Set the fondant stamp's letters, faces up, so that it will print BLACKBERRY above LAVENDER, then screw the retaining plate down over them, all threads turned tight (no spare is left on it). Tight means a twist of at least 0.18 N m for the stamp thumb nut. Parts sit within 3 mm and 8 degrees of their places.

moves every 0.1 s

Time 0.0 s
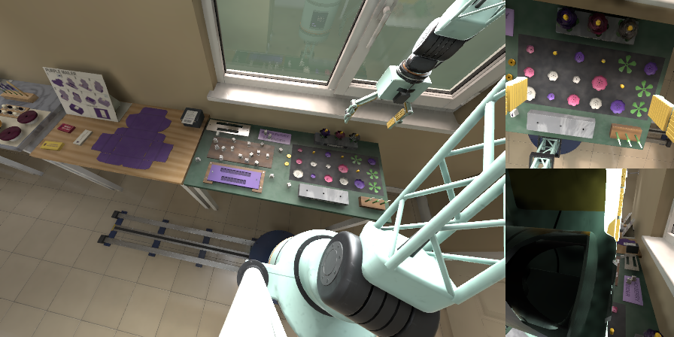C564 R629650381500600500599500483176e599466323

hold
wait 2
Re499501498
Re498503496
R500499500
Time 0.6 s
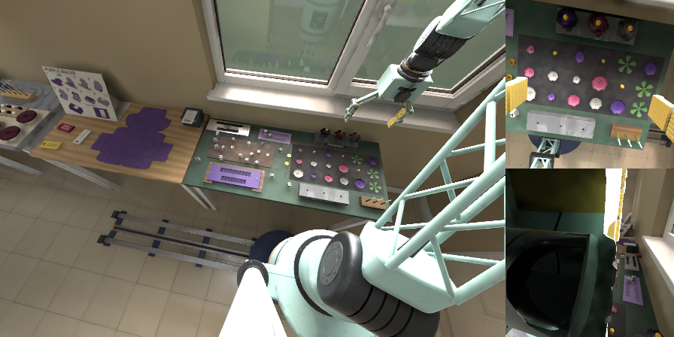C564 R629648381500600500599500483176e599465323

Re497504494
Re496505493
Re496507492
Re495506492
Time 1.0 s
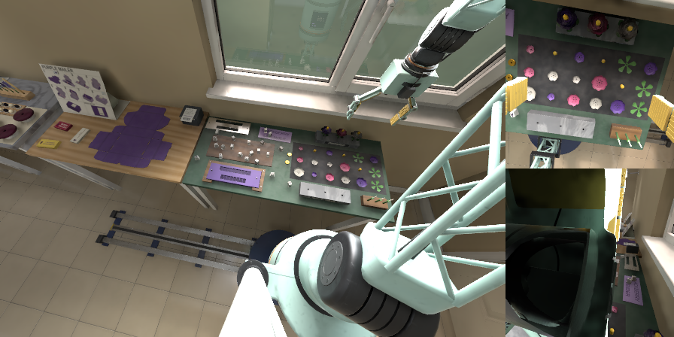C564 R629643381500600500599500483176e597463320

Re495507491
Re495509491
Re495509490
Re494510489
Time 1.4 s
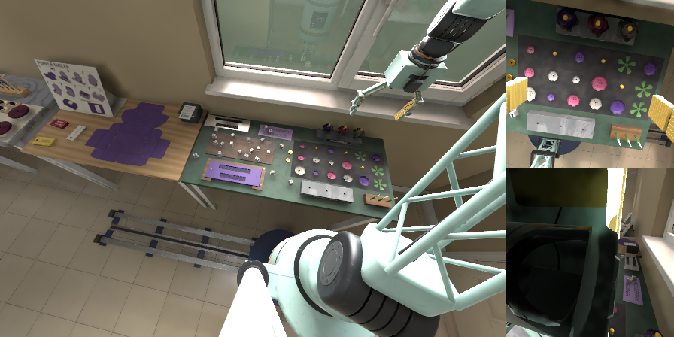C564 R629637381500600500599500483176e595459316

Re494511488
Re494512488
Re494512488
Re494513488
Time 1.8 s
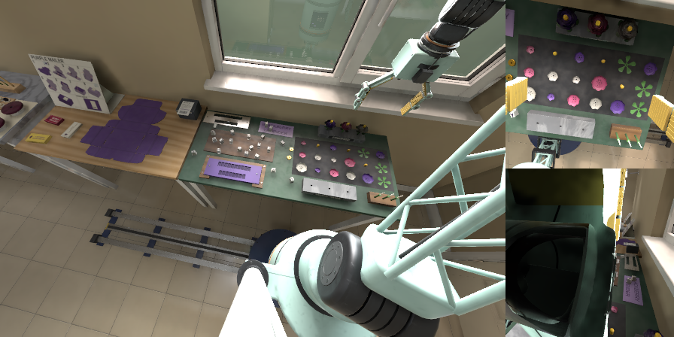C564 R629628381500600500599500483176e592455311

R500500500e494514488
Re494514488
Re494514489
Re494514489
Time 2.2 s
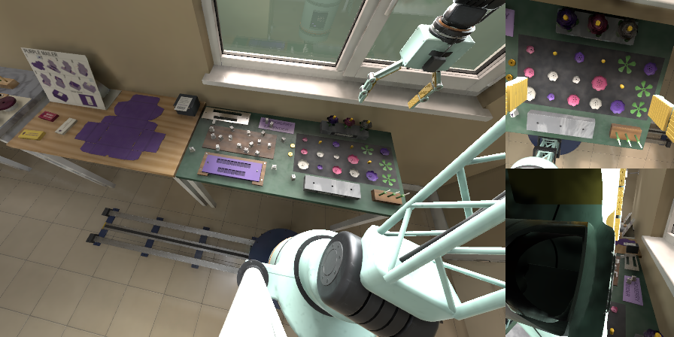C564 R629619380500600500599500483176e590452306

Re494515489
Re494516489
Re494516489
Re494516490
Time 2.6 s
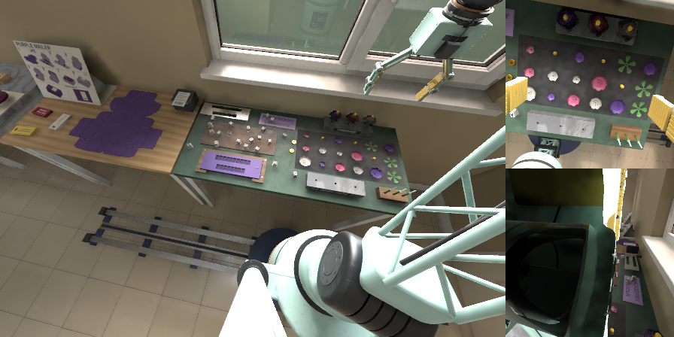C564 R629610381500600500599500483176e587449301

Re495516490
Re495516491
Re495516491
Re495516491
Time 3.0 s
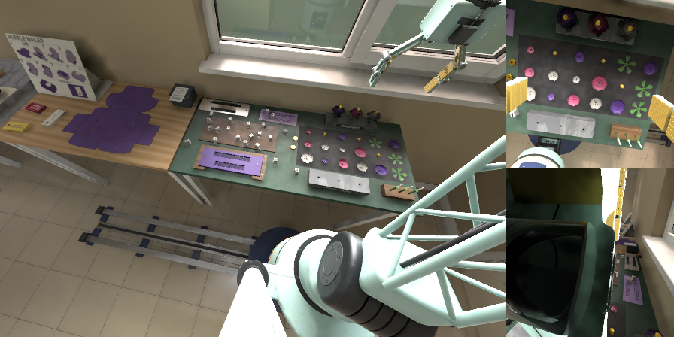C564 R629601381500600500599500483176e585446296

Re495517491
Re495518491
R500501500e495518491
Re495518491
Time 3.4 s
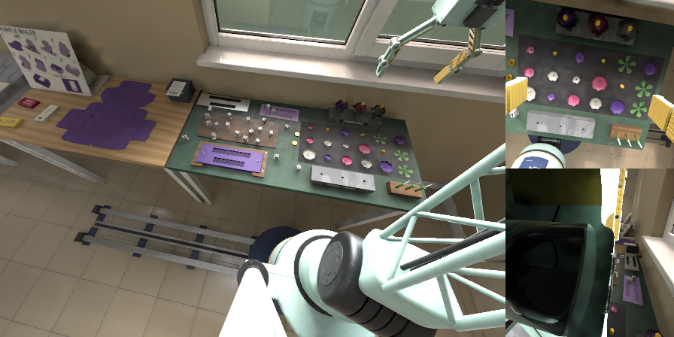C564 R629592381500600500599500483176e582444292

Re496518492
Re496518493
Re496517493
Re497514495
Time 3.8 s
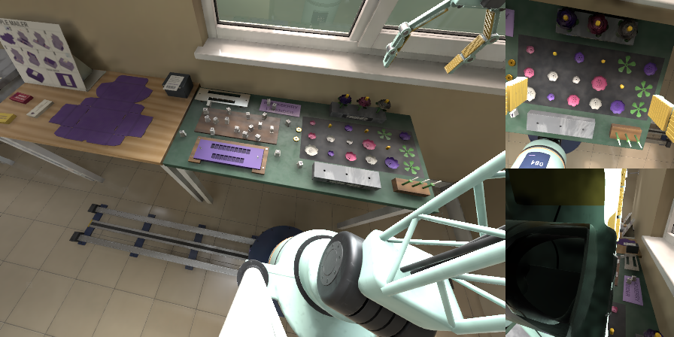C564 R629584381500600500599500483176e581443288

Re498512496
Re498511497
Re499510497
R500501500e499508498
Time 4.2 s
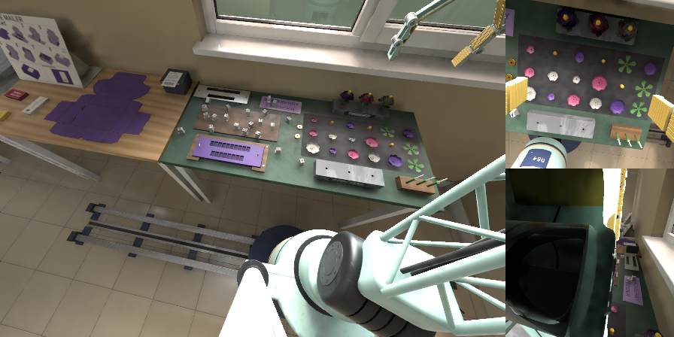C564 R629579381500600500599500483176e580442286

Re499507498
hold
R500501500
Re500503500
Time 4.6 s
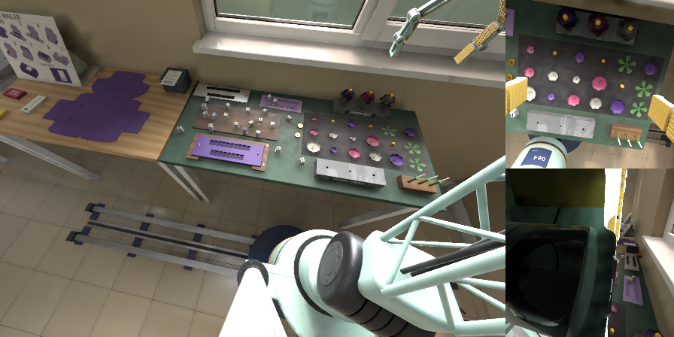C564 R629577381500600500599500483176e579443286

hold
hold
hold
hold
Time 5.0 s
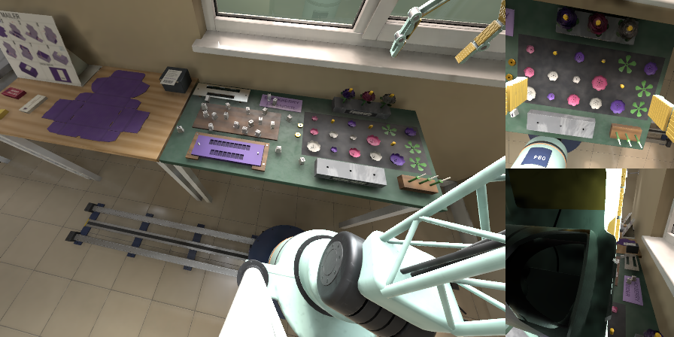C564 R629577381500600500599500483176e579442286

R491503502500502500500
R481507504499505500500
R465513507498509500500
R453518510497512501500
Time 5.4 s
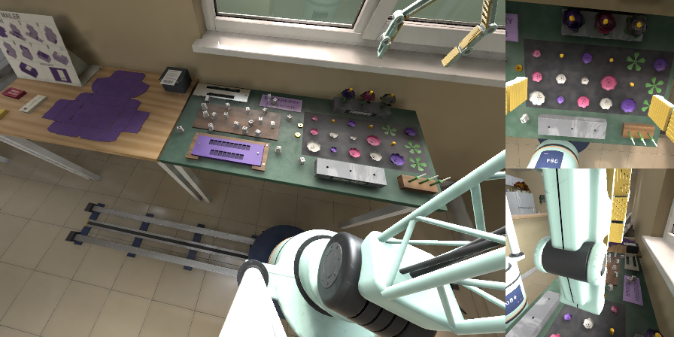C564 R621579382500600499597500476176e577443287

R444519511497514501500
R443520512497514502500
R443520512497514503500
R443521513497515504500
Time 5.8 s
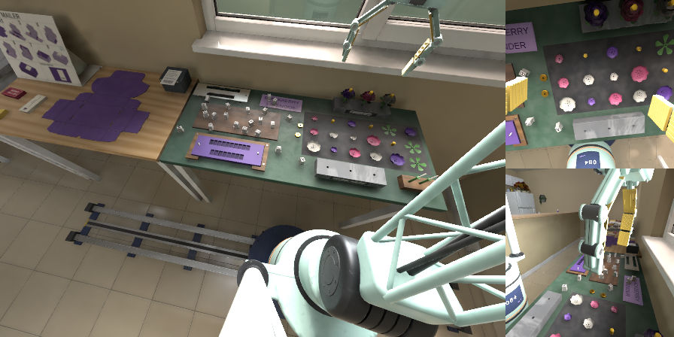C564 R595589387499600493589498455176e570444294

R442520512498515504500
R442520512498514504500
R443520512498514504500
R447520511498514505500
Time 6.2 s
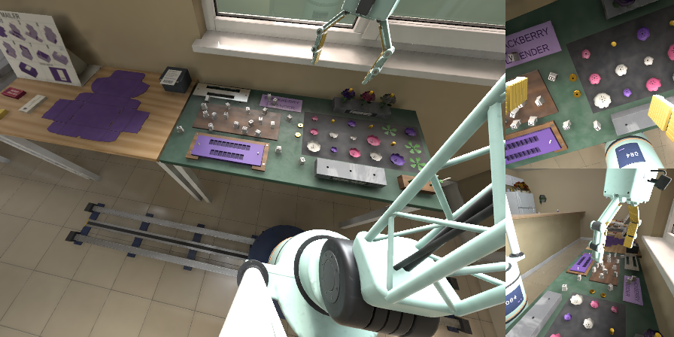C564 R574596392496599490579498439176e563447302

R459515508499511505500
R473510506500507504500
R487504503
R496501501
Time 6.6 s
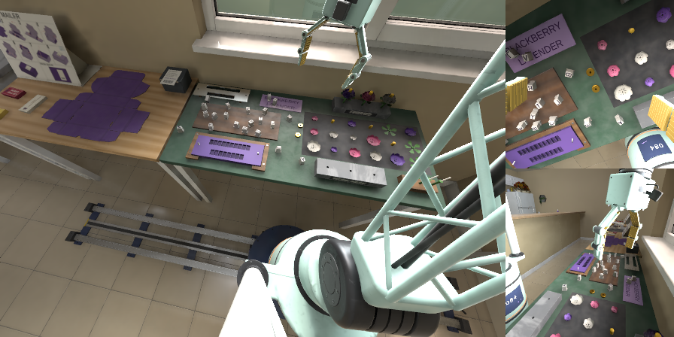C564 R562600394492599490572499430176e560449307

hold
hold
B500500501
B500497507
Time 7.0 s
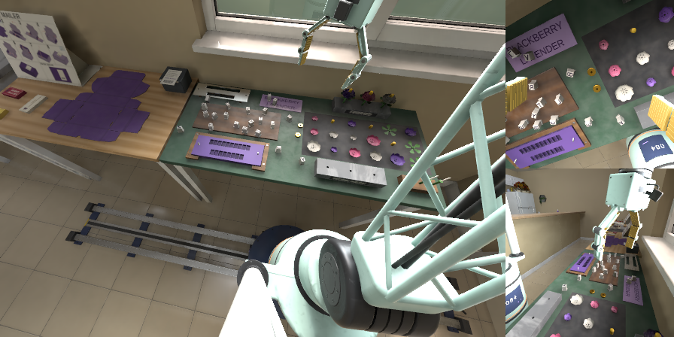C564 R562600394490599490572500430176e560449306

B500491519
B500483534
B499476548
B498471559
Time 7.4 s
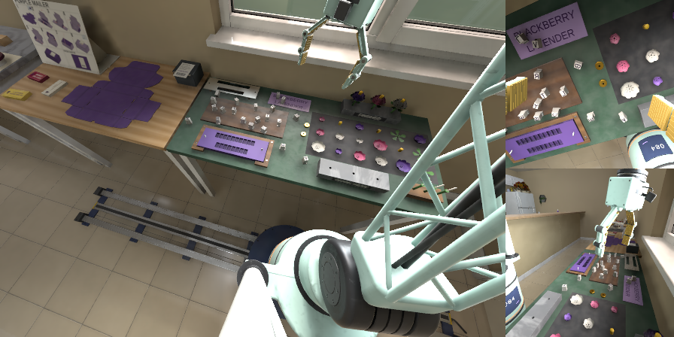C564 R562600394490599490572500430176e560449307

B496466568
B494463574
B492462577
B490462578
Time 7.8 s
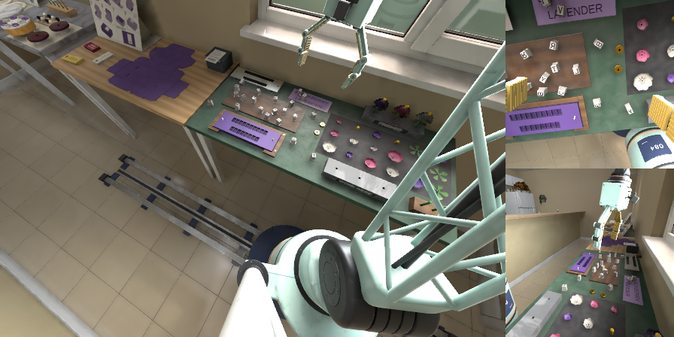C564 R562600394491599490572499430176e560449307

B489464575
B488467571
B487472563
B488478553
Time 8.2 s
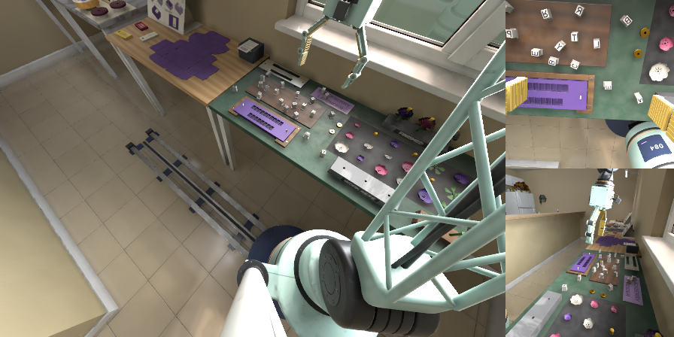C564 R562600394491599490572499430176e560449308

B490483540
B494489526
B497495512
hold
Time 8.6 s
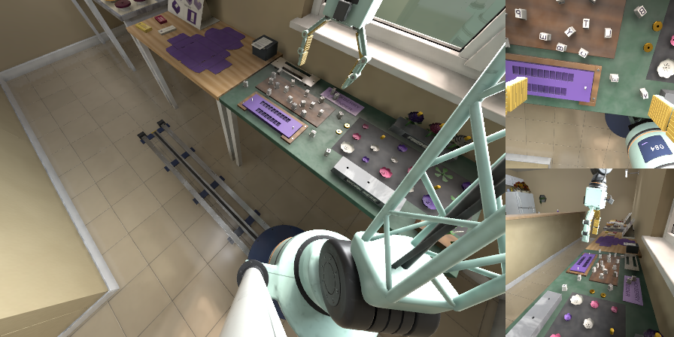C564 R562601394491599490572500430176e560449306

hold
hold
hold
R493500507
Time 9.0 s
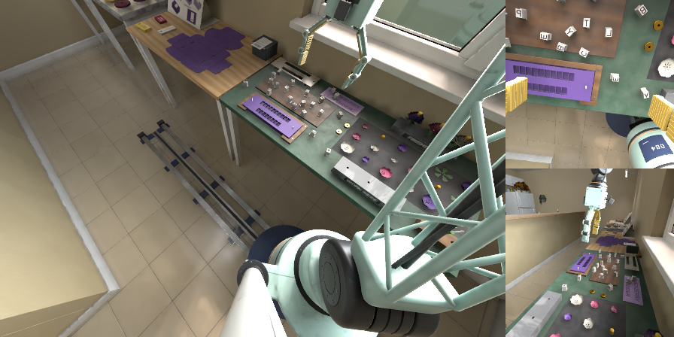C564 R562600394490599490572500430176e560449306

R484500515
R471501528
R461500537
R454501544
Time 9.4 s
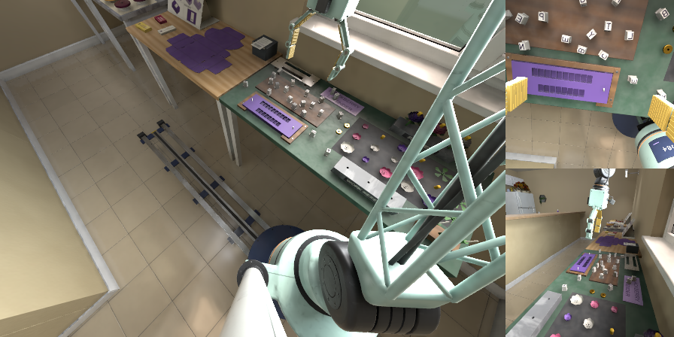C564 R549600406491599489572499430176e556452314

R453500544
R453501545
R453500545
R453501545
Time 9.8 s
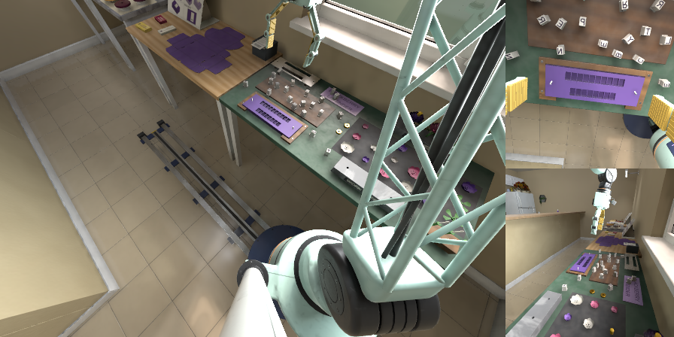C564 R529600425492599488572498430176e546461328

R453501545
R453501544
R456501542
R466501533
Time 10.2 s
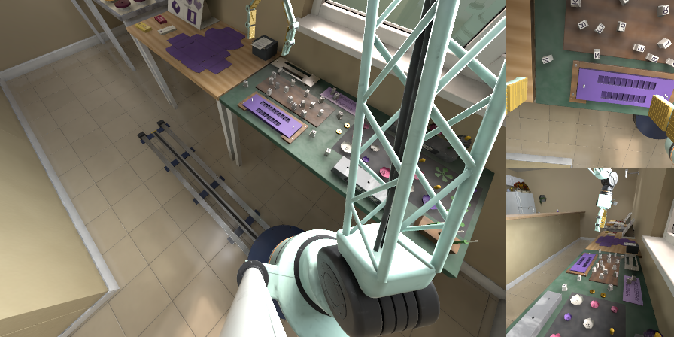C564 R511600442492599488572498430176e537473342

R477501523
R489500511502500502500
hold
hold
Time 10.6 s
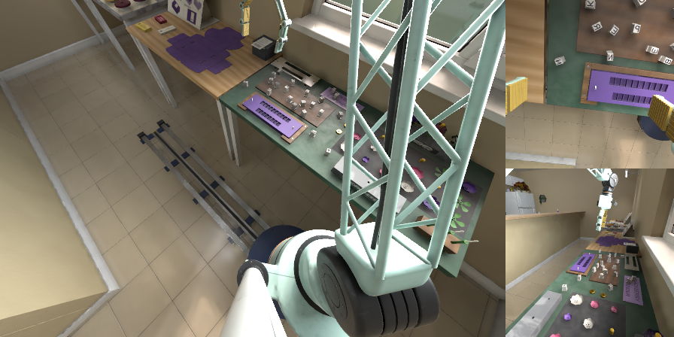C564 R507600446491599489572499431176e533477346

hold
R509503496501501500460
R519508491501504500460
R535514484501507500460
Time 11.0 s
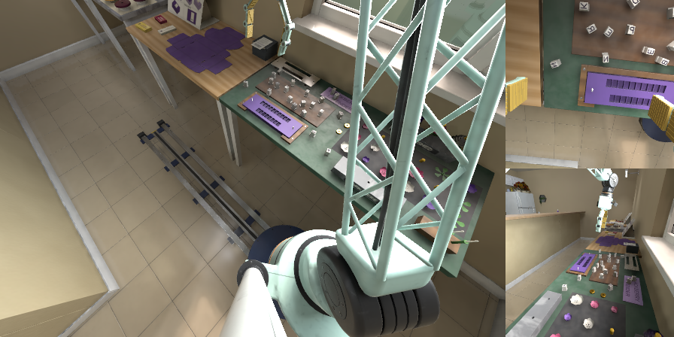C564 R510602445491599491570500429176e535475344

R548520479501509499500
R555522476501510498460
R556522475502511498460
R556522475501511497460
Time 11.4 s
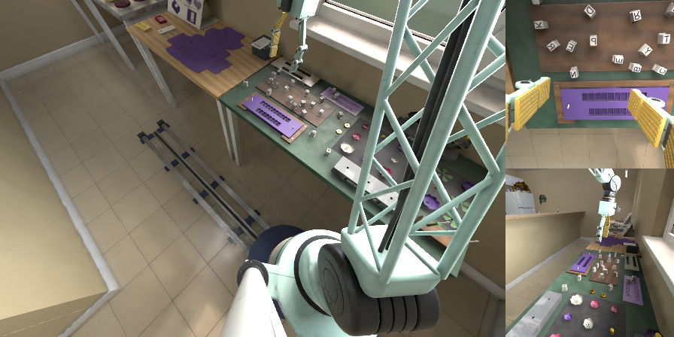C564 R531611436490599494559501420123e546469338

R556522474501511497460
R555523475501511497460
R556522474500511496460
R556523475500510496460
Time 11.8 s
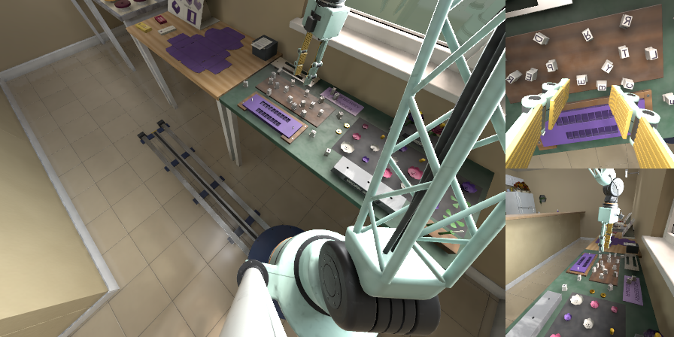C564 R557622424492600498544501410058e557465333

R556524475500510496471
R556523475500511496500
R556523475500511496500
R556524475500511496500
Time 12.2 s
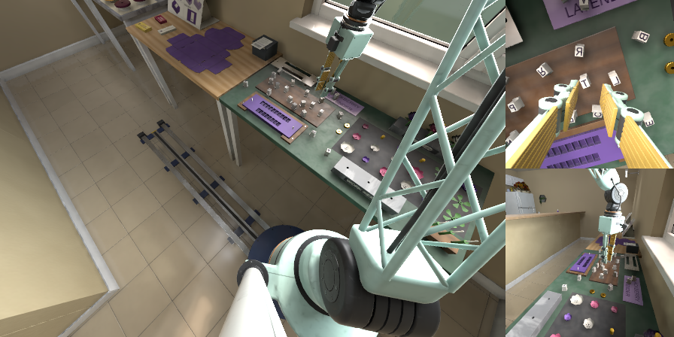C564 R577630415494600499531501405036e569464331

R556524475500511496500
R555525476500511496500
R552525477500510496500
R541521481500508496500
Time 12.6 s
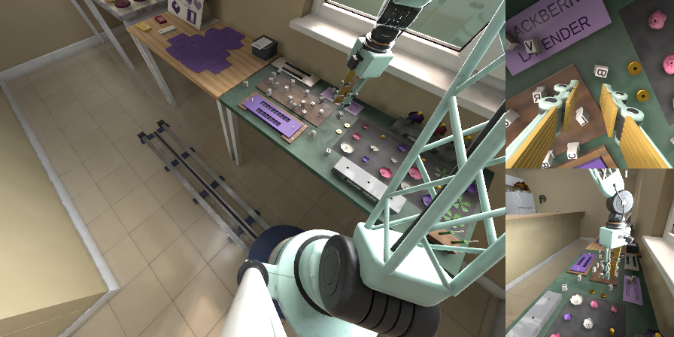C564 R600641405496600501516502401036e581466331

R528515488499505496500
R514508494499502497500
hold
hold
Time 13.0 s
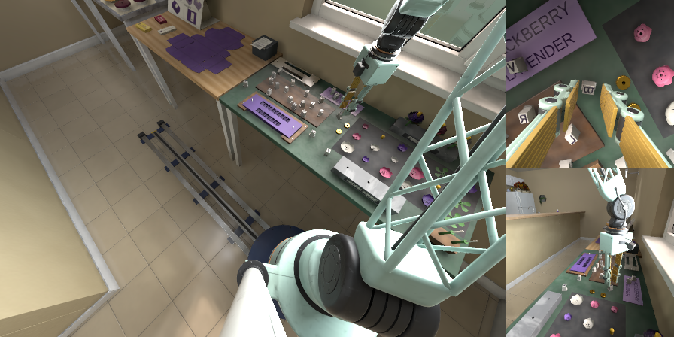C564 R608645401498600501512501401036e586468331

hold
hold
hold
R499507501500501499500
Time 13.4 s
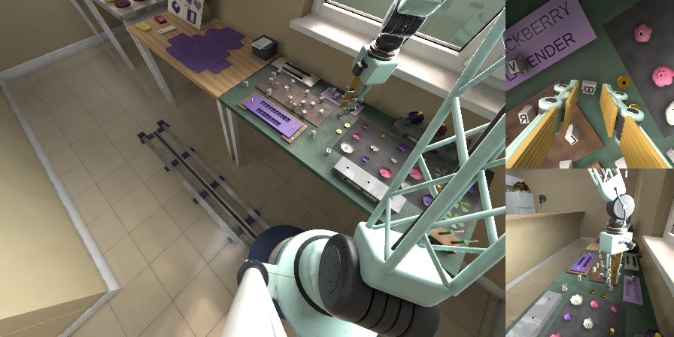C564 R608645401499600501512501401036e585467331

R499514502
R499518501500501500500
R500516500
R500510500
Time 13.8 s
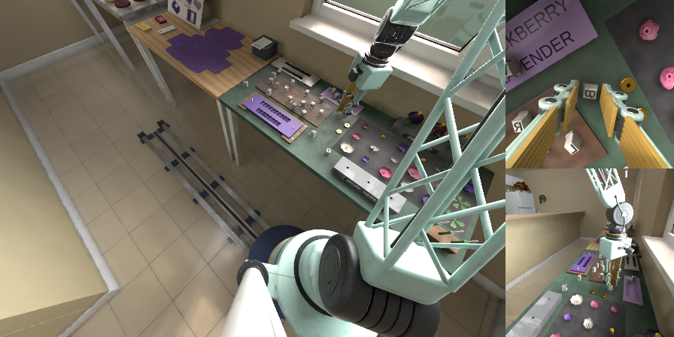C564 R607652402500600500510500401036e586471335

R500506500500500500474
hold
hold
hold
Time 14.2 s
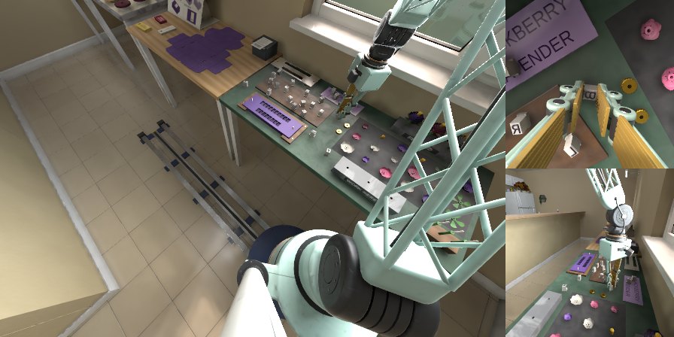C564 R607652402500600500510500401019e586472336

hold
hold
R500498500
R500490500
R499480500
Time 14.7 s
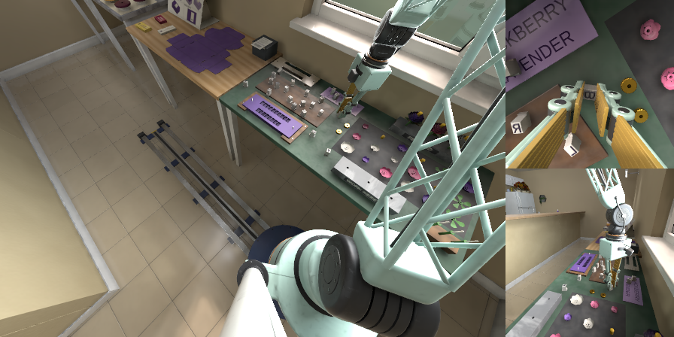C564 R607651402500600501510501401019e586471335

R498470499500501500500
R494467499500503500500
R480476498499508500500
R463489496499514500500
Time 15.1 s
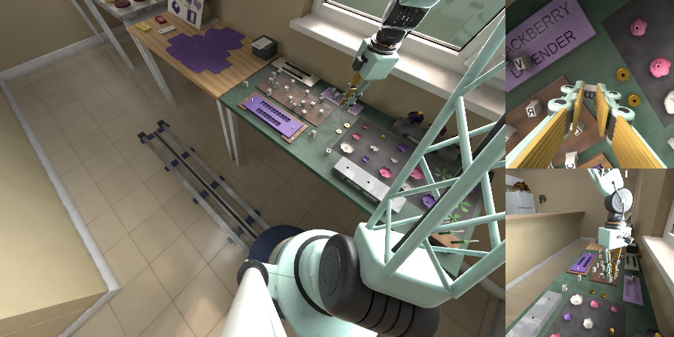C564 R604639401500600501505501400019e581464328

R449499494499519500500
R440500492500522500500
R437500493500523501500
R436500492500523502500
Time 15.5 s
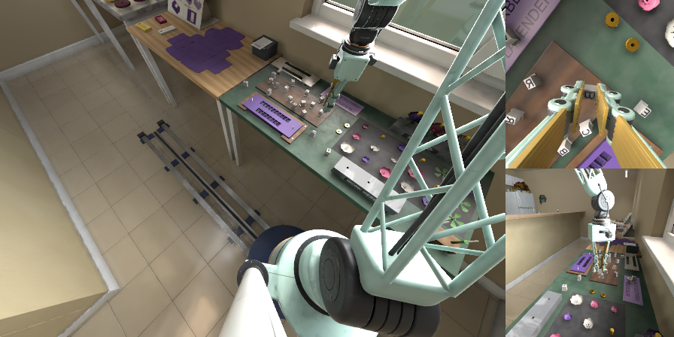C564 R581639398502600501475502403019e567461326

R437500492500523503500
R438500492500524503500
R439501492499523503500
R442501493499521503500
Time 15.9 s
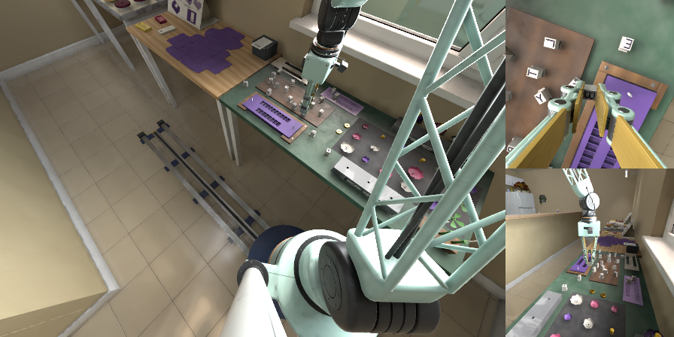C564 R555639395502600501444502417019e553459325

R456503495499516502500
R472504496500511502500
R488505498500505503500
R496504499
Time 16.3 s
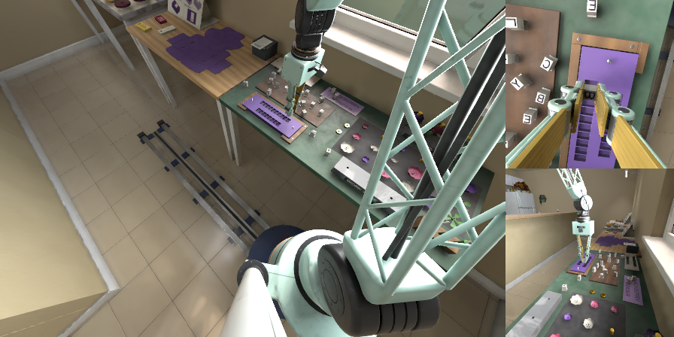C564 R542640393502600501431502428019e546459325

hold
hold
hold
R500505500
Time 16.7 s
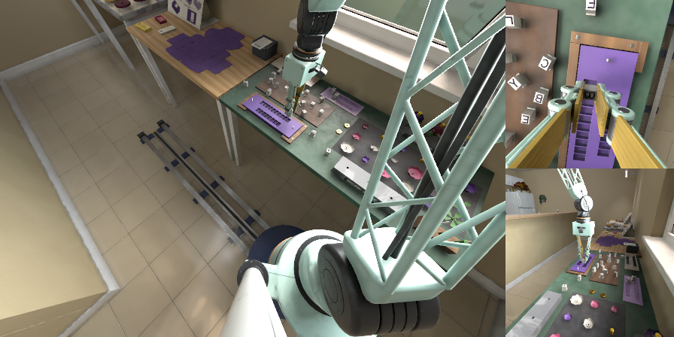C564 R542641393500600501431500428019e546459325

R500510499
R500516500
R500517500
R500516500
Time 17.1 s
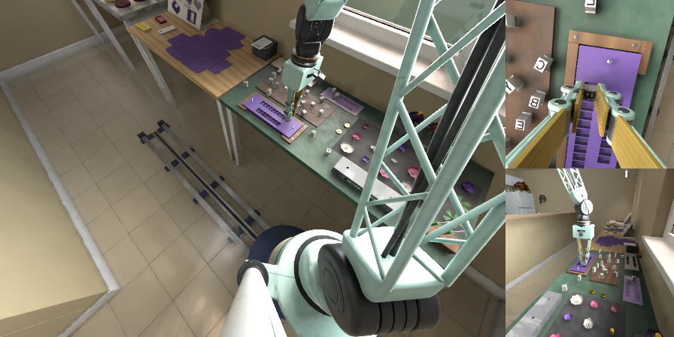C564 R542646393500600500431500428019e546462329

R500512500
R500508500
R500505500
hold
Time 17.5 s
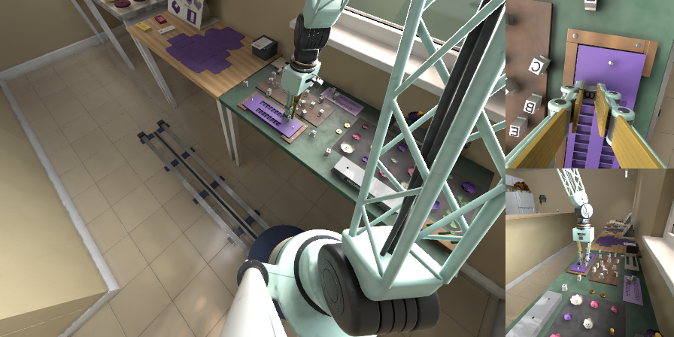C564 R542650393500600500431500428019e546464332

R500501500
hold
hold
R500500500500500500517
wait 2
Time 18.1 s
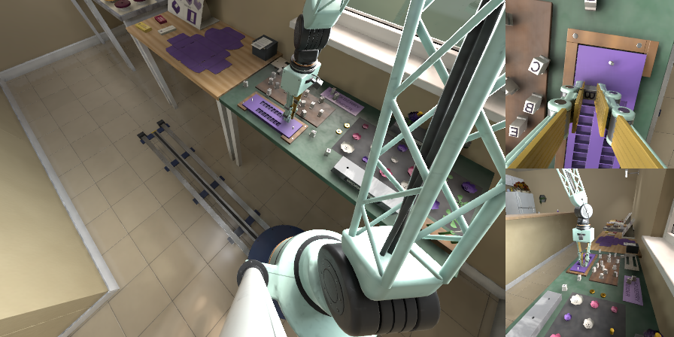C564 R542650393500600501431501428023e546464332

hold
hold
hold
R500494500
R500484500
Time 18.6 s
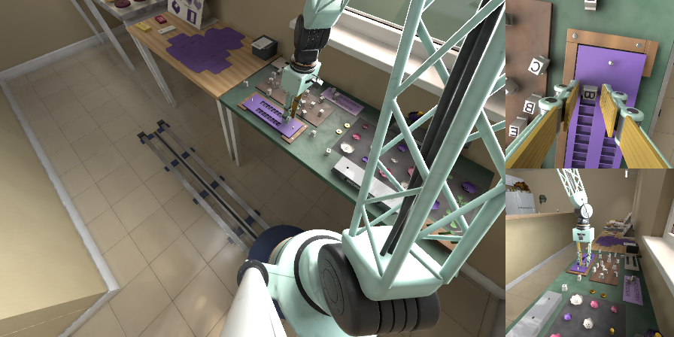C564 R542650393500600501431501428036e546464332

R508479502
R521484507500499500500
R539492512499497500500
R554497516499495500500
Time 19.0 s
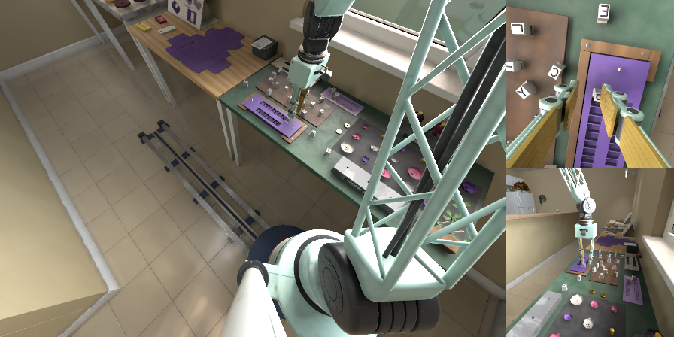C564 R550643396500600501432501426036e551461328

R564501518500495500500
R566503520500495499500
R558504517500495499500
R543504512501496498500
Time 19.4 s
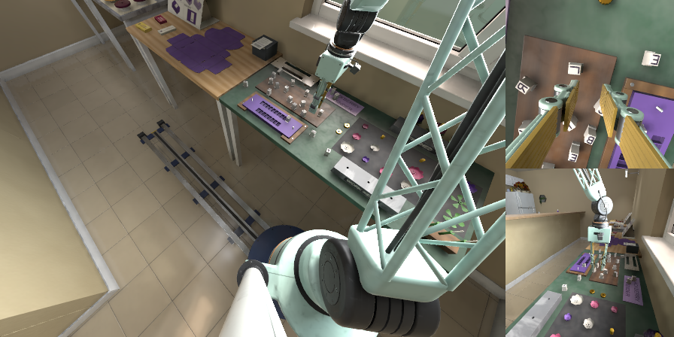C564 R575644403498600500438499421036e566465332

R526503506
R510501503
hold
R499500500
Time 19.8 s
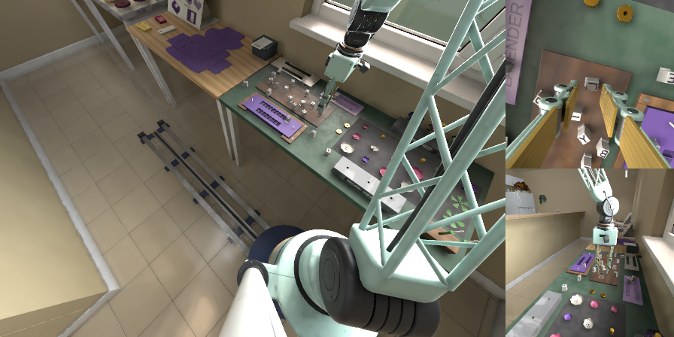C564 R582644405499600500439500420036e570466334

hold
R499503499
R497508498500499500500
R497512499500498500500
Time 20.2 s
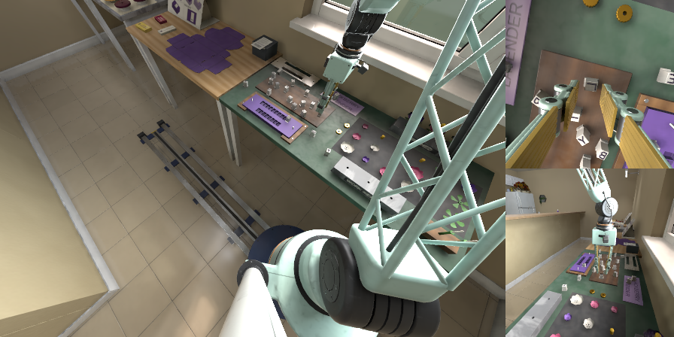C564 R581646405500600501440501420036e569467334

R498513500
R499510499
R500506499
R500503500500500500474
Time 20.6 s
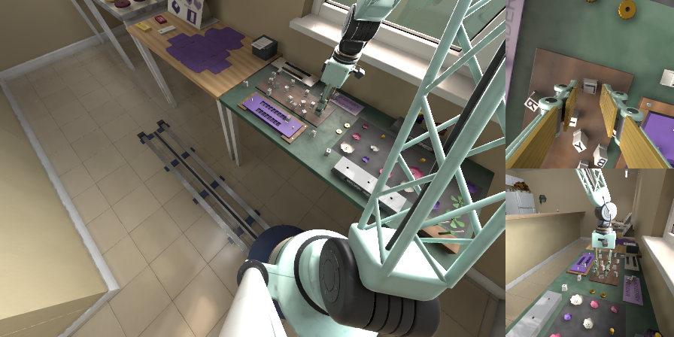C564 R581650404500600501441501419036e570469337

hold
hold
hold
hold
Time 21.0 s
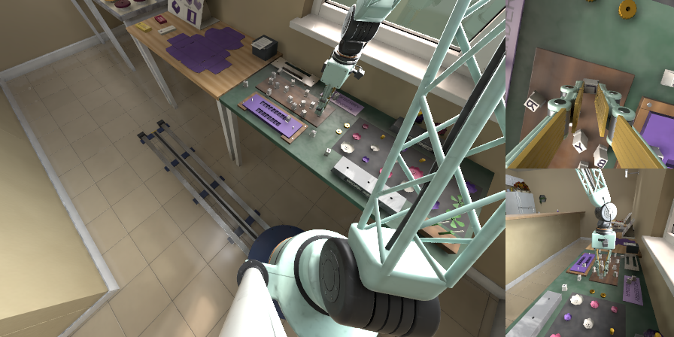C564 R581650404500600500441500419019e570469337

hold
R500494500
R500485500
R498475499
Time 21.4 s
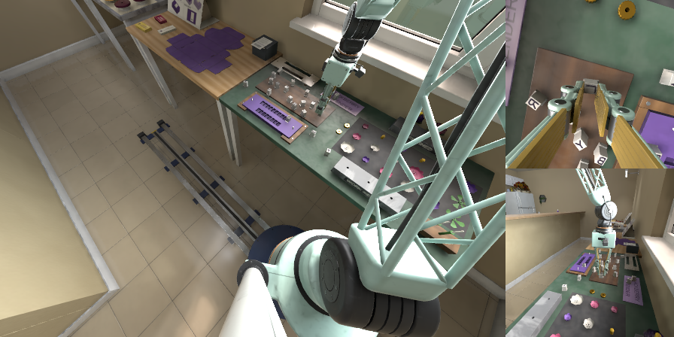C564 R581648404500600501441501419019e569468335

R494471499500501500500
R481475497499502500500
R463487495499503500500
R448497493499504500500
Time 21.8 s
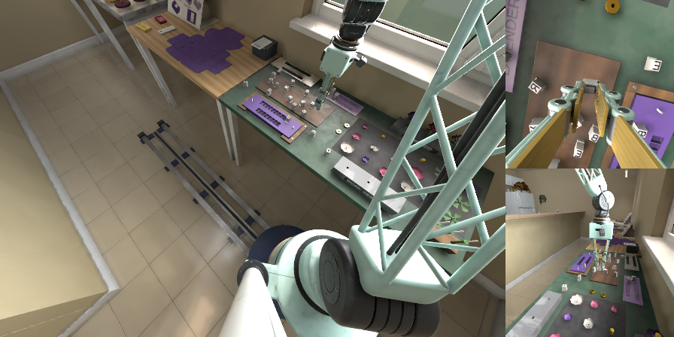C564 R573638403500600501439501421019e564462329

R439501491500505500500
R437501490500505501500
R436501490500505502500
R446502491499504502500
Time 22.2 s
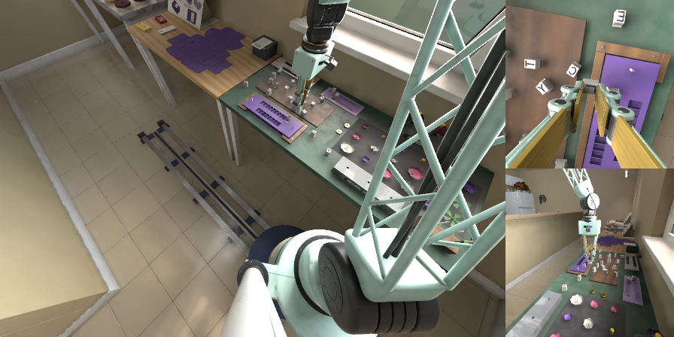C564 R548638399502600501433502426019e549460327

R461503494499503502500
R478505497499502503500
R491505499
R499503500
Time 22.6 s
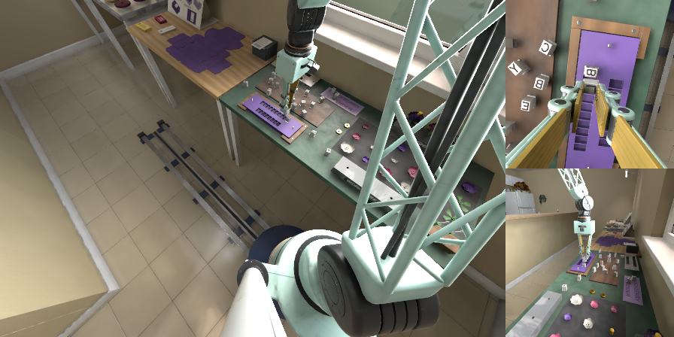C564 R536640397502600500431501428019e543461327

hold
hold
hold
R500505501
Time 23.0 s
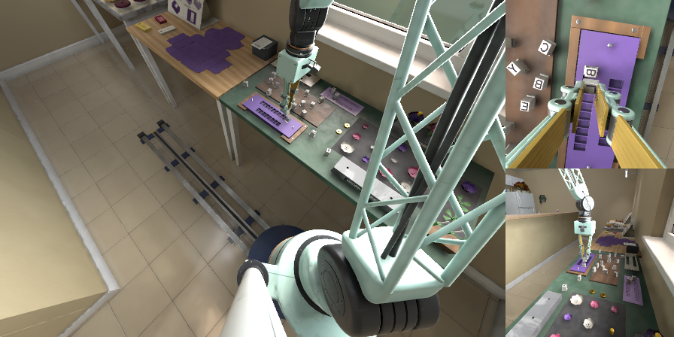C564 R536640397500600500431500428019e543461327

R500510502
R500516502
R500518500
R500517500501500500500
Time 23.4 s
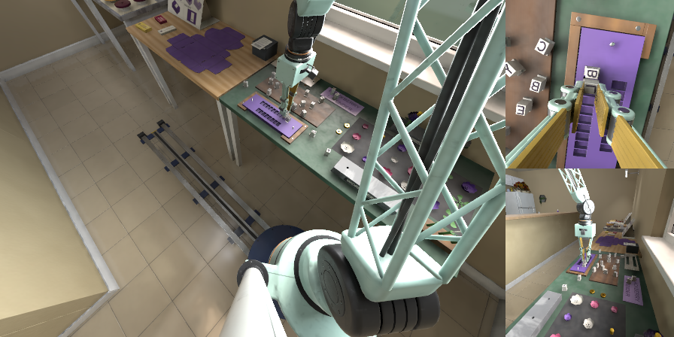C564 R536646398500600500431500428019e543464332

R500513500
R500508499
R500506500
hold
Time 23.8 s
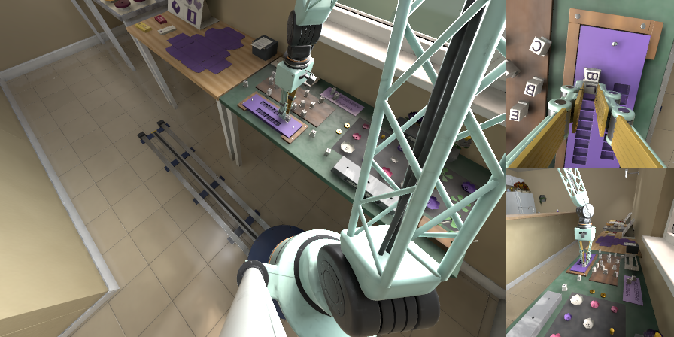C564 R536650398500600501431501428019e543466334

R500501500
hold
hold
R500501500500500500517
hold
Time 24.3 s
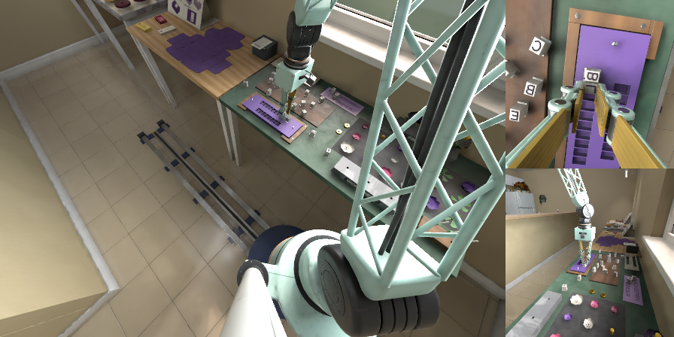C564 R536650398500600501431501428019e543466334

hold
hold
hold
hold
R500494500
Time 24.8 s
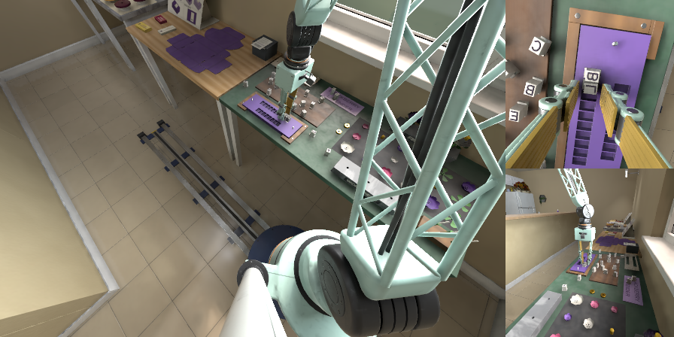C564 R536650398500600501431501428036e543466334

R500485500
R500478505500498500496
R501480514501493501500
R502486530501485502500
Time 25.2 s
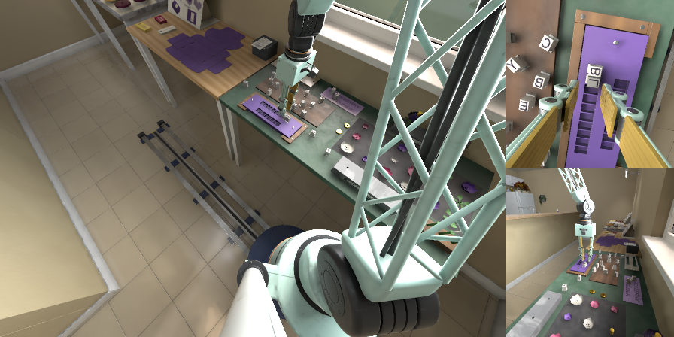C564 R536644399500600501432501426036e543463330

R502494548502476503500
R502500561503471504500
R502501564504469505500
R503501564504469505500
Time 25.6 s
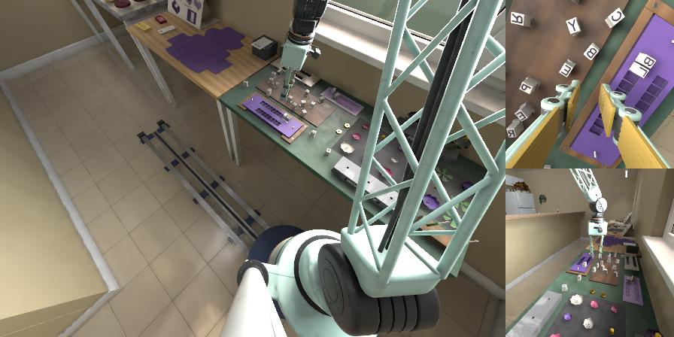C564 R537641422494600502467500406032e547470340

R503501565504468506500
R502502567503468506500
R503501567503468506500
R502502565502468506500
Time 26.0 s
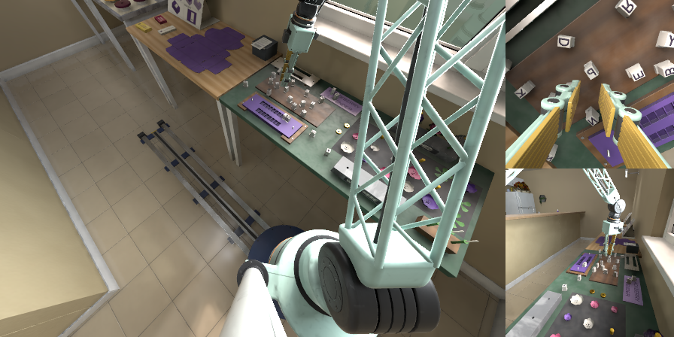C564 R538641449486599499512500401032e551486356

R502502561502470507500
R502503557502473506500
R502504550502477505500
R501504544501479505500
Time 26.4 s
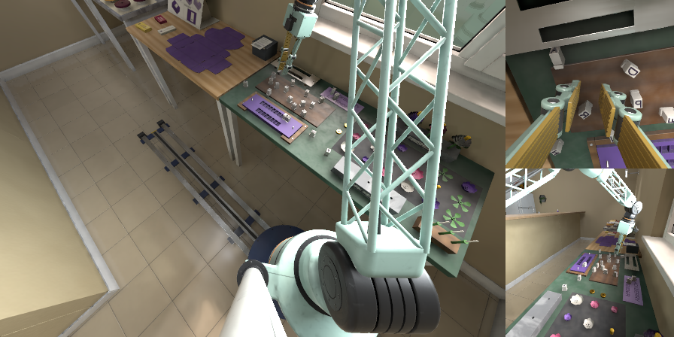C564 R539641472481598491550502413032e554508373

R501505541501481504500
R501505536501483504500
R500505529501486503500
R501504518501492502500
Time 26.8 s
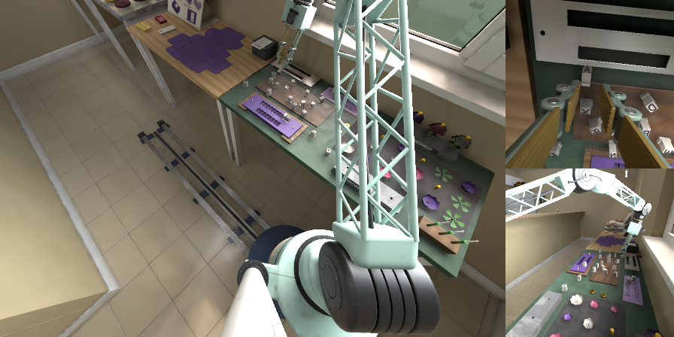C564 R540642487479597485570504428032e555531385

R500503508501497501500
hold
hold
R498501499503501497500
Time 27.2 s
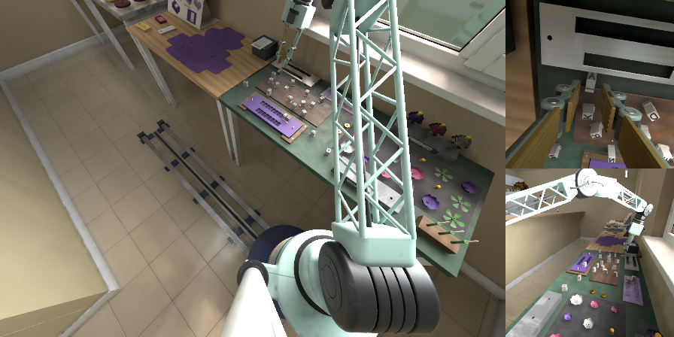C564 R540643489479596484572504431032e556535387

R497503497505502494500
R497510497505502495500
R499518499503501497500
R501520501
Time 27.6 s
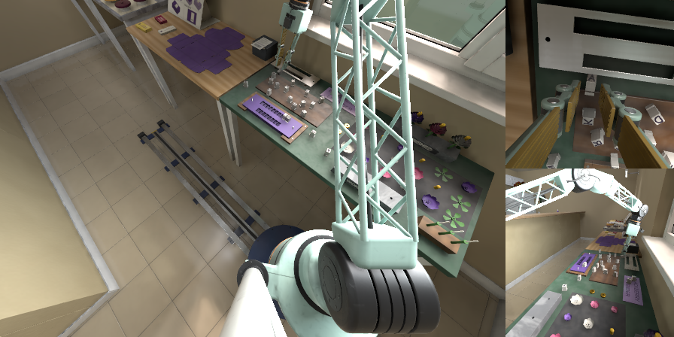C564 R539648488484598490571504429032e553528384

R499515501
R500508501
R500505500500500500476
hold
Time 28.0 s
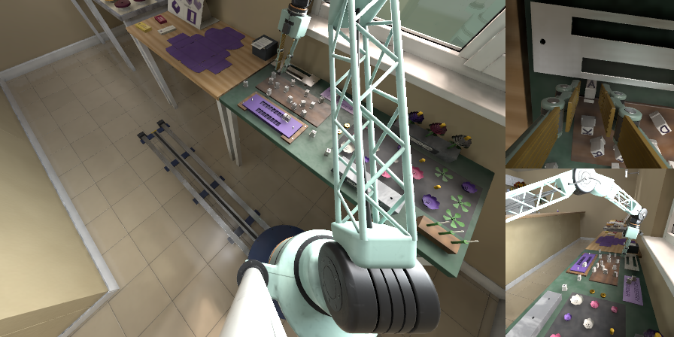C564 R539652488484598490571504429032e552531385

hold
hold
hold
hold
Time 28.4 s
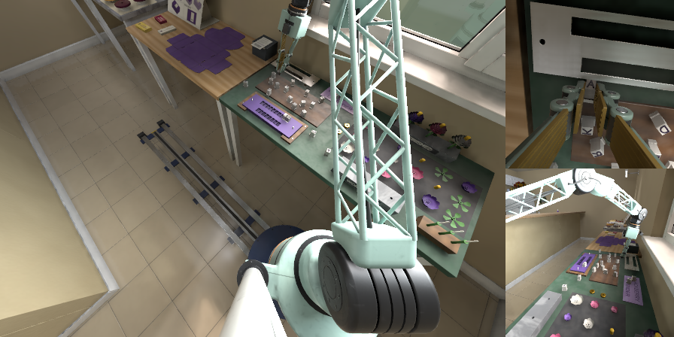C564 R539652488484598490571504429015e552530385

R500498500
R500489500
R500477500
R500466498501501499500
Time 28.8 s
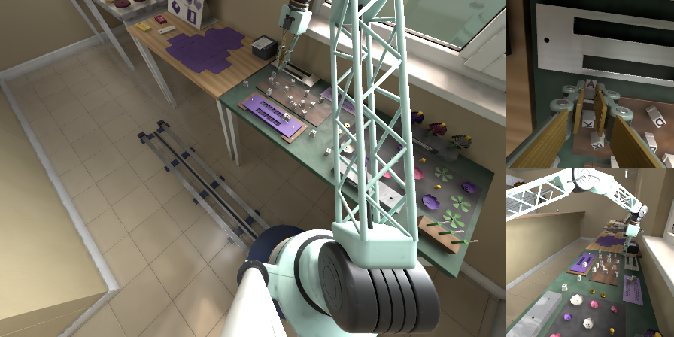C564 R539646488484598490570504429015e552528384

R499464496502503497500
R497474489504507494500
R496490482506511490500
R496499476509513487500
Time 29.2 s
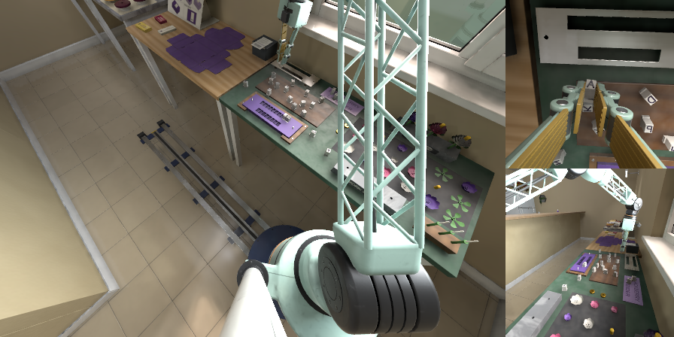C564 R538638483492600498562503422015e549513376

R495498474510514485500
R495497472509516483500
R495499471507517482500
R494499471506517481500
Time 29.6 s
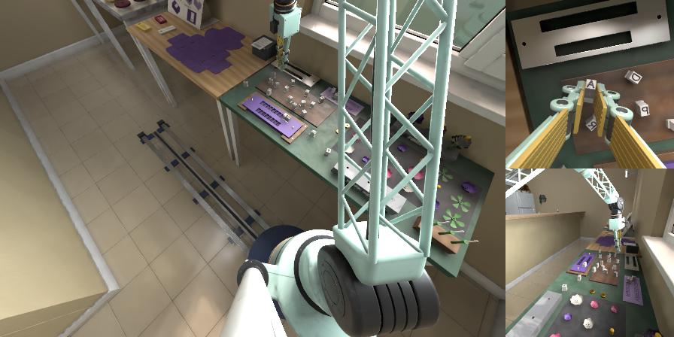C564 R536637471514598511543504410015e539494363

R494499471505517480500
R494500471504517480500
R495500470503518478500
R495500467502520476500
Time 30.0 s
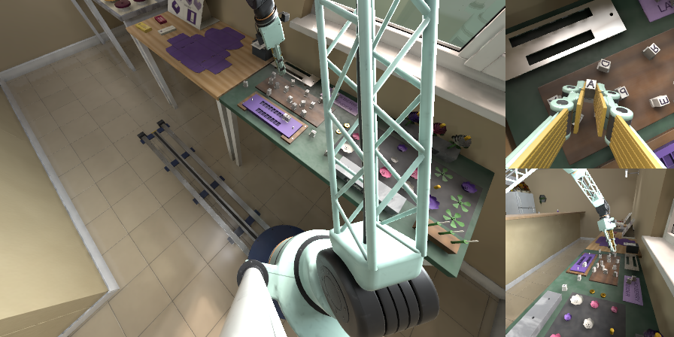C564 R534637459542590511521502402015e524491357

R494500463501523473500
R493500459499525470500
R492500458497526470500
R493504465496522474500
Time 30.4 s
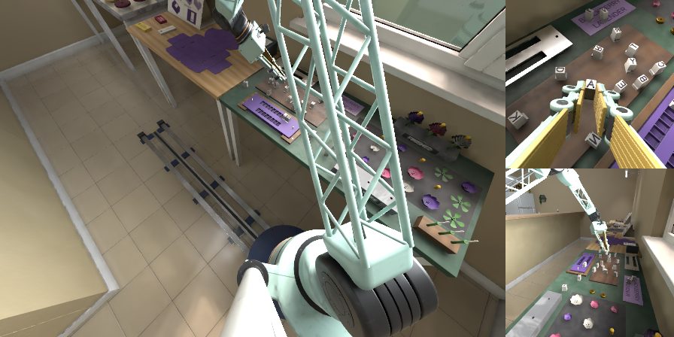C564 R532637444568573496492502400015e507502361

R496511475495516481500
R498524487496509489500
R500535495
R500533499499501498500
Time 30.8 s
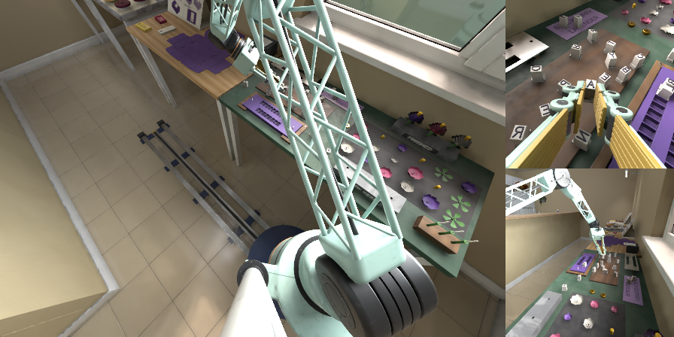C564 R531647437579559481477500403015e499519369

R500524500
R499511500
hold
R500500500
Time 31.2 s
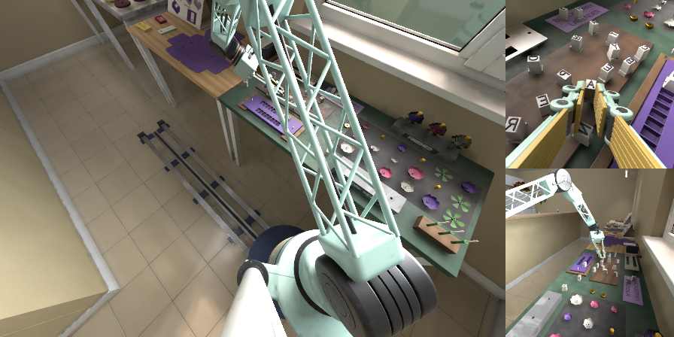C564 R531651438579559482477500403015e498524371

hold
hold
hold
R500502500
R500505500
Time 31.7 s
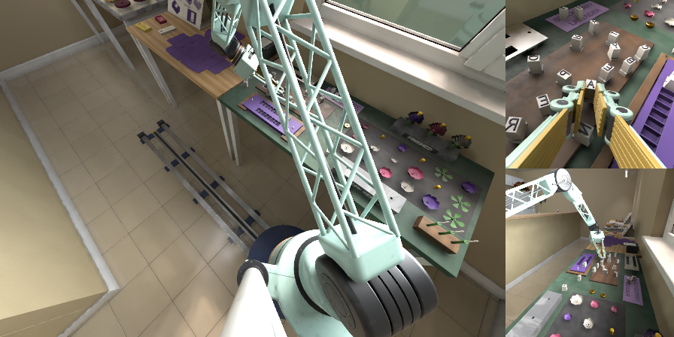C564 R531651438579559482477500403015e498523371

R500506501
R500506501
hold
R500504500
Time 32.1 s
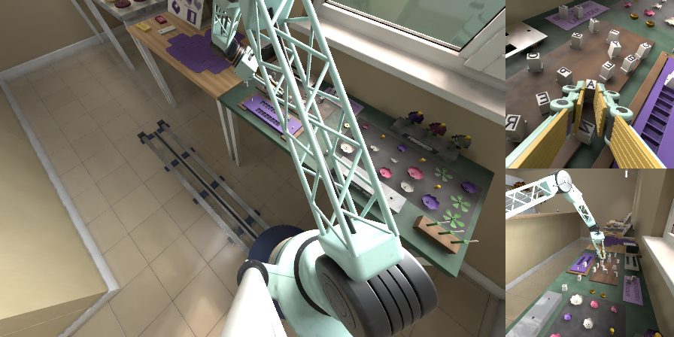C564 R531653438579558481477500403015e497526372

hold
hold
R500503500500500502514
hold
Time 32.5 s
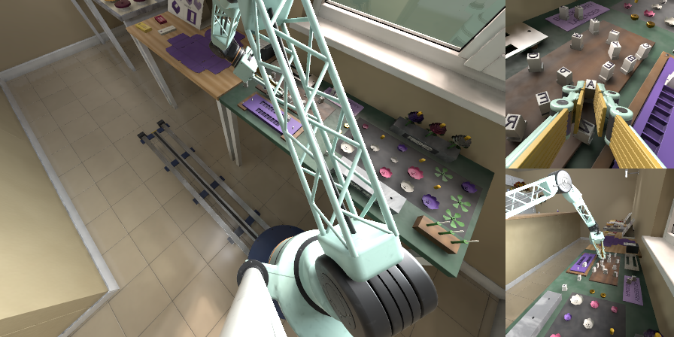C564 R531653438579558482477501403015e497525372

hold
hold
hold
hold
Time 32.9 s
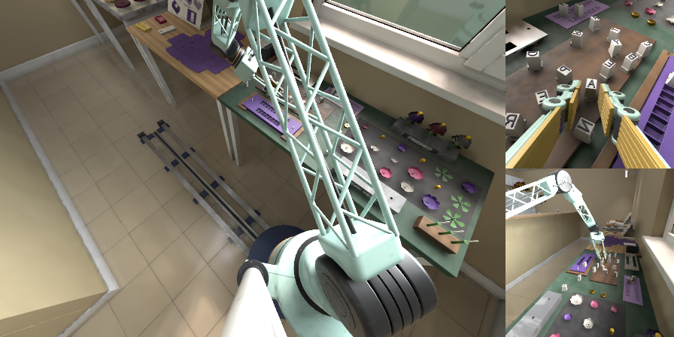C564 R531654438579559482477500403029e497525372

R500494500
R500483500
R501472501500500501500
R502465502501500503500
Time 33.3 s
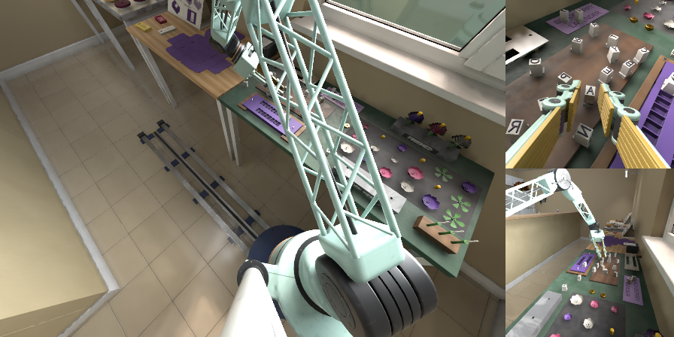C564 R531648438578559482478500403029e499521370

R508470507502498509507
R517484515504494519500
R526497523504491528500
R529501526504490534500
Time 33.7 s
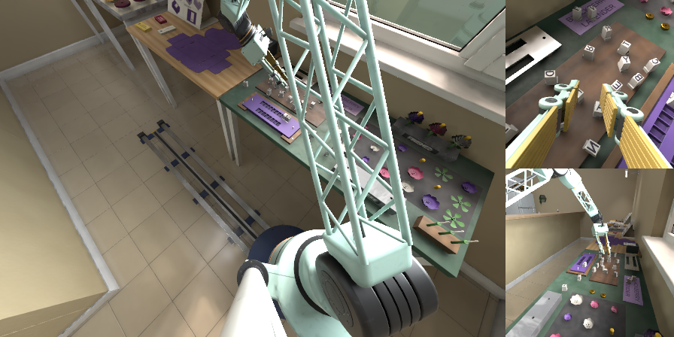C564 R535640442568572488483500401036e511503363

R528501527504490535500
R527500525504491534500
R525500524503491532500
R524501522502492530500
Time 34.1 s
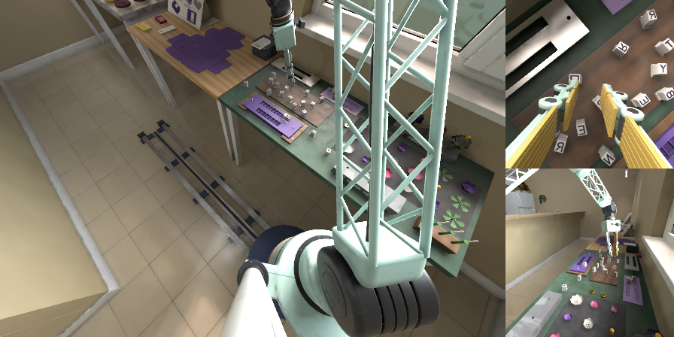C564 R548640454527596498498498400036e537491360

R521503520502492527500
R515508515502495519500
R507513507501498510500
R500512502501499504500
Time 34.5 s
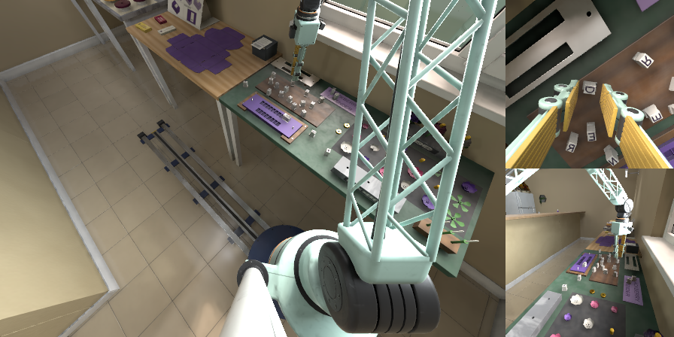C564 R554643459501600500506499400036e553492362

hold
hold
R500501500
R500501500
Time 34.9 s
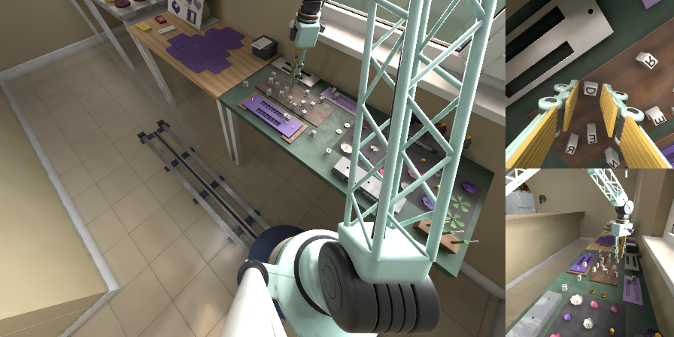C564 R554644460500600501507500400036e553493362

hold
R500501500500501500500
R500506499
R499511498500501500500
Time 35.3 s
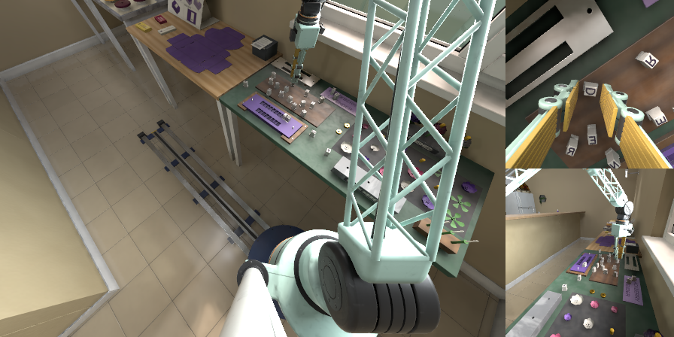C564 R554646459500600500506500400036e553493362

R499513499
R499511500
R500507500
R500503500500500500474
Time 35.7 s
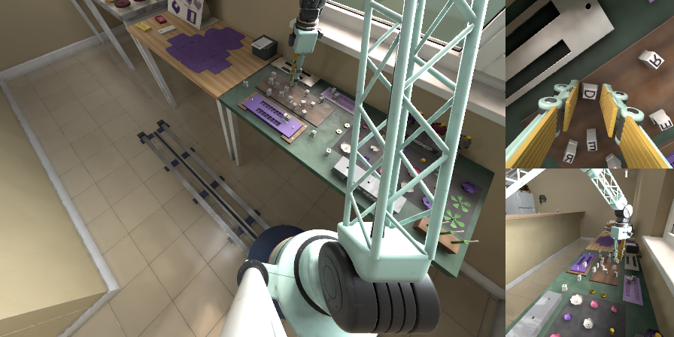C564 R553650459500600500505500400036e553495364

hold
hold
hold
hold
hold
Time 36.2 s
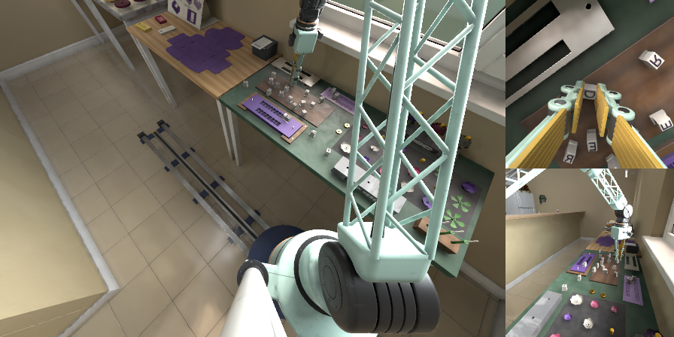C564 R553650459500600500505500400019e553495364

R500496500
R500487500
R499478499500501500500
R497471496500502500500
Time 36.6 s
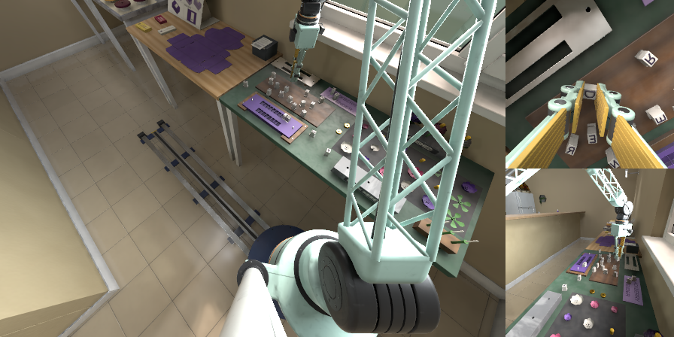C564 R553644459500600501504501400019e553493362

R491474488500505500500
R481483474499511500500
R471496462499516500500
R465500453499519500500
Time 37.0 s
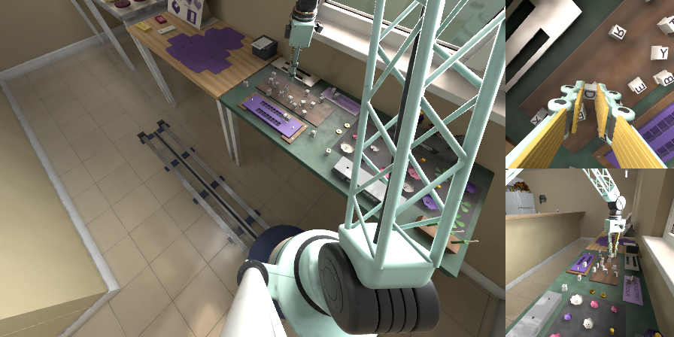C564 R544638447500600502487502401019e549483354

R462499450499520500500
R461499448498521501500
R461500448498521501500
R462500448498521501500
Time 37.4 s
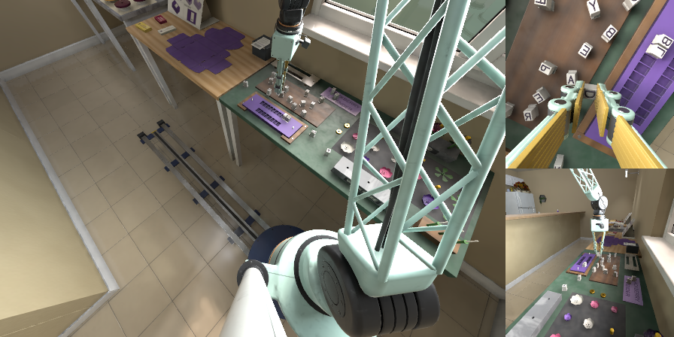C564 R529638426501600503458503409019e540472341

R462499449498521501500
R463500450497521501500
R467502455497519502500
R475504468498514502500
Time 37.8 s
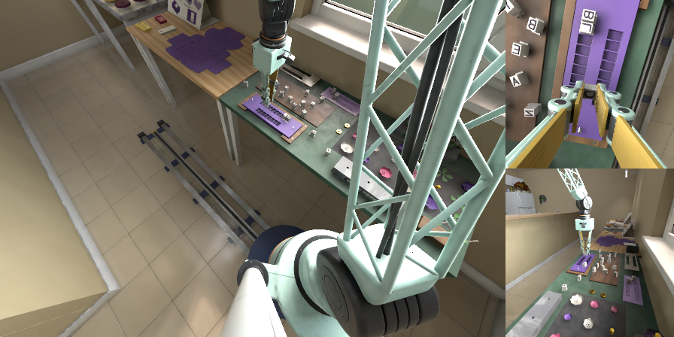C564 R515639406501600503434503425019e532465331

R485505481498508501500
R494504492
R499503498498501501500
R500502501
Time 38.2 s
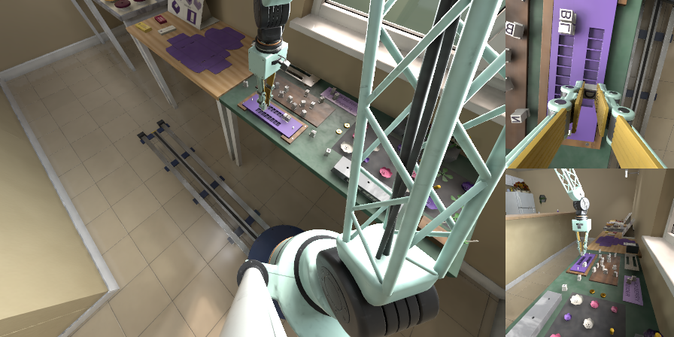C564 R512640403501600501430501428019e529464329

hold
hold
hold
R500505501
R500510501
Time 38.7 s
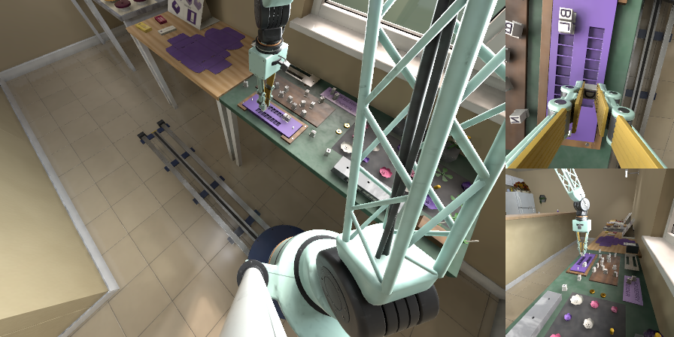C564 R512641403500600501430501428019e529465330

R500516501
R500518500
R500517500
R500513500
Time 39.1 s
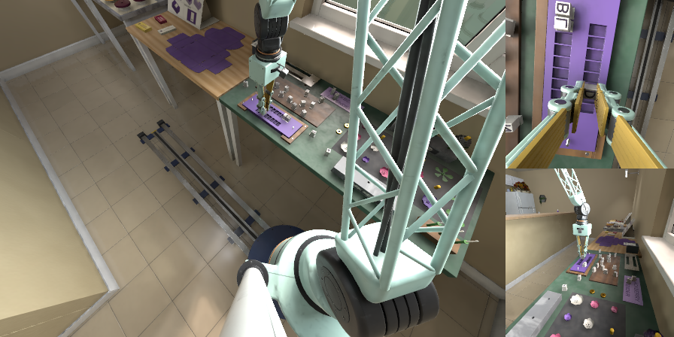C564 R512648403500600500430500428019e528468335

R500508500
R500506500
hold
R500501500
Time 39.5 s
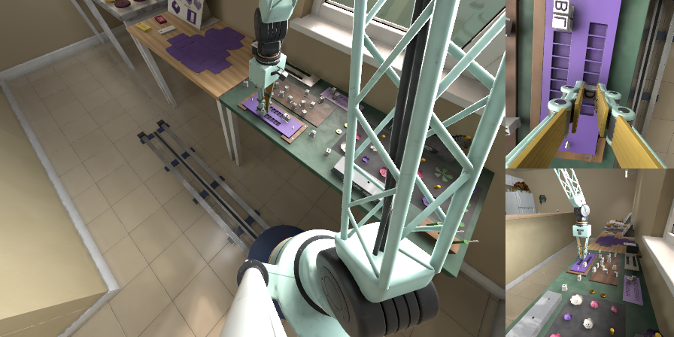C564 R512650403500600501430501428019e528470336

hold
hold
R500501500500500500517
hold
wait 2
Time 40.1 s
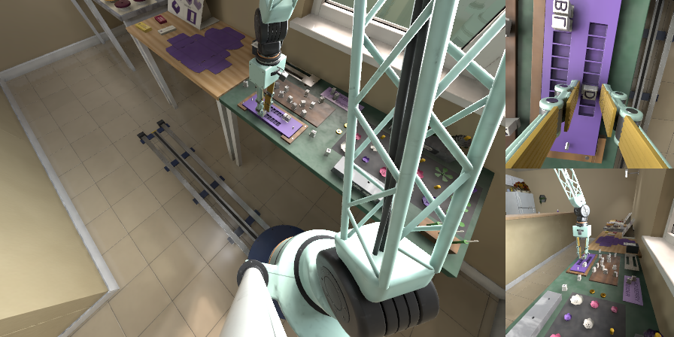C564 R512650403500600500430500428036e528470336

hold
hold
R500495500
R500485500
R502479506500499500500
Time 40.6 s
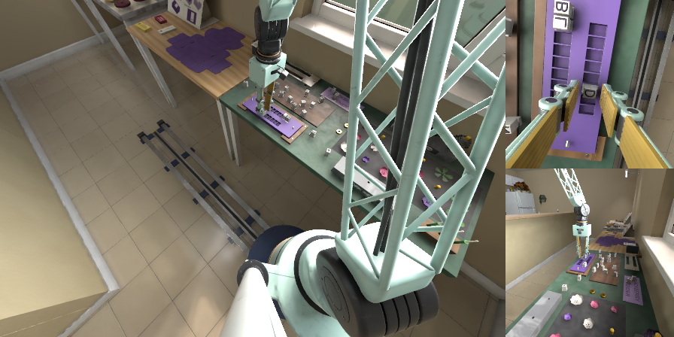C564 R512648403500600501430501428036e529468335

R504482517499498499500
R508490534497496498500
R512496551496494496500
R516501561495493495500
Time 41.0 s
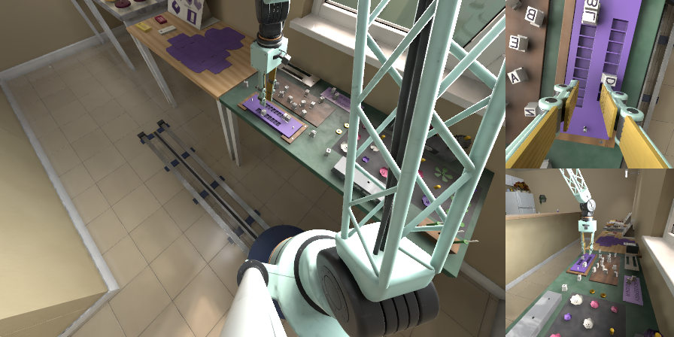C564 R515642416503600498434500424036e530472339

R516504564496493495500
R514505556497494495500
R510505542499496496500
R507504525
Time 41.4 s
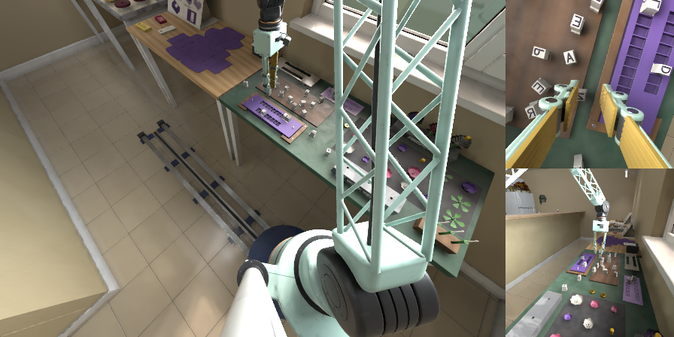C564 R520643438509599491441498419036e530486354

R504502511
R501501502502499499500
R500500500
hold
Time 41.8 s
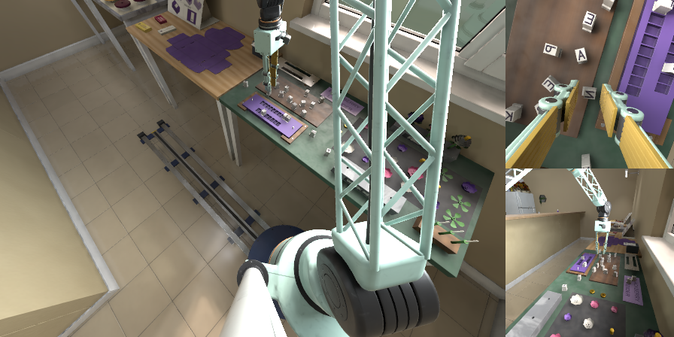C564 R521644441510599492442499419036e530488356

R500503500
R500508498501499500500
R500512498
R501512498501499500500
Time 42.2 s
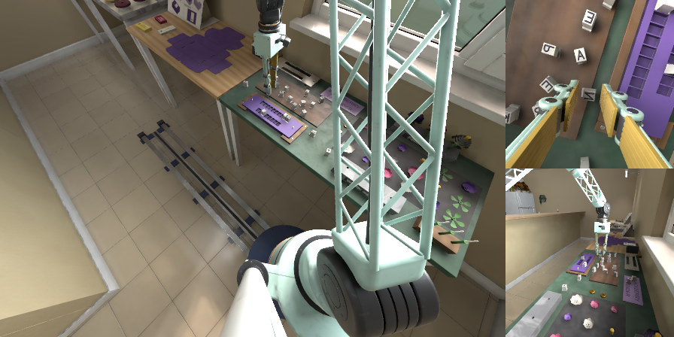C564 R521647440510599493442500418036e530488356

R501510500
R501506499
R500503500500500500474
hold
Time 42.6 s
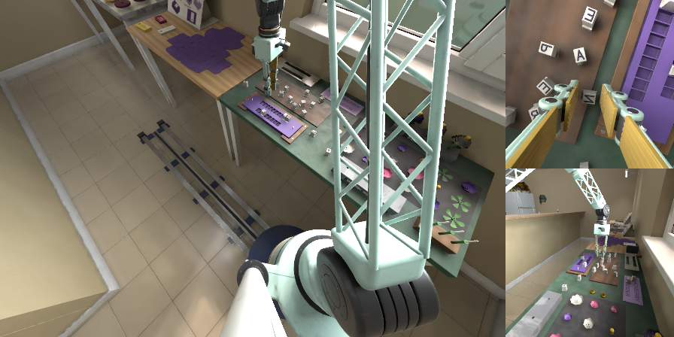C564 R521649440510599493443500418036e530489357

hold
hold
hold
hold
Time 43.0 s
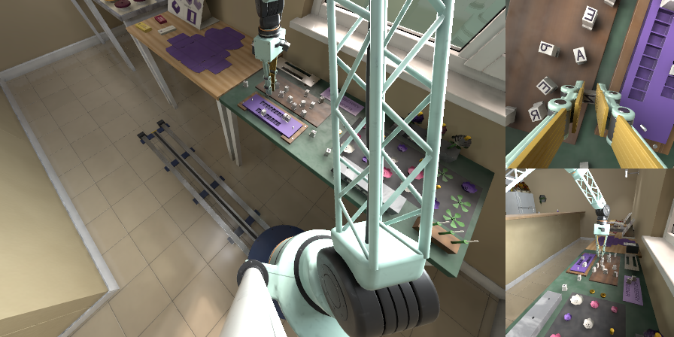C564 R521650440510599493443500418019e529489357

R500495500
R500486500
R500476498
R500470494
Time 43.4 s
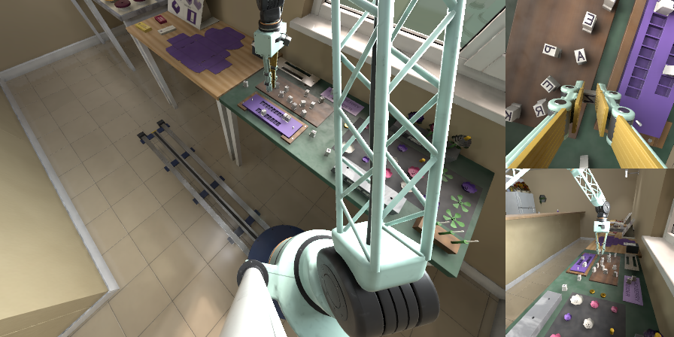C564 R521643440510599494443501418019e530487355

R498475483500502501500
R496487467501504502500
R495497452502505503500
R494499442503506504500
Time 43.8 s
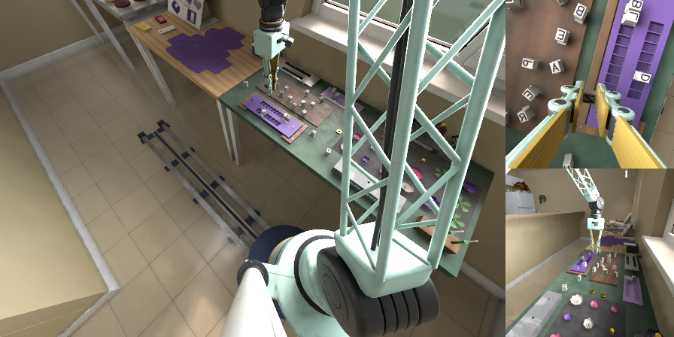C564 R520638425507600497439502421019e531476344

R493499439502507505500
R493500439502507505500
R494502449500506504500
R496504465499504503500
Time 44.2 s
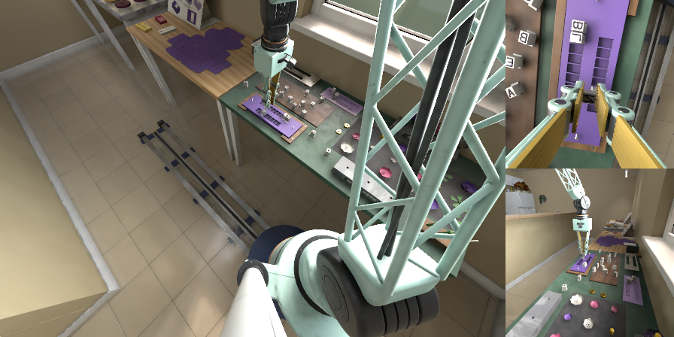C564 R517638402501600503431503427019e532463328

R498505482498502502500
R500505493
R500503499
hold
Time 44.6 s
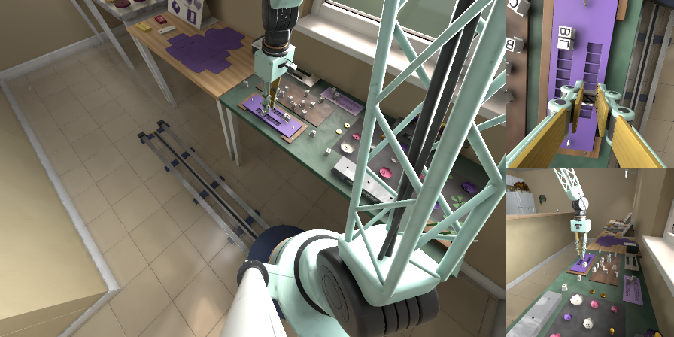C564 R517640399500600501431501428019e532462327

hold
hold
hold
R500505501497500497500
R500510501495500494500
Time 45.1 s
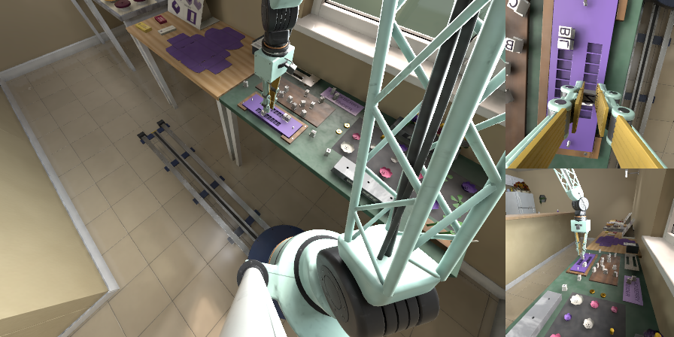C564 R517641399501600500431500428019e532463329

R499516502494500493500
R499517501495500494500
R499517500
R500513500
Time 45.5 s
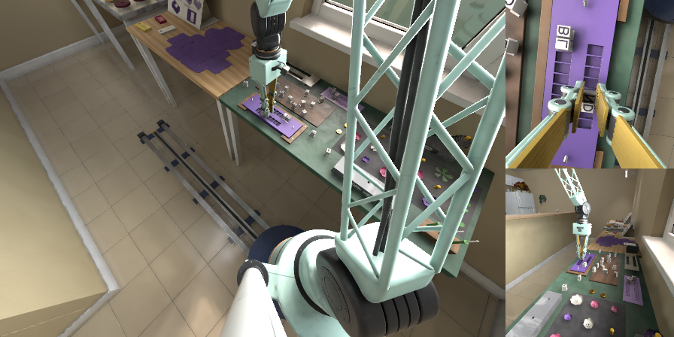C564 R516647399509599492431500428019e527470336

R501508500
R500505500
hold
R500502500
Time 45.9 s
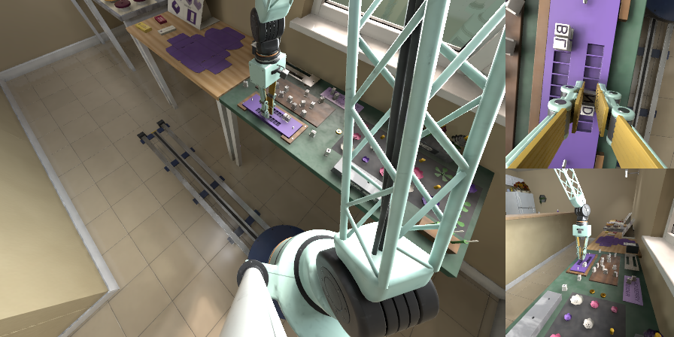C564 R516650399509599493431501428019e527471337

hold
hold
R500502500500500500517
hold
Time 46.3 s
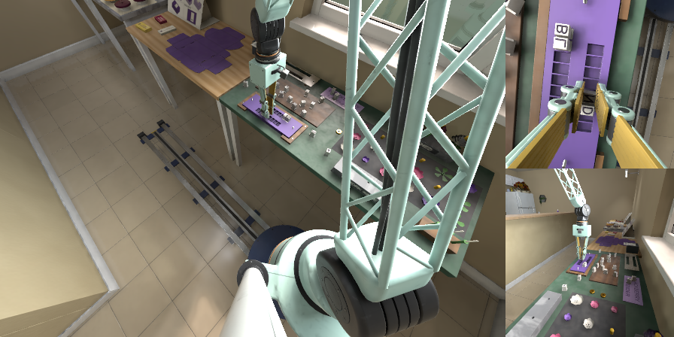C564 R516650399508599493431501428019e527471337

hold
hold
hold
hold
R500494500
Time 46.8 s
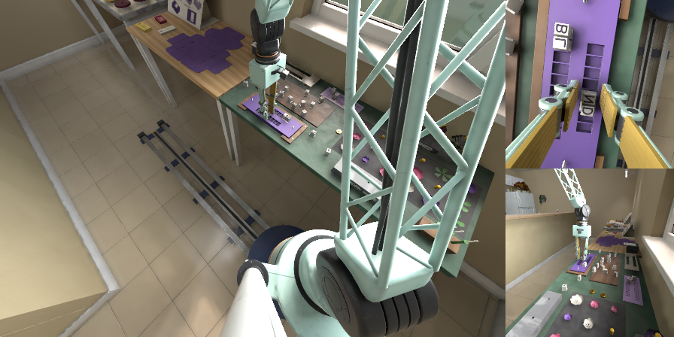C564 R516650399508599493431501428036e527471337

R500484500
R504479504500495500500
R510482510501487501500
R518491516501478501500
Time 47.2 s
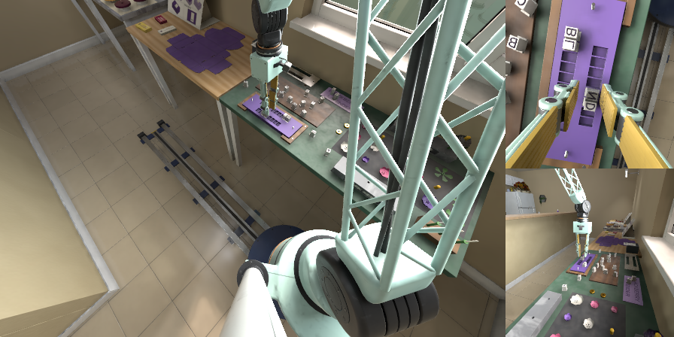C564 R518643401509599494437501422036e529467333

R524496521501470502500
R526500524501466502500
R527500524501466502500
R525500524501467502500
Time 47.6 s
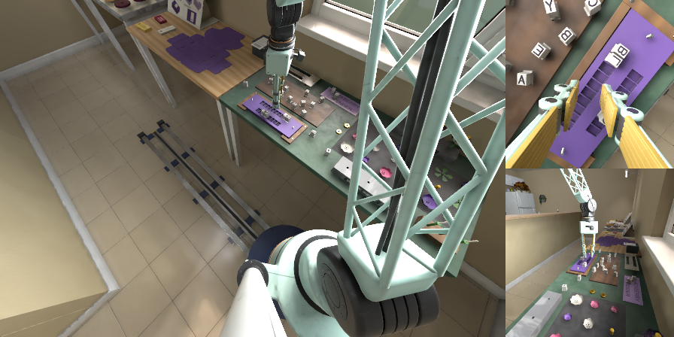C564 R528642410506600499478500402036e536468336

R525500524501467502500
R525501523501467502500
R526500523501467502500
R526500523500467502500
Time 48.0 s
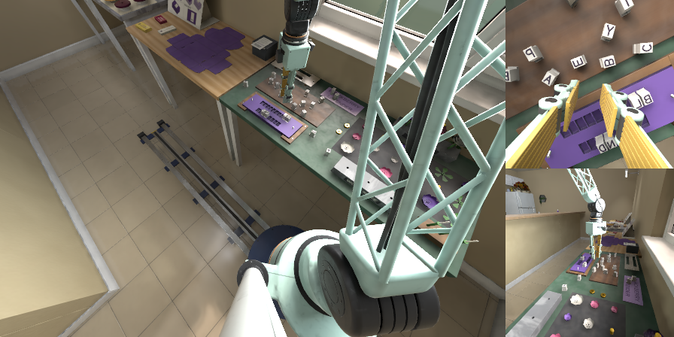C564 R539642420503600501525500403036e544471340

R526500524500467502500
R523502521500470502500
R517506515500478501500
R510507509501488500500
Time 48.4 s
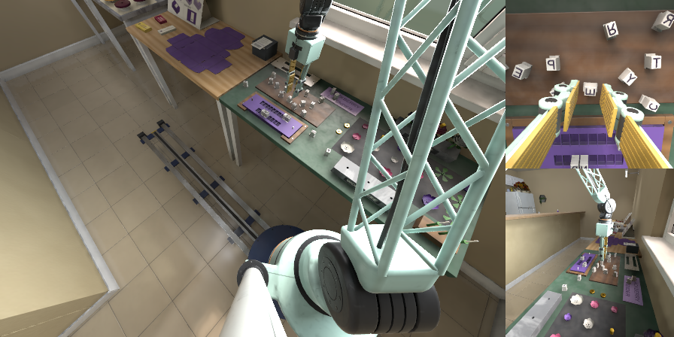C564 R548643428499600500562500422036e550475345

R504505503501495500500
hold
hold
hold
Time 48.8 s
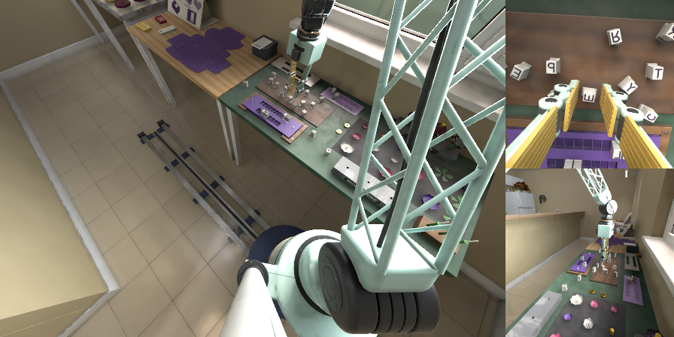C564 R549644429499600500566501425036e551476346

R499505499
R498510499500500499500
R499513499
R500511499
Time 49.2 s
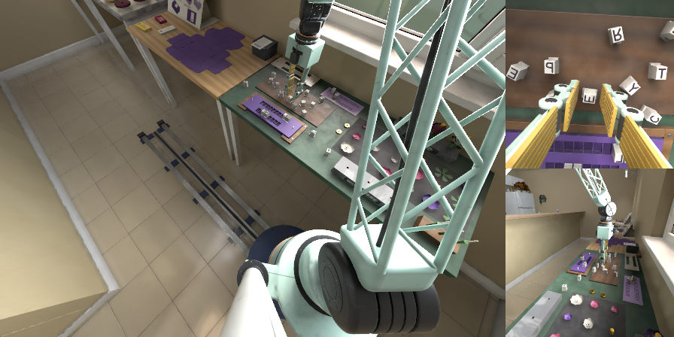C564 R549648429500600500566500425036e551477348

R500507499
R499504500500500500474
hold
hold
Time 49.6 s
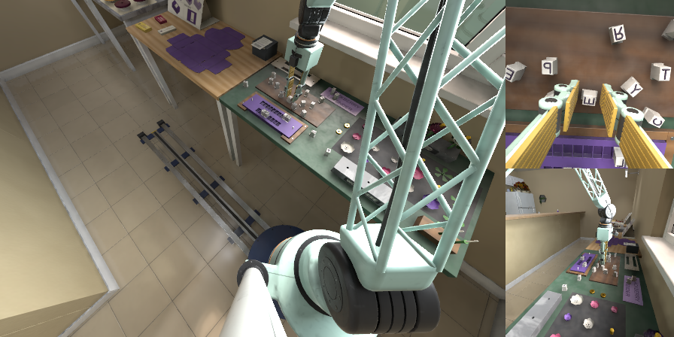C564 R549650429500600500566500425036e550478349

hold
hold
hold
R501499500
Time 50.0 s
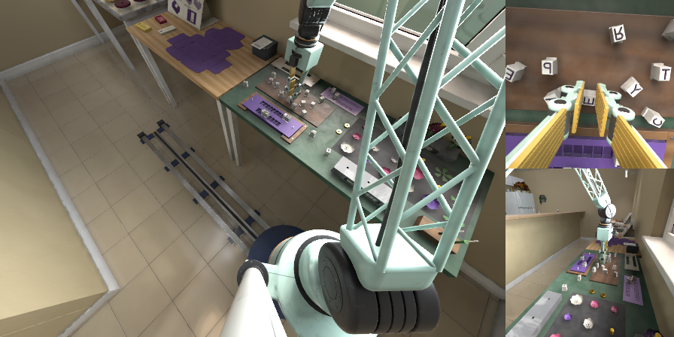C564 R549650429500600500566500425019e550478349

R500490500
R500480500
R497471498500497500500
R493472497500492500500
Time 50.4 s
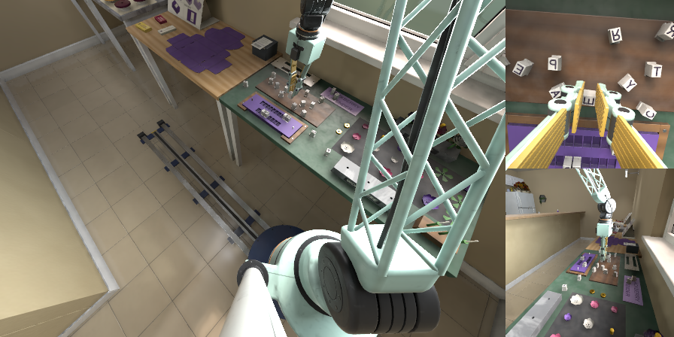C564 R548643428500600501567501426019e550474345

R483482492500481500500
R473493487499470500500
R465501484499462500500
R462500483499459500500
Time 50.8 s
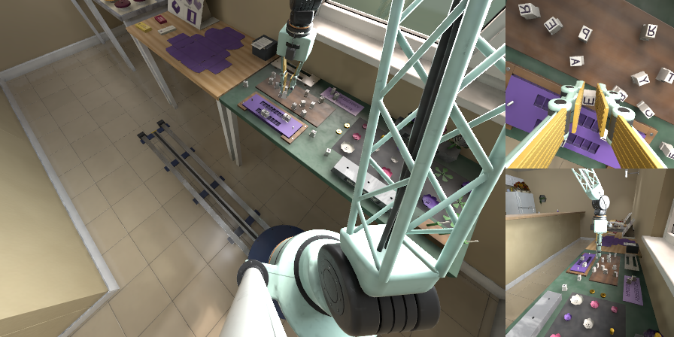C564 R538638424500600501590500456019e545470340

R462500482499458500500
R462500481499458501500
R462500482499457501500
R462500482499458501500
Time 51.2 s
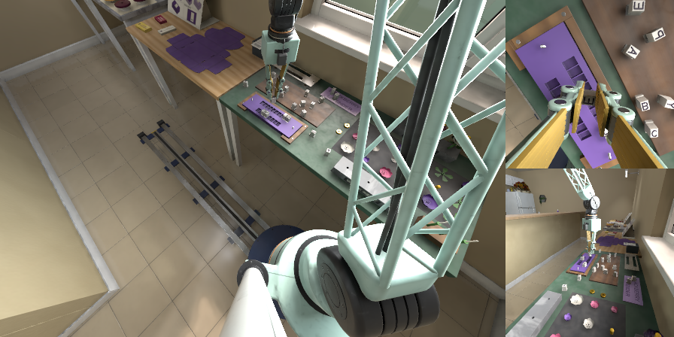C564 R521638415501600500597499524019e536468336

R463501483499459501500
R465501483499461501500
R472502486499469502500
R481503491499479502500
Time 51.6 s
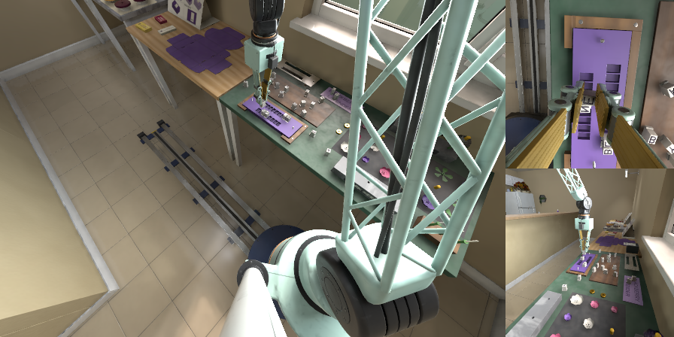C564 R508639409501600500573499568019e528467333

R492505497499490502500
R498504499
R500502500500500501500
hold
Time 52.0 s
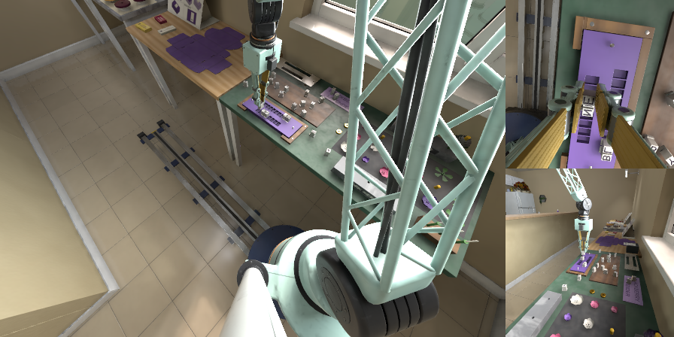C564 R506640408499600499569501572019e527467333

hold
R501505501
R502510502
R502516502
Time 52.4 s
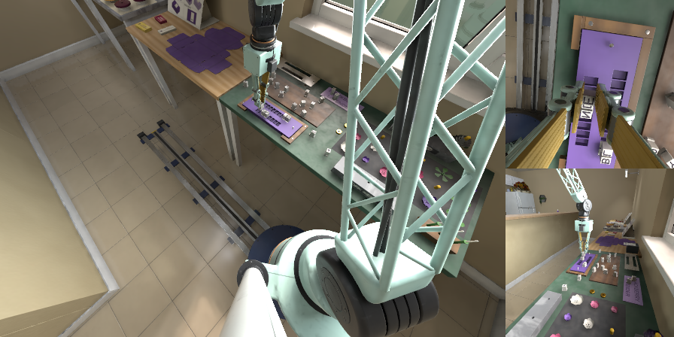C564 R507643409499600499569501572019e527468334

R501518500
R500517500
R500513500
R500508499
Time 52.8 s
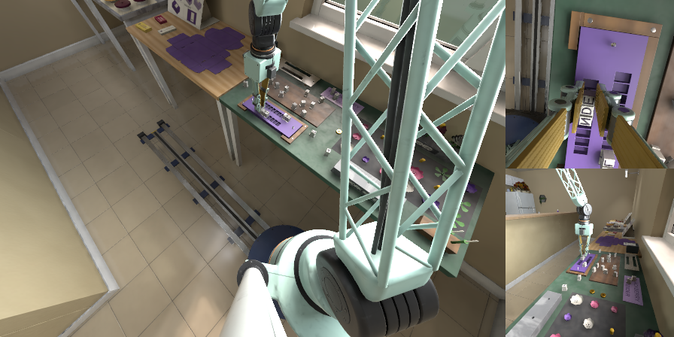C564 R507649409499600499569501572019e526472338

R500507500
R500503500
hold
hold
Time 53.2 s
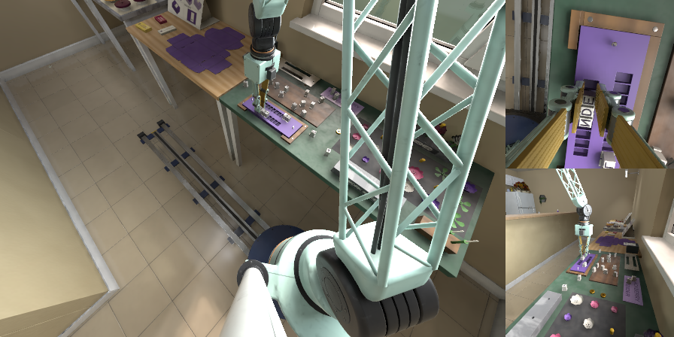C564 R507650409500600499569501572019e526472339

R500502500500500500517
hold
hold
hold
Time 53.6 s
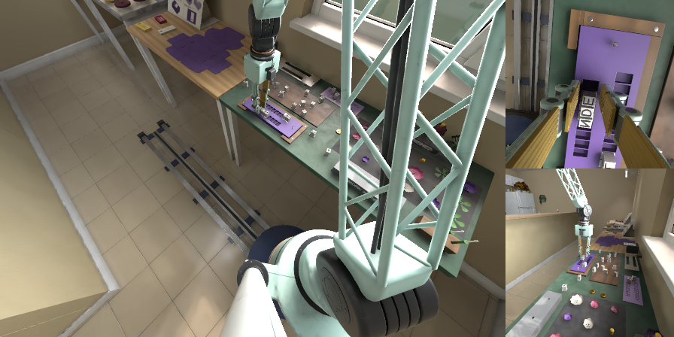C564 R507650409500600499569501572036e525473339

hold
hold
R500495500
R500486500
R503478502
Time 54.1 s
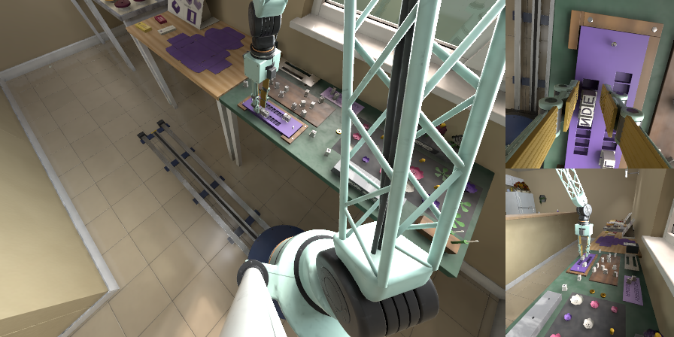C564 R507648409500600499569501572036e526471338

R509476504500499500500
R522482509500497500500
R538491516500495500500
R550499522499494500500
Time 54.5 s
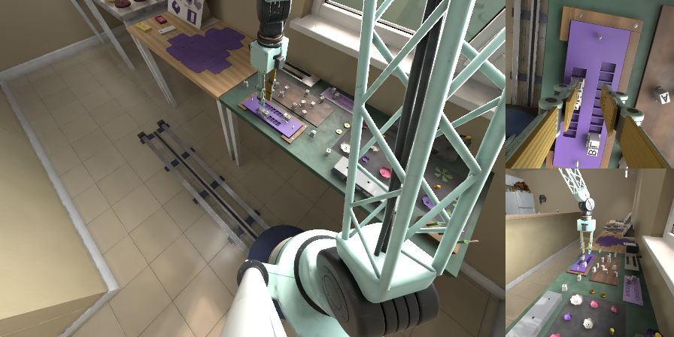C564 R515640412500600500566500575036e532468335

R556501525499493500500
R558501525500493499500
R559500526501493499500
R558501526501493499500
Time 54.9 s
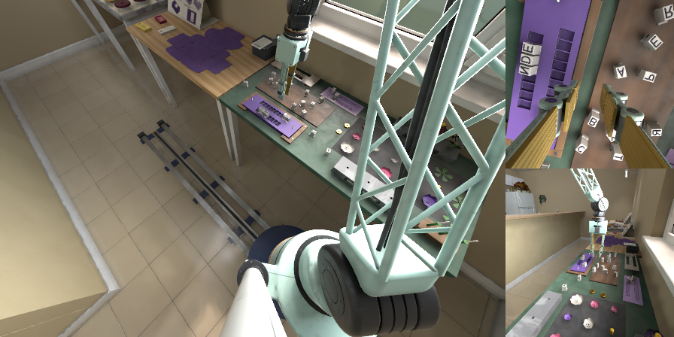C564 R539640423499600499558502581036e546472341

R558502525501493498500
R558505525501493498500
R557506525501493498500
R549509522501494498500
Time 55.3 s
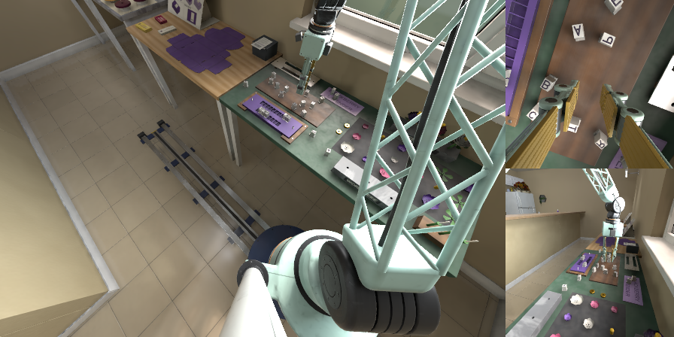C564 R563642433498600498550502587036e559478348

R535508516501496498500
R520505509502498498500
hold
R501500500
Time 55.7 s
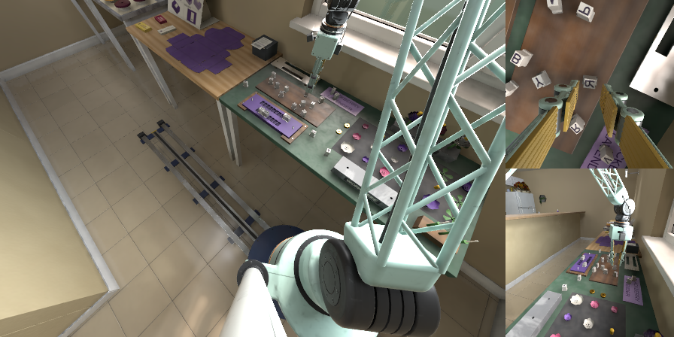C564 R573644438499600499546502589036e565481351

hold
hold
R498505500
R497510500
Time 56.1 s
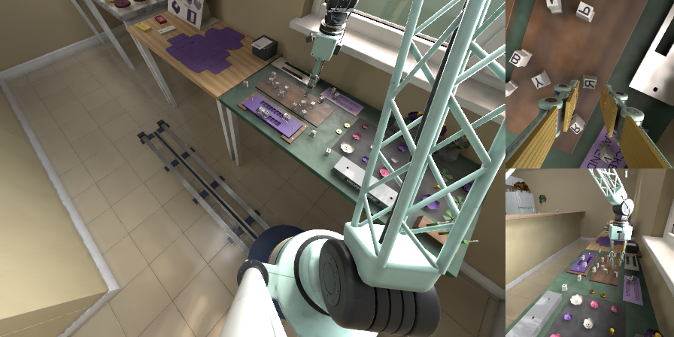C564 R572645438500600500546500589036e564481351

R498514500500499500500
R499512500
R500508500
R500504500500500500474
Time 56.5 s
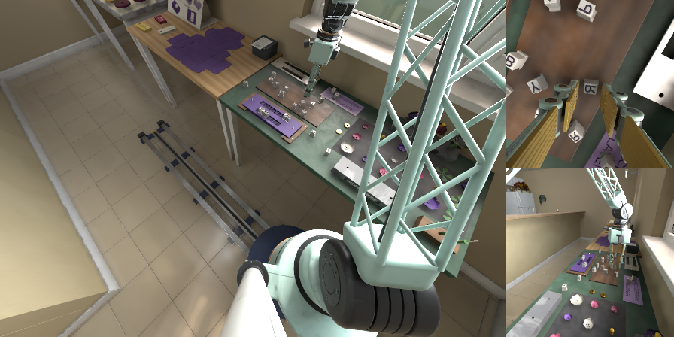C564 R572650438500600499546501589036e564483353

R500501500
hold
hold
hold
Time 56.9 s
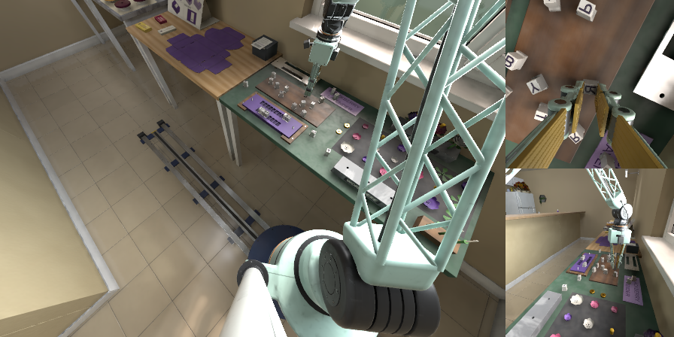C564 R572650438500600499546500589019e564484354

hold
R500498500
R500490500
R500480500500501500500
R498472499500503500500
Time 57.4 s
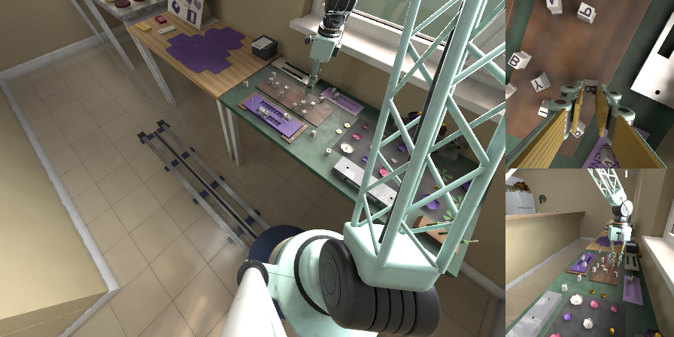C564 R572645438500600500546500589019e564481352

R495472498500507500500
R488481495499518500500
R480493493499529500500
R475500492499535500500
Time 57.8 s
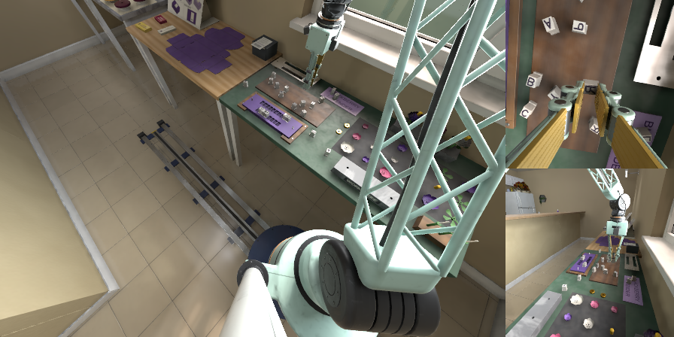C564 R566638435500600500571500570019e561476347

R473500490500537500500
R474500489500538500500
R473500489500538501500
R474500490499537501500
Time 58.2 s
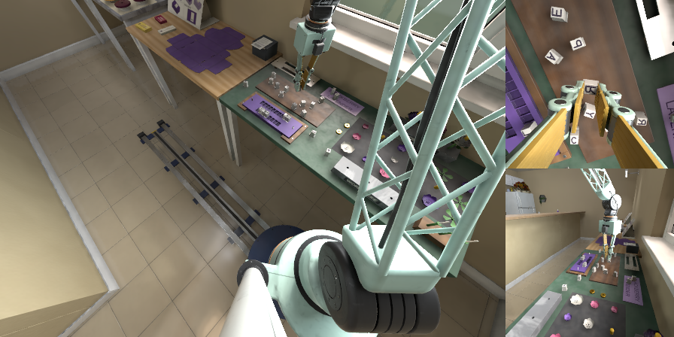C564 R555638431501600500597499523019e554474344

R474500491499537501500
R473500490499538501500
R473500489500538501500
R473500490500538501500
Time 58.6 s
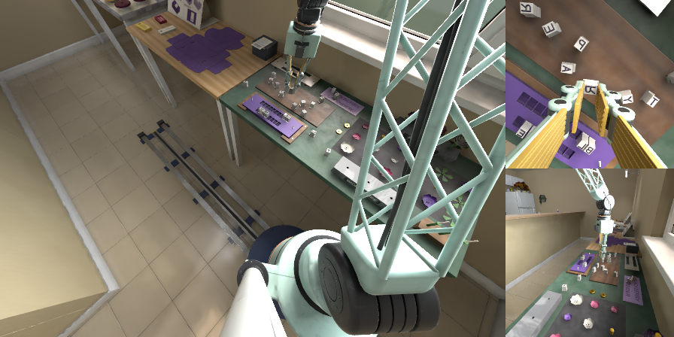C564 R544638427500600500595500469019e549472342

R474500490500538501500
R474500490499538501500
R474500490500538501500
R473499490500538501500
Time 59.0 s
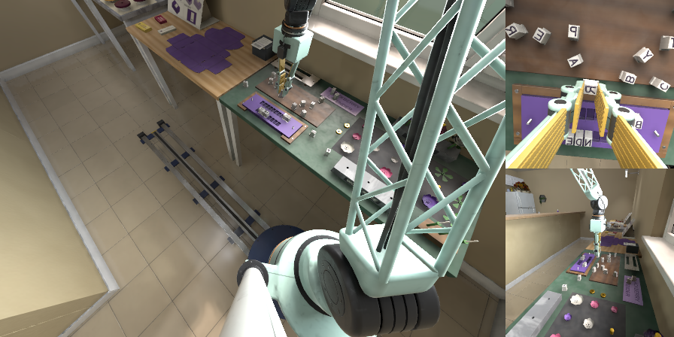C564 R533638423500600500565500424019e543470340

R473500490500538501500
R474500490499538501500
R474500490499537501500
R474500490500537501500
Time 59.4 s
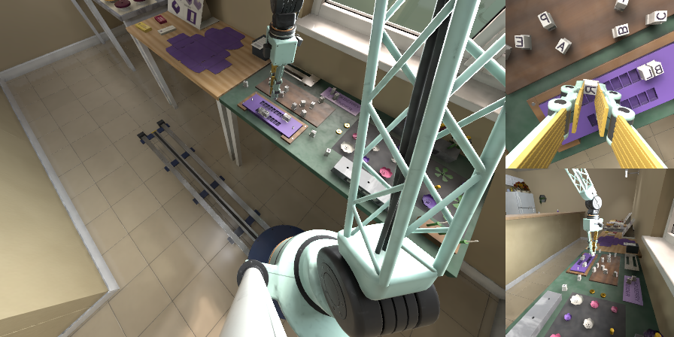C564 R522638419500600500515500401019e536469337

R473500490500538500500
R473500490500538501500
R474500490500538501500
R474501489500538501500
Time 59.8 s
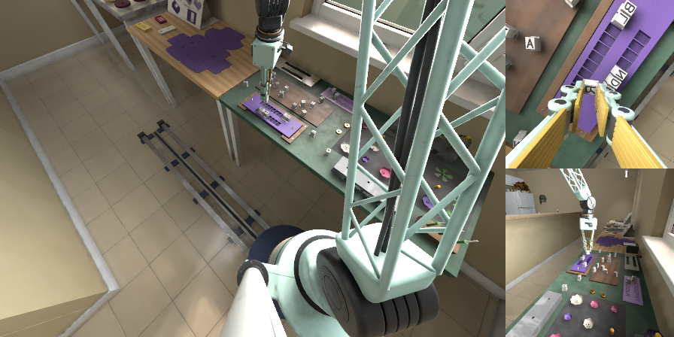C564 R511638414501600501461501408019e530468335

R475502490499536501500
R480503493499528501500
R488504496500518501500
R494504498500508501500
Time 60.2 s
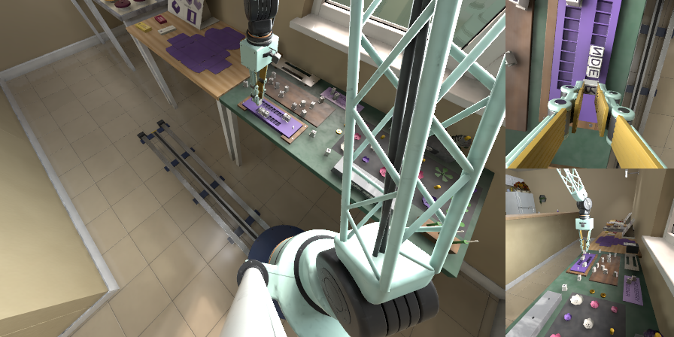C564 R504640412500600501431501427019e525468334

R498503499
hold
hold
hold
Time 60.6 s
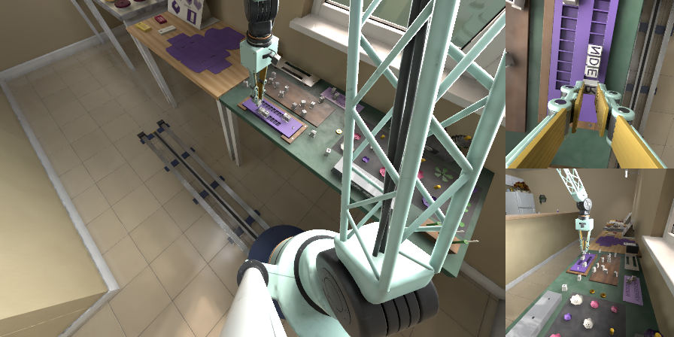C564 R504640412500600500431500428019e525469334

R500505500
R500511499500501500500
R500517500
R500519500
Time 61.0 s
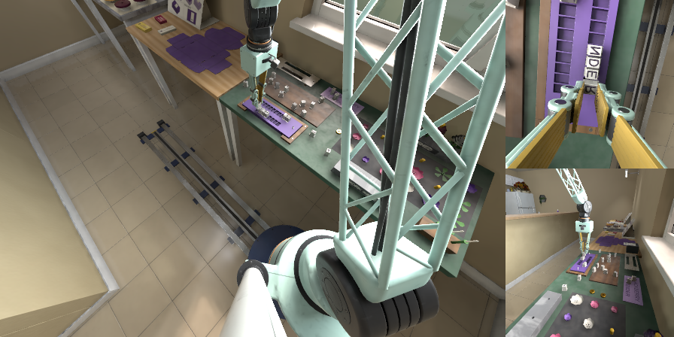C564 R504645412500600500430500428019e525471337

R500517500
R500513499
R500508499
R500505500
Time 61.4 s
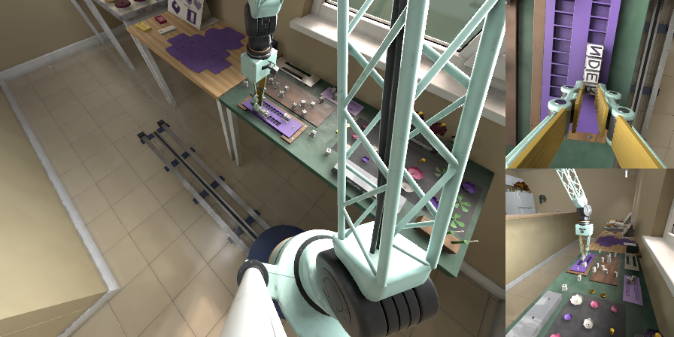C564 R504650411500600500430500428019e524473340

hold
R500502501
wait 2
R500502500500500500517
hold
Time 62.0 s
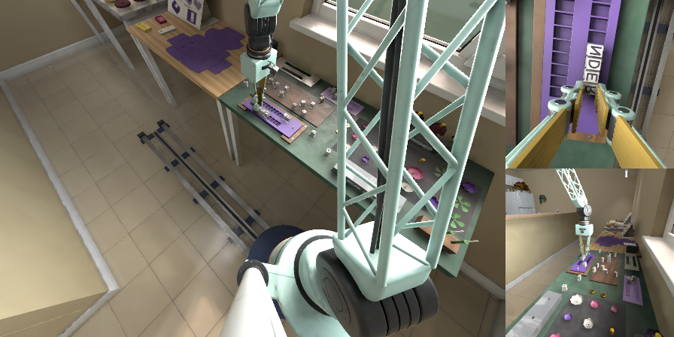C564 R504650411500600500430500428019e524474340

hold
hold
hold
hold
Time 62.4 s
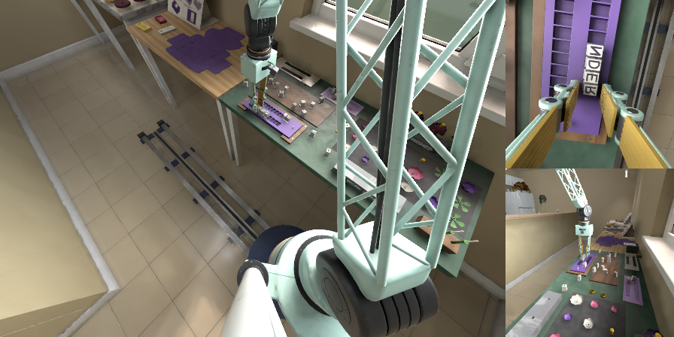C564 R504651411500600500430500428036e524474340

R500494501
R500486501
R504480497500496500500
R512482491500490500500
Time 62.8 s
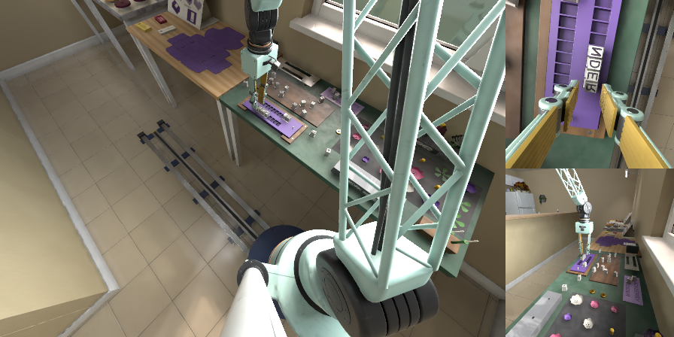C564 R505645411500600500433500426036e525471337

R525488484500482500500
R537494477500473500500
R545499471499467500500
R547500470499466500500
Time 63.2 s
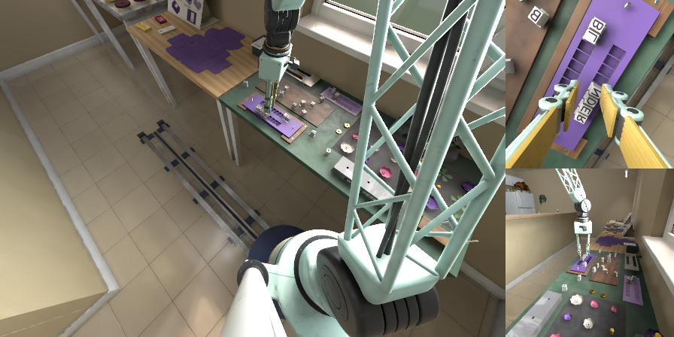C564 R520643401499600501467501405036e533465331

R547500470499466499500
R547500470499466499500
R547500470499465498500
R547500470499466498500
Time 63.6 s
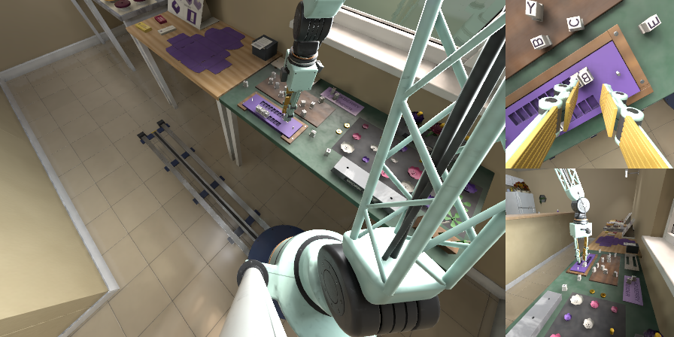C564 R540643389498600501517502401036e545459325

R546501470499467498500
R545502471499467498500
R545503471498467498500
R543503472499468498500
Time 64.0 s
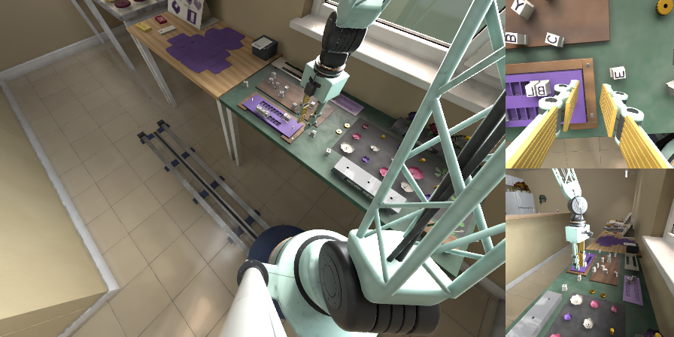C564 R559644377498600501560502420036e556456320

R536503478499474498500
R525502484499482498500
R512502492498491498500
R504501497
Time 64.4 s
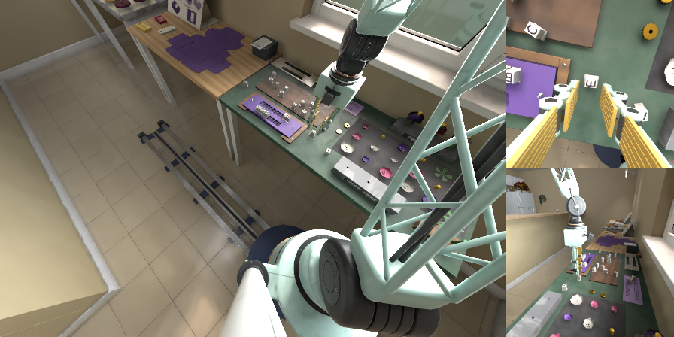C564 R567644371498600501577502436036e563454317

hold
R500501501
hold
hold
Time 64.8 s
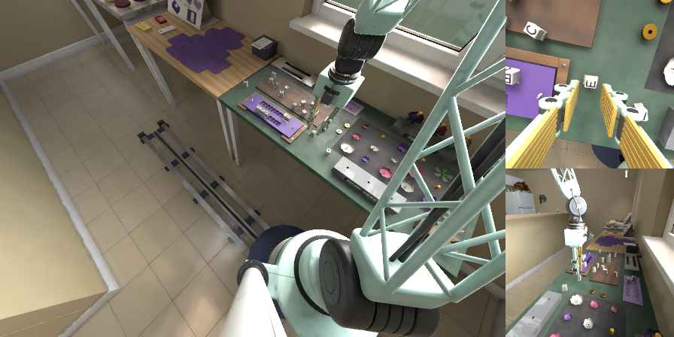C564 R567644371499600500577500436036e562455318

R500507500500499499500
R501514500
R501518501500499500500
R500516500
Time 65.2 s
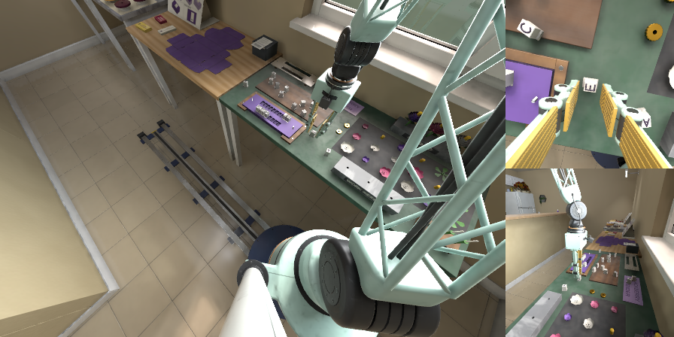C564 R568650371500600500577500437036e562457322

R500511500
R500505500500500500474
hold
hold
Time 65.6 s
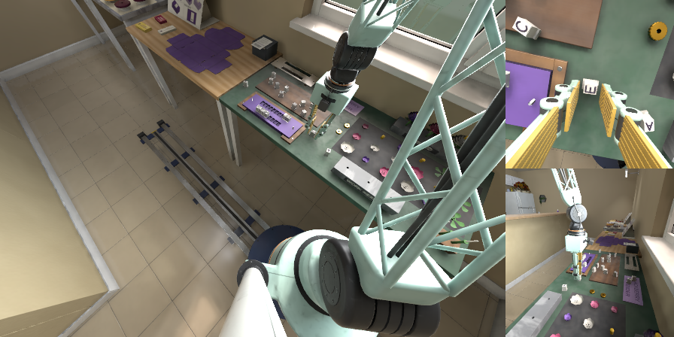C564 R568652371500600499577500437028e563459325

hold
hold
hold
R500499500
R500491500
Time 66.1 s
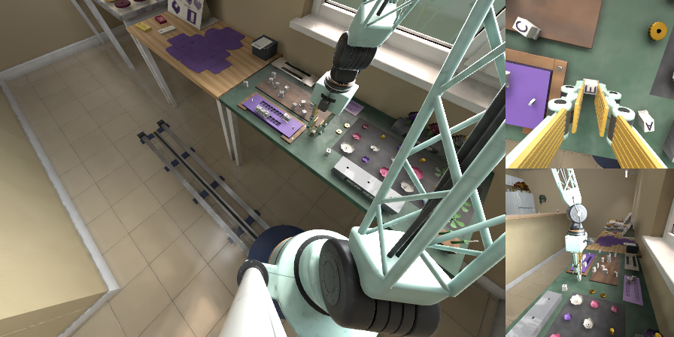C564 R568652371500600500577500437019e563459325

R500480500
R499469501500499500500
R495466502500496500500
R485475507500487500500
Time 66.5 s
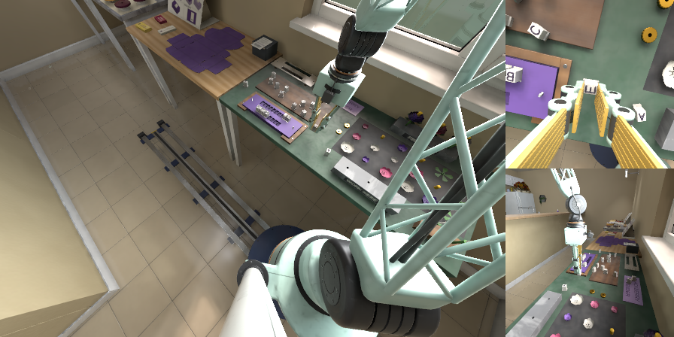C564 R567641372500600501579501439019e561453315

R474489513499477500500
R464499520499468500500
R457501522499462500500
R454500523500459501500
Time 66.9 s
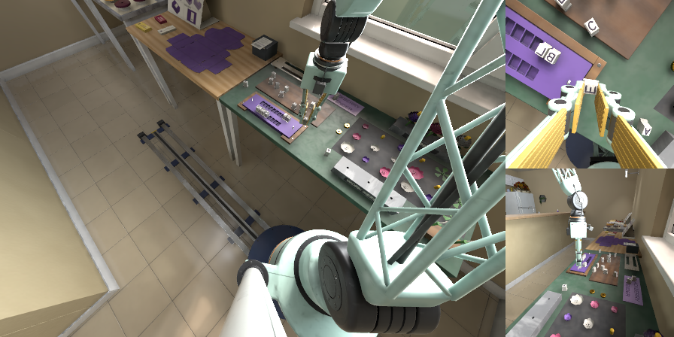C564 R553638378501600499597498476019e553454316

R454500523501459502500
R454500523501459503500
R454500524501459503500
R455501524500460502500
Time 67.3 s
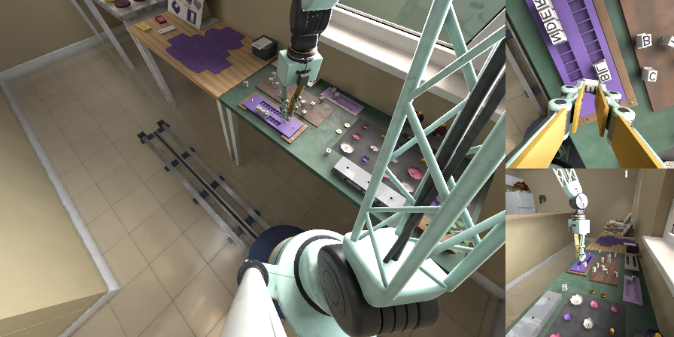C564 R534638388501600499594499535019e542457321

R458503521500463502500
R468504516501472502500
R480505510501482502500
R491505505501491502500
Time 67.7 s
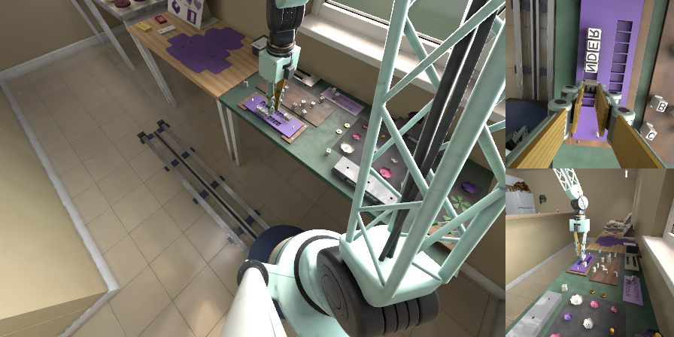C564 R521639395502600499571499570019e534461326

R497504502501497502500
R500502500
hold
hold
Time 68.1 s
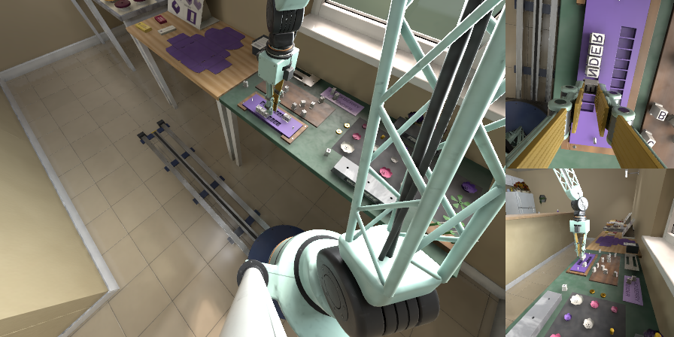C564 R520640395500600500569500572019e534461326

hold
R501505501
R501510501
R501516501
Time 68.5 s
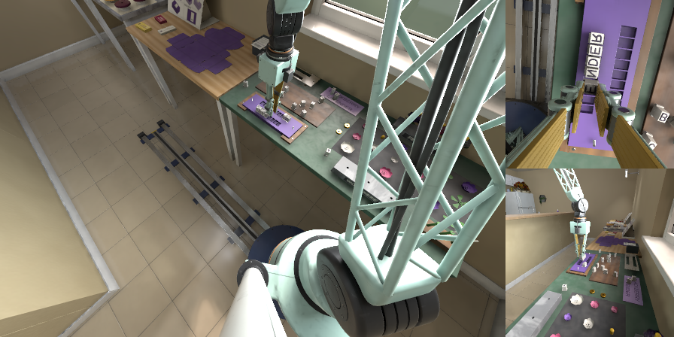C564 R520643396500600500569500572019e534462328

R500518500
R500517500
R500512500
R500508499
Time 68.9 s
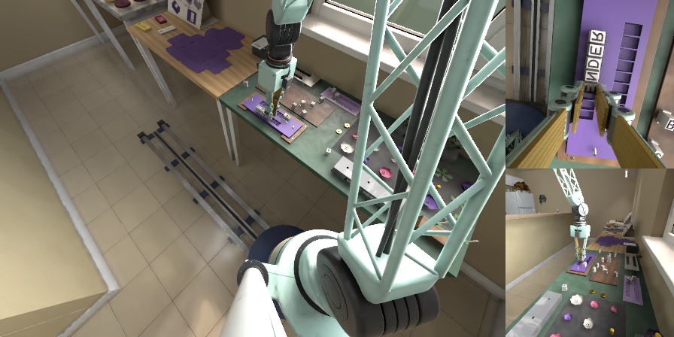C564 R520649396500600500569500572019e533466332

R500506499
R500503500
hold
hold
R500501500500500500517
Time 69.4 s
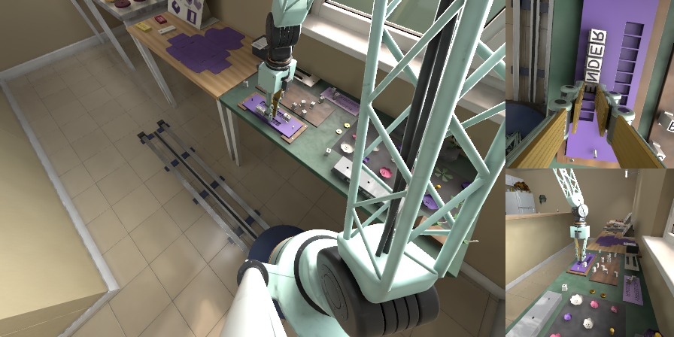C564 R520650396500600500569500572019e533466333

hold
hold
hold
hold
hold
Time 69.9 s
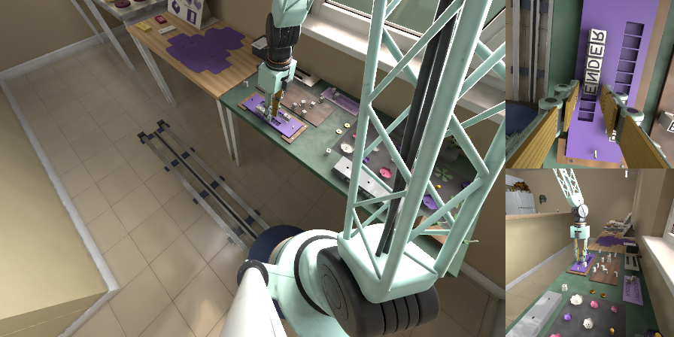C564 R520650396500600500569500572036e533466333

R500494500
R500484500
R507479502500501500500
R519483507500502500500
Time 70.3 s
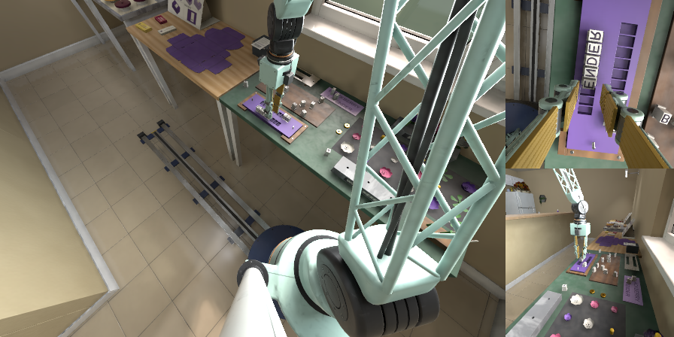C564 R522644396500600500570500572036e534464330

R536491515499503500500
R551496521499505500500
R560500525500506500500
R564500525500506500500
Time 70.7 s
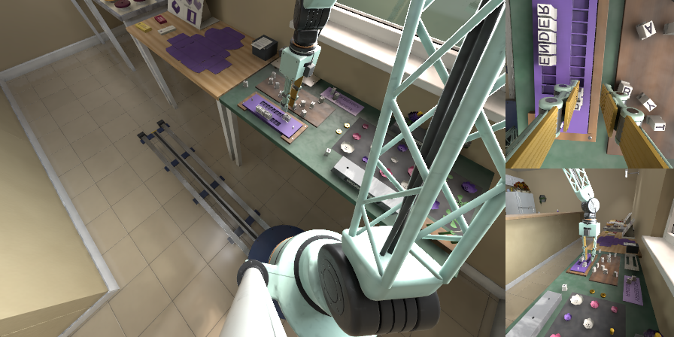C564 R543643405499600499575501567036e546464332

R564500525500506499500
R564501526501506498500
R564501526501506498500
R564500526501506498500
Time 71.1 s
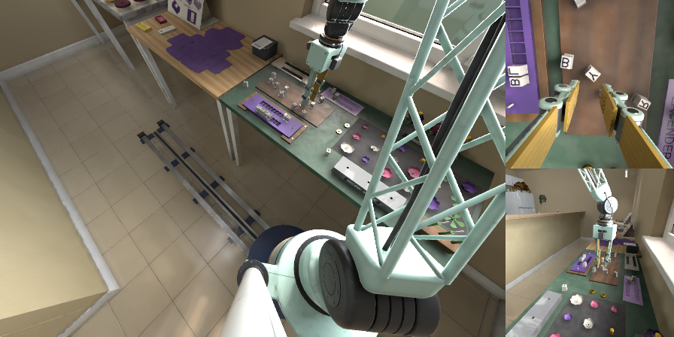C564 R566642414498600499579502561036e561469338

R564501526501506498500
R563501525501506497500
R564502525501506497500
R563503525501506498500
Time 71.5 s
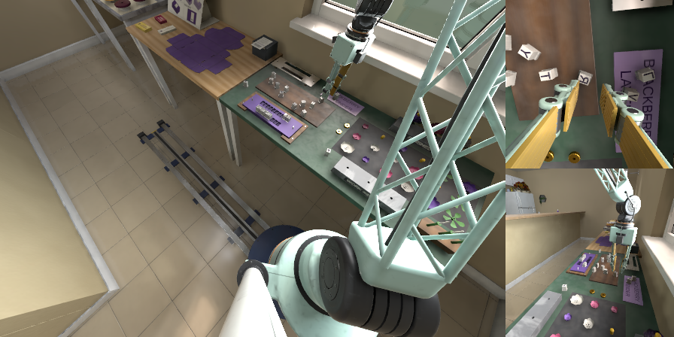C564 R596643426498600499585502553036e576475343

R555504522501505498500
R540505517501504498500
R523503510
R510501505502501497500
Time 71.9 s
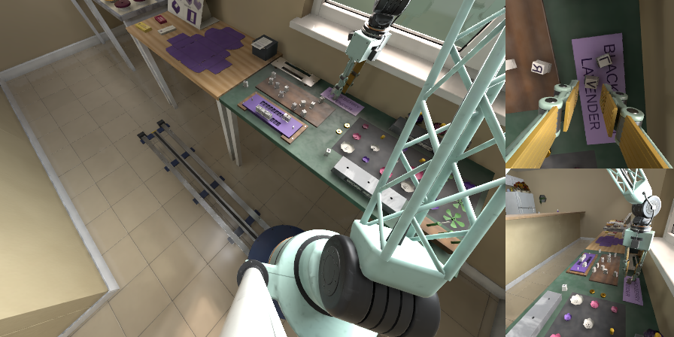C564 R610644432498600498587503549036e586482348

R502500501
hold
hold
R498506500
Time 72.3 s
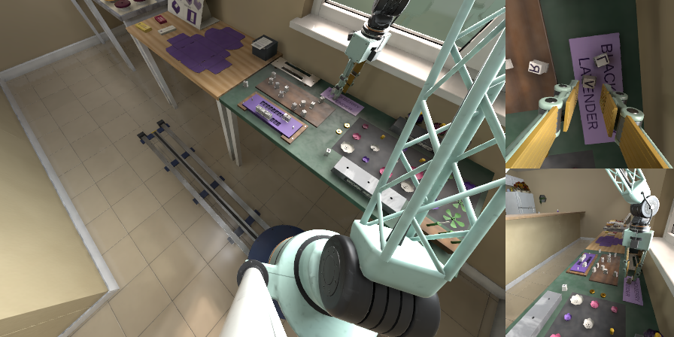C564 R611644432500600500587500549036e586481347

R497512500500499500500
R497516501
R499515500
R500510500
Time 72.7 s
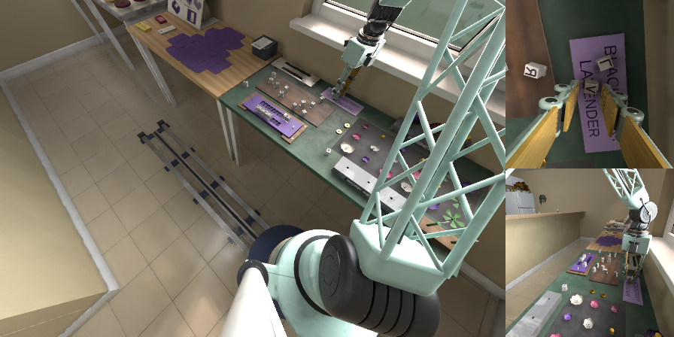C564 R610651432500600499587500550036e586484350

R500505500500500500474
hold
hold
hold
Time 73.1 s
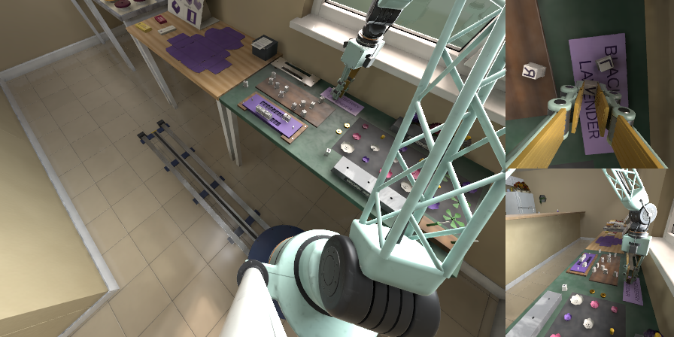C564 R610651432500600499587500550019e586485351

hold
hold
R501499500
R501490500
R500480500
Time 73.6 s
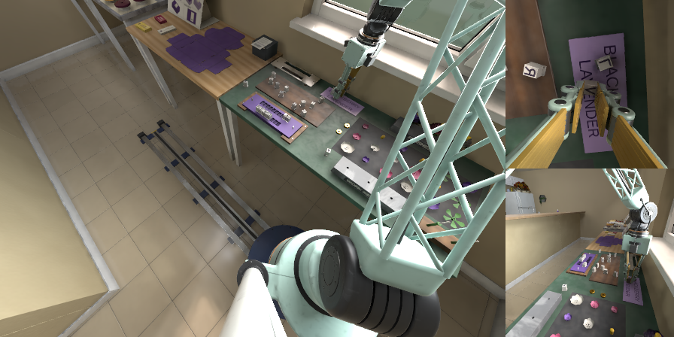C564 R610649432500600500587500550019e586484350

R497470498
R493469497500499500500
R479478490500497500500
R464490484499496500500
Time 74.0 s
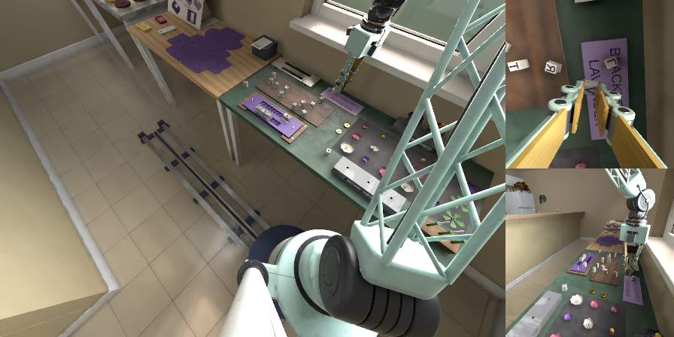C564 R604638429500600501586500552019e582477344

R450499478499496499500
R444500474499495500500
R441499473499494501500
R442500473499494502500
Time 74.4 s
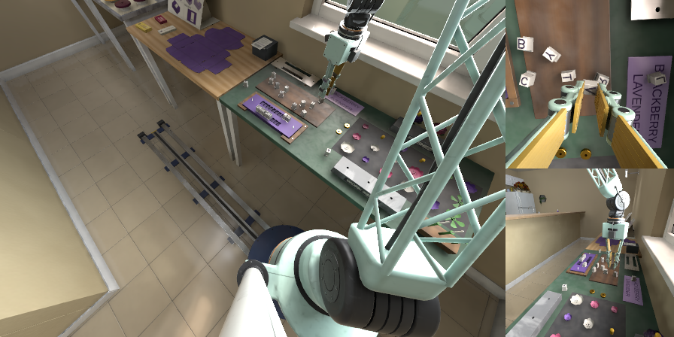C564 R581638419502600501582498558019e569469338

R441500473498495502500
R441500473498495502500
R441499474499494502500
R442500473499494502500
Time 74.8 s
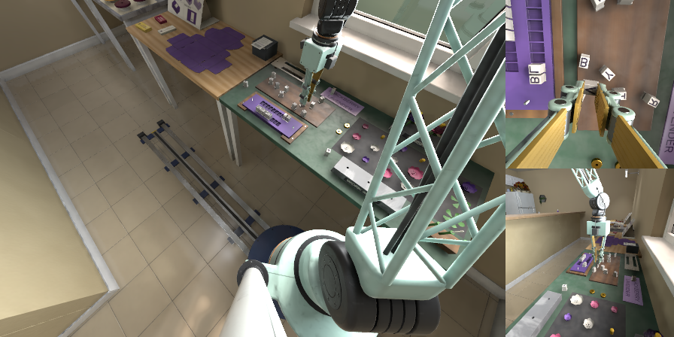C564 R557638408502600501577498564019e556464332

R442500473499494502500
R442501473498495502500
R442501474498495502500
R446502476498495502500
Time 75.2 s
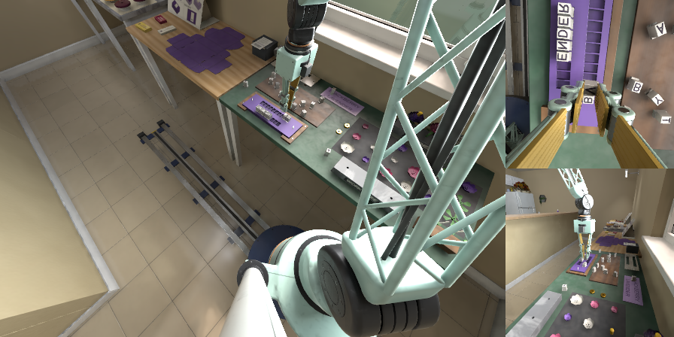C564 R534638397502600501572498570019e543460326

R459503481499496502500
R473505488499497503500
R487505494
R496504499
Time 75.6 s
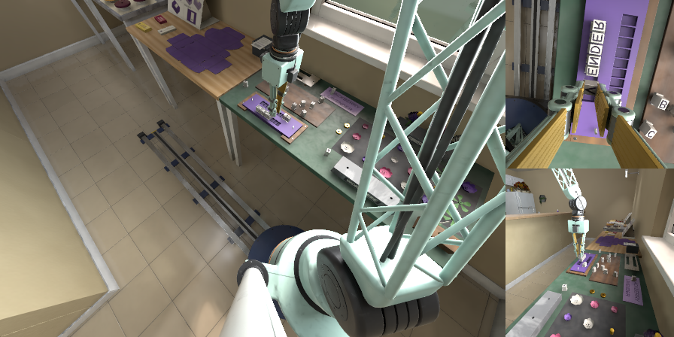C564 R524640392501600501569499572019e536459324

R501503501
hold
hold
hold
R499504501
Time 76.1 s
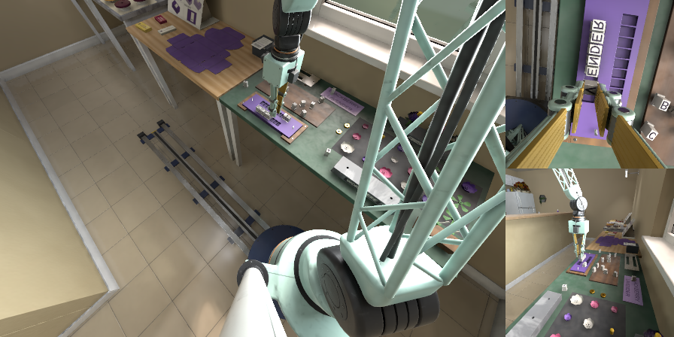C564 R524640392500600500569500572019e537460325

R499510502
R499516502
R499518501
R500516500
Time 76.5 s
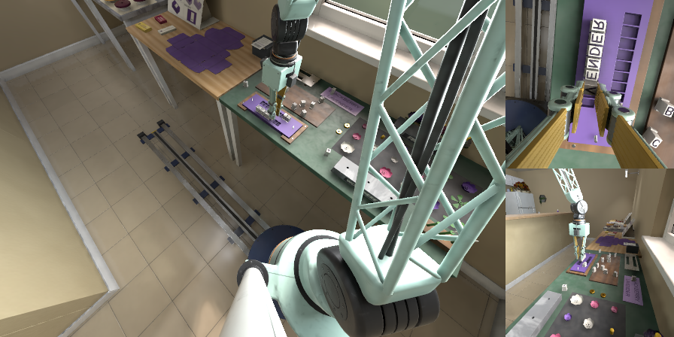C564 R523646393500600500569500572019e535463329

R500513499
R500508500
R500505500
hold
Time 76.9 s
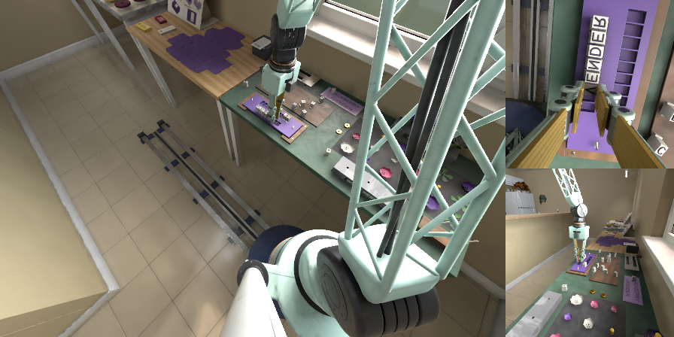C564 R523650393500600500569500572019e535465332

R500501500
hold
hold
R500501500500500500517
hold
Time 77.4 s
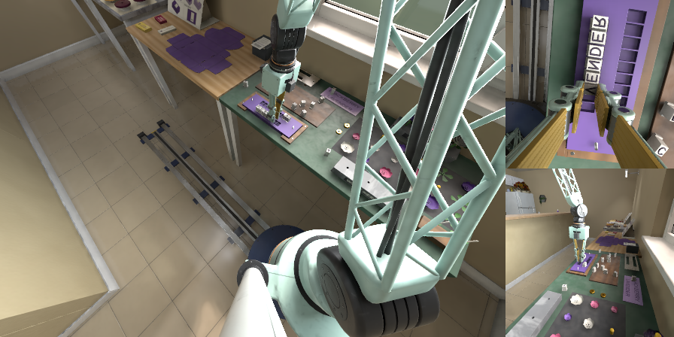C564 R523650393500600500569500572019e535465332

hold
hold
R500498500
R500490500
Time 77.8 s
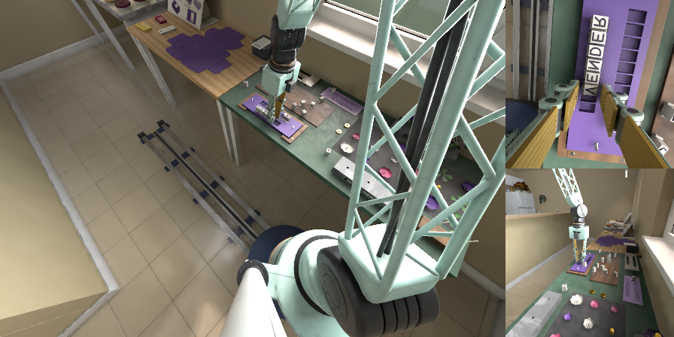C564 R523650393500600500569500572036e535465332

R501482499
R508480493500499500500
R518485486499497500500
R532492475499494500500
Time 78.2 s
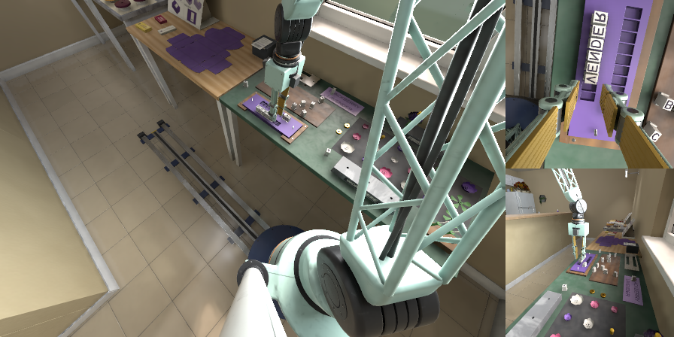C564 R527643390500600500568500573036e538460326

R543497467500492500500
R549500462500491499500
R550500461499491499500
R550500461499491499500
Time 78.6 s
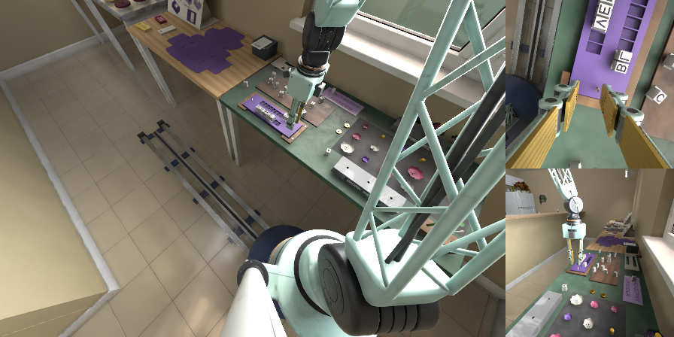C564 R546643375499600501558500581036e549455318

R551500460499492499500
R551501460499491498500
R551501461498491497500
R549502461498491497500
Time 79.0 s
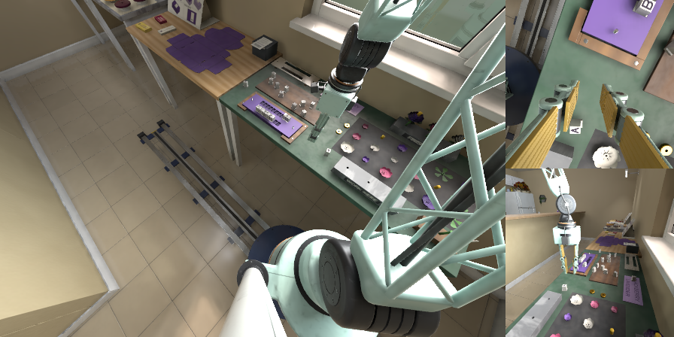C564 R567643359498600502547499588036e562451310

R547503463498492498500
R537504470498494498500
R525503481498496498500
R511502491498498497500
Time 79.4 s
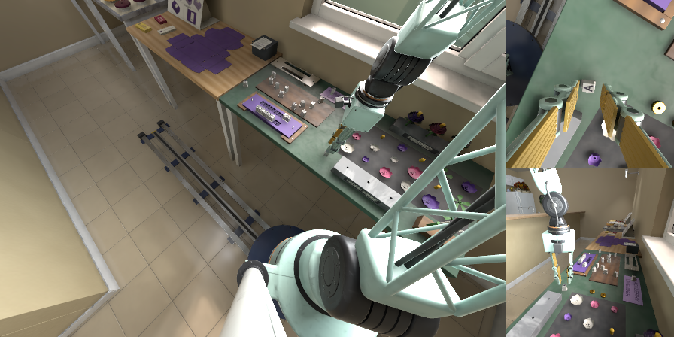C564 R582644347498600501539500592036e573449305

R504501497
hold
hold
R499507501
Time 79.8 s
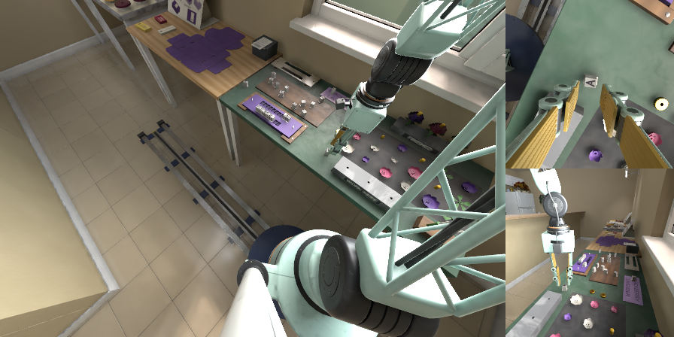C564 R583644346500600500538500592036e572449306

R499514501500499499500
R499518501
R499516500
R500511500500500500500
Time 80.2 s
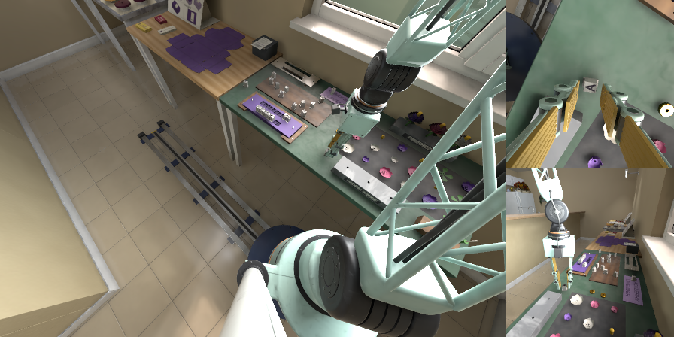C564 R583651347501600500538500593036e573453313

R500505500500500500474
hold
hold
hold
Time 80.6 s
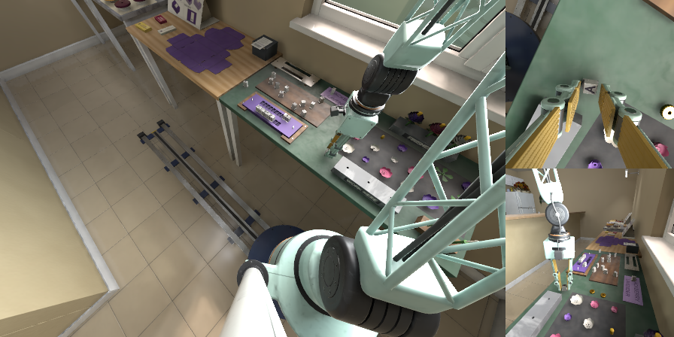C564 R583652347501600500538500593026e574454314

hold
hold
R500499500
R500490500
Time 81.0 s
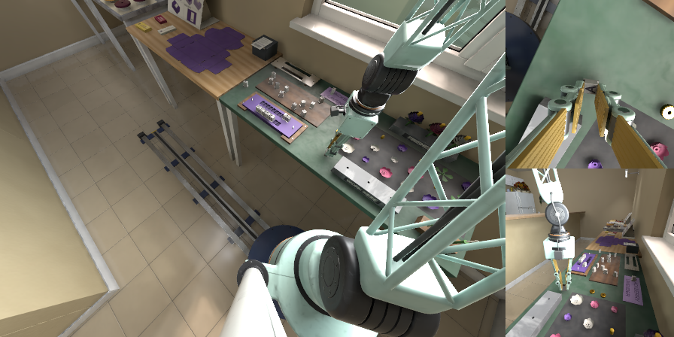C564 R583651346501600500538500593019e574454314

R500479500
R499468501500502500500
R498466503500506500500
R492476509499516501500
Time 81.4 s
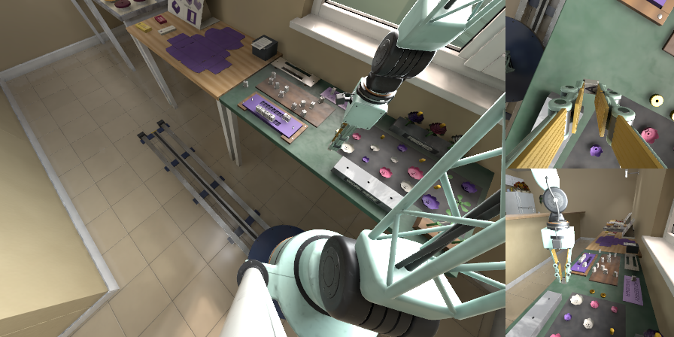C564 R582639348501600501543499590019e570447302

R487490516499527501500
R483500520499534501500
R481501520500537500500
R481501520501537501500
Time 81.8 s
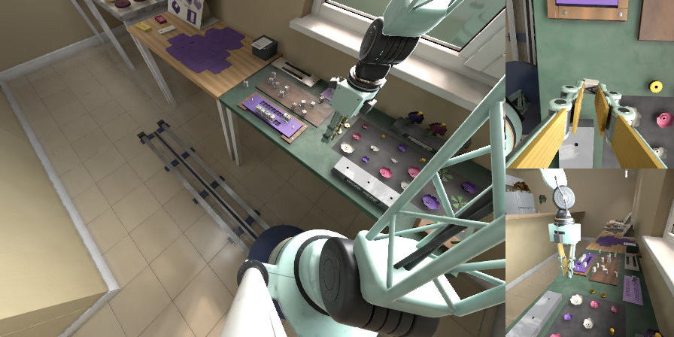C564 R575638355501600499581500559019e565448303

R481500521501537501500
R482500521501538501500
R482500521501538501500
R482500520501537501500
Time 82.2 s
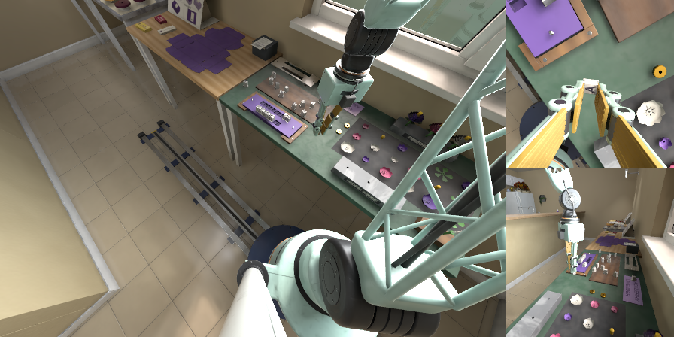C564 R568638364501600498600499509019e561450308

R481500521501538501500
R480500521501539501500
R481500522501539501500
R481500521501539501500
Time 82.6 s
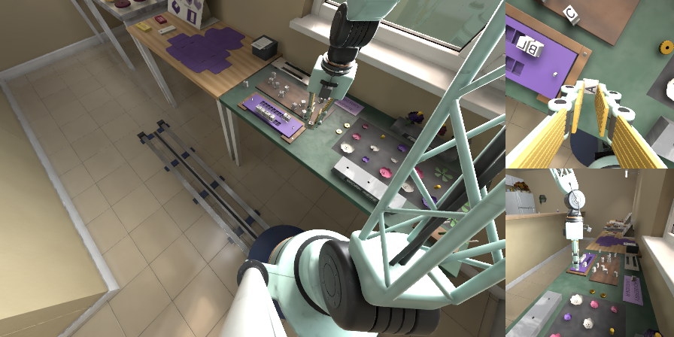C564 R560638373501600499589499454019e557452313

R481501522501539501500
R481501521501539501500
R481500521501539501500
R480500521501539501500
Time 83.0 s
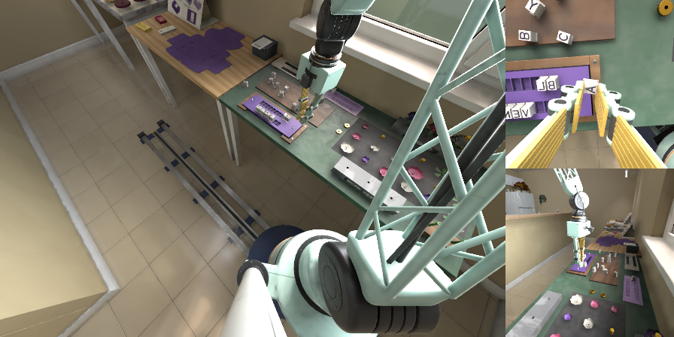C564 R552638381500600499550499413019e553454317

R480500522501539500500
R481500522501539500500
R481500521501539501500
R481500521502539501500
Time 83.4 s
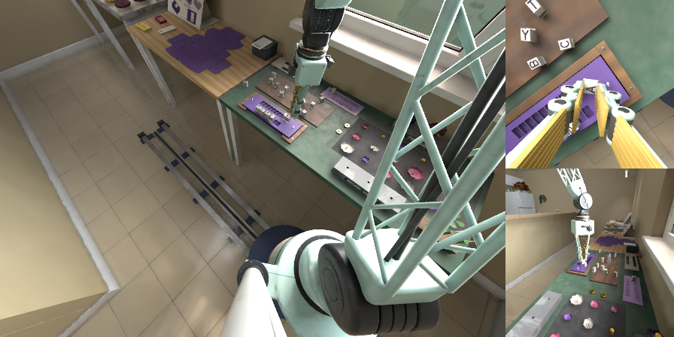C564 R545638389500600499502499400019e548457322

R481500521501539501500
R481500521501538500500
R481501521501538500500
R484503517501532500500
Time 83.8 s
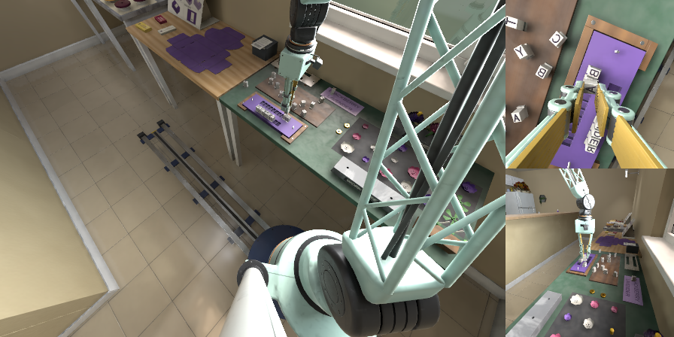C564 R536638399501600499443500418019e544460326

R489504513501523501500
R494505508502513501500
R497504503
R499503500501501501500
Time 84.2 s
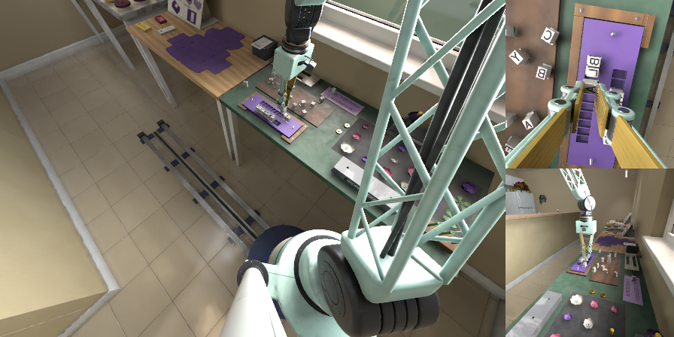C564 R533640401500600501431500428019e542462329

hold
hold
R500505500
R500510500
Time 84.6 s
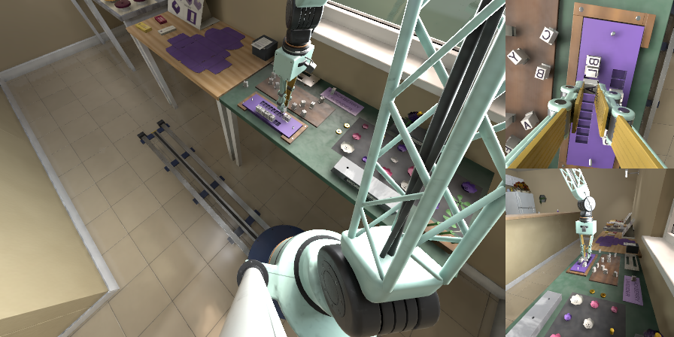C564 R533641401499600500431500428019e542463329

R499516500
R499518500500500499500
R500517500
R500513499
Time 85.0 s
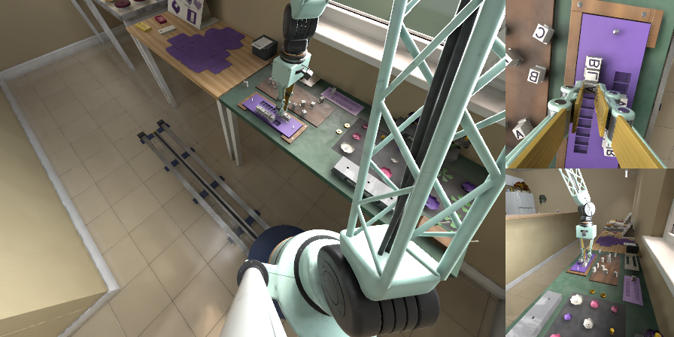C564 R533648401500600500431500428019e541466334

R500508499
R500505500
R500503500
hold
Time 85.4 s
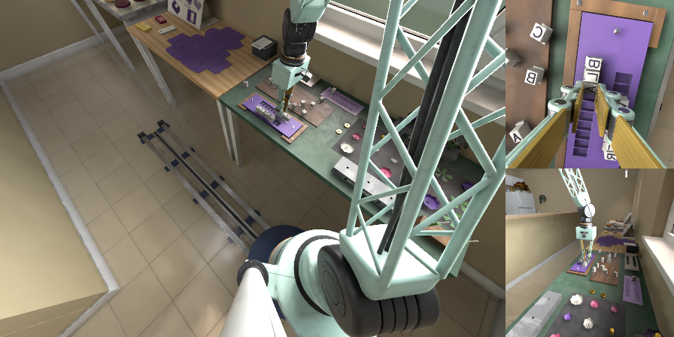C564 R533650401500600500431500428019e541467336

hold
R500502500500500500517
hold
hold
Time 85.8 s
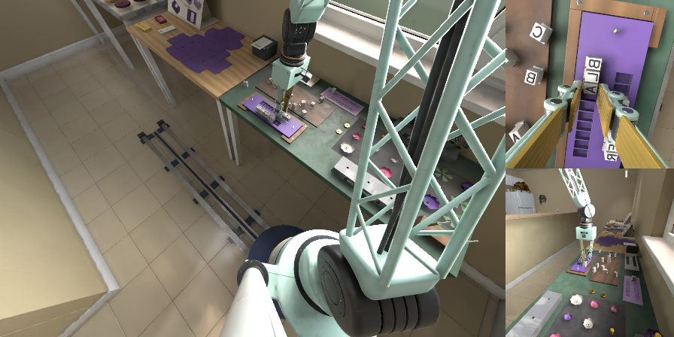C564 R533650401500600500431500428033e541468336

hold
hold
hold
R500494500
R500485500
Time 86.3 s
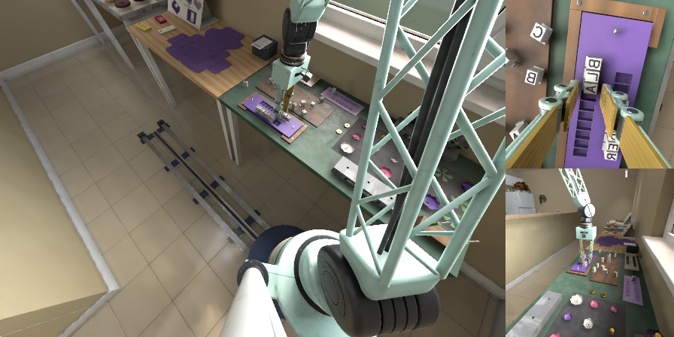C564 R533649401500600500431500428036e541467335

R501480502500496500500
R501483507500488500500
R501491513500477500500
R501496519500467500500
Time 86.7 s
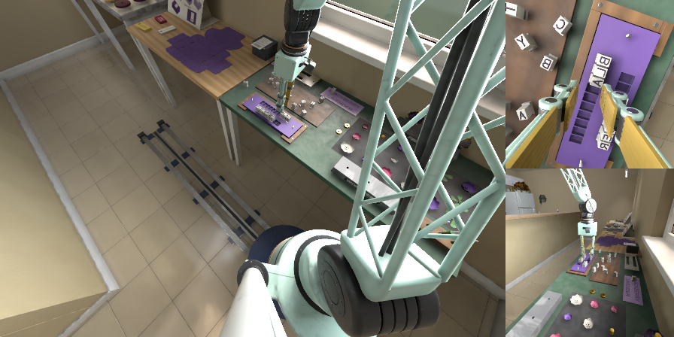C564 R534643405500600501449501414036e542465332

R502500523500460500500
R502501524500458500500
R502501524500458500500
R502500524500458500500
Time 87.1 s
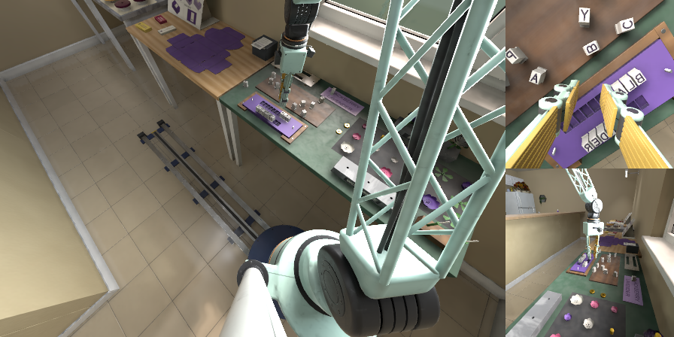C564 R534643415500600500507500400036e542469337

R502500524501457500500
R502500524501457500500
R503500523501458500500
R503502524501458500500
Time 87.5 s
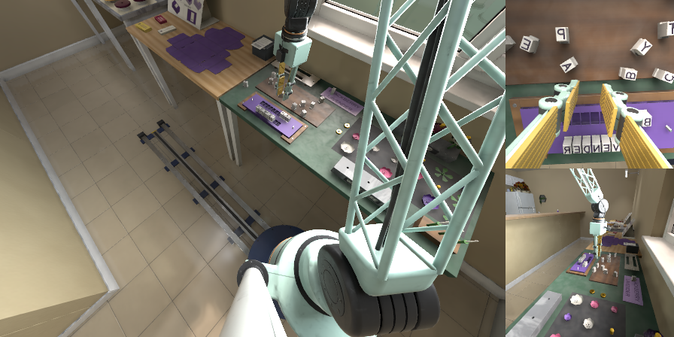C564 R535643424500600499564499423036e543473343

R502502523501458500500
R502502523501459500500
R502503520501464500500
R501503515501474500500
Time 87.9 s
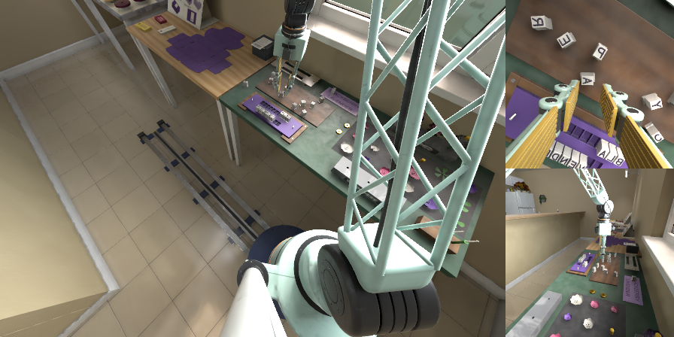C564 R536644433500600499595500468036e543478348

R500502509501485500500
R500502504501494500500
hold
R500499499501500500500
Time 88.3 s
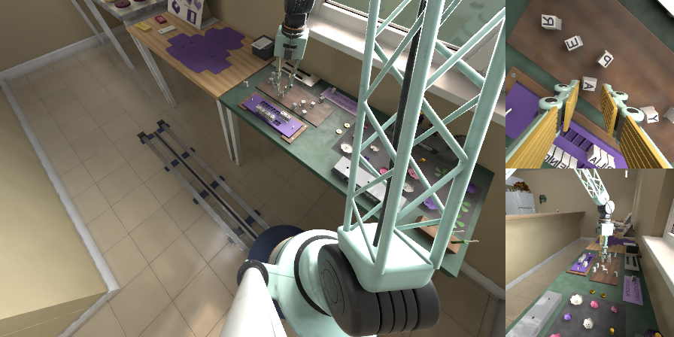C564 R536644435500600499597500477036e543479350

hold
hold
R499505500500501500500
R498510500500502500500
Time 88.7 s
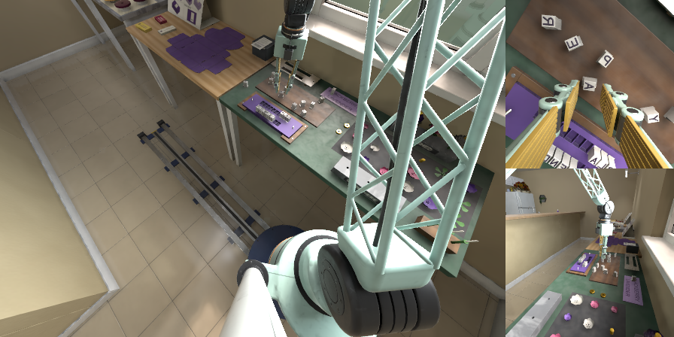C564 R536645435500600500597500476036e543479350

R498513500
R499512499
R500508500
R500504500501500500474
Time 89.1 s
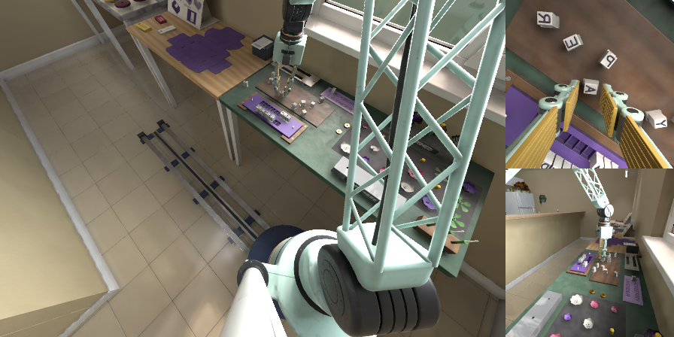C564 R535650435500600500597500475036e543482352

R500501500
hold
hold
hold
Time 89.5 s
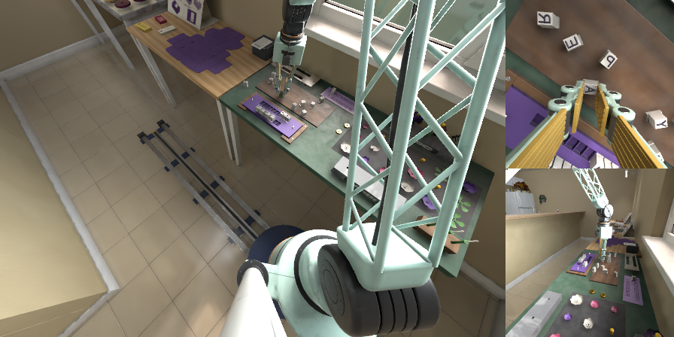C564 R535650435500600500597500475019e543481352

hold
R500498500
R500490500
R500479499
R499471495500497500500
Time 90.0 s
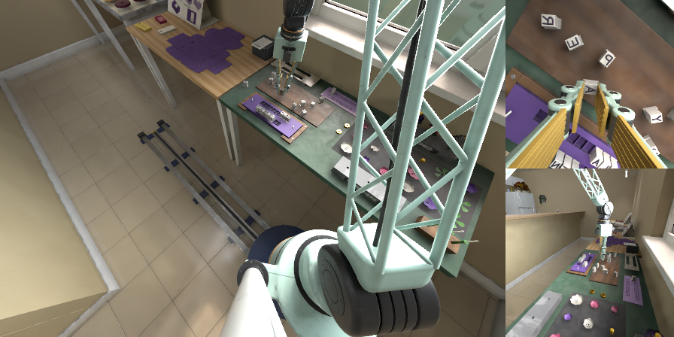C564 R535644434500600501597500475019e543479349

R498471488499492500500
R494482471499481500500
R491493454499470500500
R489500442500462500500
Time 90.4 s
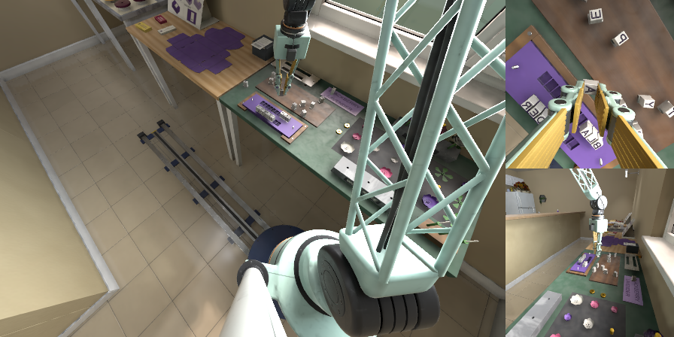C564 R533638420500600501600500508019e542470339

R488500436499458500500
R488500435497458500500
R489501439497460500500
R491503452497468500500
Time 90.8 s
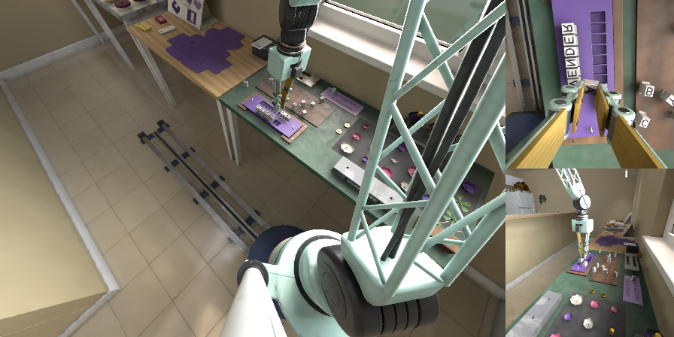C564 R528638395500600502579499562019e539460325

R494504467497479500500
R497505485497490500500
R499504496
hold
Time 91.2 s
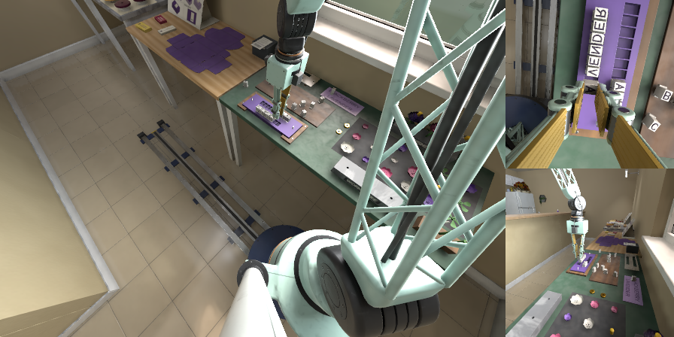C564 R527640389500600500570500572019e538458322

R500501500499500500500
hold
hold
R500505502
R501510502
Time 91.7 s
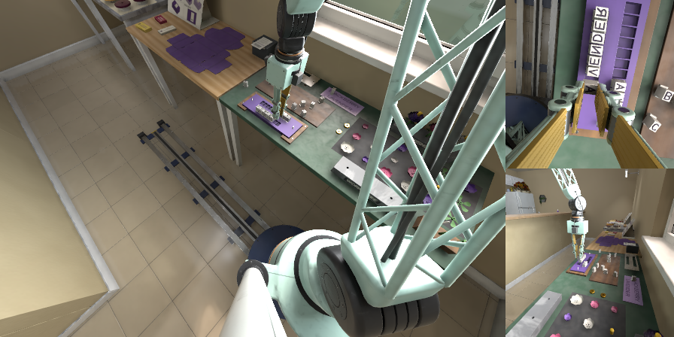C564 R527641389500600500569500572019e538459323

R501516502
R500518500
R500517500
R500513500
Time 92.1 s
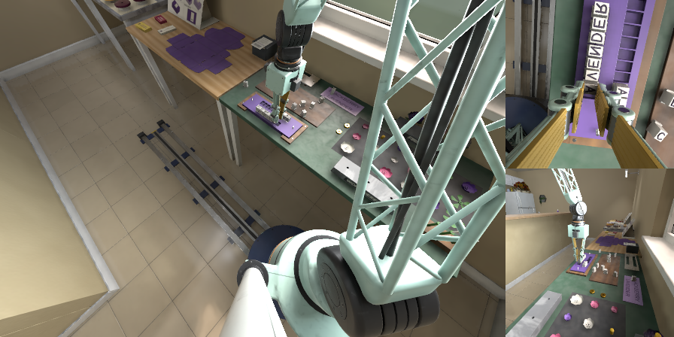C564 R527648389500600499569500572019e537463329

R500509500
R500506500
hold
R500502500
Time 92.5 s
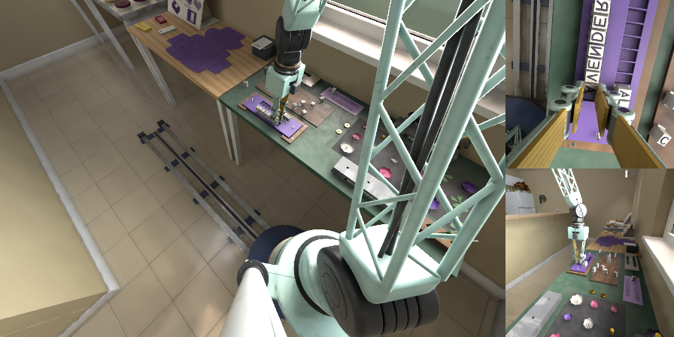C564 R527650389500600500569500572019e537464330

hold
hold
R500502500500500500517
hold
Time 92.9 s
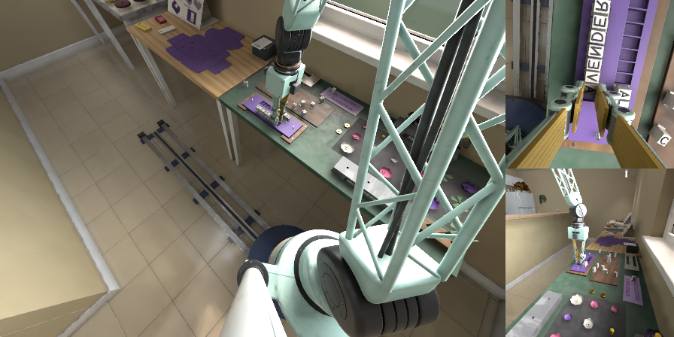C564 R527650389500600500569500572019e537464330

hold
hold
hold
hold
R500495500
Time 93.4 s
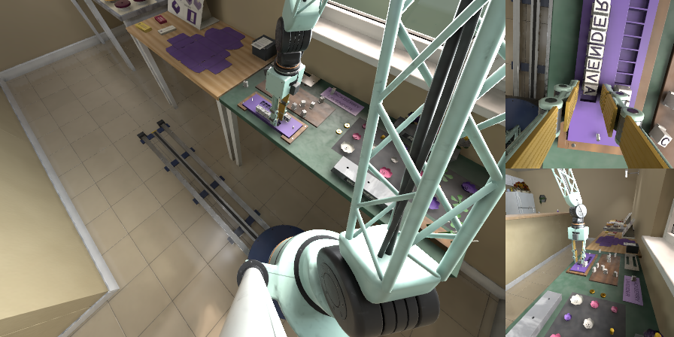C564 R527650389500600500569500572036e537464331

R500486500
R502480501500503500500
R506482502500510500500
R513489505499520500500
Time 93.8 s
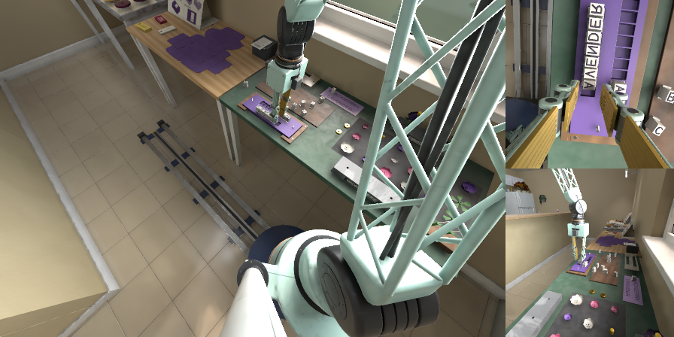C564 R528644390500600500574500568036e538461326

R520495508500530500500
R524500510500537500500
R526501509500540500500
R526500509500541500500
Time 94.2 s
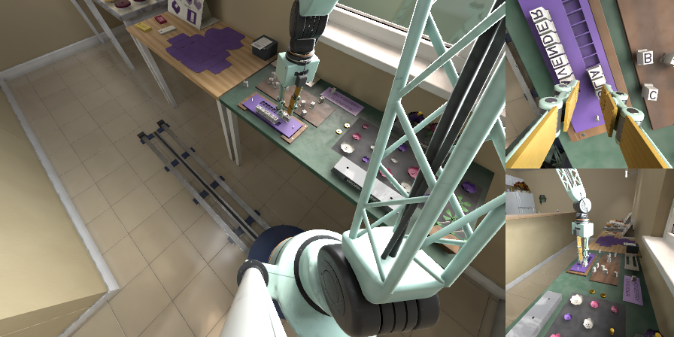C564 R537643393499600500597501524036e544461327

R526500509500540499500
R526500510500540499500
R526500511500540499500
R526500510500540499500
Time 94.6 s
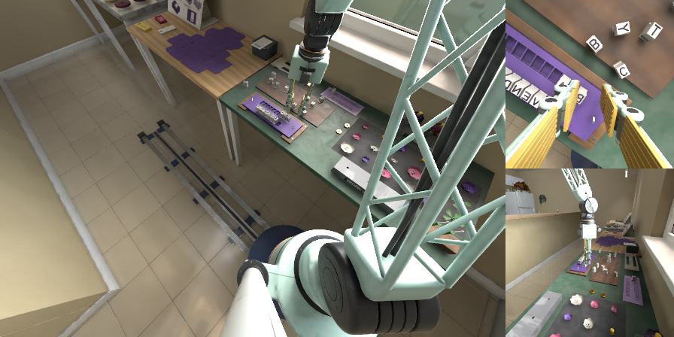C564 R548643397499600500594501466036e551462329

R526501509500540499500
R526502509500540499500
R525503510500540499500
R521504508500534499500
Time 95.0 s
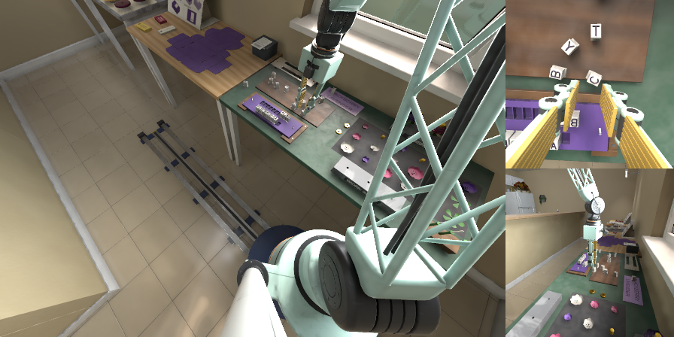C564 R559643401499600499560500420036e557464332

R516503506501524499500
R509501503501514499500
hold
R501501501
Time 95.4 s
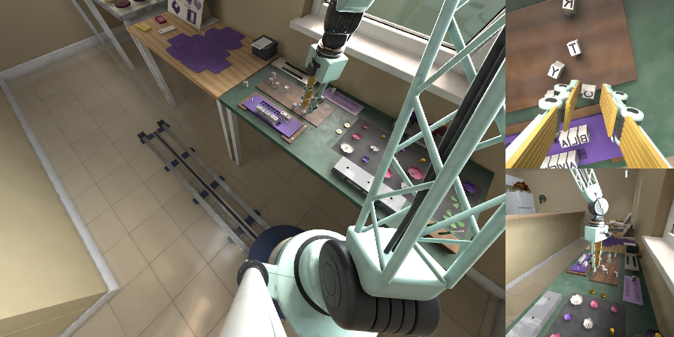C564 R563644403499600500539500408036e559465333

hold
R500500500500500499500
hold
hold
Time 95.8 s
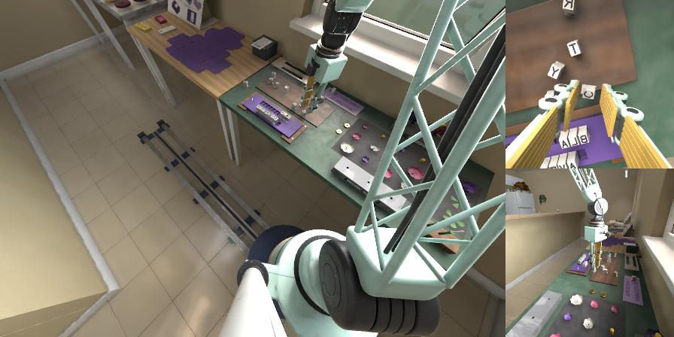C564 R563644403500600500539500408036e559465333

hold
R500505501500499500500
R500510501
R500514501
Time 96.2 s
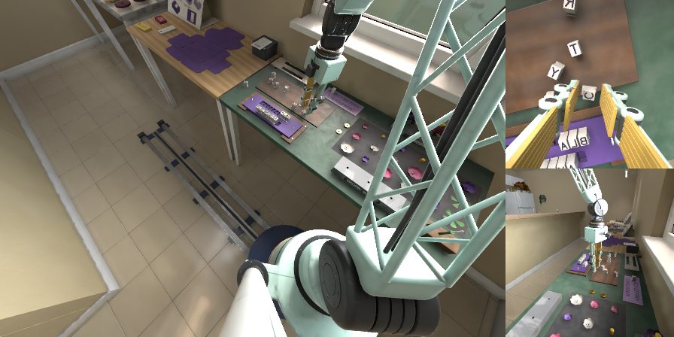C564 R563646403500600500540500408036e559466334

R500512500
R500508500
R500504500501500500474
hold
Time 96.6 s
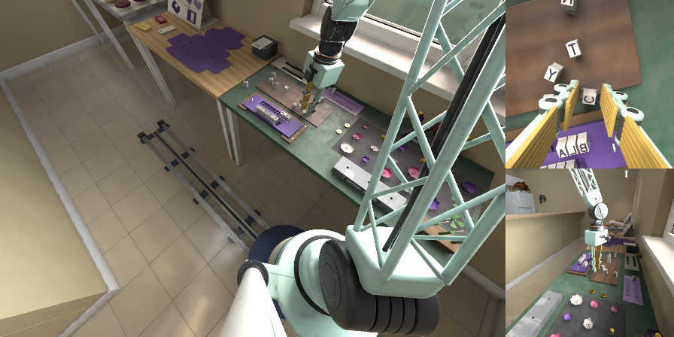C564 R563650403500600500540500408036e559468337

hold
hold
hold
hold
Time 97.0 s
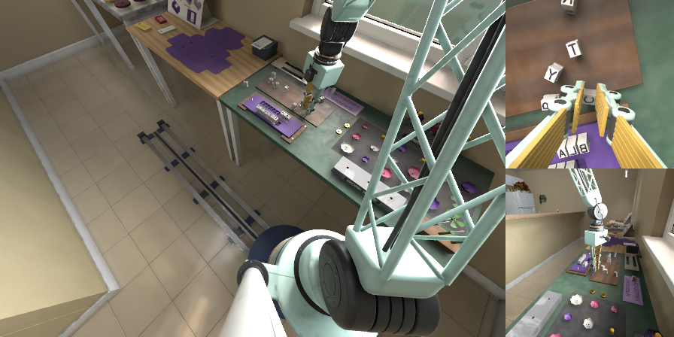C564 R563650403500600501540501408019e559468337

R500498500
R500490500
R499480500500499500500
R498472500499497500500
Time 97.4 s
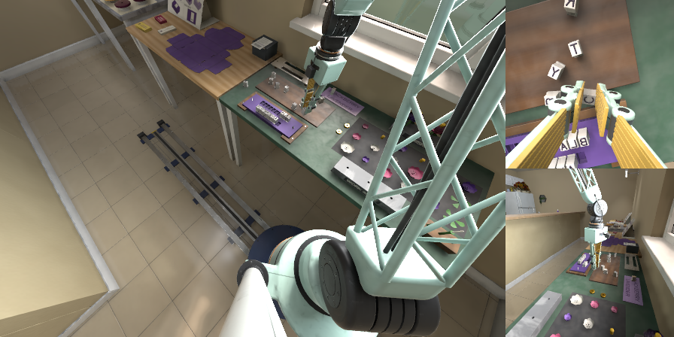C564 R563645403500600501540501409019e559465334

R495472500499492500500
R489482501499481500500
R482493501500470500500
R477501501500462500500
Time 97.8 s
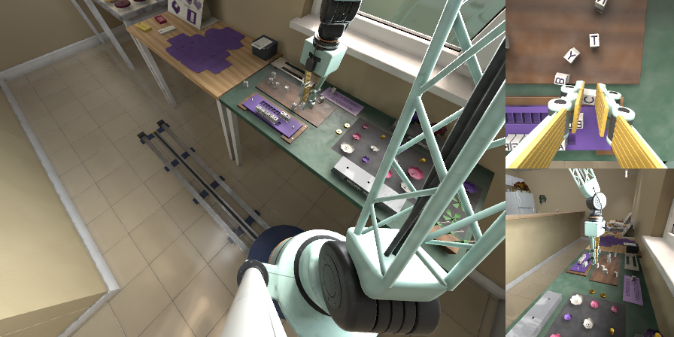C564 R558638403500600500567500426019e556462329

R474501500500458500500
R474501501500458501500
R474501502499458501500
R475500501499458501500
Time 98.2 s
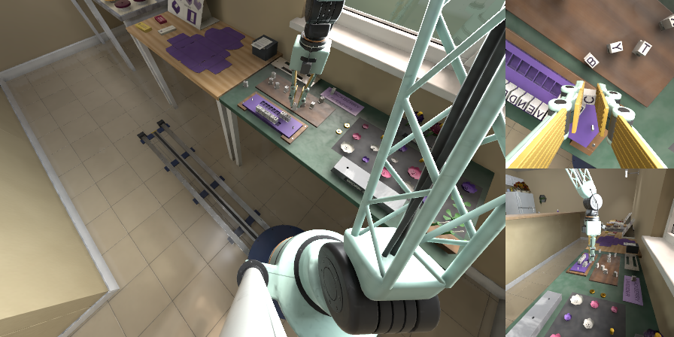C564 R547638404500600500598500478019e550462329

R475500501500458501500
R475500501500458501500
R475500501500458501500
R475500501500458501500
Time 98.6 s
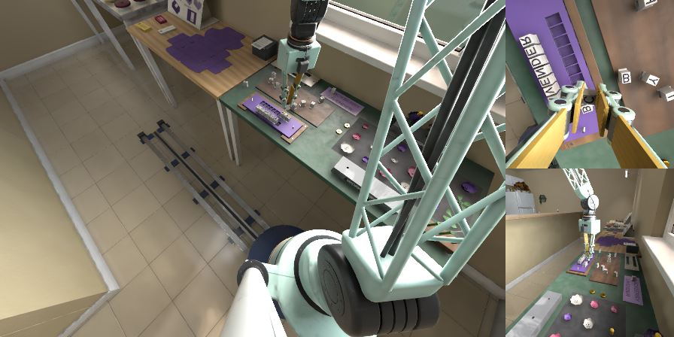C564 R537638404500600499592500539019e544463330

R476501501500460501500
R481503501500469501500
R488504501500480501500
R495504500500490501500
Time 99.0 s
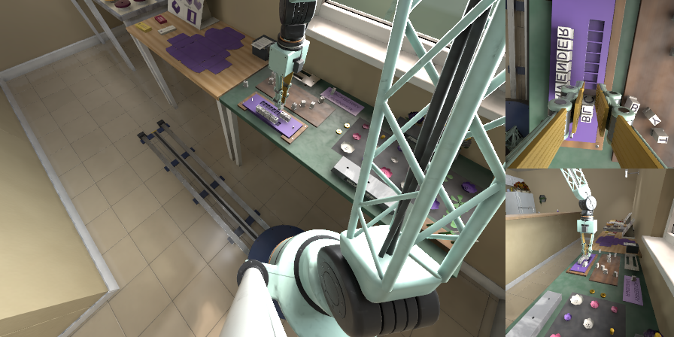C564 R530640405500600499570500571019e540464331

R498503500
R500502500
hold
hold
hold
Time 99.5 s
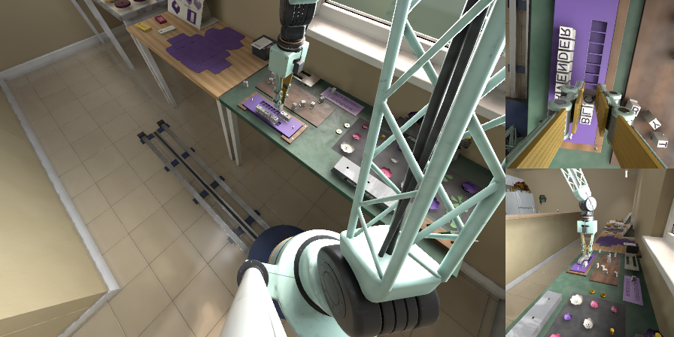C564 R530640405500600499569501572019e540464331

R500505500
R501510500
R501516500
R501518500
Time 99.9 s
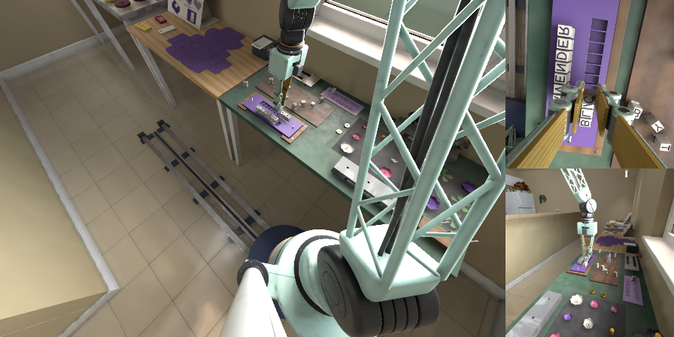C564 R530644404500600499569501572019e540466334

R500517501501500500500
R500513500
R500508500
R500506500
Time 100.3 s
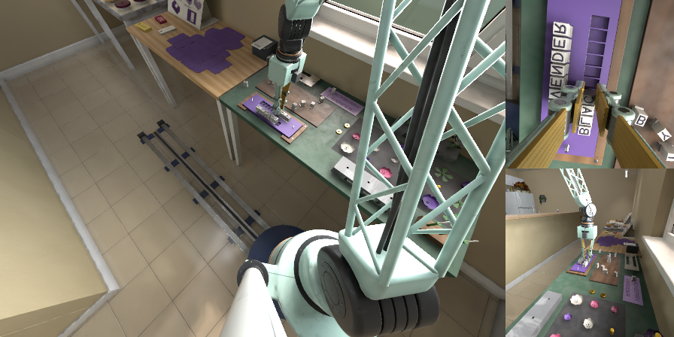C564 R530650405500600500569500572019e539469337

hold
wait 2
R500501500500500500517
hold
hold
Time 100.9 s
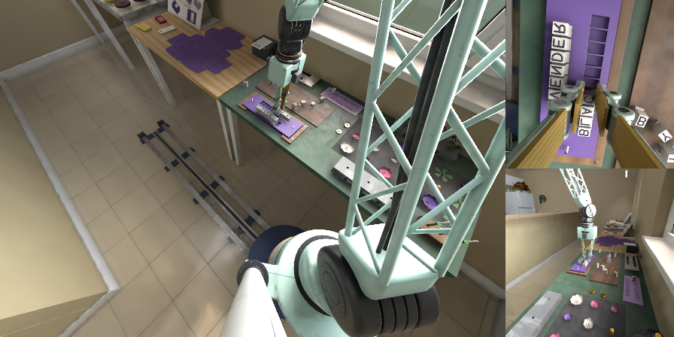C564 R530650405500600500569500572020e539469338

hold
hold
hold
R500499500
R500491500
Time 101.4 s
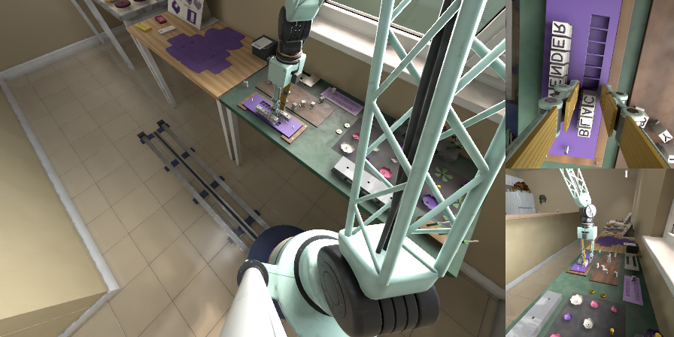C564 R530650405500600500569500572036e539469338

R500483501500501500500
R500480508500505500500
R500484520500512500500
R500491537499522500500
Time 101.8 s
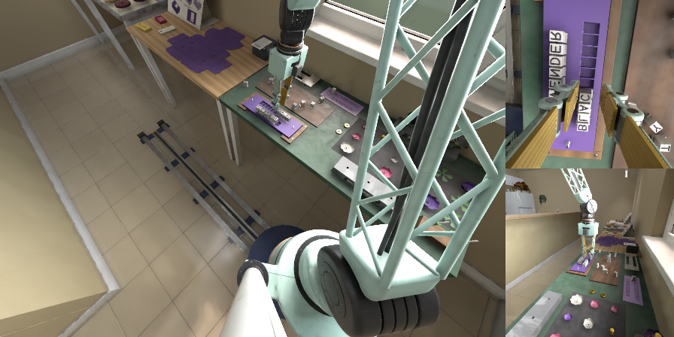C564 R530643408500600500575500566036e540467335

R500497551499530500500
R500502560500535500500
R499502562501537500500
R499501563501538500500
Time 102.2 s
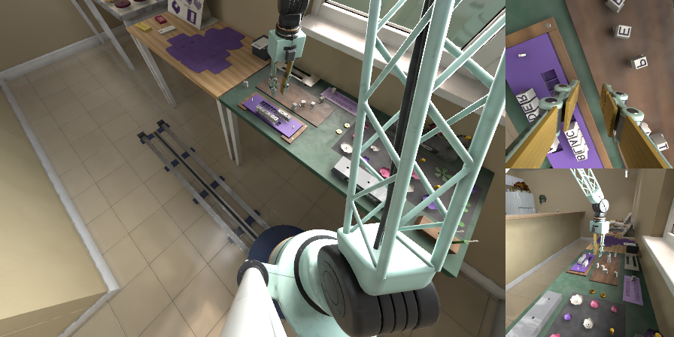C564 R530642431500600498597501525036e540477347

R499501563502538500500
R500502563502537499500
R500503562503537499500
R499505562503536500500
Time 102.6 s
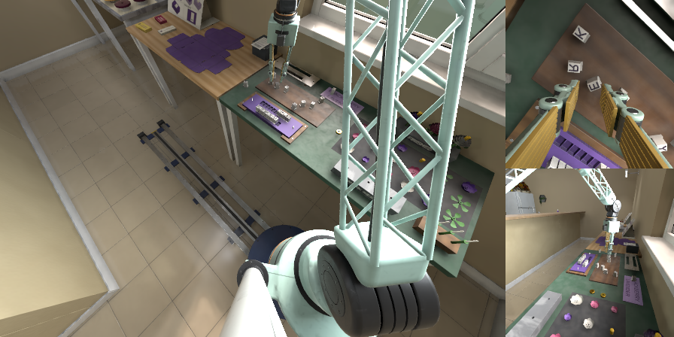C564 R529642456500600497596499471036e540492361

R499505558503534500500
R500505546503527500500
R500505531503518500500
R500502515503509500500
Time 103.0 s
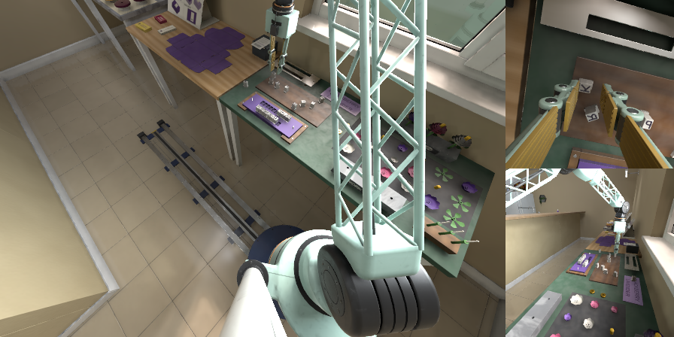C564 R529644475500600498577499437036e540507372

hold
hold
hold
R500506501501500500500
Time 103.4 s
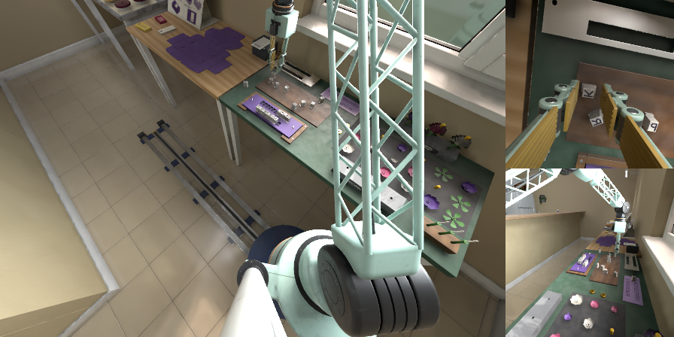C564 R529644476500600499576500435036e540507372

R500511502501501500500
R501514502
R501511500
R500507500
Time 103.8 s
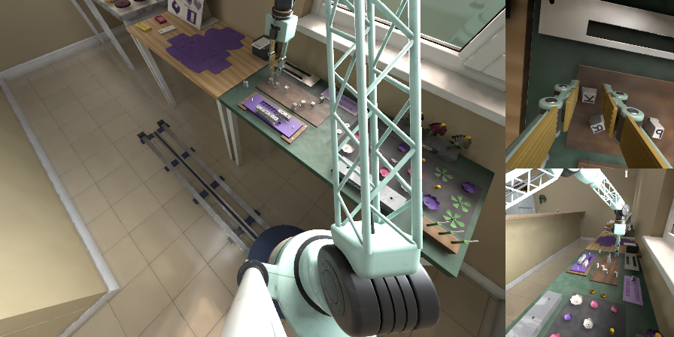C564 R529649477500600500575500434036e540509373

R499504500501500500474
R500501501
hold
R500500500
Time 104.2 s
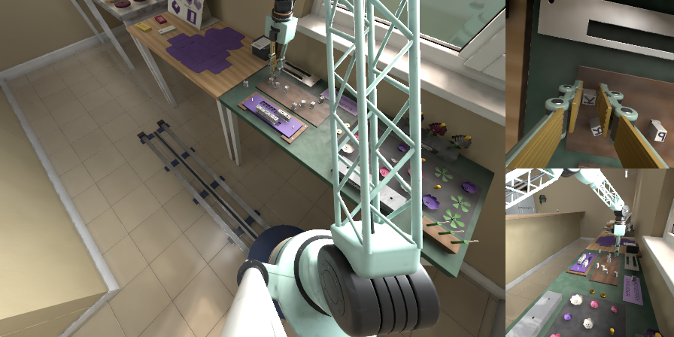C564 R529650477500600501575501434024e540509373

hold
hold
R500499500
R500491500
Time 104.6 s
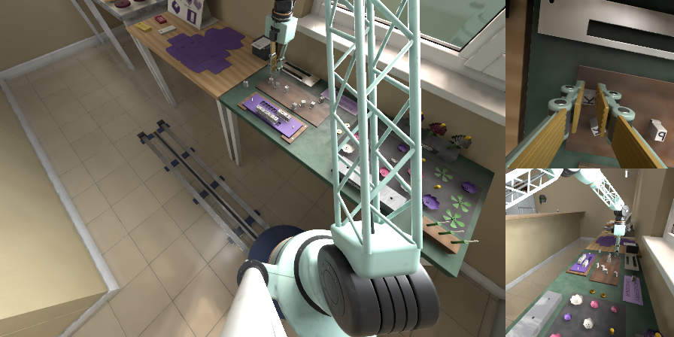C564 R529650477500600501575501434019e539509373

R500481499
R500471496500498500500
R500471491499494500500
R499480475499483500500
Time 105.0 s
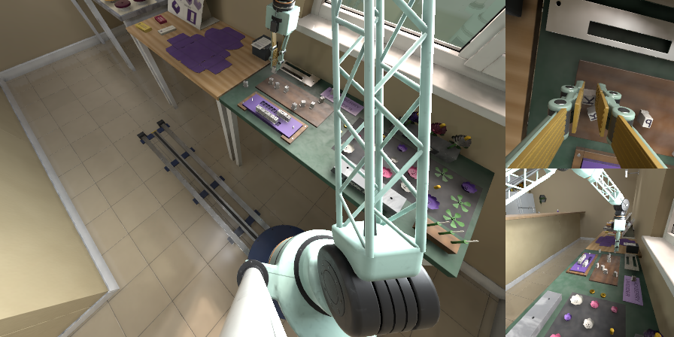C564 R529639474500600501579501439019e540503369

R498492457499473500500
R497499444500465500500
R497499438499462500500
R497499436498460499500
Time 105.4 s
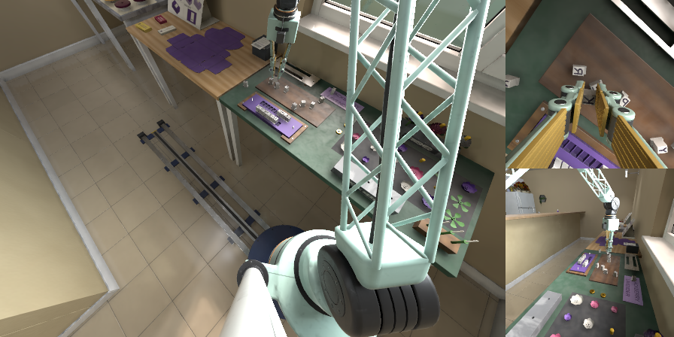C564 R528638451499600503599501485019e540486356

R497499436497460499500
R497499436497460499500
R497499436496460499500
R497500437496461500500
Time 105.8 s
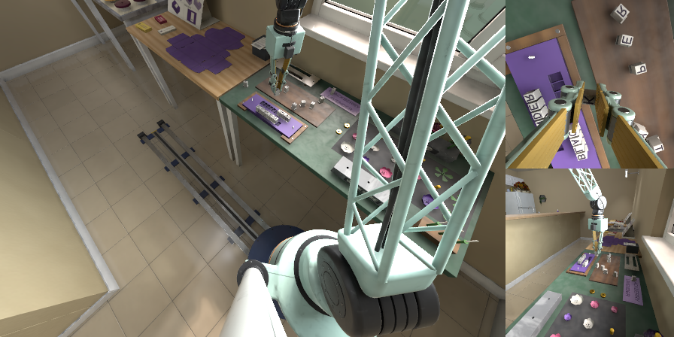C564 R527638425500600503591499542019e539472341

R497502442496463500500
R498503455497472500500
R498504471497482500500
R499505487497491500500
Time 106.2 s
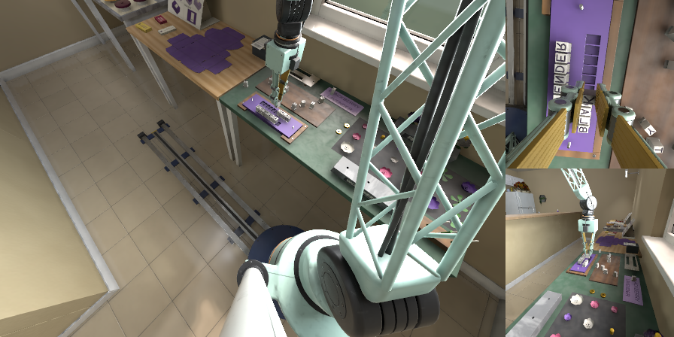C564 R526639408499600501570500571019e538465332

R500505497
R500502501
R500501501
hold
hold
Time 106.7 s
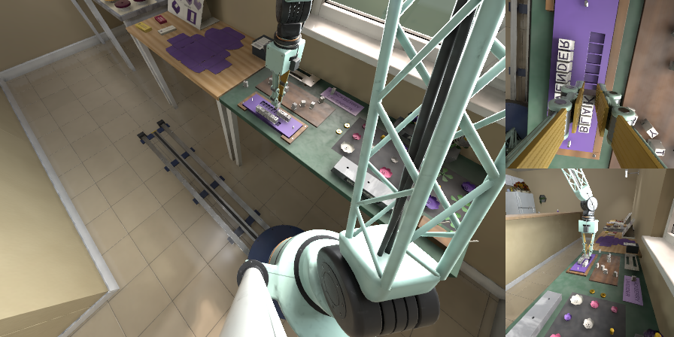C564 R526640408499600499569501572019e538466333

R500505500
R500510500
R500517501
R500518500501500499500
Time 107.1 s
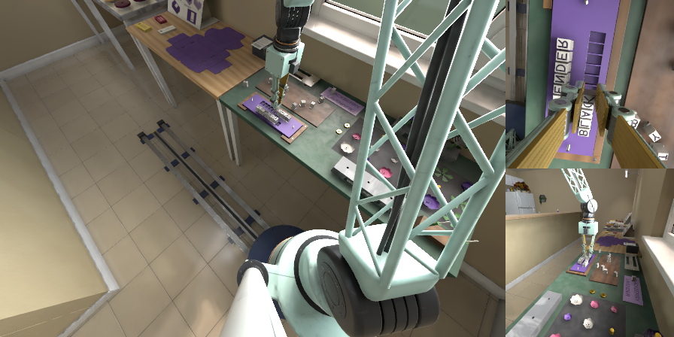C564 R526644408499600499569501572019e538468336

R500517500
R499512500
R500508500
R500506500
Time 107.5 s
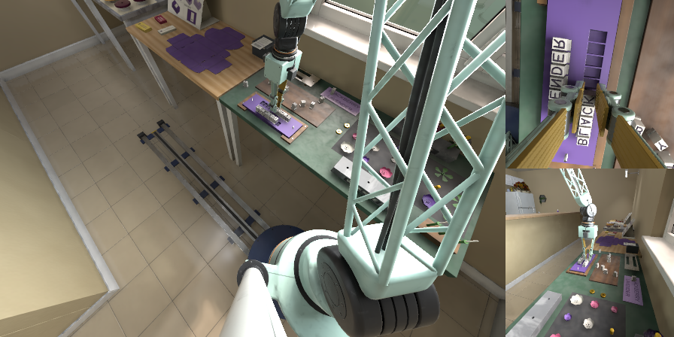C564 R526650408500600500569500572019e537470339

hold
hold
R500502500500500500517
hold
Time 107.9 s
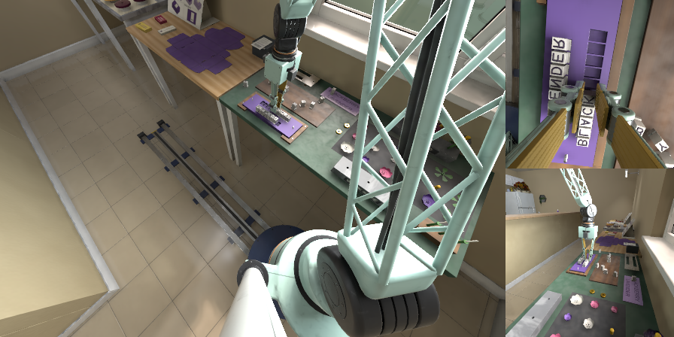C564 R526650408500600500569500572019e537470339

hold
hold
hold
hold
R500495500
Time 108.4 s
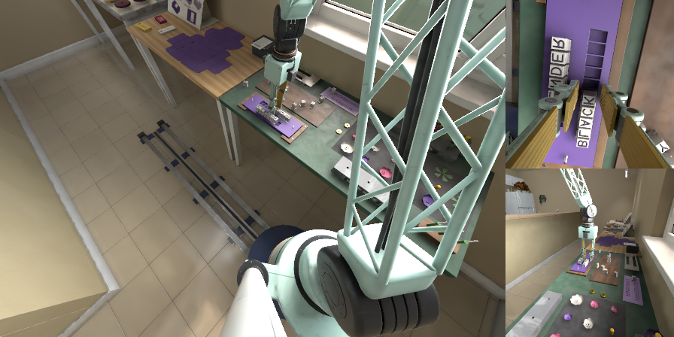C564 R526650408500600500569500572036e537471339

R500486500
R502480501500505500500
R506483502500512500500
R512491504500522500500
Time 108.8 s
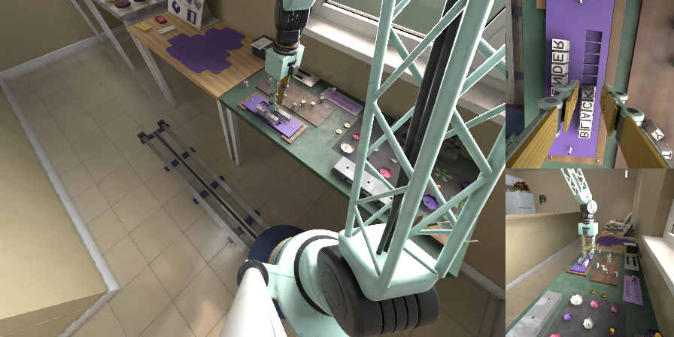C564 R527644408500600500575500567036e538467335

R518496506500532500500
R521499506500539500500
R523500506500541500500
R522500506500541500500
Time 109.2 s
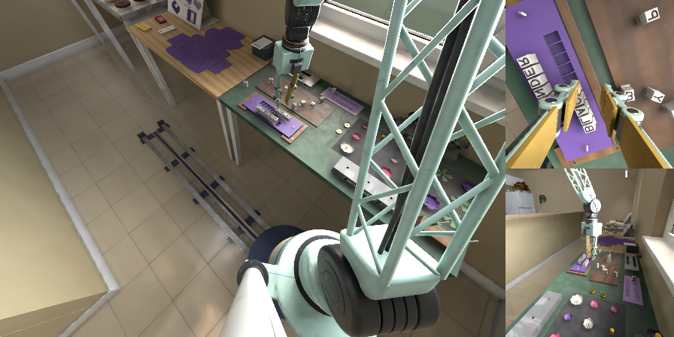C564 R535643411499600500598500521036e543467336

R523500506500541500500
R522501506500542500500
R522501507500542499500
R522502507500541499500
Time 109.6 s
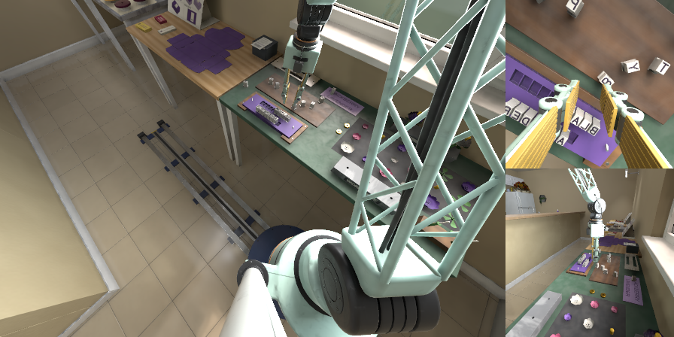C564 R545643413499600500592501461036e549468337

R522502507500540499500
R520503505500534499500
R514503504500525499500
R508502502500515499500
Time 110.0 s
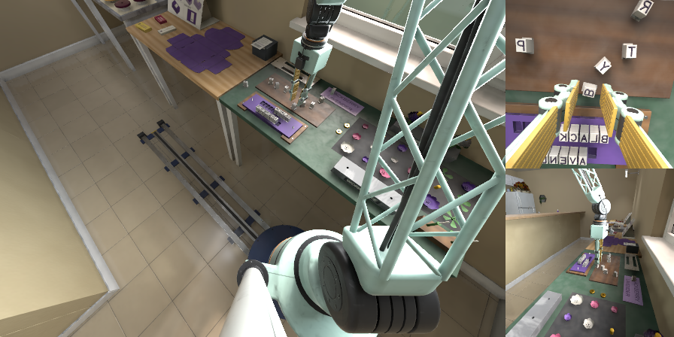C564 R552644415499600500566500425036e553470339

hold
R500500500501501500500
hold
R500500500
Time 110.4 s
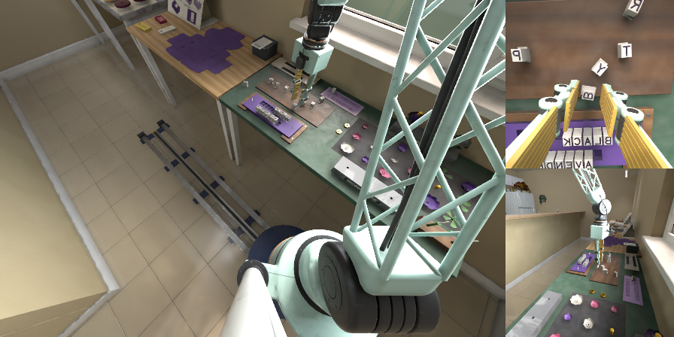C564 R553645416500600501559501419036e553470339

hold
R500502500
R498507500
R498512500500499500500
R499513500
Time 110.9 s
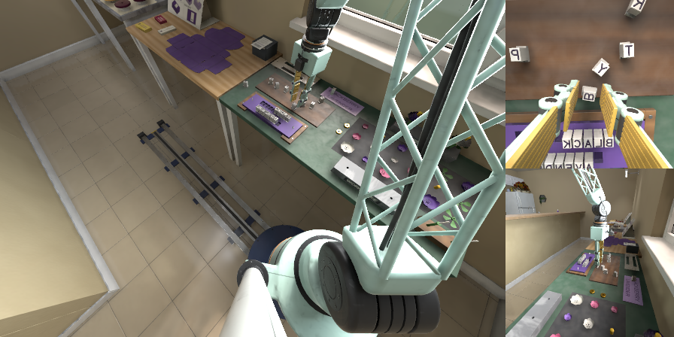C564 R553647416500600500559501419036e553471341

R500510500
R500506500
R500503500500500500474
hold
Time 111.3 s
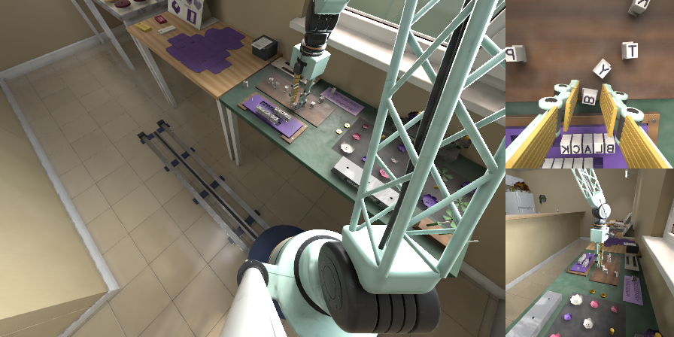C564 R553650416500600500559501420036e553473343

hold
hold
hold
hold
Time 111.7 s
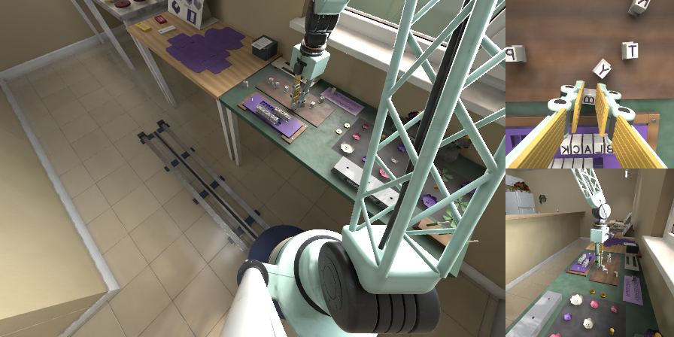C564 R553650416500600500559501420019e553473343

R500494500
R500483500
R499474500500498500500
R496472499500494500500
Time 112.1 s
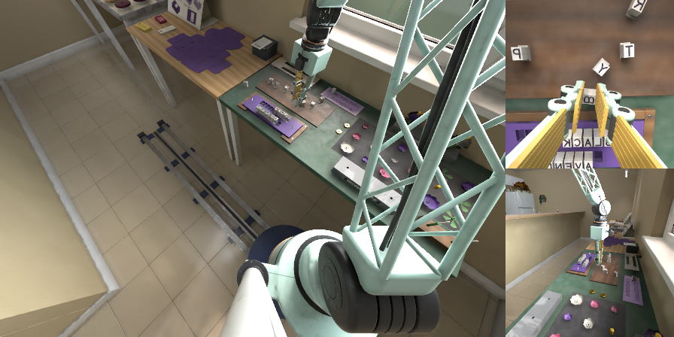C564 R552644416500600501560501420019e553469339

R491479498499485500500
R484489498499473499500
R478498498499463499500
R474500497500458500500
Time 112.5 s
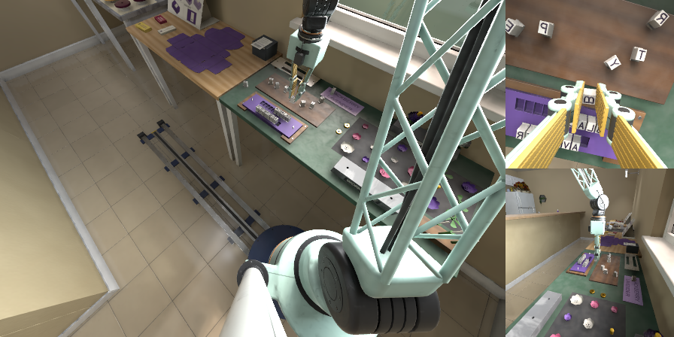C564 R547638415500600500584500446019e549467335

R474500496500457501500
R473500496500457501500
R474500496500457501500
R474500495499457501500
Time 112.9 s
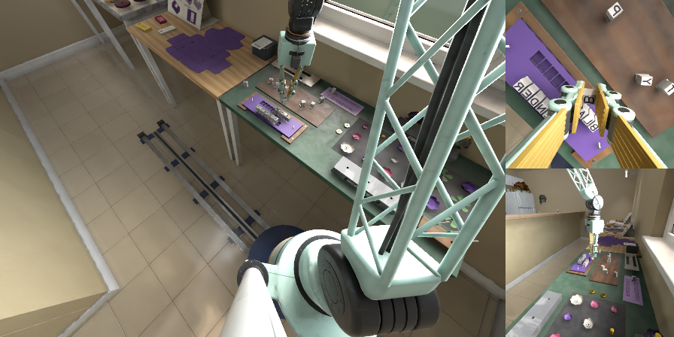C564 R536638413500600500600500506019e543466334

R474500495499457501500
R474501496500457501500
R478502497500463501500
R483503497500473501500
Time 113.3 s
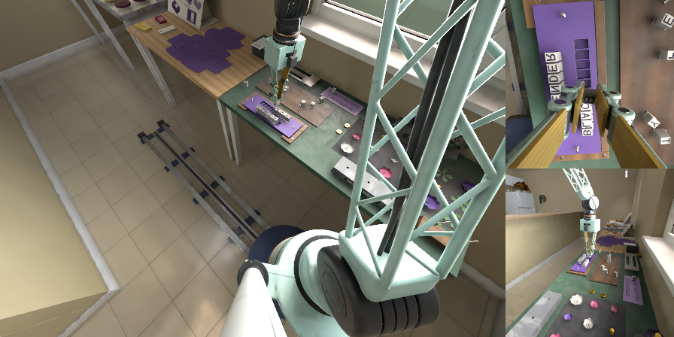C564 R525639412500600500579500561019e537466334

R490504498500484501500
R496504499500493501500
hold
hold
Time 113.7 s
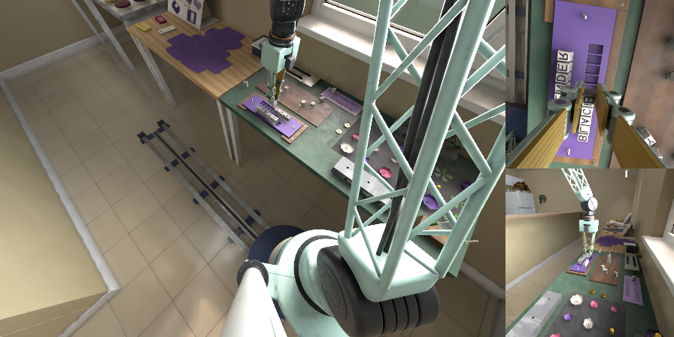C564 R523640411500600500569500572019e536467334

hold
hold
R501505500
R502510500
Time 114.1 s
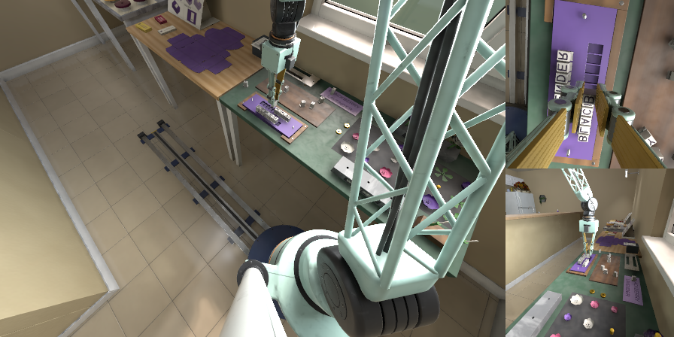C564 R523641411499600500569501572019e536467335

R502517500
R501518500
R500517501
R500512500
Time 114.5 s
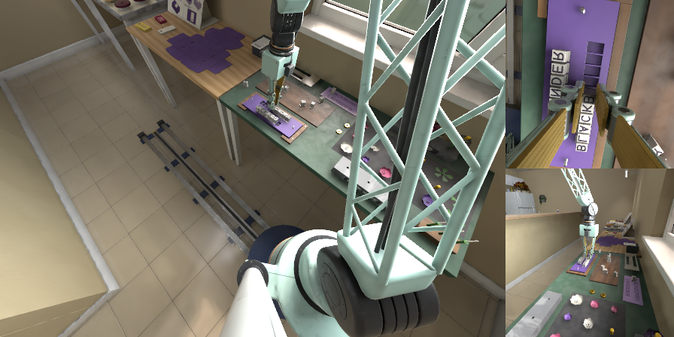C564 R523648411499600499570501572019e536471339

R500508500
R500506500
R500503500
hold
hold
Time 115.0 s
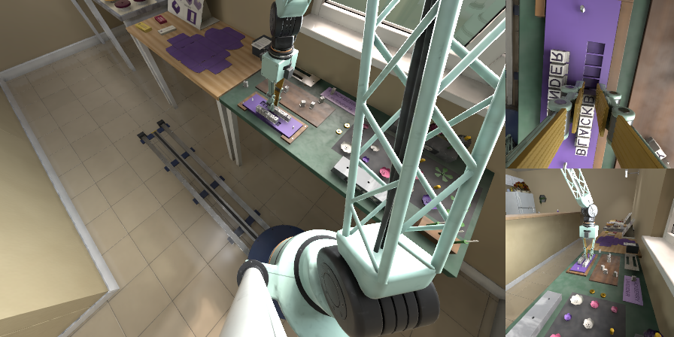C564 R523650411500600500570500572019e535472340

R500501500500500500517
hold
hold
hold
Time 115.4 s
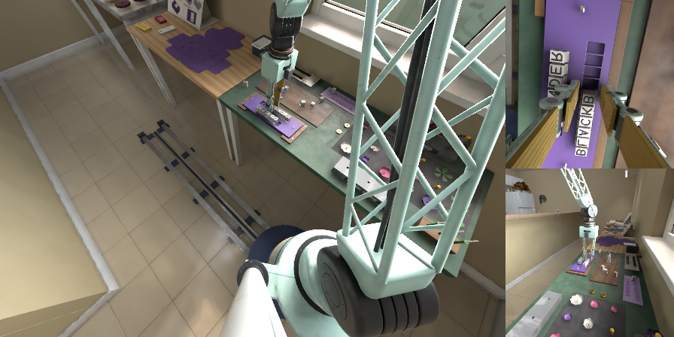C564 R523650411500600500569500572036e535472340

hold
hold
R500495500
R500487500
R501481505500501500500
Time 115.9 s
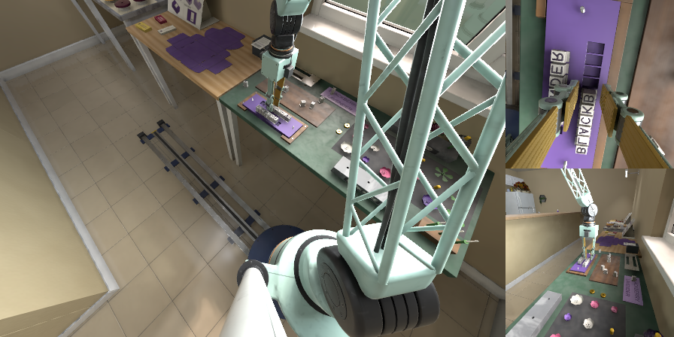C564 R523648411500600500570500572036e536471339

R502482513500504500500
R505488527499508500500
R508495542499513500500
R510500555500517500500
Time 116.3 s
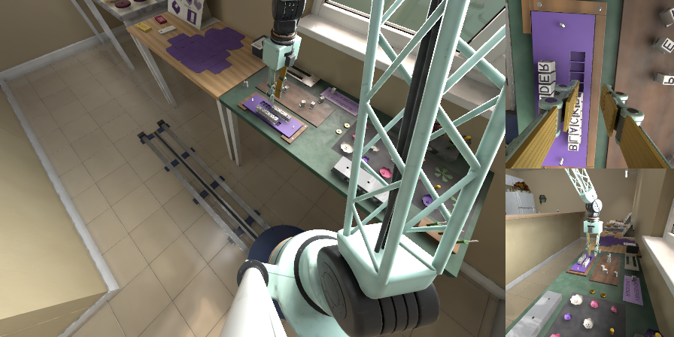C564 R525642421500600499577501564036e537472341

R511502560500519500500
R511503561501519499500
R511505559502519499500
R509505550502516500500
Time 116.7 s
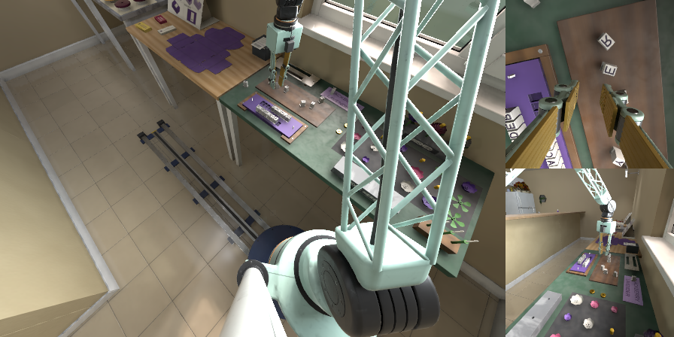C564 R530643446500600498591501541036e540485355

R507505537502512500500
R504503522503507500500
R501502509
hold
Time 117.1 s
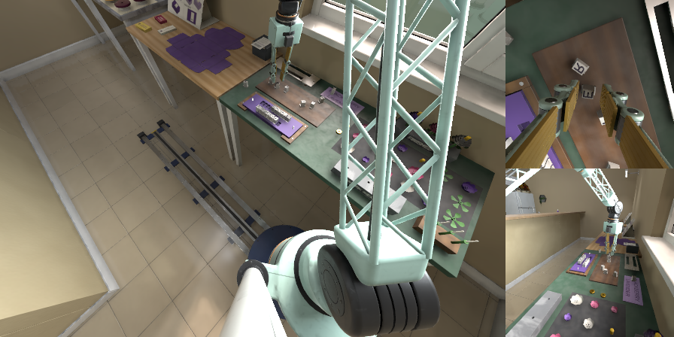C564 R531644456499600498595501530036e541492361

hold
hold
R499504499
R498509499
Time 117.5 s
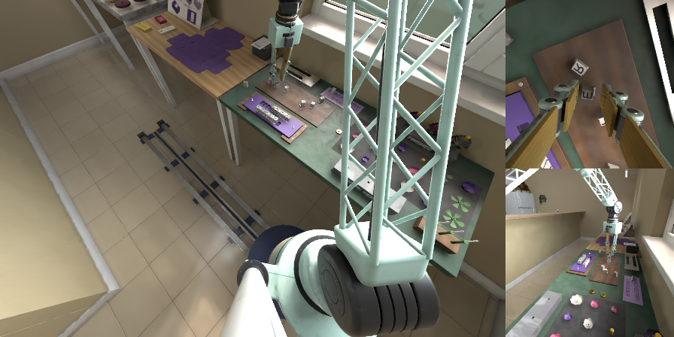C564 R531645456499600500595500530036e541492361

R498513499
R499512499
R500508500
R500504500500499500474
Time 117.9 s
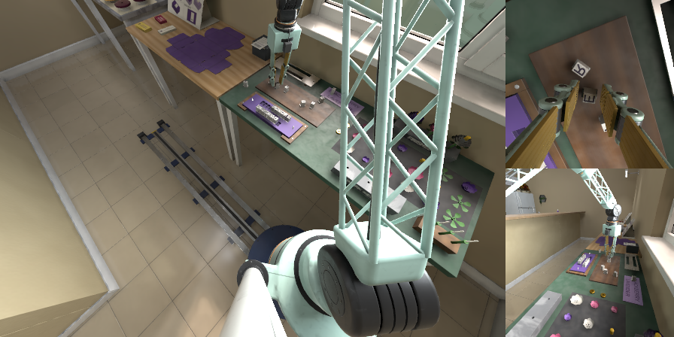C564 R531649456500600500595500530036e540493362

hold
hold
hold
hold
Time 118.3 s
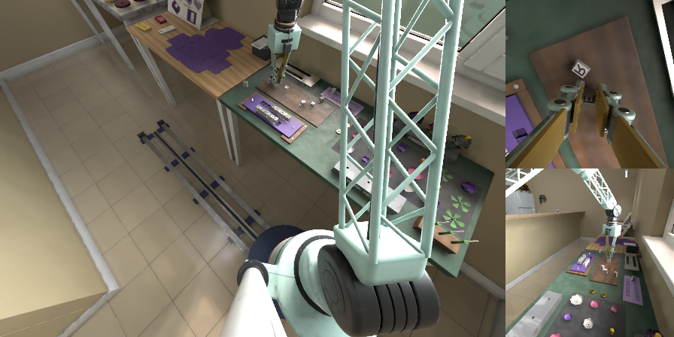C564 R531650456500600500595500531019e540494362

hold
R500499500
R500491500
R500481500
R499472496500499500500
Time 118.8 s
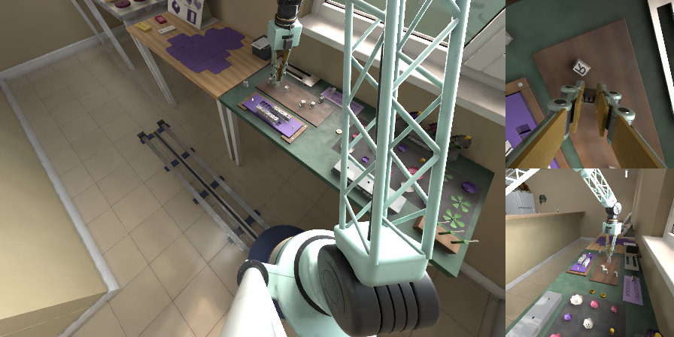C564 R531645456500600500595500531019e540492361

R497471490500497500500
R493480474500491500500
R489492459499486499500
R485500445499482499500
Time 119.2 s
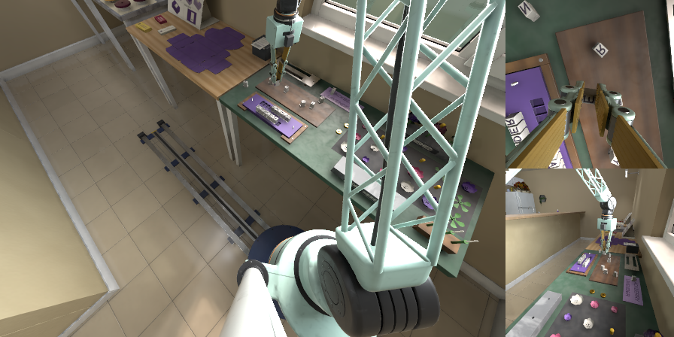C564 R527638443500600501589499545019e539482352

R483500440499480500500
R483499439498480500500
R484500444497481500500
R488502457497485500500
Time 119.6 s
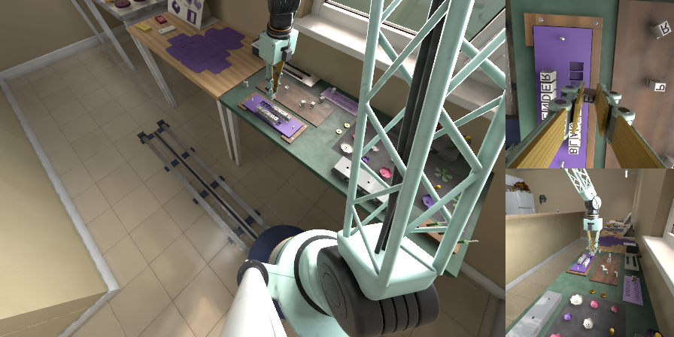C564 R521638419500600503574498568019e535470338

R493504472497490500500
R497505487
R499504496
R500502501
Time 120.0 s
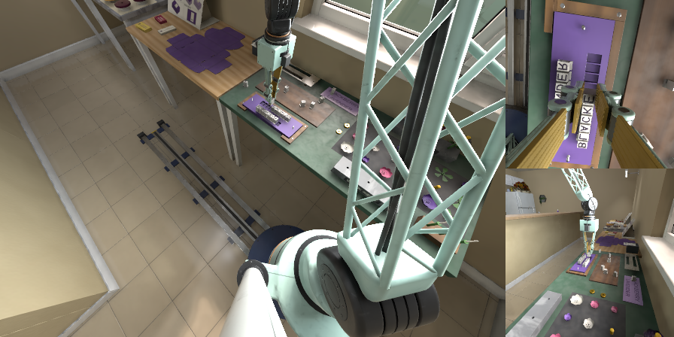C564 R519640414500600500569500572019e534468335

hold
hold
hold
R501505500
R501511501
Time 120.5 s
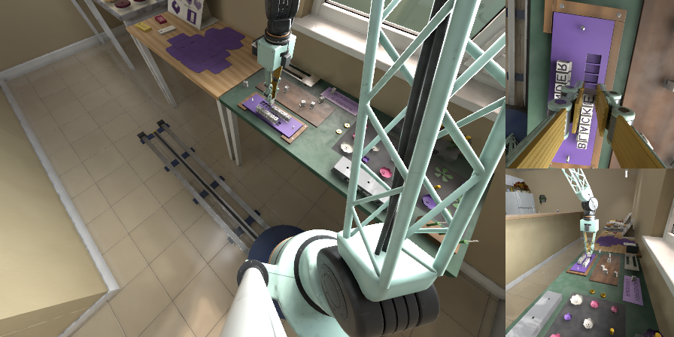C564 R520640414500600500570500572019e534469336

R501517501
R500519500
R500517500
R500513500
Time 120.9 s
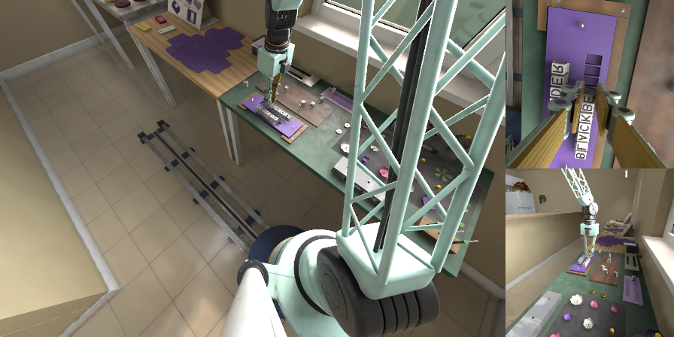C564 R520648414500600500570500572019e533472341

R500508500
R500506500
hold
hold
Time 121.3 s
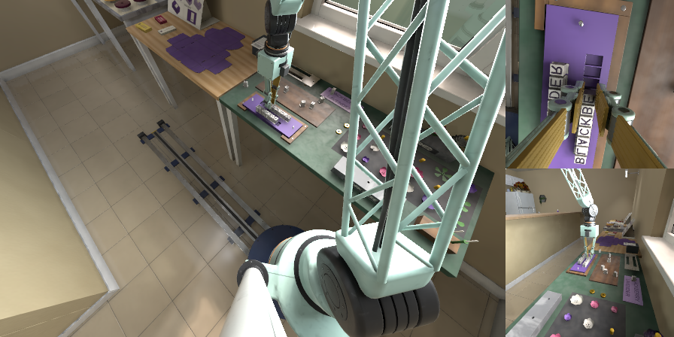C564 R520650415500600500570500572019e533473342

R500503500500499500517
hold
hold
hold
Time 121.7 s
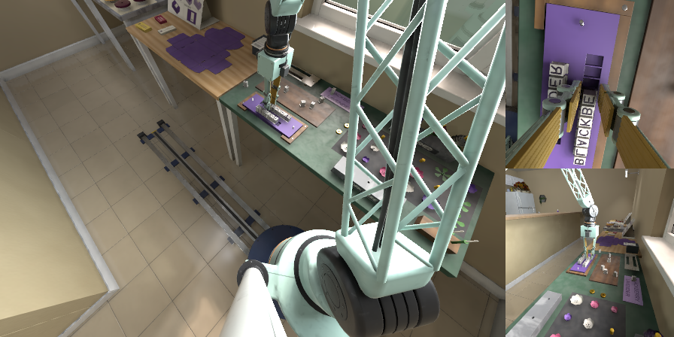C564 R520651414500600499569500572035e533474342

hold
hold
R500494501
R500484500
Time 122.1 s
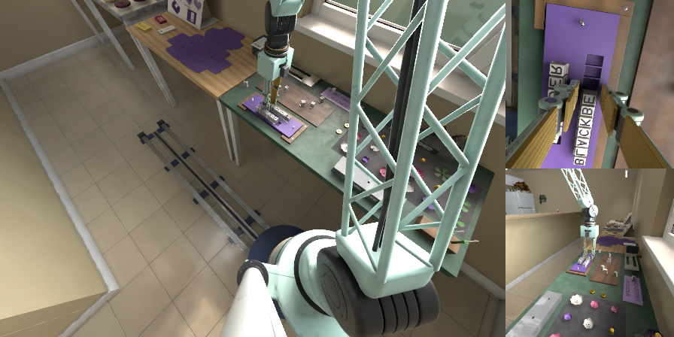C564 R520650414500600500569500572036e533473342

R507479501500502500500
R519482503500504500500
R536490508500507501500
R553495510500510501500
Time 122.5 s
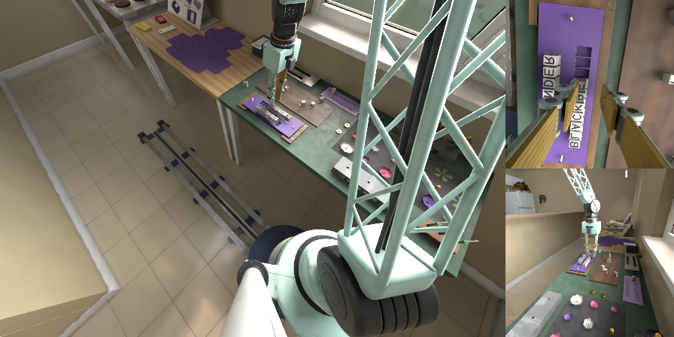C564 R527643416500600500573500569036e539470338

R564499512499512500500
R567501512499512499500
R567501513500512499500
R568501513501513499500
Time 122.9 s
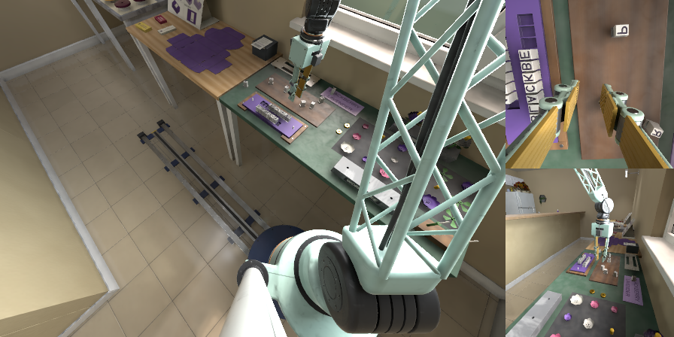C564 R554642421498600500583502555036e554471341

R567502512500513498500
R566504513500512498500
R558505511500511498500
R543504508501508498500
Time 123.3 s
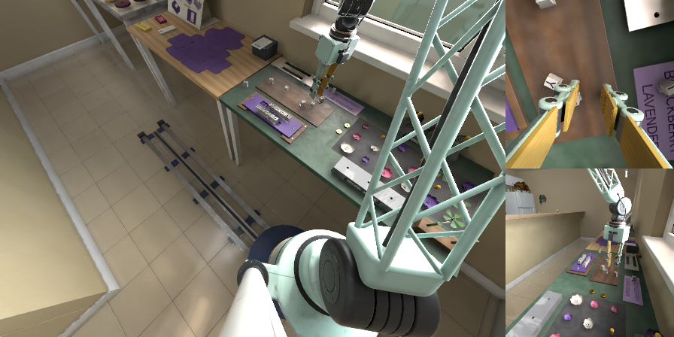C564 R580644426498600499592503540036e569475345

R525503505501505497500
hold
R502501501
hold
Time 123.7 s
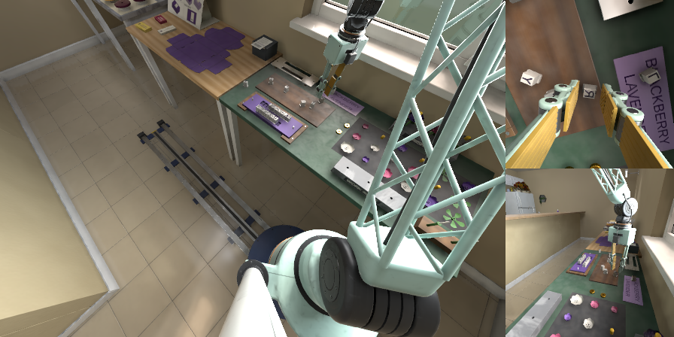C564 R587644428499600500593501536036e573477345

hold
R499505501
R498510501500501500500
R499513501
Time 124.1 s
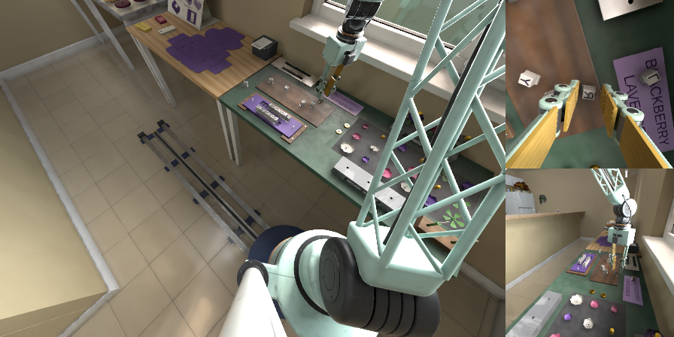C564 R587646428500600500594500535036e572478346

R499511500
R500508500
R500505500501500500474
hold
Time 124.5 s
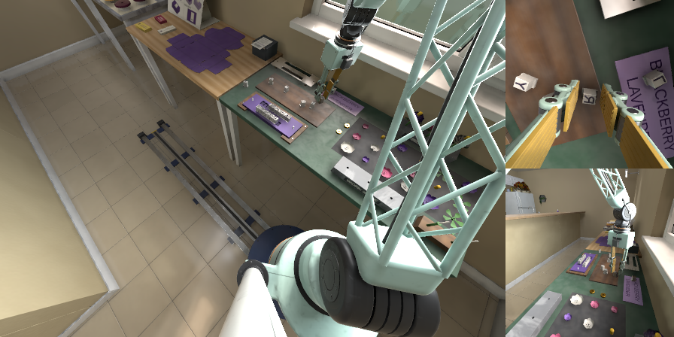C564 R587650428500600500594500535035e573479348

R500500500500500500500
hold
hold
hold
R500499500
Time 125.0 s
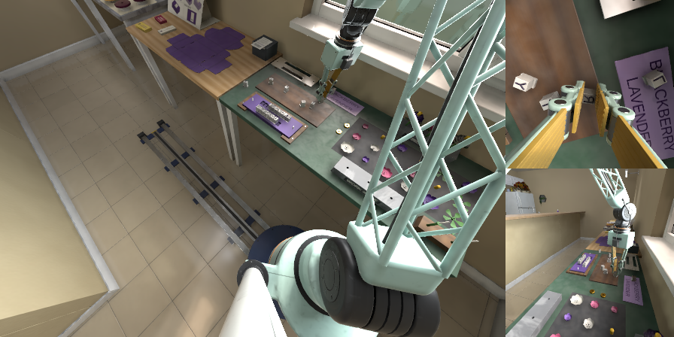C564 R587650428500600500594500535019e573479348

R500490500
R499480500
R496472499
R489472499500498500500
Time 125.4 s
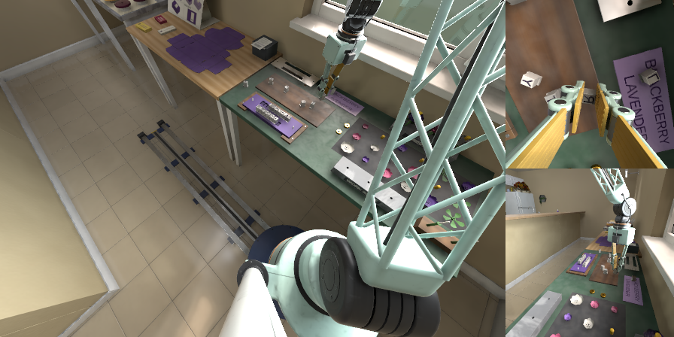C564 R587645428500600501594500535019e572476345

R473481496499495500500
R456492494499492500500
R443500492499490500500
R437500491500488500500
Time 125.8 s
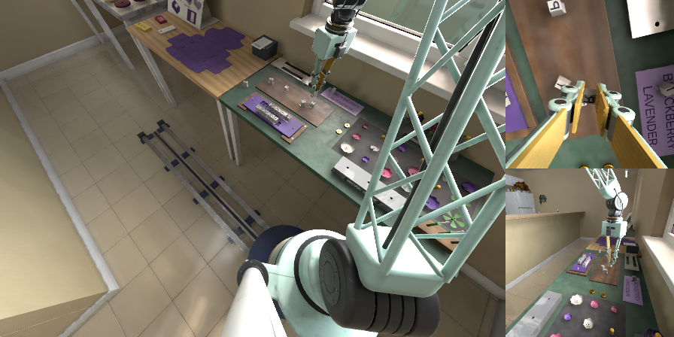C564 R570638426501600500590499544019e562471341

R435500491500488501500
R435500491500488501500
R436500491499488502500
R436500491499488502500
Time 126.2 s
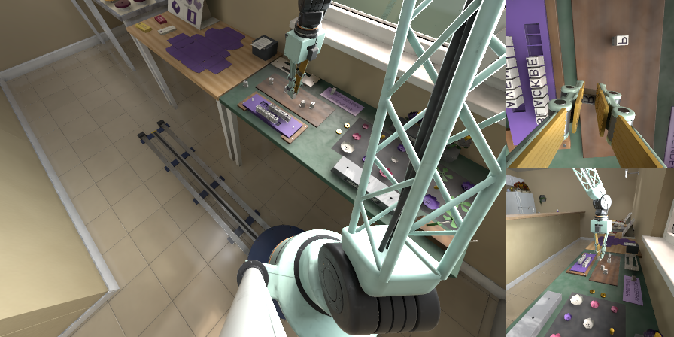C564 R544638422502600501581498559019e547469339

R437500492499489502500
R440502492499489502500
R454504494499492502500
R470505496500495503500
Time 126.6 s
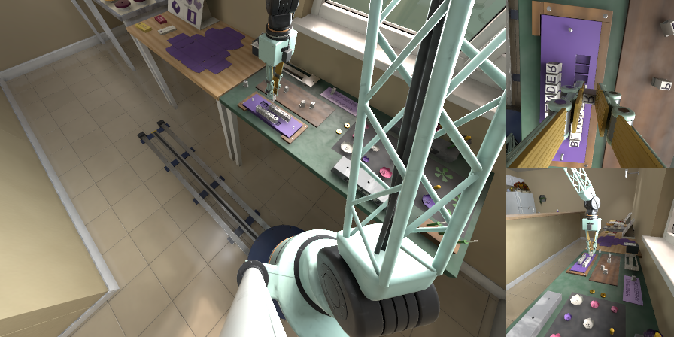C564 R520639418503600500571498571019e534470337

R486504498500497503500
R496503500
R500502501
hold
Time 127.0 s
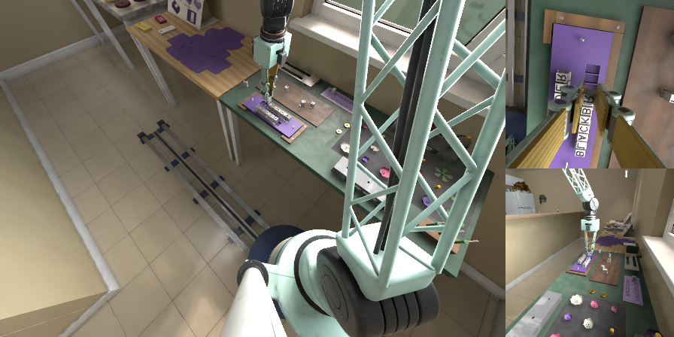C564 R516640418500600500569500572019e532470338

hold
R501500500
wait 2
R501505500
R501510500
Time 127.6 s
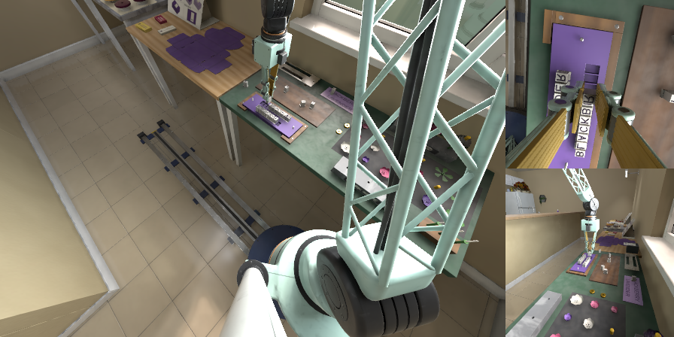C564 R516641418500600500569500572019e532470338

R501517500
R501519500500501500500
R501517500
R500512500
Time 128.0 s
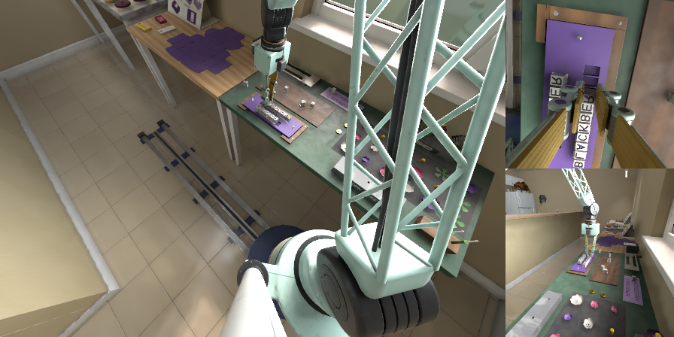C564 R517648418500600499570501572019e532474342

R500508499
R500507500
R500503500
hold
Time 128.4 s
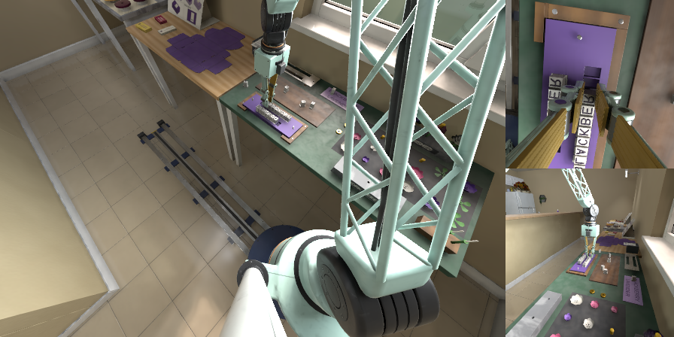C564 R517650418500600500570500572019e531475343

hold
R500502500500500500517
hold
hold
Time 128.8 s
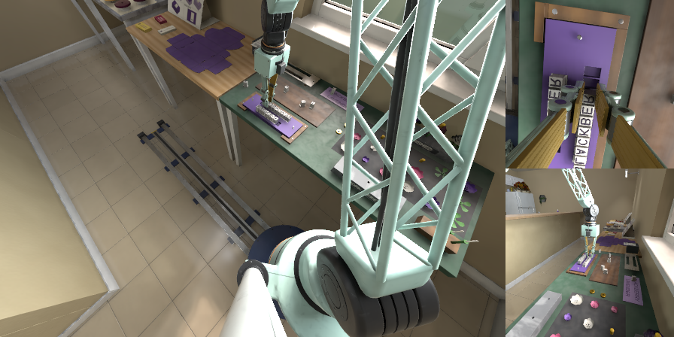C564 R517650418500600500570500572019e532475343

hold
hold
hold
R500495500
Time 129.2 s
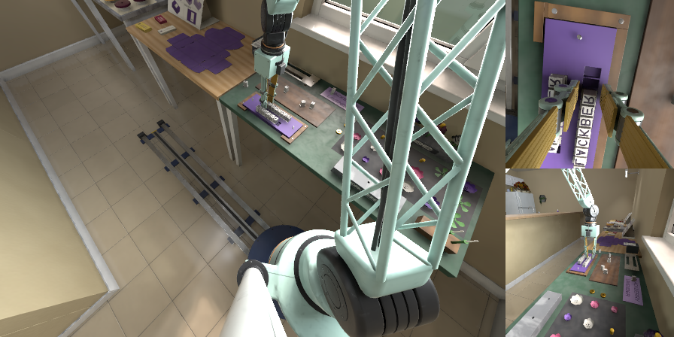C564 R517650418500600500570500572036e531475344

R500485500
R501477504500502500500
R502476510500505500500
R504483524500514500500
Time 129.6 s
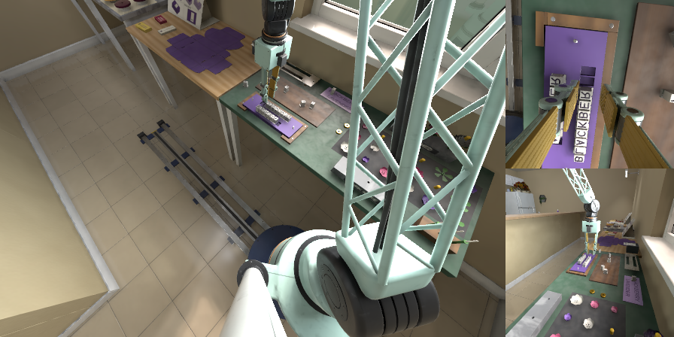C564 R517642420500600500573500568036e533472340

R507492542500524500500
R509500556499532500500
R510503562499536500500
R510505564501537500500
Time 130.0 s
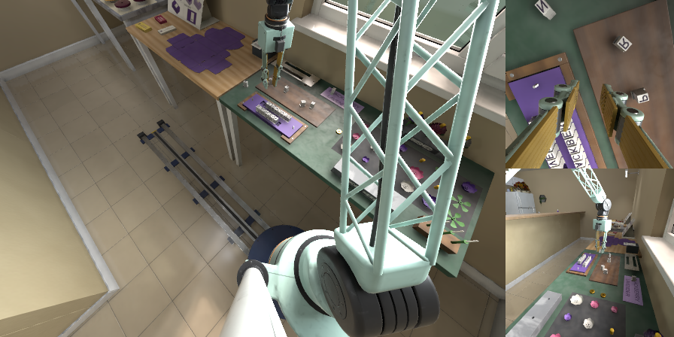C564 R521641443500600498596501528036e535481351

R511508564502537500500
R509510555502532500500
R506510540502523499500
R504506524503514499500
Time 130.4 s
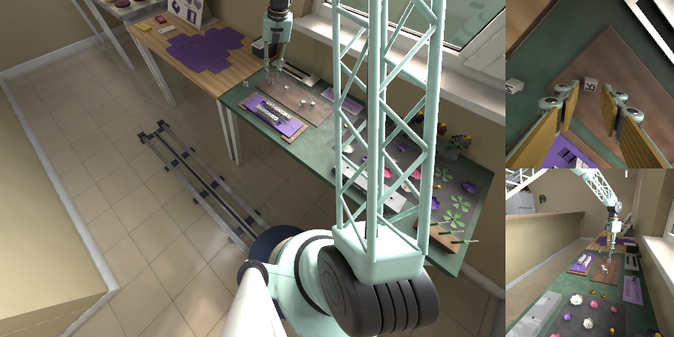C564 R524644463500600497599500488036e536497364

hold
R501501502
hold
R500501500
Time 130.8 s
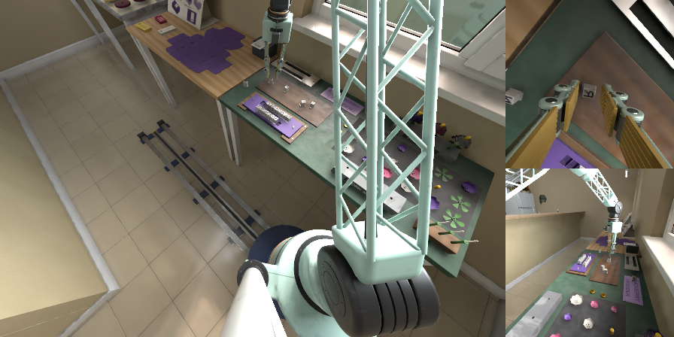C564 R524644464500600500599500485036e537498365

hold
hold
R500500501
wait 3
R500505501500503500500
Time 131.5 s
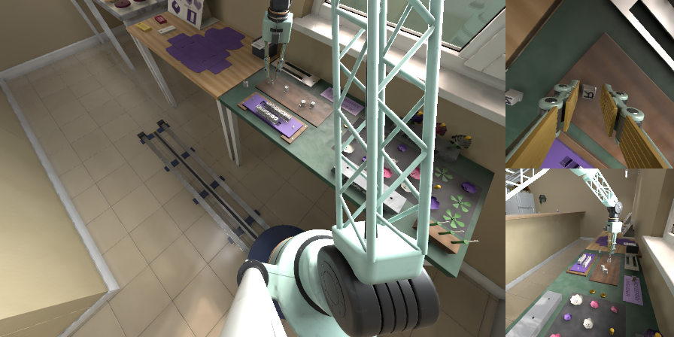C564 R524644464500600500599500485036e537497365

R500510501500505500500
R500513500
R500512499
R500508500
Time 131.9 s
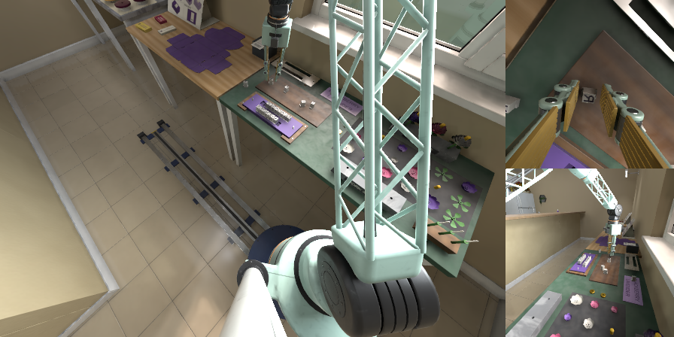C564 R524649464500600500598500481036e536500366

R500505501500500500474
hold
R500500500
hold
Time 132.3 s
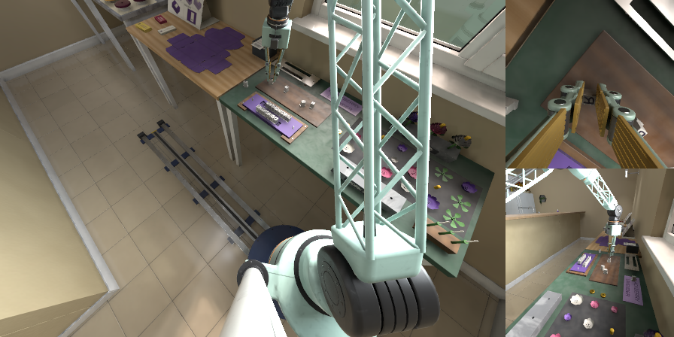C564 R524650464500600500598500481019e536501367

hold
hold
R500498500
R500490500
R500480499
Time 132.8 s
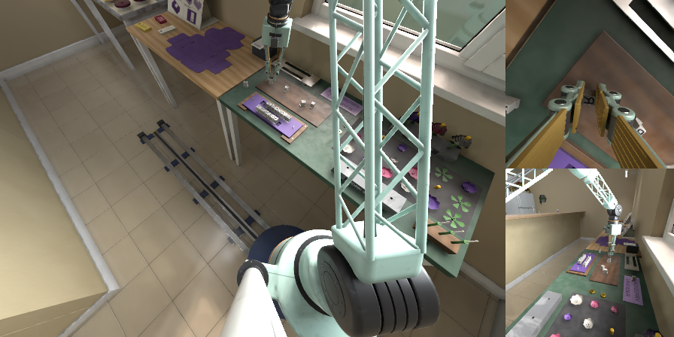C564 R524648464500600500598500481019e536500366

R499471496500498500500
R497471489500493500500
R493481473499482500500
R488493456499471500500
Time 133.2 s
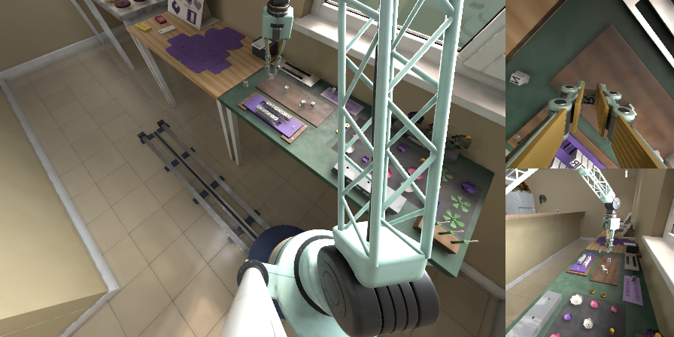C564 R522638457500600501600500499019e536491360

R485500444499464500500
R483499439499461500500
R484499438498460500500
R485501441497461500500
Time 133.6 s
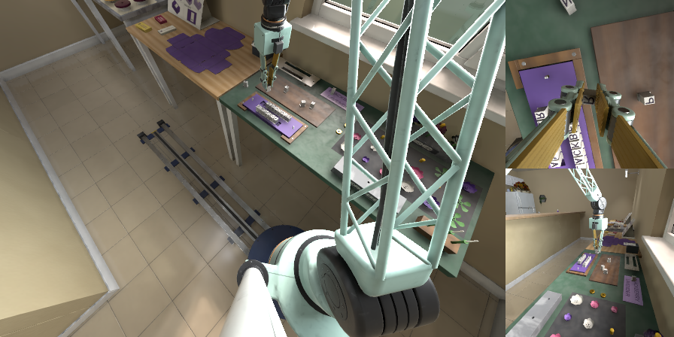C564 R516638432500600502585499552019e533477345

R488503454497470500500
R492504470497481500500
R496505486497490500500
R498504496
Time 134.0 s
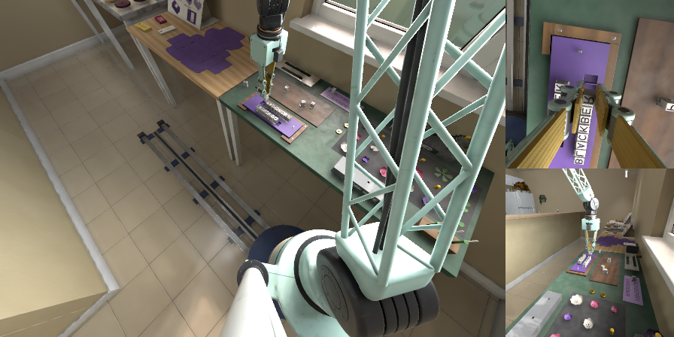C564 R513640421500600501569499572019e531471339

R500503501498500500500
hold
hold
hold
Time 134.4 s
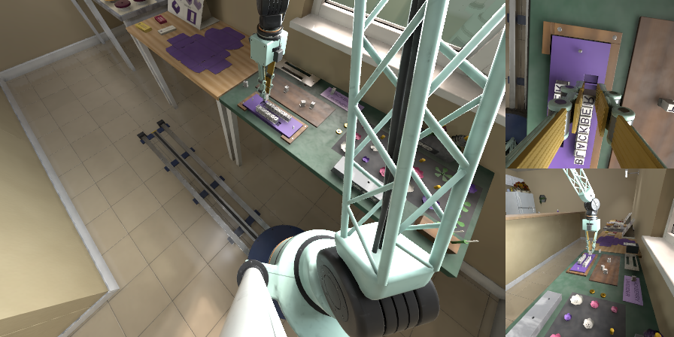C564 R513640421500600499569500572019e530472340

R500505500
R501510499
R501517499
R501518500
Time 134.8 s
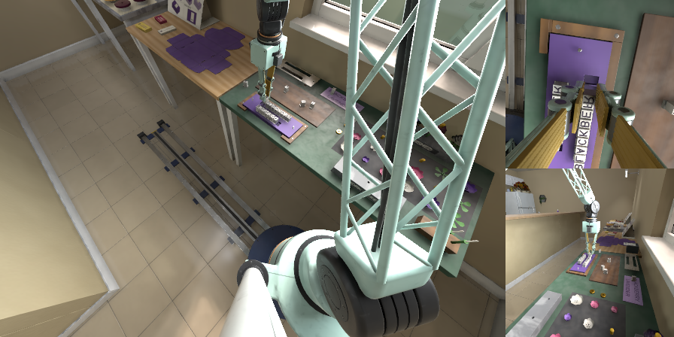C564 R513645421500600499569501572019e530474342

R500517501
R500512500
R500508499
R500506499
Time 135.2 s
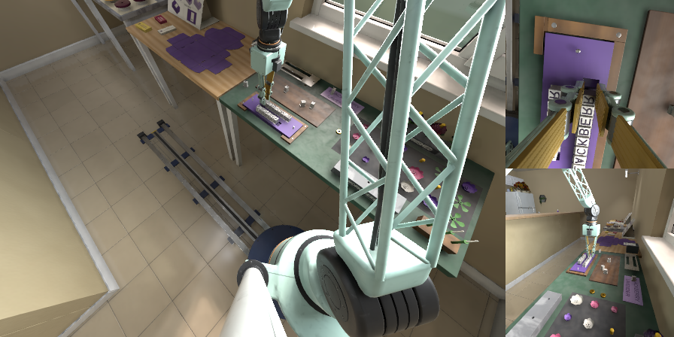C564 R513650421500600500569500572019e530477345

R500503500
hold
hold
R500501500501500500517
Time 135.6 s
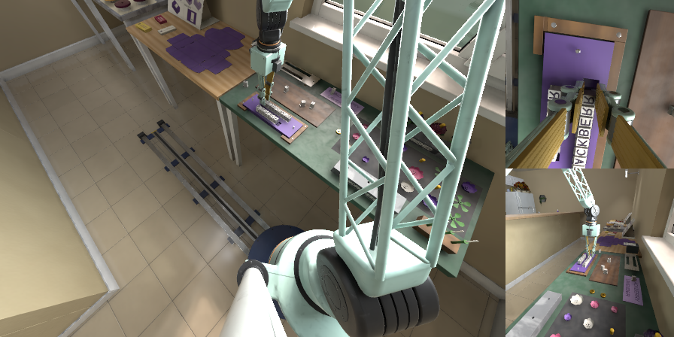C564 R513650421500600500569500572019e529477345

hold
hold
hold
R500494500
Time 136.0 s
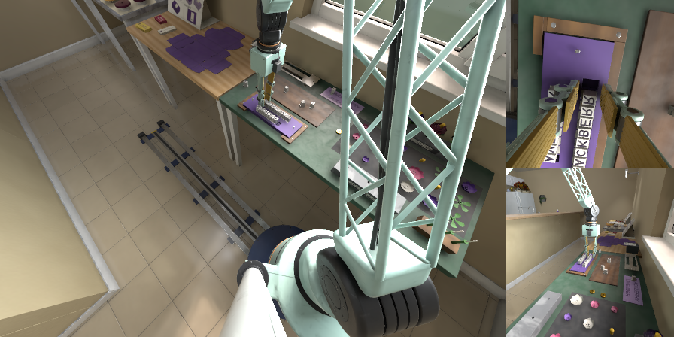C564 R513650421500600500569500572036e529477345

R500484500
R504477500500502500500
R511477500499505500500
R527484500499511500500
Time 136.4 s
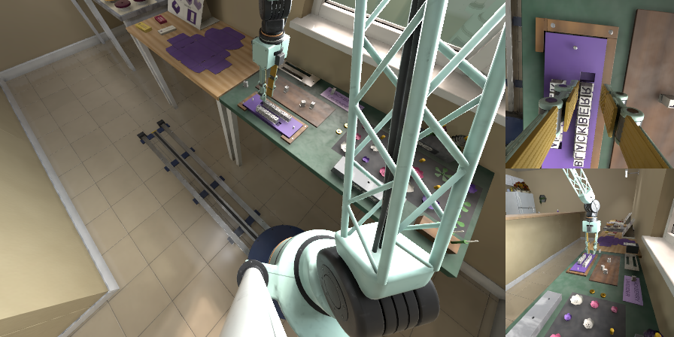C564 R516642421500600500573500568036e531473341

R545492500499519500500
R559499501500525501500
R565502501500527500500
R566503501500528499500
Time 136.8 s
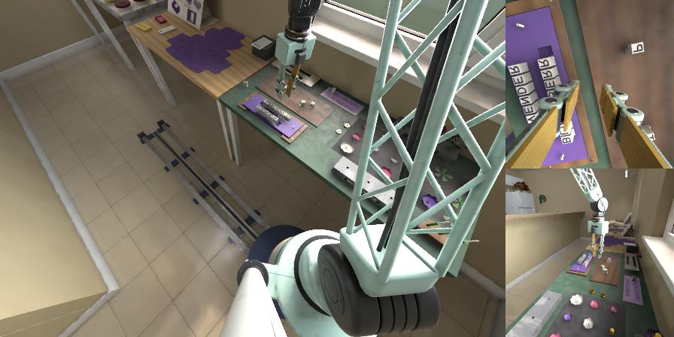C564 R540641421499600500592501539036e544471340

R565506501500527499500
R556508501500524499500
R541508500500517498500
R523506500500510498500
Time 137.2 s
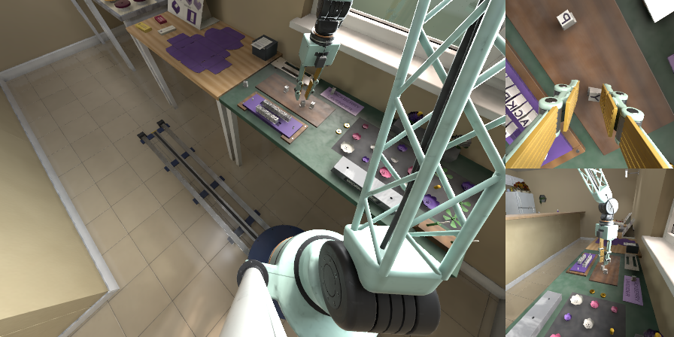C564 R561644422498600500600502510036e558472342

R510503500500504498500
hold
hold
hold
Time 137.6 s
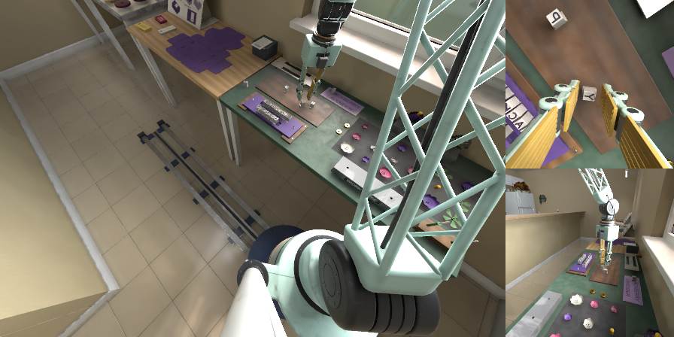C564 R562644422499600500600501507036e559472342

hold
R500505500
R500510500
R500514500499501500500
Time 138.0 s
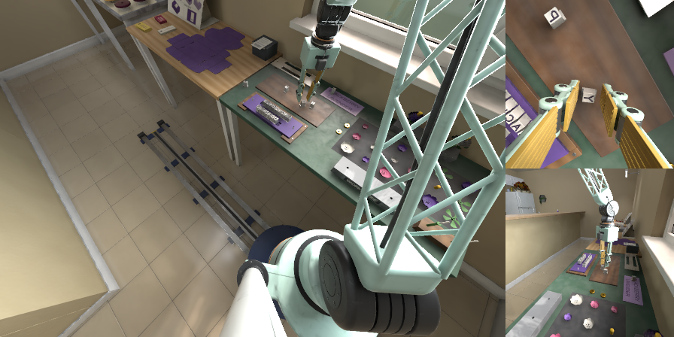C564 R562647422500600500600500508036e558473343

R500512500
R500508500
R500504500501500500474
hold
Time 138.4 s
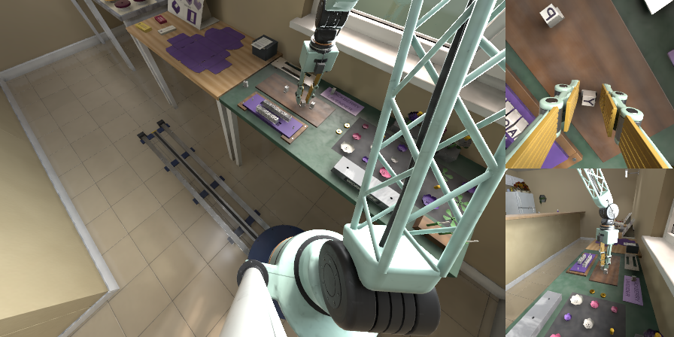C564 R562650422500600500600500507030e559475346

hold
R500500500
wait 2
R500499500
R500491500
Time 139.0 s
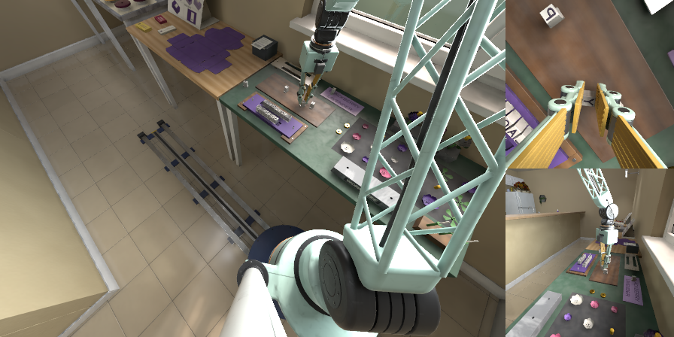C564 R562650422500600500600500507019e559475345

R500481500
R497472500500498500500
R491471500499496500500
R476480501499491500500
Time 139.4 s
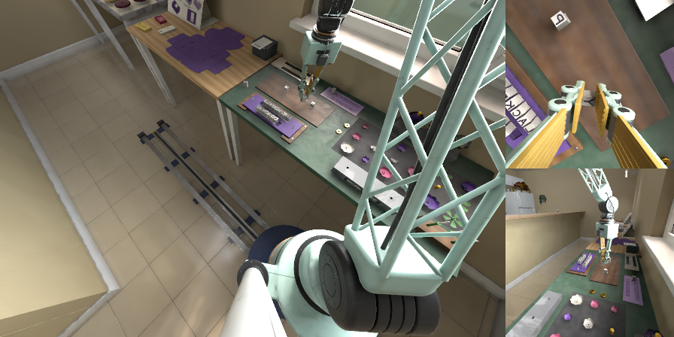C564 R561640422500600501600500509019e557470340

R460492503499485499500
R447499504499479499500
R440500504499476500500
R438500504500476501500
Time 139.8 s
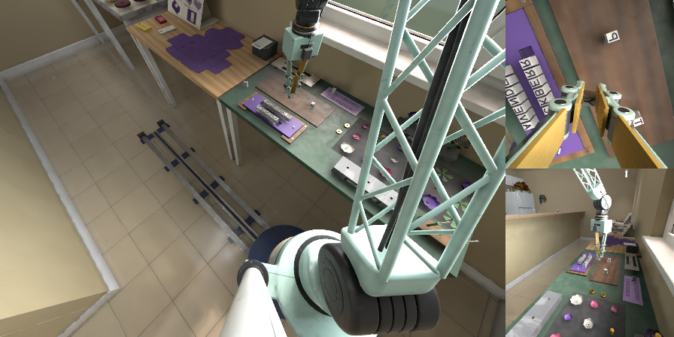C564 R541638423502600499593499536019e546470340

R437501504500476502500
R439501504500476502500
R444502504500478502500
R458504503500484502500
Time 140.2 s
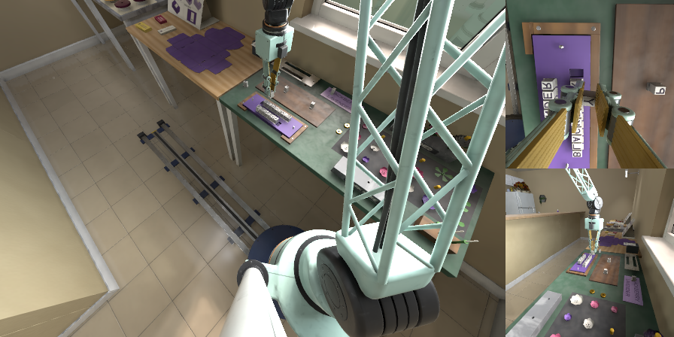C564 R516638424502600499576499565019e532473341

R473505502500490503500
R488505501501495503500
R497503500
R501502500
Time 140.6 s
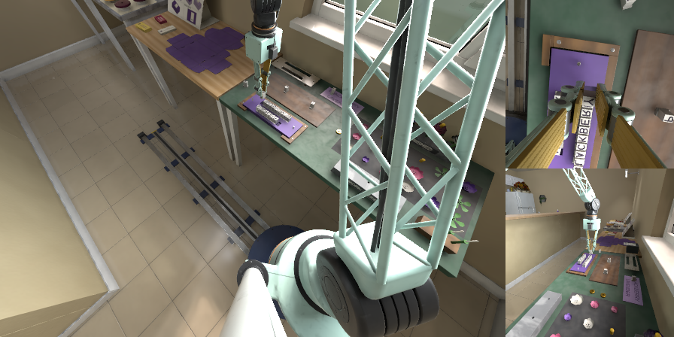C564 R509640425501600500569500572019e528474342

hold
hold
R501505500
R501511500
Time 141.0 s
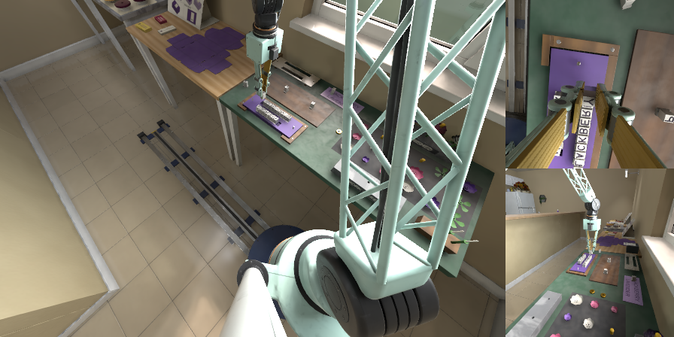C564 R509641425500600500569500572019e528474342

R501517500
R501518500
R500517500500500500500
R500513500
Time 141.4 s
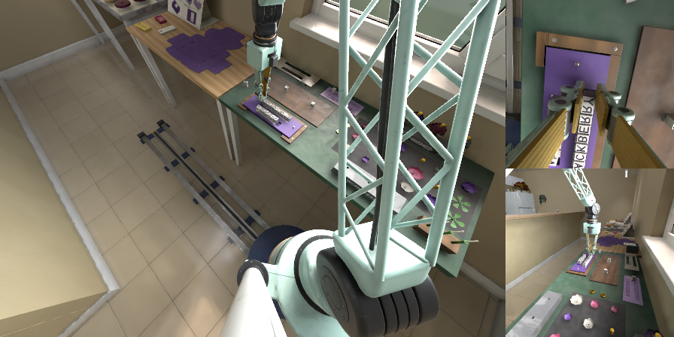C564 R509648425500600500569500572019e528478346

R500508500
R500505500
R500503500
hold
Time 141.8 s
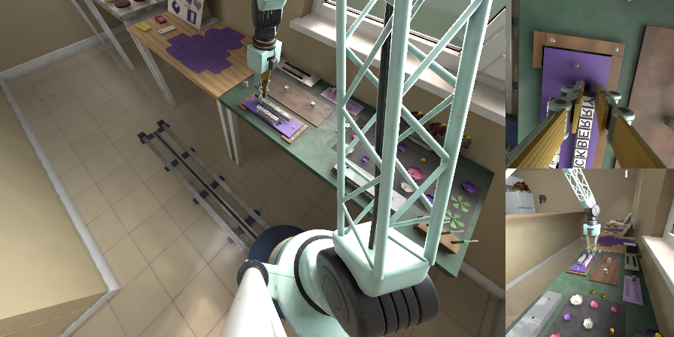C564 R509650425500600500569500572019e527479347

hold
R500502500500500500517
hold
hold
hold
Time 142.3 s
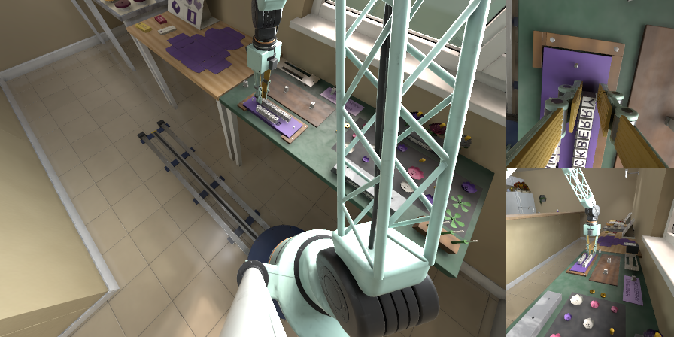C564 R509651425500600499569500572032e527479347

hold
hold
R500494500
R500485500
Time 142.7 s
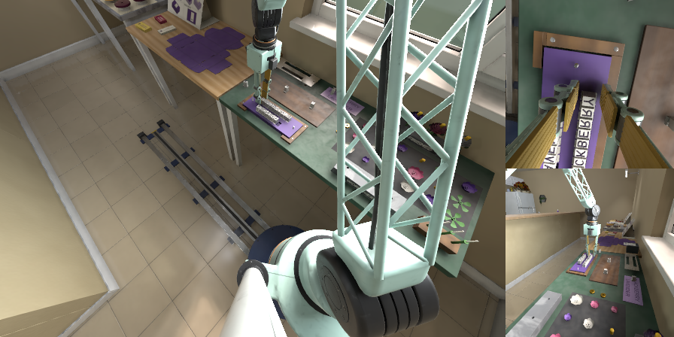C564 R509649425500600500569500572036e527479347

R504480501500504500500
R512482503500510500500
R524489505500520500500
R536495507500531500500
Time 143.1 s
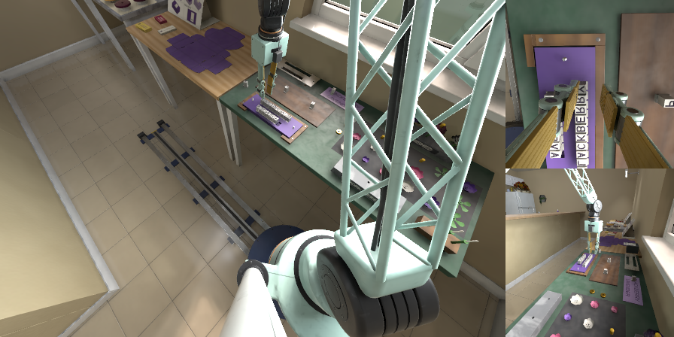C564 R516643426500600500583500556036e531475344

R544499510500538500500
R548500511499541500500
R548500510500541500500
R548501510500541499500
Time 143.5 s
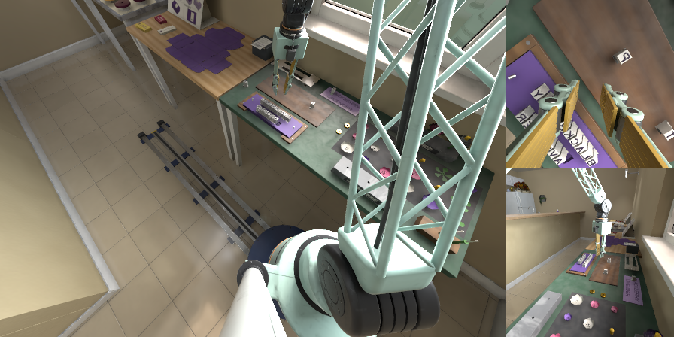C564 R535643430499600500600501501036e542476346

R548500509500541499500
R548500510500541499500
R548500510500541499500
R547500510500541498500
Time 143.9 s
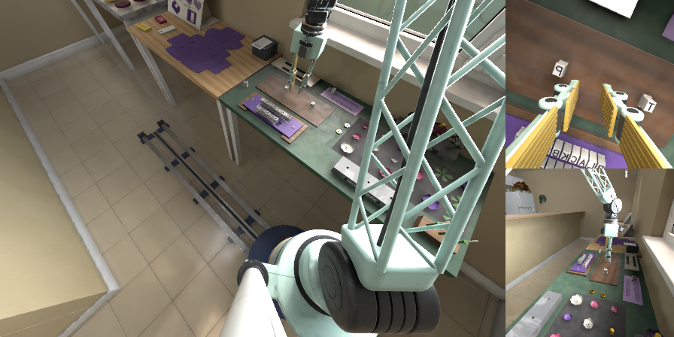C564 R555643435498600499583501444036e554478348

R548500511500541498500
R547500510500541498500
R548501510500541499500
R548501510501541499500
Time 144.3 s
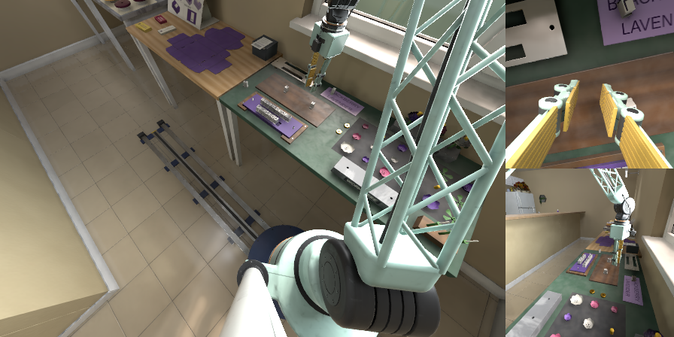C564 R572643439499600499544500410036e565481351

R548500510501541498500
R547500510500541498500
R547502510500541499500
R548504510501540499500
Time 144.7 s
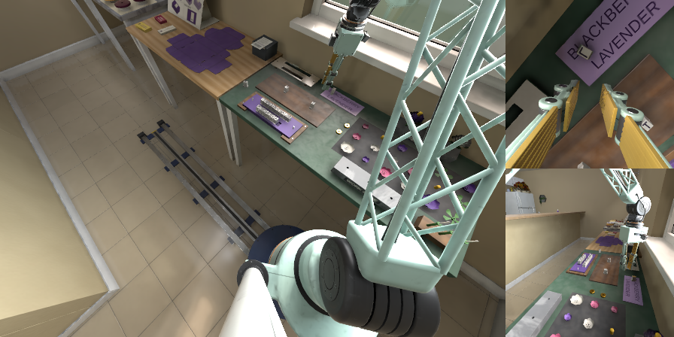C564 R595643443498600499478499402036e576485353

R540504509501534498500
R529504506500525498500
R516503504500515498500
R507501502501506499500
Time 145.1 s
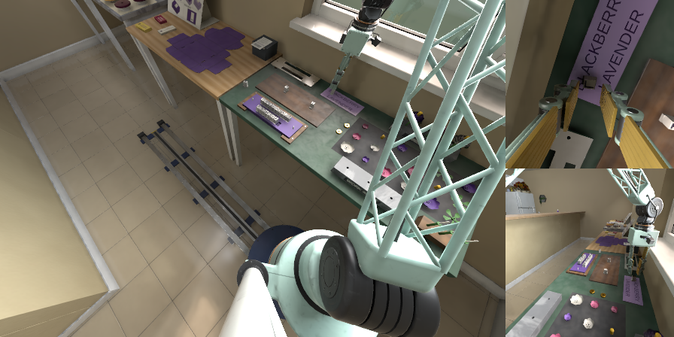C564 R606645446499600499448499415036e583489355

hold
R500500500
hold
hold
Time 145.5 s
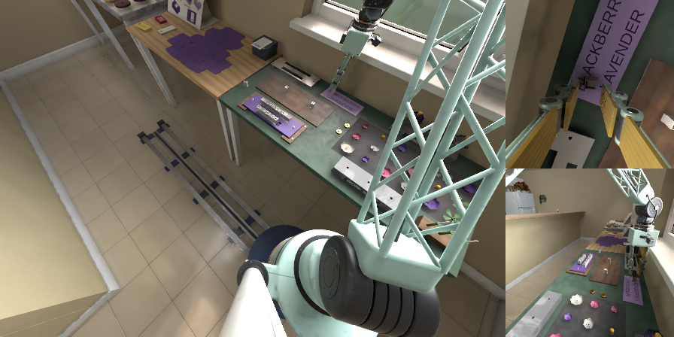C564 R606645446499600500448500415036e583488355

R499504500500499499500
R499509499
R499512499
R500511499
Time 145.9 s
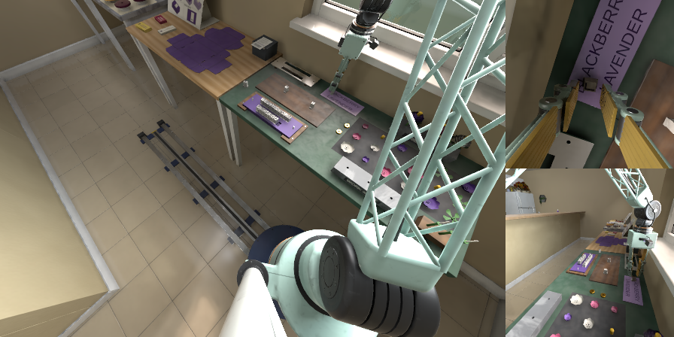C564 R605648446500600500449500414036e583489356

R500508500
R500505500500499500474
R500502500
hold
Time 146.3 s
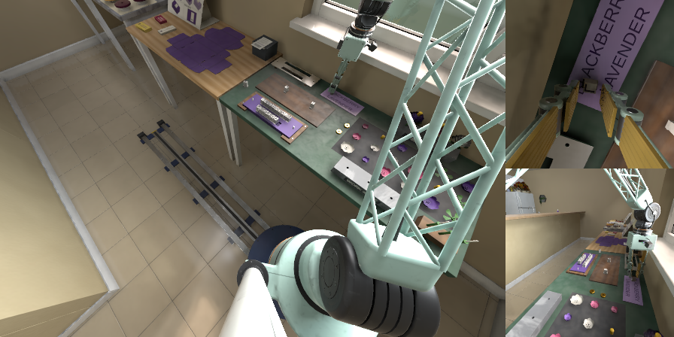C564 R605650446500600500450500414031e583491357

hold
hold
hold
R500498500
R500489500
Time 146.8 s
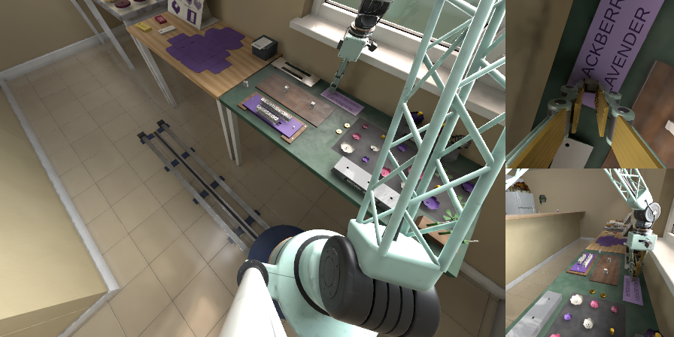C564 R605650446500600500450500414019e583490357

R500479500
R498470498500498500500
R494469495500494500500
R484478487500482500500
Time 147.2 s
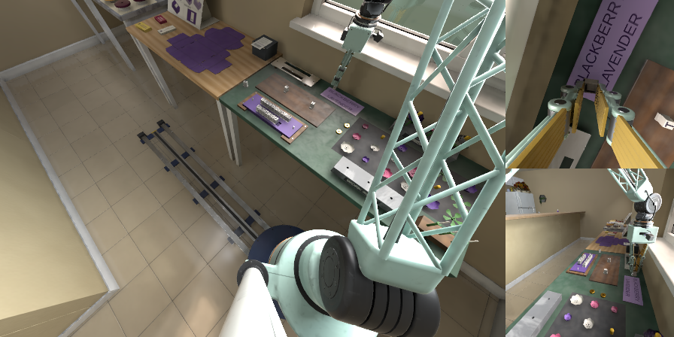C564 R604639445500600501453501412019e581484352

R473492480499471500500
R465500474499463500500
R462500471499459500500
R461499469499457501500
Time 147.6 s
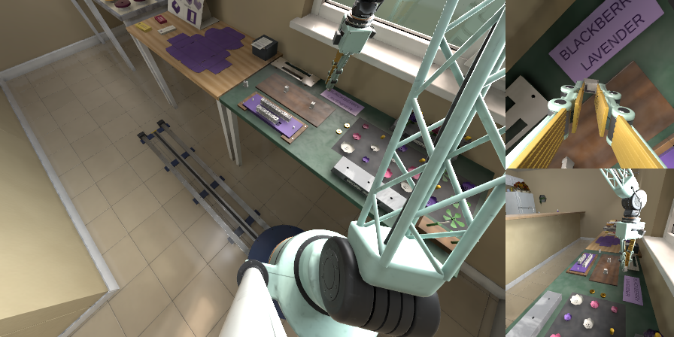C564 R592637435501600502501502400019e574476345

R461499469498457501500
R461500469498457501500
R461500469498457501500
R461500470498457501500
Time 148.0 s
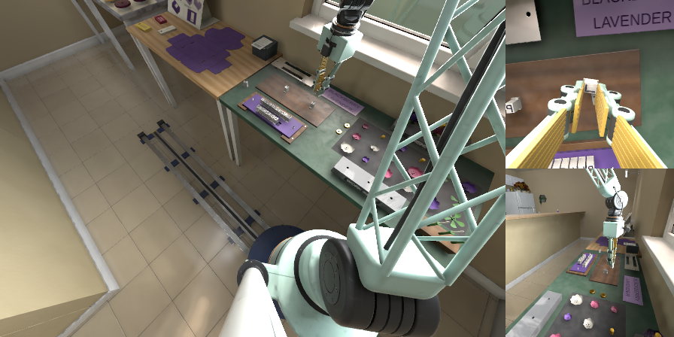C564 R575637422501600502559501419019e565469338

R461499470498458501500
R461500469498458501500
R461500469498457501500
R461500469498457501500
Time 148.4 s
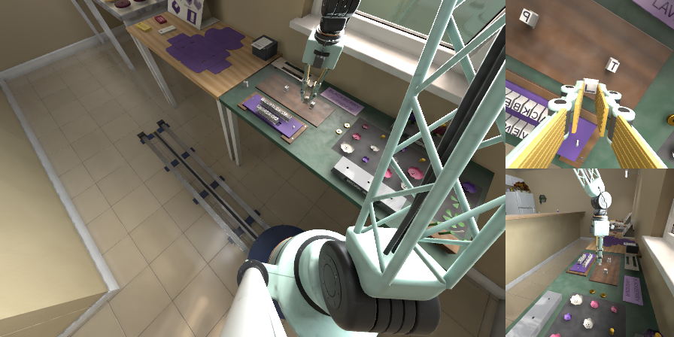C564 R559637409501600501595500469019e556463331

R461499470498457501500
R462500470498457501500
R462500470499458501500
R462501469499458501500
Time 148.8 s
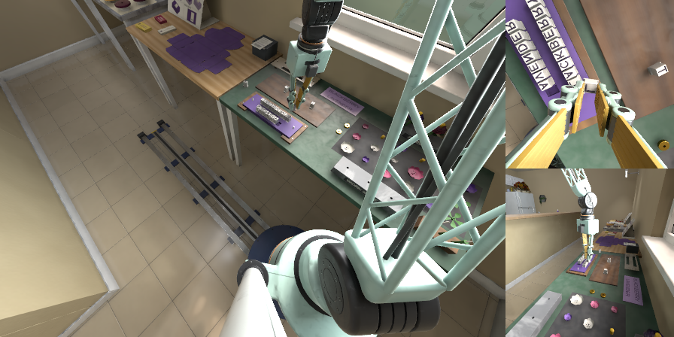C564 R544637396501600501595499530019e547459324

R463501471498460501500
R471502478498468502500
R480504486498479502500
R491505493498490502500
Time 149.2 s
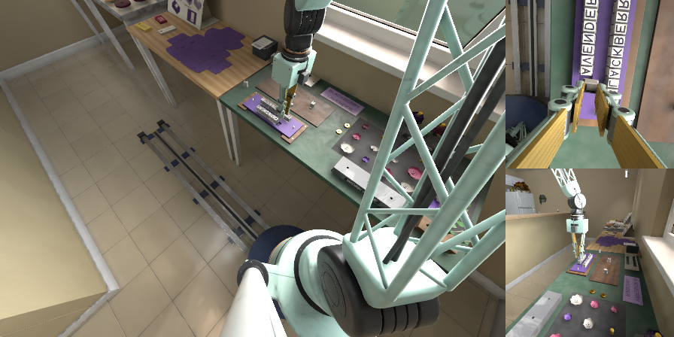C564 R531638387501600501572499570019e540456320

R496505498
hold
R500501500500500501500
hold
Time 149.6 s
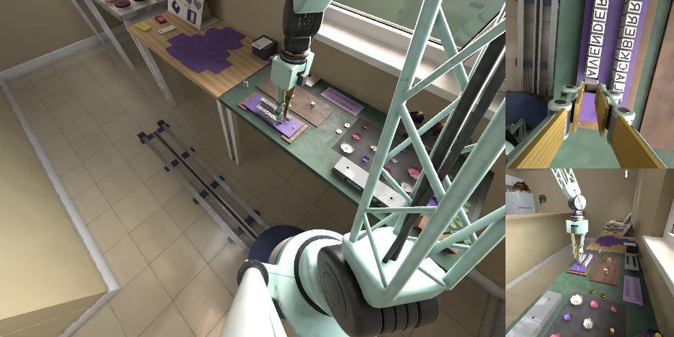C564 R531639386500600499570501572019e541457321

hold
R501505500
R502510499
R501516499
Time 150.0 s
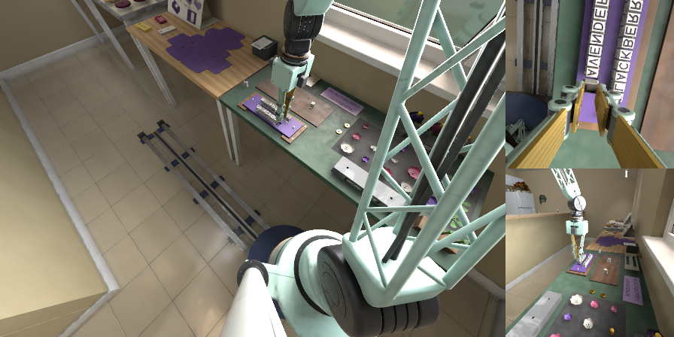C564 R531641386499600499570501572019e541458322

R500518500
R500516501501499499500
R500512500
R500508499
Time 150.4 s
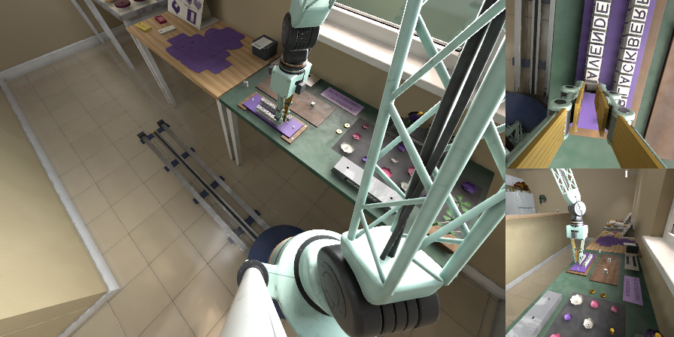C564 R531647386500600499569501572019e540461327

R500506500
R500503500
hold
hold
R500501500500501500517
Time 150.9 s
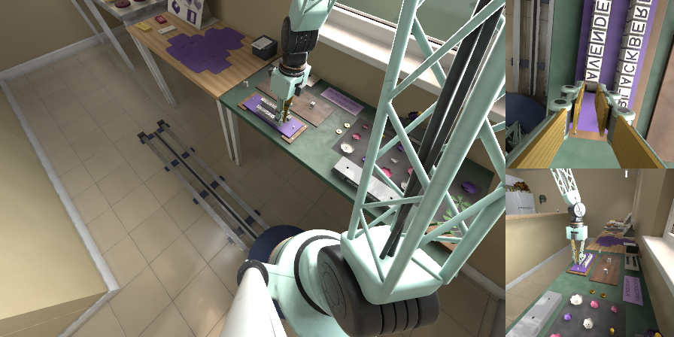C564 R531649386500600500569500572019e539462328

hold
hold
hold
hold
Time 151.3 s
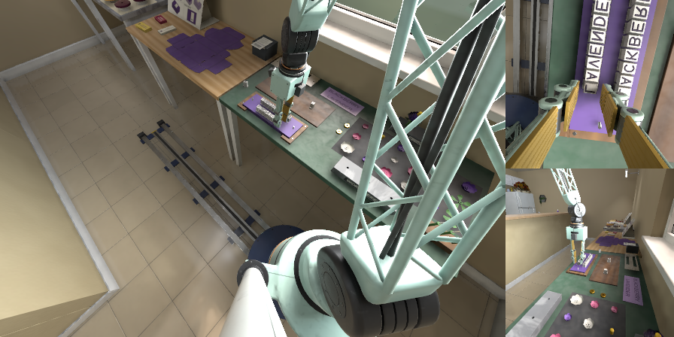C564 R531649386500600500570500572036e539462328

hold
R500498500
R500490501
R501483503500500500540
R504483515500500500540
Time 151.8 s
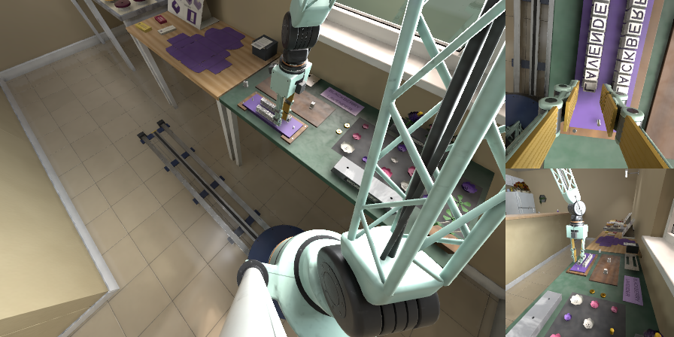C564 R531645386500600500570500572036e540460325

R508490531500500500540
R512497548499500500540
R515500559499500500540
R516501565500500500540
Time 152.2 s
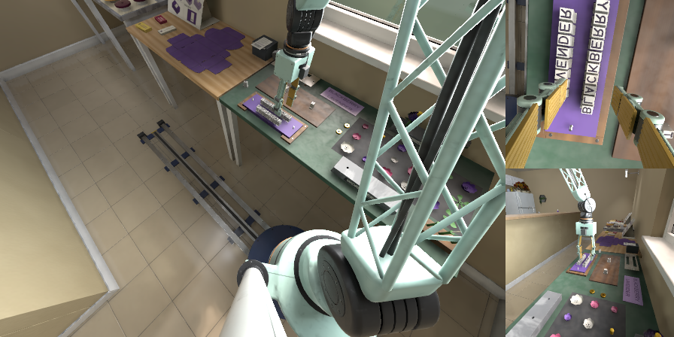C564 R535642404500600499569501572081e543465333

R516501565501500500540
R517501565502500499527
R517501565
R517501565
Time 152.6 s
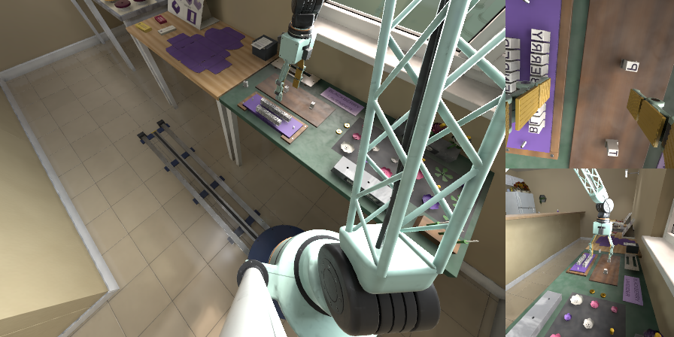C564 R542642430500600497569502572122e547477347

R517501565
R516502566
R517502566
R517502566503501500500
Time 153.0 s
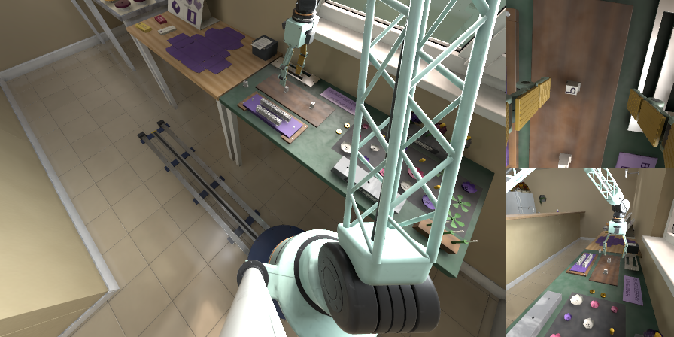C564 R548642454500600497569502572122e551492361

R516502564
R514503558
R512504548
R508509531
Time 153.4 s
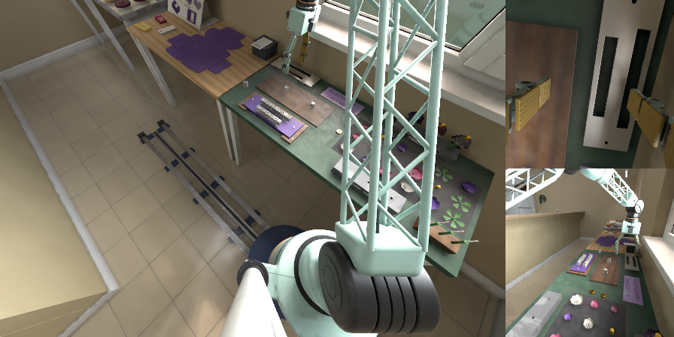C564 R554643480499600497570503571122e554511375

R504512514
R501510504
hold
hold
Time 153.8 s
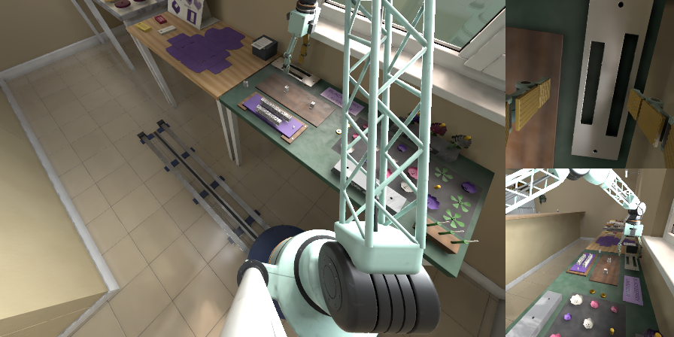C564 R555646484500600499570501571122e555514377

hold
hold
hold
hold
hold
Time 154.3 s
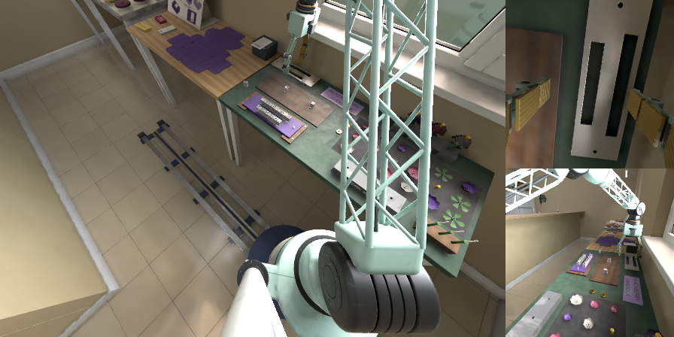C564 R555646484500600500570501571122e554513376

hold
R504503505500500500494
R508507511
R509515512
R507519509
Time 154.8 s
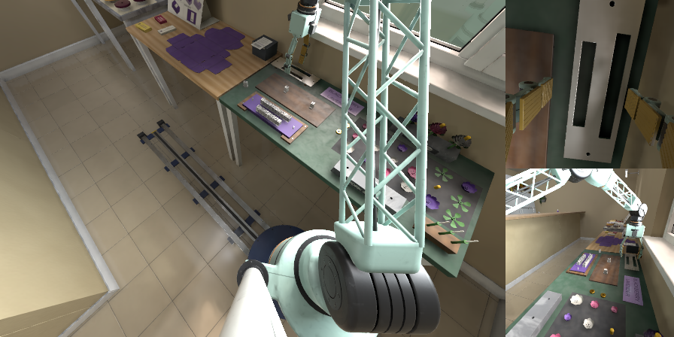C564 R558649487500600499570501571116e556518379

R505517505
R504512503
R502506502
R501503501
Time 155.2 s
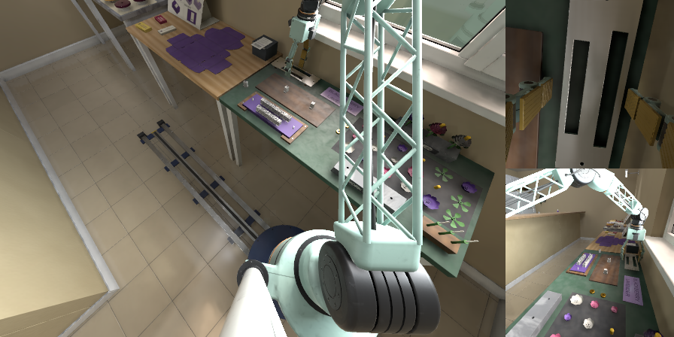C564 R559654489500600499570501571116e557523381

hold
hold
hold
R500500500500500500470
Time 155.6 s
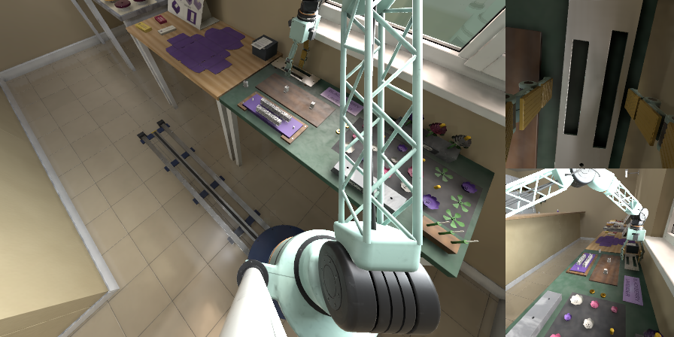C564 R559655489500600500570501571116e557522381

hold
hold
hold
hold
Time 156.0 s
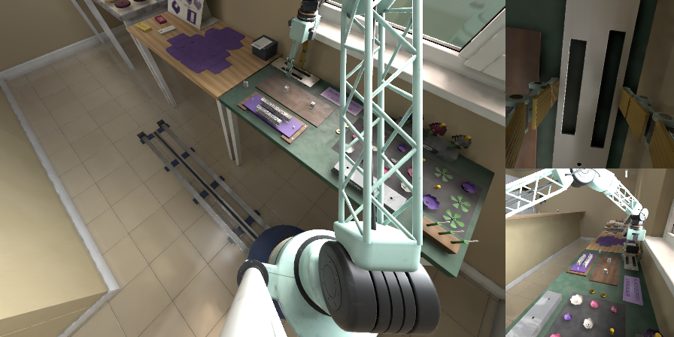C564 R559655489500600500570500571095e557522381

hold
R500499500
R499495498
R497489497
R495480495
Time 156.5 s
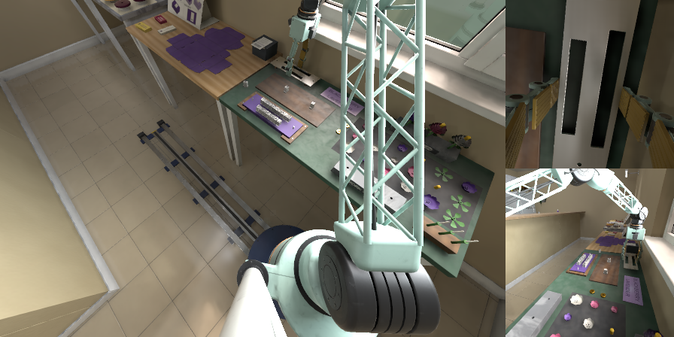C564 R559652488500600500570500571095e556521380

R494476494
R495480495
R496486495
R494491488
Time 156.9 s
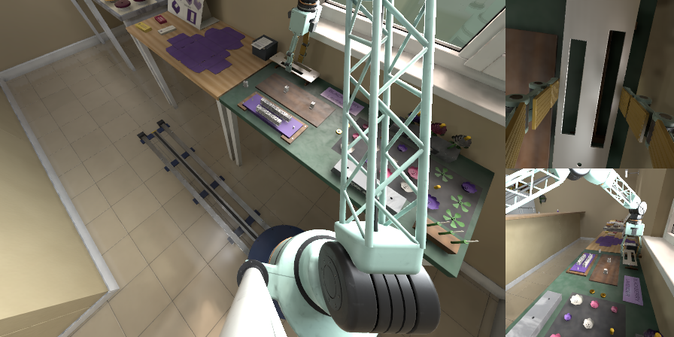C564 R557645485500600500570500571095e555515377

R490492477
R484493464
R480496454
R478498449
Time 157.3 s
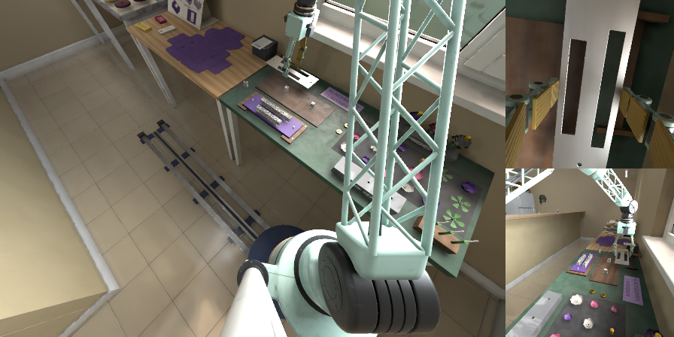C564 R550643470500600502570499571095e552501368

R479498448
R478499449
R478499449497499500500
R478499449
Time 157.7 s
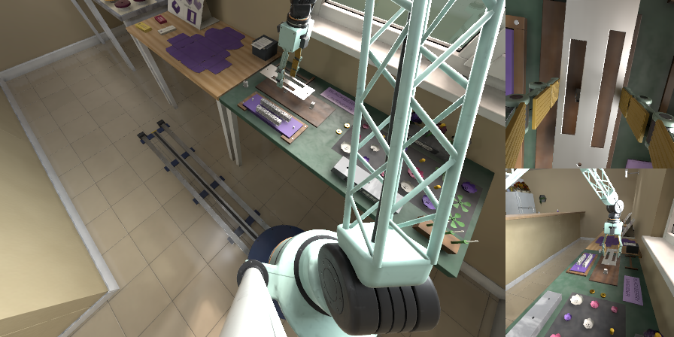C564 R541643449500600502569498572095e547486356

R478498449
R479498449
R479499449
R478499449
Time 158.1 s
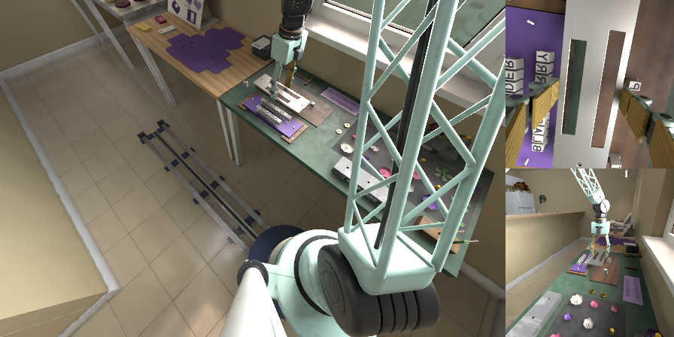C564 R532643427500600502569498572095e542475345

R478499450
R479500451
R481501453
R485502464
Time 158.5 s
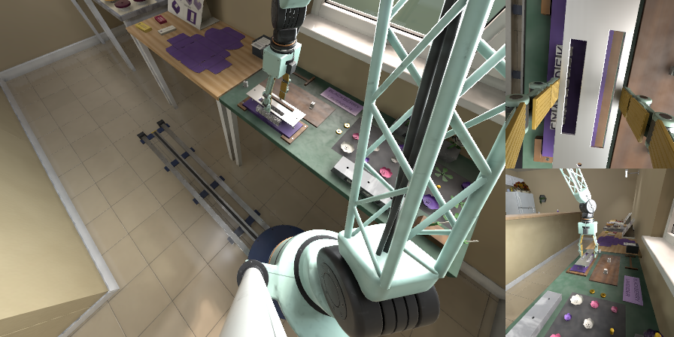C564 R524644407501600502569498572095e536467335

R490503477
R495504490
R498504498
hold
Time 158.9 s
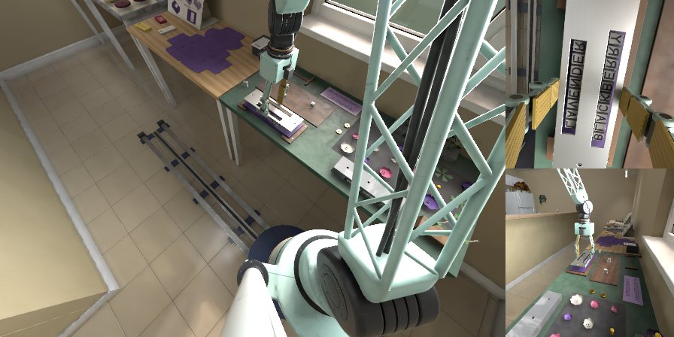C564 R522645403500600499569500572095e535466333

hold
hold
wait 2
R500500501
R500502501
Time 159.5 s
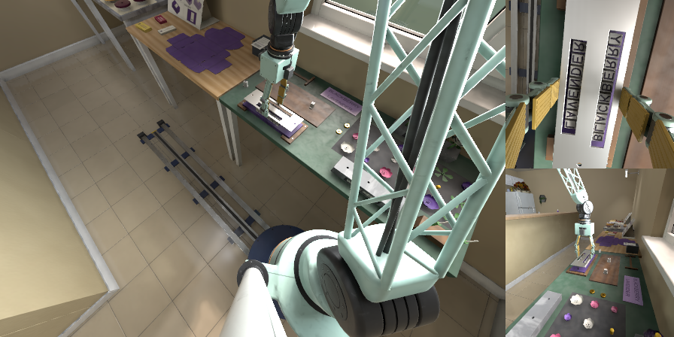C564 R522645403500600500569500572095e535466334

R500505500
R500508500
R500510500
R500512500
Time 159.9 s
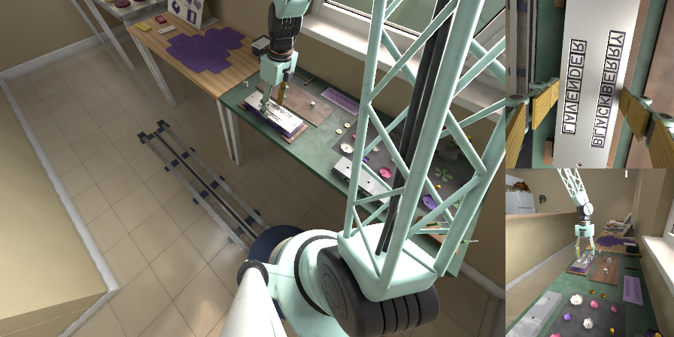C564 R522648403500600499569500572095e534468336

R500512500
R500510500
R500506500
R500502500
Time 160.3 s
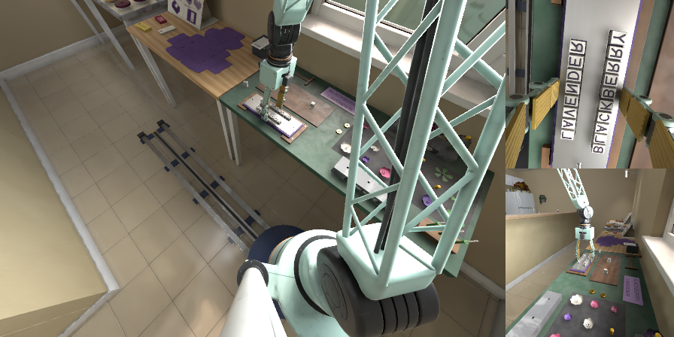C564 R522653404500600500569500572095e534470339

R500501500
hold
hold
R500502500500500500512
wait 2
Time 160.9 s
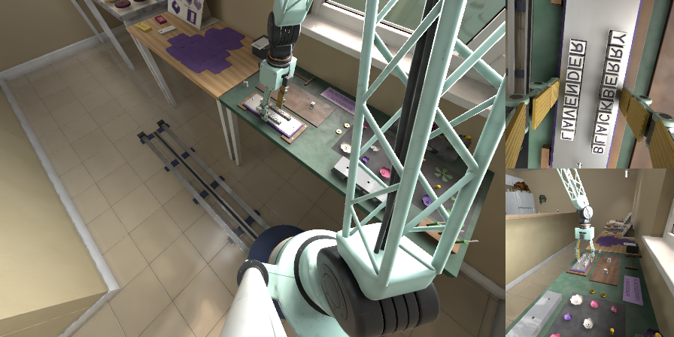C564 R522653404500600500569500572095e534470339

hold
hold
hold
R500493500
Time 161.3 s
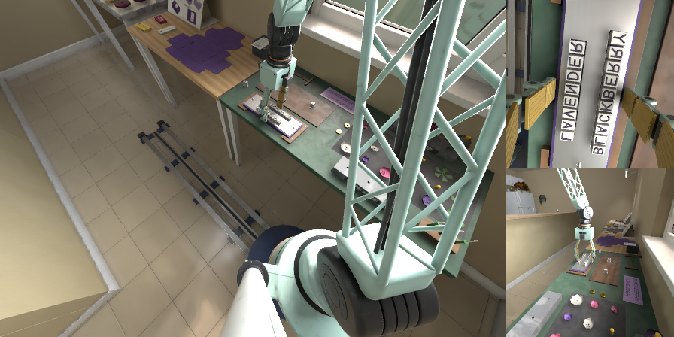C564 R522653403500600500569500572107e534471339

R500483500
R504475499500500500460
R511475498500500500460
R527482495499500500460
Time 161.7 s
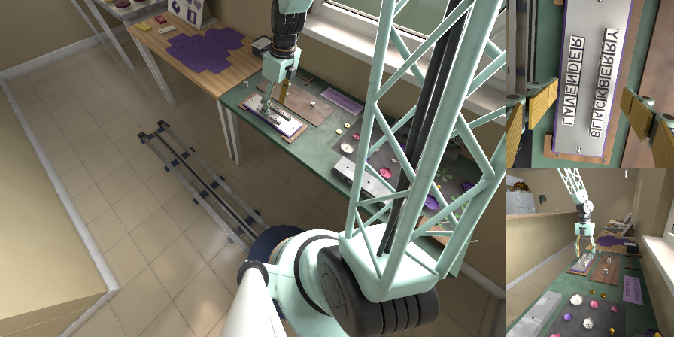C564 R525644403500600500569500572094e536466333

R545491491499500500460
R560499489500499500460
R566500487500499500469
R567500487
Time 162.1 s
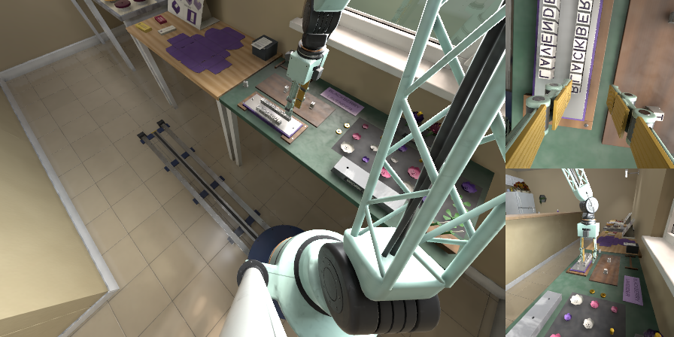C564 R549642398499600500568501573051e549462330

R568501487499499499500
R568501487
R568500487500499498500
R567500488
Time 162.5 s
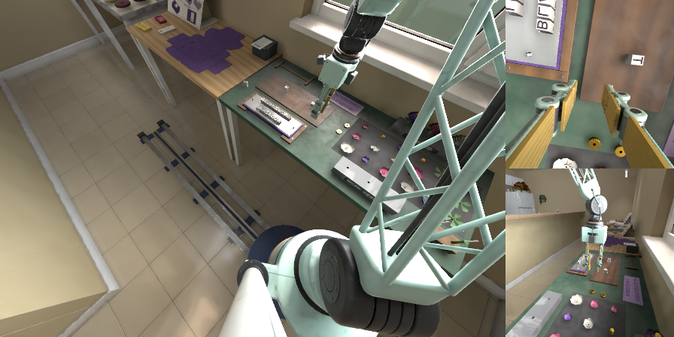C564 R577643393497600501567501574042e566461327

R567500487500499497500
R567502487499499497500
R567503487499499497500
R559504490
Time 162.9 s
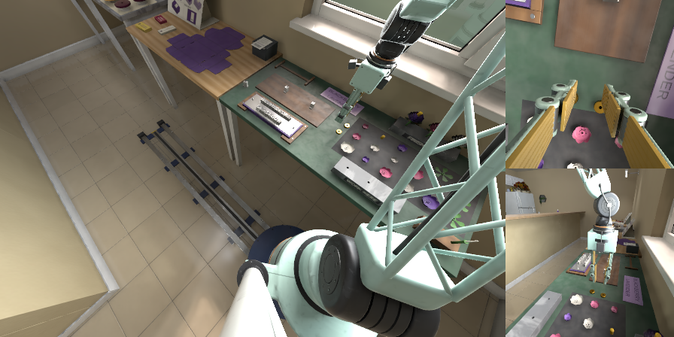C564 R604643388498600500566501575042e582462324

R544504492
R525503495
R511502498
hold
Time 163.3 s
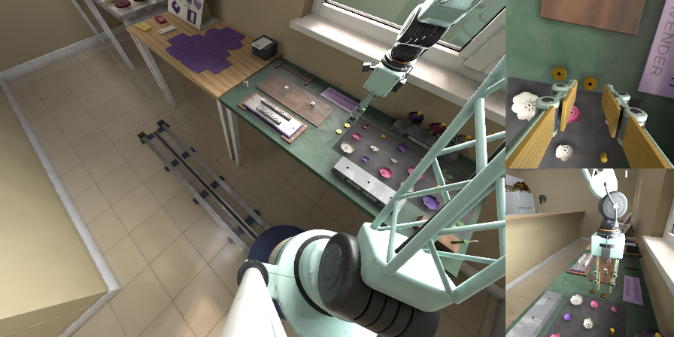C564 R614644386499600500566501575042e589463323

hold
R499500500500499499500
hold
hold
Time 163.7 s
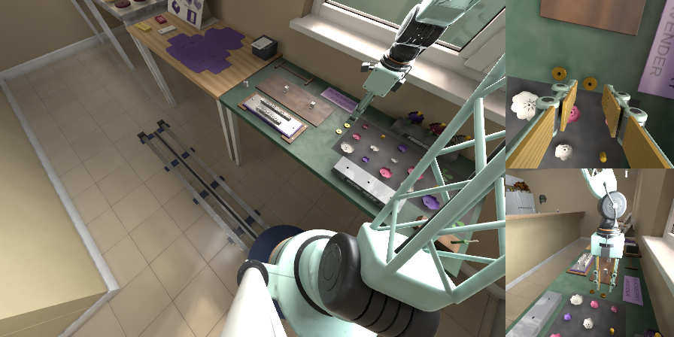C564 R613644386500600500566500575042e588463324

hold
R499505501
R498511502
R498520502
R499524500
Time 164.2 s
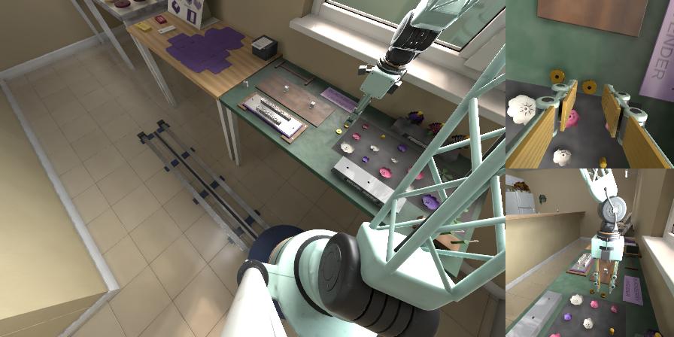C564 R613648387500600500566500575042e589465327

R500522500
R500515500
R500507500
R500504500500500499472
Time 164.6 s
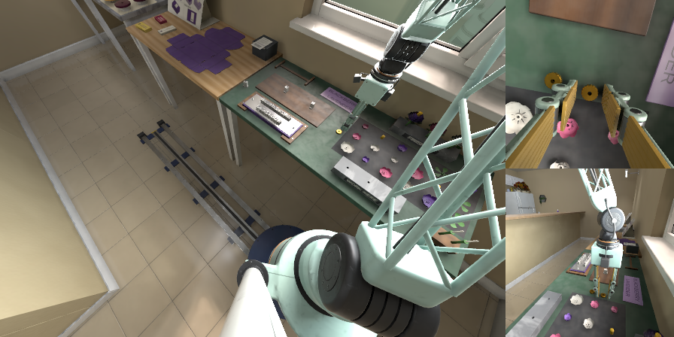C564 R613655387500600500566500575042e591469331

hold
R500500500500500500500
hold
hold
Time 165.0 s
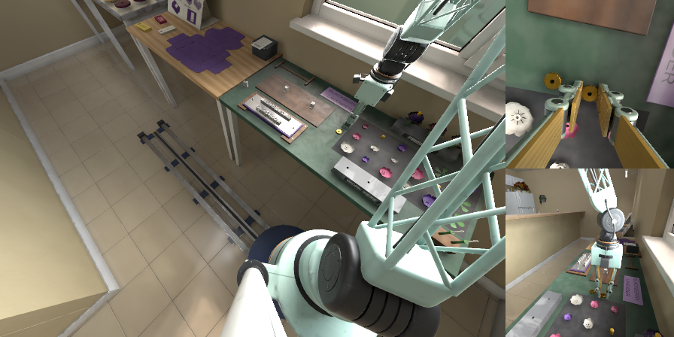C564 R613656387500600500566500575024e591469332

hold
R500498500
R500490500
R500480500
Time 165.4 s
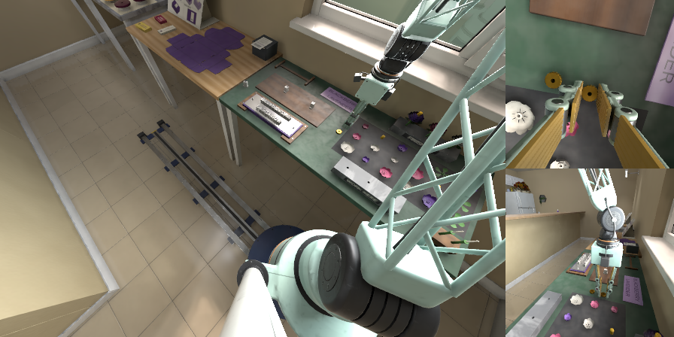C564 R613653387500600500566500575024e590468331

R499469500500499500500
R496466500500496500500
R485475498499487500500
R473489497499476500500
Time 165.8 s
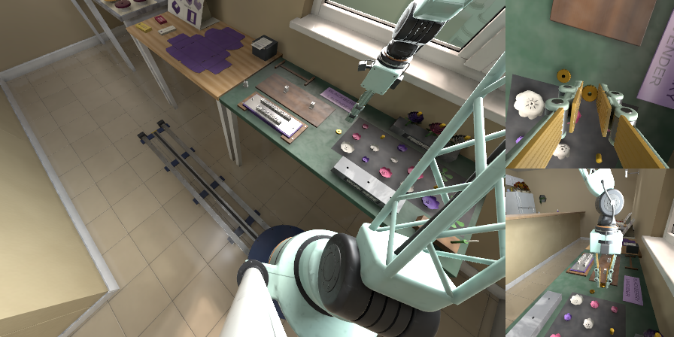C564 R609642386500600500556500583024e586461322

R463499497499467500500
R457499497500462500500
R454500496500459501500
R454500495499459502500
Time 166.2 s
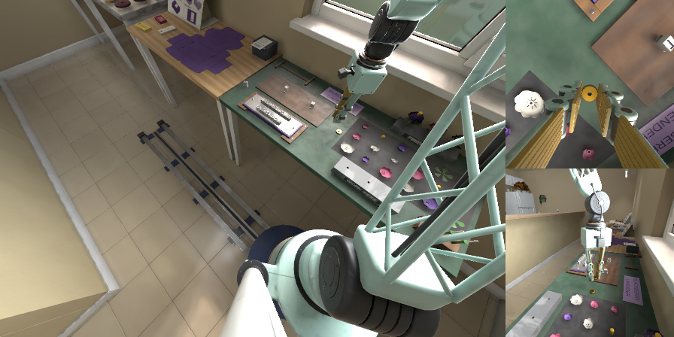C564 R591642385502600500503500600024e575459322

R455500495499459502500
R455500496499459502500
R454500496500459502500
R454500495499459502500
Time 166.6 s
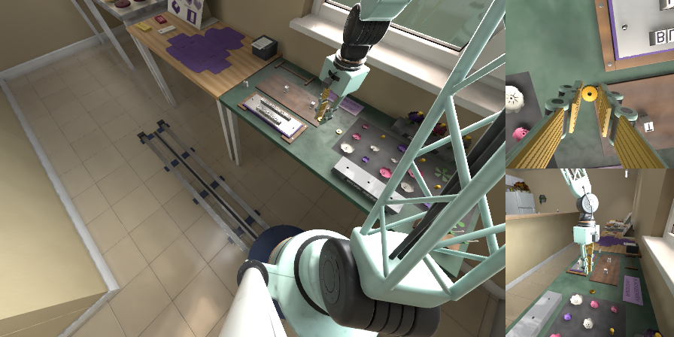C564 R573642383502600500447501585024e565457321

R455500495499459502500
R455500496499459502500
R455502496499460503500
R458503496500462502500
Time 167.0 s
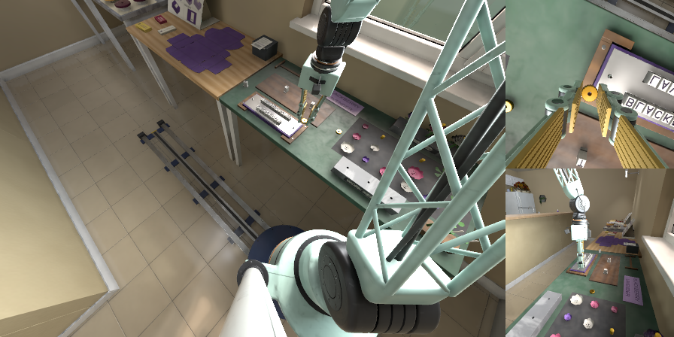C564 R554642381502600500409502541024e554456320

R468506497500471502500
R479507498500481502500
R490508499499491503500
R497507500
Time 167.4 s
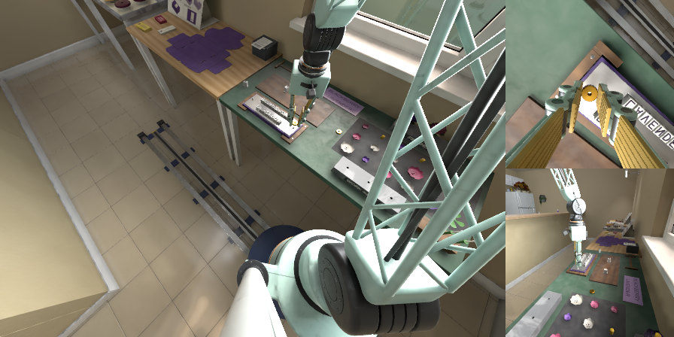C564 R546644380501600500402501518024e548457322

hold
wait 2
R500500500
hold
hold
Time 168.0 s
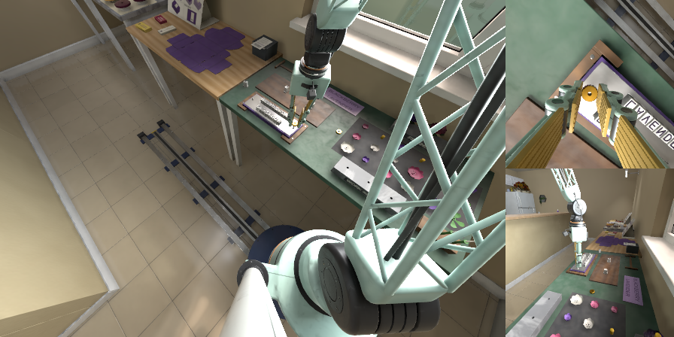C564 R546646380500600500402500518024e549458323

R499500499500501499500
R499502499
R499504499
R500507500
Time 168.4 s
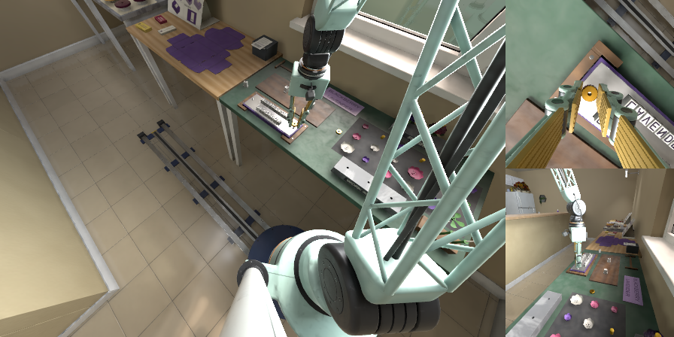C564 R546646380501600500402501519024e548458323

R500508500
R500507500
R500505500
R500503500
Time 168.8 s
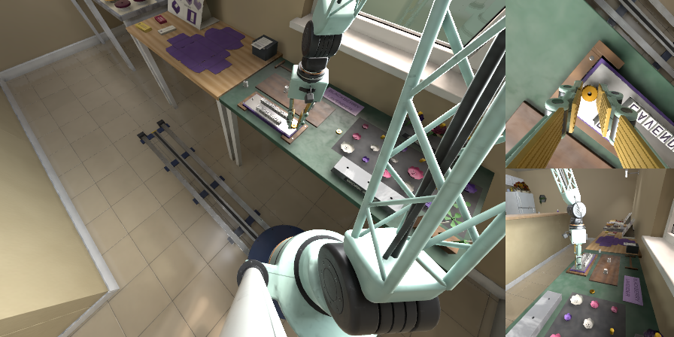C564 R546649380501600500402501519024e548460326

hold
hold
R500500500500512500500
R500500500501524500500
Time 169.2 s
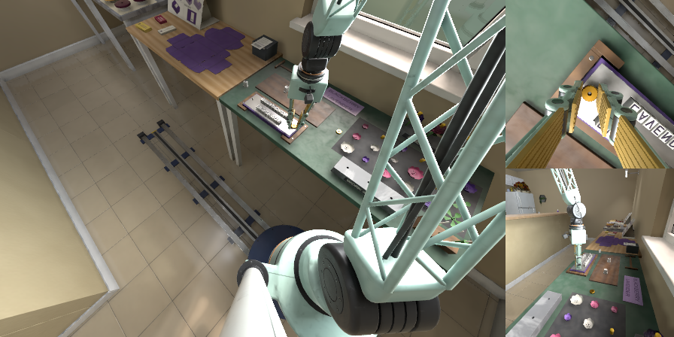C564 R546649380501600500403501524024e548460326

R500500500500533500500
R500500500500538500500
R500500500500541501500
R500500500500542500500
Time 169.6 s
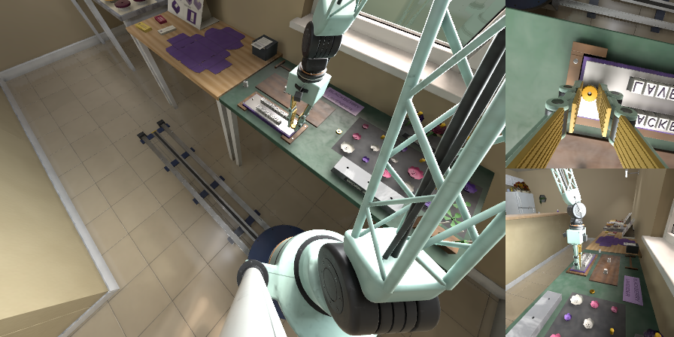C564 R546649380500600500429500570024e549460326

R500500500500542500500
R500500500500541500500
R500500500500541500500
R500500500500542500500
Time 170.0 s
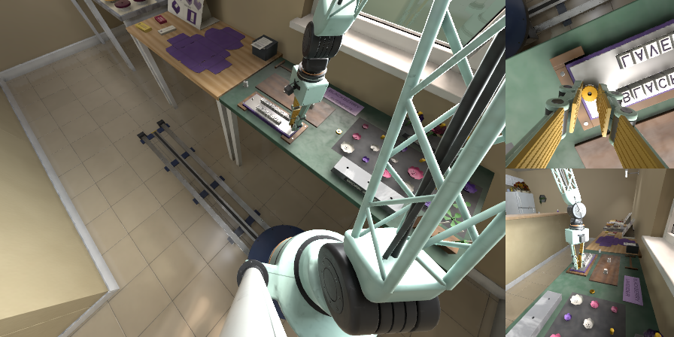C564 R546649380500600500481500598024e549460326

R500500500500542500500
R500500500500541500500
R500500500500541500500
R500500500500542500500
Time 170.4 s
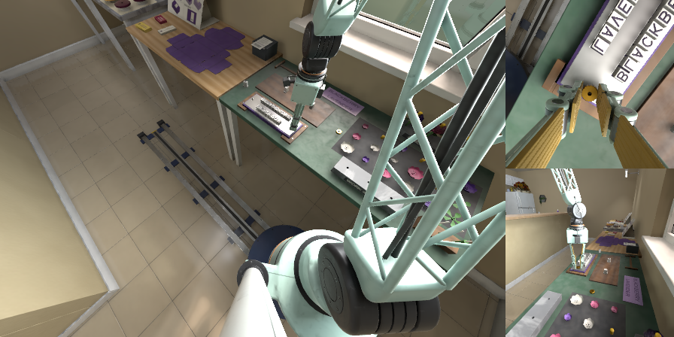C564 R546649380500600500540500592024e549460326

R500500500500542500500
R500500499500543500500
R500500499500543500500
R500500500500543500500
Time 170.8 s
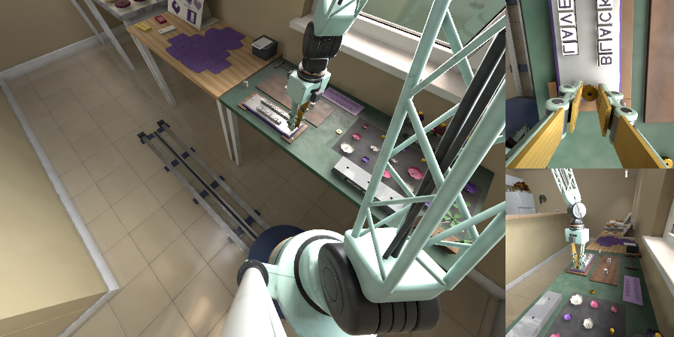C564 R546649380500600500586500551024e549460326

R500500500499542500500
R500500500499541500500
R500501500500542500500
R500501500501542500500
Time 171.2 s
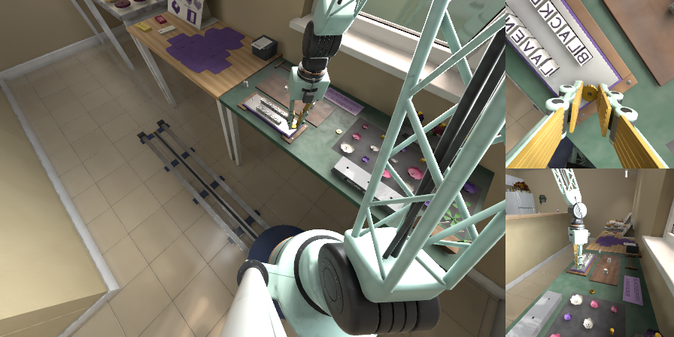C564 R546650380500600499600500493024e549460326

R500501500501542500500
R500501500500541500500
R500500500499541500500
R500500500500542501500
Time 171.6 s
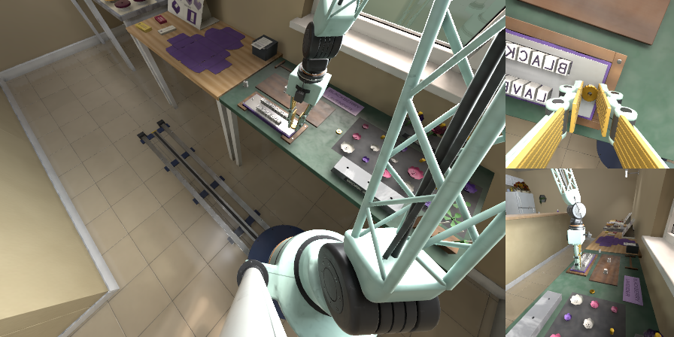C564 R546650380500600500578500438023e549460326

R500500500500542500500
R500500500500542500500
R500501500500542500500
R500501500500542501500
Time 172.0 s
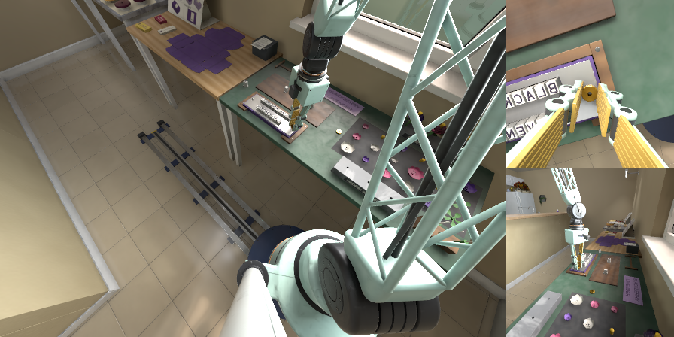C564 R546650380500600500528500404023e549460326

R500501500500541500500
R500501500500541500500
R500501500500542500500
R500501500500542501500
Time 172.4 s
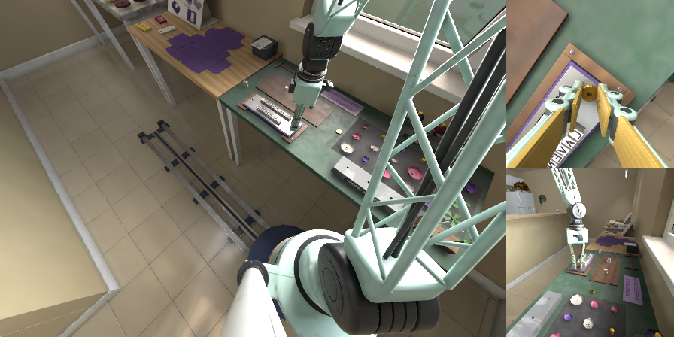C564 R546650380500600500468500405023e549460326

R500501500500542500500
R500501500500541500500
R500501500500542500500
R500501501500539500500
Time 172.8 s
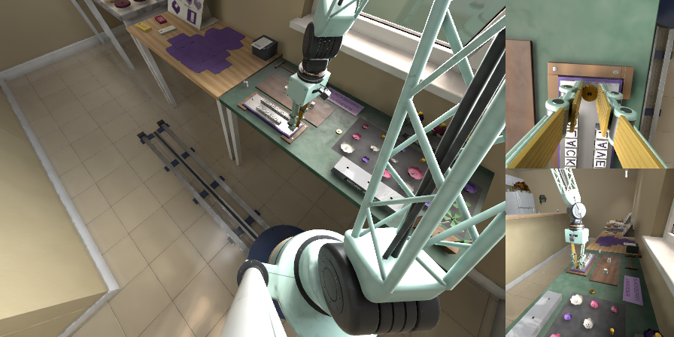C564 R546650380500600500420500440023e549460326

R500501501500534500500
R500501500500524500500
R500501500501512500500
hold
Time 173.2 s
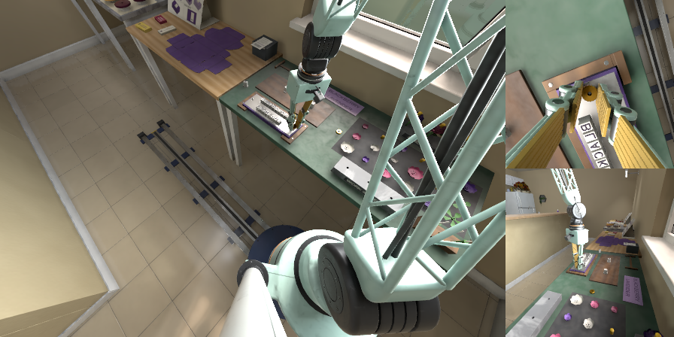C564 R546650380500600500404500473023e549460326

hold
R500501501499501500510
hold
R500501500500500500500
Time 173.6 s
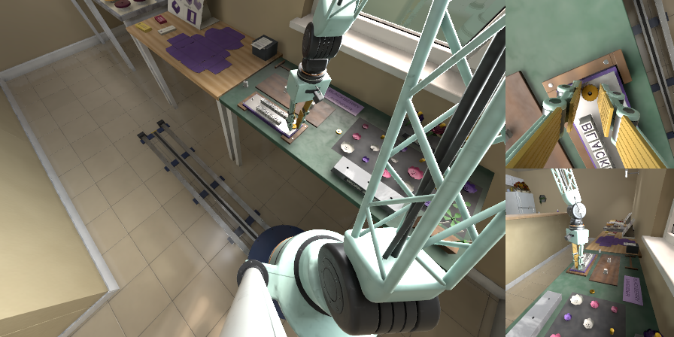C564 R546650380500600500403500474033e549460326

hold
R500499500501498500500
R500500501500489500500
R500500500500479500500
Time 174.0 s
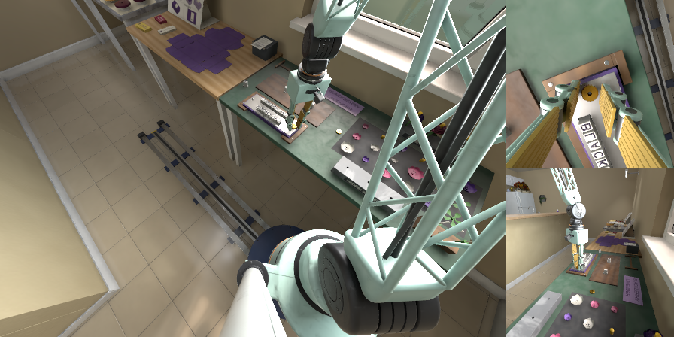C564 R546650380500600501405500468033e549460326

R500500500500469500500
R500499499500462500500
R500500500500458500500
R500501500500458500500
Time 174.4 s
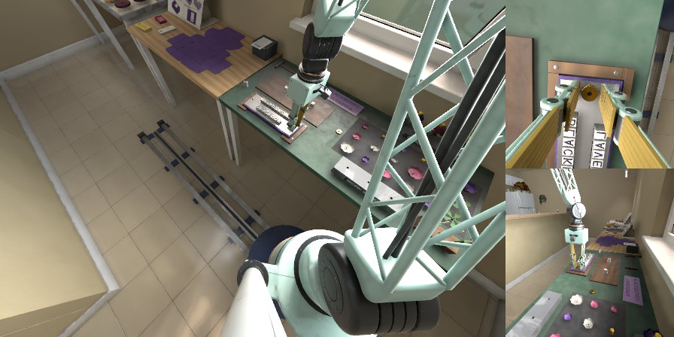C564 R546650380500600501433500425033e549460326

R500500500500458500500
R500500500500459500500
R500500501500459500500
R500500501500458500500
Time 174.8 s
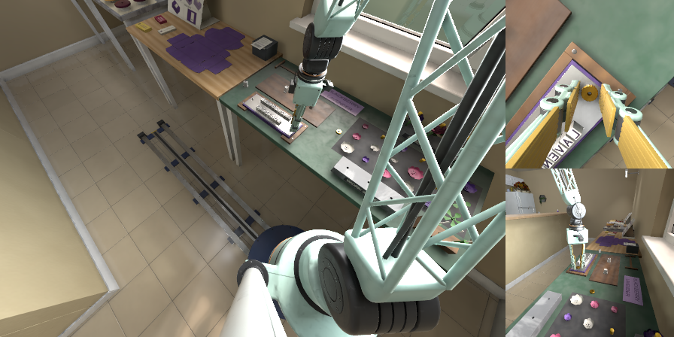C564 R546650380500600501487501401033e549460326

R500500500500458500500
R500500499500458500500
R500500500500458500500
R500500500500459500500
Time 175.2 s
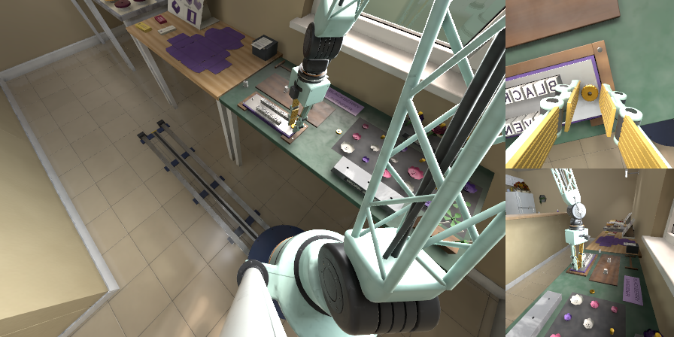C564 R546650380499600500547501412033e549460326

R500500500500459500500
R500500500500458500500
R500500500500458500500
R500500500500458500500
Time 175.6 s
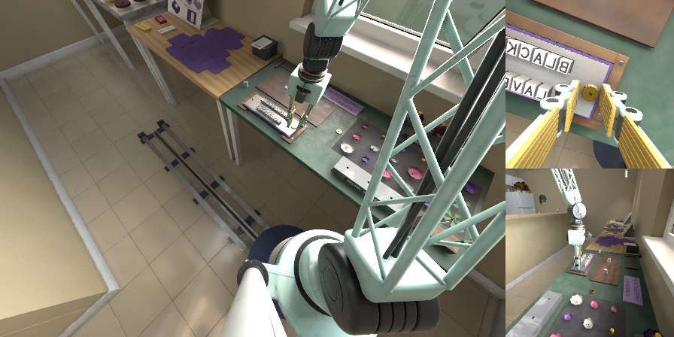C564 R546650380499600500589501454033e549460326

R500500500500459499500
R500500500500459499500
R500500500500458500500
R500500500500458500500
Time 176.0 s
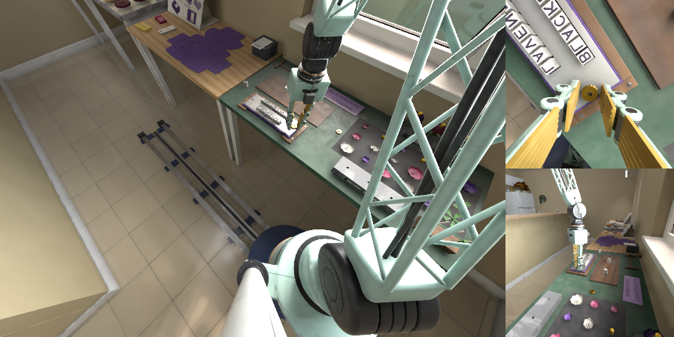C564 R546650380500600500599500513033e549460326

R500500500500459500500
R500500500500458500500
R500500500500457500500
R500500500500456500500
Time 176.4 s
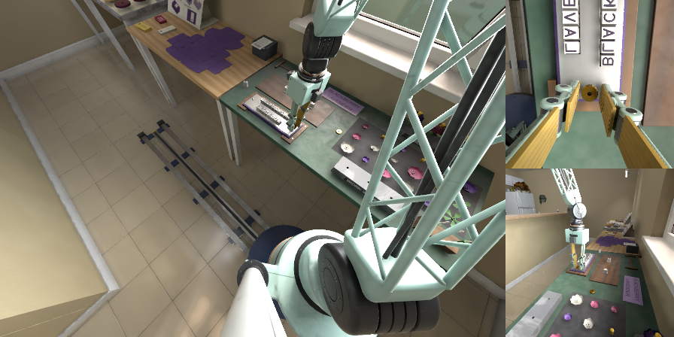C564 R546650380500600500574500568033e549460326

R500500500500456500500
R500500500500457500500
R500500500500458500500
R500500500500459500500
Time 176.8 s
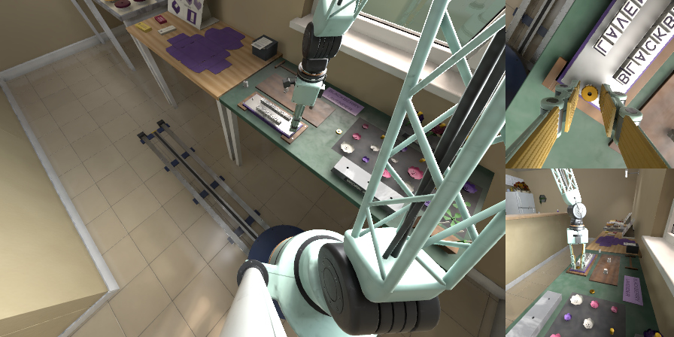C564 R546650380500600500520500598033e549460326

R500500500500458500500
R500500500500458500500
R500500500500459500500
R500500500500459500500
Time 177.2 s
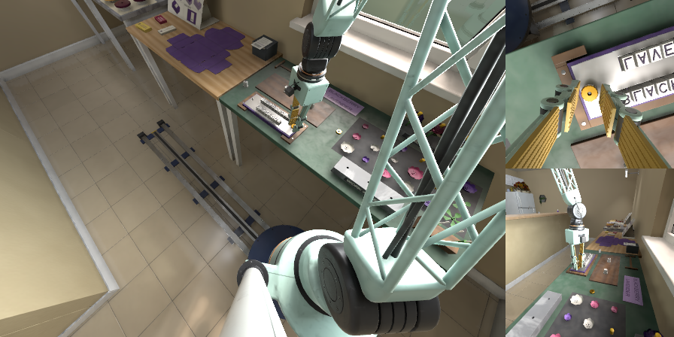C564 R546650380500600500461500592033e549460326

R500500500500458500500
R500500500500461500500
R500500500500467500500
R500500500500477500481
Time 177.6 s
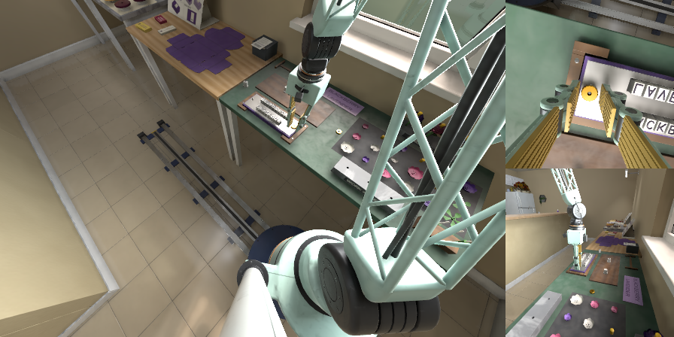C564 R546650380500600500418500557033e548460326

R500500500500489500500
hold
hold
hold
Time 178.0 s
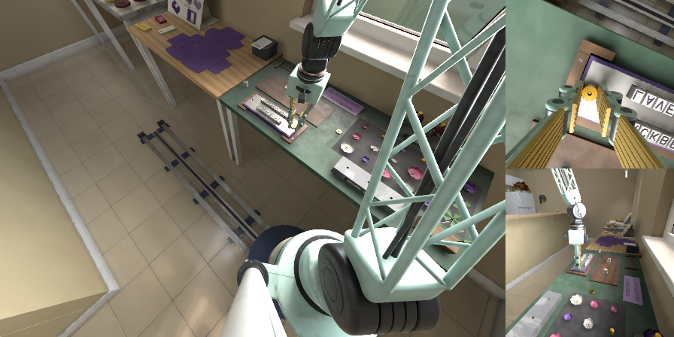C564 R546650380500600500413500549023e548460326

hold
R500500500500506500500
R500500500500517500500
R500500500500528500500
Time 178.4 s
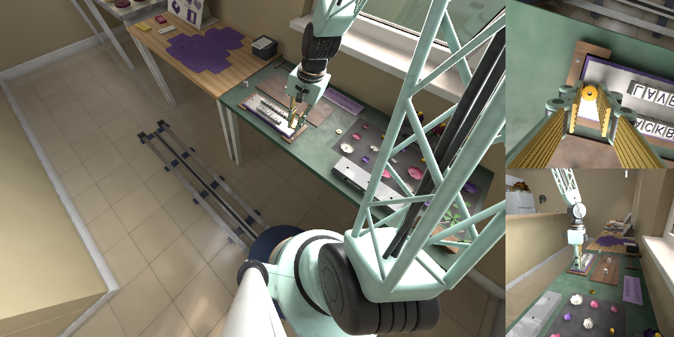C564 R546650380500600500422500562023e548460326

R500500500500536500500
R500500500500541500500
R500500500500542500500
R500500500500542500500
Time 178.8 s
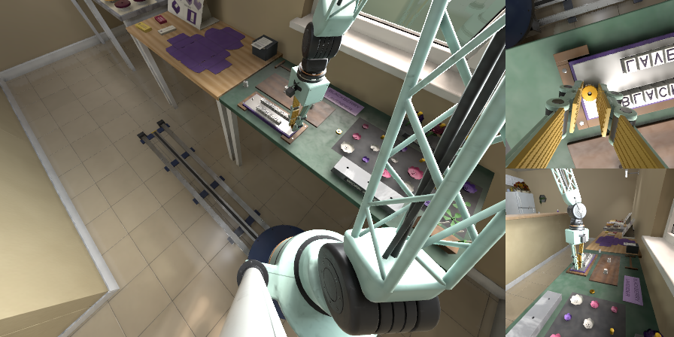C564 R546650380500600500462500592023e549460327

R500500500500542500500
R500500500500542500500
R500500500500541500500
R500500500500541500500
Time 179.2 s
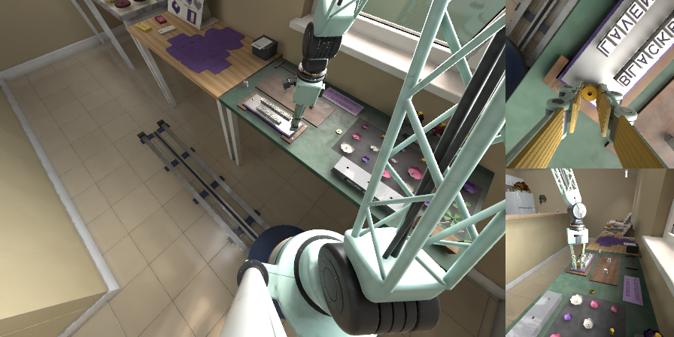C564 R546650380500600500528500596023e549460327

R500500500500542500500
R500500500500542500500
R500500500500542500500
R500500500500542500500
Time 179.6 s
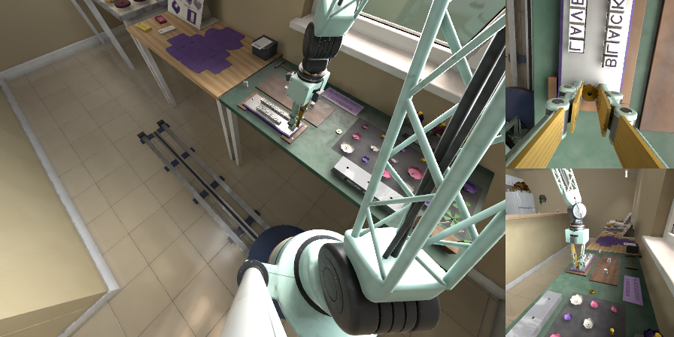C564 R546650380500600500578500562023e549460327

R500500500500542500500
R500500500500541500500
R500500500500541500500
R500500500500542500500
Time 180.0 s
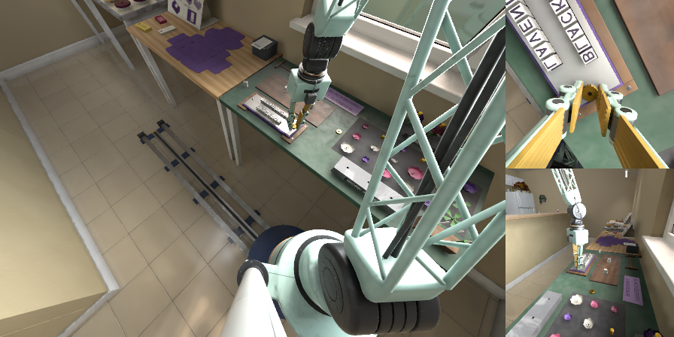C564 R546650380500600500600500507023e549460326

R500500500500542500500
R500500500500542500500
R500500500500542500500
R500501500500542500500
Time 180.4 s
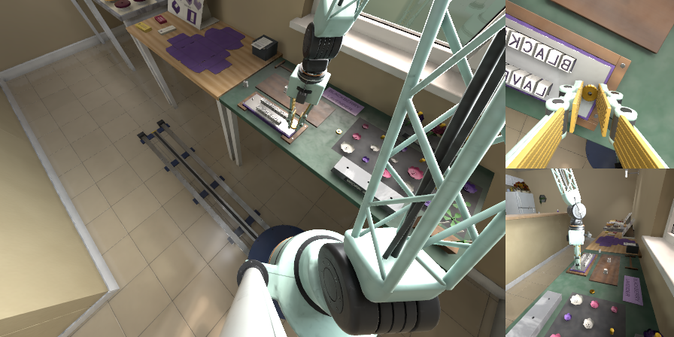C564 R546650380500600500585500448023e549460326

R500501500500541500500
R500501500500541500500
R500501500500542500500
R500501500500542500500
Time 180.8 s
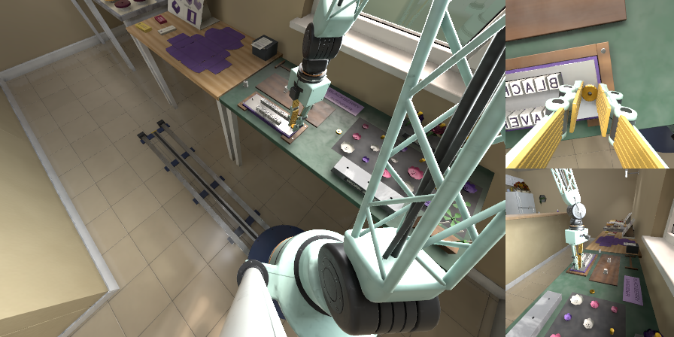C564 R546650380500600500548500412023e549460326

R500501500500542500500
R500501500500542500500
R500501500500542500500
R500501500500542501500
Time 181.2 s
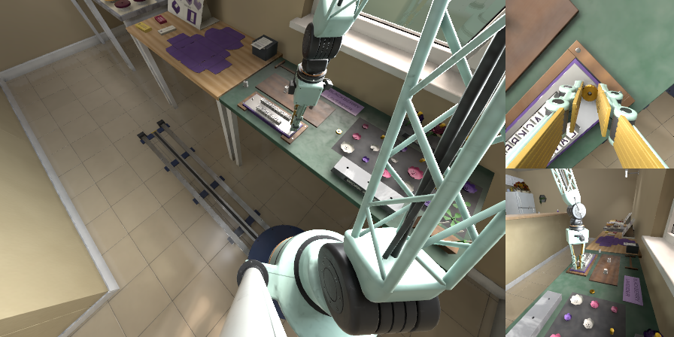C564 R546650380500600500481500402023e549460326

R500501500500542500500
R500501500500542500500
R500501500500541500500
R500501500500541500500
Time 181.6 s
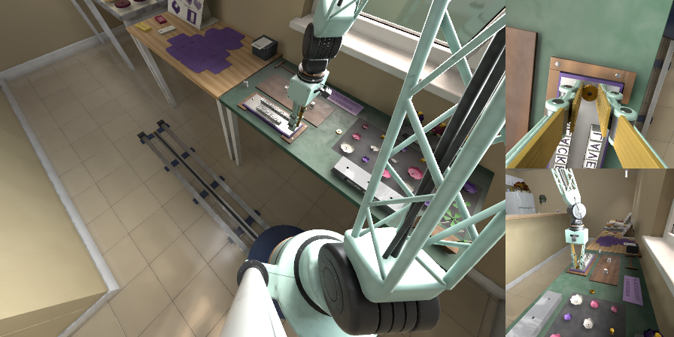C564 R546650380500600500429500430023e549460326

R500501500500541500500
R500501500500537500500
R500501500500530500500
R500501500500518500500
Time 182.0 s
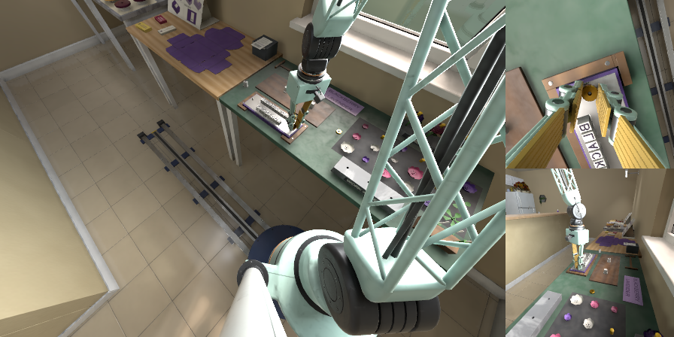C564 R546650380500600500404500472023e549460327

hold
hold
R500501500500500500510
hold
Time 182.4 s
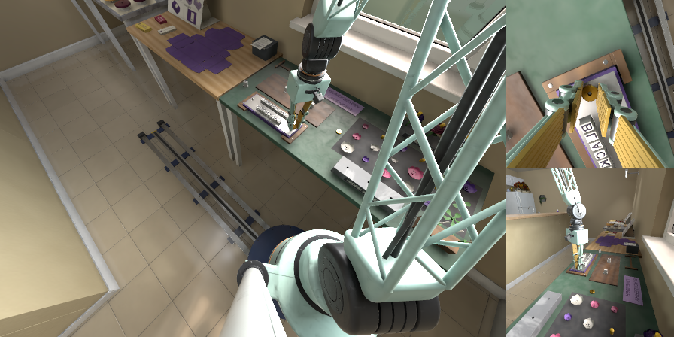C564 R546650380500600500403500475027e549460327

hold
hold
R500499500500498500500
R500499500500490500500
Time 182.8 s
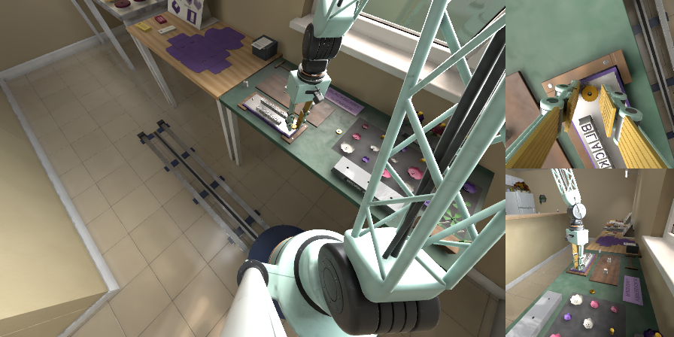C564 R546650380500600500404500472033e549460327

R500500500500479500500
R500500500500468500500
R500500500500461500500
R500500500500459500500
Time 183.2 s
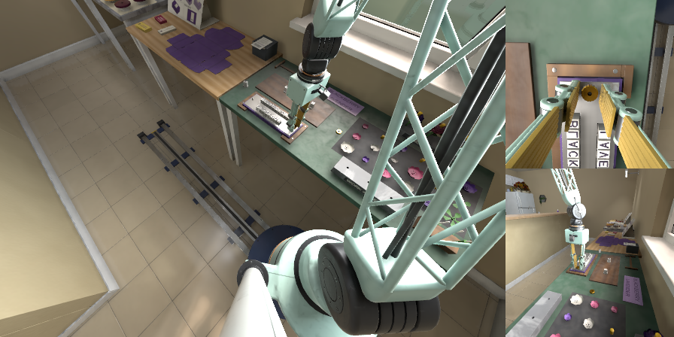C564 R546650380500600500427500431033e549460327

R500500500500459500500
R500500500500458500500
R500500500500458500500
R500500500500458500500
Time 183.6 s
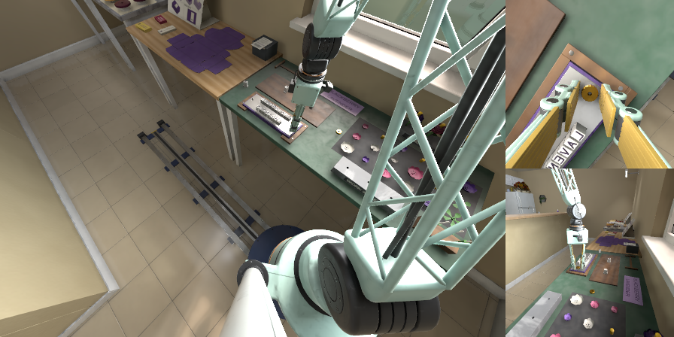C564 R546650380500600500479500402033e549460326

R500500500500459500500
R500500500500459500500
R500500500500458500500
R500500500500458500500
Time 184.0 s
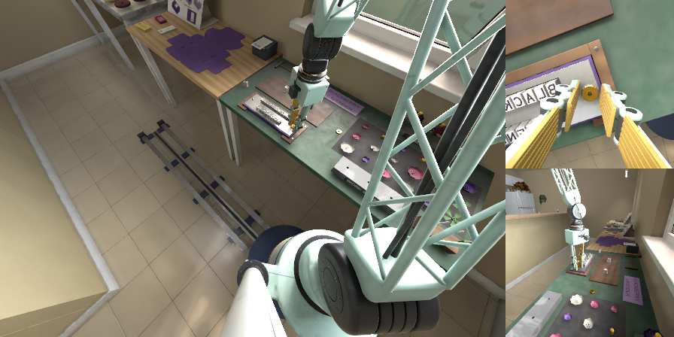C564 R546650380500600500539500408033e549460327

R500500500500458500500
R500500500500459500500
R500500500500459500500
R500499500500458500500
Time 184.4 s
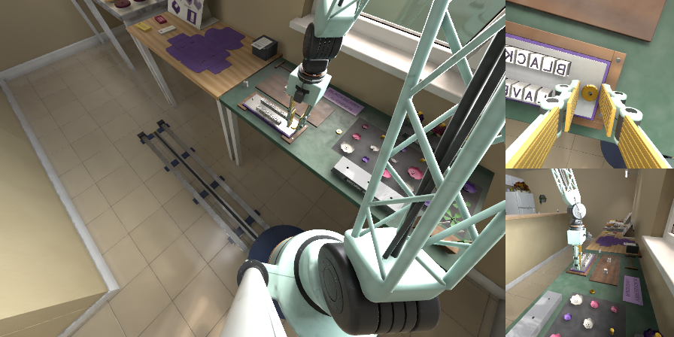C564 R546650380500600500584501446033e549460327

R500500500500458500500
R500500500500458500500
R500500500500459500500
R500500500500459500500
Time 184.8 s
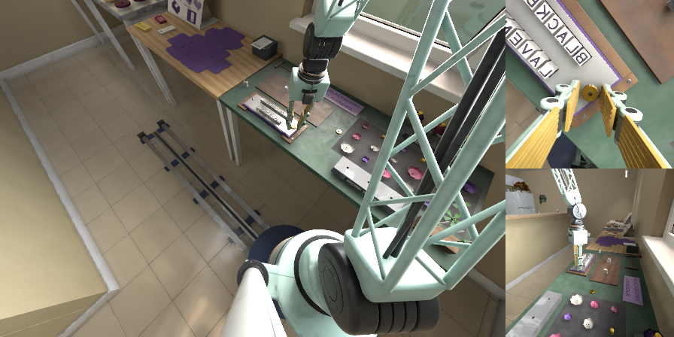C564 R546650380499600500600501504033e549460327

R500500500500458500500
R500500500500458500500
R500500500500458500500
R500500500500457500500
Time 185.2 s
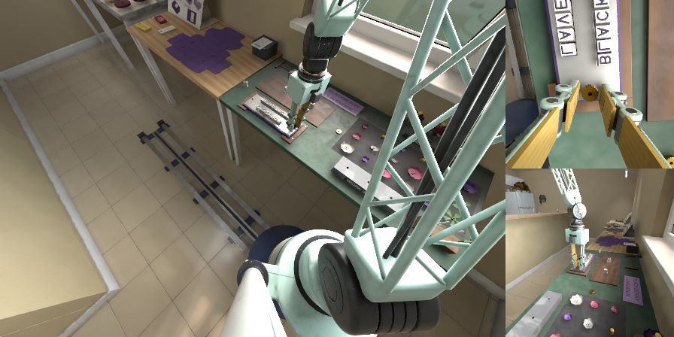C564 R546650380500600500579501561033e549460327

R500500500500456499500
R500500500500456500500
R500499500500457500500
R500500500500458500500
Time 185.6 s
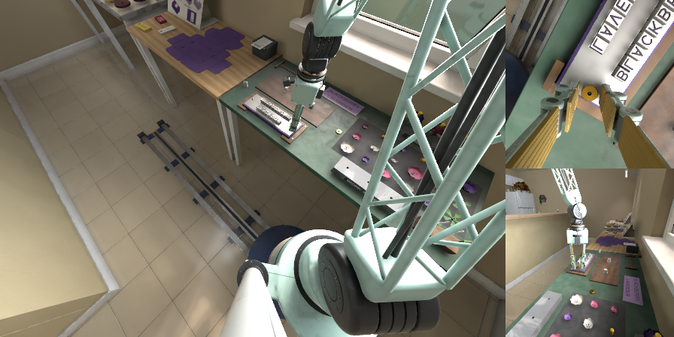C564 R546650380500600499528501596033e549460327

R499500500500459500500
R500500500500459500500
R501500500500458500500
R500500500500458500500
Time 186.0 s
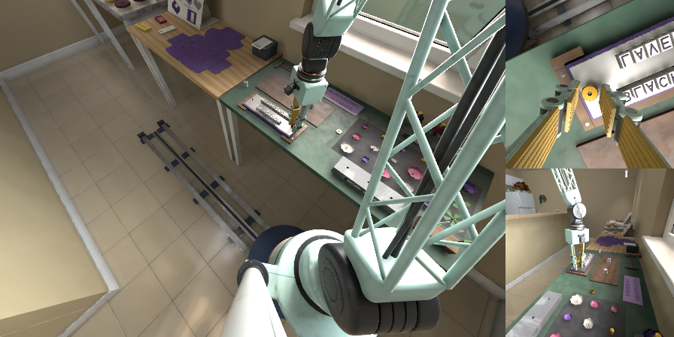C564 R546650380500600500476501597033e549460327

R500500500500458500500
R500500500500459500500
R500499500500462500500
R500500500500467500500
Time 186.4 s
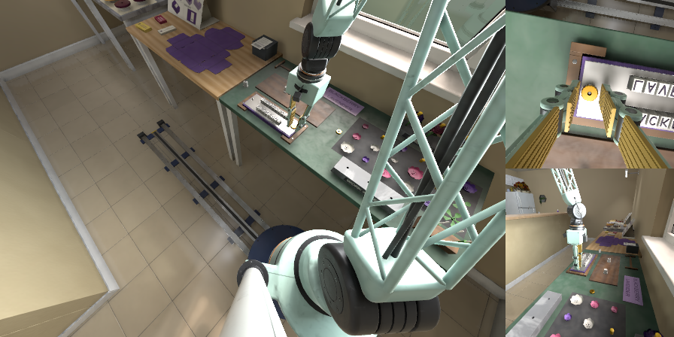C564 R546650380501600500422501562033e548460326

R500500500500477500481
R500500500500489500500
R500500500
hold
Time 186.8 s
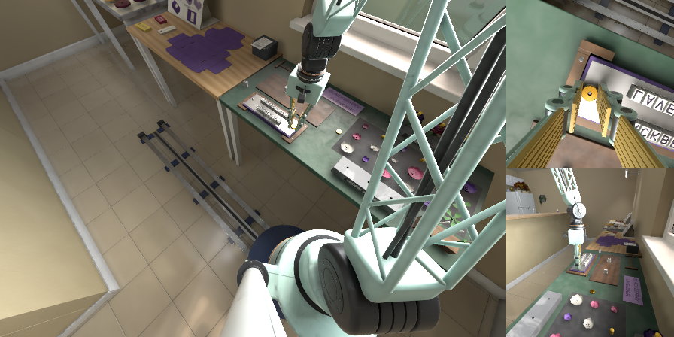C564 R546650380501600500413501550023e548460326

hold
hold
R500500500500506500500
R500500500500517500500
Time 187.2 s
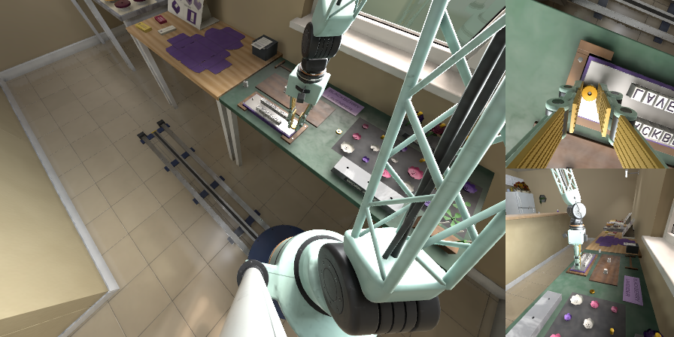C564 R546650380501600500417501555023e548460326

R500500500500528500500
R500500500500536500500
R500500500501540500500
R500501500500542500500
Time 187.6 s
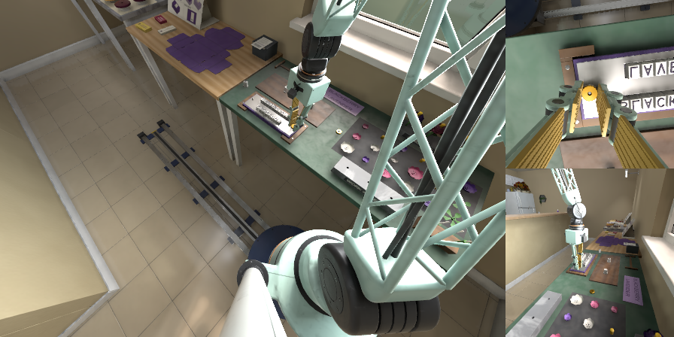C564 R546650380501600500456500590023e548460326

R500501500500542500500
R500501500500542500500
R500501500500541500500
R500501500500541500500
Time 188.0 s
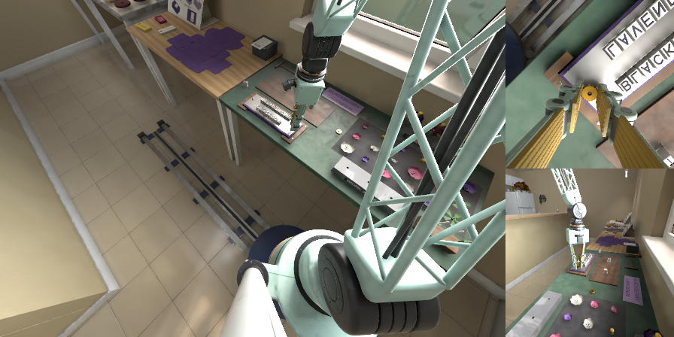C564 R546650380500600499514501599023e549460327

R500501500500542500500
R500501500500542500500
R500501500500542500500
R500501500500543500500
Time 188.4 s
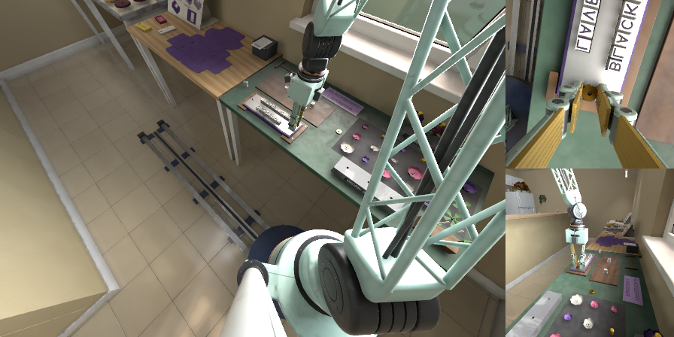C564 R546650380500600499563501578023e549460327

R500501500500543500500
R500501500500543500500
R500501500500542500500
R500501500500542500500
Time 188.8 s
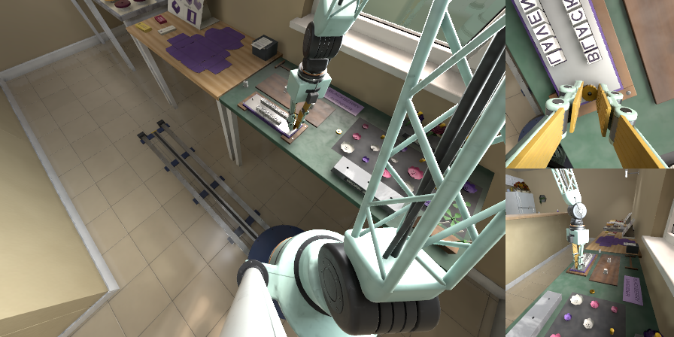C564 R546650380500600500598500520023e549460327

R500501500500542500500
R500501500500542500500
R500501500500542500500
R500501500500542500500
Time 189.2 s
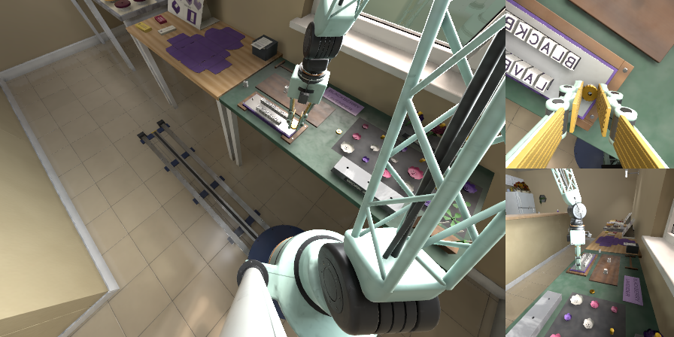C564 R546650380499600500592500460023e549460327

R499501500500541500500
R499501500500541500500
R500501500500542500500
R500501500500542500500
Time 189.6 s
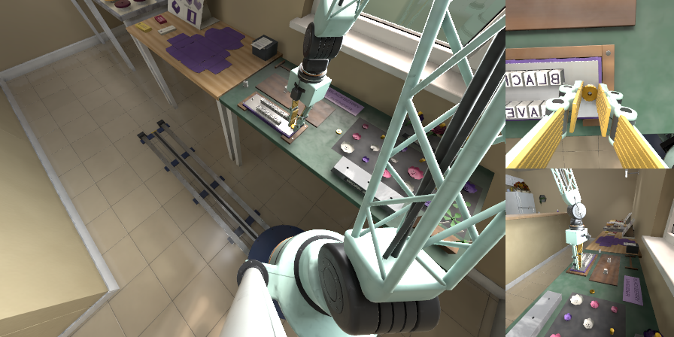C564 R546650380500600500552500415023e549460326

R500501500500542500500
R500501500500542500500
R500501500500542500500
R500501500500541500500
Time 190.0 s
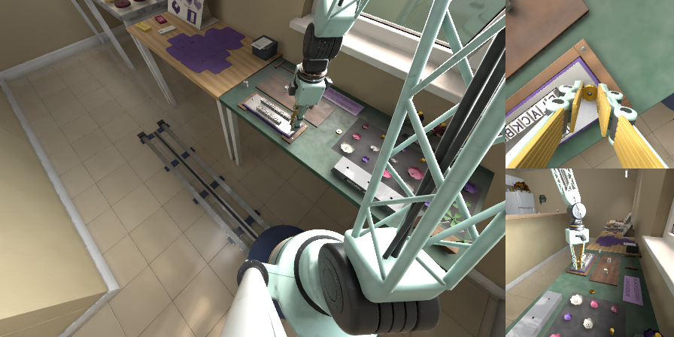C564 R546650380500600500494500400023e549460326

R500501500500541500500
R500501500500542500500
R500501500500542500500
R500501500500542500500
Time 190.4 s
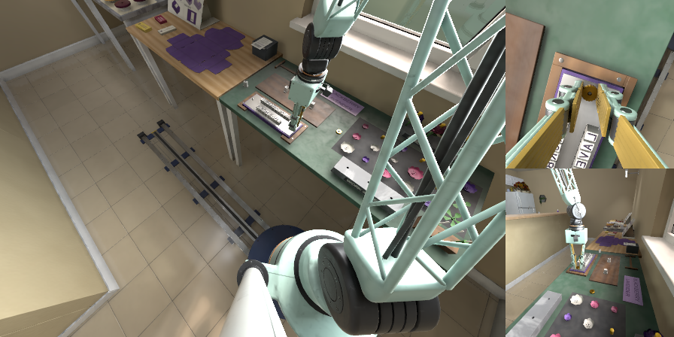C564 R546650380500600500445500417023e549460326

R500501500500542500500
R500501500500541500500
R500501500500536500500
R500501500500529500500
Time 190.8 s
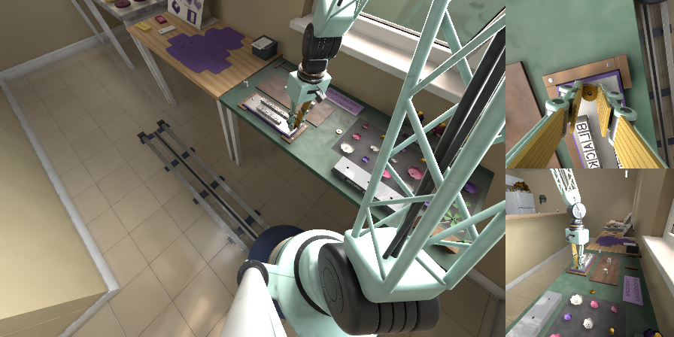C564 R546650380500600500406500465023e549460326

R500501500500517500500
hold
hold
hold
R500501500500500500510
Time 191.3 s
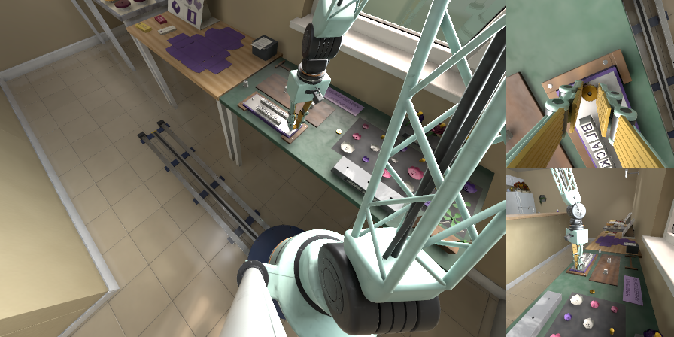C564 R546650380500600500403500475023e549460326

hold
R500501500500499500500
hold
R500500500500494500500
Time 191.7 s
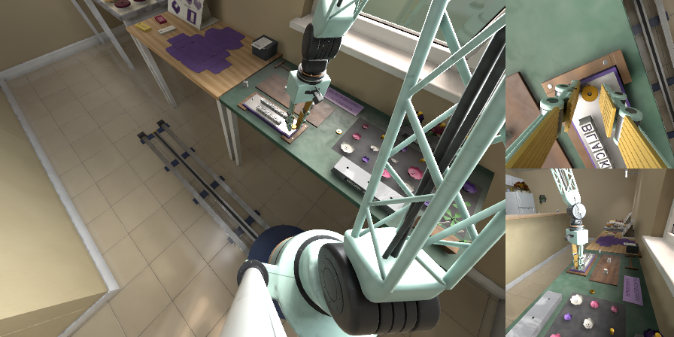C564 R546650380500600500403500474033e548460327

R500500500500483500500
R500500500500472500500
R500500500500464500500
R500500501500460500500
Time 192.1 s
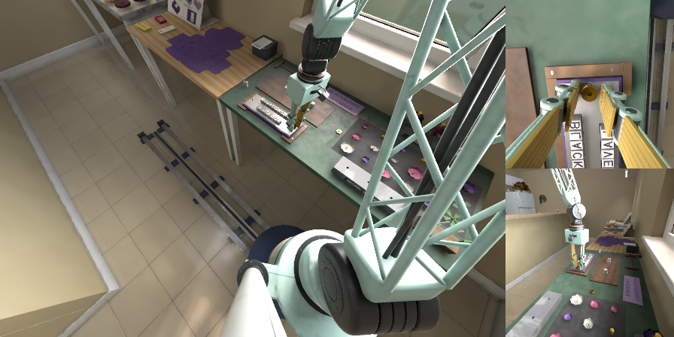C564 R546650380500600500423500436033e548460327

R500500500500458500500
R500500500500458500500
R500500500500458500500
R500500500500458500500
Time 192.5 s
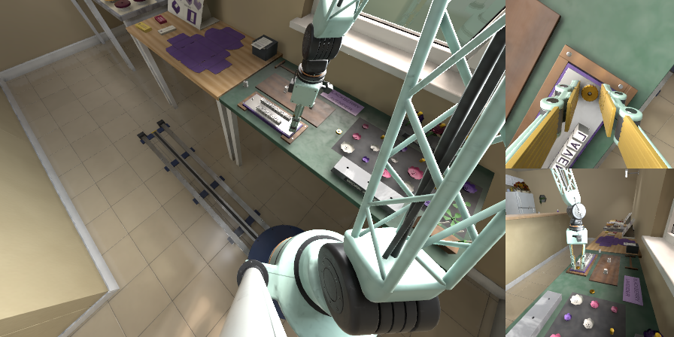C564 R546650380500600500473500404033e549460327

R500500500500459500500
R500500500500459500500
R500500500500458500500
R500500500500458500500
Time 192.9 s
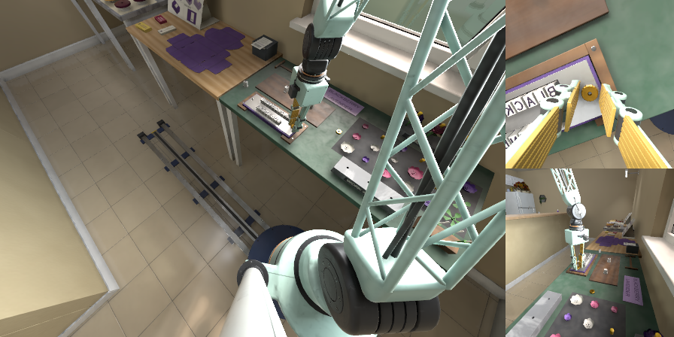C564 R546650380500600500533501406033e549460327

R500500500500458500500
R500500500500459500500
R500500500500459500500
R500500500500458500500
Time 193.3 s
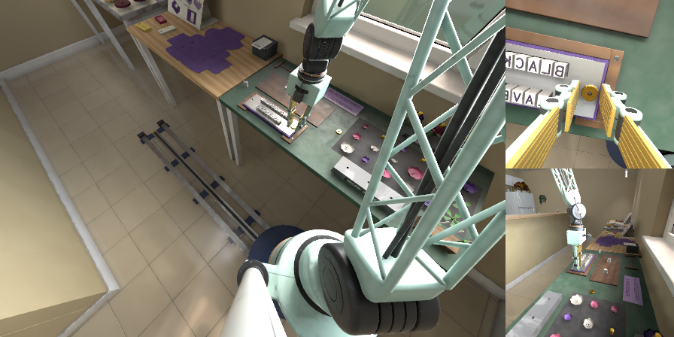C564 R546650380499600500581501441033e549460327

R500500500500458500500
R500500500500459500500
R500500500500459500500
R500500500500458499500
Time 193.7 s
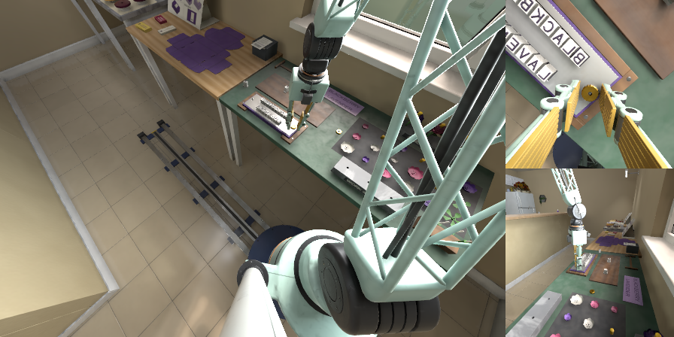C564 R546650380499600500600501497033e549460327

R500500500500458499500
R500500500500458500500
R500500500500458500500
R500500500500457500500
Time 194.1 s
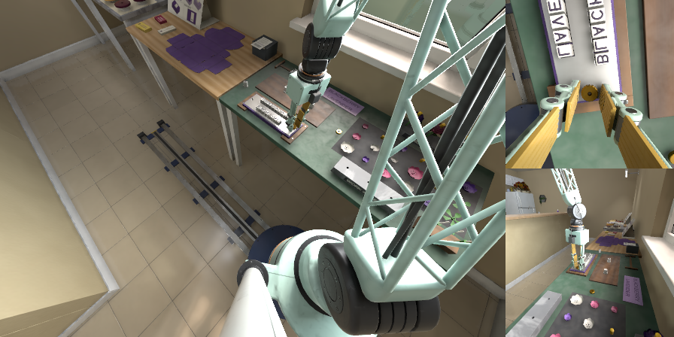C564 R546650380500600500583500556033e549460327

R500500500500457500500
R501500500500457500500
R500500500500457500500
R500500500500457500500
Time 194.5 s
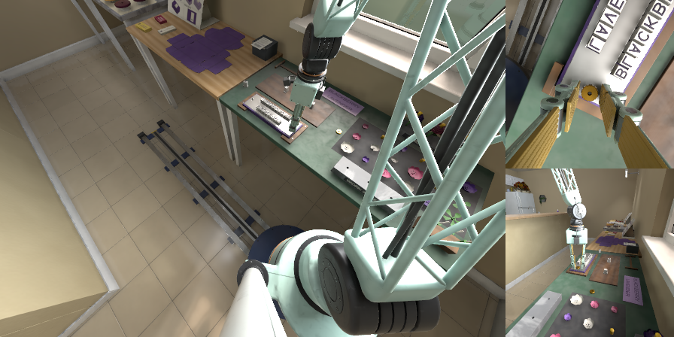C564 R546650380500600500534500594033e549460327

R500500500500458500500
R500500500500459500500
R500500500500459500500
R500500500500458500500
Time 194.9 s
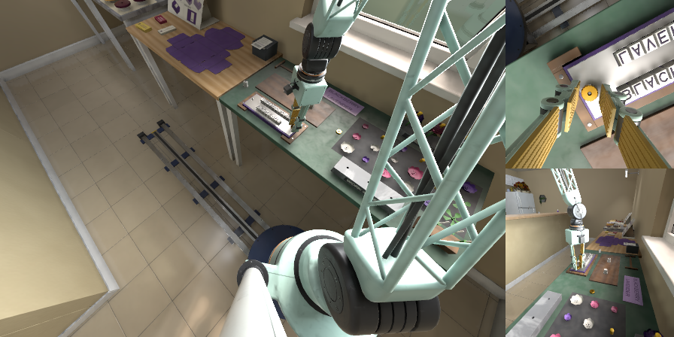C564 R546650380500600500482500598033e549460327

R500500500500458500500
R500500500500458500500
R500500500500460500500
R500500500500465500500
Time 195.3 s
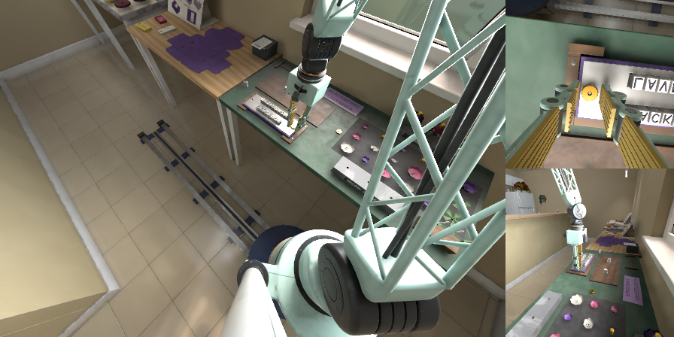C564 R546650380500600500425500566033e549460327

R500500500500472500481
R500500500500484500500
hold
hold
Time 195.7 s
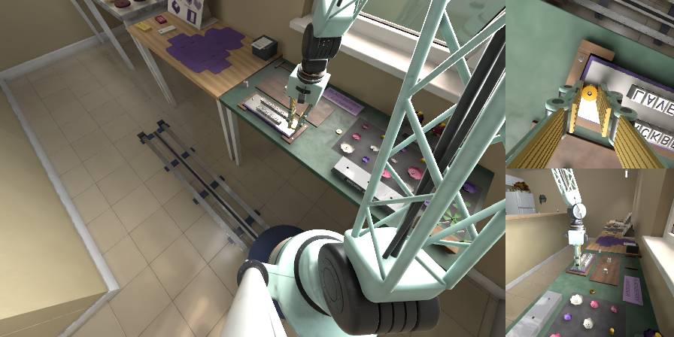C564 R546650380500600500413500550023e549460327

hold
hold
R500500500500503500500
R500500500500513500500
R500500500500523500500
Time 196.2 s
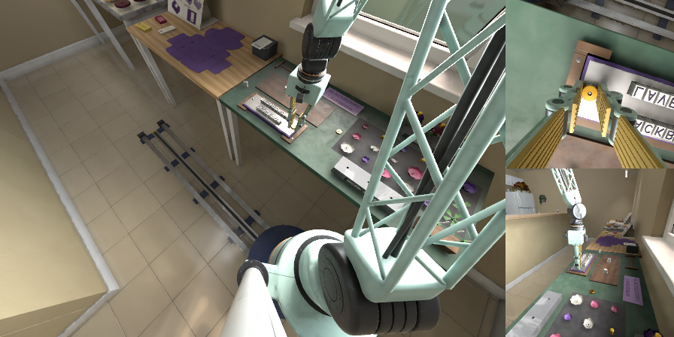C564 R546650380500600500420500560023e549460327

R500500500500533500500
R500500500500539500500
R500500500500541500500
R500500500500541500500
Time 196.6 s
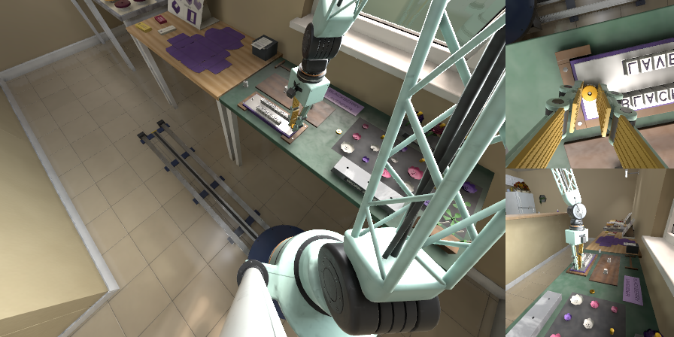C564 R546650380500600500464500593023e549460327

R500500500500542500500
R500500500500542500500
R500500500500542500500
R500500500500543500500
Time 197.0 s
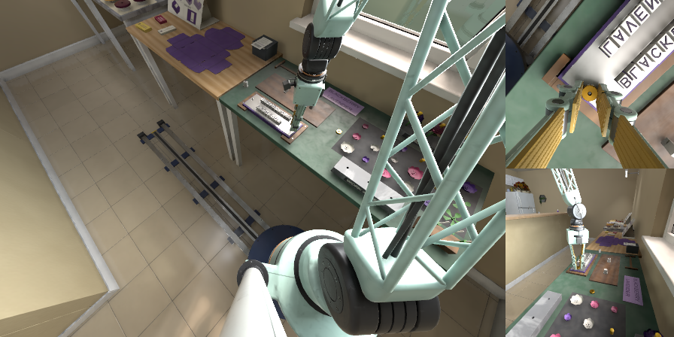C564 R546650380500600500524500597023e549460327

R500500500500544500500
R500500500500544500500
R500500500500543500500
R500500500500543500500
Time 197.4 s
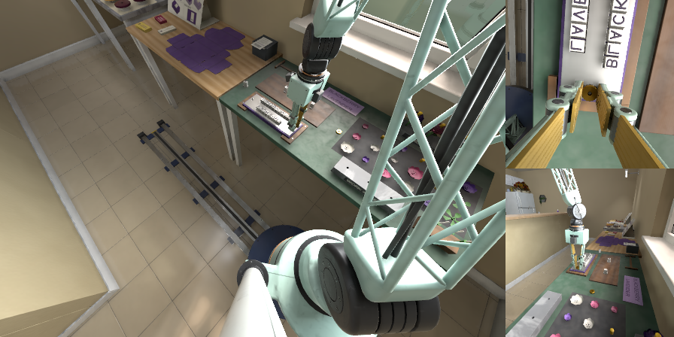C564 R546650380500600500577500564023e549460327

R500500500500544500500
R500500500500544500500
R500500500500543500500
R500500500500542500500
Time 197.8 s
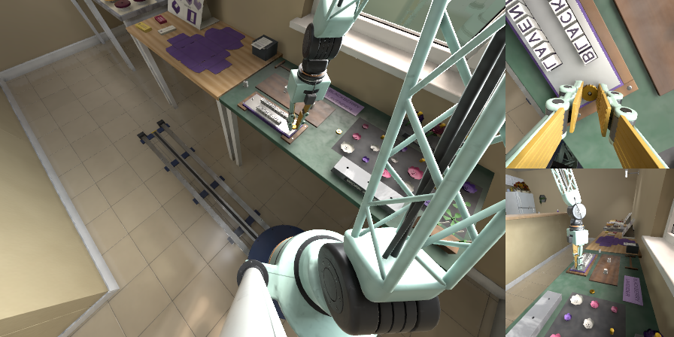C564 R546650380500600500600500506023e549460327

R500500500500542500500
R500500500500542500500
R500500500500542500500
R500500500500541500500
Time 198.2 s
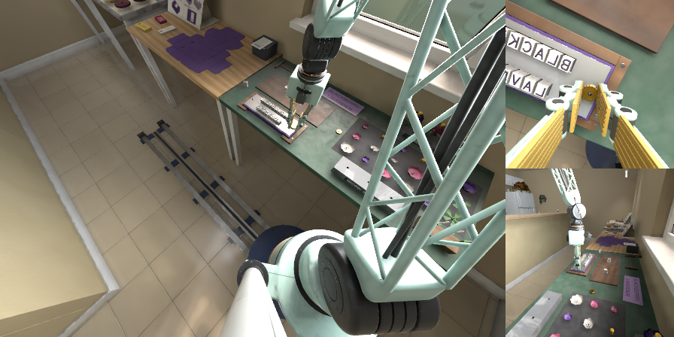C564 R546650380500600500585500448023e549460327

R500500500500541500500
R500500500500541500500
R500500500500542500500
R500501500500542500500
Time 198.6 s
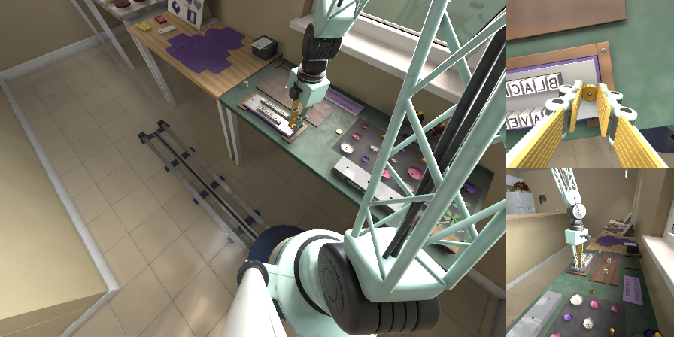C564 R546650380500600500541500409023e549460327

R500501500500542500500
R500501500500541500500
R500501500500541500500
R500501500500542500500
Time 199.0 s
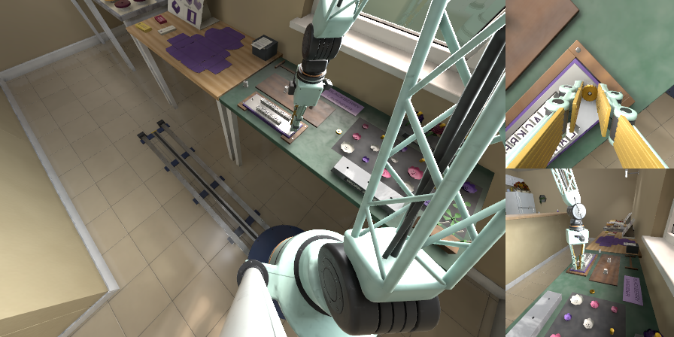C564 R546650380500600500482500402023e549460327

R500501500500542500500
R500501500500541500500
R500501500500541500500
R500501500500542500500
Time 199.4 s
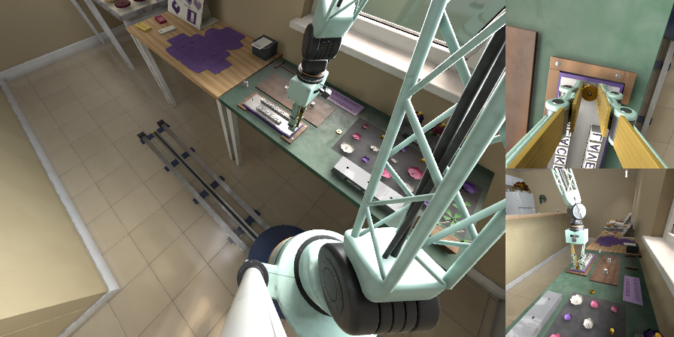C564 R546650380500600500429500429023e549460327

R500501500500541500500
R500501500500536500500
R500501500500530500500
R500501500500518500500
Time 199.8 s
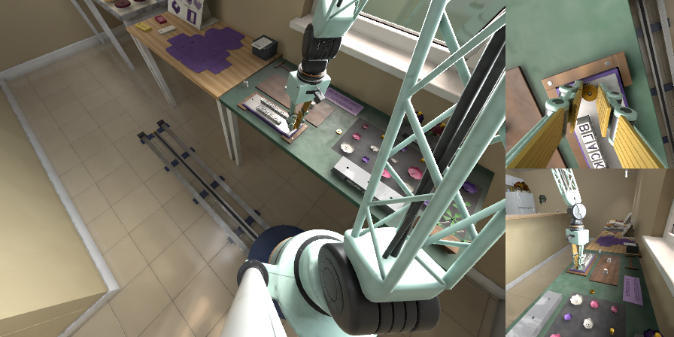C564 R546650380500600500404500471023e549460327

R500501500500507500500
hold
hold
R500501500500500500510
hold
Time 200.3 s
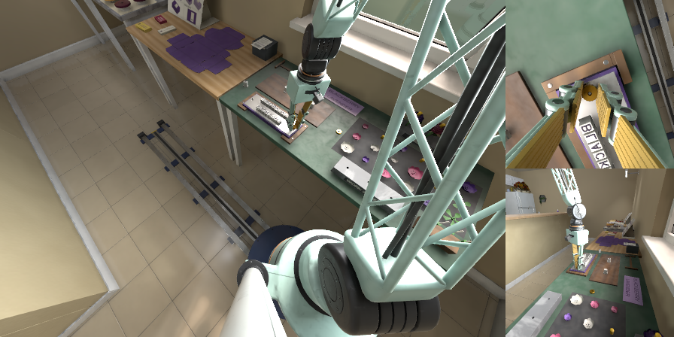C564 R546650380500600500403500474023e549460327

hold
hold
R500500500500498500500
R500499500500490500500
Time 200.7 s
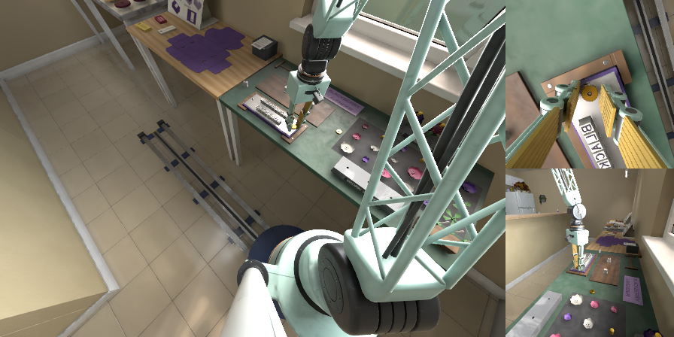C564 R546651380500600500404500473033e549461327

R500500500500479500500
R500500500500468500500
R500500500500461500500
R500499500500458500500
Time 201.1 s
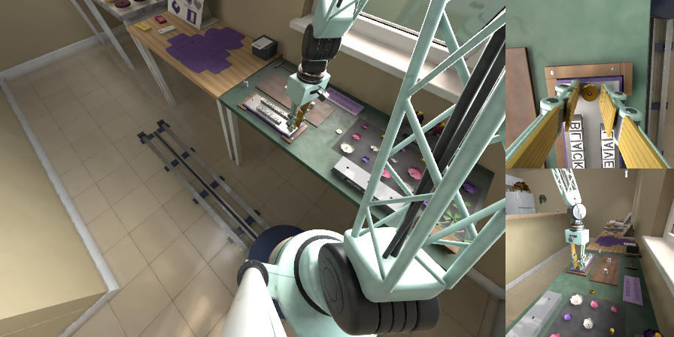C564 R546651380500600500423500437033e549461327

R500500500500458500500
R500500500500458500500
R500500500500458500500
R500500500500457500500
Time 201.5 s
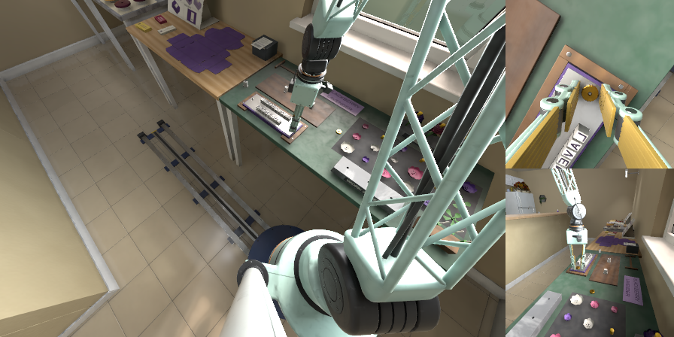C564 R546651380500600500473500404033e549460327

R500500500500457501500
R500500500500458501500
R500500500500458500500
R500500500500457500500
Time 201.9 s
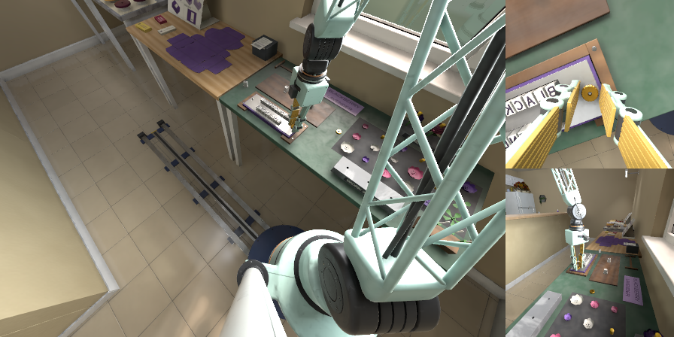C564 R546651380499600500534500406033e549460327

R500500500500457500500
R500500500500458500500
R500500500500458500500
R500500500500458500500
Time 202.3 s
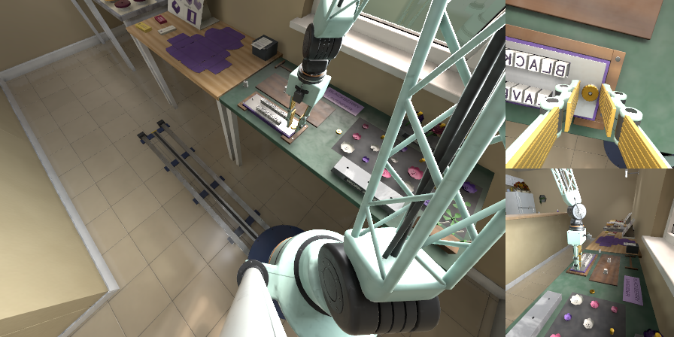C564 R546651380499600500582500443033e549460327

R500500500500457500500
R500500500500457500500
R500500500500458500500
R500499500500458500500
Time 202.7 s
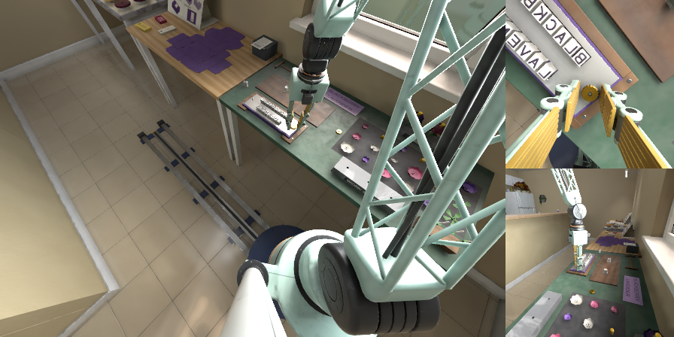C564 R546651380499600500600501502033e549461327

R500500500500457500500
R500500500500457500500
R500500500500458500500
R500499500500458500500
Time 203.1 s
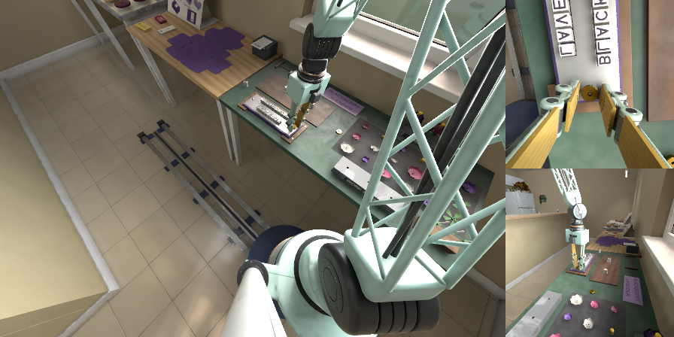C564 R546650380500600499580501560033e549461327

R500500500500458500500
R500500500500458500500
R500500500500458500500
R500500500501457500500
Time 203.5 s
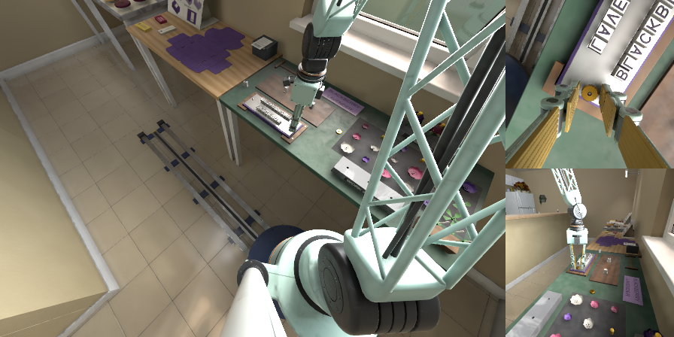C564 R546650380500600499531501595033e549461327

R500500500501458500500
R500500499500464500500
R500500500500471500481
R500500500500483500500
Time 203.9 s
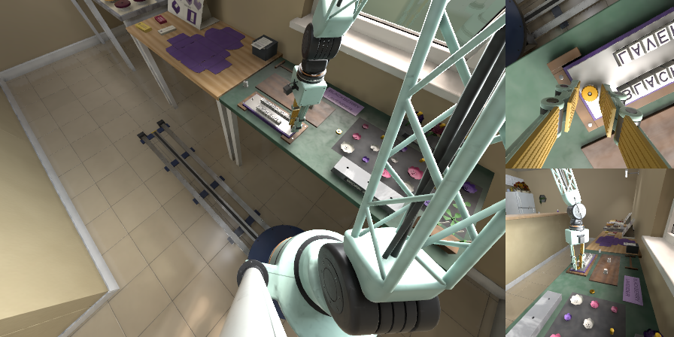C564 R546650380500600500479500598033e549460327

R500500500500493500500
hold
R500500500500502500500
R500500500500510500500
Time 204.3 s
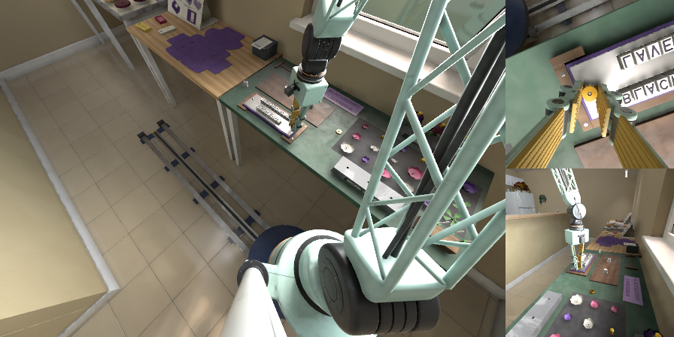C564 R546650380500600500473500596023e549460327

R500500500500521500500
R500500500500531500500
R500500500500538500500
R500500500500542500500
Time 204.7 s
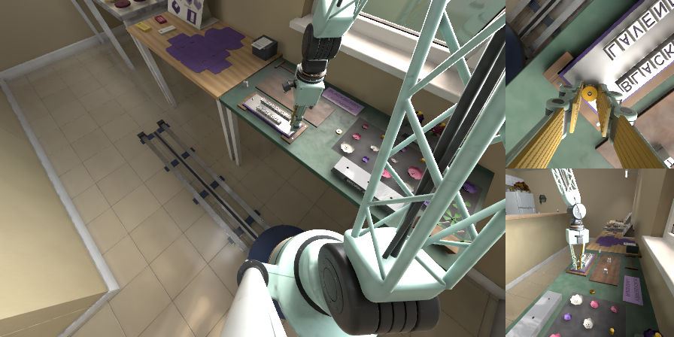C564 R546650380500600500514500599023e549460327

R500500500500543500500
R500500500500543500500
R500500500500542500500
R500500500500542500500
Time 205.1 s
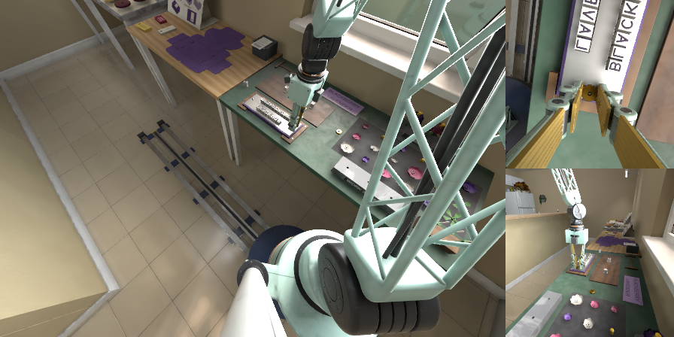C564 R546650380500600500569500573023e549460327

R500500500500542500500
R500500500500542500500
R500500500500543500500
R500500500500543500500
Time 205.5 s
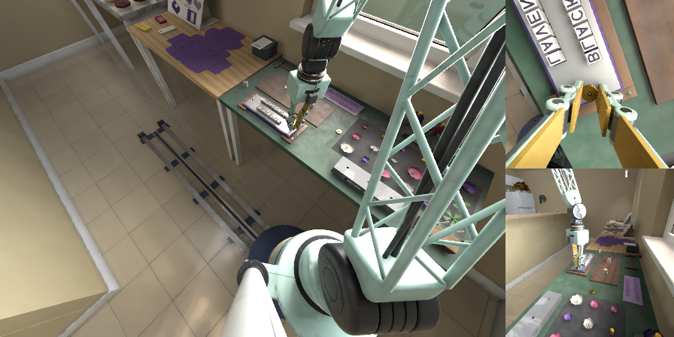C564 R546650380500600500598500519023e549460327

R500499500500542500500
R500499500500542501500
R500499500500542501500
R500499500500543500500
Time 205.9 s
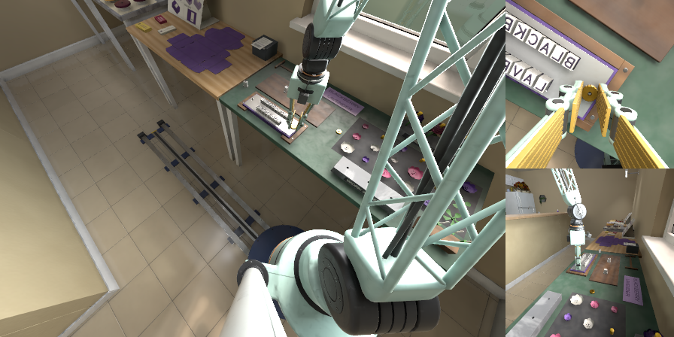C564 R546650380500600500591500459023e549460327

R500499500500543500500
R500499500500542500500
R500499500500542500500
R500499500500543500500
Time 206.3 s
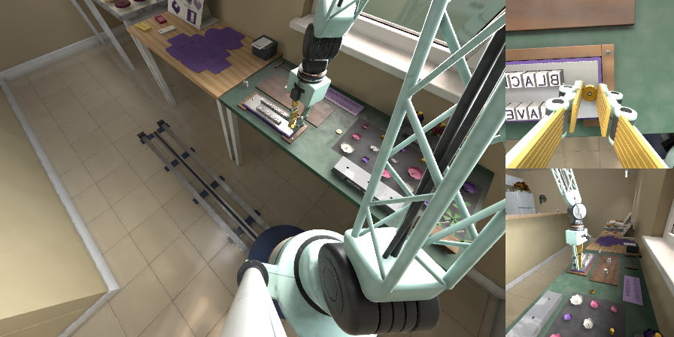C564 R546650380500600500551500414023e549460327

R500499500500543500500
R500499500500543500500
R500499500500543500500
R500499501500538500500
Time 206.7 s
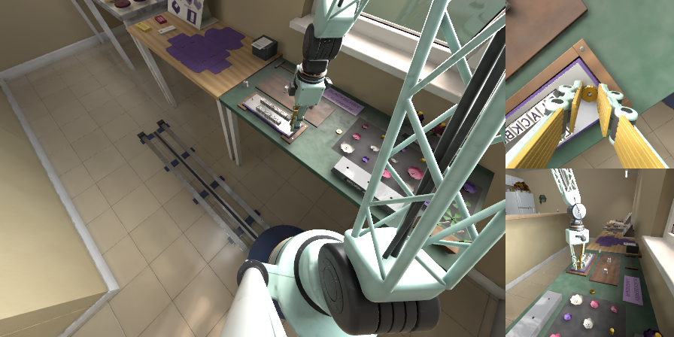C564 R546650380500600500493500400025e549460327

R500500501500530500500
R500500501500518500500
R500500500500508500500
hold
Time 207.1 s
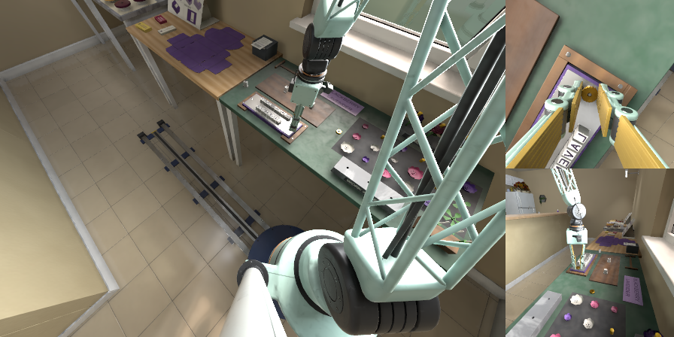C564 R546650380500600500465500406025e549460327

hold
R500500500500500500511
hold
hold
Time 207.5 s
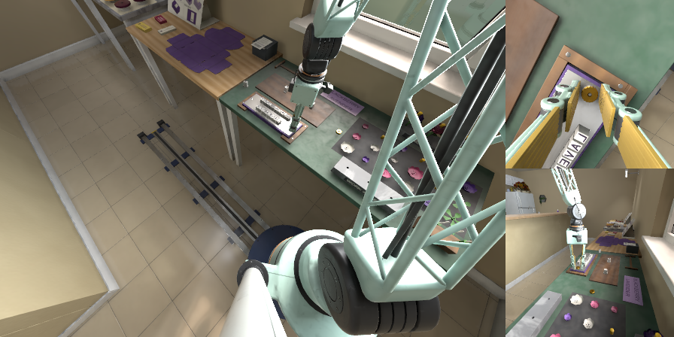C564 R546650380500600500464500407036e549460327

hold
R500499500
R500491500
R501483500500499500506
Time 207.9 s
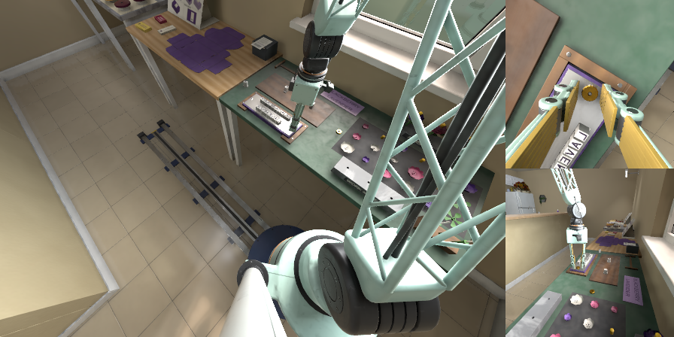C564 R546649380500600500464500407036e549460325

R506482500500493500500
R512487500500485500500
R521493499500475500500
R527497498500468500500
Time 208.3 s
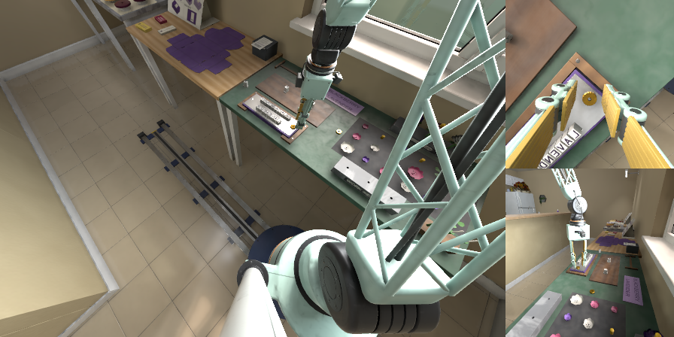C564 R552643380499600501490501400042e552456321

R531501499500465500500
R530501498500464499500
R530500498500464499500
R530500498500464499500
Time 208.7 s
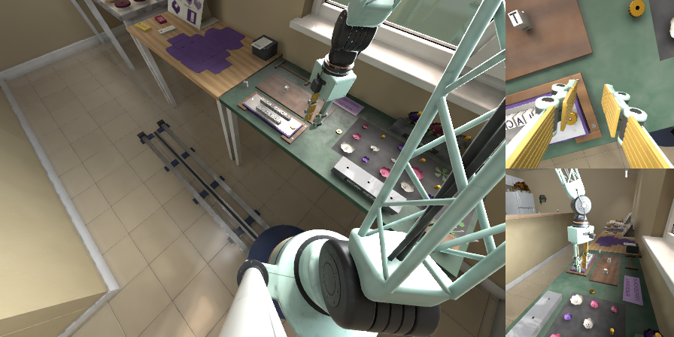C564 R565643379498600500541501409042e560456320

R530500499500464499500
R530500499500464498500
R531500498500464498500
R531500498500463499500
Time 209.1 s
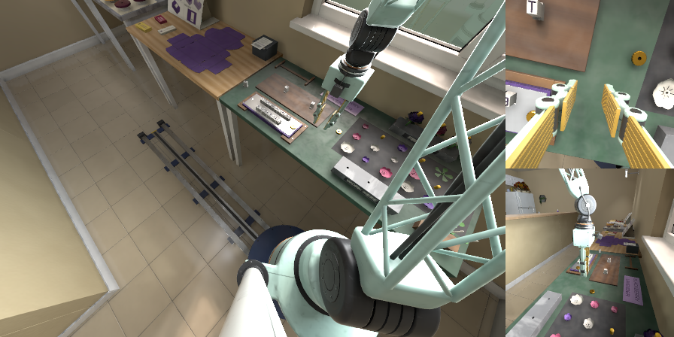C564 R578643378498600500581501442042e567457320

R531500498500463499500
R531500499500463498500
R531501499500463498500
R531502499500463498500
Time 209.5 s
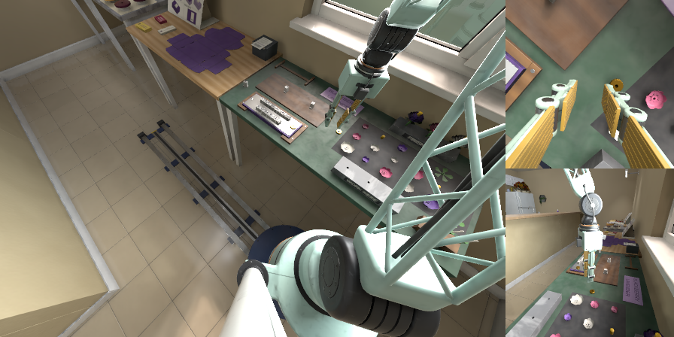C564 R590643378498600500600502492042e575457320

R532503498500463499500
R528504499500466499500
R521504499500475498500
R512502500500485498500
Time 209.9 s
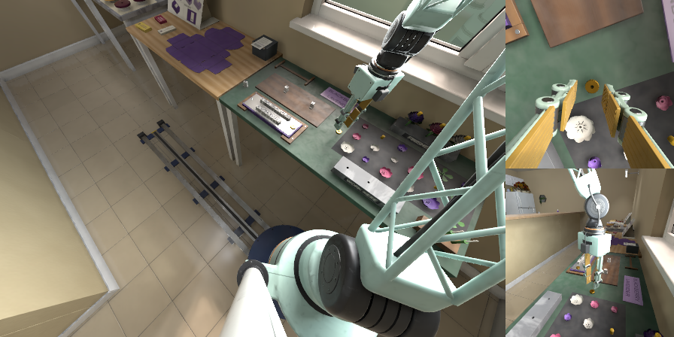C564 R601645377499600499594501534042e582459320

R505501500
R502500500500498499500
hold
R500500500
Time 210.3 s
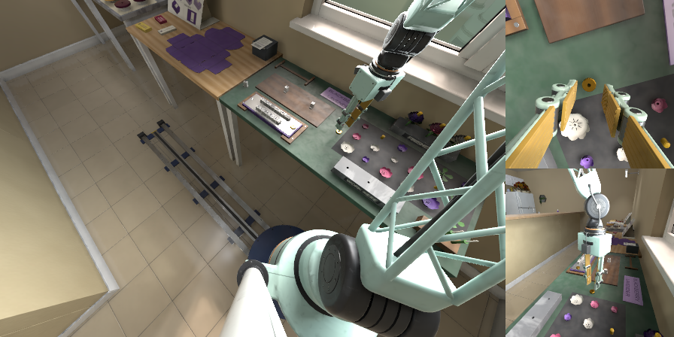C564 R602645377499600499593501537042e582459320

hold
hold
R499504500
R498510500
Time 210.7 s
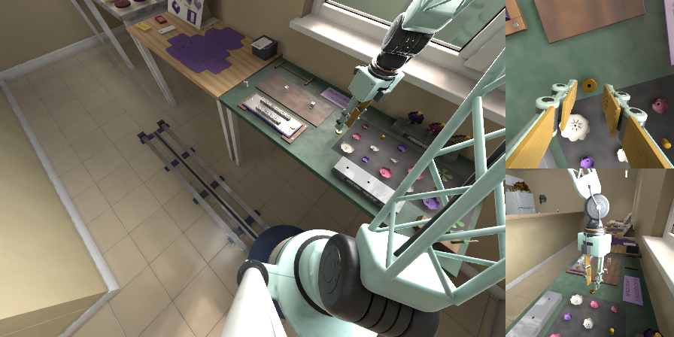C564 R602645378500600499593501537042e582460321

R498518500
R499522500
R500520500
R500514500
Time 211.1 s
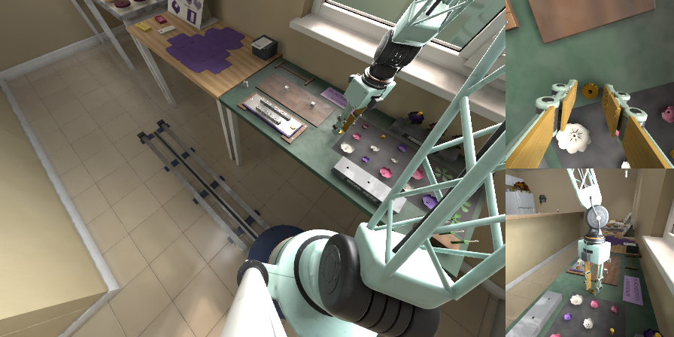C564 R601654377500600499593501537042e584464327

R500507500
R500503500501500500472
hold
hold
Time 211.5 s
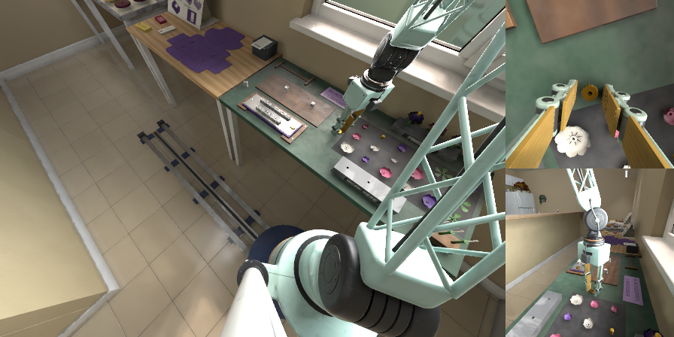C564 R601656378500600500593500537038e585465328

R500501500
hold
hold
R500499500
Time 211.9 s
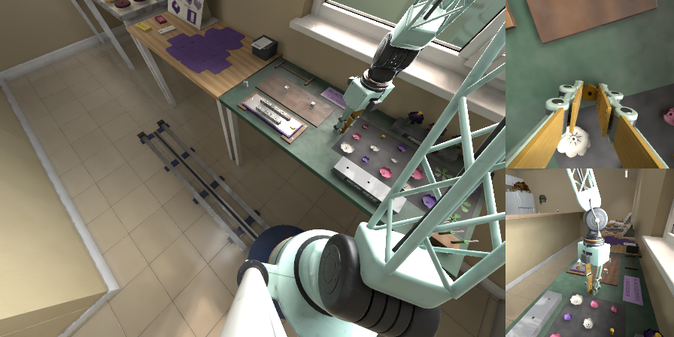C564 R601656378500600500593500537024e585465328

R500490500
R500479500
R498469501500499500500
R493468504499495500500
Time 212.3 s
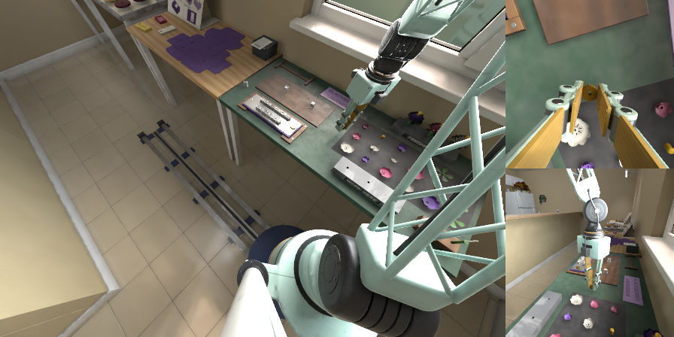C564 R601648378500600501593500538024e582461322

R479478510499484500500
R465491517499473500500
R454500523499464500500
R448500525500460500500
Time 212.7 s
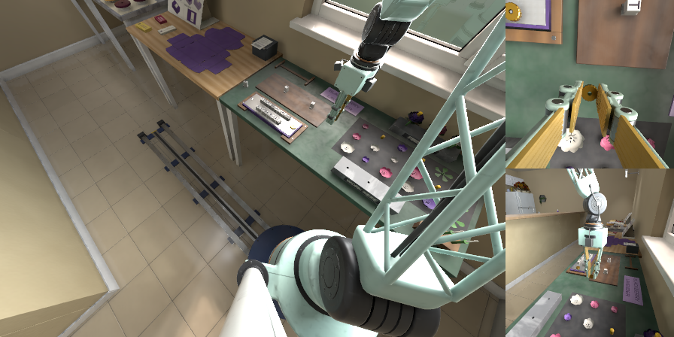C564 R586642385501600499569500572024e573459322

R446500526501458501500
R445500525501458502500
R445501526501457503500
R445501526500457503500
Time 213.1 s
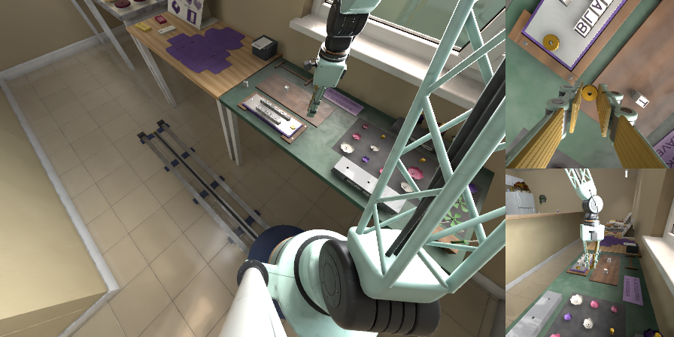C564 R563642395502600499515501599024e559461327

R446500526500458503500
R446500526500458502500
R445500527501458502500
R445501527501458502500
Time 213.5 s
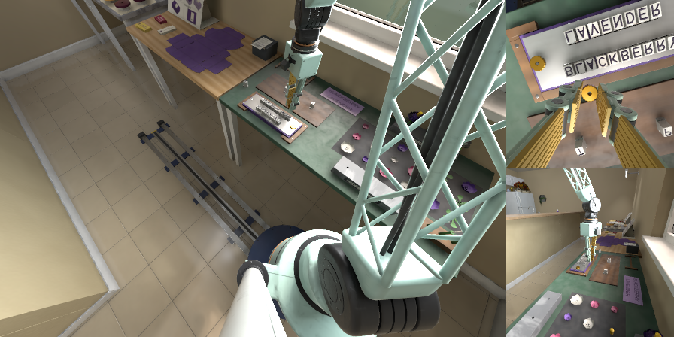C564 R541642406503600499456502590024e546465333

R446500526501458503500
R446501526501458503500
R445501526501458503500
R445501526501458502500
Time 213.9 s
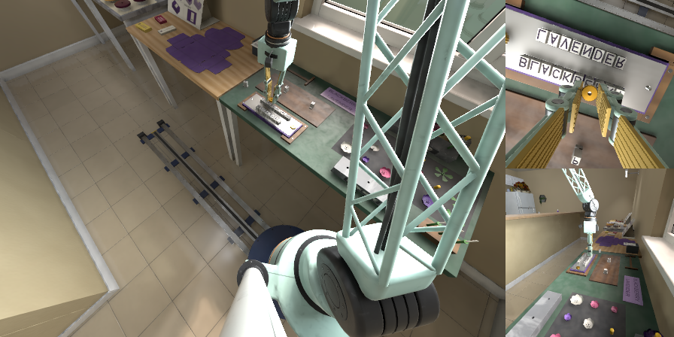C564 R518642416502600499412502548024e534470338

R446502526501458502500
R449502525501460502500
R461505520501469502500
R474507513501480502500
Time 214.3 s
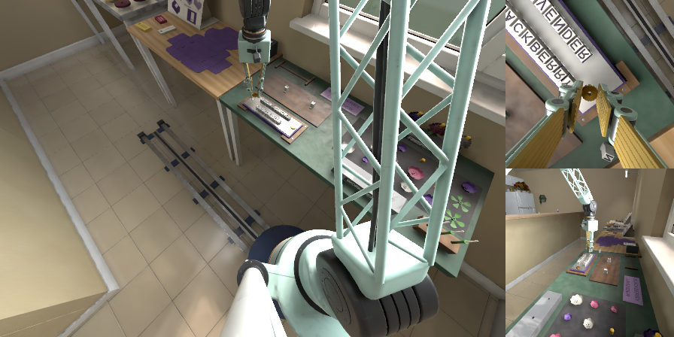C564 R500643425502600499400502500024e522477343

R487507507501490503500
R496506503
hold
hold
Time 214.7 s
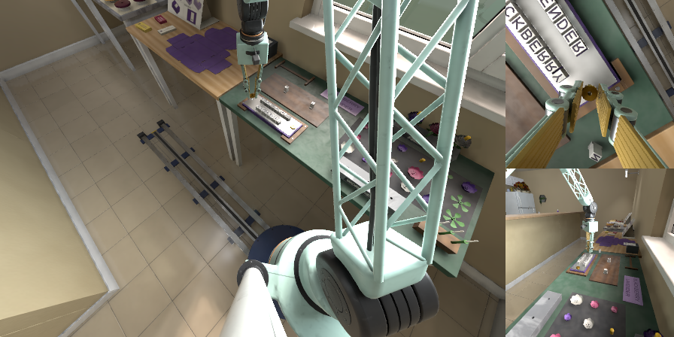C564 R498645426500600500400500494024e521479345

hold
hold
hold
R499501501500501499500
R499502502
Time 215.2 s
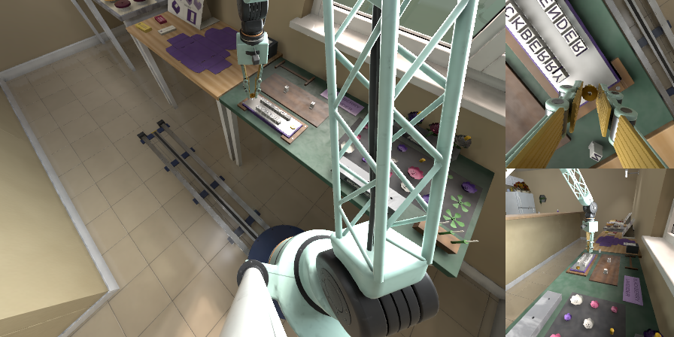C564 R497646427500600500400500495024e521479345

R500504501
R500506501
R500508500
R500508500
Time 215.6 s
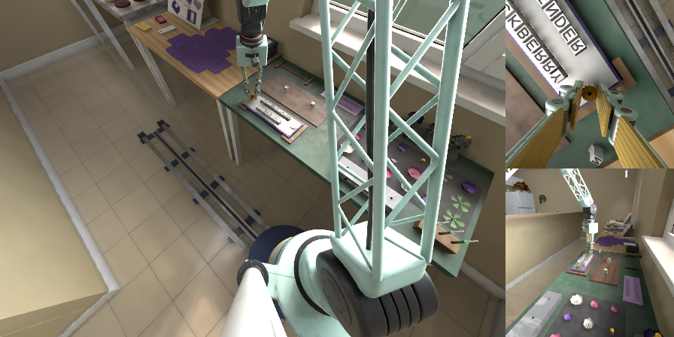C564 R497648427501600500400501495024e520480346

R500505500
R500502500
hold
hold
R500501500500511500500
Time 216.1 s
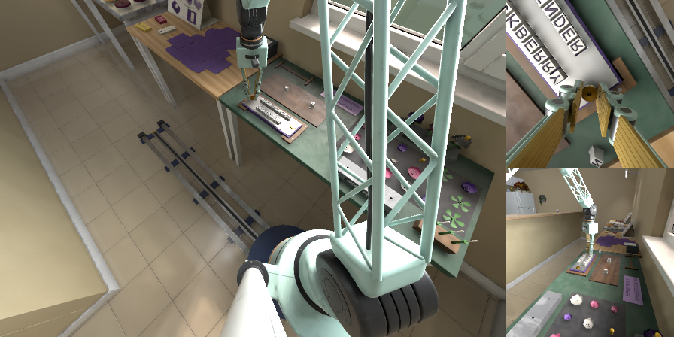C564 R497649427501600500400501496023e520481347

R500501500500522500500
R500501500500532500500
R500501500500538500500
R500501500500541500500
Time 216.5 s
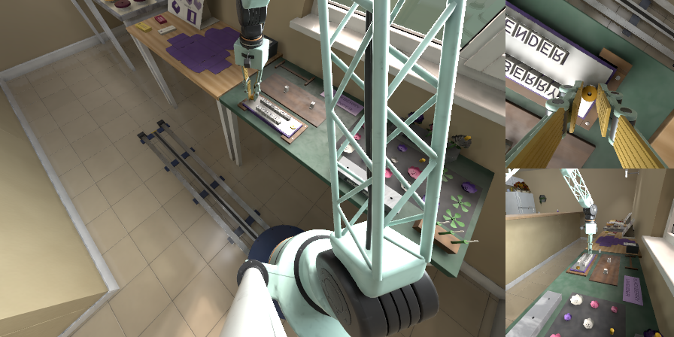C564 R497649427501600500410501543023e520481347

R501501500500542500500
R501501500500542500500
R501501500500542500500
R501501500500542500500
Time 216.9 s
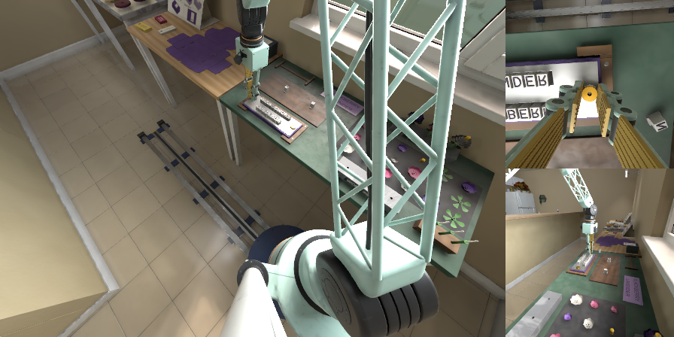C564 R497649427500600500450500587023e520481347

R501501500500542500500
R501501499500542500500
R501501499500542499500
R501501499500542499500
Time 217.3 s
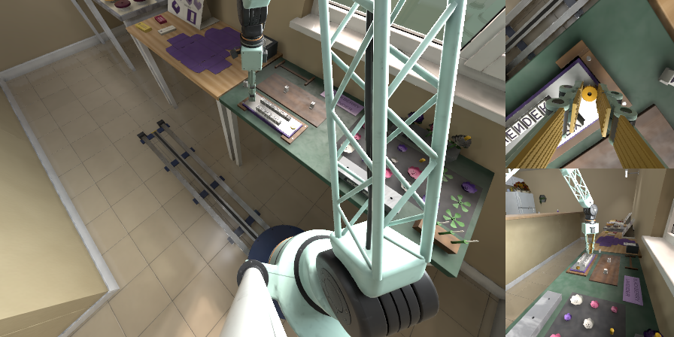C564 R497649427500600500508500600023e521481347

R501501500500542500500
R501501499500542500500
R501501499500542500500
R500501499499542499500
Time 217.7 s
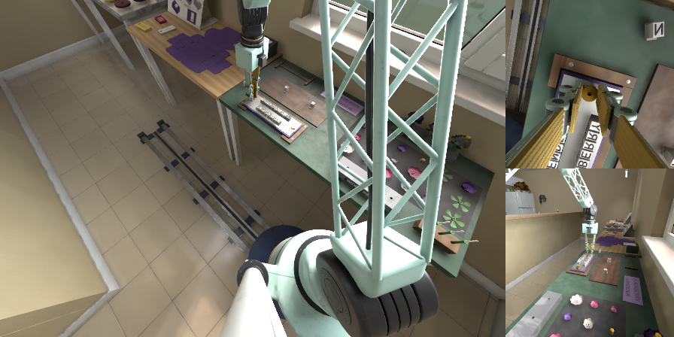C564 R497649427500600500564500577023e521481347

R500501499499542500500
R500501499500542500500
R500501499500542500500
R500501499500542500500
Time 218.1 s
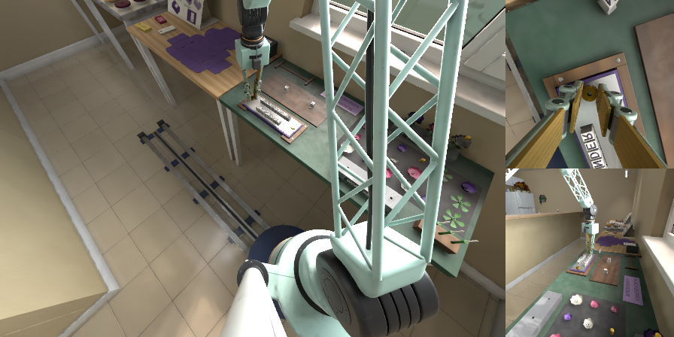C564 R497649427500600500596500526023e521481347

R500501500499542500500
R500500500500542500500
R500500500500542500500
R499500500500541500500
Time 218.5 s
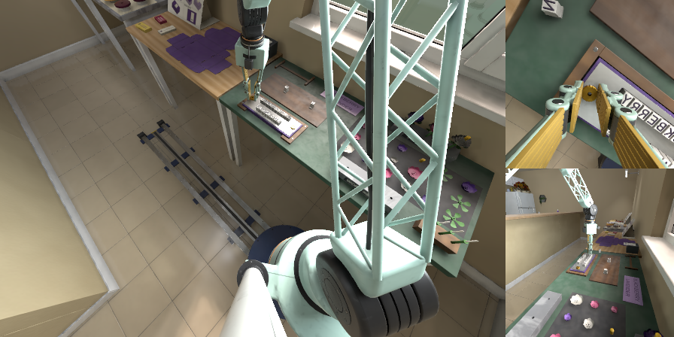C564 R498649427500600500594500466023e521481347

R499500500500541500500
R499500500500542501500
R500500500500542501500
R500500500500542500500
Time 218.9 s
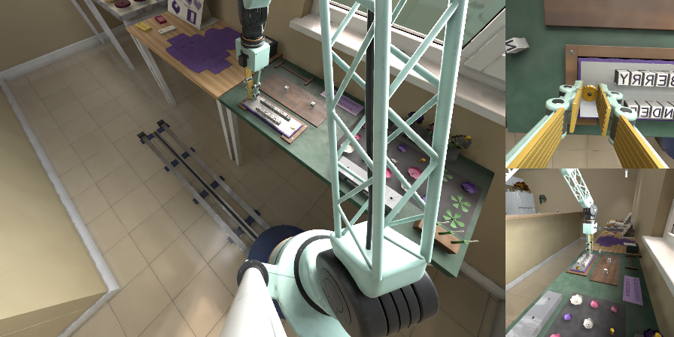C564 R498649427500600500558500419023e521481347

R500500500500542500500
R499500500500541500500
R500500501500541500500
R499500501500542500500
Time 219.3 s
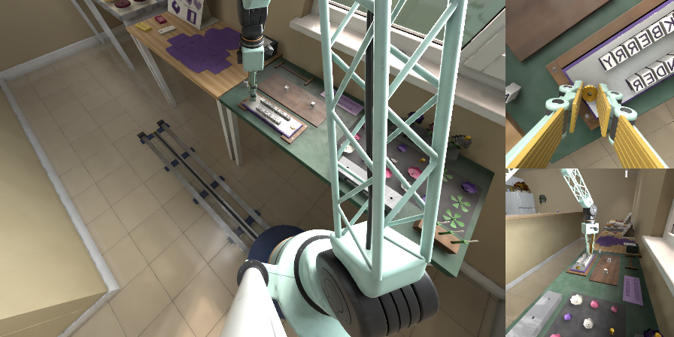C564 R497649427500600500510500400023e521481347

R500500501500542500500
R500500500501542500500
R500500500501542500500
R500500500500541500500
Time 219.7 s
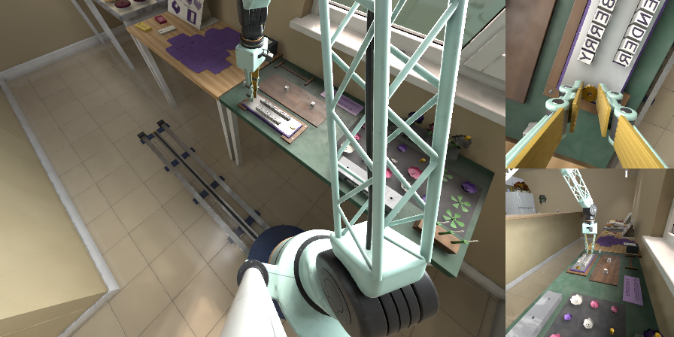C564 R497649427500600500444500417023e521481347

R500500500500540500500
R500500501500535500500
R500500500501528500500
R500500501500515500500
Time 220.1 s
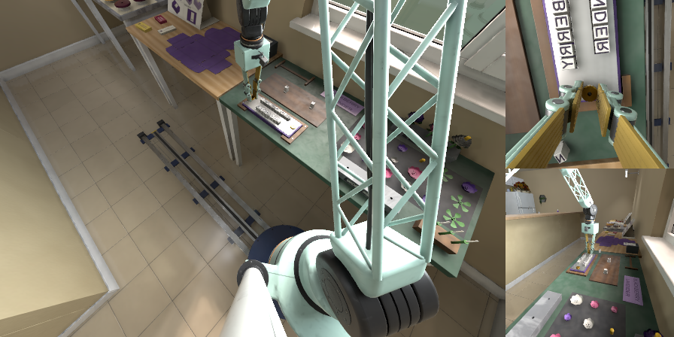C564 R497649427500600500415500448023e520481347

R500500500500505500500
hold
hold
R500500500500500500510
hold
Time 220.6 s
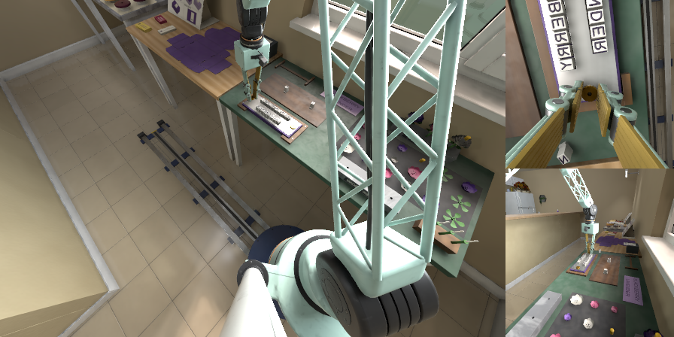C564 R497649427500600500412500452024e520481347

hold
hold
R500500500500494500500
R500500500500484500500
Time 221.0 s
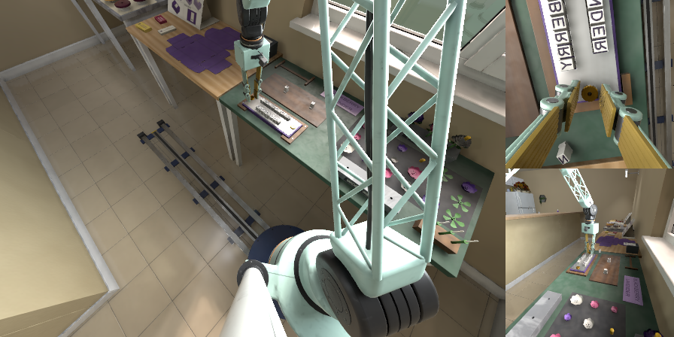C564 R497649427500600500414500449033e520481347

R500500500500472500500
R500500500500464500500
R500500500500460500500
R500500500500458500500
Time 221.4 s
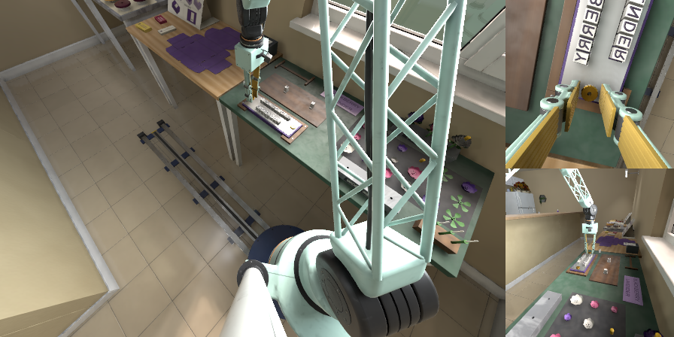C564 R497649427500600500446500416033e520481347

R500500500500458500500
R500500500500458500500
R500500500500459500500
R500500500500459500500
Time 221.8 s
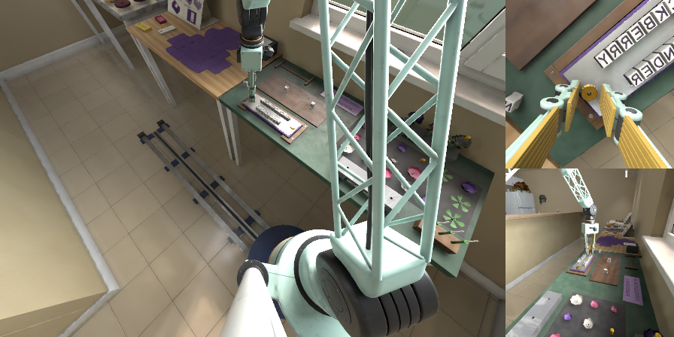C564 R497649427500600500504500400033e520481347

R500500500500458501500
R500500500500458500500
R501500500500458500500
R500500500500459500500
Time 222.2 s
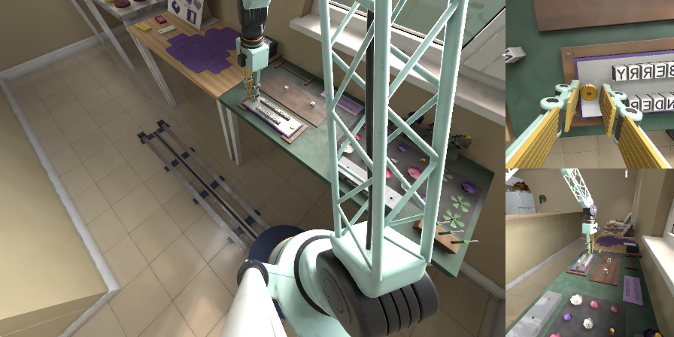C564 R497649427500600500561500421033e521481347

R500500500500459500500
R499500500500458500500
R500500500500458500500
R501500500500458500500
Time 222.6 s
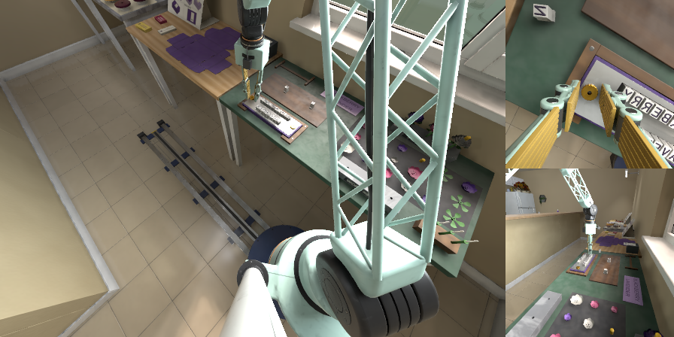C564 R497649427500600500595501470033e521481347

R500500500500459500500
R500500500500459500500
R500500500500458500500
R500500500500458500500
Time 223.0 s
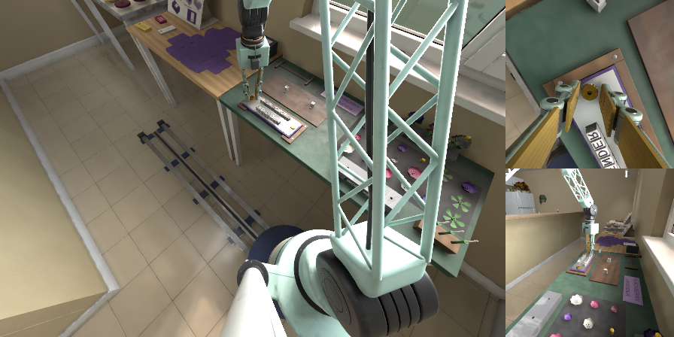C564 R497649427499600500596501529033e521481347

R500500500500459500500
R500500500500459499500
R500500500500458500500
R500500500500458500500
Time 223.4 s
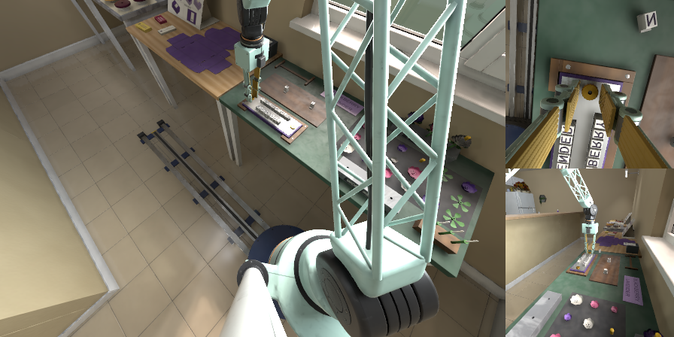C564 R497649427500600500562500578033e521481347

R501500500500458500500
R500500500500459500500
R500500500500459500500
R500500500500459500500
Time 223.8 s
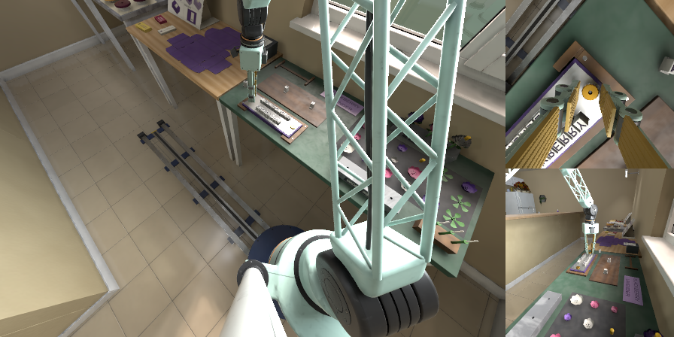C564 R498649427500600500507500600033e521481347

R500500500500458500500
R500500500500458500500
R500500500500458500500
R500500500500459500500
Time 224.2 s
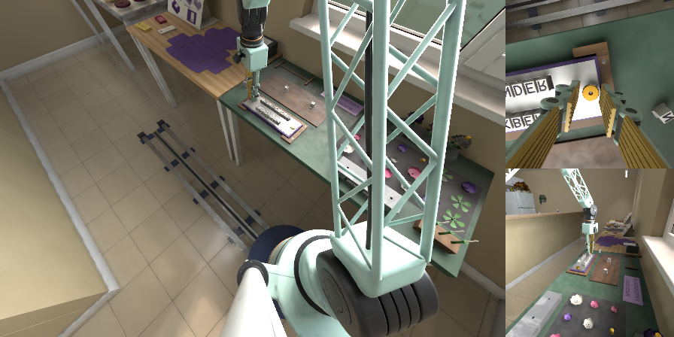C564 R498649427500600500448501586033e520481347

R500500500500459500500
R500500500500459500500
R500500500500463500500
R500500500500470500481
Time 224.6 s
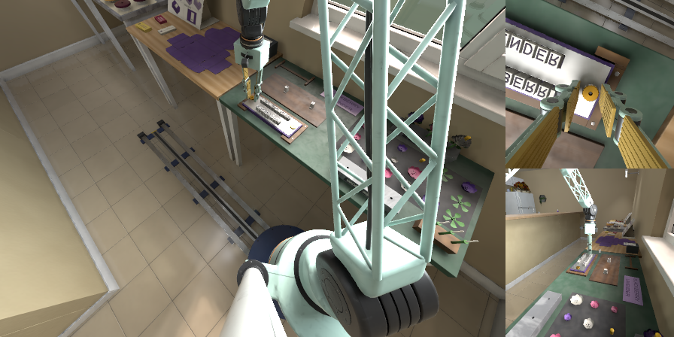C564 R497649427501600500410501543033e520481347

R500500500500482500500
hold
hold
hold
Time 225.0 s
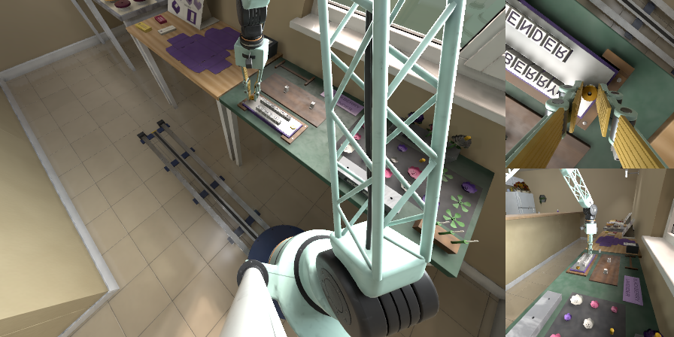C564 R497649427501600500404501528023e520481347

hold
R500500500500501500500
R500500500500510500500
R500500500500521500500
R500500500500532500500
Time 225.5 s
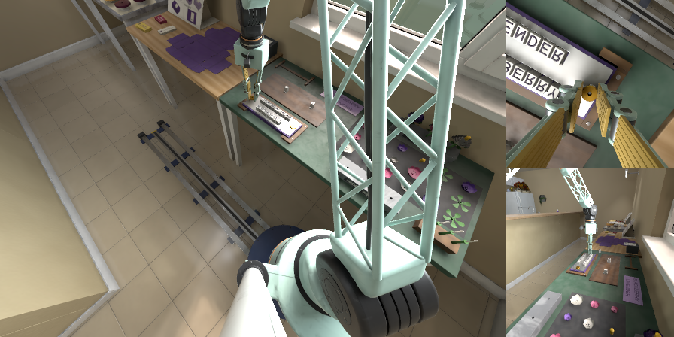C564 R497649427501600500409501542023e520481347

R500500500500539500500
R500500500500541500500
R500500500500541500500
R500500500500542500500
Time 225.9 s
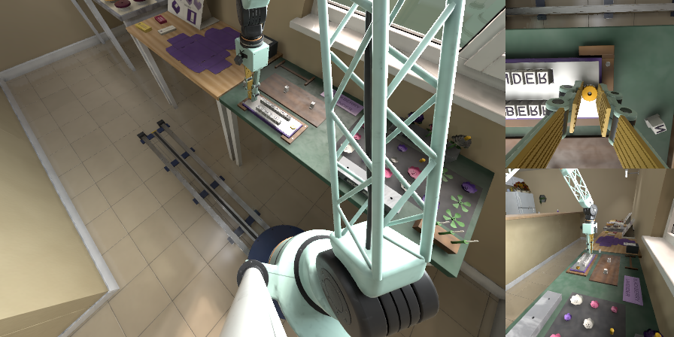C564 R497649427501600500446501584023e520481347

R500500500500542500500
R500500499500542500500
R500500499500542500500
R500500499500542500500
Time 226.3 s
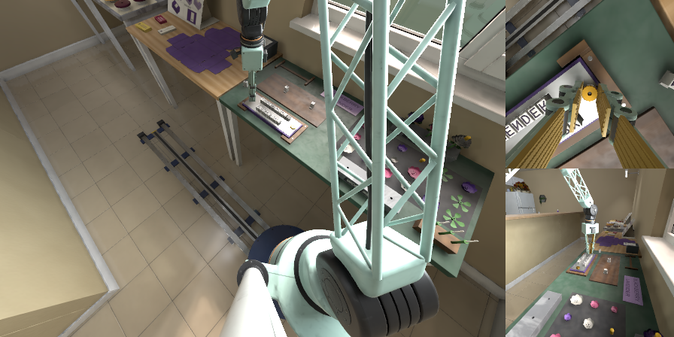C564 R497649427500600499505501600023e520481347

R501500500500541500500
R501500500500542500500
R500500500500542500500
R500500500500542500500
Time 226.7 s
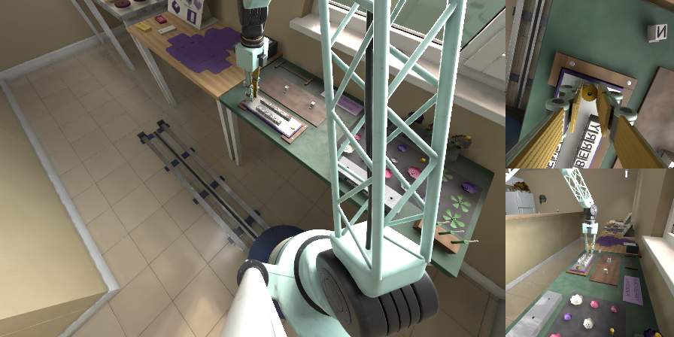C564 R497649427500600500561501579023e521481347

R500500500500541500500
R500500500500541500500
R500501500500542500500
R500501500500542500500
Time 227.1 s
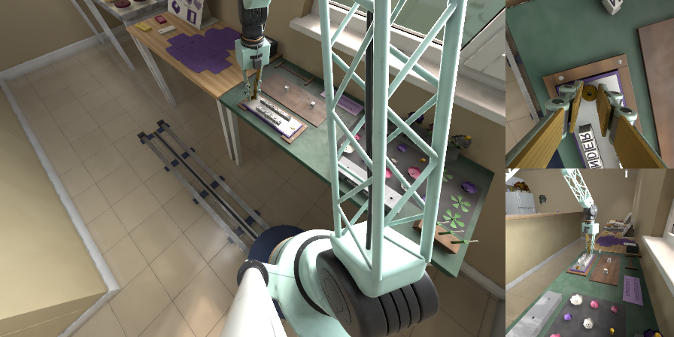C564 R497649427500600500595501531023e521481347

R500501500500542500500
R500501500500542500500
R500501500500542500500
R499501500500541500500
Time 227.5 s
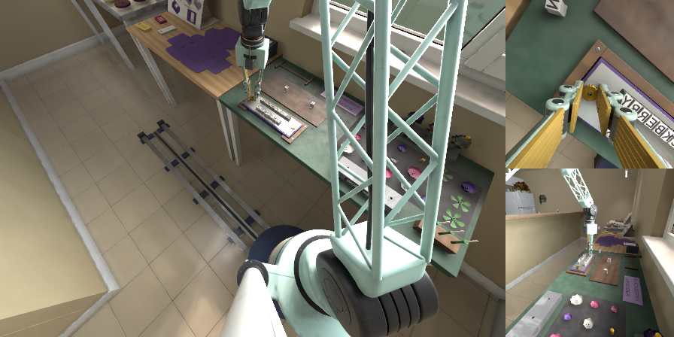C564 R498649427500600500597500478023e521481347

R499501500500541500500
R499501500500542500500
R499501500500542500500
R499501500500542500500
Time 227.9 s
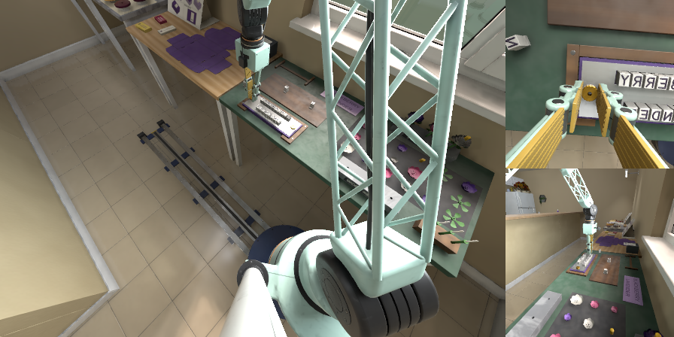C564 R498649427500600500562500421023e521481347

R499501500500542500500
R499501500500542500500
R499501500500542501500
R499501500500541501500
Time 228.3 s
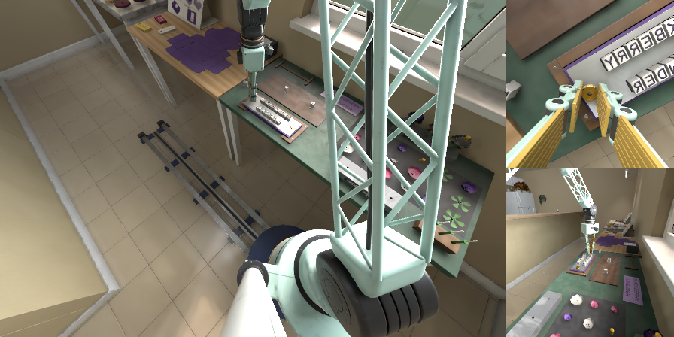C564 R497650427500600500506500400023e521481347

R500501500500541500500
R500501500500542500500
R500501500500542500500
R500501501500542500500
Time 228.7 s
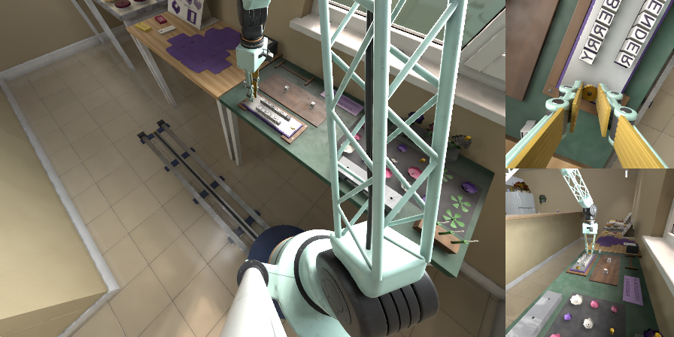C564 R497650427500600500448500415023e520481347

R500501501500540500500
R500501501500534500500
R500501500501525500500
R500501500501513500500
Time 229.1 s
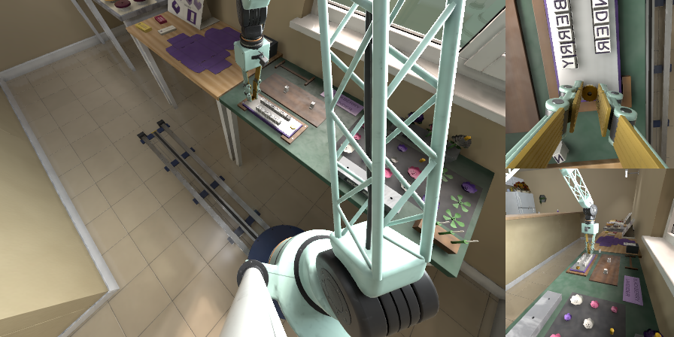C564 R497650427501600500414501449023e520481347

hold
hold
R500501501499500500510
hold
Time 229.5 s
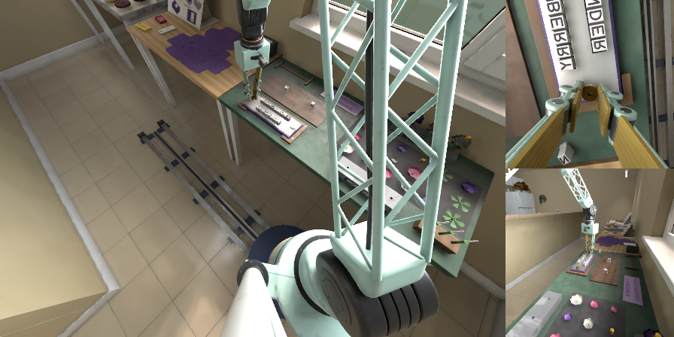C564 R497650427500600500412500453023e520481347

R500501501500500500500
hold
R500500499500499500500
R500500500500491500500
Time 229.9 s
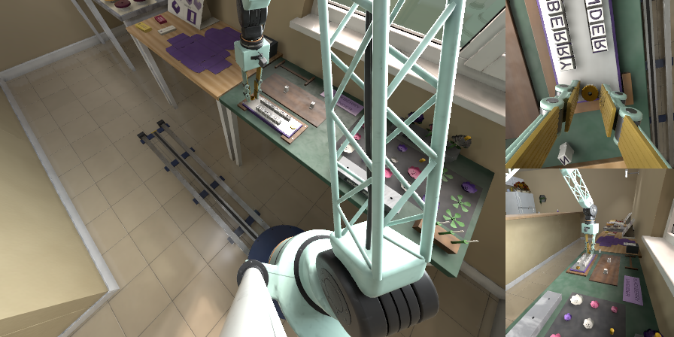C564 R497650427500600500412500453033e520481347

R500500500500480500500
R500499500500469500500
R500500500500462500500
R500500500500459500500
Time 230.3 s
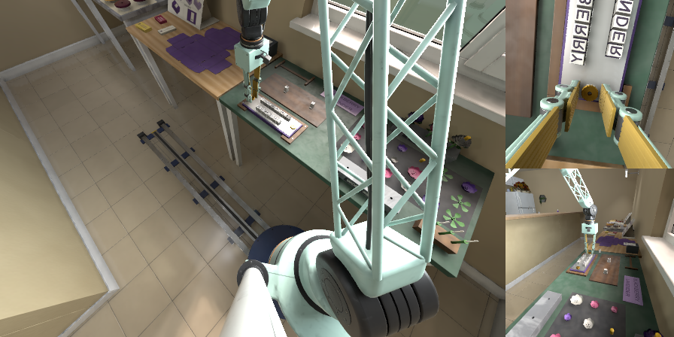C564 R497650427500600500437500422033e520481347

R500500500500458500500
R500500500500458500500
R500500500500458500500
R500500500500458500500
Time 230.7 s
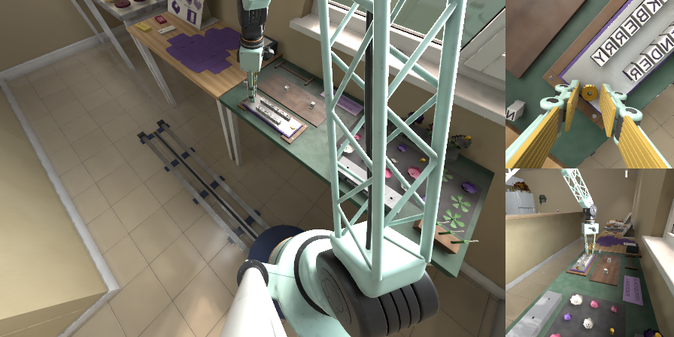C564 R497650427500600500486500401033e520481347

R500499500500459500500
R500500500500459500500
R500500500500458500500
R500500500500458500500
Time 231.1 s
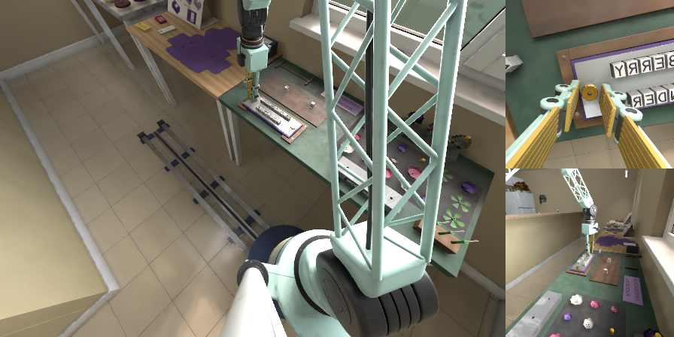C564 R497650427500600500551501414033e521481347

R500500500500459500500
R500500500500459500500
R500500500500458500500
R500500500500458500500
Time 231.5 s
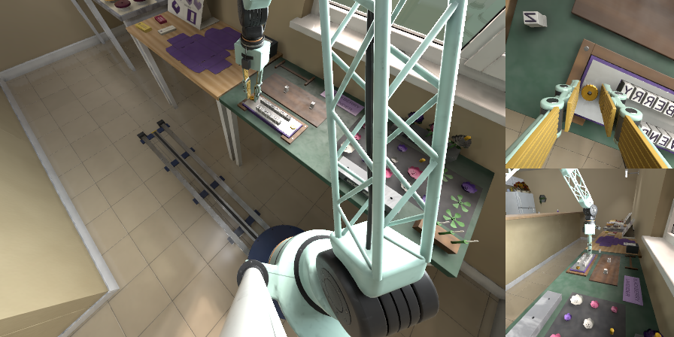C564 R497650427499600500591501459033e521481347

R500500500500458500500
R500500500500459500500
R500500500500459500500
R500501500500458499500
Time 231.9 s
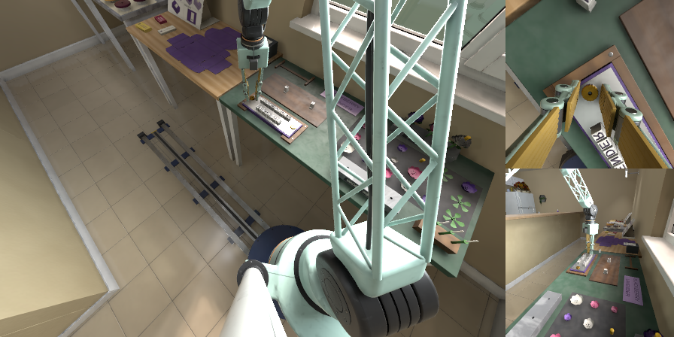C564 R497650427499600500598501518033e521481347

R500500500500458499500
R500500500500458500500
R500500500500459500500
R500500500500459500500
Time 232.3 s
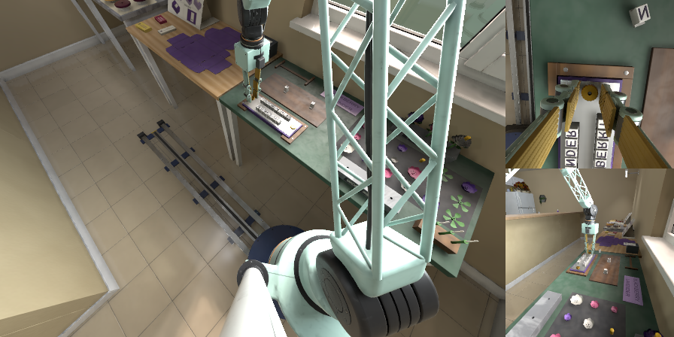C564 R497650427500600500570500571033e520481347

R500500500500459500500
R501500500500458500500
R500500500500458500500
R500500500500458500500
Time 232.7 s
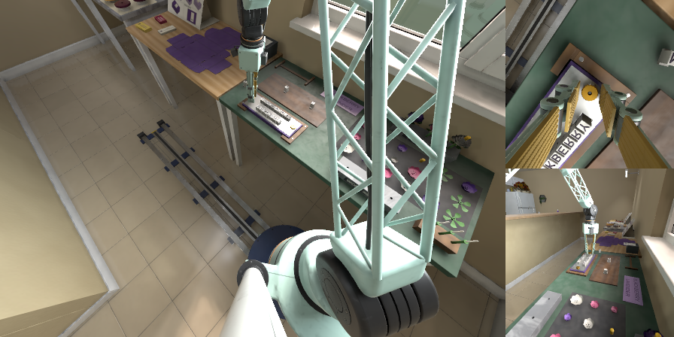C564 R497650427500600500517500598033e521481347

R500500500500459500500
R500500500500459500500
R500500500500459500500
R500500500500458500500
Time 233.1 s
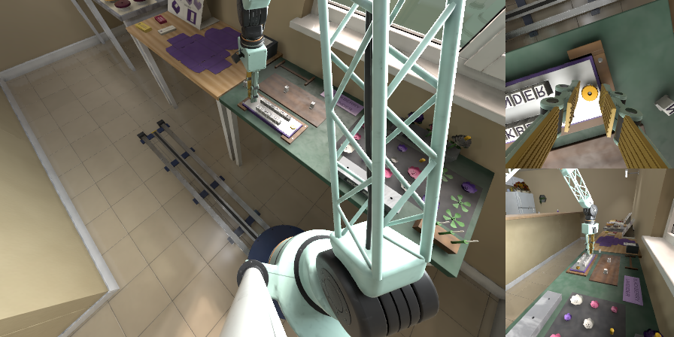C564 R497650427500600500459500591033e520481347

R500500500500458500500
R500500500500458500500
R500500500500460500500
R500500500500465500500
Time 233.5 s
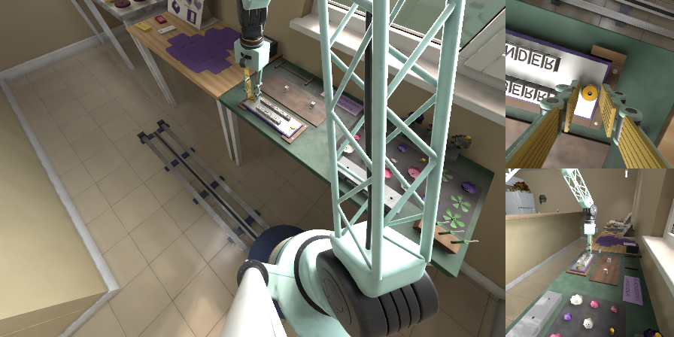C564 R497650427500600500414500551033e520481347

R500500500500474500481
R500500500500486500500
hold
hold
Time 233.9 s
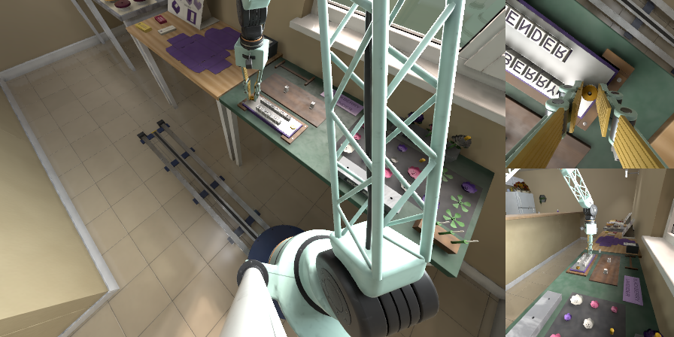C564 R497650427500600500404500528023e520481347

R500500500500504500500
R500500500500514500500
R500500500500525500500
R500500500500534500500
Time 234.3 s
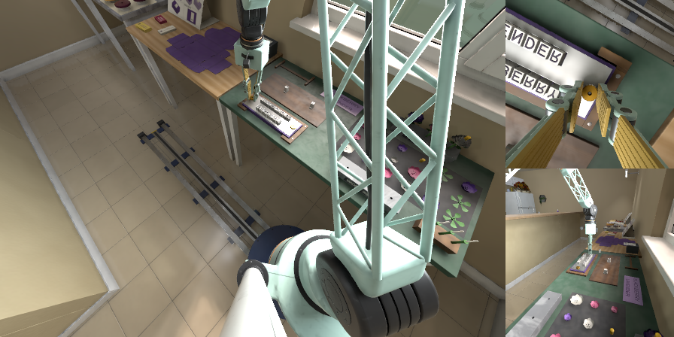C564 R497650427500600500411500546023e520481347

R500500500500539500500
R500500500500541500500
R500500500500541500500
R500500500500542500500
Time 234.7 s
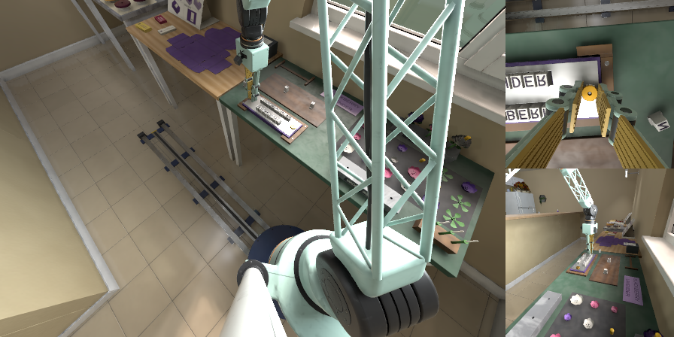C564 R497650427500600500451500587023e520481347

R500500500500542500500
R500500500500541500500
R500500500500541500500
R500500500500542500500
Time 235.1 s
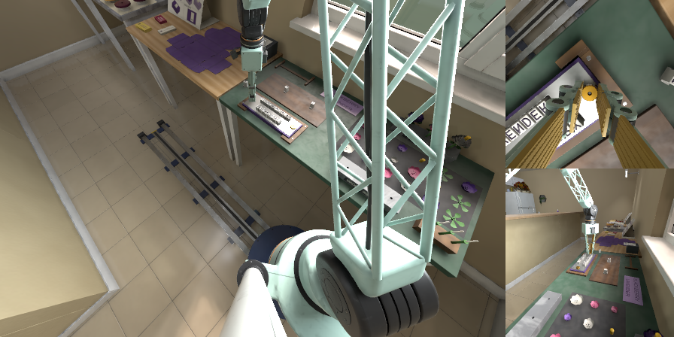C564 R497650427500600500501500600023e520481347

R500500500500542500500
R500500500500541500500
R500500500500541500500
R500500500500542500500
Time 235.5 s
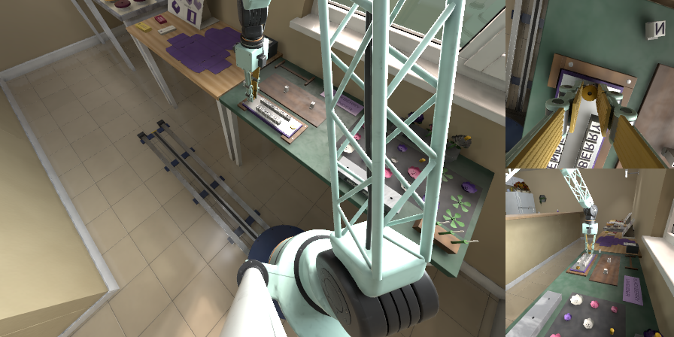C564 R497650427500600500564500577023e521481347

R500500500500542500500
R500500500500542500500
R500500500500542500500
R500500500500541500500
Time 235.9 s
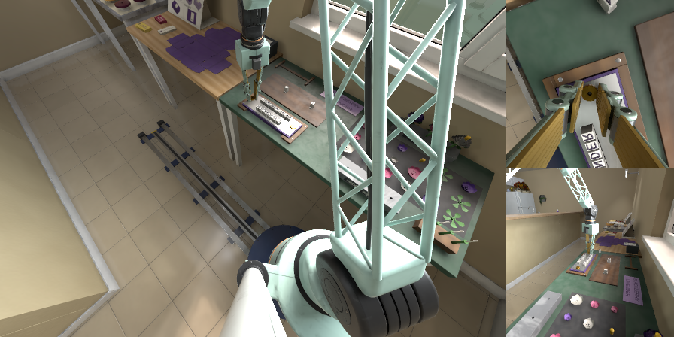C564 R497650427500600500597500526023e521481347

R500500500500541500500
R500500500500542500500
R500500500500542500500
R500500500500541500500
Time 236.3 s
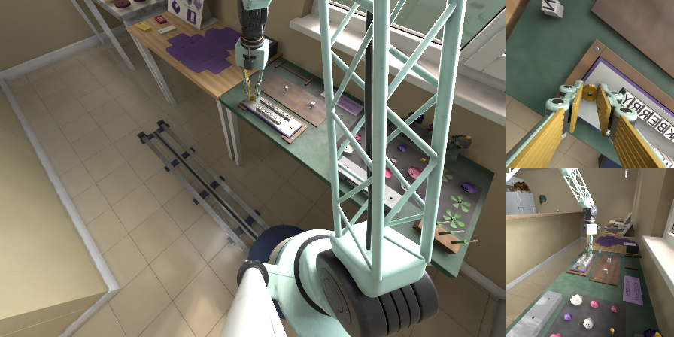C564 R497650427500600500594500466023e521481347

R500501500500541500500
R500501500500542500500
R500501500500542500500
R500501500500542500500
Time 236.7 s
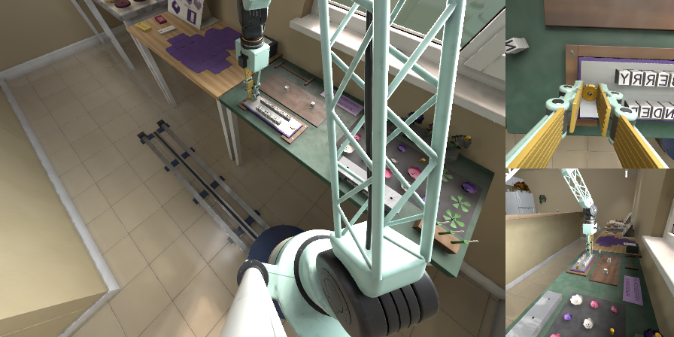C564 R497650427500600500558500419023e521481347

R500501500500541500500
R500501500500541500500
R500501500500542500500
R500501500500542500500
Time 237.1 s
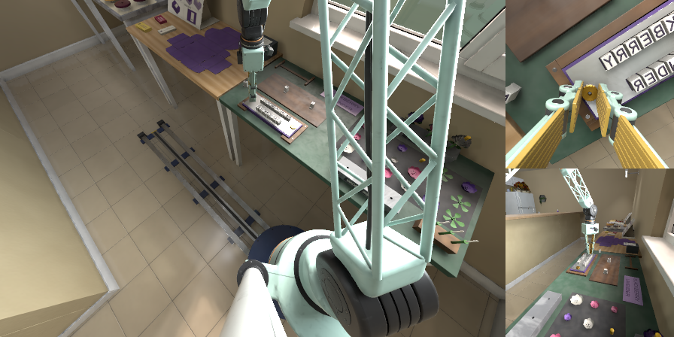C564 R497650427500600500502500400023e520481347

R500501500500542500500
R500501500500542500500
R500501500500541500500
R500501500500541500500
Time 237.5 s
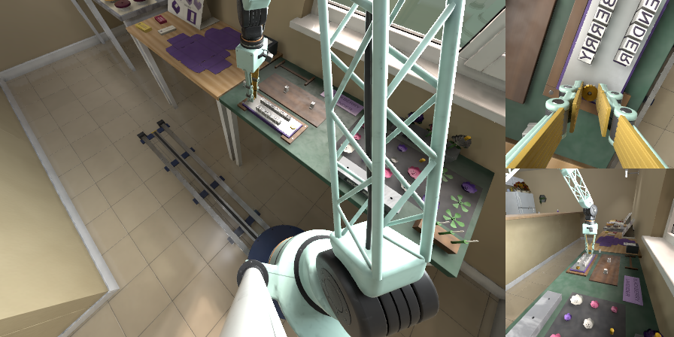C564 R497650427500600500451500413023e520481347

R500501500500538500500
R500501500500533500500
R500501500500522500500
hold
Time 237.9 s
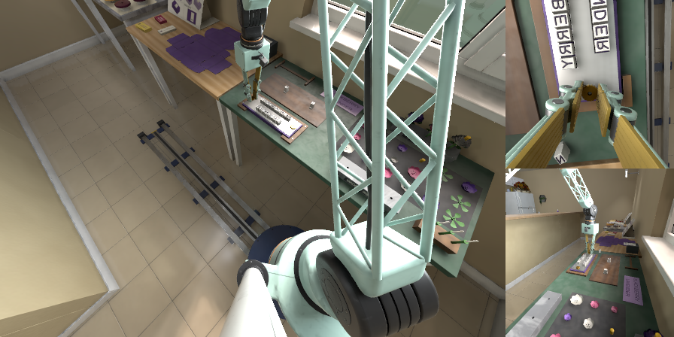C564 R497650427500600500413500450023e520481347

R500501500500502500500
hold
R500501500500500500510
hold
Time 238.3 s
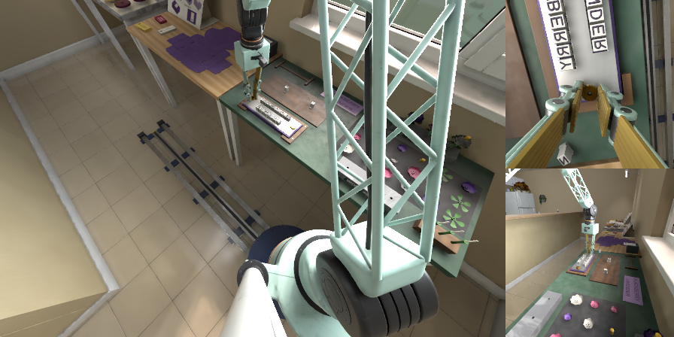C564 R497650427500600500412500452023e520481347

hold
hold
hold
R500500500500492500500
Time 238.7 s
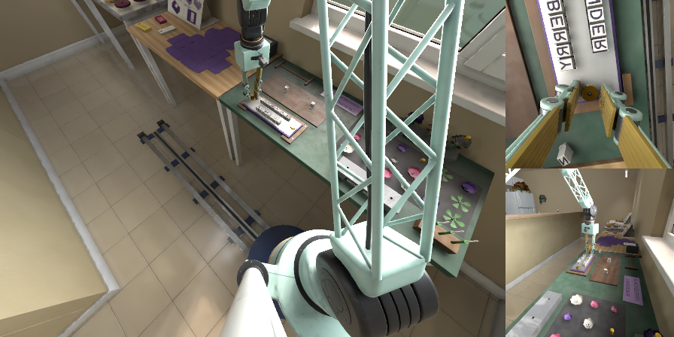C564 R497650427500600500412500452033e520481347

R500500500500482500500
R500500500500471500500
R500499500500463500500
R500499500500459500500
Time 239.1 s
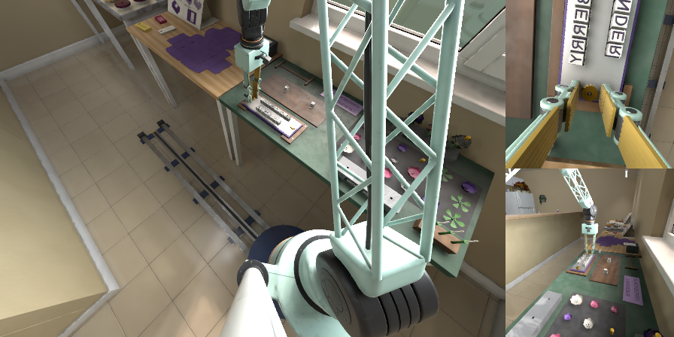C564 R497650427500600500436500423033e520481347

R500500500500458500500
R500500500500458500500
R500500500500458500500
R500500500500459500500
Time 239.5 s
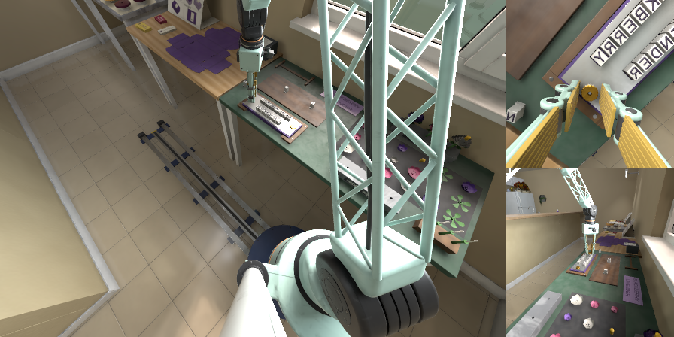C564 R497650427500600500492500400033e520481347

R500500500500459500500
R500500500500459500500
R500500500500458500500
R500500500500458500500
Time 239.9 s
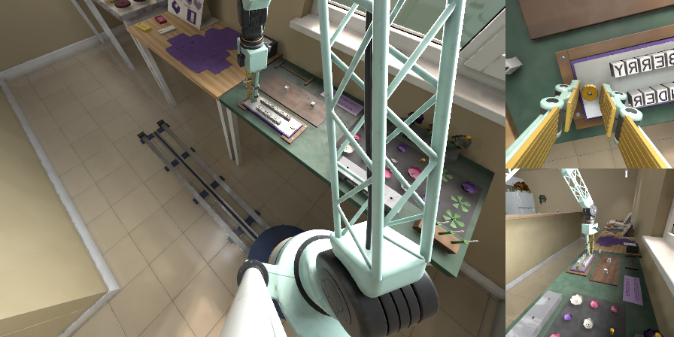C564 R497650427500600500550500413033e520481347

R500500500500458500500
R500499500500459500500
R500500500500459500500
R500500500500458500500
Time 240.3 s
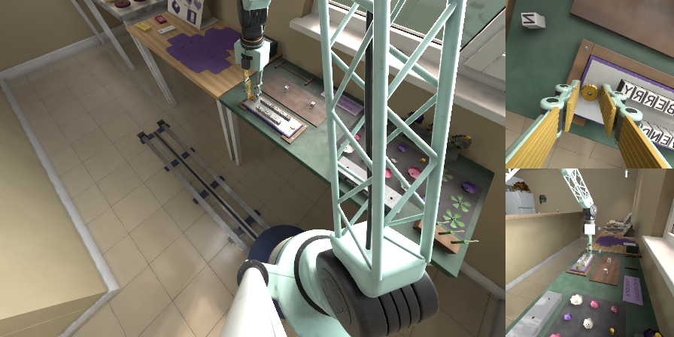C564 R497650427500600500590500457033e521481347

R500500500500458500500
R500500500499458500500
R500500500500459500500
R500500500500459500500
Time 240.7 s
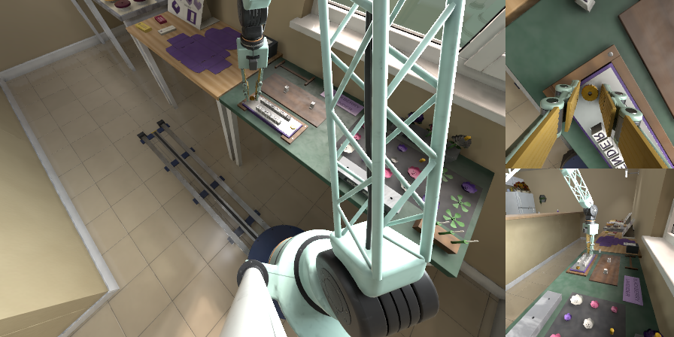C564 R497650427500600500599500516033e521481347

R500499499500459500500
R500500500500458500500
R500500500500458500500
R500500500500458500500
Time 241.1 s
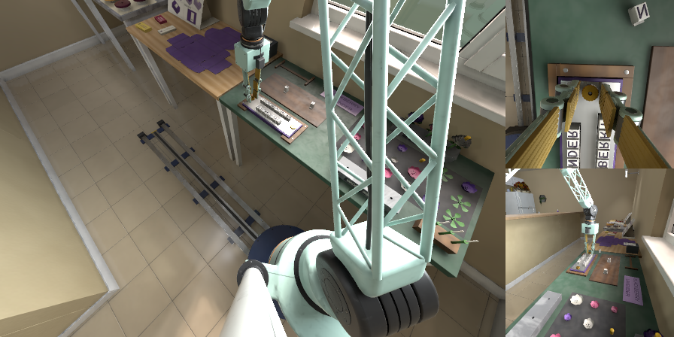C564 R497650427500600500572500570033e521481347

R500500500500458500500
R500500500500459500500
R500500500500459500500
R500500500500459500500
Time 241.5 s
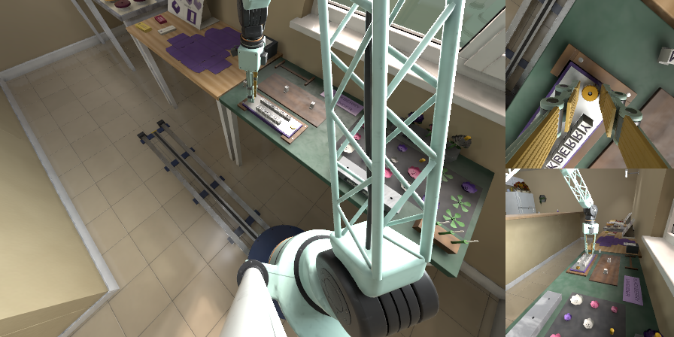C564 R497650427500600499520501598033e521481347

R500500500500458500500
R500500500500458500500
R500500500500458500500
R500500500500459500500
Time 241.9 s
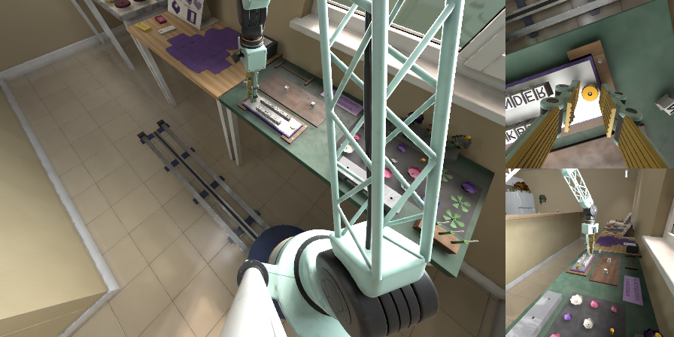C564 R497650427500600499460501592033e520481347

R500500500500459500500
R500500500500458500500
R501500500500459500500
R501500500500464500500
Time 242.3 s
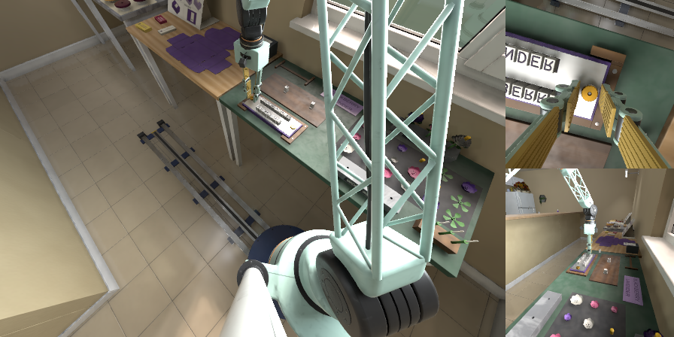C564 R497650427501600500415501553033e520481347

R500500500500471500481
R500500500500483500500
hold
hold
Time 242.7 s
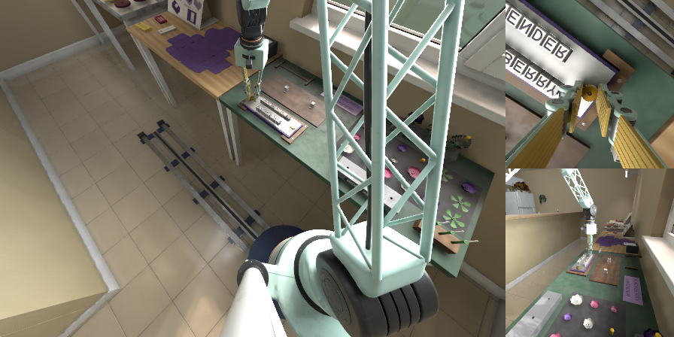C564 R497650427501600500404501527023e520481347

R500500500500503500500
R500500500500512500500
R500500500500522500500
R500500500500532500500
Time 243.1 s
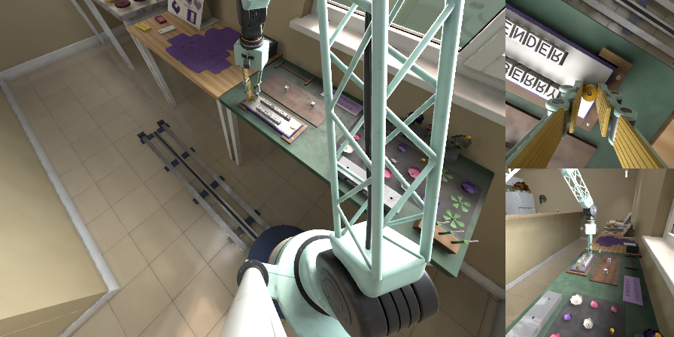C564 R497650427501600500410501543023e520481347

R500500500500539500500
R500500500500542500500
R500500500500542500500
R500500500500541500500
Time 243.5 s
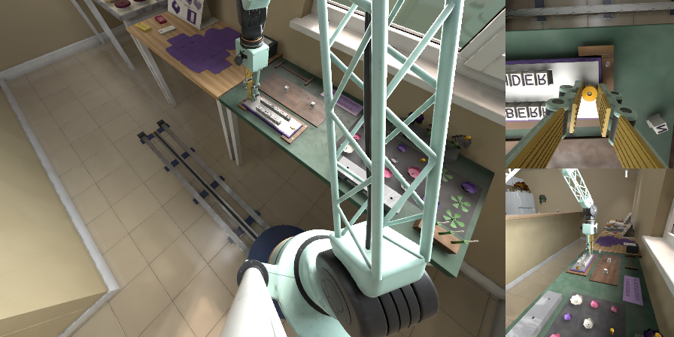C564 R497650427500600500448501585023e520481347

R500500500500541500500
R501500500500542500500
R501500500500542500500
R500500500500542500500
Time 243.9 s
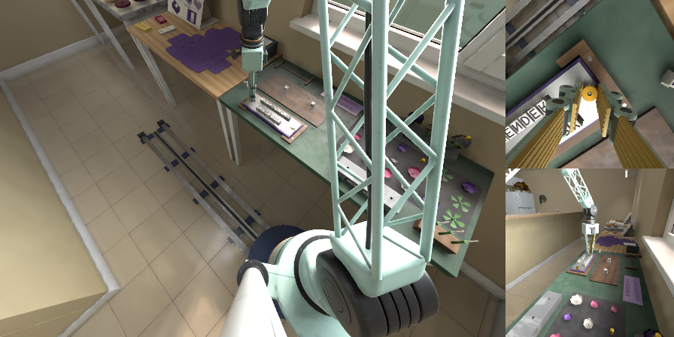C564 R497650427500600499506501600023e521482348

R500500500500542500500
R500500499500541500500
R500500499500541500500
R500500499500542500500
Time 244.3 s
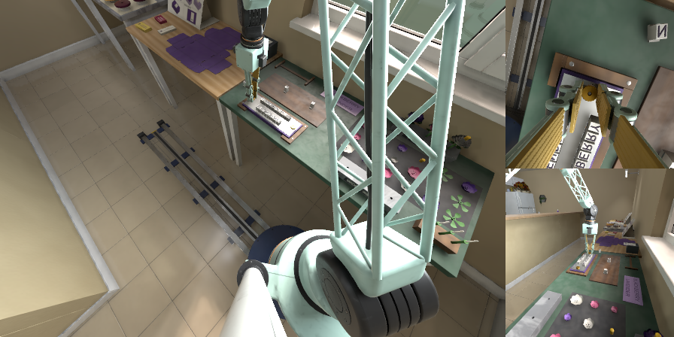C564 R497650427500600500561501579023e521481347

R500500500500542500500
R500500500500542500500
R500500500500541500500
R500500500500541500500
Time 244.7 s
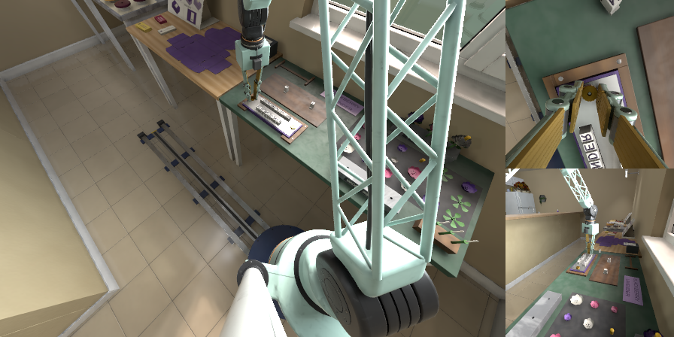C564 R497650427500600500596500530023e521481347

R500500500500542500500
R500500500500542500500
R500500500500542500500
R500500500500542500500
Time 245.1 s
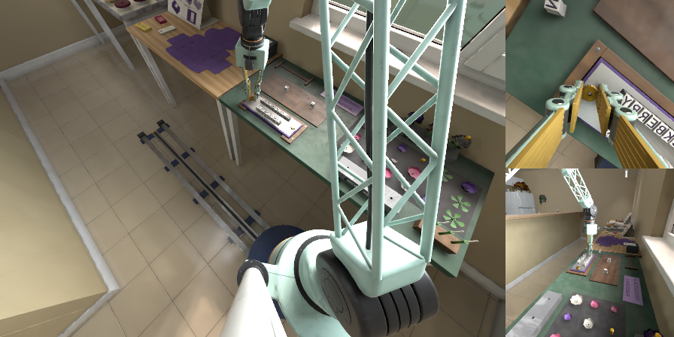C564 R498650427500600500595500470023e521481347

R499500500500542500500
R499500500500541500500
R499500500500541500500
R500500500500542500500
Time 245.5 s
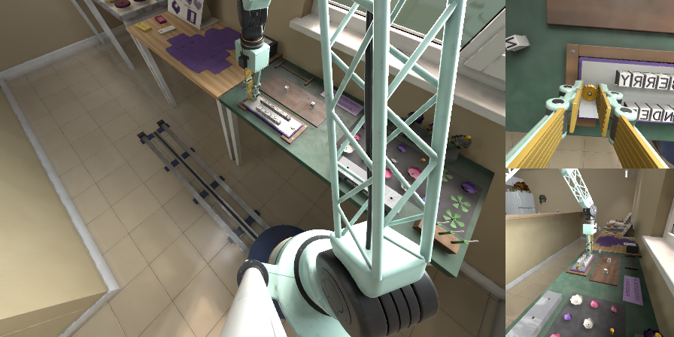C564 R497650427500600500561500421023e520481347

R500500500500542500500
R500500500500542501500
R500500500500542501500
R500500500500542500500
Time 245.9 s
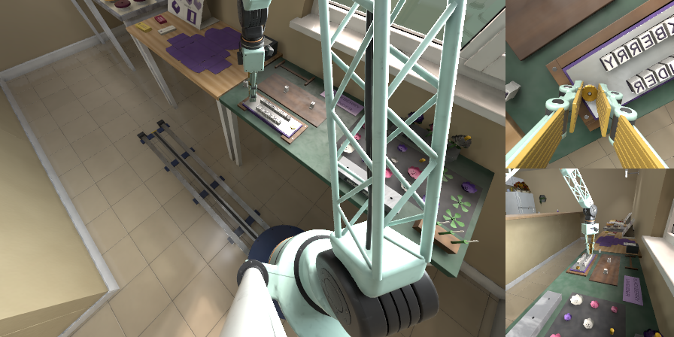C564 R498650427500600500505500400023e521481347

R499500500500542500500
R499500500500541500500
R500500501500541500500
R500500501500542500500
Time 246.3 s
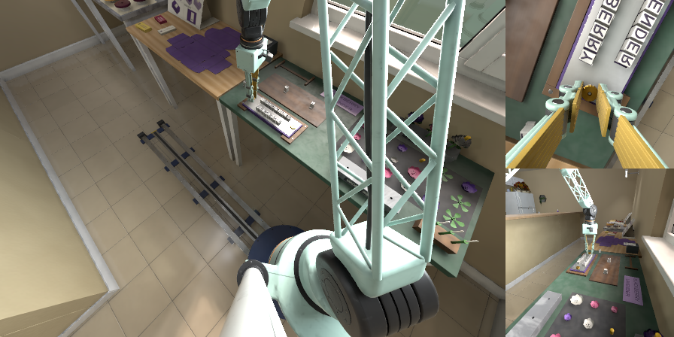C564 R497650427500600500447500415023e520481347

R500500501500539500500
R500500500500534500500
R500500500500524500500
R500500500501512500500
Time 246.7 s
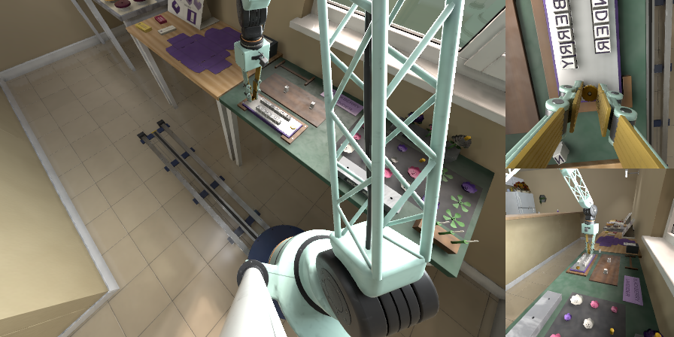C564 R497650427500600500414500450023e520481347

hold
hold
R500500500500500500510
hold
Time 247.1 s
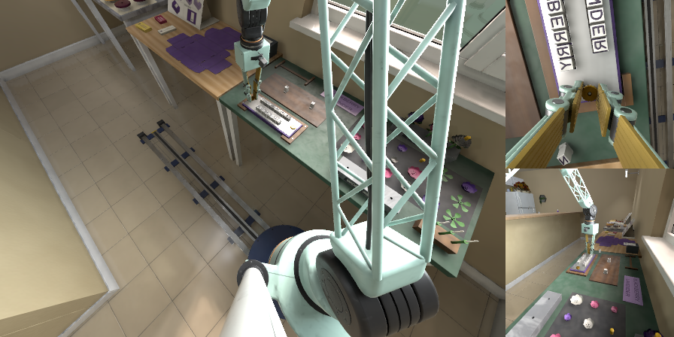C564 R497650427500600501412501452023e520481347

hold
hold
R500500500500499500500
R500500500500490500500
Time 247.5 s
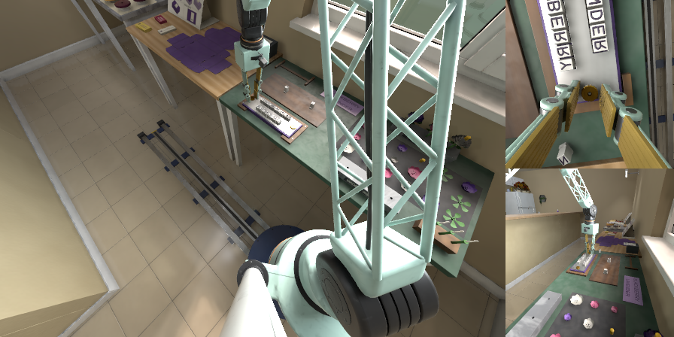C564 R497650427500600501412501452033e520481347

R500500500500480500500
R500500500500469500500
R500500500500461500500
R500500500500458500500
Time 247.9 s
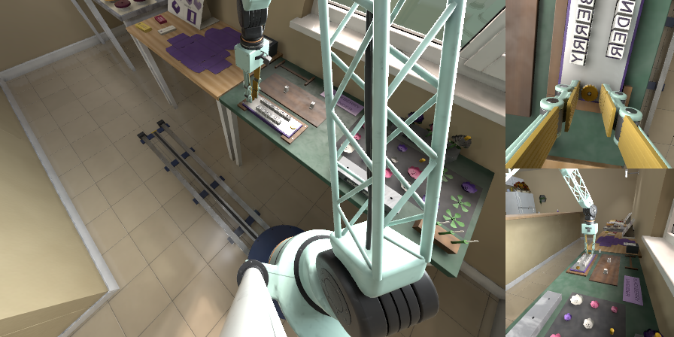C564 R497650427500600501439501421033e520481347

R500500500500458500500
R500500500500458500500
R500500500500457500500
R500500500500457500500
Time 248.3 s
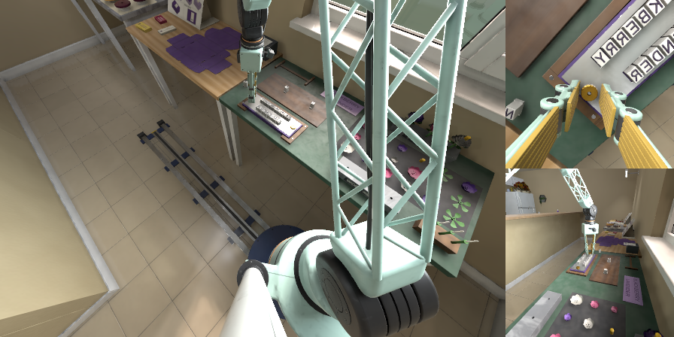C564 R497650427500600501496501400033e521481347

R500500500500457500500
R500500500500458500500
R500500500500458500500
R500500500500458500500
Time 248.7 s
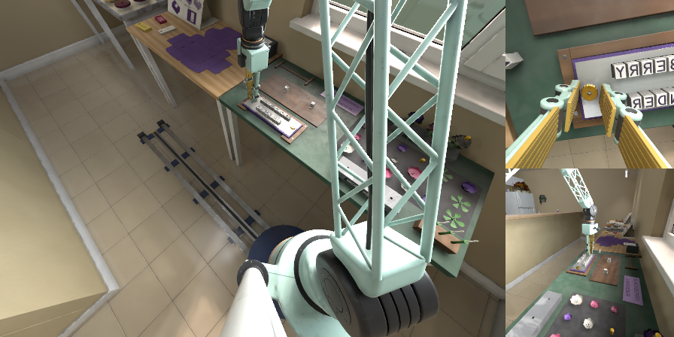C564 R497650427499600500555501416033e521481347

R500500500500457499500
R500500500500457499500
R500500500500458500500
R500500500500458500500
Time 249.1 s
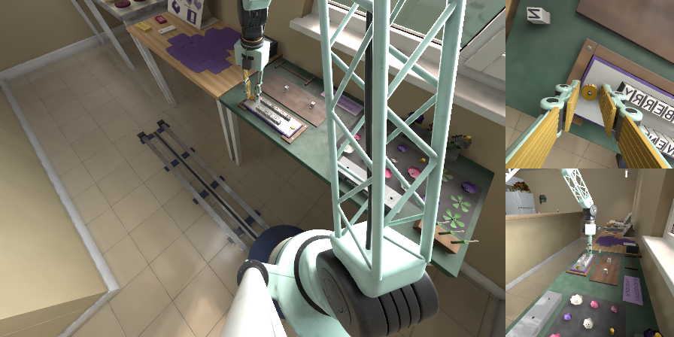C564 R497650427500600500593500464033e521481347

R500500500500458500500
R500500500500457500500
R500500500500458500500
R500500500500458500500
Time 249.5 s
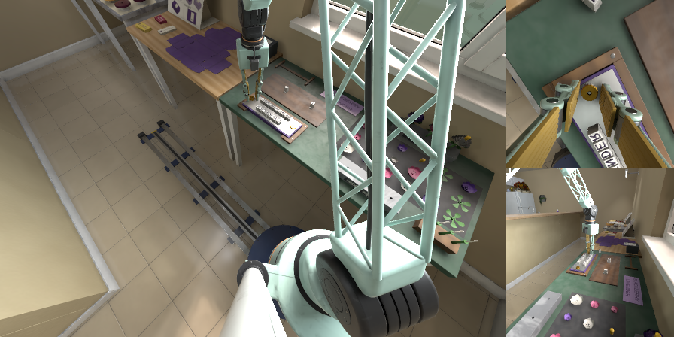C564 R497650427499600500597501524033e521481347

R500500500500458500500
R500500500500457500500
R500500500500457500500
R500500500500458499500
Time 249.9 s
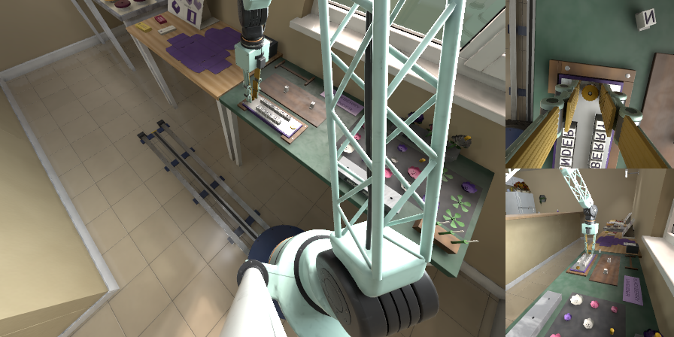C564 R497650427500600500565500576033e521481347

R500501500500458499500
R500500500500458500500
R500500500500457500500
R500500500500457500500
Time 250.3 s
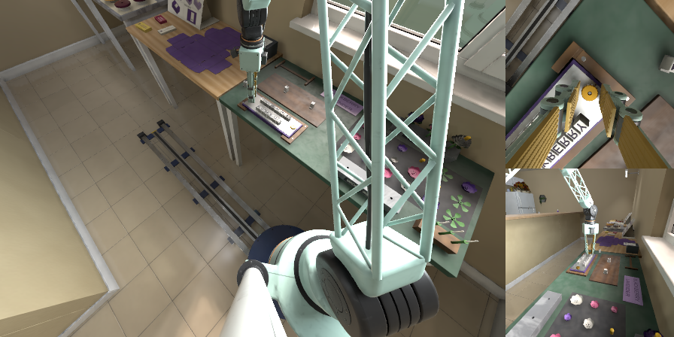C564 R497650427500600500509500600033e520482348

R500500500500458500500
R501500500500464500500
R500500500500471500481
R500500500500483500500
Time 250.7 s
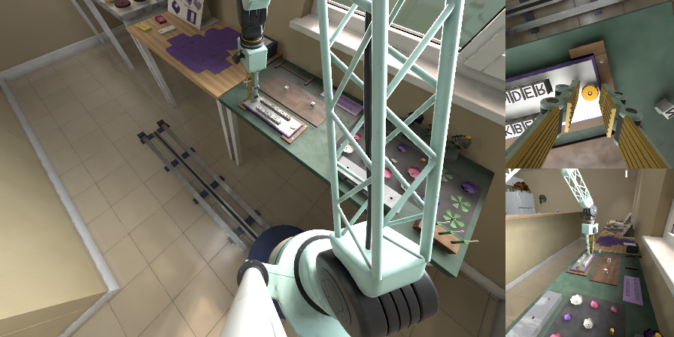C564 R497650427500600500457500590033e520481347

R500500500
hold
hold
R500500500500500500500
R500500500500501500500
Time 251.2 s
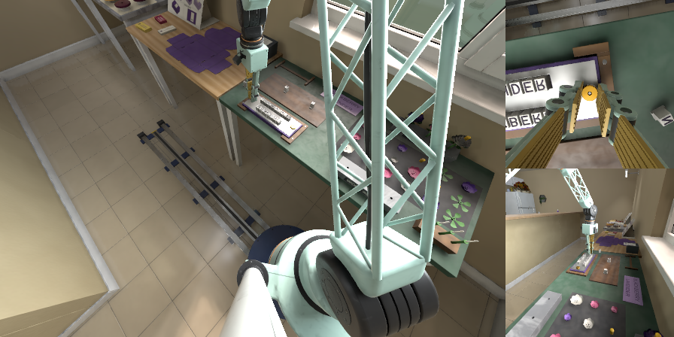C564 R497650427500600500452500588023e520481347

R500500500500510500500
R500500500500520500500
R500500500500531500500
R500500500500538500500
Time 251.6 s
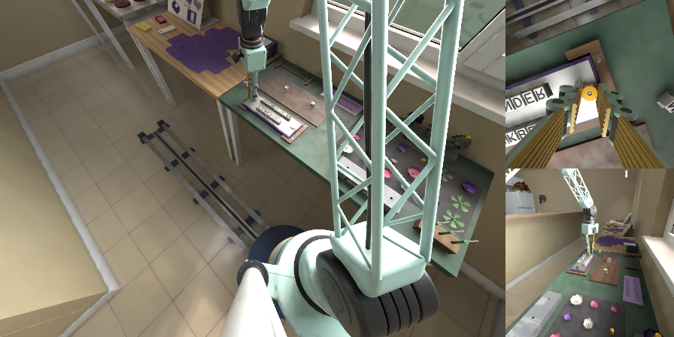C564 R497650427500600500476500597023e520482348

R500500500500542500500
R500500500500542500500
R500500500500542500500
R500500500500542500500
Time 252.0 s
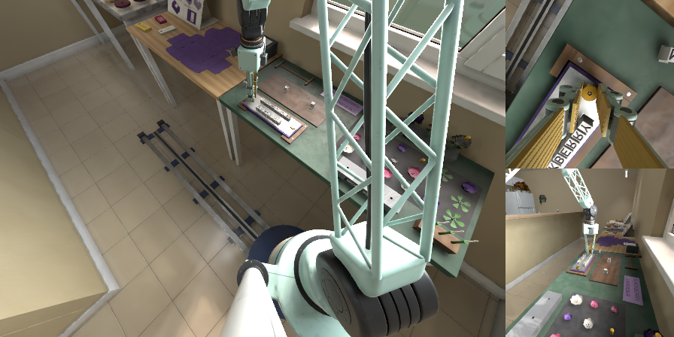C564 R497650427500600500536500593023e520482348

R500500500500543500500
R500500500500543500500
R500500500500542500500
R500500500500542500500
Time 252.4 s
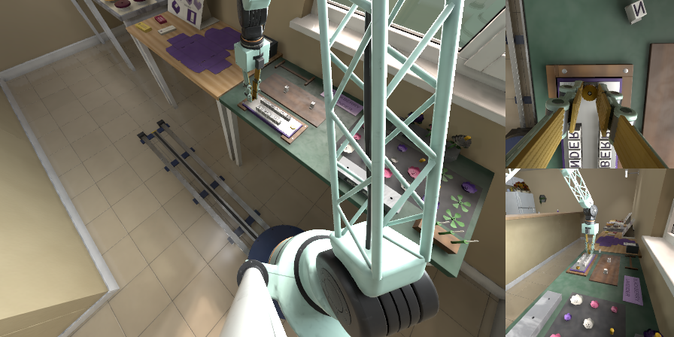C564 R497650427500600500584500555023e520482348

R500500500500542500500
R500500500500542500500
R500500500500542500500
R500500500500543500500
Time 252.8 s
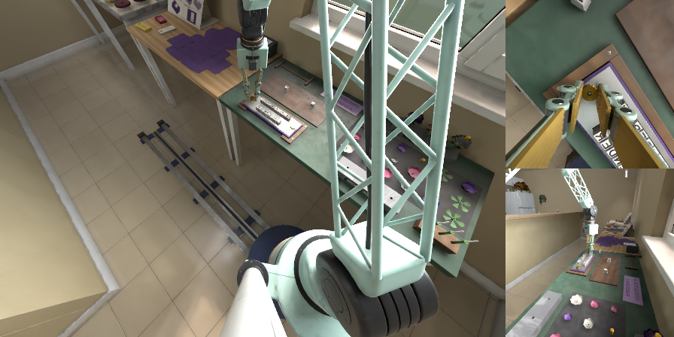C564 R497650427500600500600500497023e521482348

R500500500500543500500
R500500500500542500500
R500500500500542500500
R500500500500542500500
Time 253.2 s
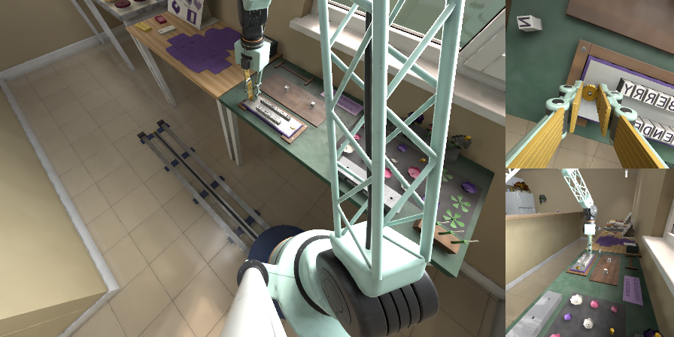C564 R497650427500600500580500440023e521481348

R500500500500542500500
R500499500500543500500
R500499500500543500500
R500499500500542500500
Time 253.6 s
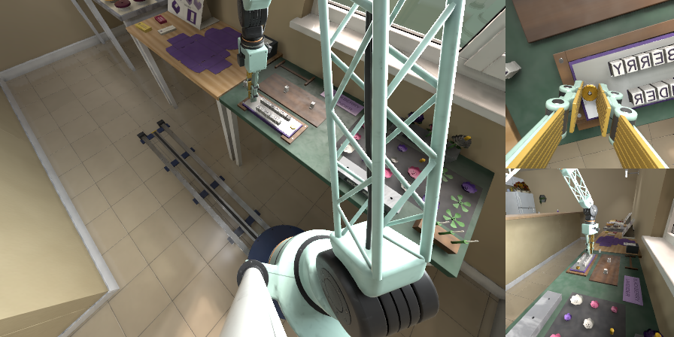C564 R497650427500600500531500405023e521481347

R500499500500537500500
R500500500500531500500
R500500500500519500500
hold
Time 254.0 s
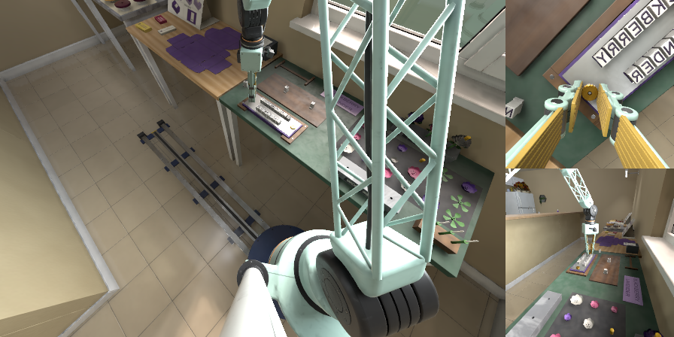C564 R497650427500600500489500401025e521481347

hold
R500500499500501500511
hold
hold
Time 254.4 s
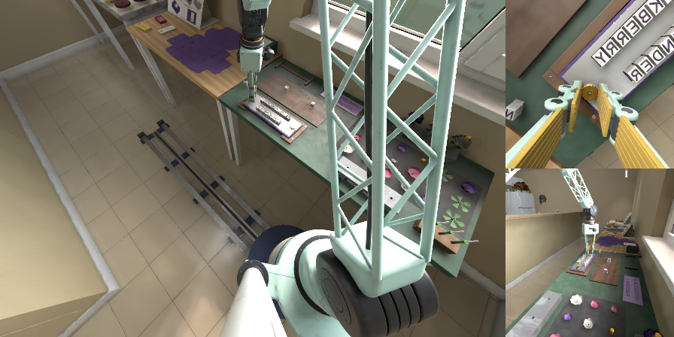C564 R497650427500600500488500401030e521481347

R500500500
R500499501
R500491500
R500481499
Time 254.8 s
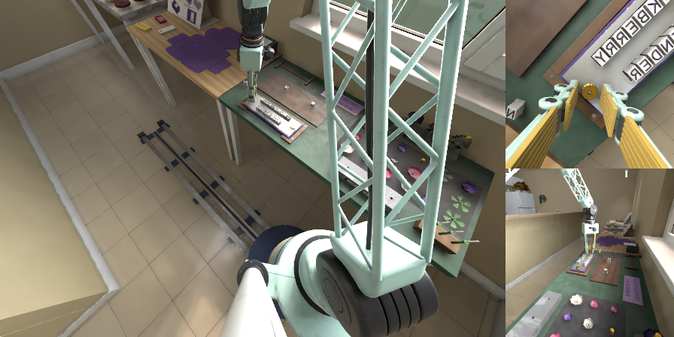C564 R497648427500600500487500401036e521481347

R501463498
R502450495
R505442481
R508443468500500500534
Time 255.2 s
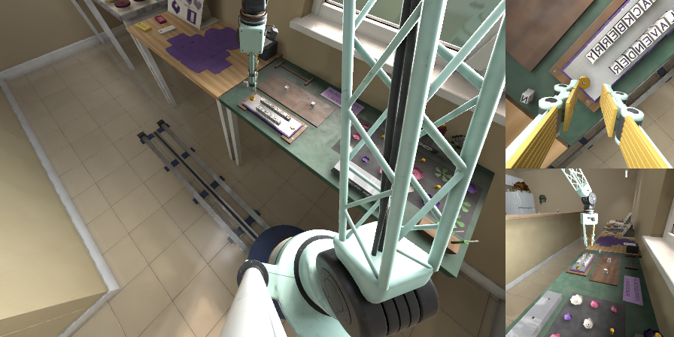C564 R499628422499600501487501401036e524470336

R509456466
R507471473
R504488485
hold
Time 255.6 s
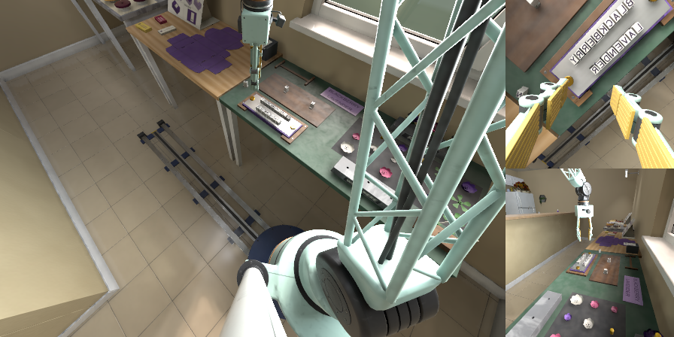C564 R501616412499600502487502401070e528459322

hold
hold
hold
hold
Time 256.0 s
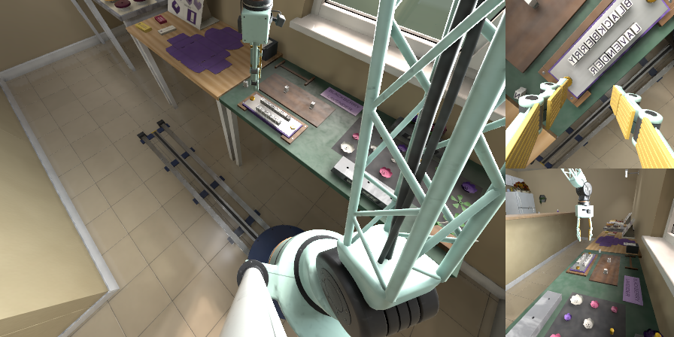C564 R501617412500600501487501401070e528460322

hold
hold
hold
hold
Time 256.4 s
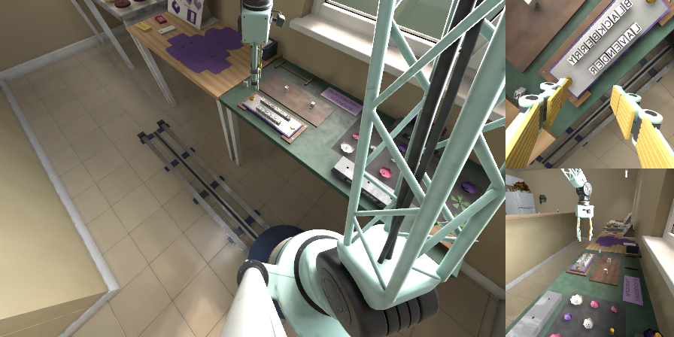C564 R501617412500600501487501401070e528460322

hold
hold
hold
hold
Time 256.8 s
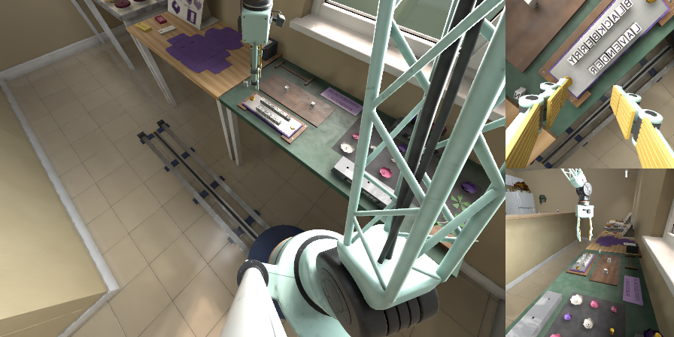C564 R501617412500600501487501401070e528460322

done
